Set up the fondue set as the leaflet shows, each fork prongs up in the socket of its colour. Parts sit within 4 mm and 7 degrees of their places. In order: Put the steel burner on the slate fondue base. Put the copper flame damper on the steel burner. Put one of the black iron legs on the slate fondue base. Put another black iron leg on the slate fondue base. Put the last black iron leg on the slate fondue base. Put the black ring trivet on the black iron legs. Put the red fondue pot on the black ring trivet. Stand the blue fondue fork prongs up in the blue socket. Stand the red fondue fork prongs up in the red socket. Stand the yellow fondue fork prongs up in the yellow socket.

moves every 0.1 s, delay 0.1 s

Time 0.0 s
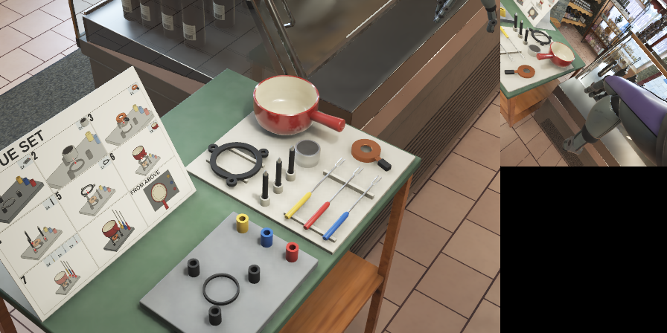C544 R618703574500600500405500531093t515490622i521603619m504605623r487605619l472601598e654663547

hold
B503504500
B512514500
B522526500
R496500497 B530534500
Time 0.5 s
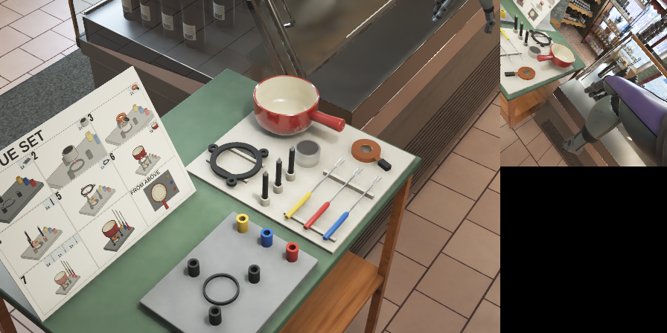C544 R613703571500600500405500532093t515490622i521603619m504605623r487605619l472601598e648663543

B532537500
B529534500
B522526500
B512514500
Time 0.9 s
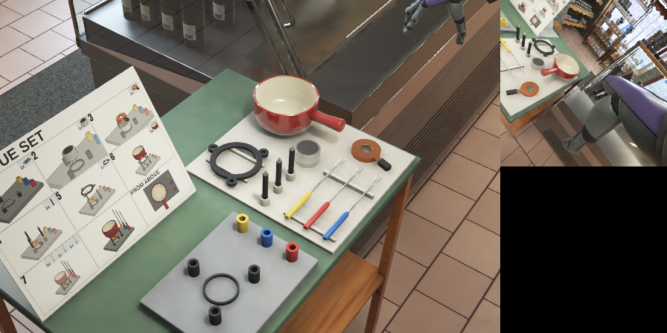C544 R596703561500600500405500531093t515490622i521603619m504605623r487605619l472602598e632663534

hold
hold
hold
hold
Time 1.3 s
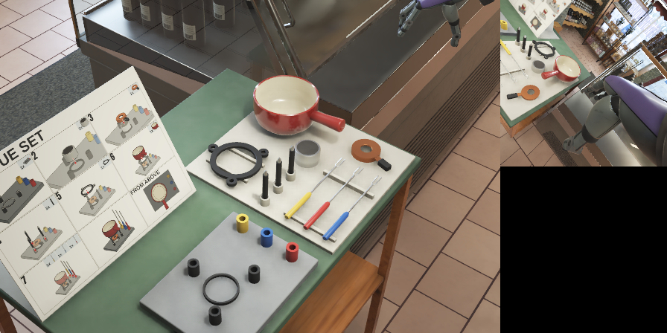C544 R595703561500600500405500532093t515490622i521603619m504605623r487605619l472602598e631663534

hold
hold
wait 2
Ri501500500m501500500r500487503l500496502
Ri502500500r500461499l501477507
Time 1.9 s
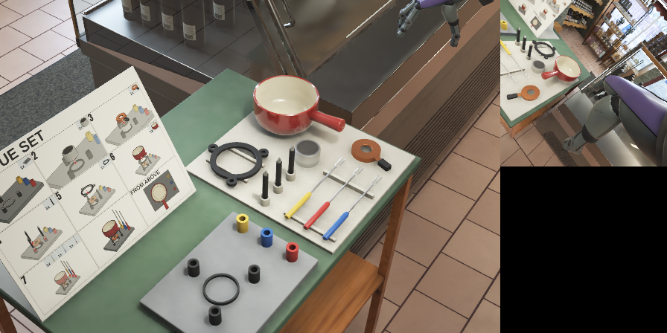C544 R595703560500600500405500532093t515490622i521603619m504605623r487603620l472601599e631663534

Ri502500500m502500500r502436478l505450499
Rr503445462l509442479
Rr503468462l508458471
Rr501490481l505481477
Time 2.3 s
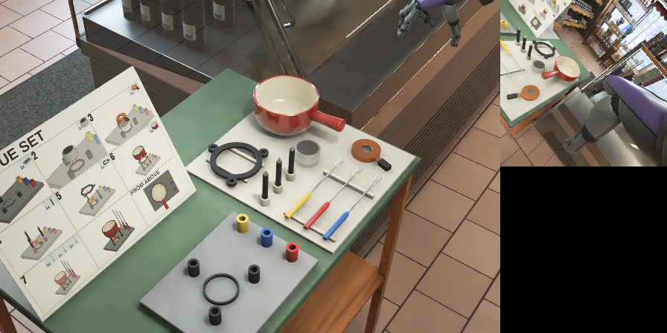C544 R595703560500600500405500532093t515490622i523603619m506605623r490535588l479539586e631663534

Rr501498495l502494489
Rt500501500i500499500m500499500r501498495l502497492
R497502497t500503500m500498500l502499494
R492506493t500511502i500496502m500495501r500498495l502499495
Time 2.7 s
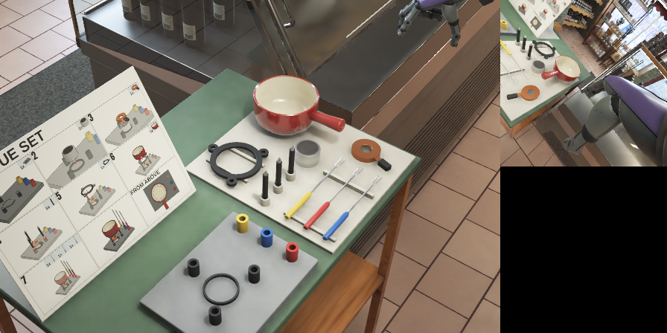C544 R595704560500600500405500532093t515491622i523602619m506604623r492531579l481532572e631664533

R485513484500501500500t500501500i500499501m500499500r500500499l501500499
R478519474500502500500
R471524466500504500500
R465529462500505500500
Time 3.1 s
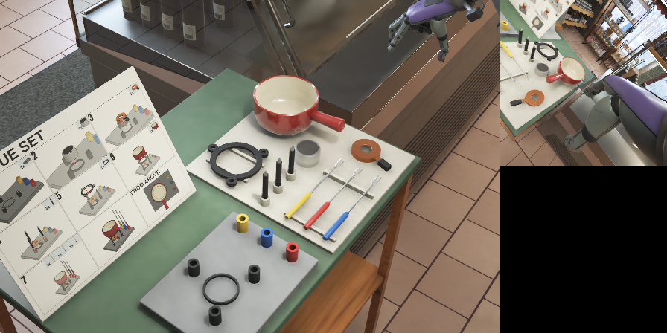C544 R586711551500600500406500534093t515493622i523601620m506603623r492531578l482532571e624670524

R461531462500506500500
R458530465500506501500
R455530469500507501500
R452531473500507500500
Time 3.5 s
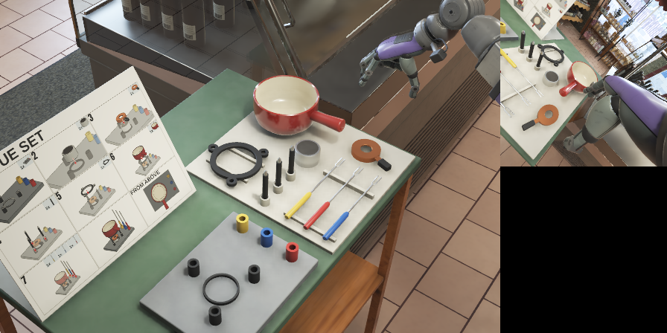C544 R569724537500600500410500543093t515493622i523601620m506603623r492531579l482532571e610681509

R450530479500507500500
R448529483500506501500
R448529488500506501500
R449528492500505501500
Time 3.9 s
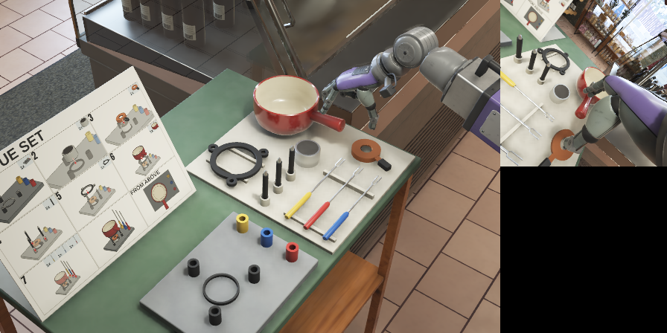C544 R548737529501600500414501551093t515493622i523601620m506603623r492531579l482532571e591691502

R456525496501504501500
R465521499501503501500
R477515501
R487511502
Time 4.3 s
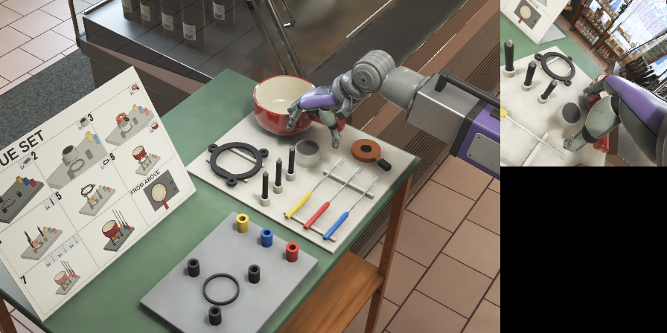C544 R532746528501600500416500555093t515493622i523601620m506603623r492531579l482532571e577699501

R495505502
hold
hold
hold
hold
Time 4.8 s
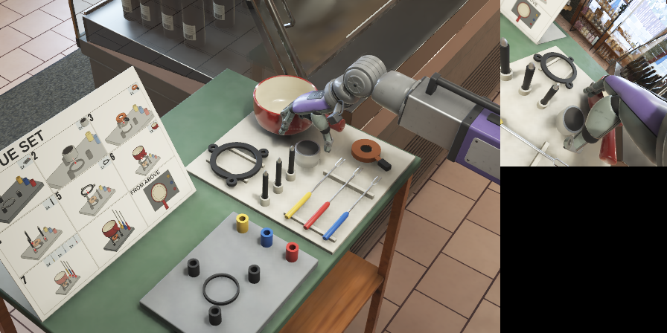C544 R531748529500600500416500555093t515493622i523601620m506603623r492531579l482532571e576700501

hold
R501499500
R502498500
hold
R501499500
hold
Rt500501500i500499500m500499500
R501502500t500504500i500496501m500496500
R501505500500501500500t500508500i500493502m500492500
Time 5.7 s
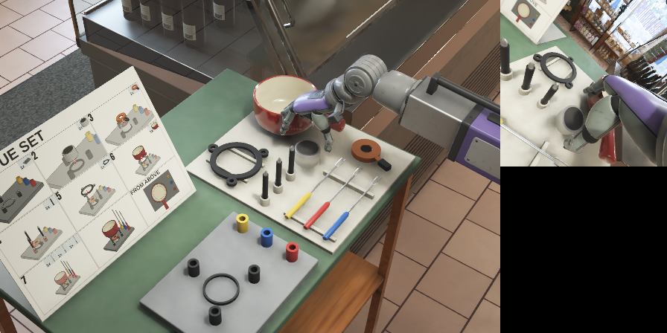C544 R531747529500600500416500555093t515493622i523601620m506603623r492531579l482532571e576700501

R501509501t500510500i500493502m500490500
R500513501t500511500i500494502m500489500
R500516501t500511500i500493501m500489500
R501517500t500510500i500491501m500489500
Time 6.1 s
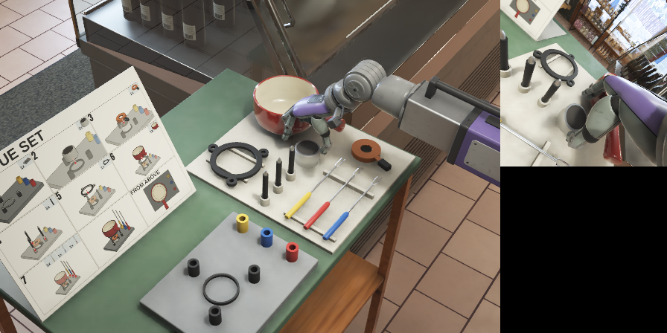C544 R531752529500600500417500555071t515505622i523592622m506590623r492531579l482532571e576704502

R501514500t500504500i500490500m500489500
R501510500t500493500i500489500m500495500
R501505500t500492500i500495500m500495500
Ri500495500m501500500
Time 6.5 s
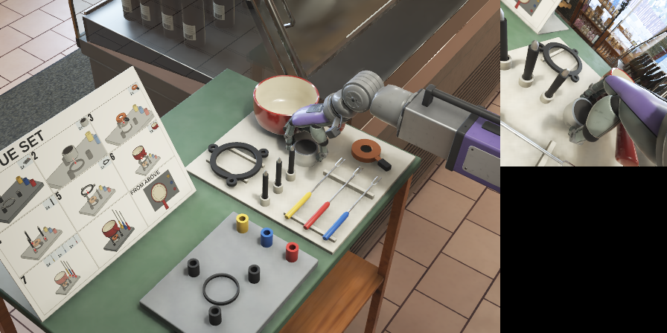C544 R531758529500600500417500555059t515506622i523580623m506580623r492531579l482532571e576708501

Rt500507500i500498500m500497499r500500499l501500499
Rt500515499i500495500m500494499r500499496l501499497
Rt501521498i500492500m500491498l502499496
Rt501516498m500492498r500499496l502499496
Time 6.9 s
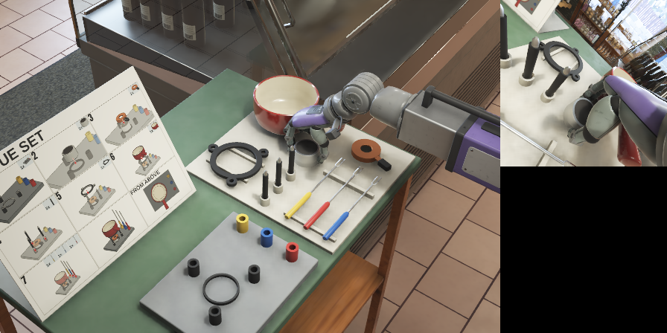C544 R531758529500600500417500555052t515510622i523577623m506578623r492531576l482531569e576708501

Rt501519497i499488498m500487497r500499496l502500496
Rr500499496l501499496
Rr500499496l501499496
Rr500499496l501499496
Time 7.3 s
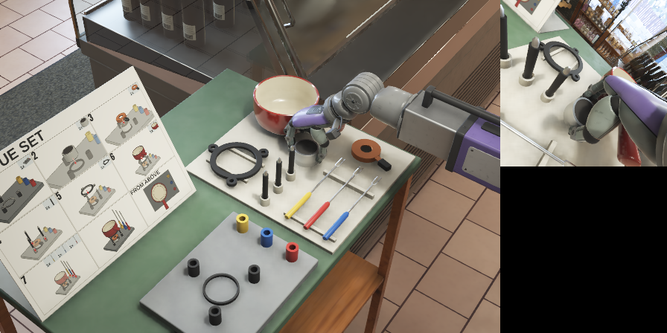C544 R531758529500600500417500555051t515511623i524576623m507577623r492530572l483530563e576708501

Ri499489499r500499496
Rr500499496l500500498
Rr500499496l500501498
hold
Rr500500496l500501499
hold
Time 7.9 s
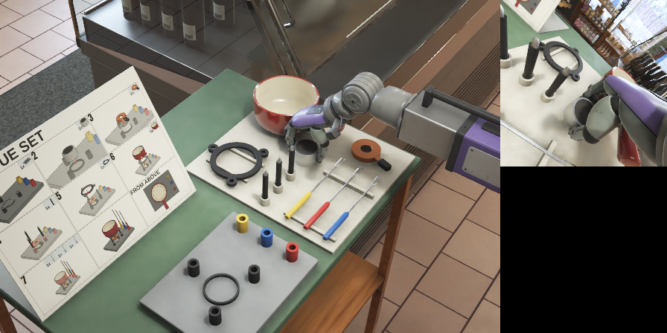C544 R531758529500600500417500555051t516511623i524576623m507577623r492528565l483531557e576708501

hold
R500495500
R500487499
R501474497
R503462494499499500500
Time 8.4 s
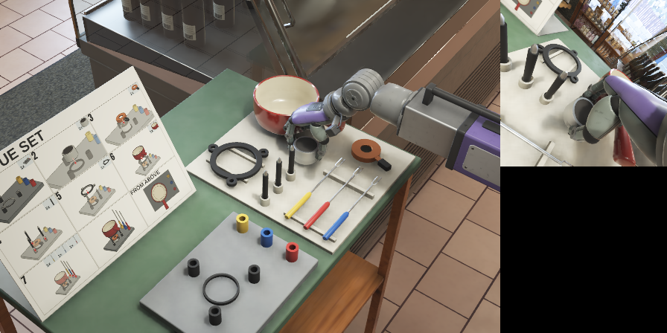C544 R531753528500600500417500555051t516511623i524576623m507577623r492528565l483531557e576704501

R504453484499498500500
R505449473500497500500
R505453460500495500500
R504460452500494500500
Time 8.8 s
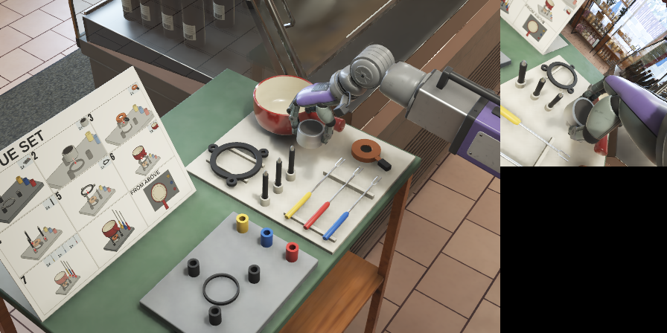C544 R533733518500600500414500552051t516511623i524576623m507577623r492528565l483531557e579688493

R499469446499493500500
R495476441499492500500
R490484439499492500500
R485489439499491500500
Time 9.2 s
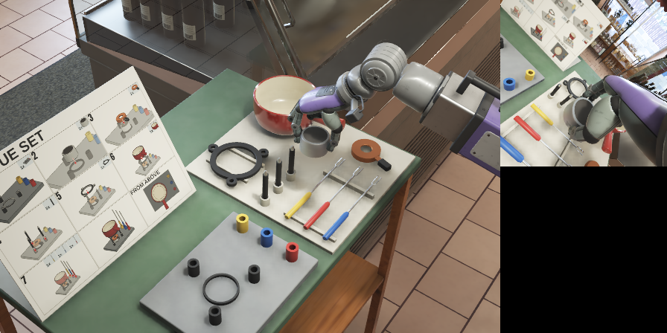C544 R531723495500600500410500543051t516511623i524576623m507577623r492528565l483531557e579680476

R480496441499491500500
R475500442499491500500
R471505444499491500500
R467509447499491500500
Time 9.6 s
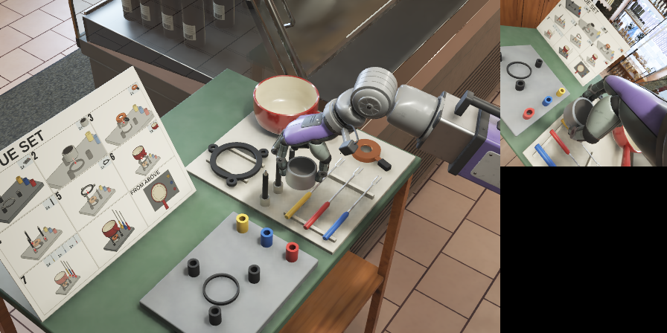C544 R520723471500600500405500531051t516511623i524576623m507577623r492528565l483531557e571680459

R464513450499492500500
R462517452499492500500
R460521457499492501500
R459526460500493501500
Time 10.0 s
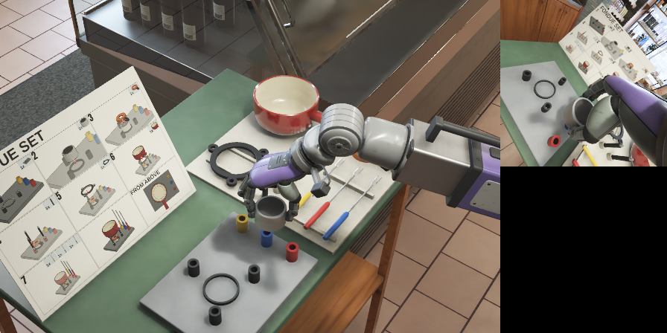C544 R505730451501600500402501520051t516511623i524576623m507577623r492528565l483531557e557685446

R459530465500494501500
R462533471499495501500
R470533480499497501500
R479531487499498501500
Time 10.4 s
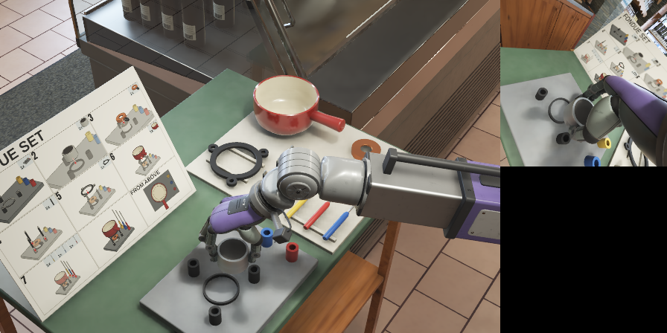C544 R489743439501600500401501514051t516511623i524576623m507577623r492528565l483531557e542695438

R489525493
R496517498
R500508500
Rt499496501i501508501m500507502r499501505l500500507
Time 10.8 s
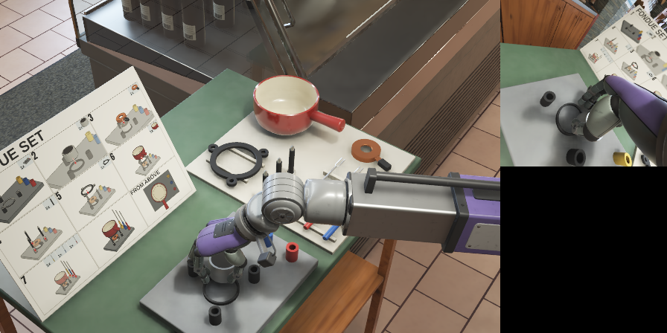C544 R486751437500600499401500513023t516528620i523566622m506566620r492528565l483531557e539702437

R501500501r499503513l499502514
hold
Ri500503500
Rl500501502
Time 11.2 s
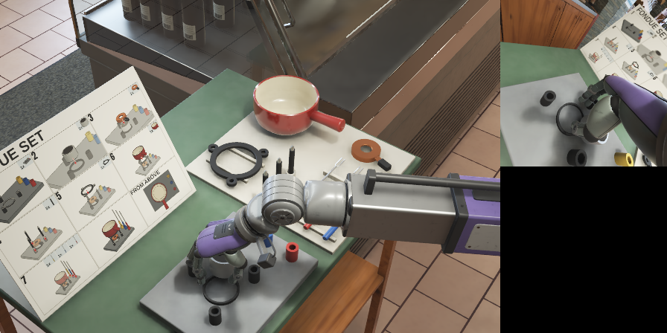C544 R486751437500600499401500513041t515519622i524576623m507576623r491531578l482532570e539702437

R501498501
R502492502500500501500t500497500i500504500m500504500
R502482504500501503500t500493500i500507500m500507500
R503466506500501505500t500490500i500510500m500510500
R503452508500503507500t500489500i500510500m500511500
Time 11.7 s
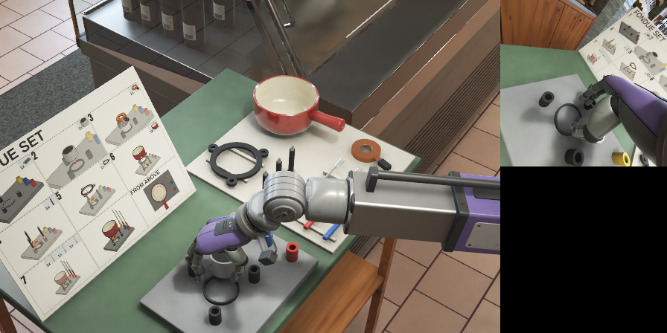C544 R486746438498600499401498514051t515515622i524581623m507581623r491531578l481532570e541697438

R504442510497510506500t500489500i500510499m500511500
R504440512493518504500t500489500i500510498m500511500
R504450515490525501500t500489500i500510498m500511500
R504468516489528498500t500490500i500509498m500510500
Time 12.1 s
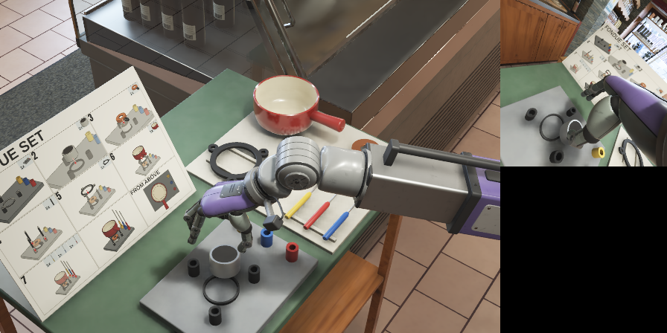C544 R487724442490599495405492531079t515501622i524594622m507595623r491531578l481533570e544680439

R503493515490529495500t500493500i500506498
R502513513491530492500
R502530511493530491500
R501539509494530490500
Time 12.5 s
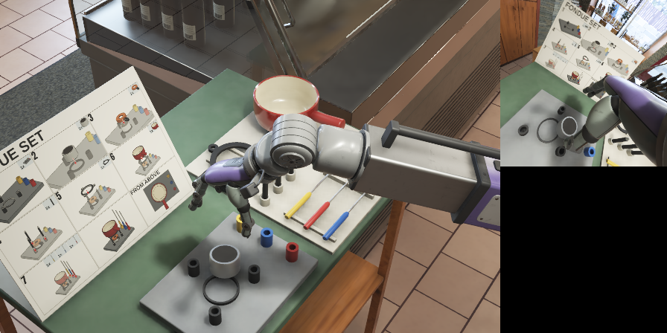C544 R488723447493598484426506567093t515492622i524602620m507603623r491531578l481533570e538680438

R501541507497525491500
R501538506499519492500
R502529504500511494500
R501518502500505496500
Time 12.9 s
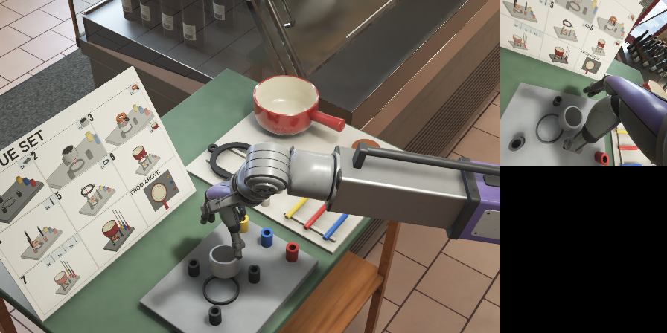C544 R488739450499598481453516587093t515492622i524602620m507603623r491531578l481533570e530690436

R501508501500502498500
hold
hold
hold
R502502500t500503500i500497501m500497500
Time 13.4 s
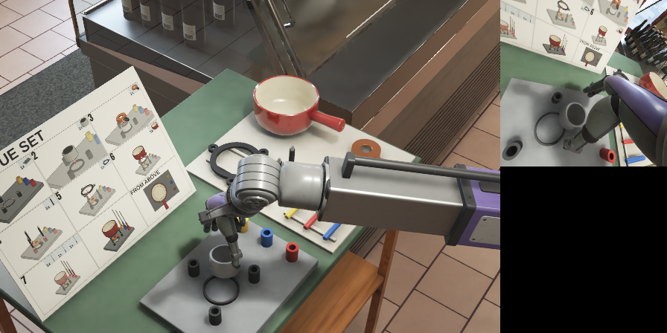C544 R488742450501598481456518588093t515492622i524602620m507603623r491531578l481533570e529692436

R502505500501500500500t500507500i500494502m500494500
R501510500t500510500i500491503m500491500
R501514501502499500500t500510500i500490502m500490500
R501516501t500511500i500490502m500489500
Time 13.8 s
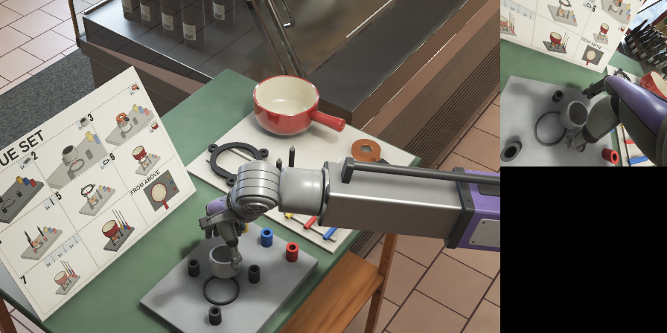C544 R488747450501598482455516588077t515502622i524592622m507594623r491531578l481533570e529696435

R502516501t500511500i500489501m500489500
R502513501t500509500i500489500m500489500
R501508501t500506500i500491500m500489500
R501503501t500505500i500499500m500495500
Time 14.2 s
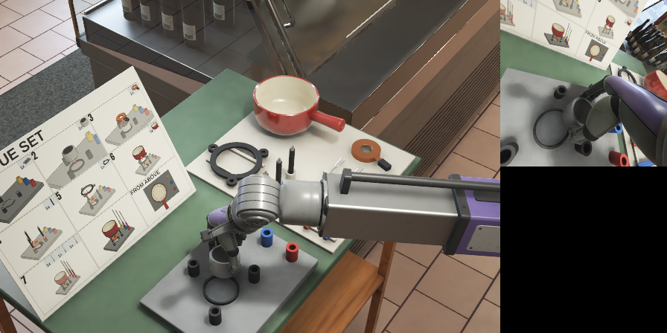C544 R488752450501599483455516588053t515512622i524580623m507581623r491531578l481533570e529701435

Rt500497500m500499500
Rt500505499i499497500m500496499r500499497l501499498
Rt500513498i499493499m500492498r500499496l502499496
Rt501516498i499492499m500491498r500499496
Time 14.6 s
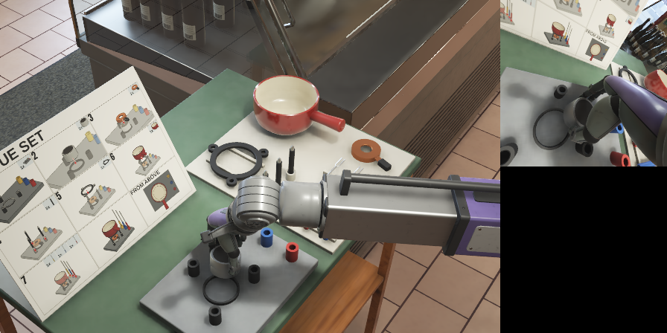C544 R489753450501599483455516588052t515512622i523579623m507580623r491531576l482532568e529701435

Rt501518497i499489499m499488498r500499496l502500496
Rt501519497m499487498r500499496l501499496
Rr500499496l501499496
Rr500499496l501499496
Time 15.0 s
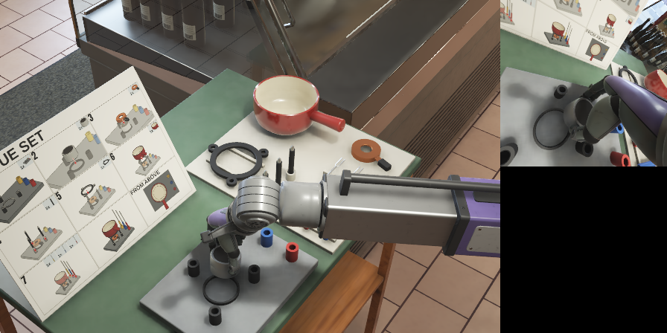C544 R488753450501599483455516588051t515512622i523577623m506579623r492529572l483531563e529701435

Rr500499496l501500496
Rr500499496
Rr500499496l500500498
Rr500500496l500500498
hold
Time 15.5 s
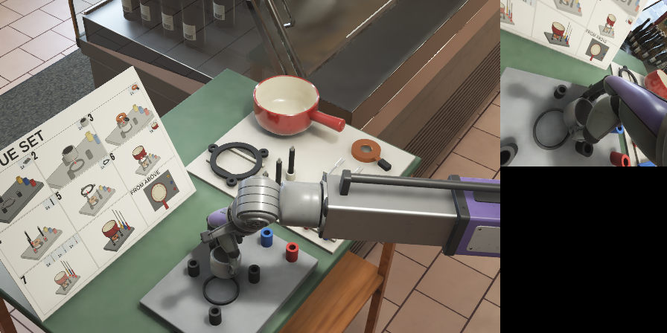C544 R488753450501599483455516588051t515512622i523577623m506579623r492528566l483530557e529701435

hold
R501493500t500519496r500500497
R501487500500499501500
R500483496501492501500
R500483492502484502500
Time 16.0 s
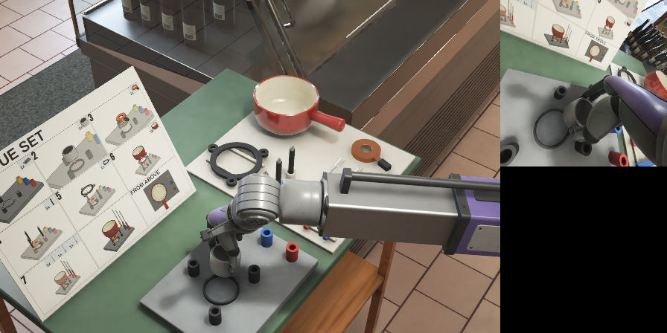C544 R488750449501599483453515587051t515513622i523578623m506579624r492528565l483530556e530698435

R500487489503476502500
R500492487504471503500
R499496486505469503500
R500498486505469504500
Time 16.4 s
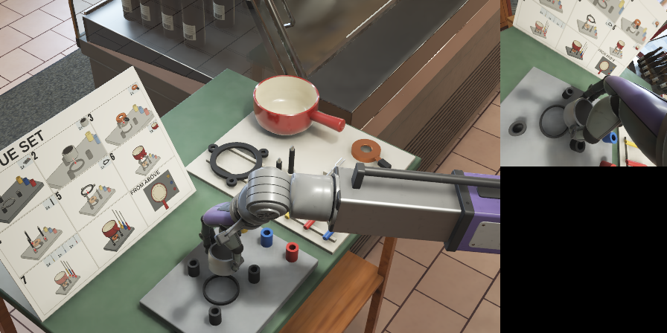C544 R488746444503599489425509566051t515513622i523578623m506579624r492528565l483530556e535696434

R500500486504470504500
R500502487503471503500
R500504489503475503500
R500506491502480502500
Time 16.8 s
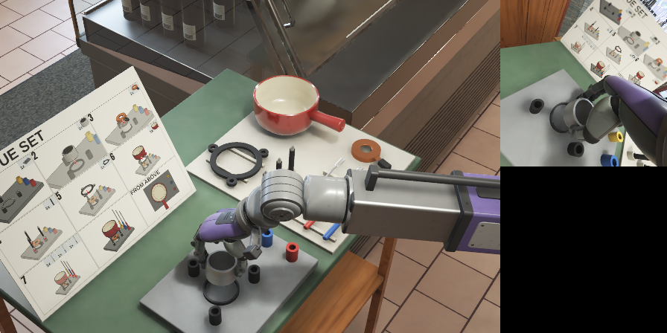C544 R487747439502600497405503530051t515513622i523578623m506579624r492528565l483530556e539699435

R501507494501487502500
R501507497501492501500
R501504499
R501501500
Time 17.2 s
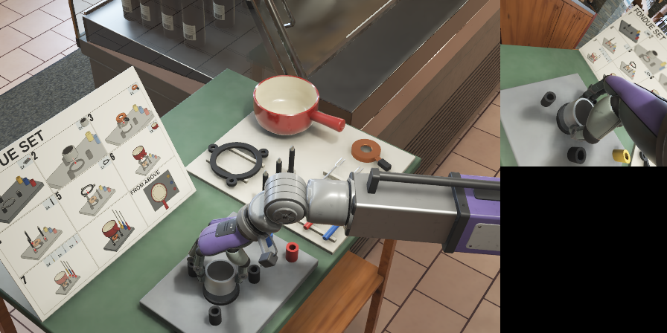C544 R487750437500600500401500513051t515513622i523578623m506579624r492528565l483530556e540701436

hold
hold
hold
R501499500501500499500
R501499500502500499500
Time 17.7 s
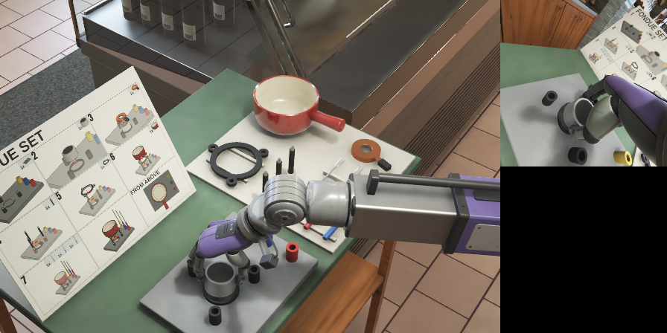C544 R487750436501600500401501513051t515513622i523578623m506579624r492528565l483530556e540702436

R501499499503500498500
R501499500504500498500
R501499500504500498500
R502499500504500498500
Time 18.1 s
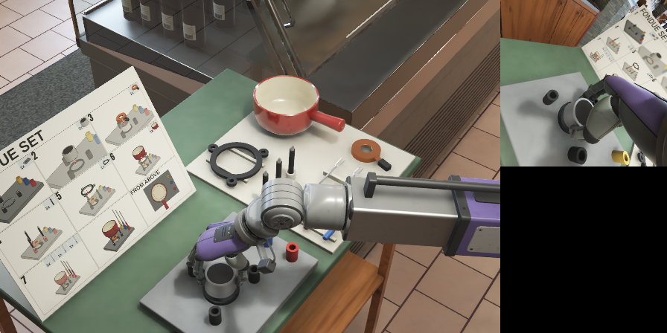C544 R487750436504600505401503513051t515513622i523578623m506579624r492528565l483530556e538701433

hold
hold
Rt499518496m501488497r500501498
hold
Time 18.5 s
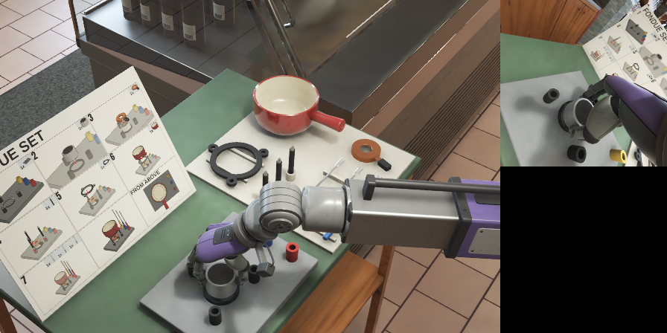C544 R487750436505600507401504513051t515513622i523578623m506579624r492528564l483531556e538701432

hold
R500500501
R500502501
R501503501
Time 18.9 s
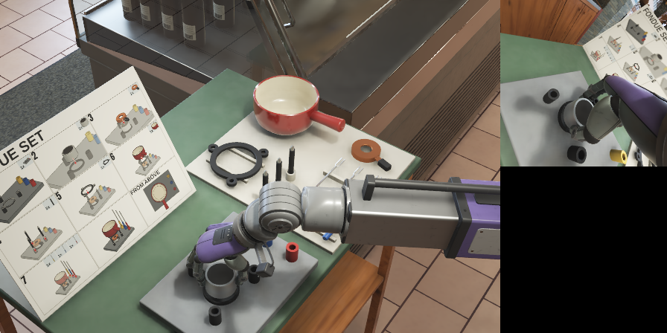C544 R487751436505600507401504513051t514513622i524578623m507579623r492529564l483530556e538702432

R501504501
R501504501
R501504500t501518497m499487497
R502503500
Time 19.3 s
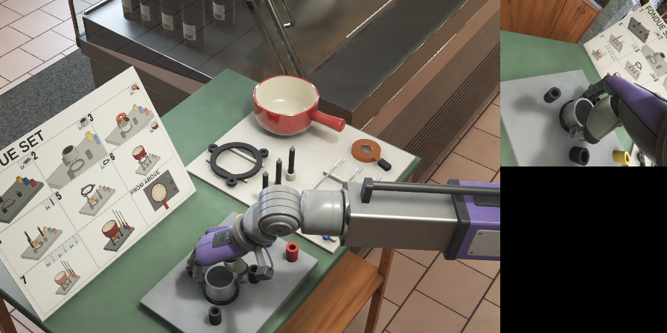C544 R487753436505600507401504513051t514513622i524577623m507579623r492529564l483530556e538703432

R501504501
hold
R501498501
hold
R501499501t502518496
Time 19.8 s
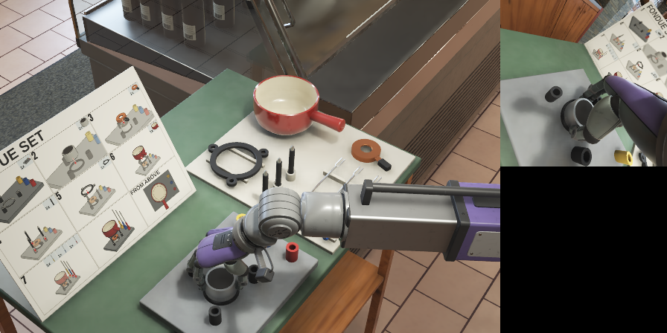C544 R487754436505600507401504513051t514513622i523577623m506579623r492529564l483530556e538704432

hold
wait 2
R501498501t501517497i499491499m500489497
Rt500508499i500496500m500495499r500500499
Rt499500500i500501500m500501500r500501500l499500500
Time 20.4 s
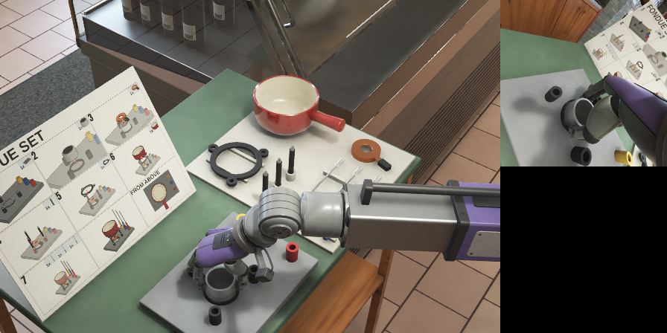C544 R487754436505600507401504513051t515513622i524578623m506579623r492529564l483530556e538704433

Rt500499500r499500500l499500500
Rr499500500l501500500
R501497500t500499500i500501500m500501500r500499500l501500500
R501492500t500498500i500502500m500502500
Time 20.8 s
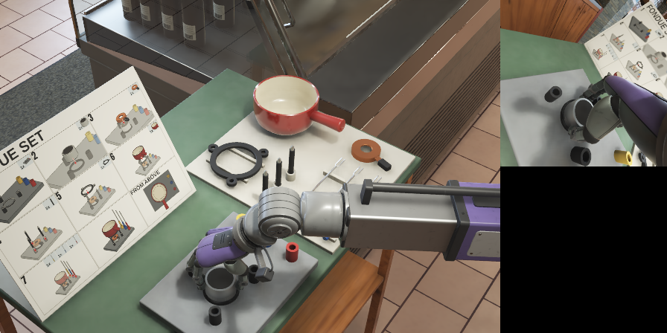C544 R487754436505600507401504513055t515511623i524579623m506581623r492529564l483530556e538704432

R501485501t500495499i500506500m500506500r500500502l500500502
R501478501t500493499i500509499m500509499r500501505l500500505
R502473502t500492499i500511499m500510499r500501506l500501510
R507477507500502500500t500491500i500511499m500510500l500501507
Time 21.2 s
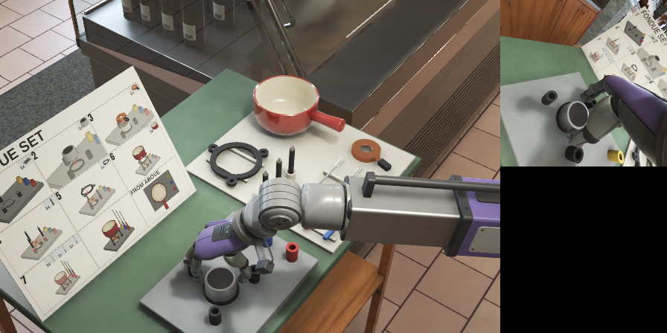C544 R487746436505600507401504513071t515503622i524589622m506590623r492529569l483530561e538697433

R513485515500505500500t500495500m500506500r499500505
R523492528500510500500t500498500r499500505l500501502
R532496540500517501500r499501503l500501502
R538499548500524501500r500501503l500501502
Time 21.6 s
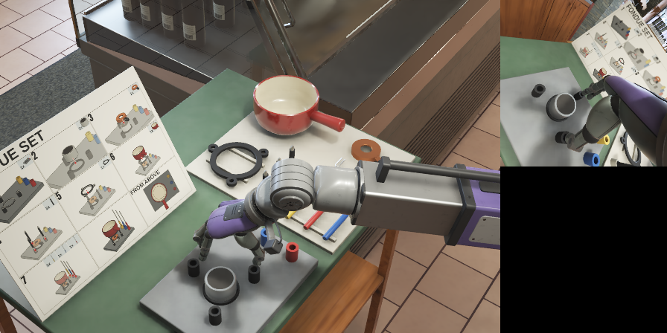C544 R495742446505600507404503527082t515499622i524596621m507596623r491530575l482532566e545694438

R542501551500529501500r500502503l500501505
R542502551501532501500
R540503550501533501500
R538504548501533501500
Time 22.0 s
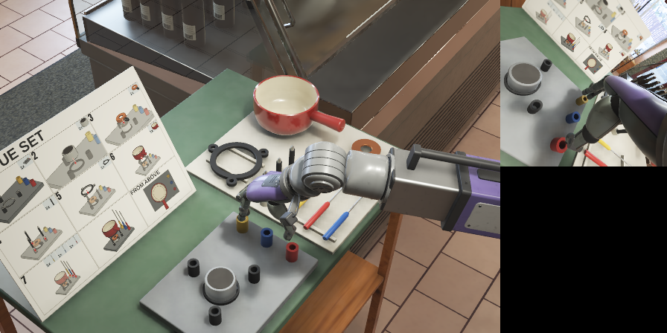C544 R512743467505600504424501565082t515499622i524596621m506596623r491532579l482532570e558695446

R537504546501533501500
R537504546501534501500
R536504544501534501500
R536505545501534501500
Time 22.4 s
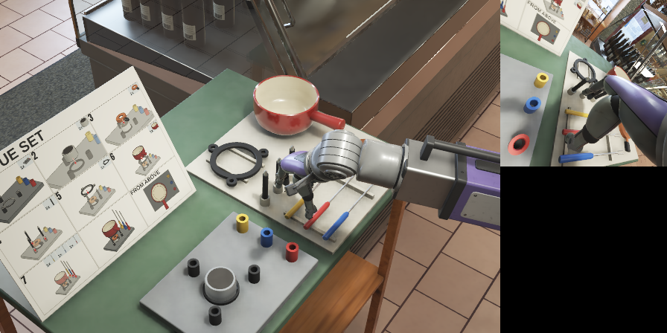C544 R527745485504600501462500593082t515499622i524596621m506596623r491532579l482532570e563697455

R535505545501533500500
R536505545501533500500
R537505547501534501500
R539506548501534501500
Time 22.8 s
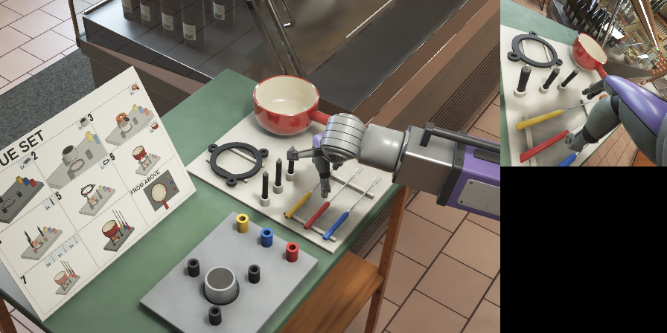C544 R541747503502600500508500600082t515499622i524596621m506596623r491532579l482532570e566699467

R541508550500534501500
R541509550500531500500
R540509550501528500500
R534509543501521500500
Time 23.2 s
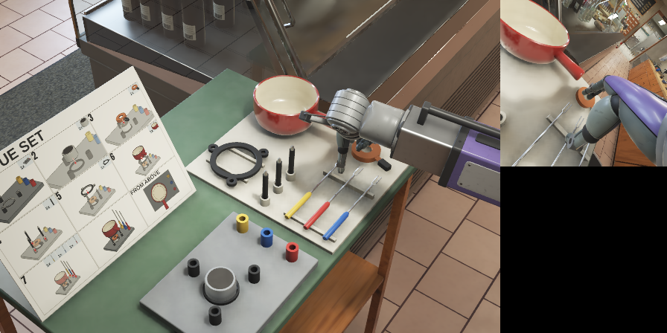C544 R558751523500600499550501587082t515499622i524596621m506596623r491532579l482532570e569702486

R528509535501515500500
R519509523501509500500
R511508513
R505504505500502500500
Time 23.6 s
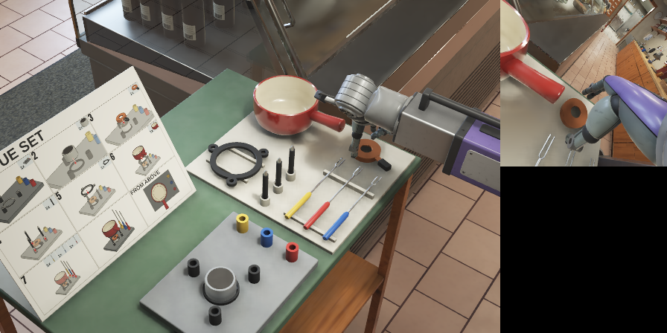C544 R566754533500600500562500579082t515499622i524596621m506596623r491532579l482532570e573705496

hold
hold
hold
R500501500
R500503500501499499500
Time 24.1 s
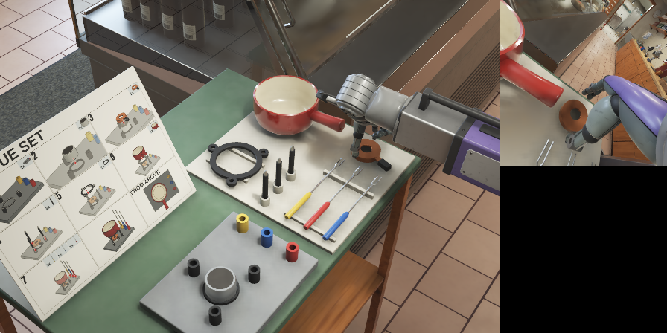C544 R567755534500600500563501578082t515499622i524596621m506596623r491532579l482532570e573706496

R500504500
R501505500
R501505500
R501505500
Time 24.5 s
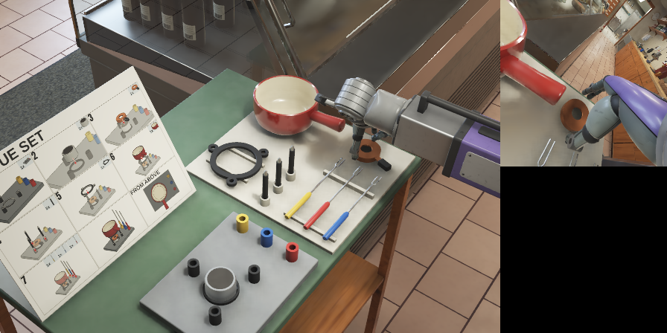C544 R567757534501600500562499578082t515499622i524596621m506596623r491532579l482532570e573708496

R500505500
R500505500
R501505500
R501505500
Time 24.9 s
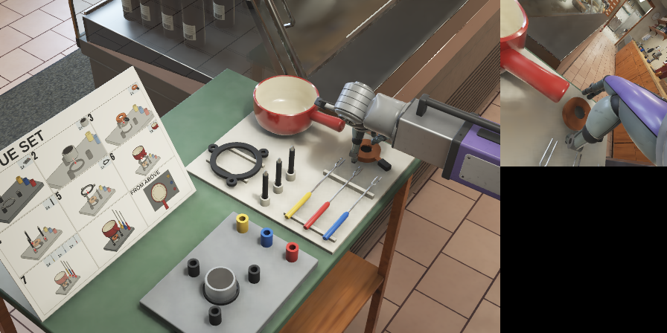C544 R566759534501600500562499578082t515499622i524596621m506596623r491532579l482532570e573710496

R501505500
R501505500
R501499500
hold
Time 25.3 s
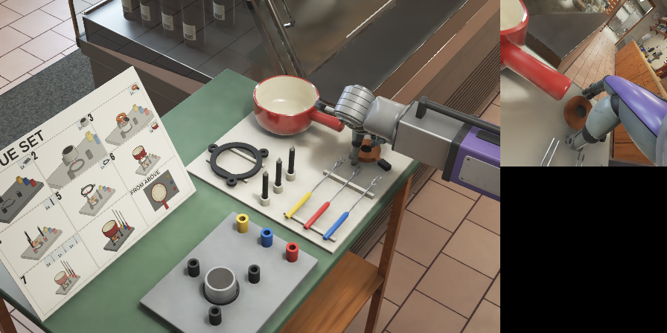C544 R567761534500600500562500578082t515499622i524596621m506596623r491532579l482532570e573710496

hold
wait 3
Rt500501500i500499500m500499500
Rt500504500i500496501m500496500
Rt500508500i500493501m500492500
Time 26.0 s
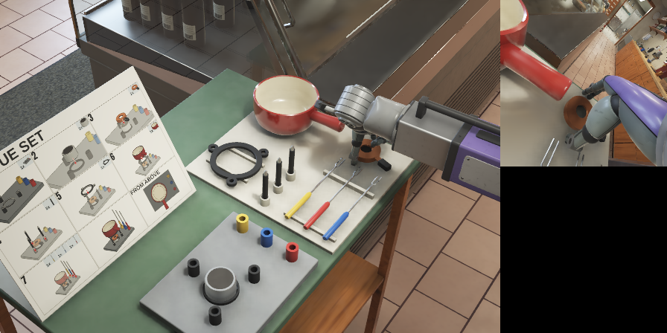C544 R566760534501600500562499578081t515499622i524595622m506595623r491532579l482532570e573711496

Rt500510500i500491501m500490500
Rt500511500i500491501m500489500
Rt500509500i500492500m500495500
Rt500503501i500498500m500499500
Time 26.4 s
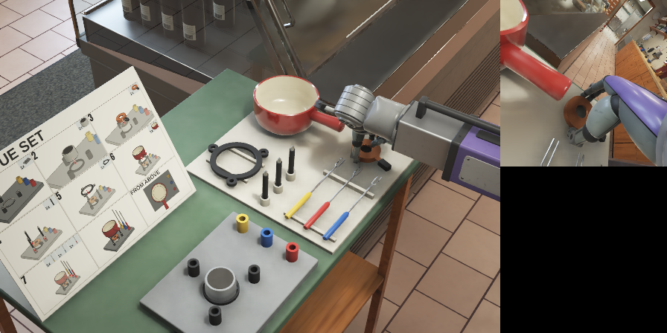C544 R566760534501600500562499578062t515509622i524585623m506585623r491532579l482532570e573711496

Rt500505500i500496500m500496499r500499497l500500499
Rt500513499i499492500m500492499r500499496l501499496
Rt501517498i499489501m500490499r500499496
Ri499490500r500499496l502499496
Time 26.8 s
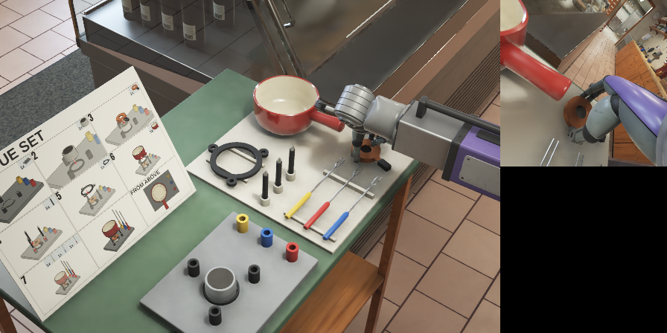C544 R566760534500600500562499578060t515509622i524584623m507584623r491531576l482532567e573710496

Rt501521497i499487499m499487498r500499496l501500496
Rr500499496l501500496
Rr500499496l501499496
Ri499489500m500489498r500499496l501500496
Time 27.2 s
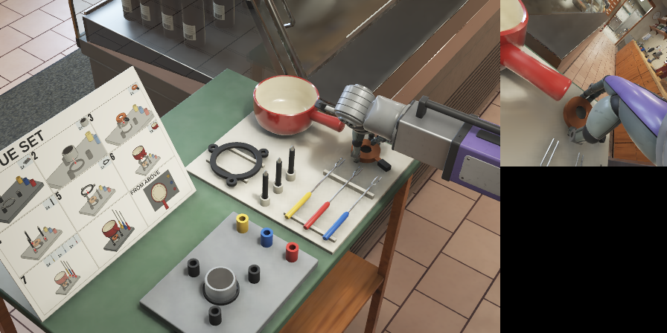C544 R567760534500600500562500578059t515509622i524583623m506583623r492530572l483531562e573710496

Rr500499496l500500496
R500496500r500499496
R500489500r500500496l500500498
R495481493500499500500r500500496
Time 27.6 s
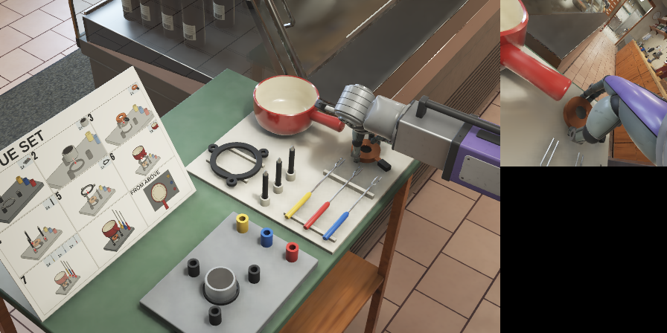C544 R566759534500600500562500578059t516509622i523583623m506583623r492528567l483531558e573709496

R487476483
R476477470500497500500
R467480459500496500500
R462485451500494500500
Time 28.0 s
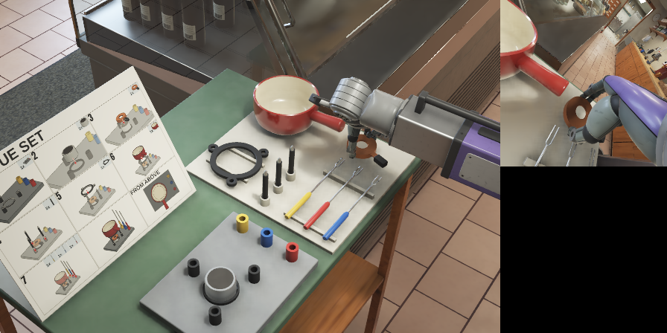C544 R559750525501600501560499580059t516509622i523583623m506583623r492528565l483531556e566702486

R460488449500494500500
R459491449499493500500
R459493449499493501500
R459494448499493501500
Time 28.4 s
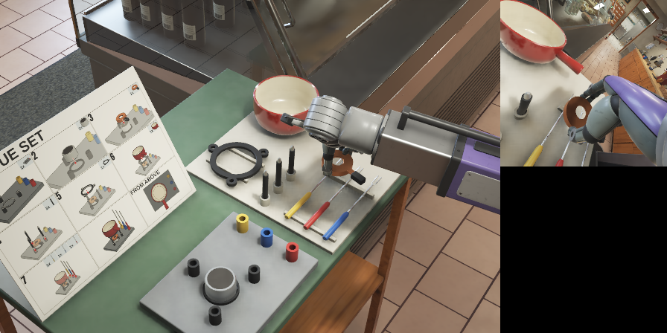C544 R542746505501600501552499585059t516509622i523583623m506583623r492528565l483531556e553698468

R459495448499493501500
R459496448499493500500
R459496448499494500500
R458497449499495501500
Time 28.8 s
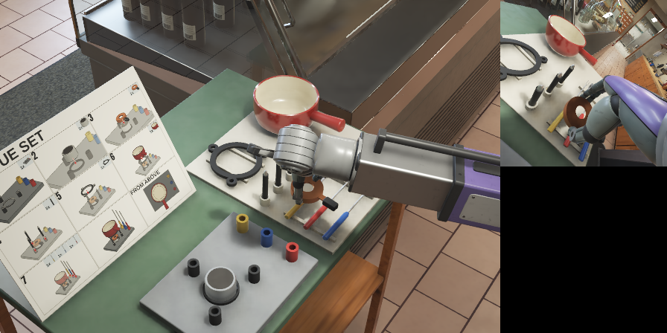C544 R525744483501600501544499590059t516509622i523583623m506583623r492528565l483531556e539697450

R458497448499495501500
R459498449499496500500
R460499449499497500500
R460500450
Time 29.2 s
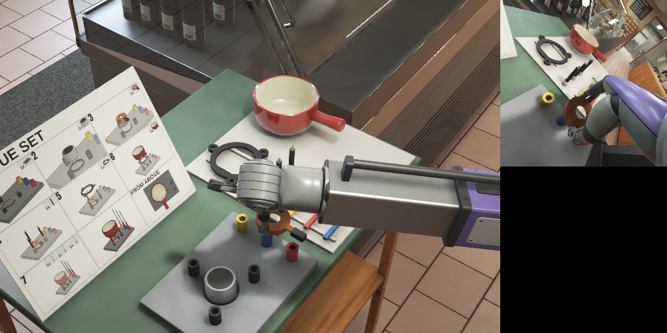C544 R508743462501600501539499592059t516509622i523583623m506583623r492528565l483531556e523696432

R461501451499499501500
R466502457t500521496r500500497
R472504464
R480505476
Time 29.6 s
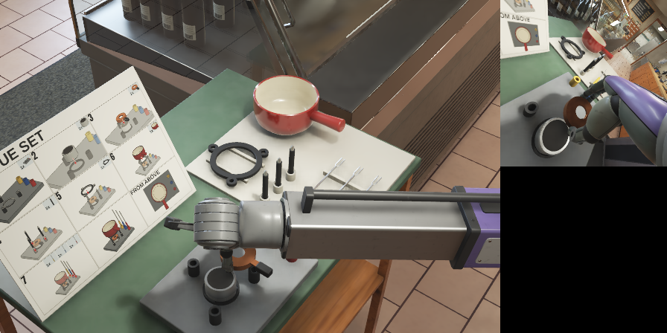C544 R492744442501600501538499593059t515509622i523583623m506583623r492528565l483531556e509697416

R488505486
R496503494
hold
R501499500
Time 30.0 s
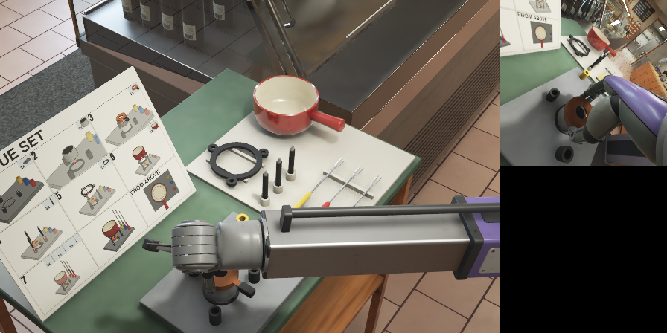C544 R487746437500600500538499593059t515510622i523583623m506584623r492528564l483531556e505698413

hold
hold
R501500502499501500500
R501501503499502499500
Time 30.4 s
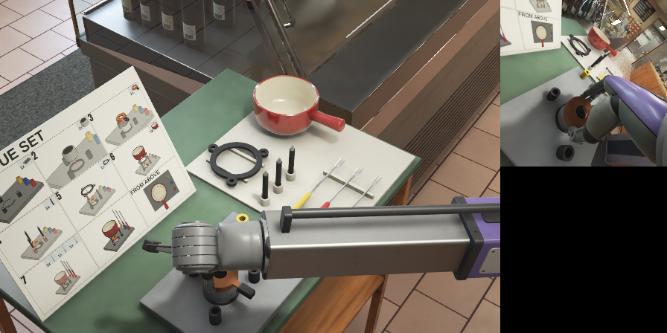C544 R487747437500600500538500593059t515510622i523583623m506584623r492528564l483531556e505698413

R501503503499502499500
R501504502499501499500
R502505501
R502505501
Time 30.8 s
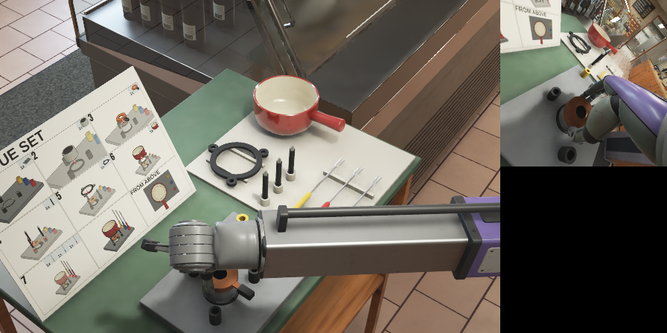C544 R487749437502600499540501592059t515510622i523583623m506584623r492528564l483531556e504700414

R501505500
R501504501
R501503501
hold
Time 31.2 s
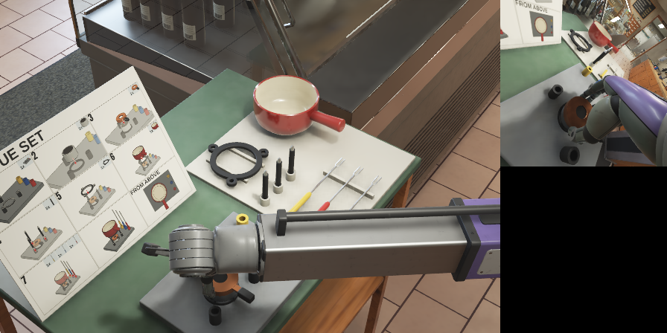C544 R487751437502600499540501592059t515510622i523583623m506584623r492528564l483531556e504702414

hold
R501499501
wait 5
R501498500t501510499i500494500m500494499r500500499
Rt501500500i500499500m500499500r499500500l499500500
Rt500499500i500501500m500501500r499500500l500500499
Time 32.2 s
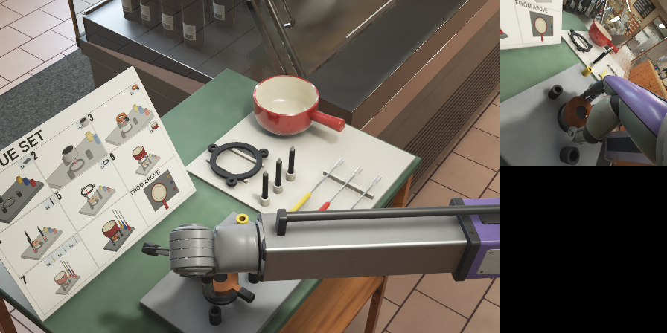C544 R487750437502600499540501592060t515509622i524584623m506584623r492528564l483531556e504701414

Rr500500499l501500500
Rt499499500i500501500m500501500r501500500l501500500
Ri500501500m500501500
Rt500495500i500505500m500505500r500500501l500500501
Rt500493499i500508499m500508500r499501506l500499505
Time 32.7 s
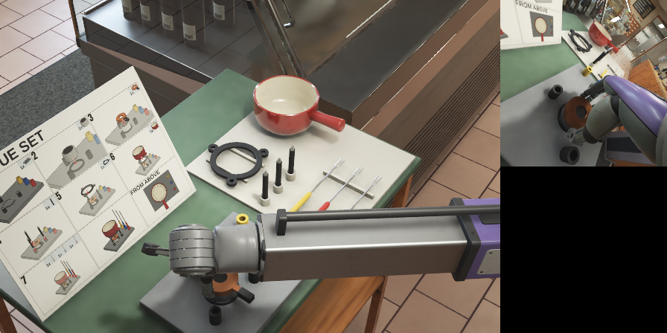C544 R487750437502600499540501592066t515506623i524587623m506587623r492528565l483531556e504701414

R501497501l499500507
R501496501t500498500r499503507l499501511
R501490501r500502507l499501506
R502485501r500501506l500501503
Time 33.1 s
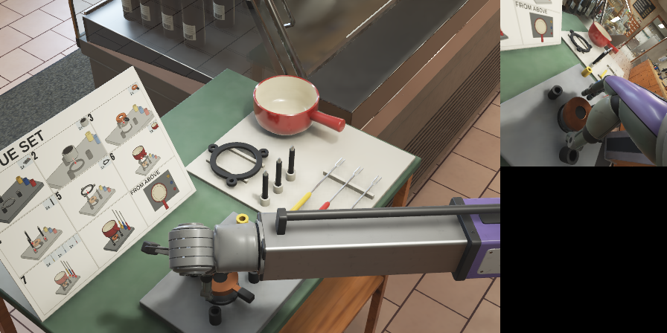C544 R487749437502600499540501592078t515501622i524593622m506594623r491531574l482531565e504700414

R502484500l500501502
R501488500l500501505
R501493501r500501501
R501497501
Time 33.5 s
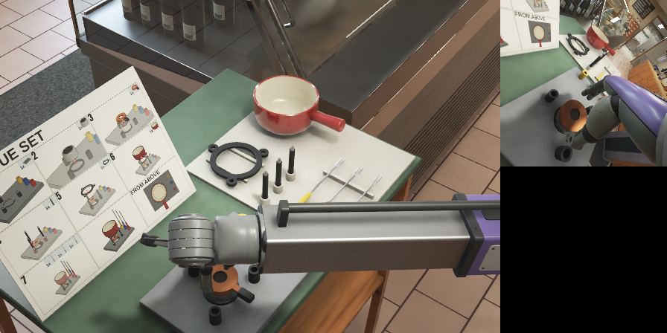C544 R487744437502600499540501592078t515501622i524593622m506594623r491531577l482532569e504696414

hold
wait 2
Rt500497500i498503499m499489499
Rt500494500i495507498m498469492
Rt500491500i494509497m499455478
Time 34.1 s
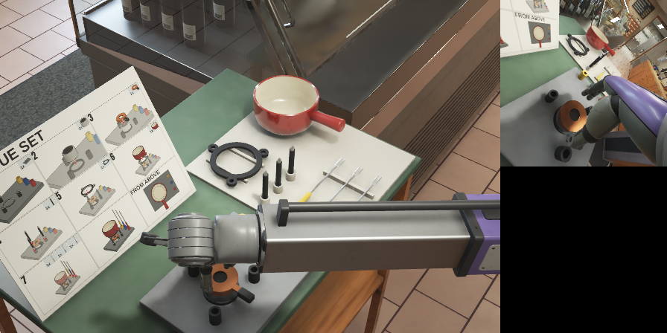C544 R487744437502600499540501592076t515500622i523595622m506587622r492532578l482532570e504696414

Rt500492499i494507497m501458471
Rm502474474
hold
Rt500499500m500496492
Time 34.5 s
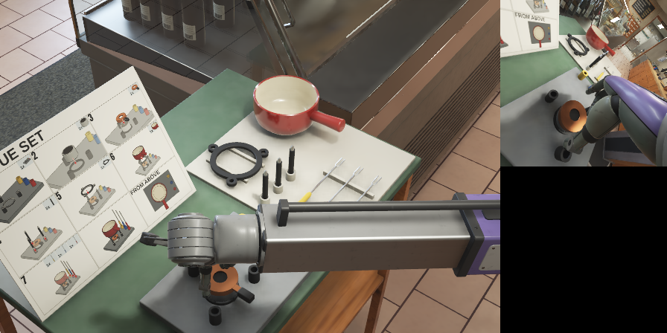C544 R487744437502600499540501592065t515491622i516603619m506539592r492532578l482532570e504696414

hold
R503498504500499500500t500505500i500497501
R506496510500498500500t500509500i500494502
R511493521500494500500t500511500i500491502
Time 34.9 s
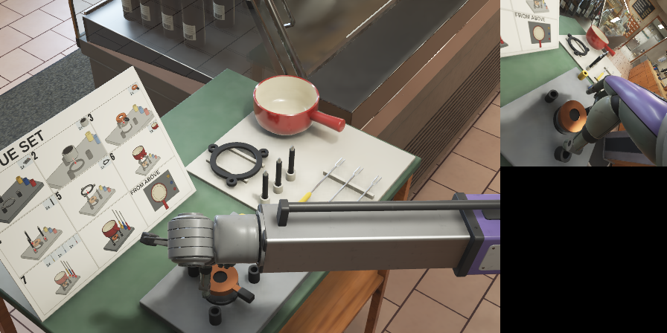C544 R488744438502600499539500592061t515493622i516602619m506537587r492532578l482532570e505696415

R517489533500488501500t500510499i499490503
R522486544500481501500t500511492i499491499
R526485552500474501500t500511487i500491493
R527486555500470501500t501509487i501491488
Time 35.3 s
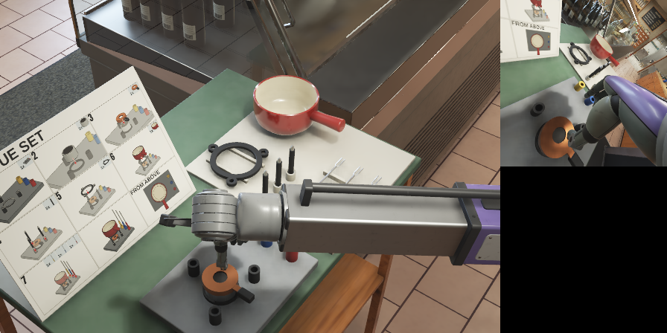C544 R495740453502600499519501598040t515508617i515589621m506537587r492532578l482532570e520692429

R527488554501468501500i501491485
R525490551501467501500t501506496i500496493
R525492550501467501500i500496495
R526493552500467501500i500498500
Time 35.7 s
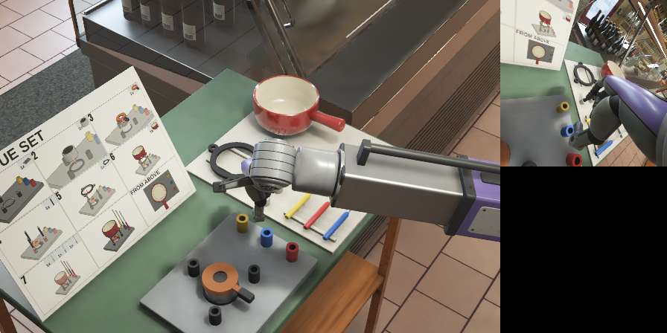C544 R505735474502600499473501596027t516517607i516580607m506537587r492532578l482532570e543689449

R526494553500468501500t500506499i501494498m500499497r500499497l501500498
R526496554500469502500t500501500i501499499m501500500r500499500l500500501
R526499555500470502500t500503499i500498499m500500499r500500499l501500500
R525502552500474502500t500498500i500501500m500500502r500500501l500500502
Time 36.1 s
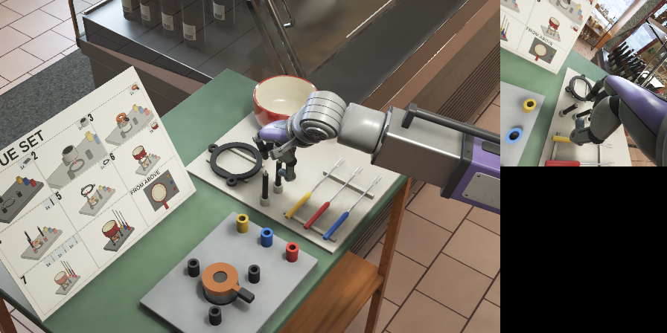C544 R515734496501600500434501575020t517521606i517576605m507536586r492531578l482532570e562688473

R521504544500481501500t500498500m500500501
R516506532500488501500i500501500
R510507519500494500500
R505506509500497500500
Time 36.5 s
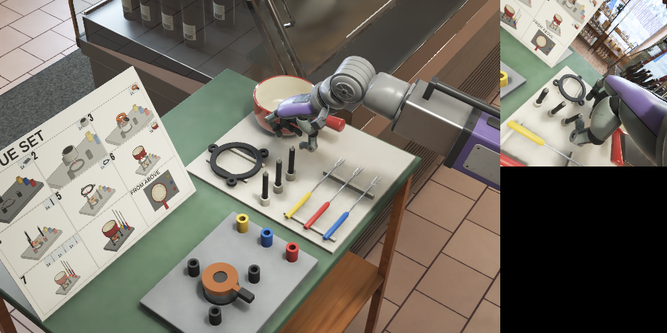C544 R523736512500600499417500556022t516519606i517577606m506536587r492531578l482532571e570691488

hold
hold
hold
R501502500501501500500t500503499i500496500
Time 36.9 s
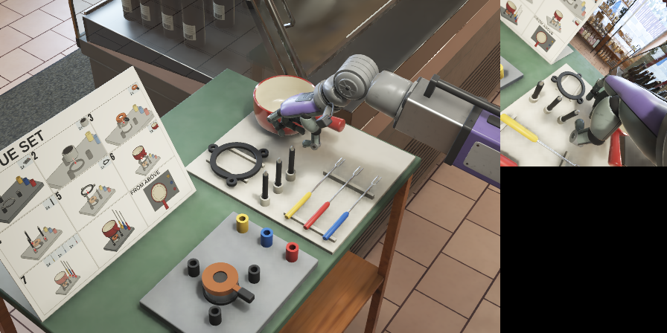C544 R524737513500600500416500555022t516519606i517577605m507536587r492531578l482532571e570691489

R501506500t501504498i501495500
R501511499i501495500
R501515499t501504499i501495500
R501518500t500505500i500495500
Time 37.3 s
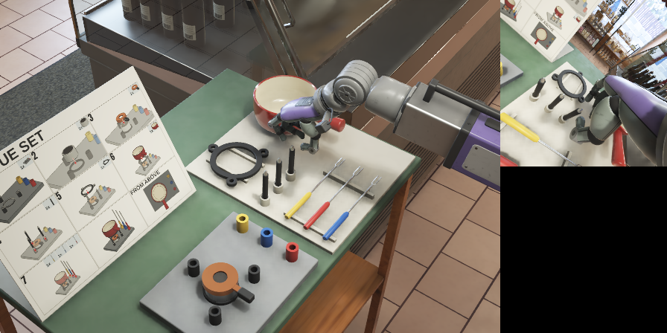C544 R524742513500600500417500555015t517523604i518571606m507536587r492531578l482532571e571695488

R501518500t500504500i500495500
R501515500i500495499
R501509500t500502500i501495499
R501505500t500502500i501495499
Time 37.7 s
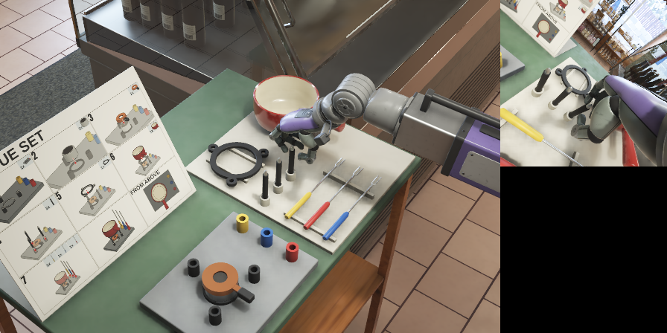C544 R524748513500600500417500555008t517528604i518565605m507536587r492531578l482532571e571700488

Rt500503500i500495499
Rt500503500i500495499
Rt500504500i500495499
Rt500504500i500496499
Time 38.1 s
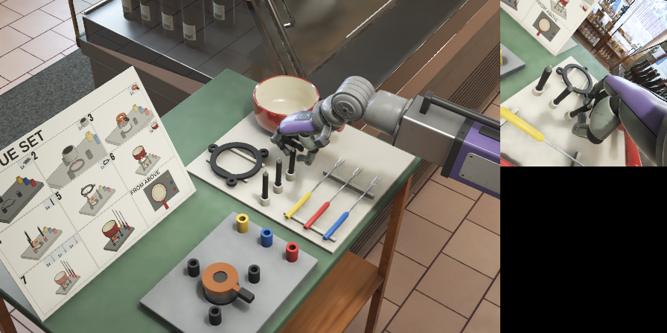C544 R524749513500600500417500555001t517532604i519559604m507536587r492531578l482532571e571701488

Rt501504500i501496499
Rt500502500i500499500
Rt500501498i500498498m500500499r500500499l501500499
Rt500503497i501495497m500499496r500499496l501500497
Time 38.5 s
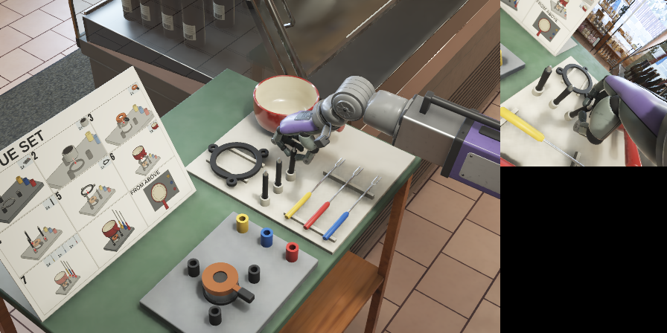C544 R524749513500600500417500555000t517534604i519558604m507536587r492531578l482532571e571701488

Rt501505497i501494496m500498496l502499496
Rm500498496r500499496l502499496
Rt500505497i501493496m500498496r500499496l502500496
R501498501t500505497m500498496r500499496l501499496
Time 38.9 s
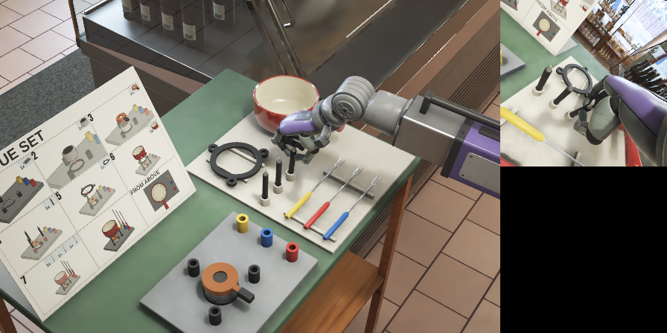C544 R524749513500600500417500555000t518536604i519557603m507534582r492530574l483531565e571701488

R501493501m500499496r500499496l501499496
R501486500m500499496r500499496l501499496
R501480500m500499496r500499496
R501477498m500499496r500499496l500500498
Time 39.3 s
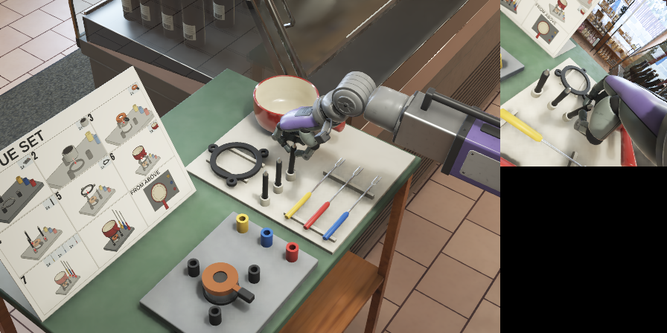C544 R524744513500600500417500555000t518536604i519557604m507532577r492529570l484530560e571697488

R503477491m500499496r500499496l500501498
R505479480500498500500
R504480464500496500500m500500497r500500497l500501499
R500481451499493499500
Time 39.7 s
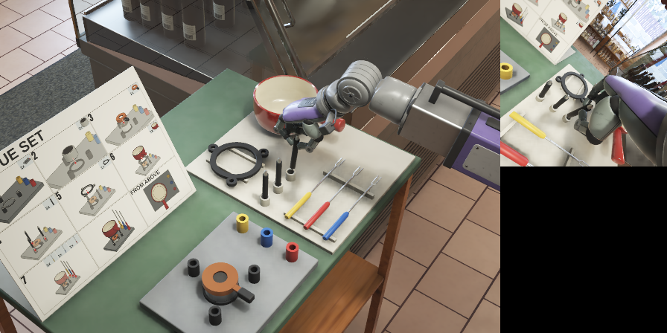C544 R525736505500600501415500553000t518536604i519557604m507532573r492528566l483531558e572690482

R493483444499491499500
R485486441499490499500m500501498r500501497l501500500
R476489443499489498500
R468492445499488498500
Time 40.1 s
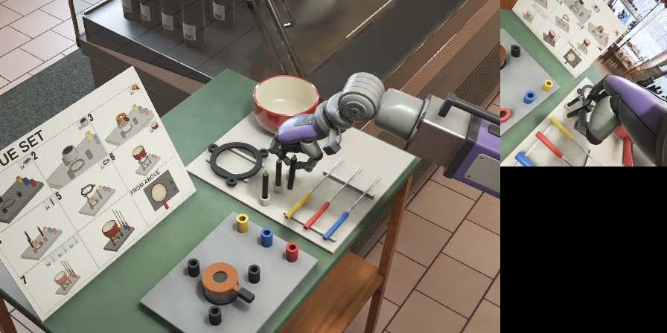C544 R519730482502600501409502541000t518536604i519557604m507533570r492529565l483531557e568685466

R462496450499488499500
R457499453498488499500
R453501457498489499500
R449503461498489499500
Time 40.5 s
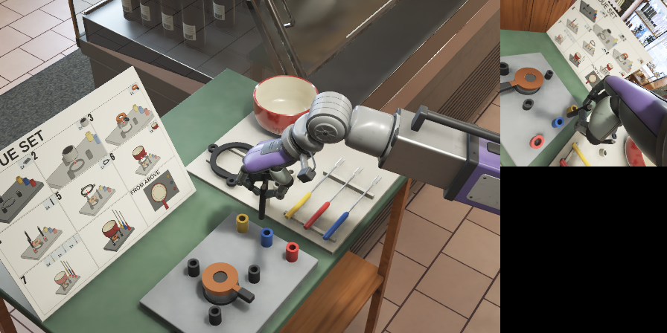C544 R502729462505600500403504526000t518536604i519557604m507533570r493529564l483531557e552683454

R448507466499491500500
R450509472499493500500
R456509478499494500500
R465509485499496501500
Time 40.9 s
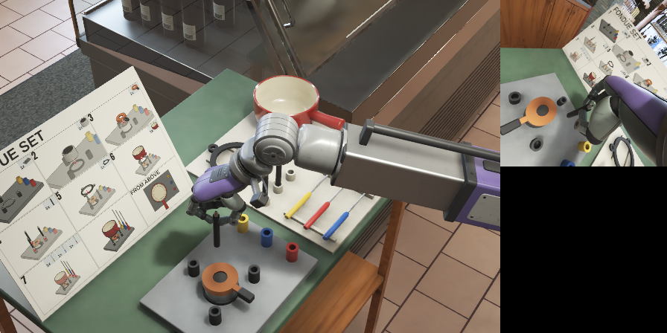C544 R481733450506600500401506515000t518536604i519557604m507533570r493529564l483531557e531685447

R477508492
R488506496499499501500
R496503499
hold
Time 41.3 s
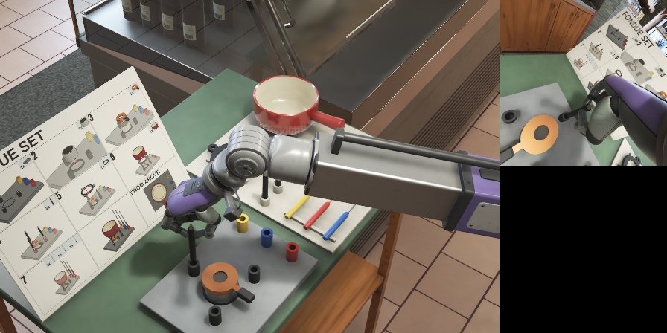C544 R474736447506600499401506513000t518536604i519557604m507533570r493529564l483531557e524688446

R501499501
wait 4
R502498501
hold
hold
hold
R501500501
R501502500500500499500
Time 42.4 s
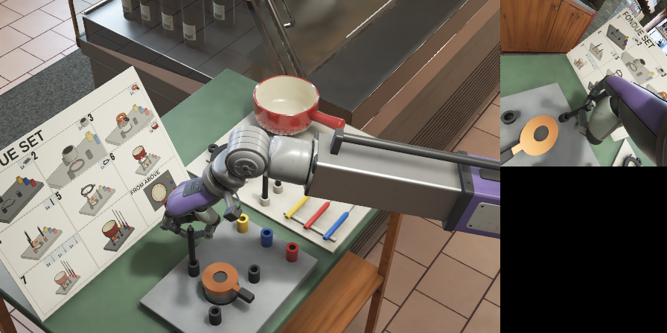C544 R474736447505600499401506513000t518536604i519557604m507533570r493529564l483531557e525688446

R501503500500500498500
R501503500
R501504501
R502504501
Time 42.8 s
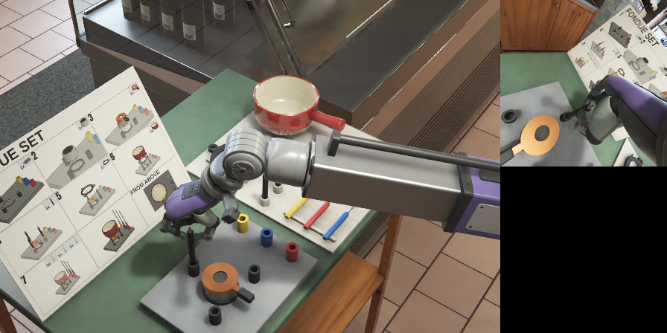C544 R474738447507600499401507513000t518536604i519557604m507533570r493529564l483531557e524690446

R502504501
R502504500
R501504500
R501504501
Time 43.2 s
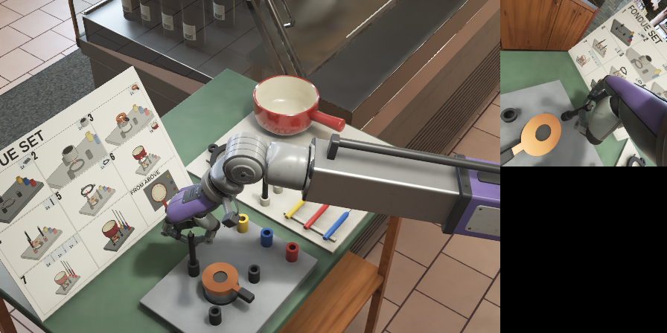C544 R474740447507600499401507513000t518536604i519557604m507533570r493529564l483531557e524692446

R501504501
R502504501
R502504500
R501504501
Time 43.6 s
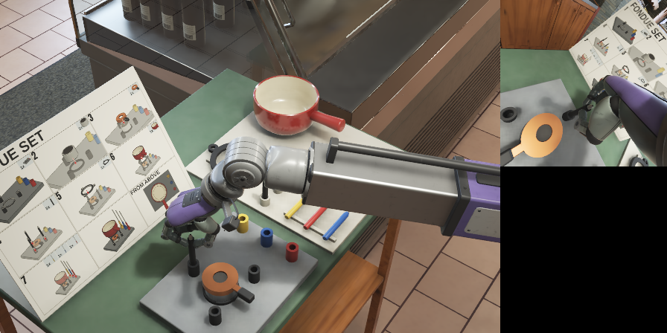C544 R474742447507600499401507513000t518536604i519557604m507533570r493529564l483531557e524694446

R501504501
R501504501
R502504500
R501504500t499504497
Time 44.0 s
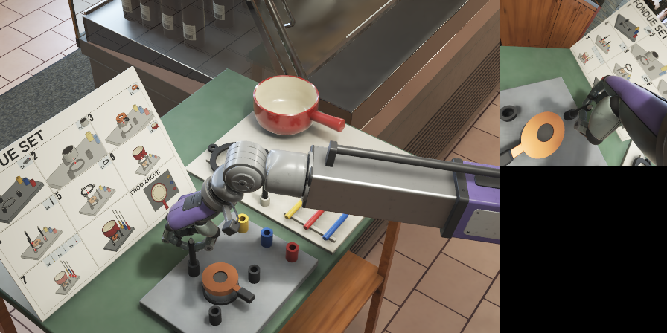C544 R474745447507600499401507513000t518536604i519557604m507533570r493529564l483531557e524696446

R501503501
hold
hold
R501499501
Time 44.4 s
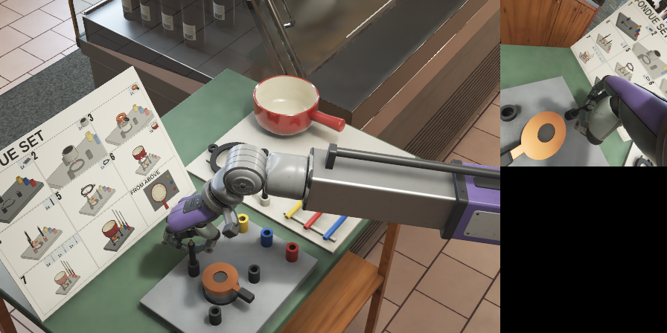C544 R474746447507600499401507513000t517536604i519557603m507533570r493529564l483531557e524696446

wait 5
R502498500t500502498i501496498r500500499
R502497500t500501500i500499500r500500499
R501492500t500499500i500501500r499500500
R501486501r499500500
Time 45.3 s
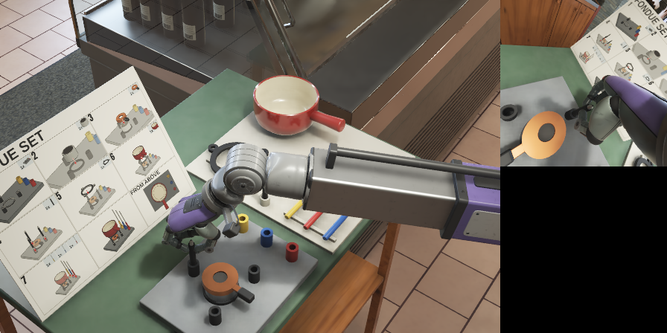C544 R474745447507600499401507513000t517536605i519559604m507533570r493529565l484531557e524695446

R501478501t500498500r500500499
R502472501i500501500r500500499
R504474504t500495499i499504500
R507479509t500493500i499508501m500500506r499501505l500500506
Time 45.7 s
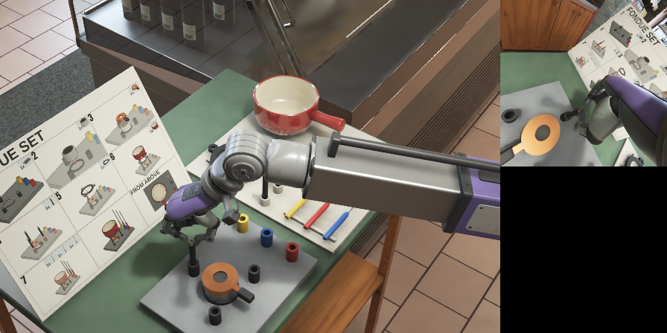C544 R475735448507600499401507513000t517533605i519561604m507533570r492529565l483531557e524687446

R515486520500501501500t500491500i499510501m500501505r499501506l499500505
R524490531500503501500t499490502i498511501m500502508l499501509
R532494542500504501500t499491502i498510500m499503509r500501503l500500505
R536497548500505502500t499495501i499507500m499503508r500501503l500501503
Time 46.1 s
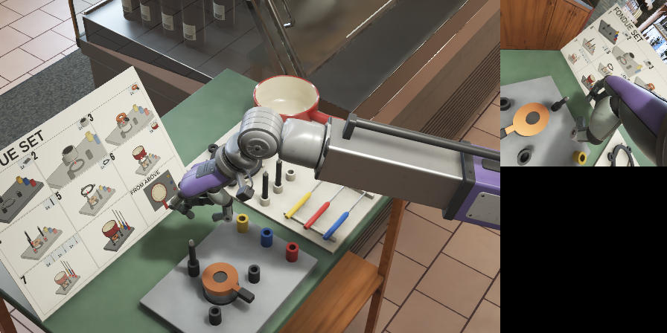C544 R483731459506600499401506516018t517521606i517574605m507534579r492530572l482531564e533684455

R538499552501506502500m500502507r500501503l500501502
R538501551501506502500m500501505r500501503l500501502
R538502550501506502500r500501503l500501502
R538503550501505502500r500500503l500501505
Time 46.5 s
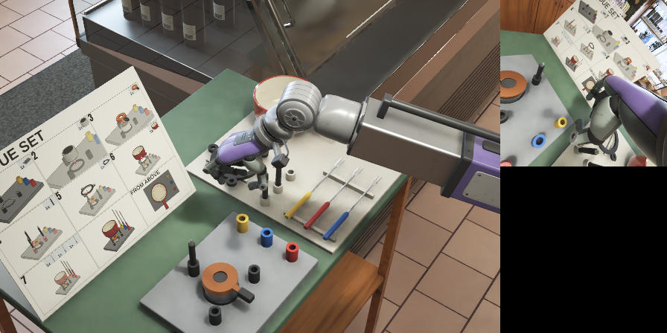C544 R499732480502600499403502524023t516519606i516577605m506536586r492531576l482532567e549686470

R537504549501505501500
R534506546501505501500l500500503
R529507539501504501500
R523508531
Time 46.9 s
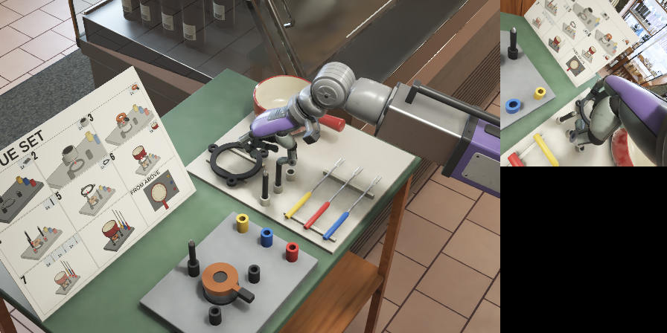C544 R512734498500600500405500530023t516519606i516577605m506536587r492531578l482532571e562689483

R515508520500501500500
R508507511
R504504504
hold
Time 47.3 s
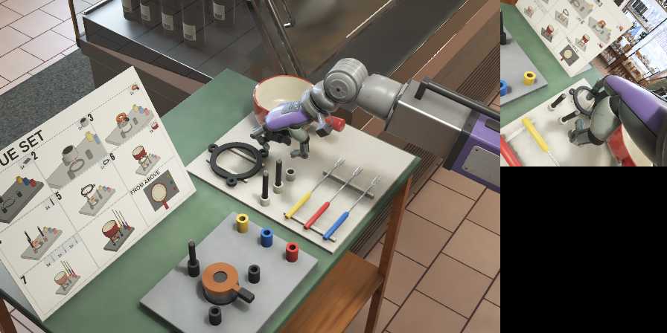C544 R516737504500600500405500531023t516519606i516577605m506536587r492531578l482532571e566692487

R501499500
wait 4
R500500499
hold
hold
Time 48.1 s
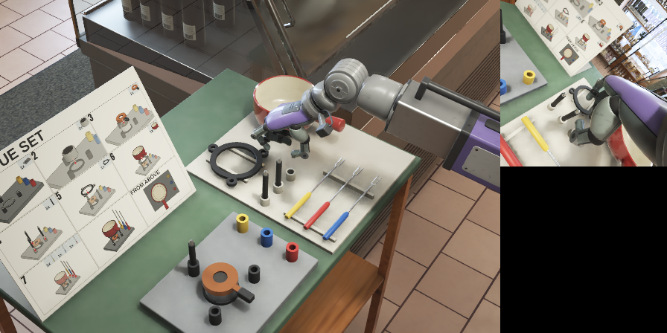C544 R516738504500600500405500531023t516519606i516577605m506536587r492531578l482532571e566692487

hold
R501502501t501503499i501496500
R502506501500501500500t501504498i501495500
R502511501t501504498
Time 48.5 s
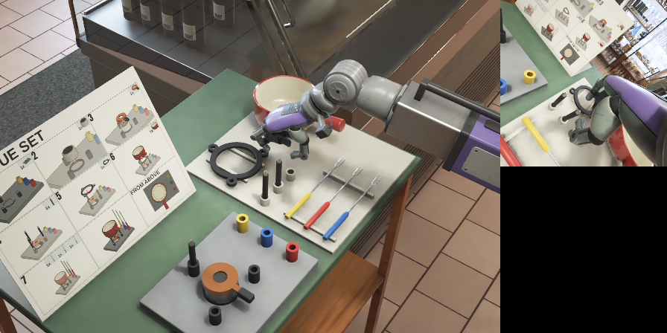C544 R516739504500600500405500532019t517521605i517574605m506536587r492531578l482532571e566693487

R501514500t500504499i500495500
R500516501t500505500i500495500
R501517500i500495500
R501515500i501495500
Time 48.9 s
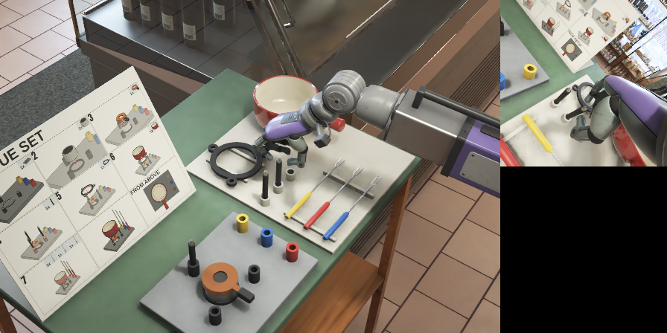C544 R516746504500600500405500532011t517527604i517569605m506536587r492531578l482532571e566698487

R501510500t501502500i501495500
R501505500t501502500i501495499
Rt500503500i500495499
Rt500503500i501495499
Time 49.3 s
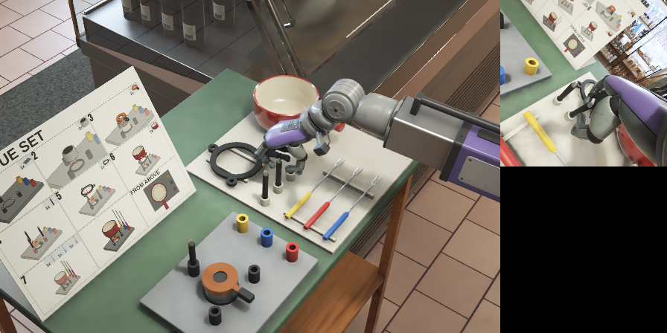C544 R516749504500600500405500532005t518530604i518562605m506536587r492531578l482532571e566701487

Rt500503500i501495499
Rt500503500i501495499
Rt500504500i500495499
Rt500504500i499500500
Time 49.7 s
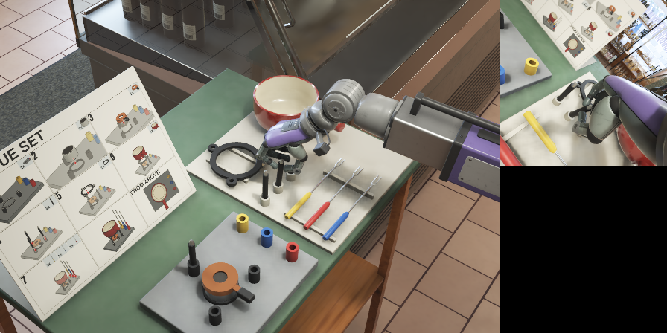C544 R516749504500600500405500532000t517533605i519557604m506536587r492531578l482532571e566701487

Rt500501498i500498498
Rt500503497i501495497m500499497r500499497l501500497
Rt501504496i502493495m500498496r500499496l502499496
Ri501494496m500498496r500499496
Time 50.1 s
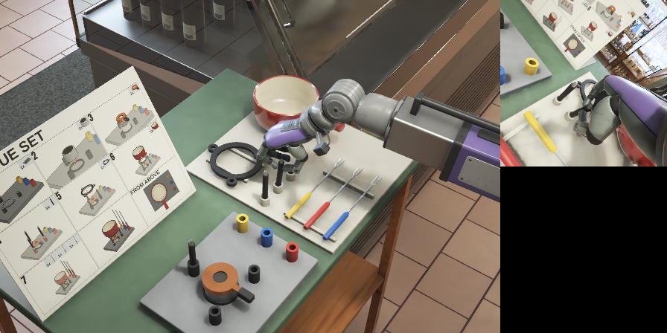C544 R516749504500600500405500532000t518535604i519557603m506535584r492530576l482532568e566701487

Rt500505497i501493496m500498496r500499496l502499496
R501498500m500498496r500499496l501499496
R501492500m500499496r500499496l501499496
R501486501m500499496r500499496l501499496
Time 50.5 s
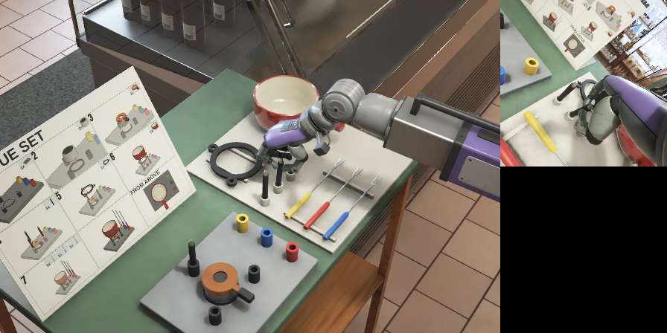C544 R516748504500600500405500532000t518536604i519557604m506533580r492529572l484530563e566700487

R501480501t500504497m500499496r500499496l501500497
R501477498m500499496r500499496l500500497
R502478489m500499496r500499496
R503483478500499500500m500499496r500500496l500501498
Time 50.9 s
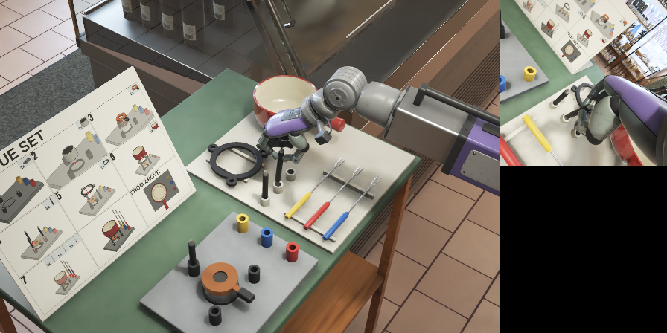C544 R517740503500600500405500532000t518536604i519557604m507532575r492528568l483530559e566693486

R503485462500498500500
R501485448500497499500m500500497r500500497l500501499
R497486440500496499500
R493488438500495499500
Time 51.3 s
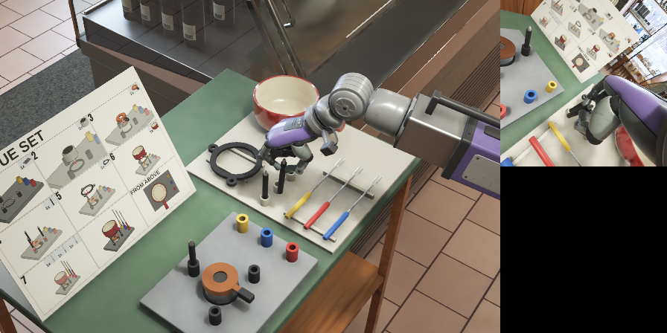C544 R516734483501600500404500529000t518536604i519557604m507532571r492528565l483531557e567688470

R488489438499495499500
R483490438499495498500m500501499r499501498
R479492440499495498500
R476494441499495499500
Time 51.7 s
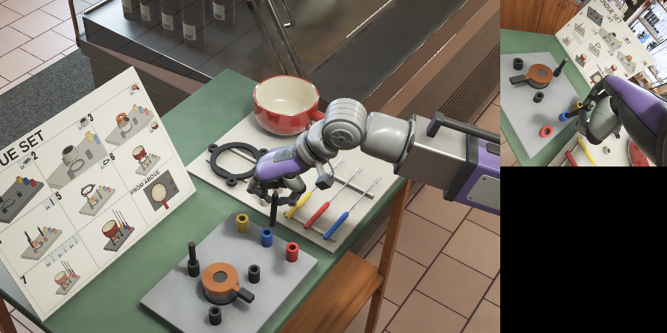C544 R510730457503600501402503522000t518536604i519557604m507533570r492528564l483531557e560685450

R472495443499495499500
R469497445499495499500
R466500448499495499500
R466504452499496500500
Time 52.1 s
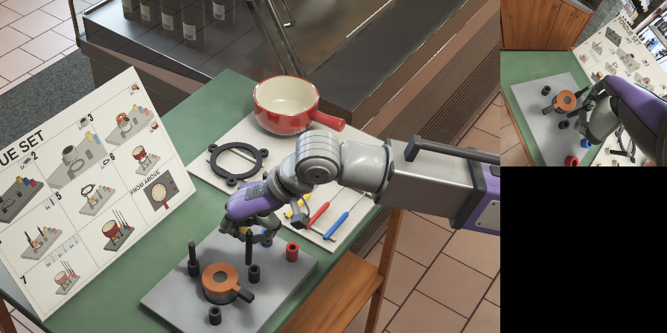C544 R497729434505600501401505515000t518536604i519557604m507533570r492528564l483531556e547683433

R470509463499497500500
R476512473
R485512485
R494511494
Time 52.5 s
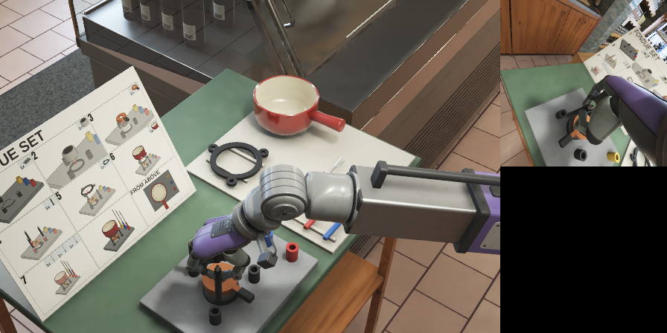C544 R486734421506600500401506513000t518536604i519557604m507533570r492528564l483531556e536687423

R499506499
hold
hold
hold
hold
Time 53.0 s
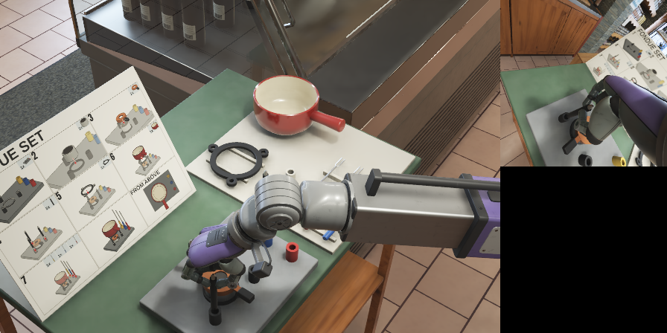C544 R485736421505600500401505513000t518536604i519557604m507533570r492528564l483531556e536688423

hold
R501498501
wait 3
R502500501
R502502500499500499500
R501503500499500498500
R501504500
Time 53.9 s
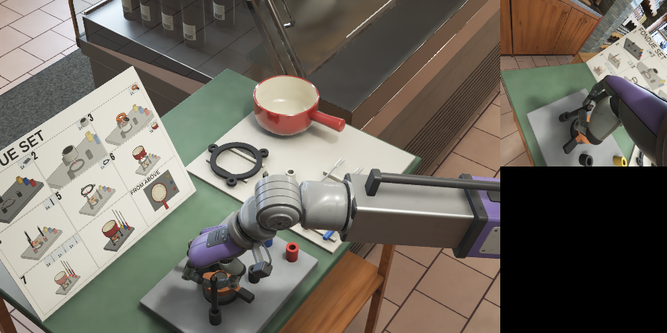C544 R486737421507600499401507513000t518536604i519557604m507533570r492528564l483531556e535689423

R501504501
R501504501
R501504501
R501504501
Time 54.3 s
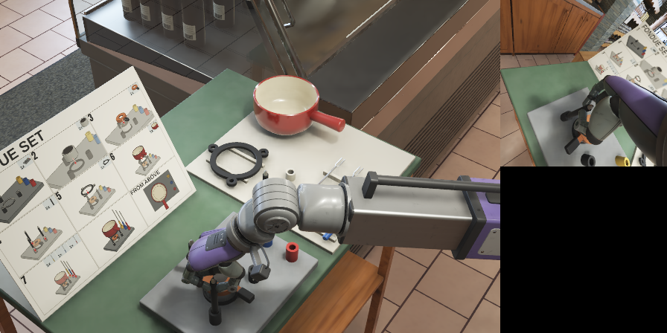C544 R486739421507600499401507513000t518536604i519557604m507533570r492528564l483531556e535691423

R501504501
R501504500
R502504500
R502504501
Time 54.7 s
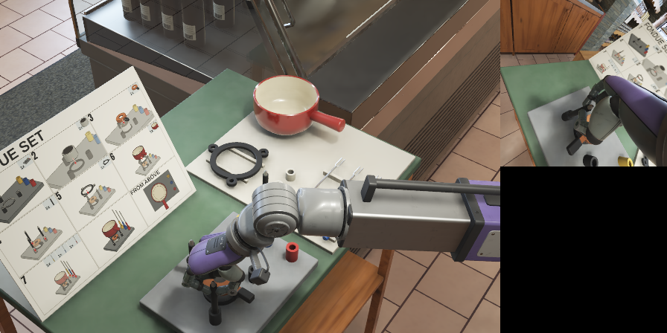C544 R486742421507600499401507513000t518536604i519557604m507533570r492528564l483531556e535693423

R501504501
R501504501
R501504500
R501504501
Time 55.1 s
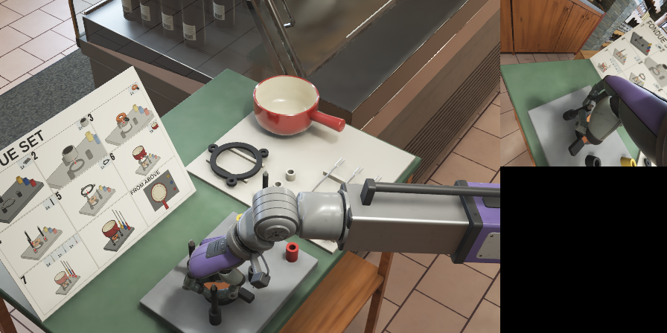C544 R486744421507600499401507513000t518536604i519557604m507533570r492528564l483531556e535695423

R501504501
R501504501
R501503500
hold
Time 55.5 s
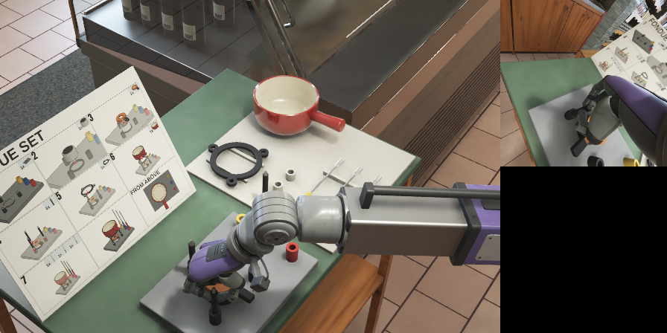C544 R485746421507600499401507513000t518536604i519557604m507533570r492528564l483531556e535696423

hold
R501500501
Rt499504497i502492495
Rt499502499i501496498r500500499
R501499501t501500500i499500500r500500501
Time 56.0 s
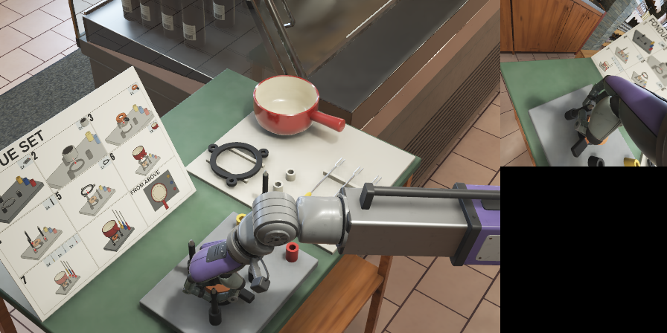C544 R486746421507600499401507513000t518536604i520557603m507533570r492528564l483531556e535697423

R501495501t500499500i499501500r499500500
R501490501r500500499
R501481501t500499500i500501500r500500499
R502473501t500498500
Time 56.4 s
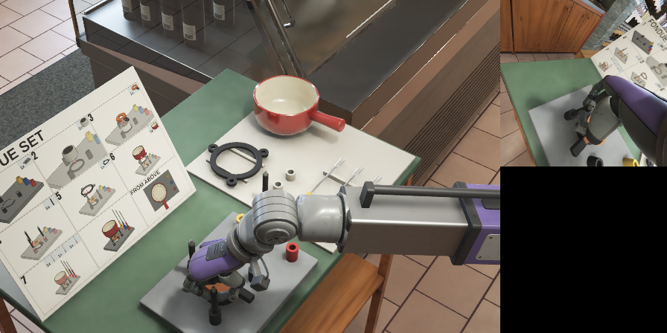C544 R485744421507600499401507513000t518535604i519559604m507533570r492528565l483531557e535693423

R502472504t500494501i499505501m500500501r500500501l500500501
R504477509t500492500i499508501m500502505r500501506l499501504
R507484521500501500500t499491500i498511501m500501510l500500505
R512489536500502501500t499491501i499511500m500502512r499502509l500500509
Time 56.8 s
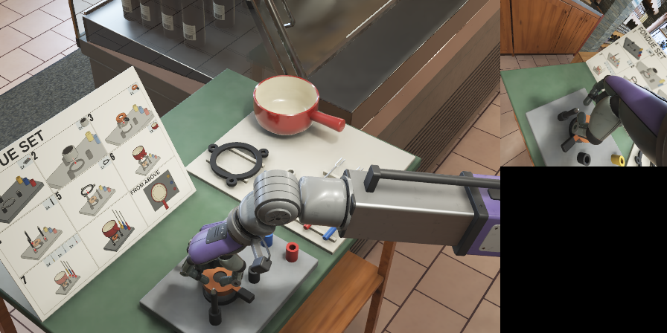C544 R486734423507600499401507513006t518528605i518565605m507534573r492529568l482532559e536686427

R517494551500503501500t499491502i499510500r499502508l500501507
R520497559501504502500t499495501m500501503
R521498563501505502500m499501504l500501502
R521500563501506502500l500500504
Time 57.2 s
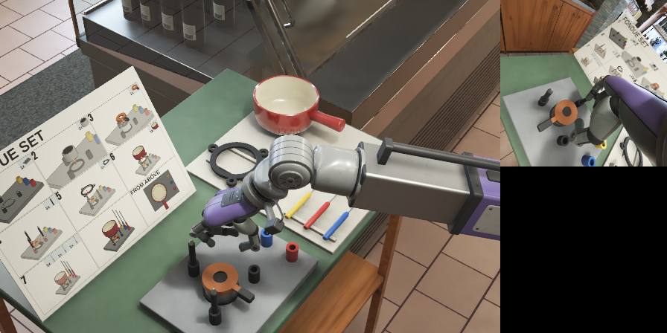C544 R493732444505600499402505517022t516519606i517577605m507535583r491531577l482532567e545685444

R520501563501506502500m500501503
R521502563501506502500r500500501l500500502
R521504562501506502500l500500502
R520505561501505502500
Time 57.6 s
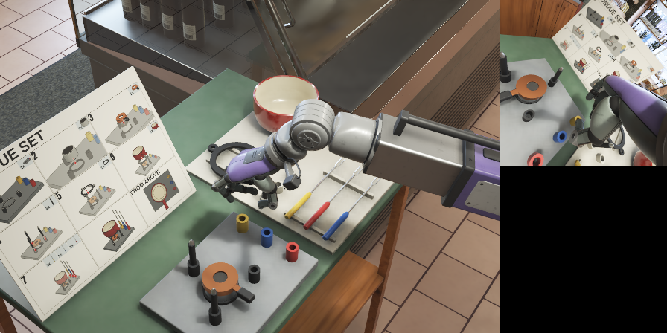C544 R501732470502600499403502526023t516519606i517577605m506536586r491531578l482532570e553687463

R518506555501504501500
R515507545501503500500
R511508533501502500500r500500499
R507508520
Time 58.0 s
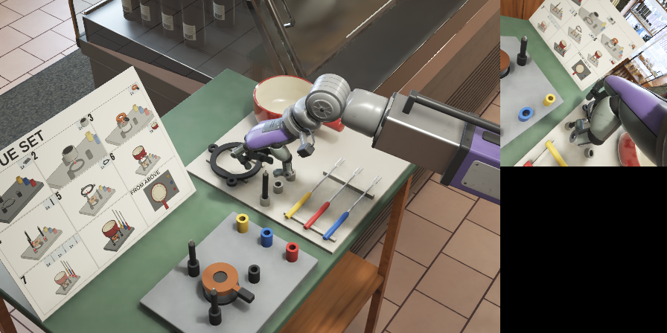C544 R508736491500600500405500531023t516519606i517577605m506536586r491531579l482532571e559690478

R504506510500501501500
hold
hold
hold
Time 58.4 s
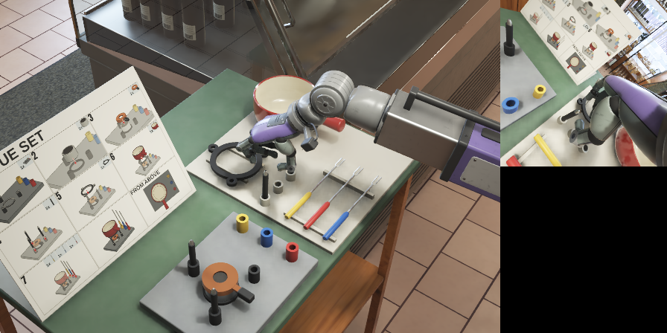C544 R509738495500600500405500531023t516519606i517577605m506536586r491531579l482532571e560692480

hold
hold
R501499499
hold
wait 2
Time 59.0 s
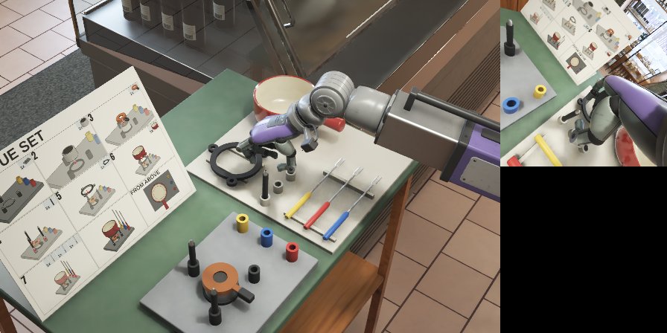C544 R509738495500600500405500531023t516519606i517577605m506536586r491531579l482532571e560692480

R500502500t501503498i500497500
R500506500t501504498i500495500
R501511500500500499500t501504498
R501514501t501505499i501495500
R501517501t500505500i500495500
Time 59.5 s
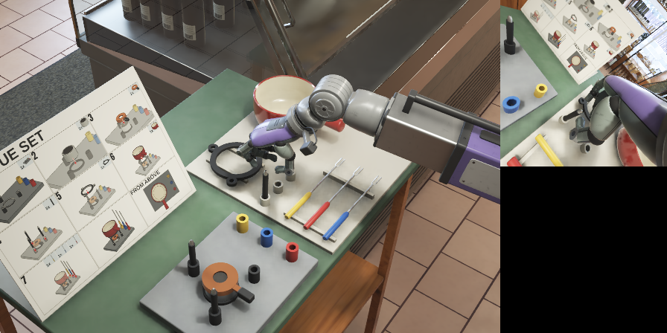C544 R509741495501600500405501531016t517523604i517573605m507536586r491531579l482532571e559695480

R501517500t500504500i500495500
R501514500i501495500
R501509500t500502500i501495499
R501505500t500502500i501495499
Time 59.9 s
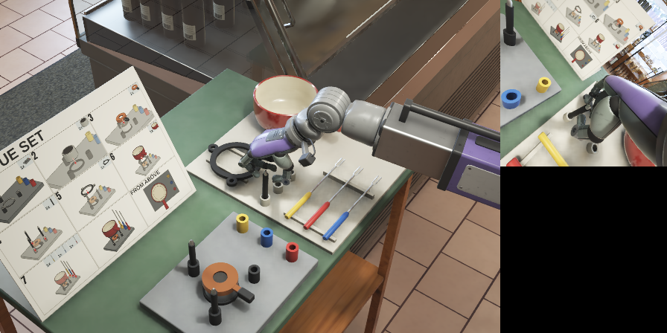C544 R509748495501600500405501531008t517528604i518566605m507536586r491531579l482532571e559700480

Rt500503500i500495499
Rt500503500i500495499
Rt500503500i500496499
Rt500503500i500496499
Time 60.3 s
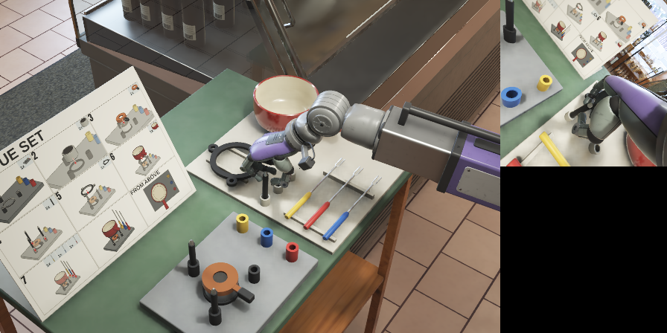C544 R509749495501600500405501531002t517531604i519560604m507536586r491531579l482532571e559701480

Rt500503500i500496499
Rt500504500i500496499
Rt500500499i500499500l500501500
Rt501502498i501497498m500499498r500499497l501500498
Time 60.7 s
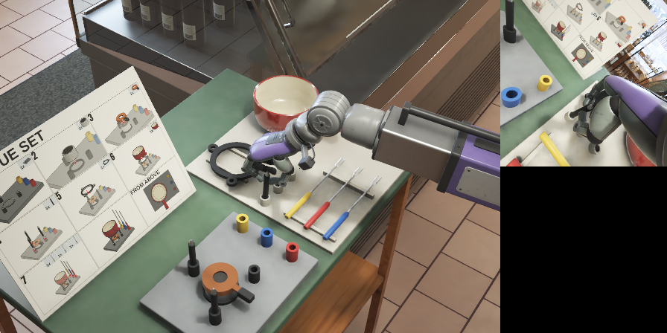C544 R509749495501600500405501531000t517534605i519557604m507536586r491531579l482532571e559701480

Rt501505497i501495497m500498496r500499496l502499496
Rm500498496r500499496l502499496
Rt500506497i501493496m500498496r500499496l502499496
R501498501m500498496r500499496l501499496
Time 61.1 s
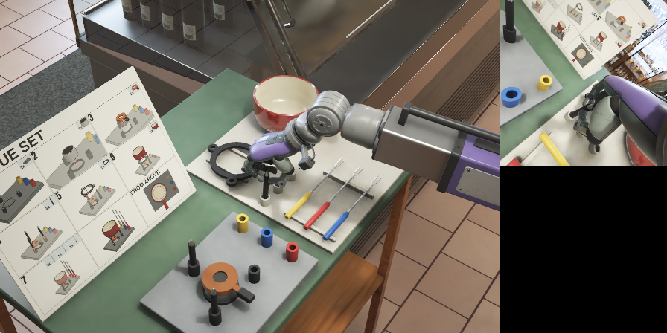C544 R509749495501600500405501531000t518536604i519557603m507534583r491530575l483531566e559701480

R501492501m500499496r500499496l501499496
R501486500m500499496r500499496l501499496
R501480500m500499496r500499496
R502477498m500499496r500499496l500500498
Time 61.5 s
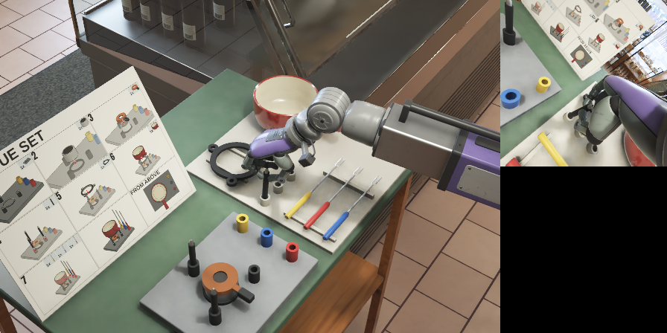C544 R509745495501600500405501531000t518536604i519557604m507533578r491529571l484530561e559697480

R507478490m500499496r500499496
R513482477500498500500
R517485461500496499500m500500497r500500496l500501499
R517488448500495498500
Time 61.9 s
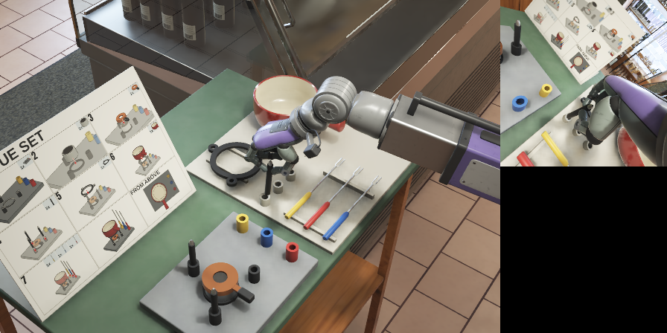C544 R512737488500600500405500530000t518536604i519557604m507532574r492528568l483530559e564691472

R511489438499493498500
R502492436499492498500m500501498r500500497l501501499
R489494438499492498500
R480497443499493498500
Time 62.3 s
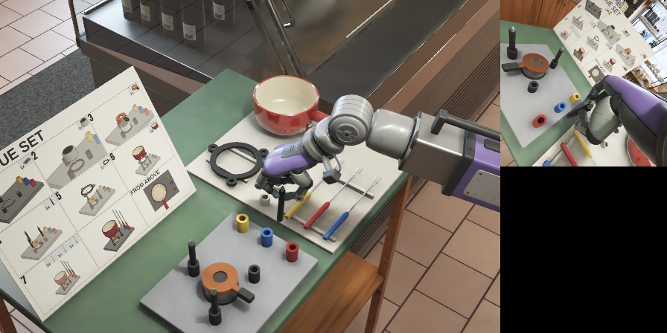C544 R515734463503600501402503521000t518536604i519557604m507532571r492528566l483531557e564688453

R474500453498494499500
R475503466498496499500
R481505479
R489506490500499500500
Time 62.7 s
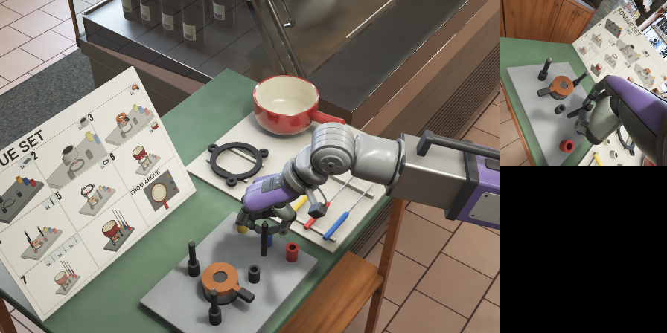C544 R505734445506600500401506514000t518536604i519557604m507533570r492528565l484531556e554688443

R496504497
hold
hold
hold
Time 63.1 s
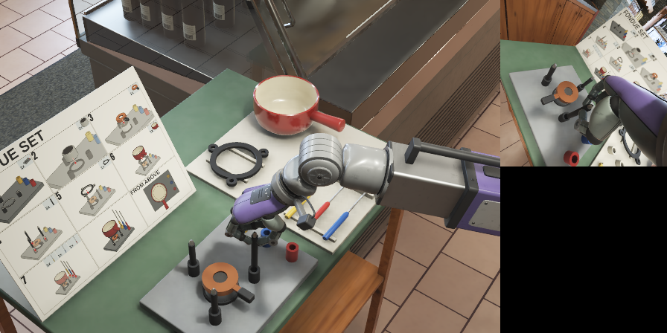C544 R503736444505600500401505513000t518536604i519557604m507533570r492528565l484531556e553689442

hold
hold
R501498501
hold
hold
R501499501
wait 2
R501501500499500500500
R501503500498500500500
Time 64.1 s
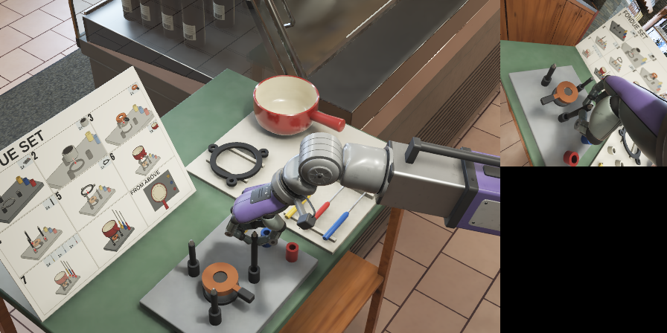C544 R503736444505600499401505513000t518536604i519557604m507533570r492528565l484531556e553689442

R501504500
R501504500
R501504500
R501504501
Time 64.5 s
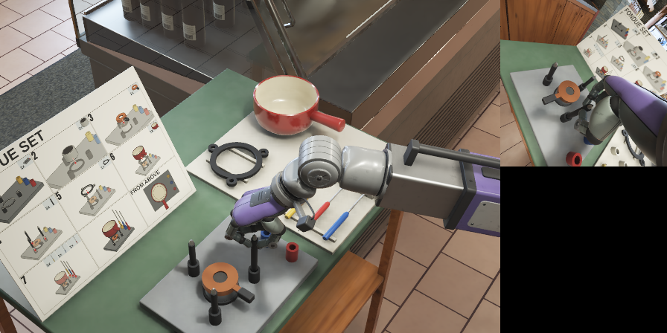C544 R503738444505600498401506513000t518536604i519557604m507533570r492528565l484531556e553691442

R501504501
R501505501
R501505500
R501505500
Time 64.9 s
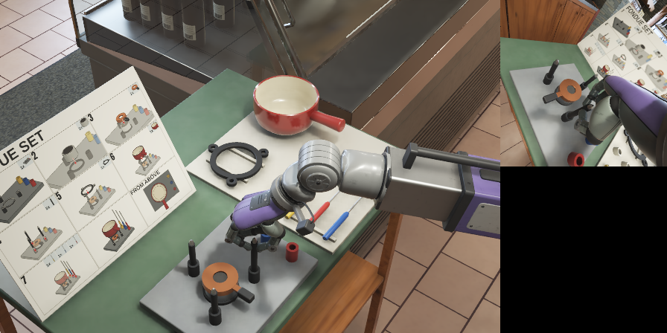C544 R503741444505600498401506513000t518536604i519557604m507533570r492528565l484531556e553693443

R501504500
R501504501
R501504501
R501504501
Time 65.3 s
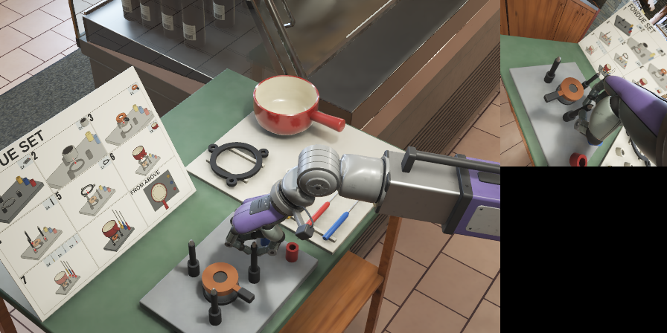C544 R503743444505600498401506513000t518536604i519557604m507533570r492528565l484531556e553695442

R501505501
R501505501
R501504501
R501504500
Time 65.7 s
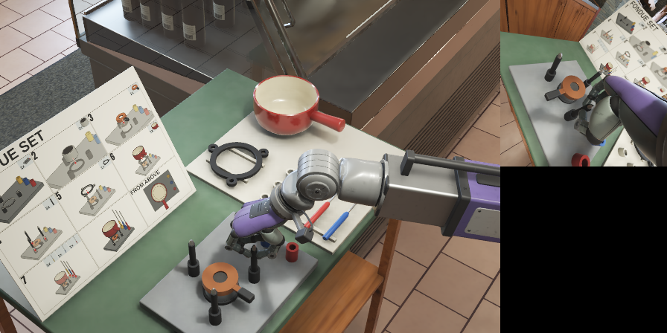C544 R503746444505600498401506513000t518536604i519557604m507533570r492528565l484531556e553697443

hold
R501499501
hold
R501499501
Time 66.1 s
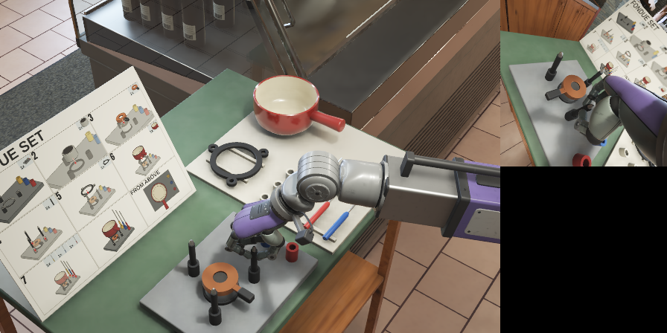C544 R503746444505600498401506513000t518536604i519557603m507533570r492528565l484531556e553697443

hold
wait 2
R501498501t500504498i502494497
Rt500502499i501497499r500500499
R501498500t500499500i499500500r500500501
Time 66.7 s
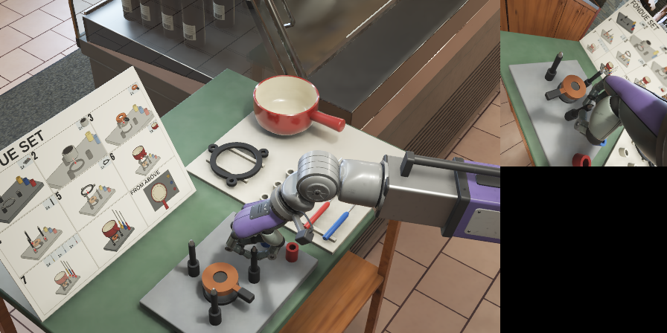C544 R503746444505600498401506513000t518536604i520558604m507533570r492528565l484531556e553697443

R501497500i499500500r499500500
R501492501t500499499i499501499r500500499
R501486501t500499499r500500499
R501479501t500497501i500502500
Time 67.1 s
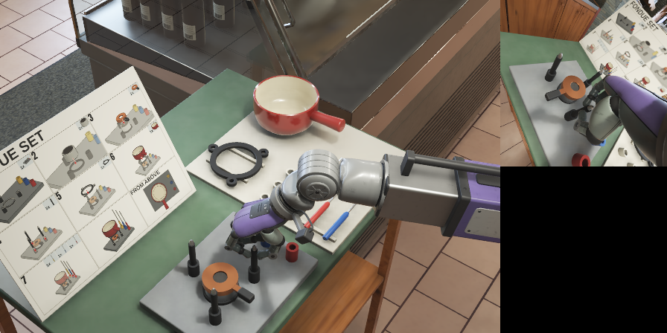C544 R503744444505600498401506513000t518535604i519559604m507533570r492528566l484531556e553695442

R501476501t499493500i499506501m500500503r500500502l500500502
R501479501t500491501i499509502m500500506r500501506l499500505
R501486500t499491500i498511501m500502511l499500510
R501492500t499491502i498511500m500502507r500500505l499500506
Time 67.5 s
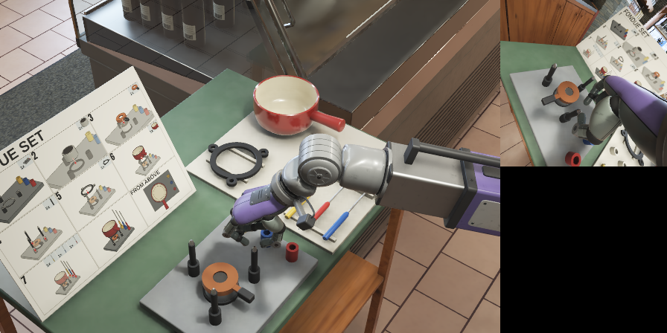C544 R503735444505600498401506513008t517527605i518566605m507533575r492529569l483531560e553688442

Rt499493501i499509500m499503509r499502505l500501508
Rm499502506r499502505l500501506
Rm500501505r500502504
Rl500501501
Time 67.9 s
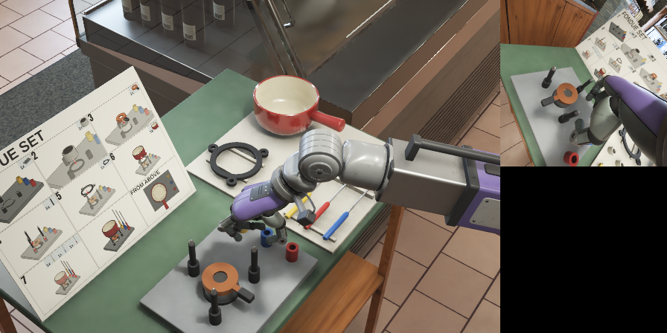C544 R503734444505600498401506513022t516519606i517577605m506536585r491531577l482532568e553688442

Rt501498503i500504505m500502505
Rt501491510i501512512m498513519
Rt501482514i502521513m498534533l500500501
Rt499476512i504521508m498553531l500500502
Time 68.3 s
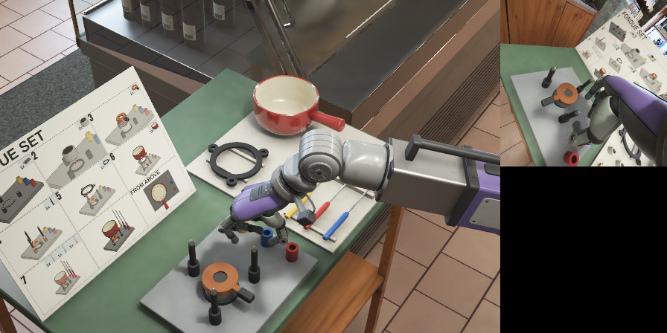C544 R503734444505600498401506513045t517510616i517590617m505549606r492531578l482532569e553688442

Rt498481506i505511503m500549517
Ri505504500m503533504
Rt499496500i503502499m502519499
hold
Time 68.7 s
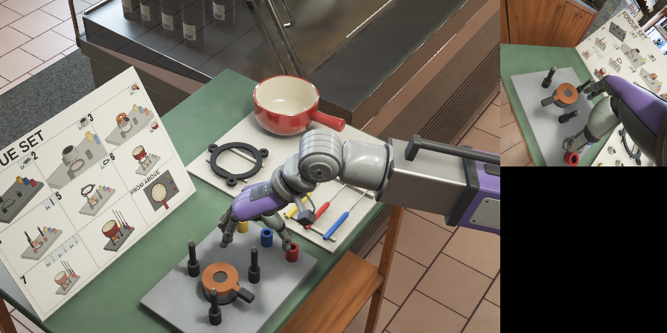C544 R503734444505600498401506513093t515491622i523602620m506600623r492531578l482532570e553688442

R501499502t500502500i501499501m500498500
R501500508t500506500i501494502m500492500
R501502517t500509500i500491503m500488500
R502506533500503500500t500511500i500490503m500489500
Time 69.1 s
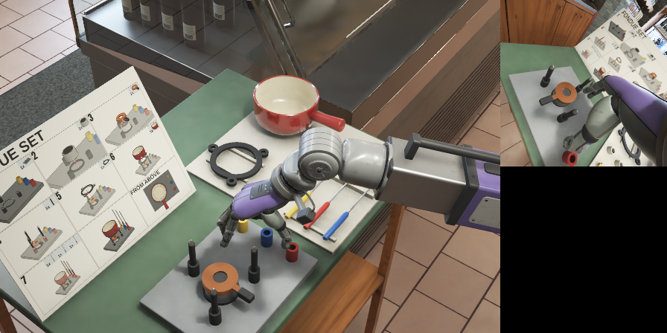C544 R503735447505600498401506513085t515496622i524597621m506596623r492531578l482532570e553688445

R503508547500506501500t500511500i500490502m500489500
R503509559500508501500t499511500i500490501m500489500
R501510565501510501500t499510500i500489501m500489500
R497511567502512502500t500508500i500489500m500495500
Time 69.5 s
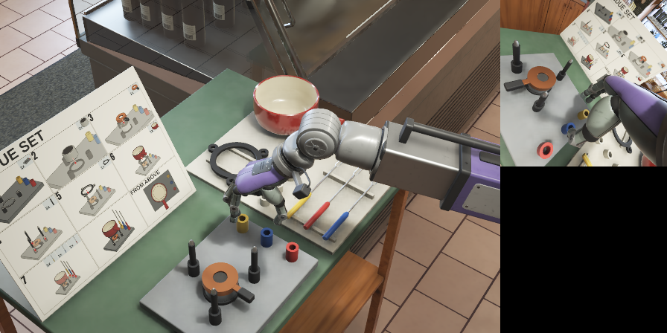C544 R503739469504600497403505523058t515510622i524584623m506582623r492531578l482532570e553692461

R493511566502514502500t500506500i500496500m500495500
R488510566501514502500t500506500
R484510566502514501500t500499500i500498500
R480510564502514501500t500501500
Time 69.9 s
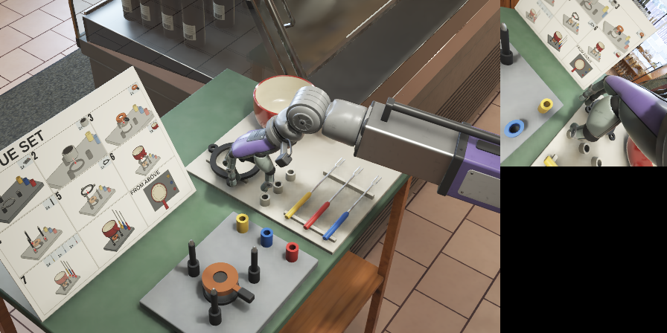C544 R499744496502600498409503541047t515516622i524579623m506577623r492531578l482532570e548696480

R477510563502513502500t500499500i500501500
R475511560502512502500t500505499i500499500m500498499r500500499
R473511556502510502500t500501500m501500500r499500500
R474510547501508501500t500501500i500499500
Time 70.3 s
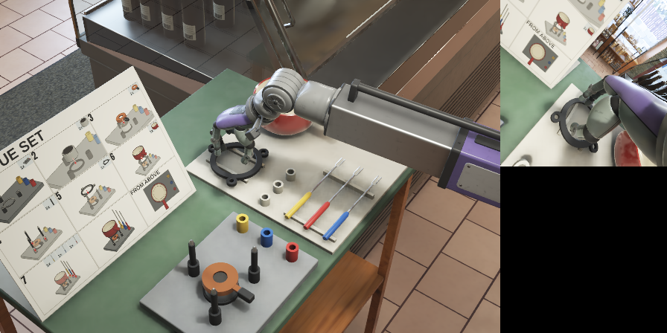C544 R488749521500600499417501556044t515518622i524577623m506576623r491531578l482532570e536700498

R478510537501505501500m500501500
R485509524501503501500
R492507512
R497503505
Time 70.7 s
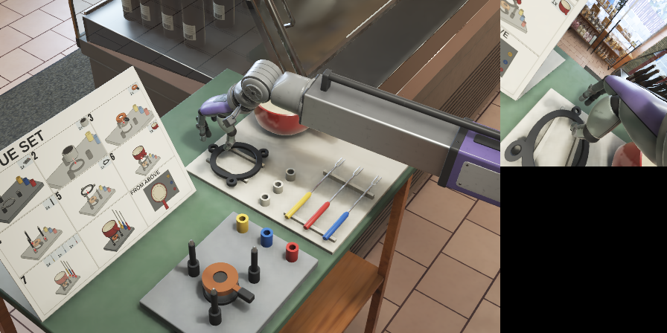C544 R481753533500600500420500560045t515517622i524577623m506577623r491531578l482532570e528704507

hold
hold
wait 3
R501499499
hold
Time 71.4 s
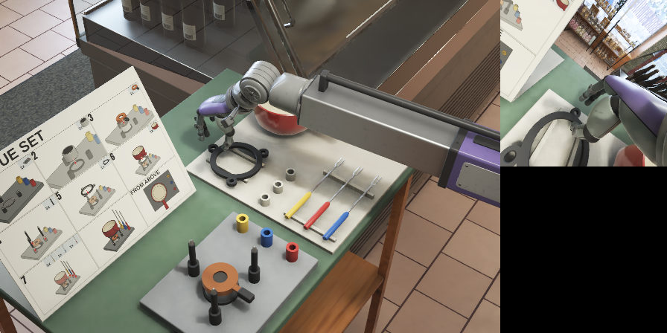C544 R481753533499600500420499560045t515517622i524577623m506577623r491531578l482532570e528704507

hold
R501498500
hold
R501499500
R501501500
R501505500
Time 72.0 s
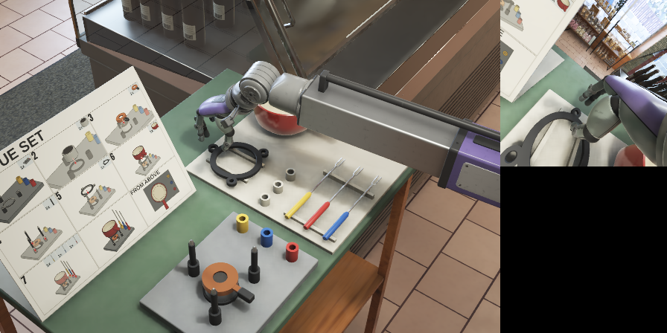C544 R481754533499600500420499560045t515517622i524577623m506577623r491531578l482532570e528705507

R501509500501501500500
R502512500
R502511500
R501508500
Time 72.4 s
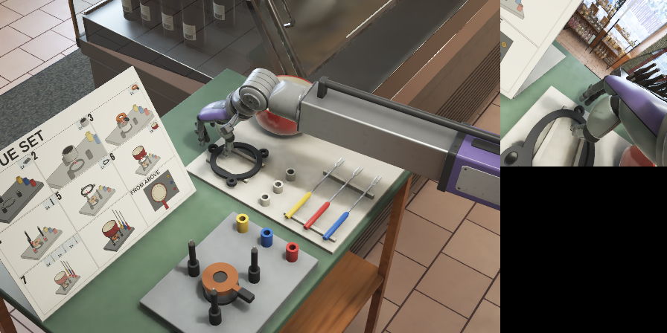C544 R481758533499600501421499561045t515517622i524577623m506577623r491531578l482532570e528709507

hold
hold
hold
R501499500t500504500i500495500m500497500
Rt500505500i500494500m500495500
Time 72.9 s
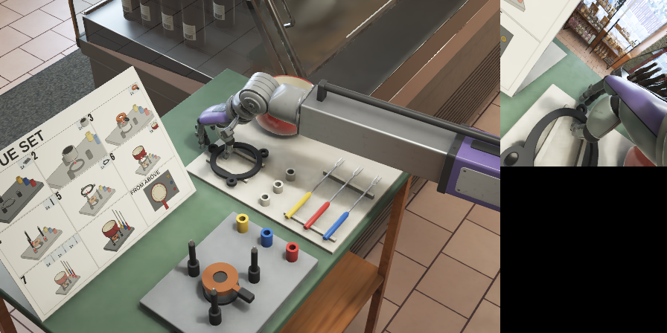C544 R481759533499600501421499561044t515518622i524577623m506577623r491531578l482532570e528710507

Rt500505500i500493500
Rt500504500i500493500m500496500
Rt500504500i500493500m500496500
Rt500504500i500493500m500496500
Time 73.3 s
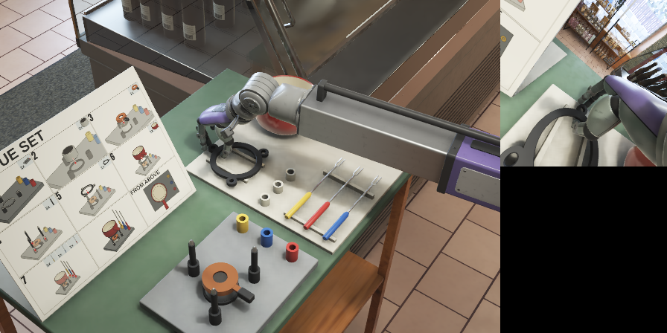C544 R481760533499600501421499561031t515523622i524568623m506571623r491531578l482532570e528710507

Rt500505500i500494499m500496500
Rt500502500i500498500m500496500
Rt500500499m500495500
Rt500507498i499495499m500498499
Rt502518494i498489497m500494497r501499496l501499497
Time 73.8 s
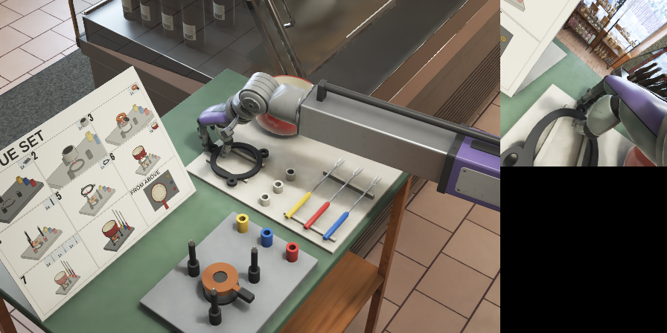C544 R481760533499600501421499561026t515525622i524565623m506566623r491531578l482532570e528710507

Rt502523492i498488497m500492496l502499496
Rt502522493r501499496
Rr500499496l502500496
Ri498488497m499492497r500499496l501499496
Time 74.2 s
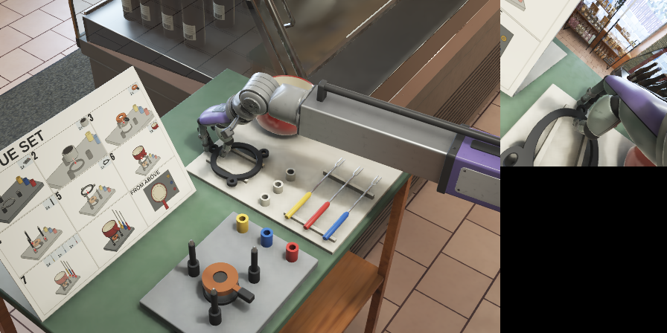C544 R481760533499600501421499561024t515527622i524565623m506566622r492530574l483531565e528710507

Rt503520493r500499496l501499496
Rm500491497r500499496l501499496
Rr500499496l501500497
Rr500499496l500500497
Rr500499496
hold
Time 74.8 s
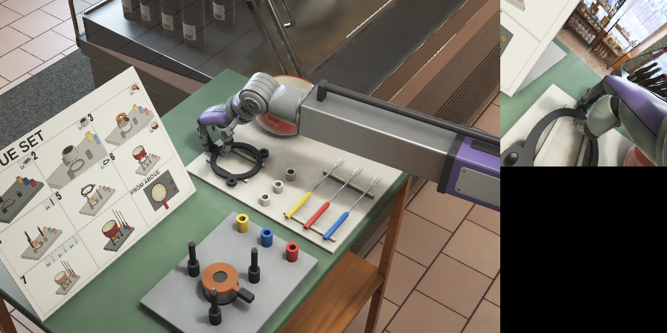C544 R481760533499600501421499561024t515527622i524565623m506566622r492528567l483530558e528710507

Rr500500497l500501499
hold
hold
Rr500501498
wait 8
R501497500499500499500
R501495500498500498500
R500492501497500496500
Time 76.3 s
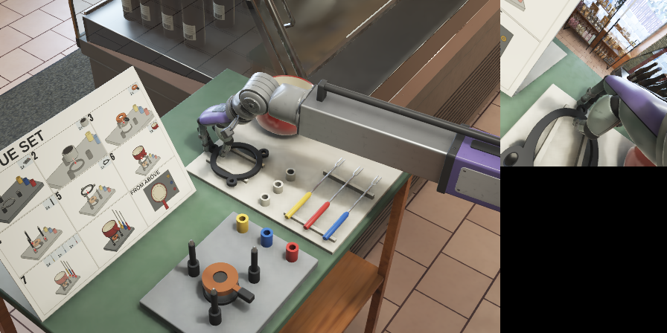C544 R481759533500600500421500561024t515527622i524565623m506566622r492529564l483531557e527709507

R500488500496500495500
R500483494497500496500t504522493i498487497r499500498l501500500
R500478485498500497500t504525491i497486496m499490496
R499471471t504525490i497484496m499488495
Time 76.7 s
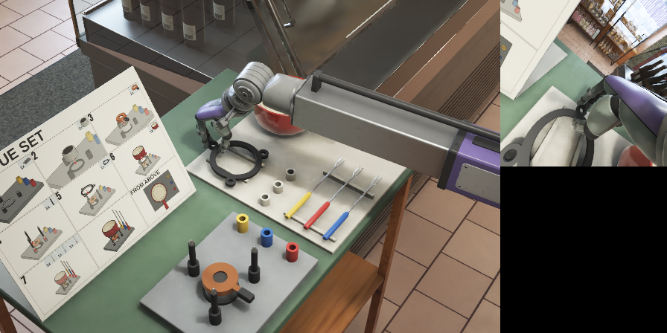C544 R481754531506600496421507561008t517537619i523558622m506562621r492529564l483531557e524702507

R498468457t500513494i499492497m500492497
R498470450t497487506i502508502m501508504r499503514l499501514
R499481465t498490506i501505501m501506505
R500492486t498494505i501503501m500503504
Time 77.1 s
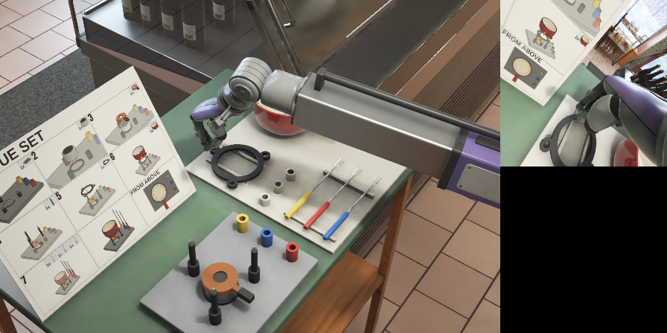C544 R480743514507600496421508561001t516542619i523557622m506558620r492530572l482531563e524693492

Rt500501502
Rt500504501m500496501
Rt500505500i500498499m500495500
R502499502t500495500i500502500m500502500
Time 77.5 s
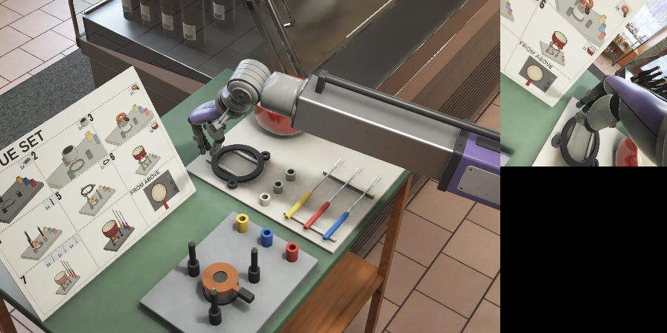C544 R479742513507600495421508561003t515540622i524559622m506557623r491532578l482532570e524693492

R502501507t500490500i500506501m500507500
R503505515501500502500t500487500i500509501m500511500
R505510528503501504500t500488500i500510501m500511500
R507514536503502505500t500489500i500511500m500511500
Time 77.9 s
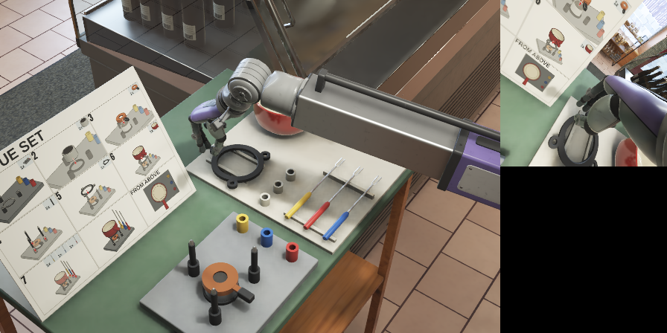C544 R480744517505600496421506561019t515531622i524565623m506565623r491532578l482532570e525695496

R507518536503501504500t500489500i500510500m500511500
R506518529503501504500
R504514517
R503510507
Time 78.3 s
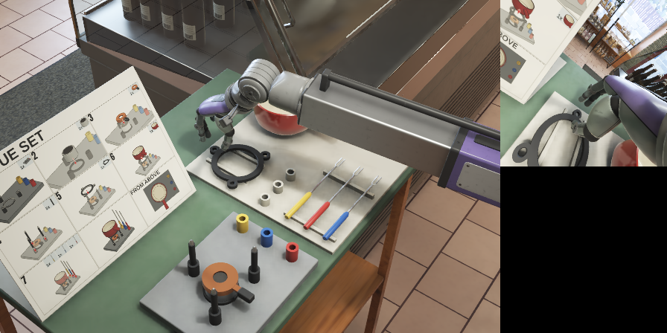C544 R482751530500600500422500563043t515519622i524576623m506577623r491532578l482532570e529703505

R501505502
hold
hold
hold
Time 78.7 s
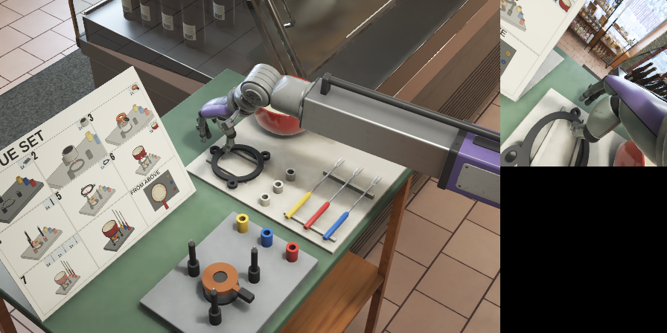C544 R482753531499600501422499563044t515518622i524577623m506577623r491532578l482532570e529704505

R502501500
R502505500
R501510500
R501513500
R501511500
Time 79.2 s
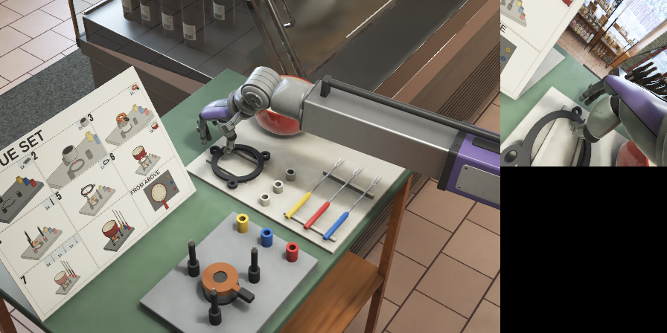C544 R482757531499600501422499563044t515518622i524577623m506577623r491532578l482532570e529708505

R501507500
R501503500
hold
hold
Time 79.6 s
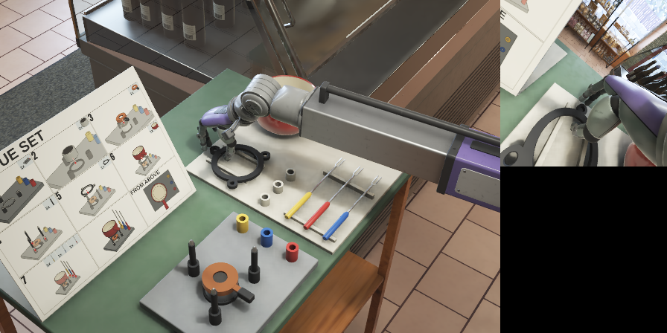C544 R482760531499600501422499563044t515518622i524577623m506577623r491532578l482532570e529710505

Rt500503500i500499500m500498500
Rt500506500i500495500m500495500
Rt500506500m500495500
Rt500505500i500495500m500495500
Rt500504500i500496500m500494500
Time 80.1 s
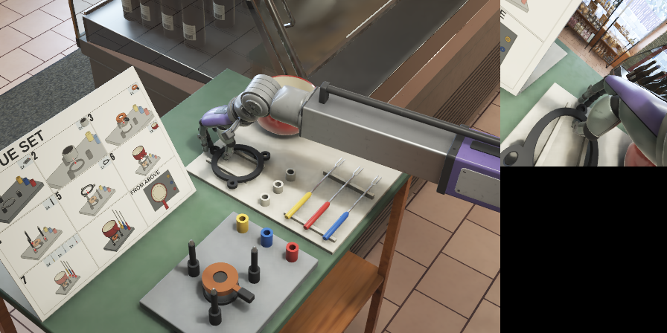C544 R482760531499600501422499563033t515524622i524572623m506572623r491532578l482532570e529710505

Rt500504500i500496500m500495500
Rt500504500i500496500m500494500
Rt500500499i500496500m500499500
Ri500495500
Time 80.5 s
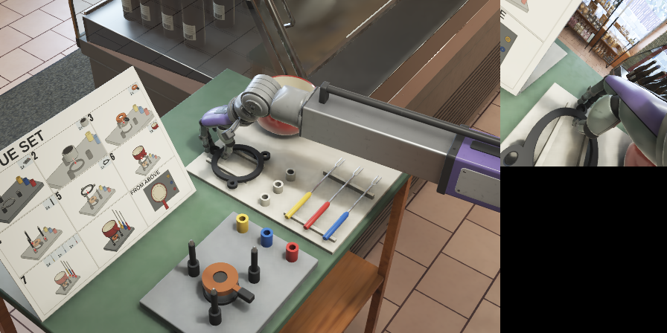C544 R482760531499600501422499563027t515526622i524567623m506568624r491532578l482532570e529710505

Rt500507498i499498499m500495498
Rt502518495i499494498m500490496r500499496l501500498
Rt502523493i498491498m499488496l502499496
Rt502521493r500499496
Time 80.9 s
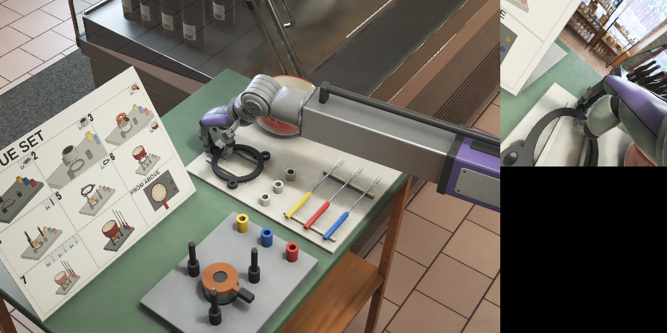C544 R482760531499600501422499563024t515528622i524566623m506567623r491531576l482531568e529710505

Rr500499496l502500496
R501499500r500499496l501500496
Rr500499496l501499496
Rr500499496l501499496
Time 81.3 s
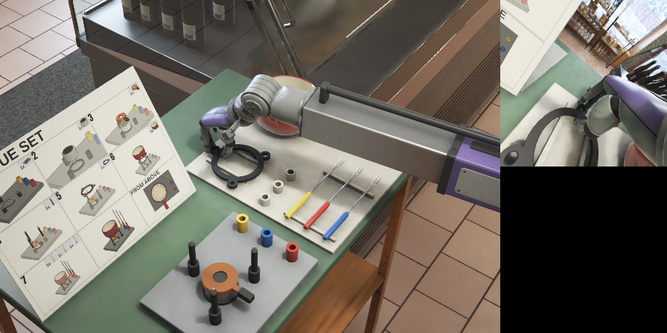C544 R482760531499600501422499563024t515528622i523566623m505567623r491530572l483531562e529710505

Rr500499496l501500497
Rr500499496l500500498
Rr500499496l500500498
hold
Rr500500496l500501499
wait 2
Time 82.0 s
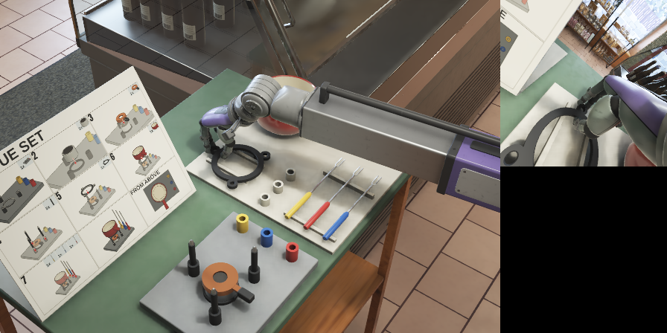C544 R482760531499600501422499563024t515528622i523566623m505567623r492529565l483531556e529710505

Rr500500497l501500500
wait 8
Rt502522492i499489497m500488495
Rm500487495
hold
hold
Rt503526490i498487496m500486494
Rm500485494
Rt503527489
hold
hold
R501497500500500499500
R501495500499500498500
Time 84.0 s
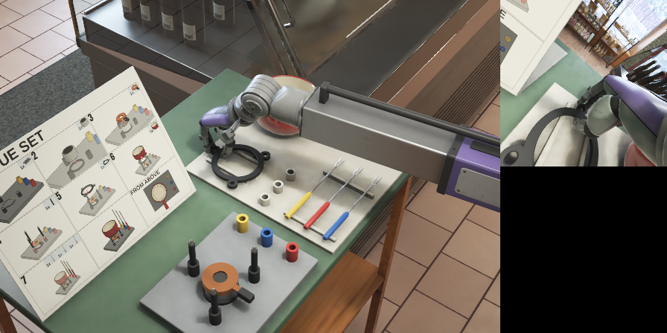C544 R482760531500600500422500563023t515528622i524566622m506566623r492528564l483531556e529710505

R500492500497500497500
R500489500496500496500
R500486501497500496500t504531487i498485496m499484493
R501485501498500497500t505535484i497484496m499482493
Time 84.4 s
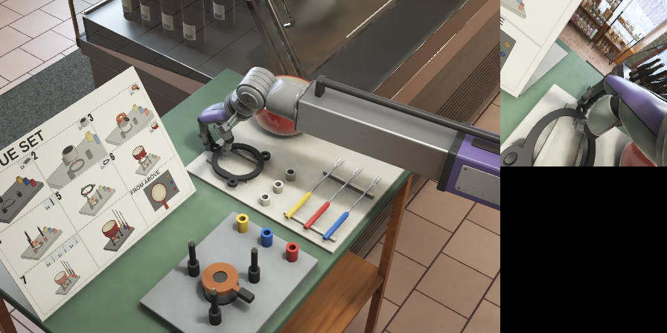C544 R482756531505600497422506563023t515527622i524565622m506566623r492528564l483531556e526705507

R501486500498500498500t505538481i497482495m499481492
R501489500
hold
Ri497482494
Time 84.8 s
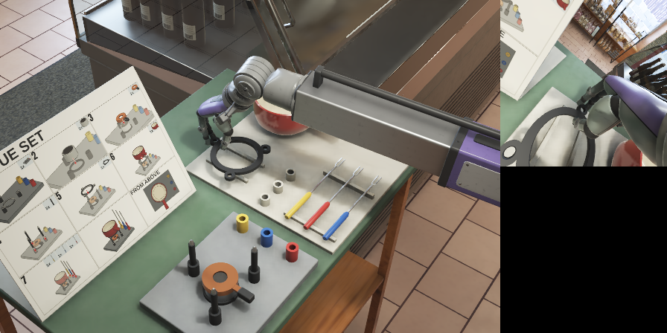C544 R482753531506600495422508563022t515528622i524564623m505565623r492528564l483531556e525702508

hold
Rm501480490
R501497499t503536482i497485495m501480491
R500494494t502535483i497486496m501481492
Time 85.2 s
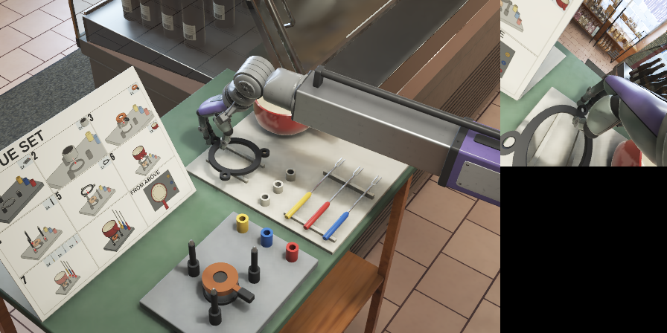C544 R482753531506600495422508563021t516528622i524563622m504565623r492528564l483531556e525702507

R500490487t502534484m501482492
R499483473500499499500
R498477461500498499500
R497473450500497499500t502533484i498487495m501482492
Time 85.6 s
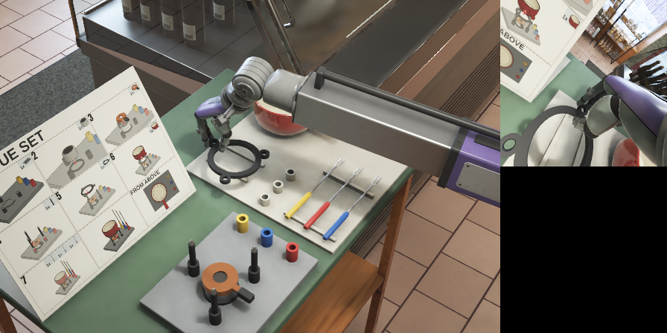C544 R481747521507600496422508562021t516528622i524563622m505566623r492528564l483531556e525697498

R497471444500496499500
R496472440499496499500
R496474440499496499500
R496477438500495498500t501532485i497488497
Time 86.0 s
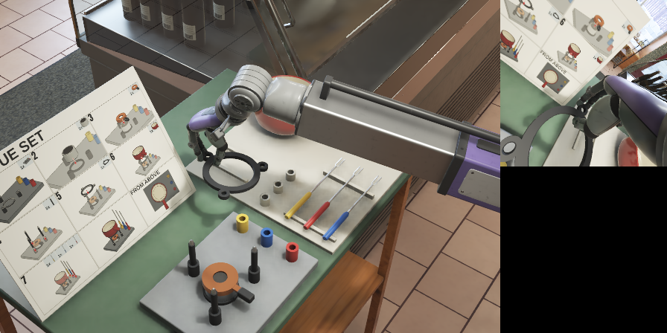C544 R479736497508600497418508557021t516528622i525563622m506566623r492528564l483531556e524688478

R496480437500495498500
R496483436500495499500
R496486437499495499500t502532485
R496490437499496499500
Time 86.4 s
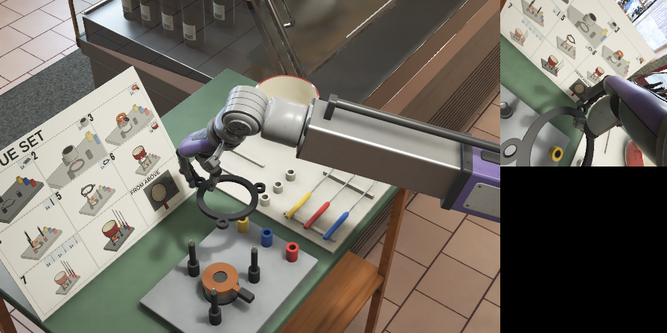C544 R477730471509600499415508551021t515528622i525563622m506567623r492528564l483531556e523682456

R497495441500496499500
R497499449500497499500
R498502461499498499500
R499505475
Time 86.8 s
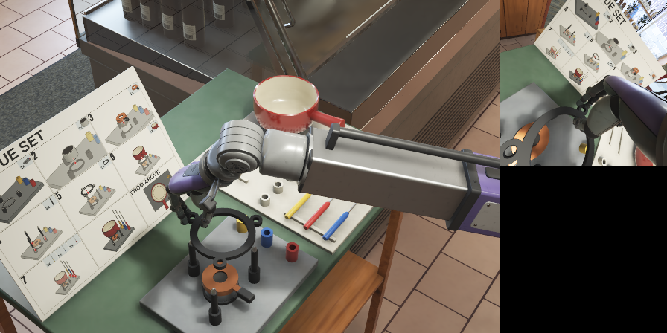C544 R475730449510600500413509548021t515529622i525563622m506567623r492528564l483531556e521682439

R501506486
R501503495
hold
hold
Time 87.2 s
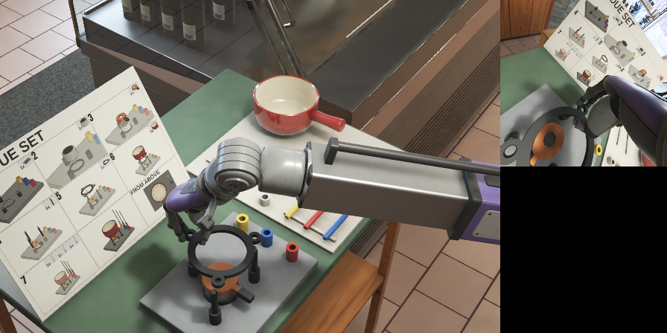C544 R475732445510599499413509548021t515529622i525563622m506567623r492528564l483531556e521684436

hold
hold
hold
R502498501t504532485i496487496
hold
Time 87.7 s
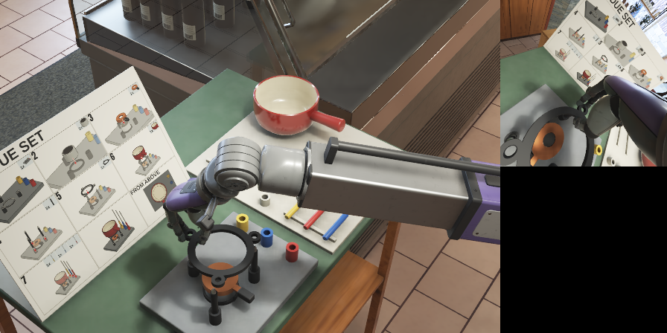C544 R475732446510599499413509548021t515529622i525563622m506567623r492528564l483531556e521684436

hold
R501497501
hold
R501498501
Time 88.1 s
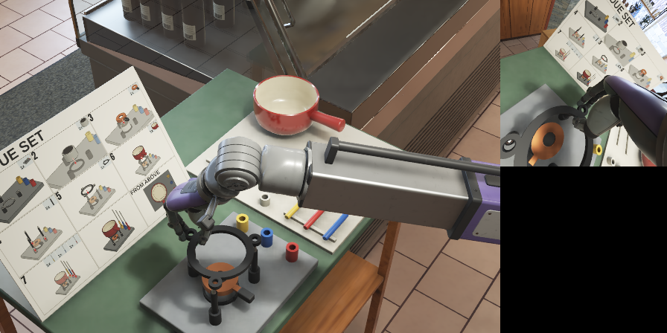C544 R475732446510599499413509548022t516528622i524563622m506567623r492528564l483531556e521683436

R501500501500501499500
R501502501500502498500
R501503501
R501503501499501499500
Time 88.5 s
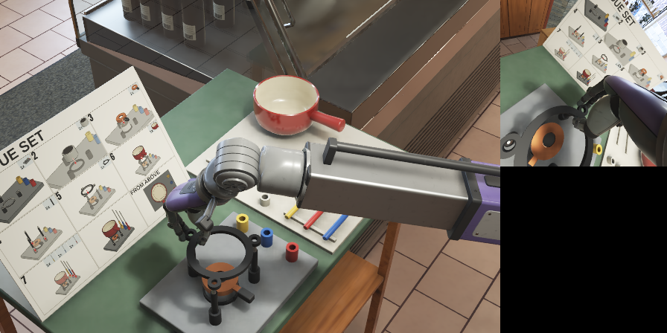C544 R475733446511599499414510549022t516528622i524563622m506567623r492528564l483531556e520684435

R502502501
R502503500
R501503500
R501503501
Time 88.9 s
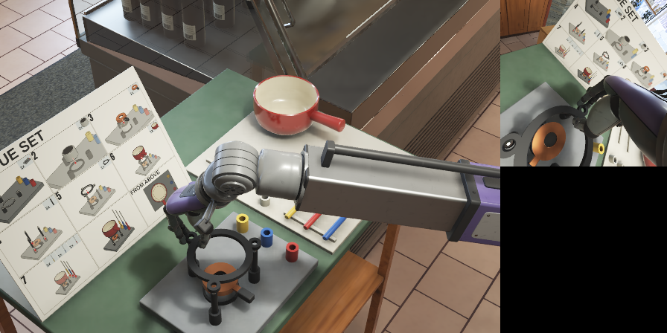C544 R475735446512599498414511550022t516528622i524563622m506567623r492528564l483531556e520686435

R501503501
R502503501t501532484i498487496m500482492
R501503500
R501503501
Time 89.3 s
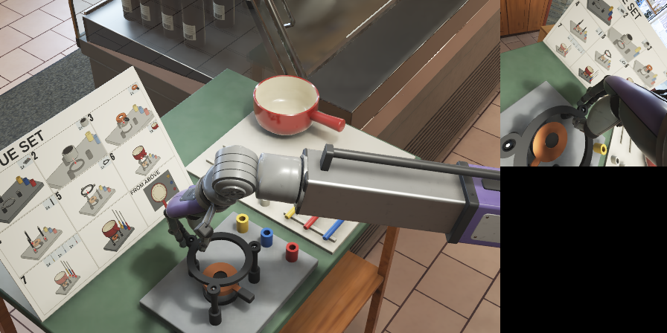C544 R475737446512599498414511550022t515528622i524563622m507567623r492528564l483531556e520688436

hold
hold
R501498501
hold
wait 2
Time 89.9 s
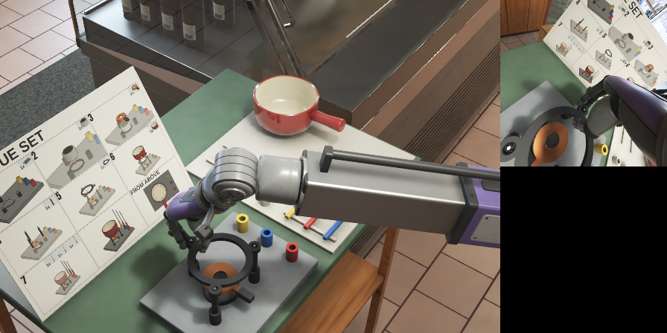C544 R475737446512599498414511550022t515528622i524562622m507567623r492528564l483531556e520688436

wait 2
R502498501500500500500t501519493i498494498m499490496r500500499
Rt500502500i500499500m500499500r500500499l500500501
Rt500499500i500501500m500501500r499500500l499500500
Rr499500500l501500500
R501498501t500500499i500501500m500501500r500500499l501500500
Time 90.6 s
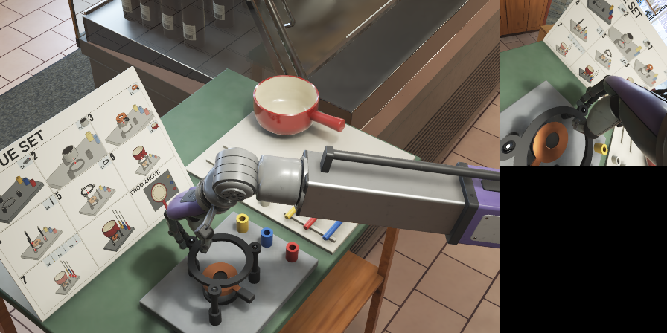C544 R475737446512599499414511550026t515525622i525564622m507569623r491528565l483531556e520688435

Ri500501500r501500500l501500500
R501497501t500496499i500505500m501504499
R502493501t500492499i500511500m500508499r500500504l500500505
R502484501t500491500i499515501m500510500r499502509l499501511
R502475501t500495500i499509500m499505500
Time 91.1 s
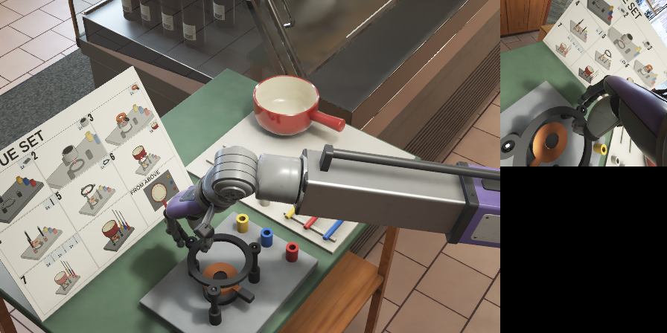C544 R475736446512599499414511550039t515520621i525572622m507575623r492528567l483531558e520686436

R501474500i499503500m499501500r500501505l500500504
R501477500t500501500i500499500r500501503l500500505
R501487500i500498500m500499500r500501503
Ri500499500
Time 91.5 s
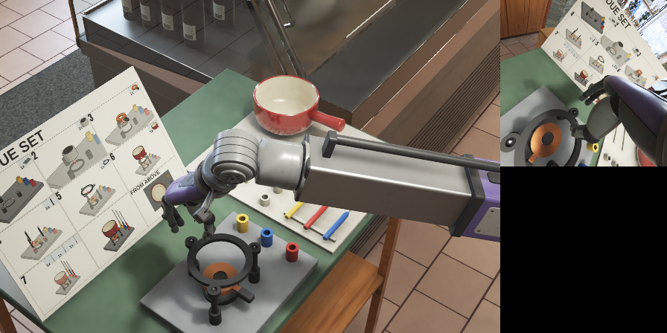C544 R475726446512599499414511550046t515517621i524578623m506578623r492530575l482531567e520678435

Rr500501502l500501502
hold
Rl500501502
B497494500
B491483500
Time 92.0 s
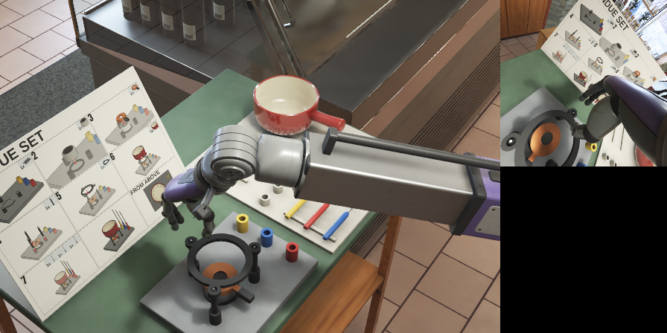C544 R475726446512599499414511550045t515518622i524577623m506577623r492532578l482532570e520678436

B485471500
R504497503 B480461499
B476453499
B473447499
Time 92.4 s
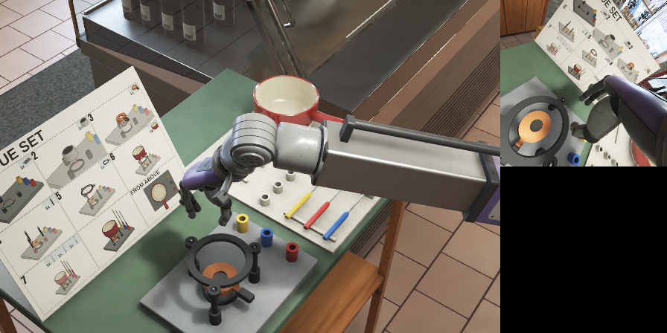C544 R486726457512599499414511550045t515518622i524577623m506577623r492532578l482532571e533678449

B471444500
B470442500
B470443499
B473447499
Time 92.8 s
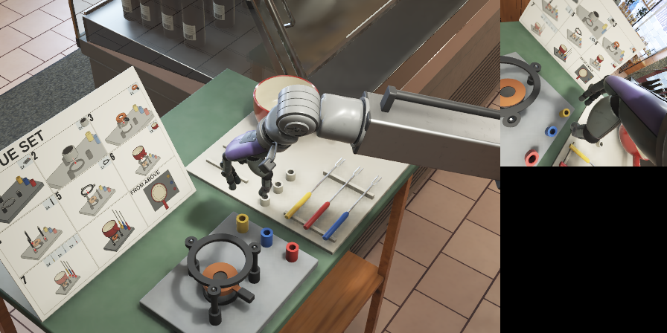C544 R505726475512599499414511550045t515518622i524577623m506577623r492532578l482532571e552678467

B477455499
B482465500
B487476500
B493487500
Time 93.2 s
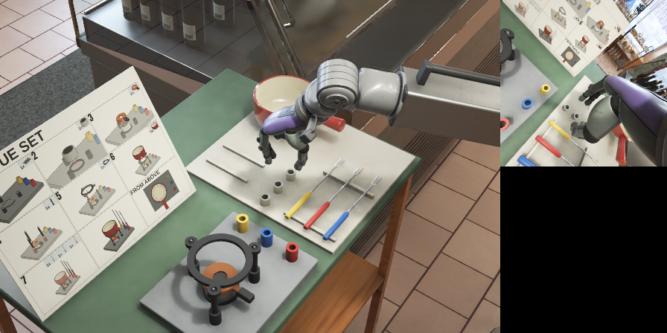C544 R519726490512599498414511550045t515518622i524577623m506577623r492532578l482532571e564678479

hold
hold
hold
hold
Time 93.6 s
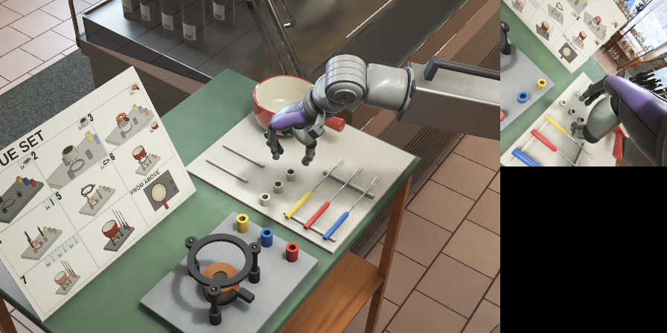C544 R520726491512599499414511550045t515518622i524577623m506577623r492532578l482532571e565678480

hold
Rt500499501i500502500
Rt500492502i499510500m500506501r499501508l500501502
Rt500482502i498519499m499515502r497515529l498506516
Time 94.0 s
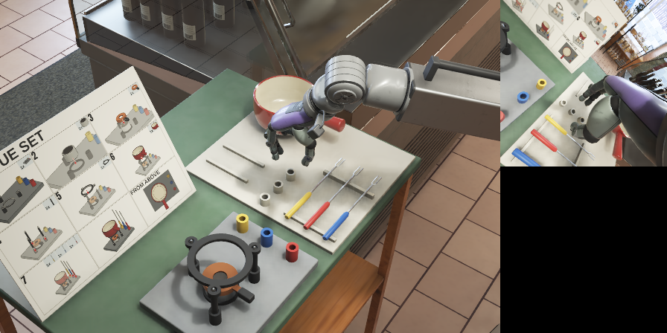C544 R521726491512599499414511550049t515515623i524580623m506579623r491532580l482532571e565678480

Rt500477500i498522497m498523501r496546542l492531533
Rt500480498i498516496m498521499r496563532l491555529
Rt500489498r499550513l491558511
Rr500532498l497539495
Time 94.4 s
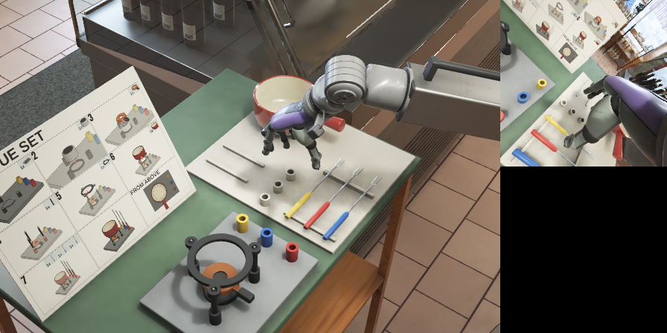C544 R521726491512599499414511550093t515491622i521602619m504603623r487591623l472583606e565678480

Rr501515496
Rt500501500i500499500r500507498l501503499
R503499505t500505500i500496501m500496500r500498499l500497502
R504500511500499501500t500508500i500493502m500493500r500493500l500494503
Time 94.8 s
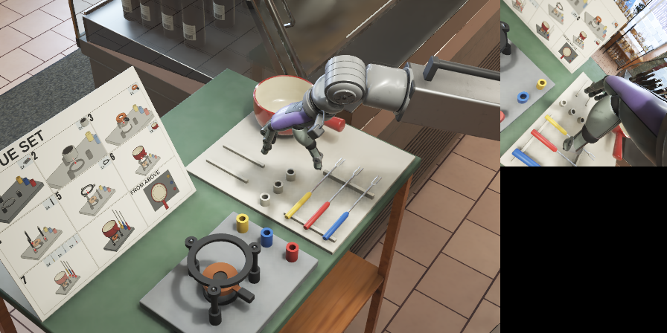C544 R521726491512599499414511550093t515492622i521601620m504604623r487604620l472598601e565678481

R507501523500496502500t500510500i500492503m500490500r500490500l500494503
R511501535501493504500t500510500m500489500r500490500l500493503
R515502547502490507500t500511500i500494501m500489500r500489500l500492503
R518503554502486510500t500511500i500493501m500489500r500489500l501491503
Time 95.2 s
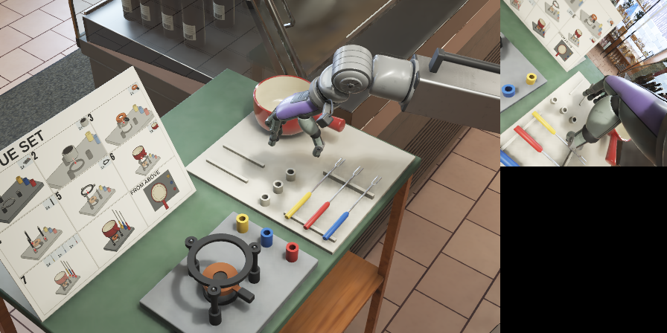C544 R524727505506600501409505542072t515505622i521593622m504591623r488591620l472589604e572681493

R519504558503483511500t500509500i500491501m500489500r500489500l501496501
R520504561503481512500t500507500i500491501m500495500r500496500l500496501
R519505560503480513500t500505500i500493500m500495500r500496500l500497501
R519506561503480513500t500499500
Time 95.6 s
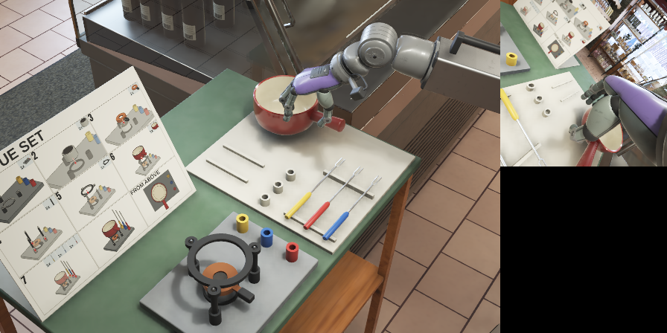C544 R531729529489599504402489516052t515515622i521582623m504581623r488582620l472582606e588687518

R518506558503482512500t500499500i500497500
R518507555503484511500t500501500
R516508548503487509500t500504499i500496500m500499499
R512509539502491506500t500499500i501500500m499500500
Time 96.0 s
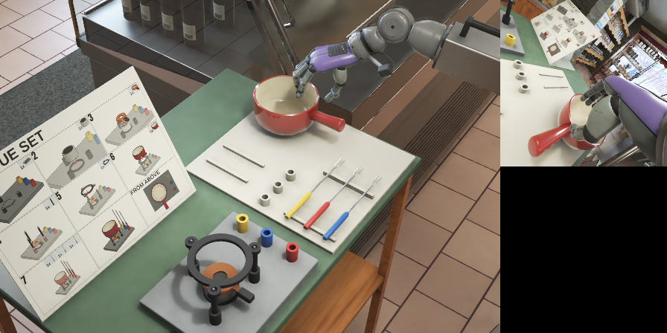C544 R537732551473596504404473493048t515516622i521579623m504579623r488580620l472581607e599694542

R508509526501495503500t499500500i500501500m500501500
R505508515i500501500m500501500
R503505506500499501500t500501500
hold
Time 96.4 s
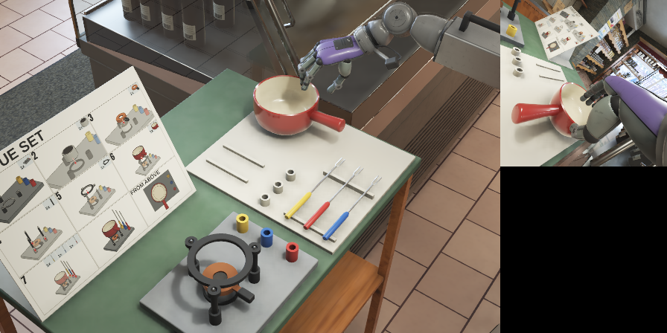C544 R539736559470595504405470488049t515516622i521579623m504579623r488580620l472581607e601698550

R501499500500500500500
hold
R501499499i500499500r500499500l500499500
R501503499t500504500i500496500m500496500r500495500l500496501
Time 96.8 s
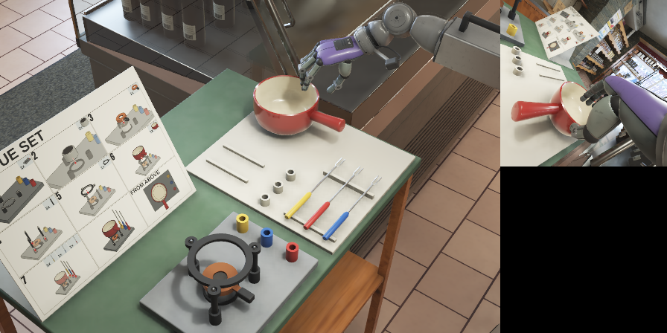C544 R539736559470595504405470488048t515516622i521579623m504579623r488579620l472581607e601698550

R500507499t500505500i500495500m500495500r500494500
R500512499i500495500r500494500
R500517499t500503500i500495500m500496500r500494500l500496501
R501520500t500503500i500495500m500496500r500494500l500495500
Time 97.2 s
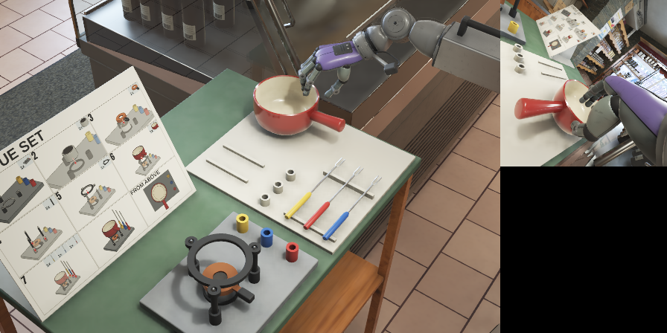C544 R539741558470595503405470488038t515521622i521572623m504574623r488572620l472576607e601703550

R501521500t500504500i500495500m500496500r500494500l500495500
R501519500t500504500i500495500m500496500r500494500l500495500
R501515500t500505500i500495500m500496500r500494500l500493500
R501508500t500505500i500495500m500496500r500494500l500493500
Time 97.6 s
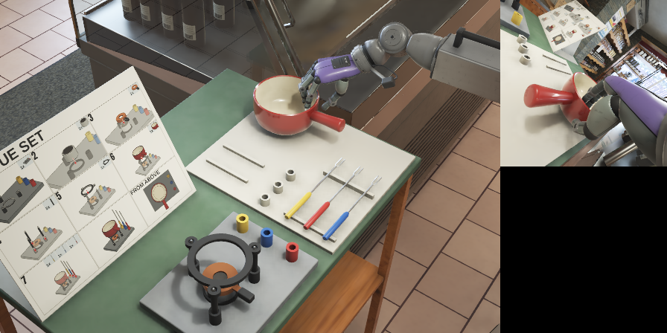C544 R539749558470595504405470488027t515525622i521566623m504569623r488564620l472569608e601710550

R501502500500501499500t500505500i500494499m500496500r500494500l500494500
Rt500505500i500494499m500496500r500494500l500496500
R501499500500500500500t500505500m500496500r500494499l500496500
Rt500505500m500496500r500494499l500496500
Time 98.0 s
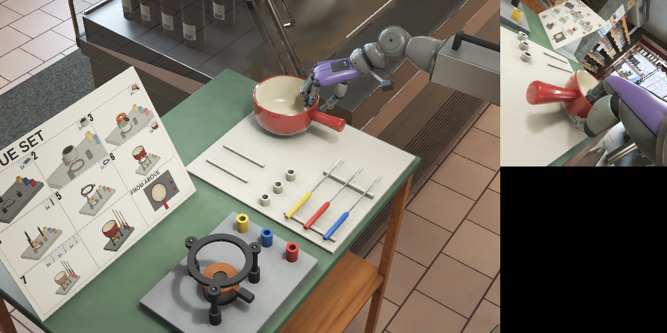C544 R539750558470595504405471488016t515531622i521560622m504564623r488557620l472562608e601710550

Rt500505500i500503501m500496501r500495500l500496500
Rt500505500m500496501l500496500
Rt500500499m500495500l501501500
Rt500500499m500494499
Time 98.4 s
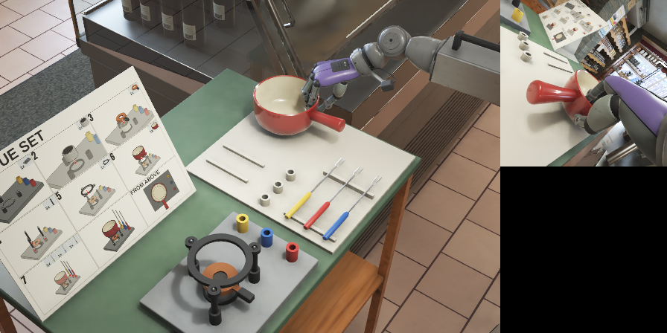C544 R539750558470595504405471488012t515534623i521563623m504558623r488553620l472560608e601710550

Rm500494499
Rm500495500
Rt500509497i500495499m500499499r500501499l500497500
Rt501516495i500490498m500498499
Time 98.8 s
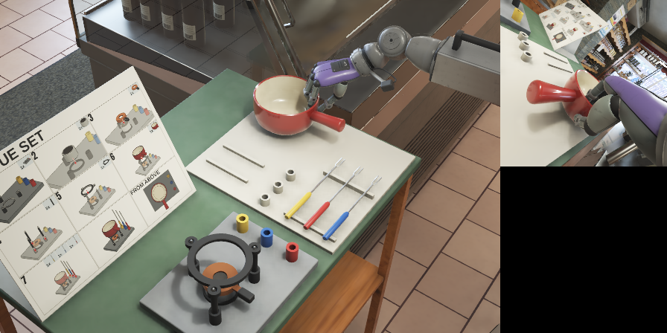C544 R539750558470595504405471488008t515535621i521562623m504552623r487553620l473560608e601710550

Rt501516494m500499498r500499499
Rt502518493i499492498m500498499r500498499l500497500
Rt502521491i499491498m500498499
Rt502522490m500498499
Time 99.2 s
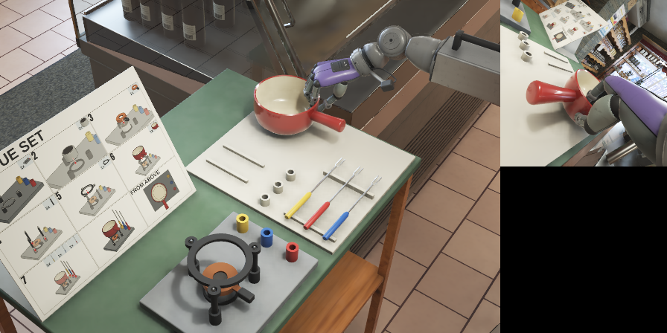C544 R539750558471596504405472488003t516536621i521558622m504551621r487553619l473558608e601710550

Rl500498500
R501498500t502523490m500498499
R501494500t503528486i500489496m500497498r501498499l501498500
R501487499t502524488i500491497m500498499
R499480494t503527486i499489496m501497498
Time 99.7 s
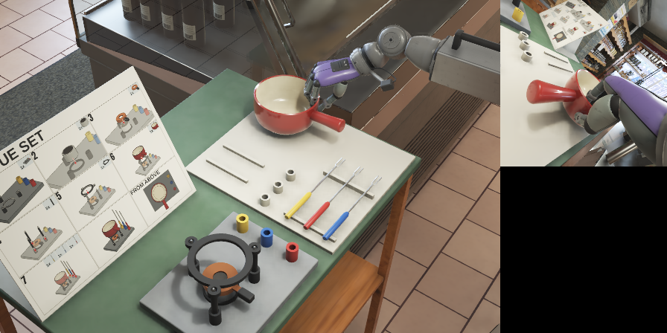C544 R539749558472596504405472488002t516537621i521558622m504550621r488552619l473558608e601709550

R498476486t503529484i499487496m501496498l500497500
R495472474t503532482i499485495m500495497r500497499
R492472464i500484495m500494497
R489473456t503534481i500483494m500492497
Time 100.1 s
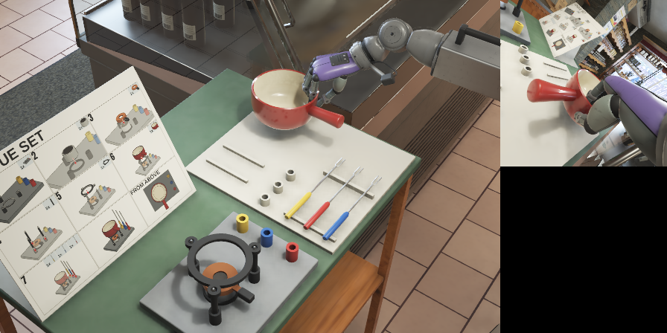C544 R536739549472596504405472488000t516538621i521557622m504550620r488552619l473557607e599701541

R489477454l500498500
R489478453
R489479452500500501500t503535480i497487495m502494497
R489480453
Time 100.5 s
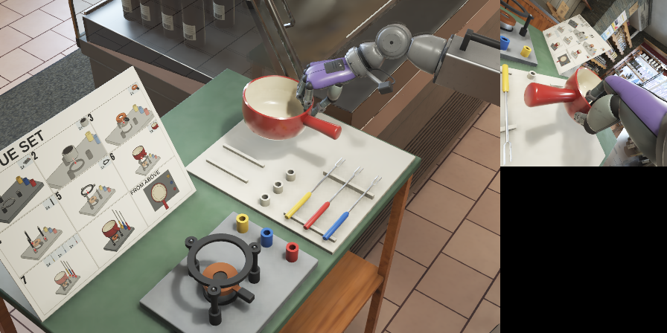C544 R531731529472596504405473488000t517537622i523555621m504549621r488552619l473557607e595694525

R488482453
R488482452500499501500
R488483451
R489485452i499485494m499492495r501497499l500498500
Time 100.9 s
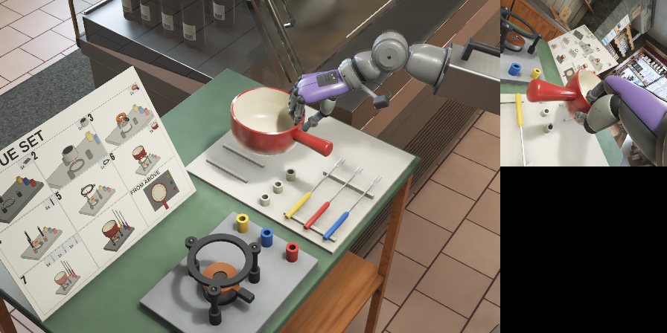C544 R526725509473596504404474488000t517538621i521557621m506550622r488552619l473556607e590688508

R489485452
R489486452500500501500
R488487451
R488488450
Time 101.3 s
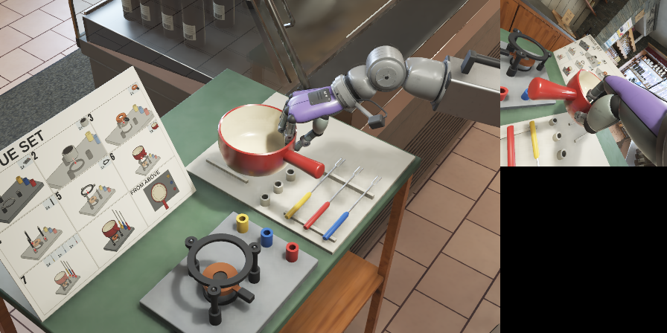C544 R520721489474596505404474488000t517539621i521557621m503549621r488551619l473556607e584684491

R488488450
R489489452
R489491452t501534480
R489492451500499501500
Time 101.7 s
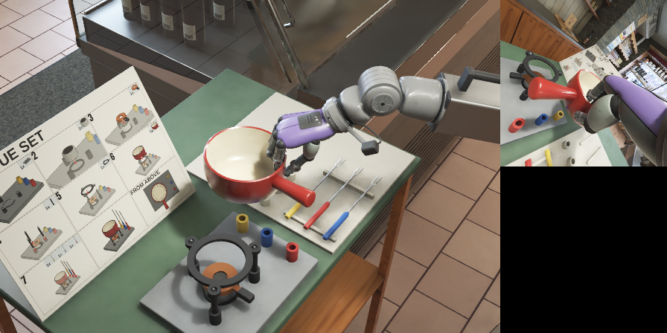C544 R514718469474596505404474488000t517539621i521557621m503549621r488551619l473555607e579682474

R488493450
R488495450
R488497452
R489499455500500501500
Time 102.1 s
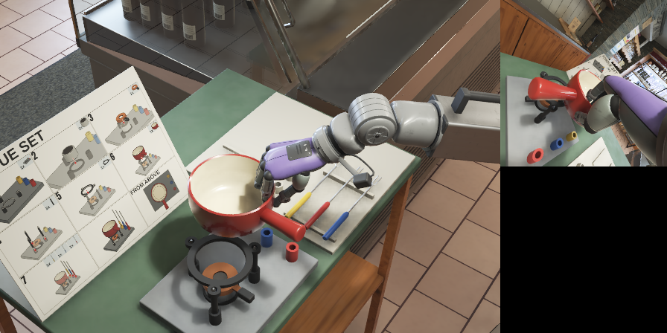C544 R508717448474597505404475487000t517539621i521557621m503549621r488551619l473556607e572681456

R491501461
R495502471
R498502482
R500501492
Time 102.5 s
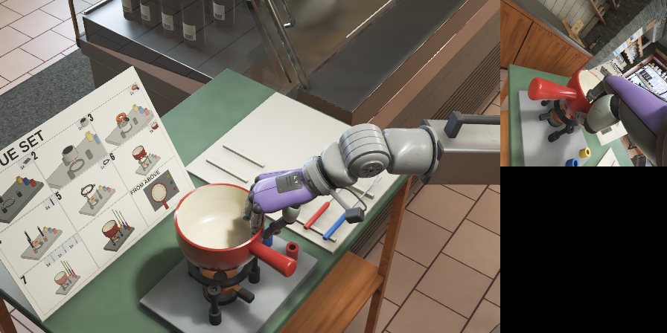C544 R505720435475597505404476487000t517539621i521557621m503549621r488551619l473556607e569682445

Rt500534480i499485495m502491495
R501497500500500502500
hold
hold
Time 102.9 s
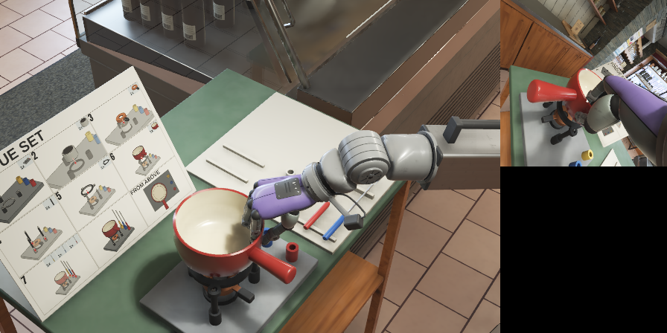C544 R505720434474597505404475487000t516538621i520556621m503549621r488552619l473555607e568683444

R502498502500499500500
R502500502500497499500
R502501502500497499500
R502501502500498499500
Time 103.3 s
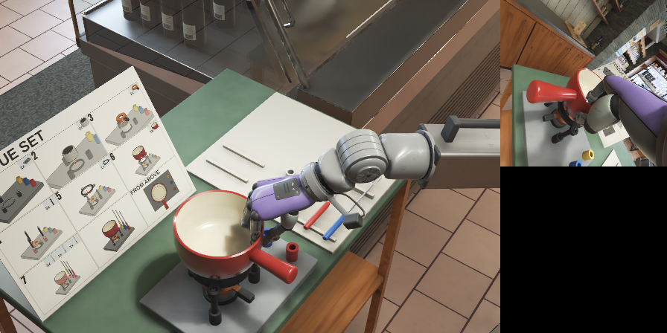C544 R505722434477597504404478484000t516538621i520556621m504549621r488552619l473555607e567683445

R502501502500499500500
R502501501
R502501501
R502501501
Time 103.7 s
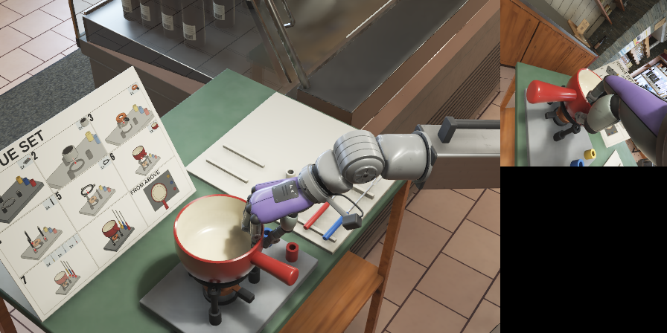C544 R505724435478597504404479483000t516538621i520556621m504549621r488552619l473555607e567684446

R501502501
R501502500
R502502500
R502502501
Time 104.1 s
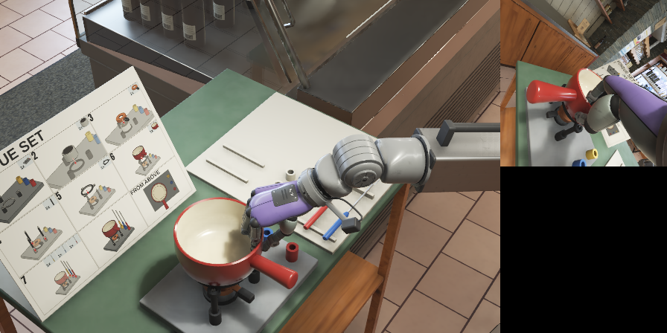C544 R505725434478597504404479483000t516538621i520556621m504549621r488552619l473555607e567686446

R501502501
R501496501
Rt500534479i501487495m502490494r500497499l499499500
hold
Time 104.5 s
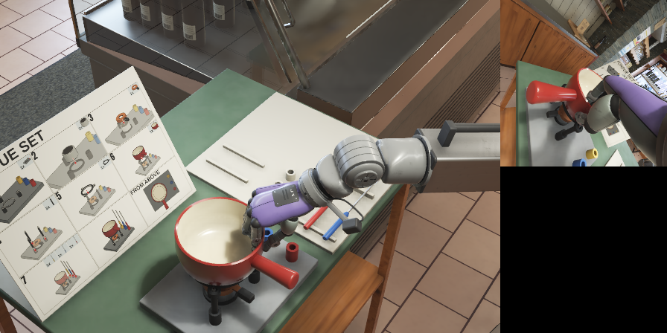C544 R505725435478597504404479483000t516538621i520556621m503549621r488552619l473555607e567686446

hold
Ri499488496m503489493l499498500
hold
R501499501500500500500t499519492i499494498m502494497r500498499l500499500
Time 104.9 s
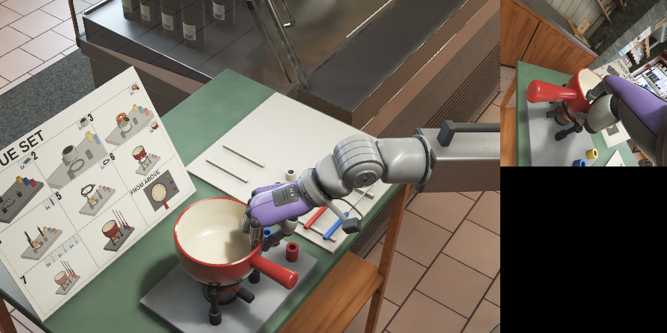C544 R505725435478597504404479483000t516538621i522557622m504549621r488551619l473555607e567686446

Rt499500500i500499500m499499500r500499500l500501500
Rt500499500i501500500m499500500r500501500
Rm499501500r500501500l500501500
Rt500500499i500500499r500502500l500501500
Ri500501500m499502500r500502500l500502500
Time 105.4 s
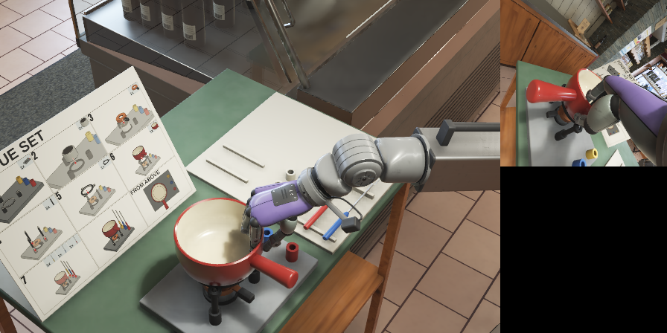C544 R505725435478597504404479483004t517536622i523559622m502551621r488553619l474557607e567686446

Rt499496500i500505500m499505500r500505500l500505500
Rt498491500i500511500m500513501r500511500l500508500
Rt498488500i499518500m500517502r499514500l499513500
Rt499489500i499517500m500512500r500515500l499514500
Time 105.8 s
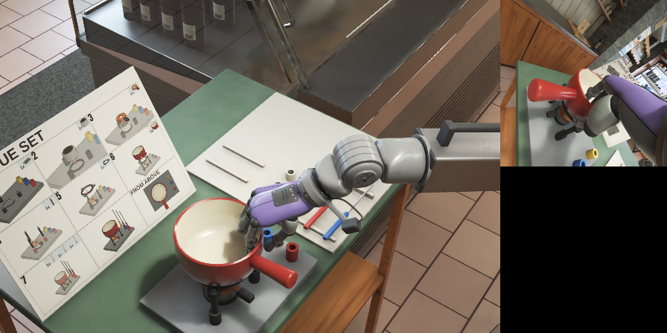C544 R505725435478597504404479483024t515528622i522570622m502563623r487563619l473565608e567686446

Rt500492500m502510500r500509500l499512499
Ri499504500m502508500r500508500
Rr500504500
Ri500499500
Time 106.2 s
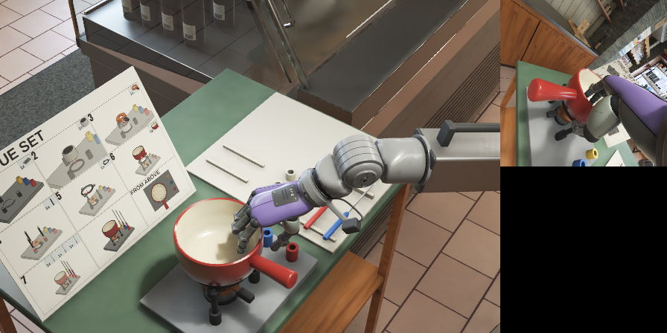C544 R505725435478597504404479483042t515520622i521581622m504574623r487575619l473577607e567686446

R502498501i500498500
R502496501i500497500
R501491501i500497500
R501484500i500497500
R501476500i500497500
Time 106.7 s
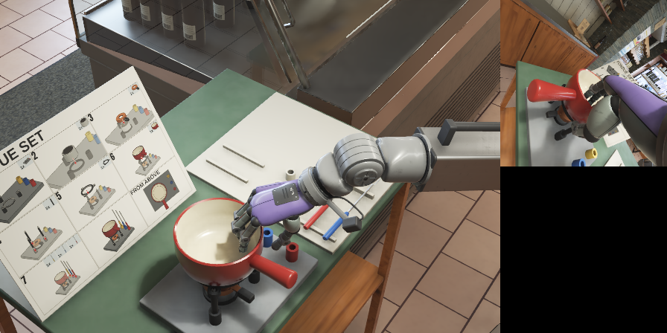C544 R505723435478597504404479483042t515520622i521577622m504575623r487575619l473577607e567684446

R501471501
R501474501
R501481501
R502490500
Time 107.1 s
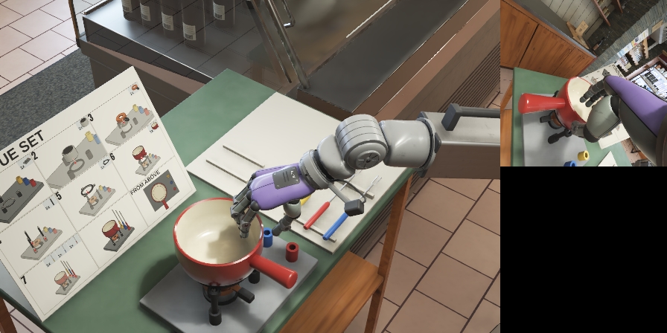C544 R505713435478597504404479483040t515520622i521575623m504575623r487575619l473577607e567675446

hold
R501497501
hold
hold
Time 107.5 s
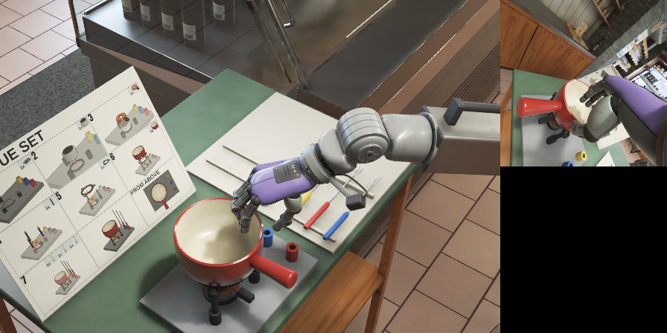C544 R505712435478597504404479483040t515520622i521575623m504575623r487575619l473577607e567674446

Rt500499501i500502501m500499500
Rt500493502i499509501m500491497r500496499l500499500
Rt500483502i497518499m501482491r501482494l502487500
Rt500476500i495523496m502469475r502466479l506469491
Rt500478498i495519495m502474472r503466468l508462475
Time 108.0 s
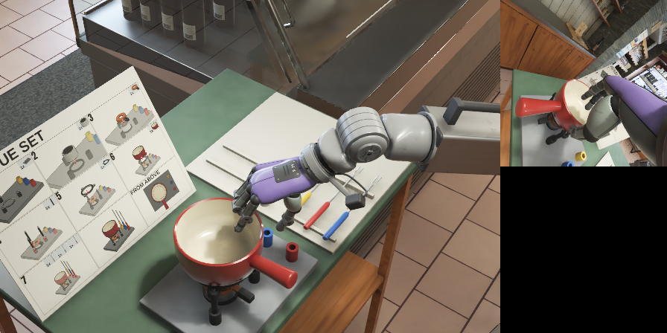C544 R505712435478597504404479483055t515504624i518593622m504555612r488556612l475562607e567674446

Rt500486498i497511497m501483479r502477472l506472468
Rm501492490l503488475
Rm501496493l502496486
Rr501499497l502499495
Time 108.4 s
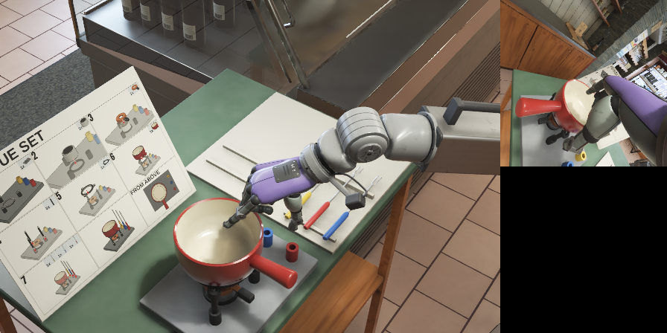C544 R505712435478597504404479483065t515490622i515603619m506537590r490533584l481534574e567674446

R504500503t500504500i500497501r501498494l501498497
R507502507t500507500i500494502m500500499l501499498
R514503515499502500500t500510500i500491503r500499496
R523502525498506500500t500510499i500490502
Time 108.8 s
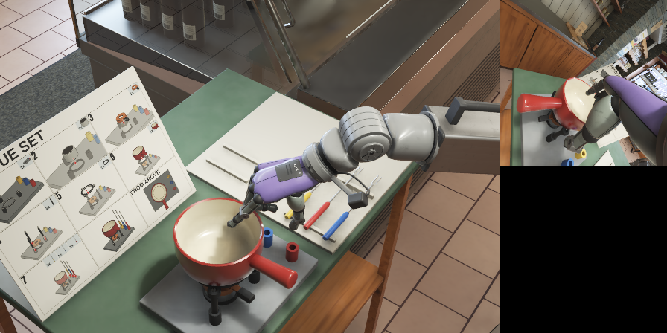C544 R508713437478597504404479484055t515497622i515597620m507537587r491531579l482532571e569676448

R532503535496510500500t500510496i500490497
R538506542495515499500t500511488i500490491
R540513545494518499500t500510487i500490486
R540520544493521499500t501509489i501491487
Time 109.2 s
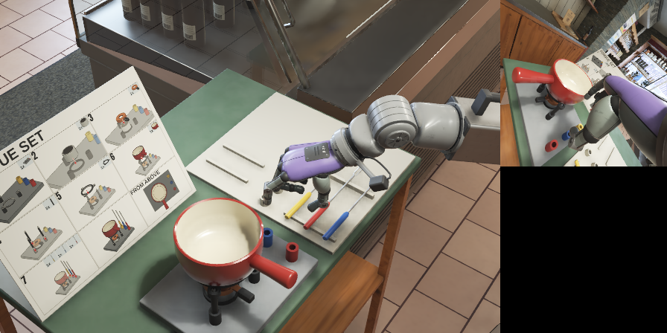C544 R522716453479598501402479505033t515512612i515583613m507537587r491532579l482532571e584679458

R537528541493522499500t501509493i501490492
R535534538493522499500t501510495i501490497
R532540536494521499500t501510497i501491499
R530543534494520499500t501504499
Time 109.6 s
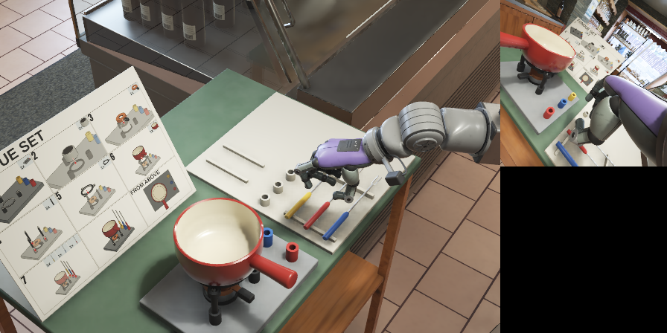C544 R536730469479598497409481536016t517523604i517571605m507536587r491532579l482532571e598691466

R527546530495518499500t501504500
R524546527495515499500i500498500
R519543522497512499500t499500500i500499500
R515537517498509499500t500502498i501494498m500499498r500499498l501500499
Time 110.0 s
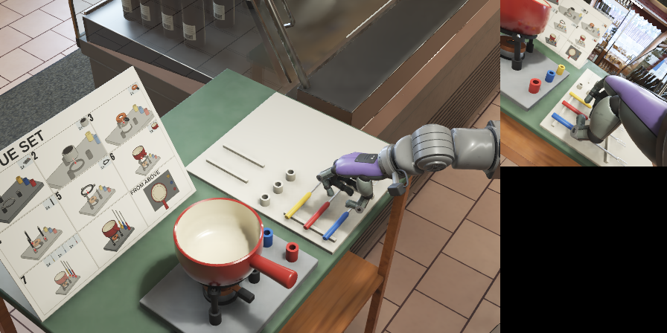C544 R546749479478597494419485556011t517527604i517568605m507536587r491532579l482532571e607706471

R510527511499505499500t500500499i500499500m499500500r500500499l501500500
R506518506t501501500i500501500l500500501
R503510503500501500500t500500501m500500501l500500501
hold
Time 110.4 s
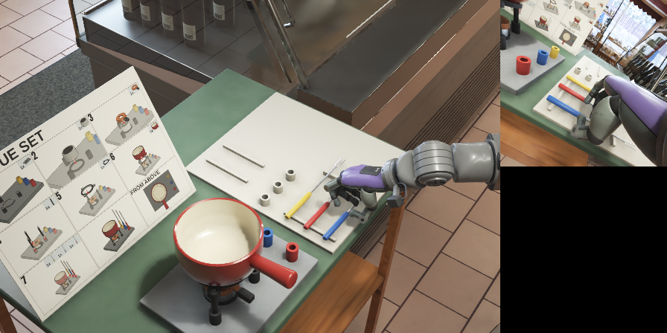C544 R548758482478597494421486560009t518528604i518567605m506536587r491532578l482532570e609713472

hold
hold
hold
R501501501
R501504501
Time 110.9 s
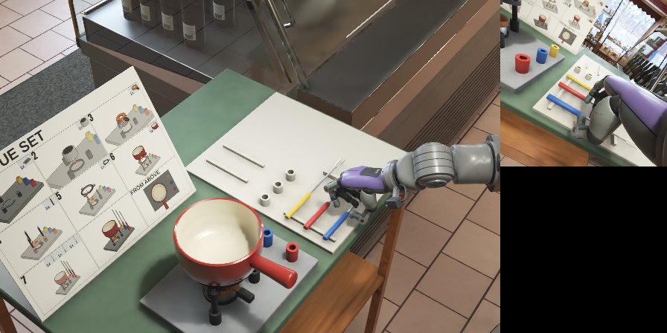C544 R548758482478598495421486560009t517528604i518568605m506536587r491532578l482532570e609713472

R501509501
R501511500
R501510500
R501507501
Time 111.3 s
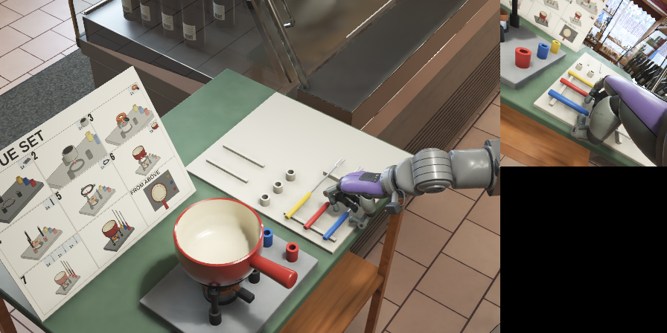C544 R548762482478598495421486560009t517528604i518568605m506536587r491532578l482532570e608717472

R501504501
hold
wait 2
Rt500504500i500497500
Rt500505500i500496500
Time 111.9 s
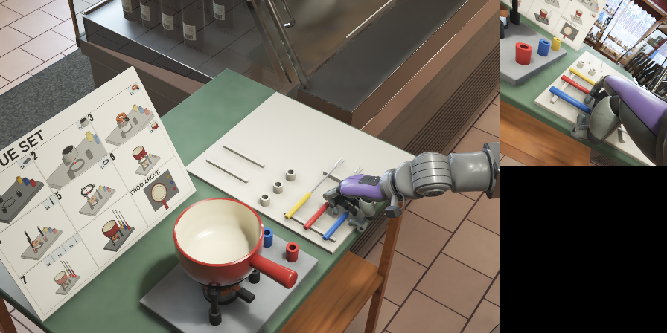C544 R549764482478598495421486560009t517528604i518568605m506536587r491532578l482532570e609718472

Ri500496500
Ri501495499
Rt500502500i501495499
Ri501495499
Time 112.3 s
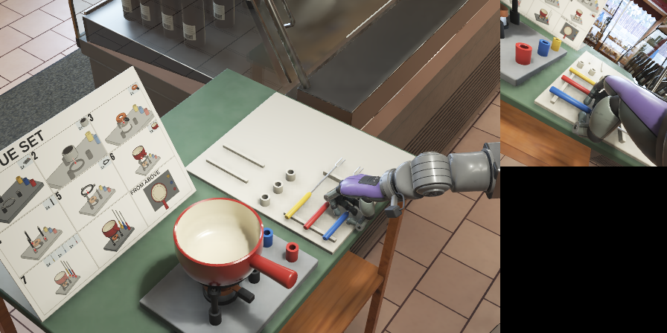C544 R549764482478598495421486560001t517533604i518562605m506536587r491532578l482532570e609718472

Rt500502500i500495499
Rt500503500i500496499
Rt500502500i500499500
Rt501502498i501497498m500500499r500499498l501500499
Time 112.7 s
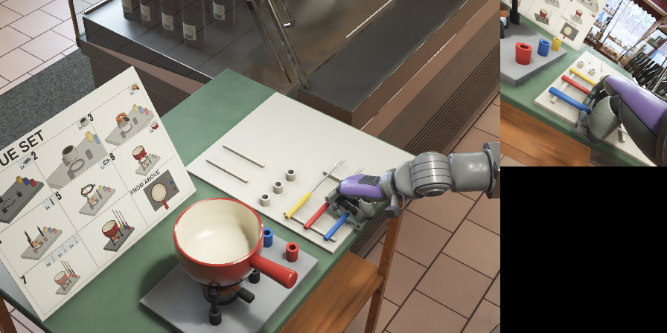C544 R549763482478598495421486560000t517535605i519558604m506536587r491532578l482532570e609718472

Rt501505496i501494496m500498496r500499496l501499497
Rt501508495i502492495l502499496
Rm500498496r500499496l502499496
Rt500508496i501491495m500498496r500499496l502500496
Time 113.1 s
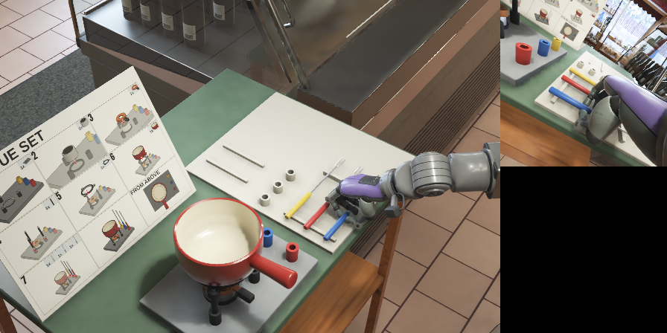C544 R548764482478598495421486560000t518536603i520557603m506534583r491531575l483531567e609718472

Ri501491495m500498496r500499496l501499496
Rm500499496r500499496l501499496
Rm500499496r500499496l501499496
R501495501m500499496r500499496
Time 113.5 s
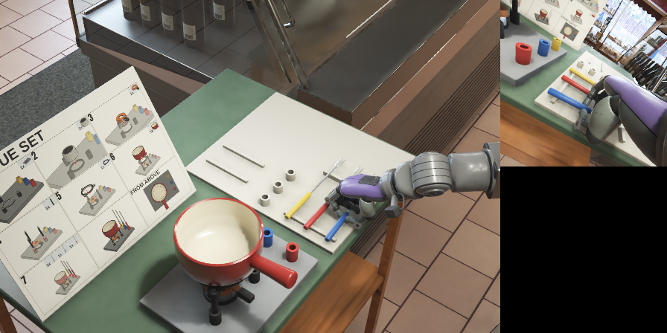C544 R549764482478598495421486560000t517537604i521557603m506532578r492529571l484530561e609718472

R501489501m500499496r500499496
R498482500502498501500t502507496m500500496r500499496l500501499
R495477497506495504500
R491475495512490507500
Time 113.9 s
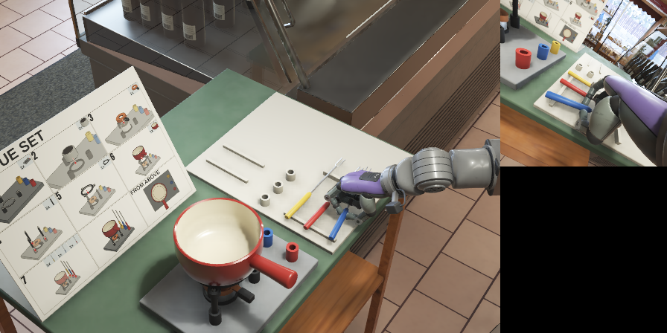C544 R548758482478597496420484558000t517537604i521557604m507532573r492528567l484530558e609713471

R488477493519485509500m500500497r500500497l500501499
R486480492523482510500
R486483491525482510500
R486485492526481509500
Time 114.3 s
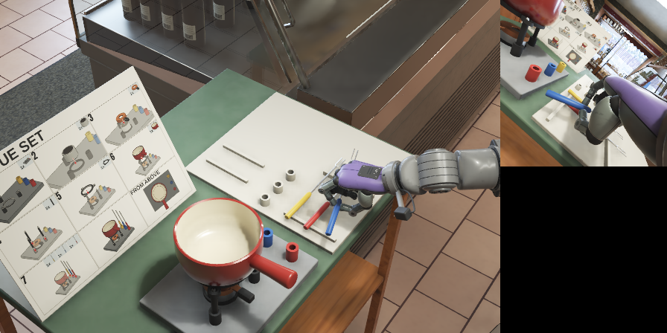C544 R542749480465592516414461533000t518537604i521557604m507532570r492528565l483531557e610714467

R487487492527481508500m500501499r500501498
R488489492527481508500
R488489493526482508500
R488490494527482507500
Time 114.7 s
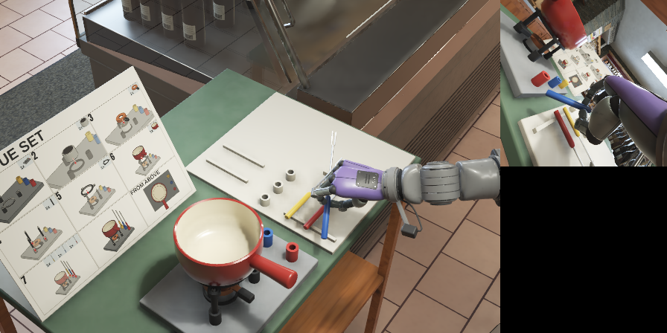C544 R536744477448577538415447491000t518537604i521557604m507532570r492529564l483531556e610718466

R489491494527482506500
R485489493521480508500
R477484492511476512500
R473482493508474512500
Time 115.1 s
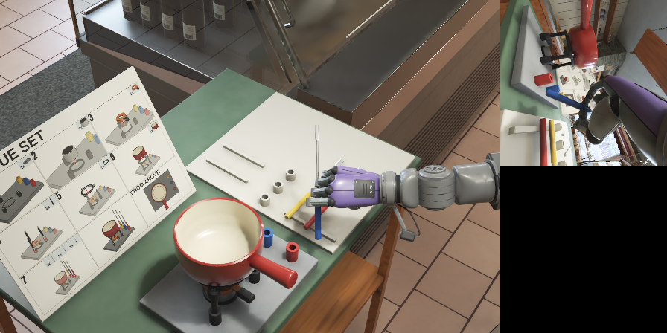C544 R529739474430556544429449452000t518537604i521557604m507533570r492529564l483531556e607721471

R476485494512476510500
R480489494519479509500
R482491495524482508500
R482493495526483507500t502508495
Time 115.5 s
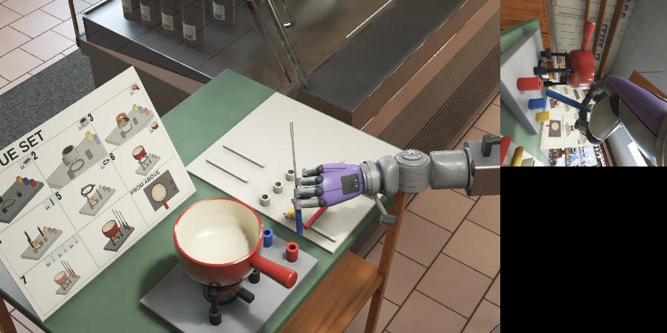C544 R518733470412538528456455422000t518537604i521557604m507533570r492529564l483531556e598721479

R482494495526483507500
R482495495524485506500
R483496495520487505500
R486500496515490503500
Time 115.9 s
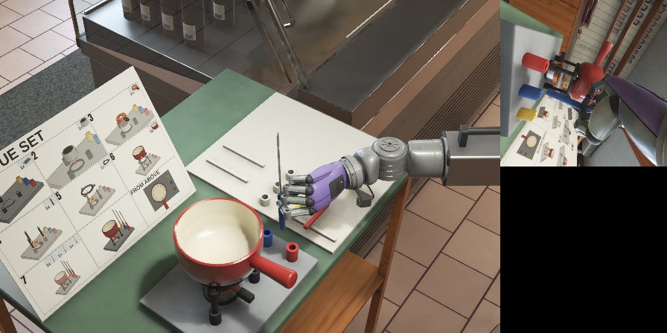C544 R510731467404521518478485404000t518537604i521557604m507533570r492529564l483531556e587719484

R490503497510493501500
R494504499505496500500
hold
hold
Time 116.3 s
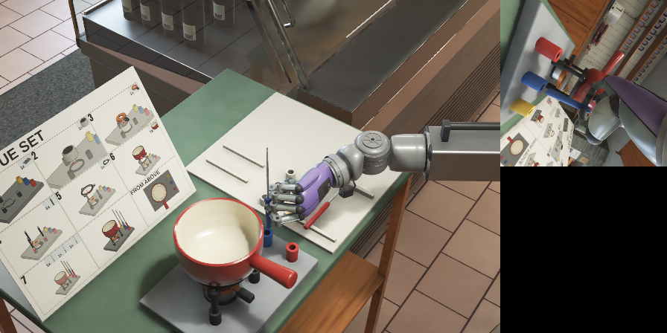C544 R506732465402517512487497401000t518537604i521557604m507533570r492529564l483531556e583719485

hold
R501498500499500500500
R501498499498500501500
R501498498498500501500
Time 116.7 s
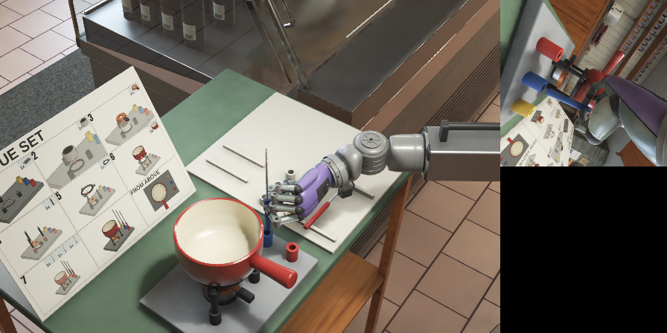C544 R506732465402517512487496401000t518537604i521557604m507533570r492529564l483531556e583719485

R501499499498500501500
R501499500498500501500
hold
hold
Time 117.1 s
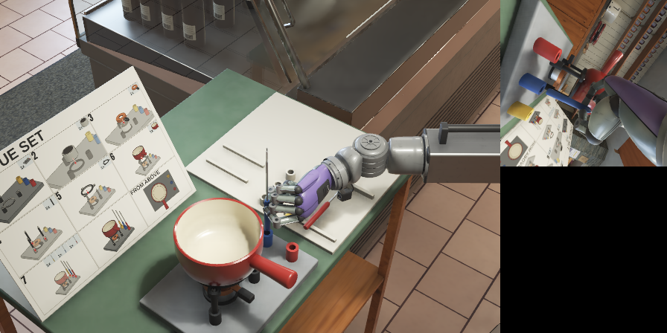C544 R506732464402516511487493401000t518537604i521557604m507533570r492529564l483531556e583720485

hold
R501500500
R500502500
R500504500
R501504501
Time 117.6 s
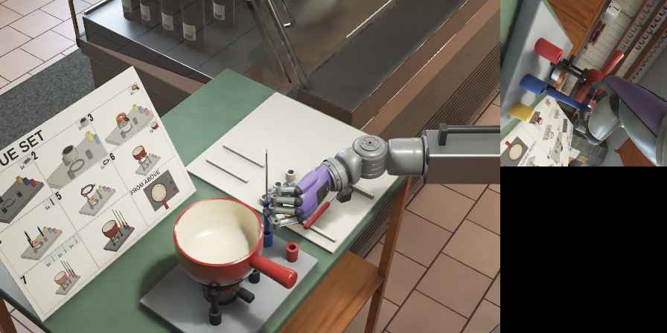C544 R505733464402516511487493401000t518537604i521557604m507533570r492529564l483531556e582721485

R502504501
R502504501t503508495
R501504502499500501500
R501504502
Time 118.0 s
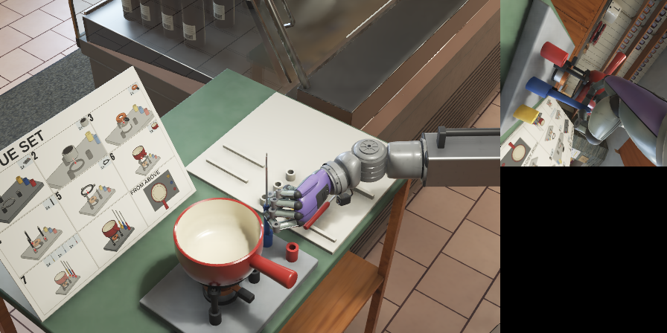C544 R505736464402516511487493401000t519537604i521557604m507533570r492529564l483531556e583723485

R502504502498500501500
R502504502498500501500
R502504502498500501500
R502504502498500501500
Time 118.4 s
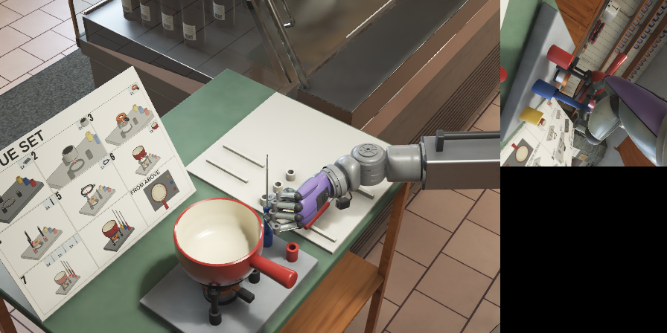C544 R506738465402515511488490401000t519537604i521557604m507533570r492529564l483531556e583726486

R502504501498500501500
R502505501
R501505501
R501504501
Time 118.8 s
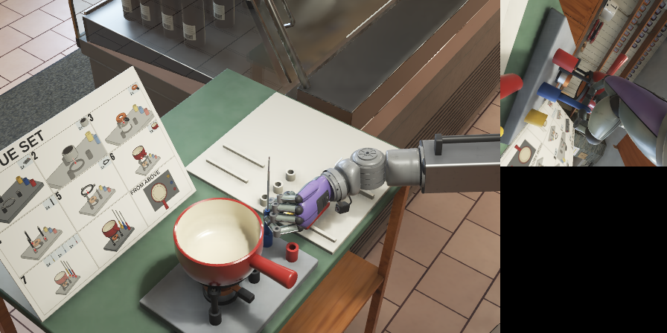C544 R506740465402514511488489401000t519537604i521557604m507533570r492529564l483531556e583729486

R501504501
R502504501
hold
hold
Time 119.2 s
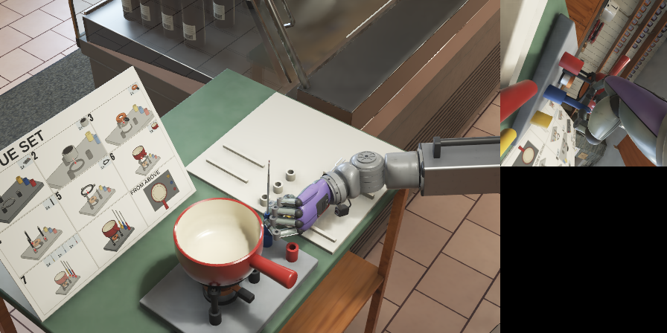C544 R506742465402514511488489401000t519537604i521557604m507533570r492529564l483531556e583731486

hold
Rt501504498i500495498
R503498500t499500500i500500499r500500501
R508498500t500499500i500501500r500500501
R515497499r500500499
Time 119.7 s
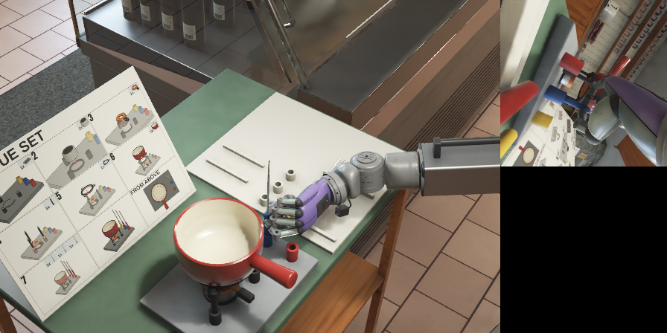C544 R506742465402514511488489401000t519536605i521558604m507533570r492529565l483531557e584730486

R524495498t501499500r500500499
R529494498499500500500t500498500i500502501m500500503r500500501l500500502
R528495502493504498500t499494501i498506501m500502508r500500505l499501505
R522496506487508496500t499492500i498509501m500502509r499502509l499500506
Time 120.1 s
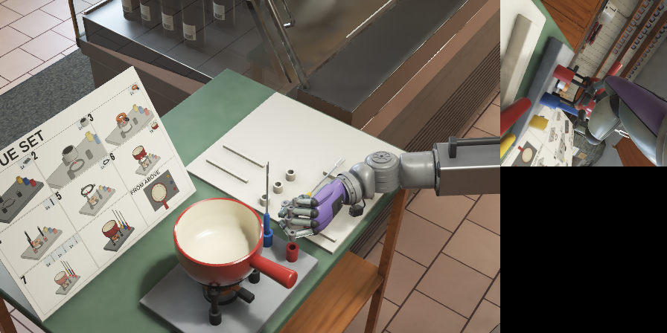C544 R516741464402515511487487402000t519534604i521560604m507533571r492529566l483531558e595729485

R517497508480512493500t499494499m500502509l500500509
R514498510475515492500i498504500m500502508r499502507l500501506
R513499511473516491500m500502507l500501506
R511499511473515491500
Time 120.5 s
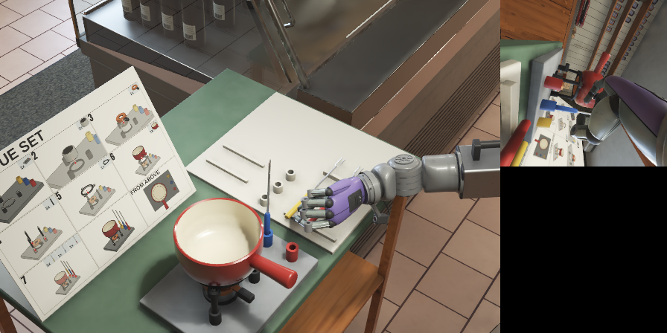C544 R523740468407529522468461414009t518527604i518568605m507535583r491531576l482532566e603729481

R509499510472515491500t499500500r500500501l500500503
R509500511473516491500m500500501
R511502513480518489500l500500502
R512504516486521487500
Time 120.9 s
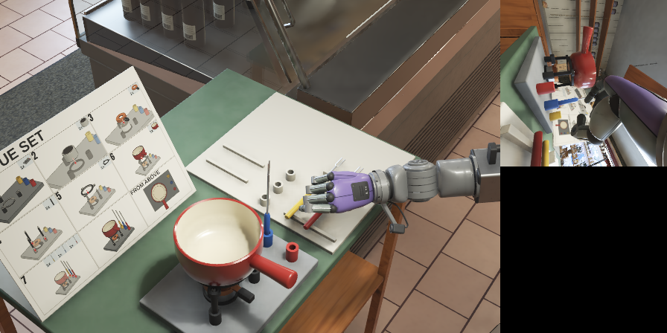C544 R527742472418551525445439443010t517527604i518568605m507536586r491531578l482532569e608727477

R513506517489522486500m500500501
R512506516489522486500
R509505515484520488500
R507504513477518491500
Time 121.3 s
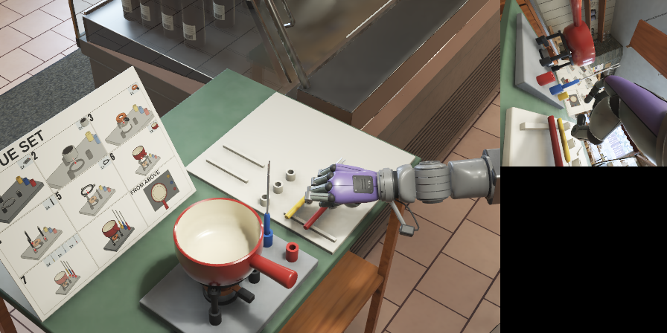C544 R532746479439571536421445474010t517527604i518568605m507536587r491531578l482532570e610721472

R506504512474517493500
R506505511473517493500
R505506511473517493500
R506507512473517492500
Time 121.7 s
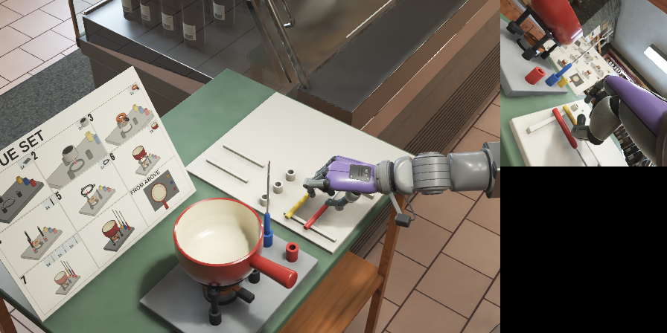C544 R535749483454587518414451515010t517527604i518568605m507536587r491531578l482532570e608717474

R506508513475516492500
R506509513476516492500
R506511511479514493500
R505511510483512493500
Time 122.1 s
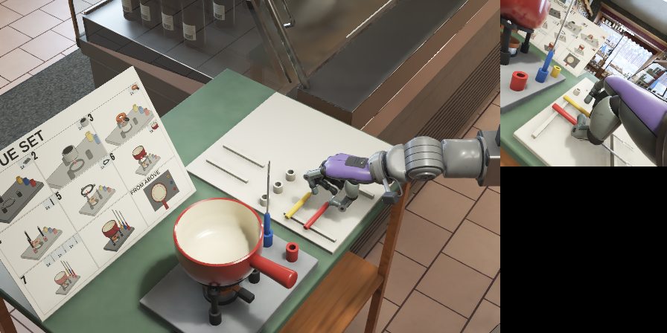C544 R537753487465594495417472549010t517527604i518568605m507536587r491531578l482532570e604714479

R504510507489508495500
R503508505494504497500
R502505503497502498500
hold
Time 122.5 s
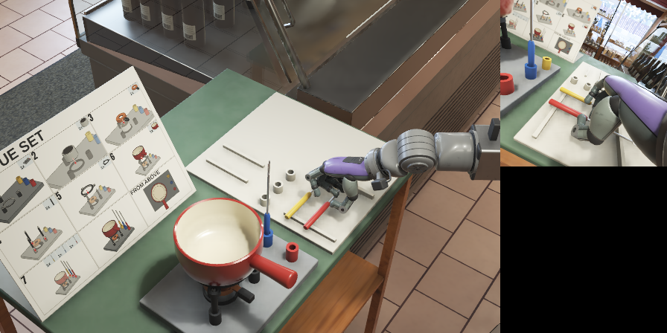C544 R539758489470594484422485560010t517527604i518568605m507536587r491531578l482532570e603715482

hold
hold
R501501501
R502504501
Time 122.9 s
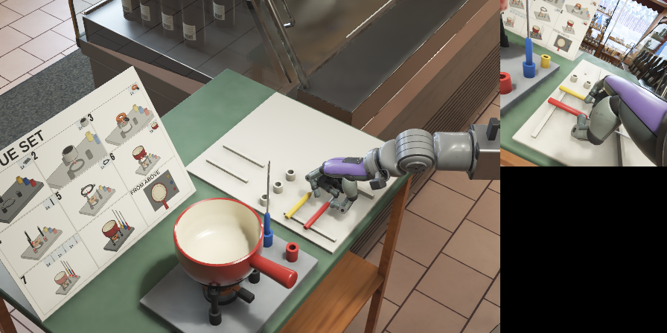C544 R539758489471594484422486561010t517527604i518568605m507536587r491531578l482532570e603715482

R502508501501499500500
R501511501
R501510501
R501508501
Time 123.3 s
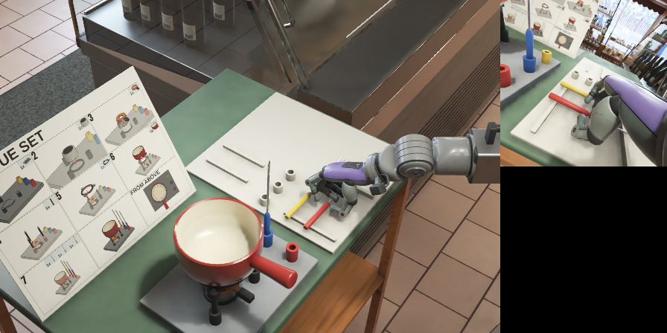C544 R539762489471594484421486560010t517527604i518568605m507536587r491531578l482532570e603718482

hold
hold
hold
Rt500503500i500497500
Rt500505501i500495500
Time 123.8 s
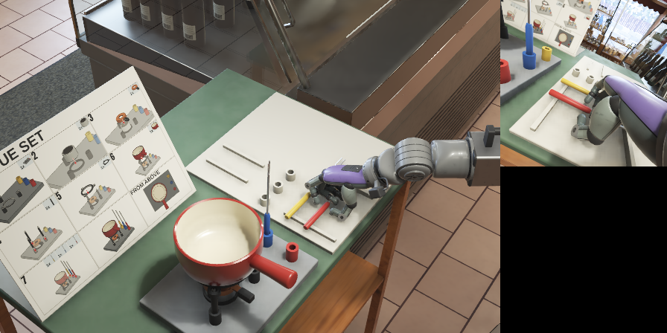C544 R539763489471594484421486560009t517528604i518568605m507536587r491531578l482532570e603719482

Rt500504500
Rt501503500i501495499
Rt500502500i501495499
Ri501495499
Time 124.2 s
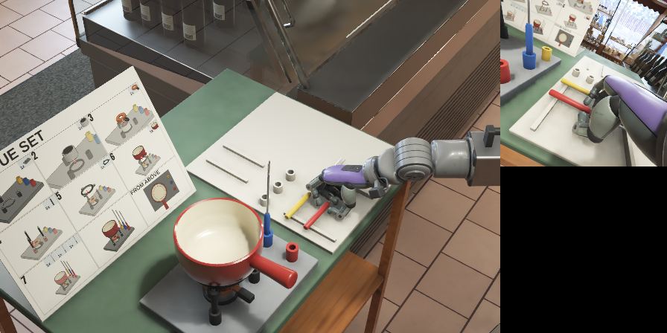C544 R539763489471594484421486560001t518533604i519561604m507536587r491531578l482532570e603719482

Rt500502500i501495499
Rt500503500i500495499
Ri500498500
Rt500502498i500498498m500500499r500500499l501500500
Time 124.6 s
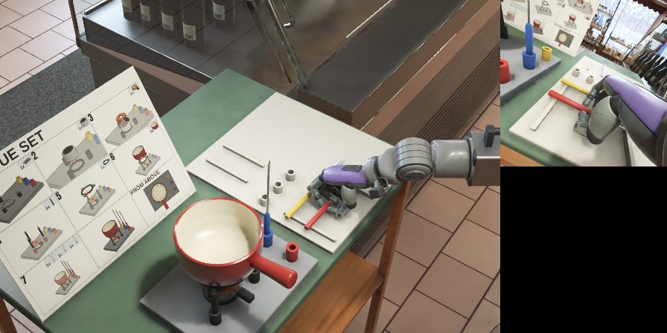C544 R539763489471594484421486560000t517534605i519557604m507536587r491531578l482532570e603719482

Rt501505496i501495496m500498496r500499496l501500497
Rt501508495i502492494l502499496
Ri502492495m500498496r500499496l502499496
Rt501508496i502491495m500498496r500499496l502499496
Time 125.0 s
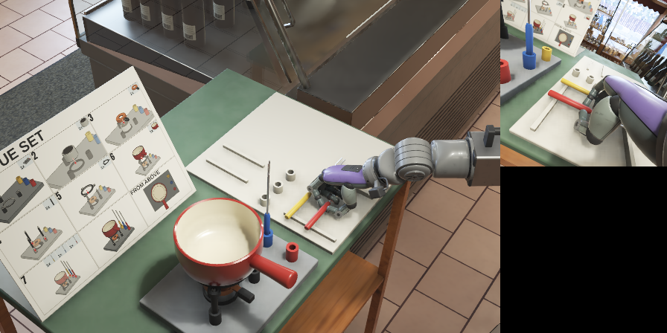C544 R539763489471594484421486560000t518536603i520557603m507534583r491530575l483531566e603719482

Rm500498496r500499496l501499496
Rm500499496r500499496l501499496
Rm500499496r500499496l501500497
R501496500m500499496r500499496l501500497
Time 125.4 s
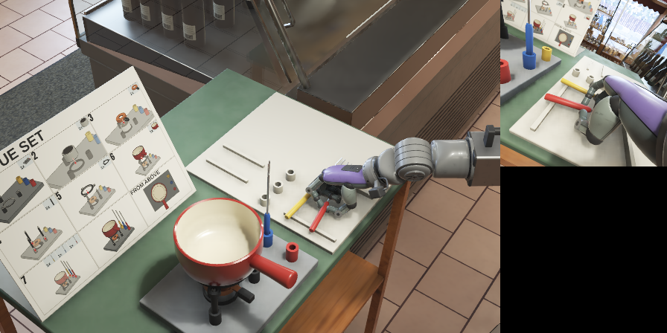C544 R539763489471594484421486560000t518537604i522557604m507532578r492529571l484530561e603719482

R501490500m500499496r500499496
R502482498502499500500m500499496r500499496l500500498
R505477495505497500500
R508474489512493500500m500500497r500500497l500501499
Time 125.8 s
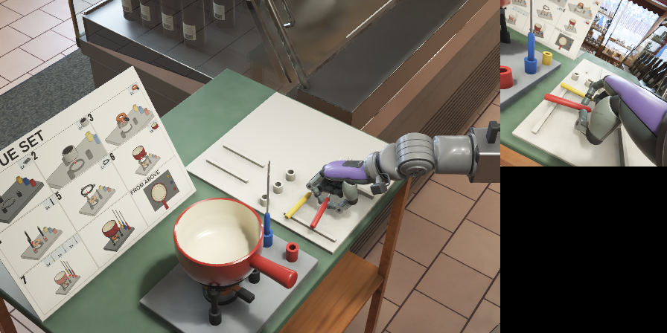C544 R540757488471595487420484558000t518537604i522557604m507531573r492528567l484530558e604714480

R508474482520489499500
R506476478525486499500
R502479477527485499500m500501498r500500497
R499482479528485499500
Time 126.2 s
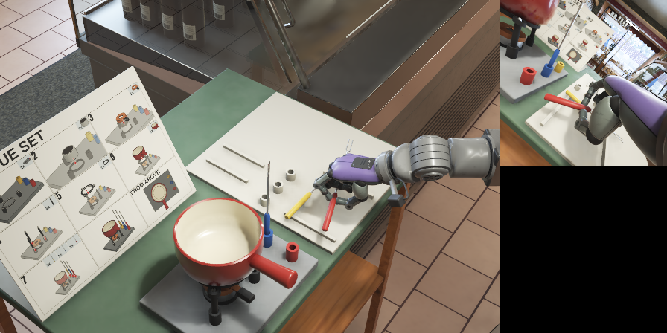C544 R542748481473595513411470535000t518537604i522557604m507532571r492528566l483531557e607709469

R496483480528484499500
R494485480528484499500
R492486481528484499500
R491487482528485499500
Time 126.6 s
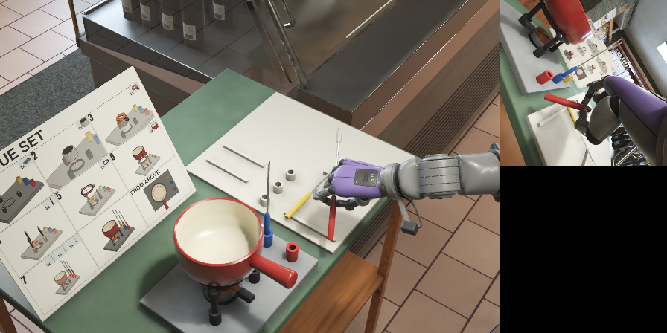C544 R539741473468584544406465500000t518537604i522557604m507532570r492528565l483531557e606708459

R489488482529484499500
R487489483528484499500
R485490483528484499500
R482490484527485499500t503507495r500501498
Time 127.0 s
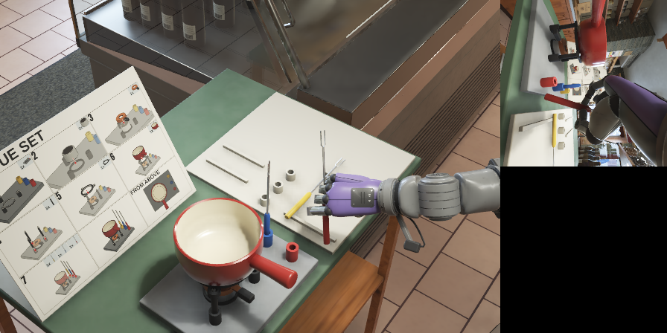C544 R533736467457562566410474466000t518537604i522557604m507532570r492528565l483531557e604710451

R480491484527485499500
R479493485524486499500
R479495486520488499500
R481497489514492500500
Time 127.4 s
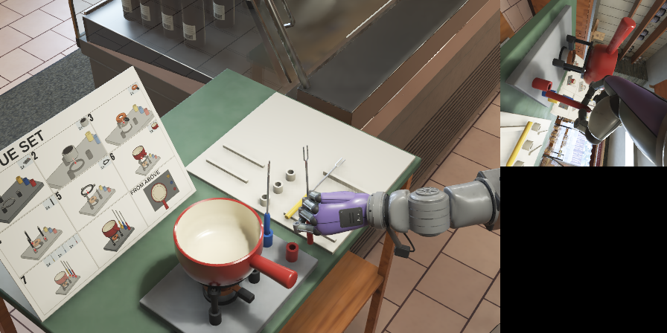C544 R523732460445538574418492443000t519537604i522557604m507532570r492529564l483531557e598712446

R486500493509495500500
R492502497504497500500
hold
hold
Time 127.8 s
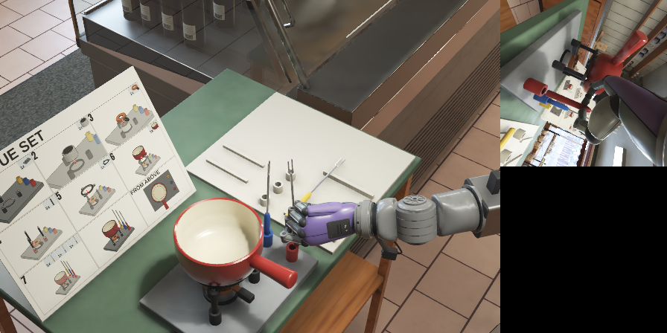C544 R519733458441531575421498439000t519537604i522557604m507532570r492529564l483531557e594713445

hold
R500499501500500502500
R499499501500500503500
R499500501500500503500
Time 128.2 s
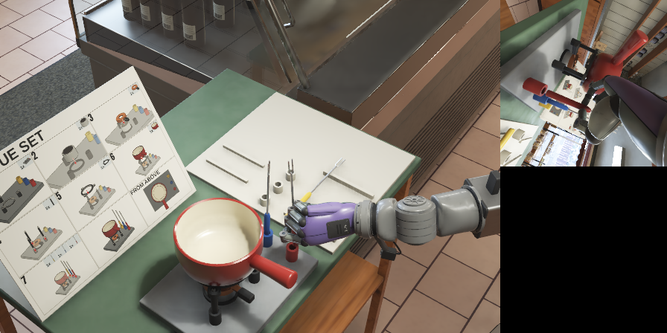C544 R518732458440530575421496439000t519537604i522557604m507532570r492529564l483531557e594714445

R500500501500500503500
hold
hold
hold
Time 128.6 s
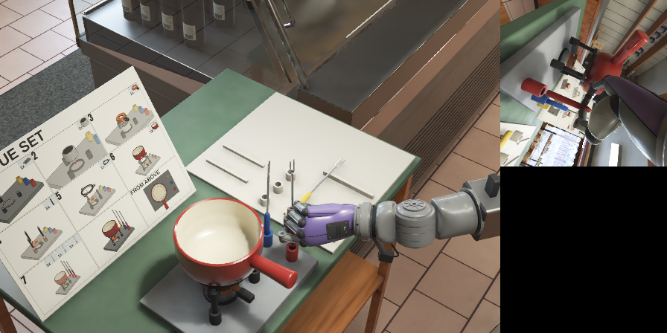C544 R518733458440528575421494439000t519537604i522557604m507532570r492529564l483531557e594716445

R500500501
R500502502
R500504502
R501504501
R501504500
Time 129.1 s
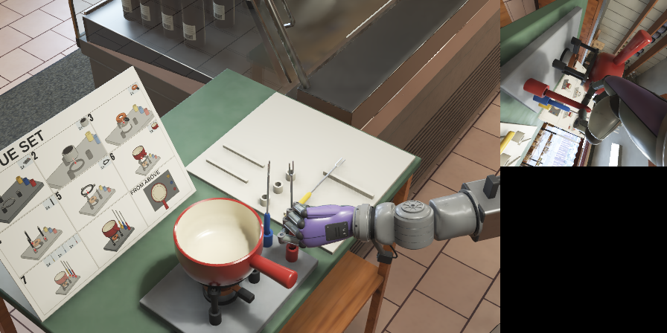C544 R518734459440528575421494439000t519537604i522557604m507532570r492529564l483531557e594717446

R501504500
R501504501500500501500
R502504501499500502500
R503505501499500502500
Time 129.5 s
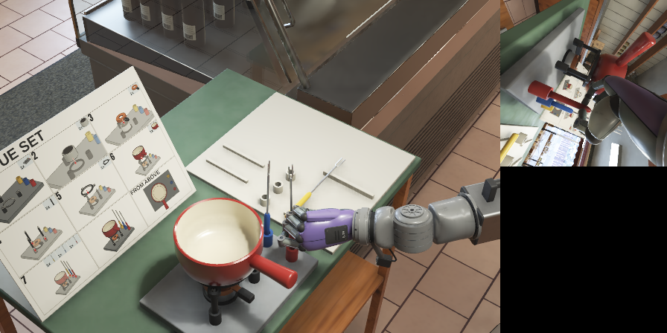C544 R518737459439528574421493439000t519537604i522557604m507532570r492529564l483531557e594719446

R503505501500500502500
R502504501500500502500
R502504500500500503500
R502505500
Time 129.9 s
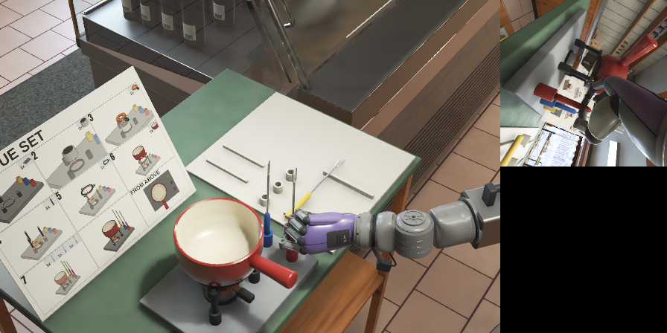C544 R518739459439526574422490439000t519537604i522557604m507532570r492529564l483531557e595722446

R502505501
R502504501500500501500
R501504501
R501505501
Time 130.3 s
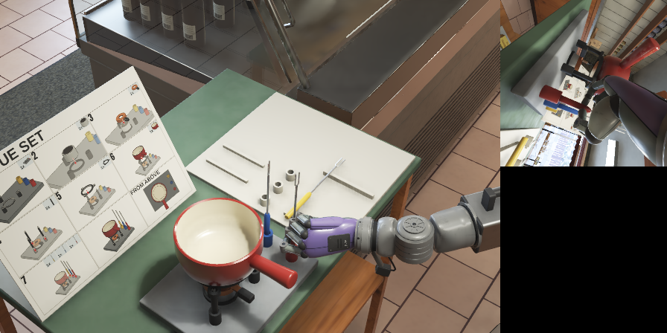C544 R519741458438525574422489439000t519537604i522557604m507532570r492529564l483531557e596725446

R501505501
R501503501
hold
R501499501
Rt502507496
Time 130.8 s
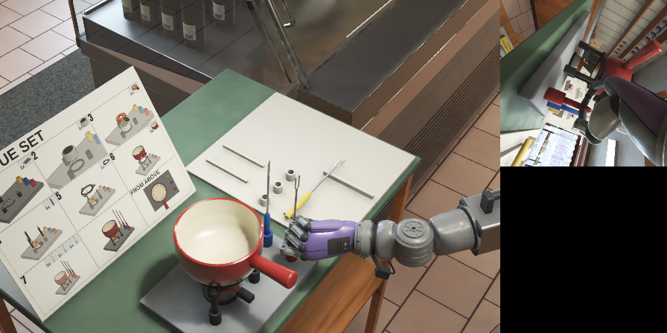C544 R519742459438525574422489439000t519537604i522557604m507532570r492529564l483531557e596726446

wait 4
R501499500t501504498i499494496r500500499
R502498499t500501500i500499500r500500499l500500501
R505497496t500499500i500501500r499500500l499500500
R509496491r499500500l501500500
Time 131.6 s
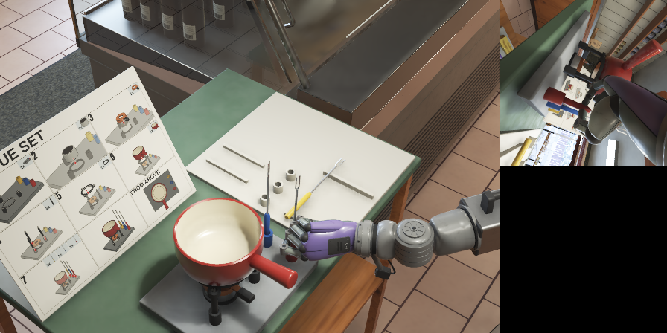C544 R519742458438525574422489439000t519536605i522558604m507532570r493529564l483531557e596726445

R514494485t500499500r500500499l501500500
R518492482t500498499i500502500m500500502r500500501l501500502
R521493488500498498500t499495500i498506501m500501508r500501507l500500505
R521495499501494496500t499492501i498509502m500502509r499501506l500499507
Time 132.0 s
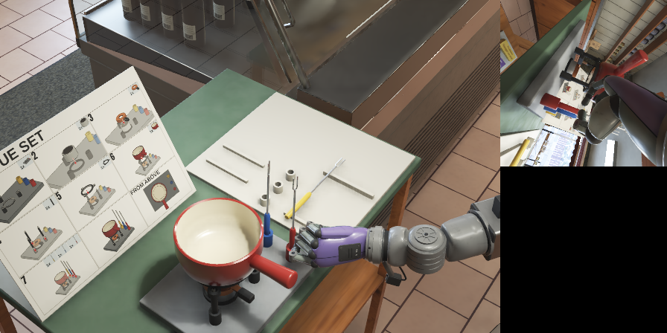C544 R525740452438525574422489438000t519534604i522560604m507532571r492529566l483531557e603724440

R521498510502489492500i497507501m500502509l499501509
R521500517503485489500t499497500m500503508r500501503l500501505
R518500520503484488500i498501500m499502507r500501503l500501503
R513499519503485489500r500501503l500501502
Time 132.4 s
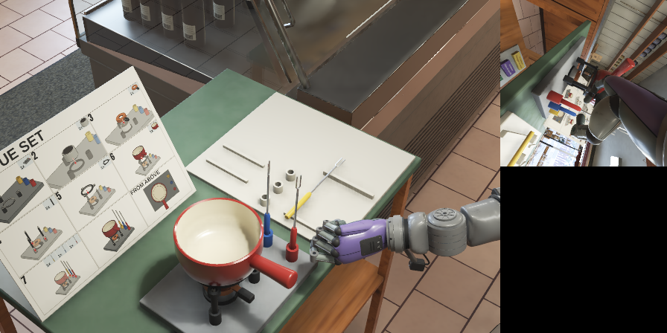C544 R533740455430531564433501426009t518528605i518568605m507535583r492530573l482531565e611718452

R509499517503486490500m500501503r500501503l500501502
R508500517503486490500r500501503l500501502
R508500520503483488500r500501503l500501504
R508501523504478484500
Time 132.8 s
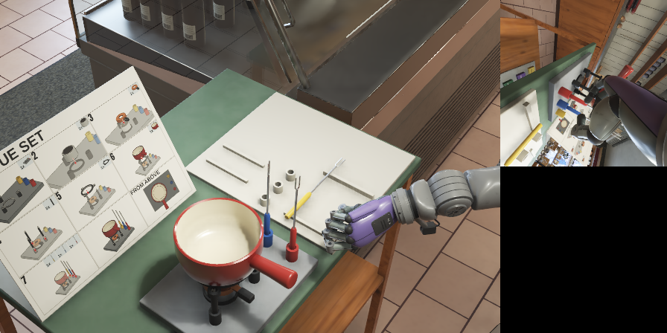C544 R537741462424539551450513415009t517528604i518568606m507536586r492531577l482532568e613713465

R506501525504475483500
R504501526505473482500
R502501527505473481500
R500502527505474481500
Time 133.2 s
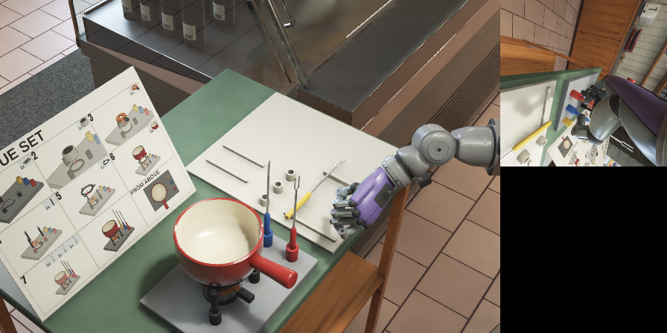C544 R539742471421555527487528405009t517528604i518568606m507536587r492532578l482532570e603704484

R497503527505474481500
R494505528506474480500
R491506528506474480500
R489507528506475480500
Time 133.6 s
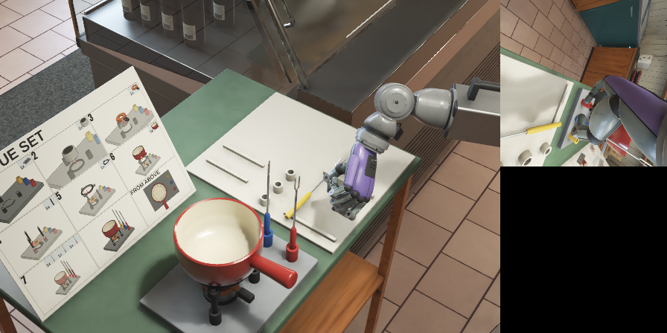C544 R538744480432573504530533410009t517528604i518568606m507536587r492532578l482532570e583698499

R487509527506476480500
R485512527506476481500
R484516524506479483500
R485519521505483486500
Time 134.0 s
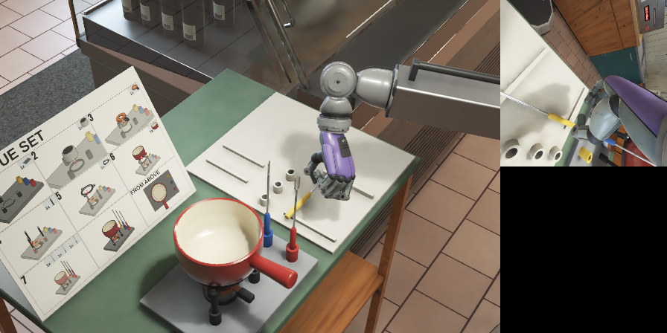C544 R533749490454588489566526430009t517528604i518568606m507536587r492532578l482532570e558699508

R489518514503489491500
R494515508502495495500
R499508503
hold
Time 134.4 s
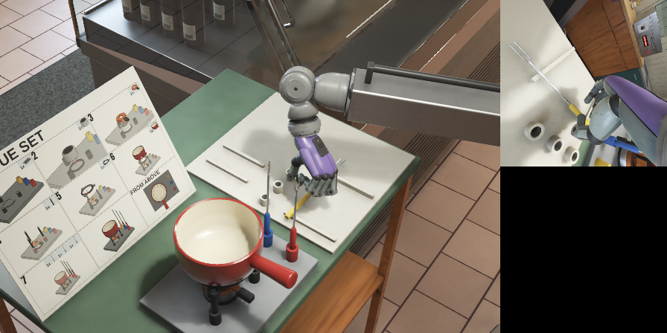C544 R529756495465593487578520440009t517528604i518568606m507536587r492532578l482532570e548704510

R501500501501500500500
hold
hold
R501500500
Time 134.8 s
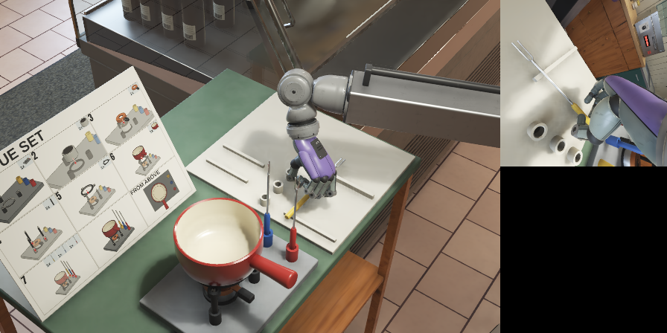C544 R529757495466593488578521441009t517528604i518568606m507536587r492532578l482532570e548704510

R502502500
R502506500
R502510500
R501510500500499500500
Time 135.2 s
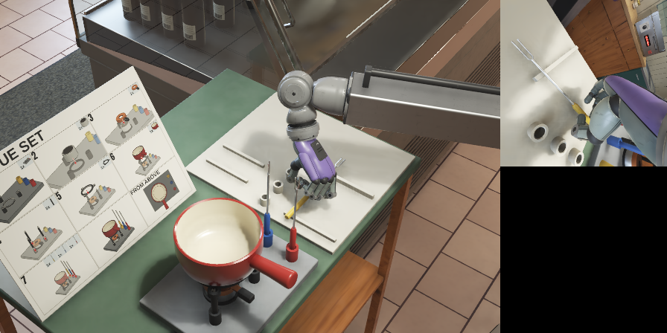C544 R529759495466593488578521441009t517528604i518568606m507536587r492532578l482532570e548707510

R501508501
R501504501
hold
hold
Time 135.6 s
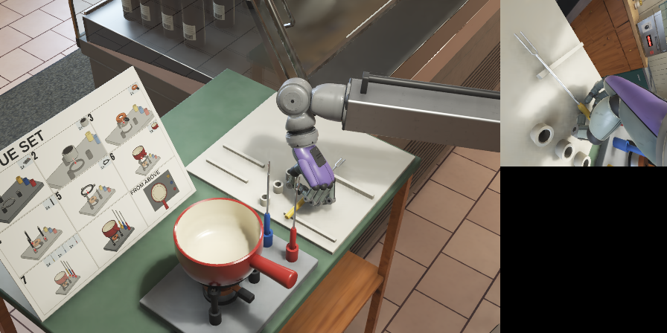C544 R529763495466593488578521441009t517528604i518568606m507536587r492532578l482532570e548709510

Rt500501500i500499500
Rt500504500i500496499
Rt500505500i501495499
Ri501495499
Ri501495499
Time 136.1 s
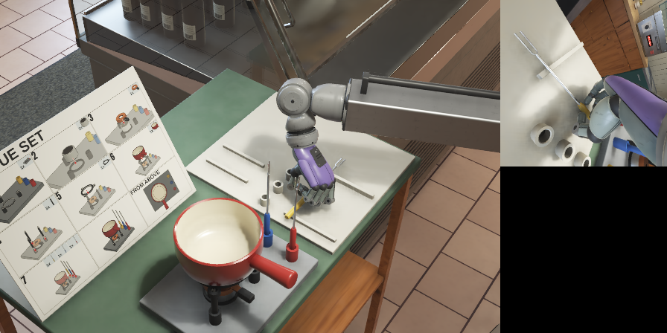C544 R529763495466593488578521441003t517532604i518563605m507536587r492532578l482532570e548709510

Rt500501500i500495499
Rt500502500i500495499
Rt500503500i501496499
Rt500504500i501496499
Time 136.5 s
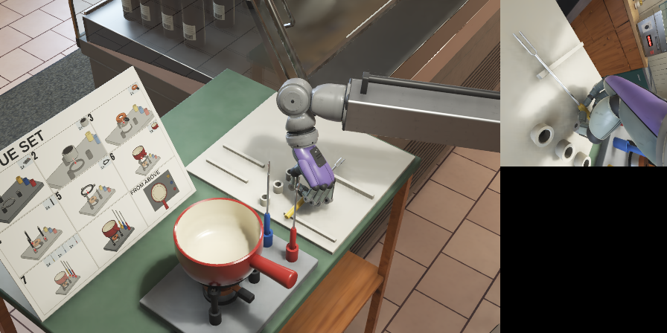C544 R529762495466593488578521441000t517534605i519558604m507536587r492532578l482532570e548709510

Rt500501499i500498499
Rt501504496i501496497m500499497r500499496l501499498
Rt501507495i501493496m500498496l501499496
Rt501508496i502493496m500498496r500499496l502499496
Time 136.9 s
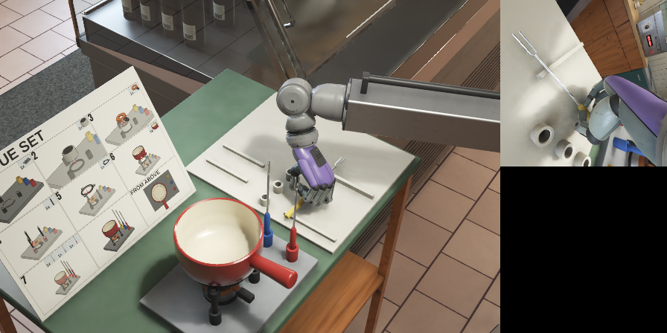C544 R529762495466593488578521441000t518536604i519557603m507535584r492531576l482532568e548709510

Rt501508496i502491496m500498496r500499496l502500496
Rm500498496r500499496l502500496
Rt500509495i500492495m500499496r500499496l501499496
Rm500499496r500499496l500499496
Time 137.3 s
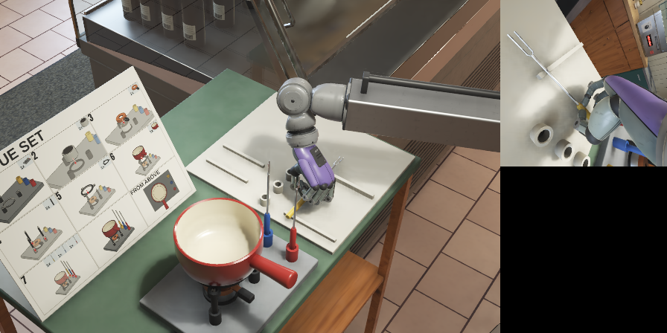C544 R529762495466593488578521441000t519536605i523555603m507533579r492530572l484531563e548709510

Rm500499496r500499496l500499496
R501495500m500499496r500499496
R501489500t500509494m500499496r500499496l501500498
R500483499499504501500m500499496r500500496
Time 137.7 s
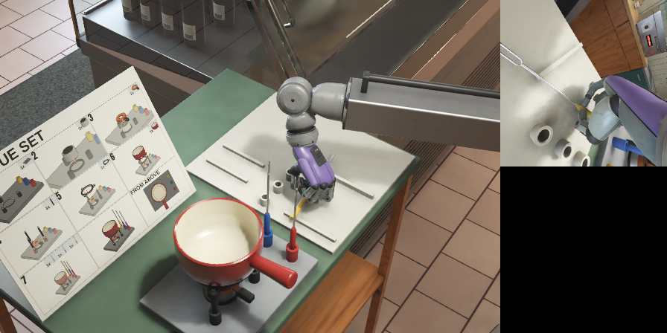C544 R529761495466593488578521441000t518537604i522555603m507532574r492529568l484530558e548707510

R498480498499509501500
R496482496498516500500m500500497r500500497l500501499
R494485494497524499500
R493487493495529498500
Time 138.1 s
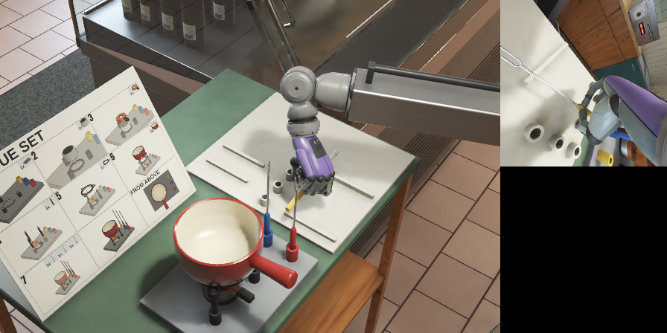C544 R527754493464593493563519425000t518537604i522555603m507532571r492529565l483531557e550702510

R492489494493530497500
R492490495491530496500
R493491495490530495500
R493491496489530494500
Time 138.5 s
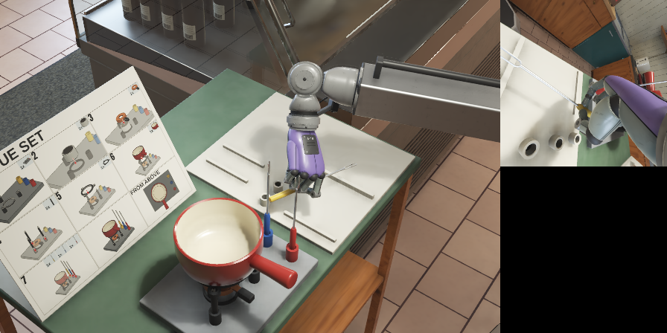C544 R524750491468595498526506404000t518537604i522555603m507532570r492529565l483531556e553701512

R493492496488529493500
R493492496487528492500
R494493497486527492500t502508494i499492496m500501499r499500498
R494493498485527491500
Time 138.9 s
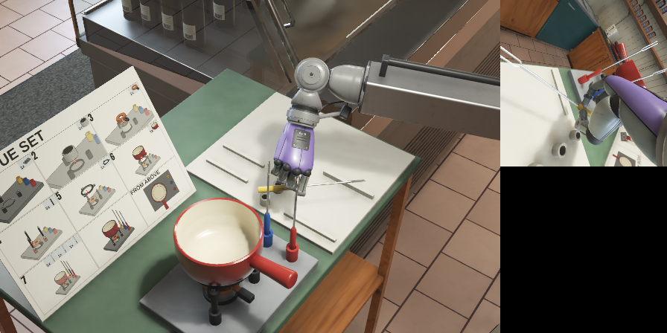C544 R520747489477597492486488402000t518537604i521556603m507532570r492529564l483531556e557702515

R494493498484526490500
R494493497483525490500
R494494498483524490500
R494494498482524489500
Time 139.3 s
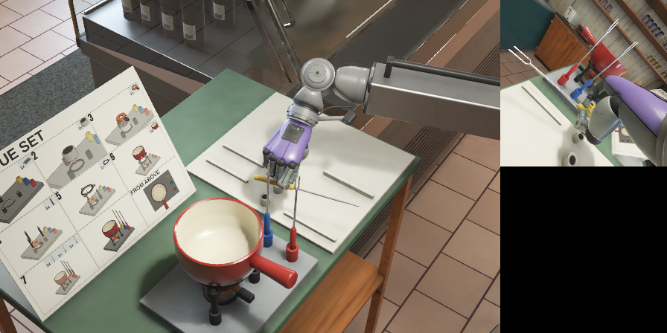C544 R518745487486596476450472418000t519537605i520556603m507532569r492528564l483531556e560705517

R494494498481523489500
R494494498480522489500
R495494498479521489500
R495495498479521488500
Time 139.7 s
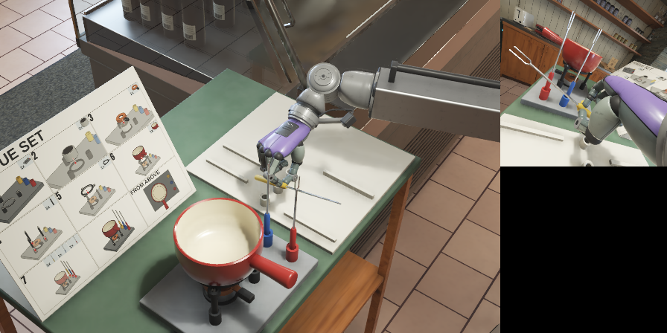C544 R515742485490588453422464449000t519537605i520556603m507532569r492528564l483531556e563710519

R495495498478520488500
R494495498478519488500
R494495498477518487500
R494495497476517487500
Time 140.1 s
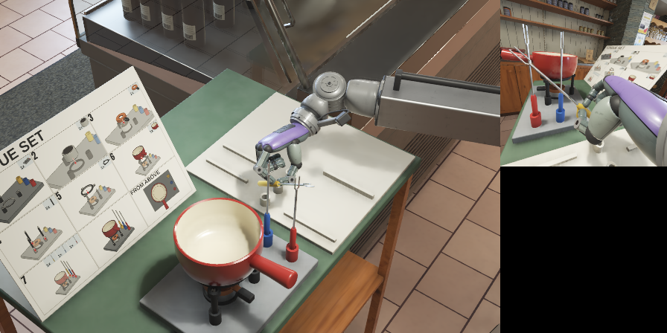C544 R512740483489570430406469484000t519537605i520556603m507532569r492528564l483531556e566715519

R494496496476517488500
R493495495476516488500
R492494494475515487500
R490493492475514487500i501493496
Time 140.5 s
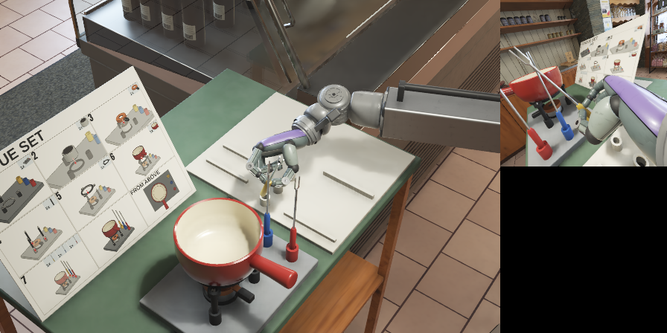C544 R508738481482545413402487514000t519537605i520556603m507532569r492528564l483531556e569720516

R487492490475513488500
R482489486482508493500
R478488484491502498500
R480491486
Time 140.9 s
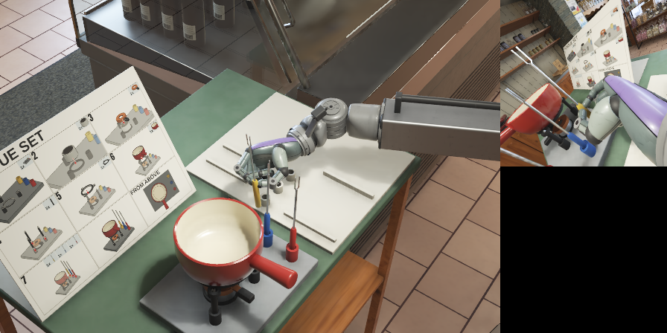C544 R500733475476524406403503526000t519537605i519556603m507532569r492528564l483531556e564722510

R488497491500499500500
R495500496
hold
hold
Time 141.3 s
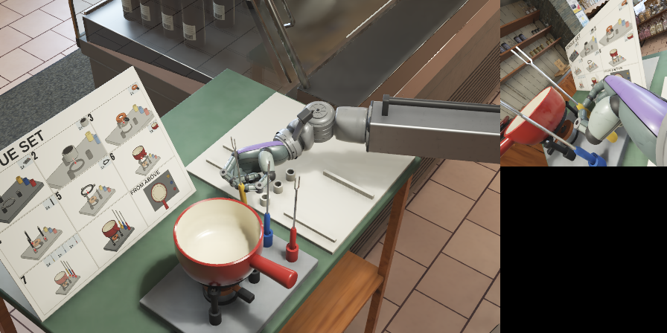C544 R496733472476524406403503525000t519537605i519556603m507532569r492528564l483531556e560722508

R502499501
hold
R501499501499500501500
R501500501498500502500
R501501500496500503500
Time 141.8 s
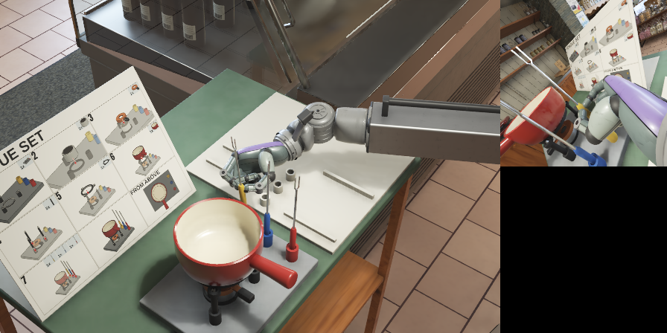C544 R496734472476523406403502525000t519537605i519556603m507532569r492528564l483531556e560723508

R501501500495500503500
R501501500495500503500
R502501501496500503500
hold
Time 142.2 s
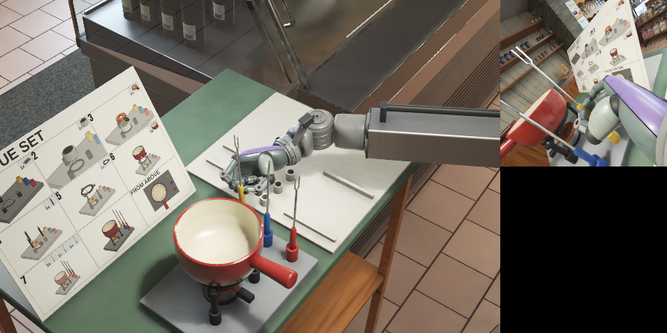C544 R496734472475515404403500525000t519537605i519556603m507532569r492528564l483531556e560728509

hold
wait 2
R500499500
R500500500t500509493
R499502499
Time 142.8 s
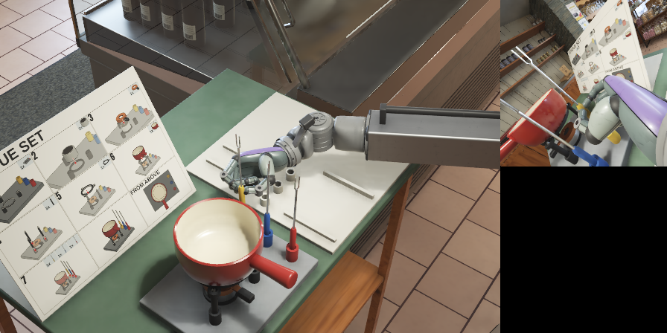C544 R496735472475515404403500525000t519537605i519556603m507532569r492528564l483531556e560728509

R500503500
R501503500
R502504501
R502504500
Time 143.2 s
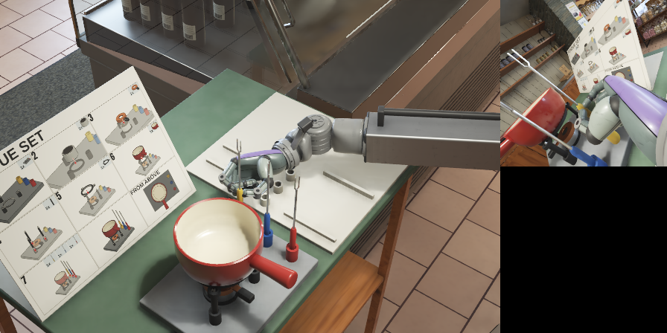C544 R495736472475515404403499525000t518537604i519556604m507532569r492528564l483531556e560730508

R501498500
hold
hold
hold
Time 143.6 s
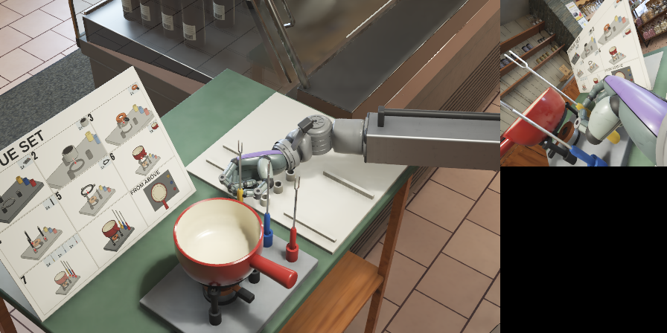C544 R495736472475515404403500525000t518537604i519556604m507532569r492528564l483531556e560729508

hold
hold
R501496500
R502495499
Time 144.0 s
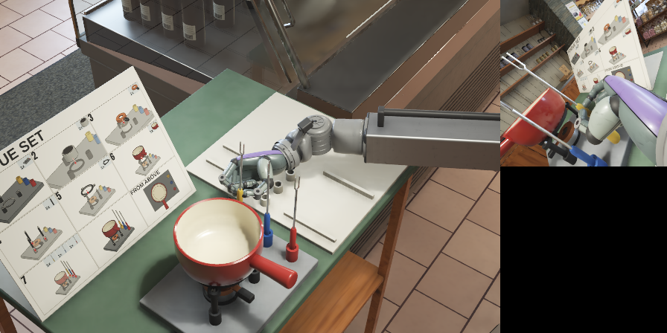C544 R495736472475515404403500525000t518537604i519556604m507532569r492528564l483531556e560729508

R505495498
R507497498
hold
hold
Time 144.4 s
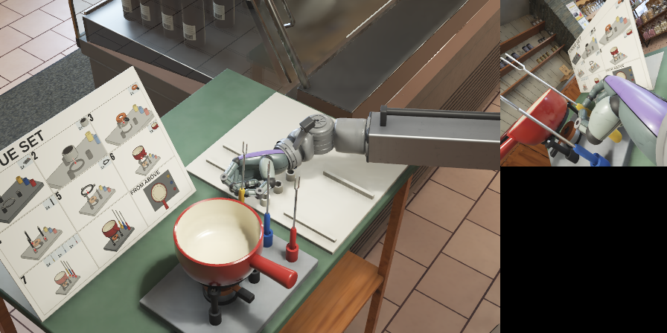C544 R497735471475515404403500525000t518537604i519556604m507532569r492528564l483531556e561729507

R501498500
hold
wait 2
R502498501499500500500
R502498502497500499500
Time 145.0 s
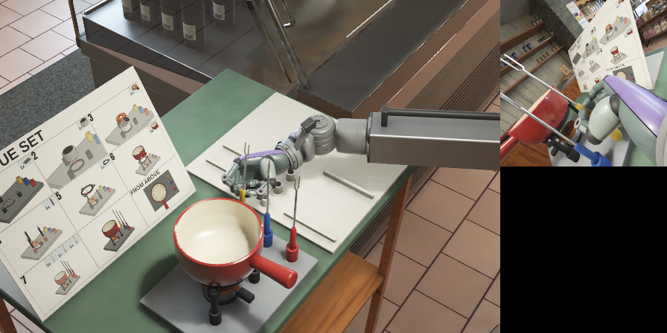C544 R497735471475515404403500525000t518537604i519556604m507532569r492528564l483531556e561728507

R502498503496500498500
R501498503495500498500
R501498503496500499500
R502498502496500499500
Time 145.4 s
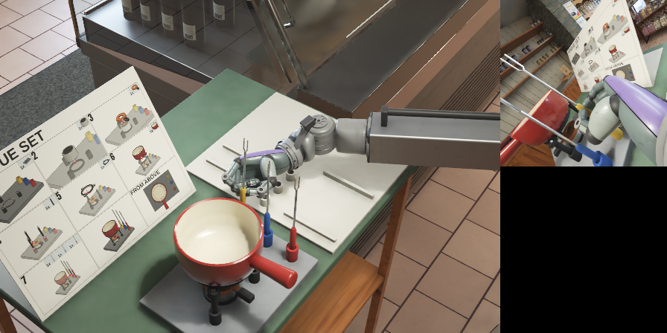C544 R497734471476510404403503525000t518537604i519556604m507532569r492528564l483531556e561729508

hold
hold
hold
R501499501
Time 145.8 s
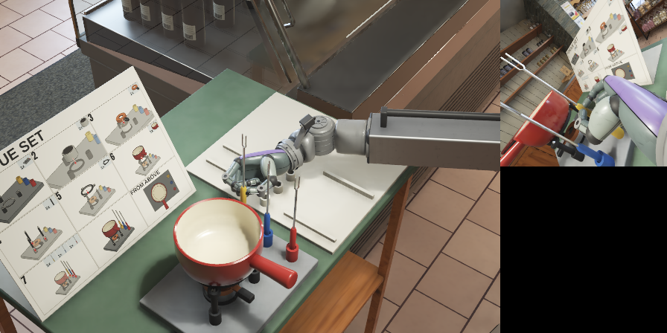C544 R497734472476507403403505525000t518537604i519556604m507532569r492528564l483531556e561730508

R501501502
R501503502
R501504502
R501504501
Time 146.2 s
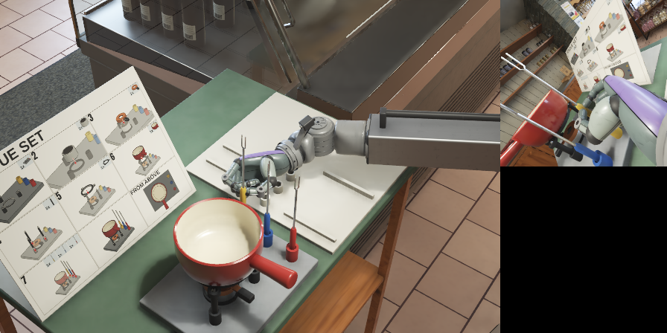C544 R497736472476507403403505525000t518537604i519556604m507532569r492528564l483531556e561731509

R501504501
R501503500
R501503501499500499500
R501504501
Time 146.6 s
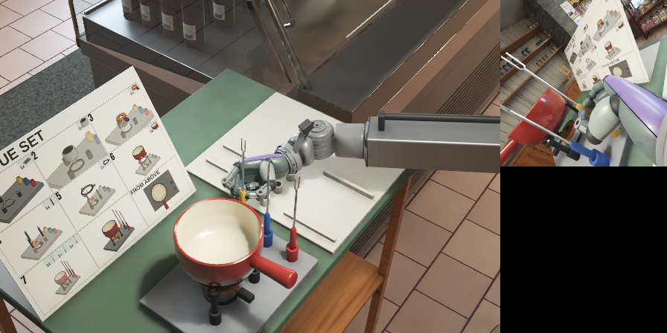C544 R497738472476507403403505525000t518537604i519556604m507532569r492528564l483531556e561733509

R501504502499500499500
R501504502499500500500
R502504502498500500500
R502505501
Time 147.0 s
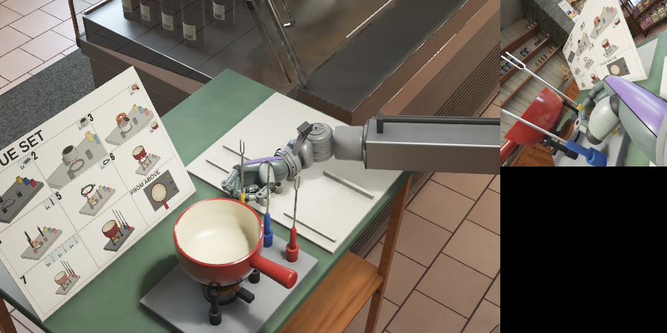C544 R497740473476505403403507525000t518537604i519556604m507532569r492528564l483531556e560736509

R501505501499500499500
R501504501
R501504501
R502504500
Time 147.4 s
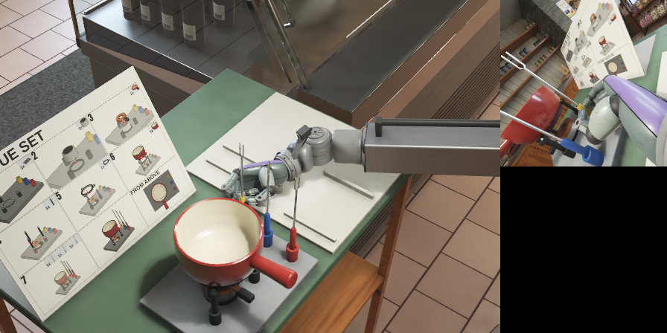C544 R497743473476505403403508524000t518537604i519556604m507532569r492528564l483531556e560738509

R502504500
R501502501
R501500501
R502498500
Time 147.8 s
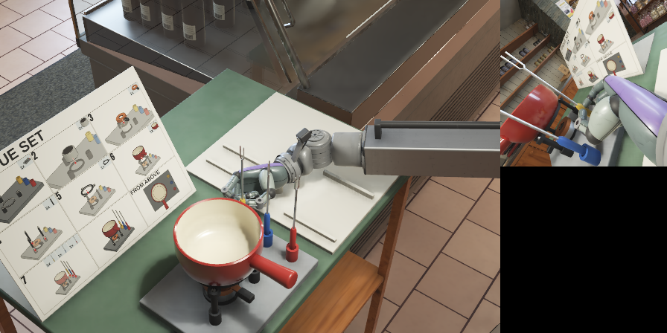C544 R497744473476505403403508524000t518537604i519556604m507532569r492528564l483531556e560739509

R502498500
hold
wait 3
R501498502t500505497i501496498r500500499
Rt500501500i500499500r500500499
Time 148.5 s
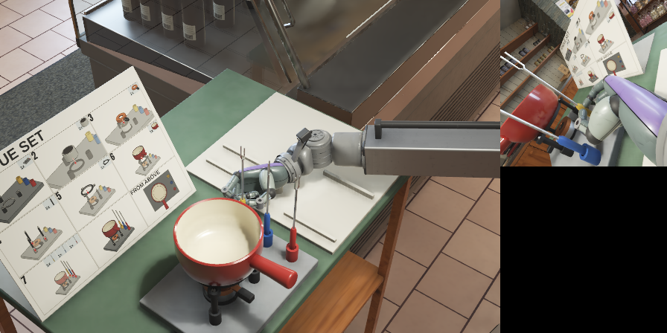C544 R497744473476505403403508524000t518537604i519556604m507532569r492528564l483531556e560739509

R502498503t500499500i500501500r499500500
R502498504r499500500
R504498509t500499500i500501500r500500499
R505497516t500498500i499502501m500500502r500500501l500500502
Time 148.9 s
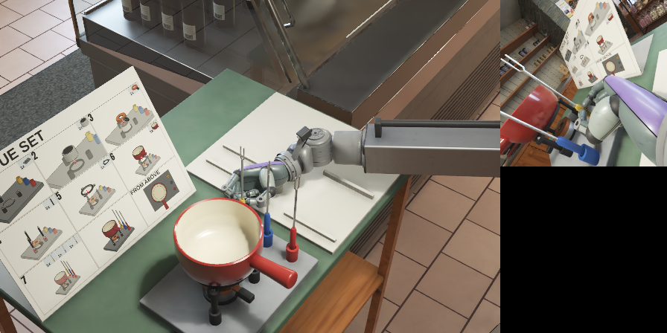C544 R497744475476505403403508525000t518536604i519557604m507532570r492528565l483531556e561739511

R507493522t500495500i499506501m500501508r500501507l500500506
R507488524t500492501i499509501m500501506r500501506l500500509
R507479523t499490499i499510500m500502510l500500506
R505472519t499490501i499510500m500502506r500501503l500500506
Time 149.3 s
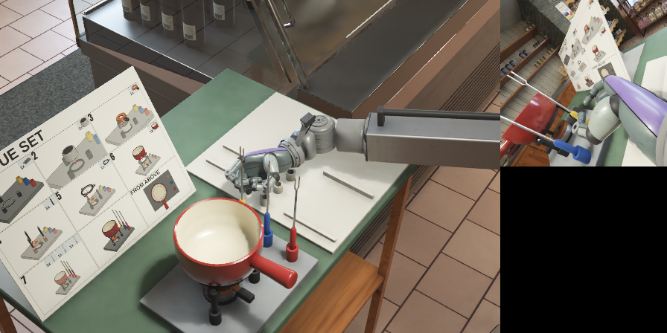C544 R499739484476505403403508525007t518528605i518566605m507534577r492529571l482531563e563735519

R505466516t498490502i498510500m500503505r500501503
R505464514t498489504i498511502m500501503r500501503l500500504
R504464513t498489506i498511506m499501505r499501503l500501502
R504467512t499489511i499511511r499501503l500501502
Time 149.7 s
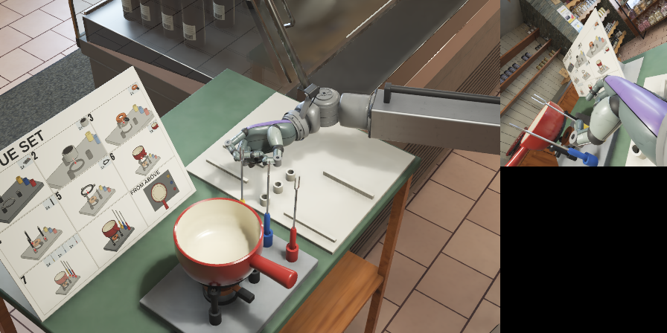C544 R501726490476505403403508525028t516514609i516580608m507536584r492531576l482531568e564723524

R503474510t499490512i499510513l500501502
R503483507t500491509i500510510l500501502
R502490503t500490505i500510504l500501502
R502496501t501489502i500509499
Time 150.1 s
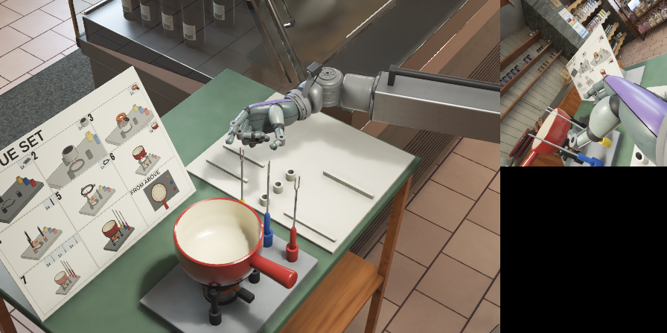C544 R502718493476505403403508525049t515502621i515594621m506536586r491532578l482532570e565716526

Rt502488501i501509498
Ri501507498
Rt499496500
hold
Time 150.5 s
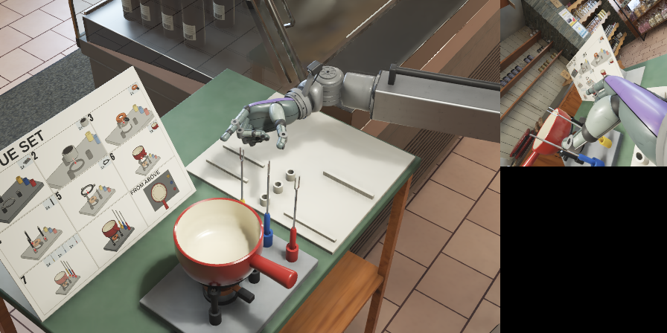C544 R502718493476505403403508524065t516490622i516603619m506536586r491532578l481532570e565716526

hold
hold
R501498499
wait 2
R502499501
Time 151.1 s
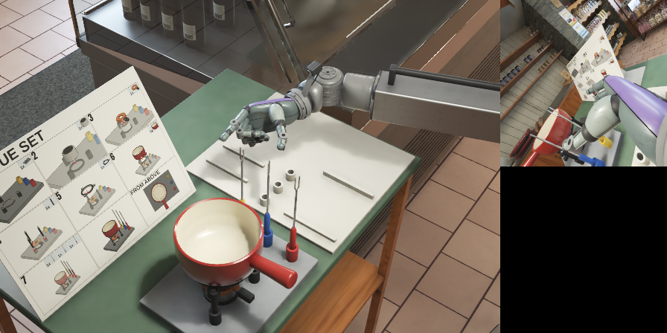C544 R501718492476505403403508525065t515490622i516604619m506536586r491532578l481532570e565716526

hold
hold
hold
hold
hold
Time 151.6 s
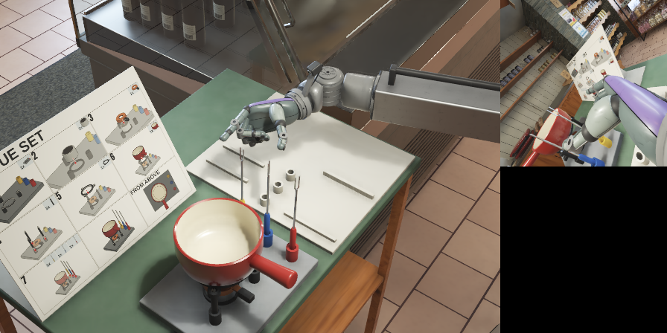C544 R502718492476505403403508524065t515490622i516604619m506536586r491532578l481532570e565716526

hold
hold
hold
hold
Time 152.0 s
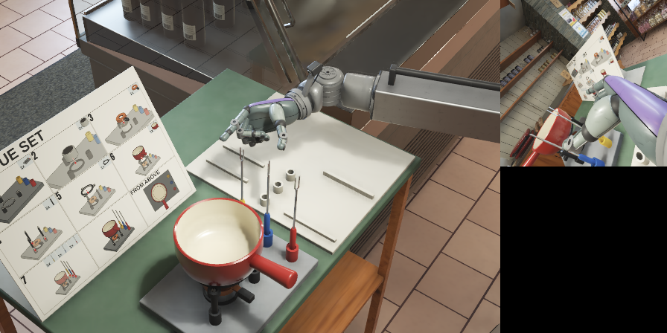C544 R502718492476505403403508525065t515490622i516604619m506536586r491532578l481532570e565716526

done
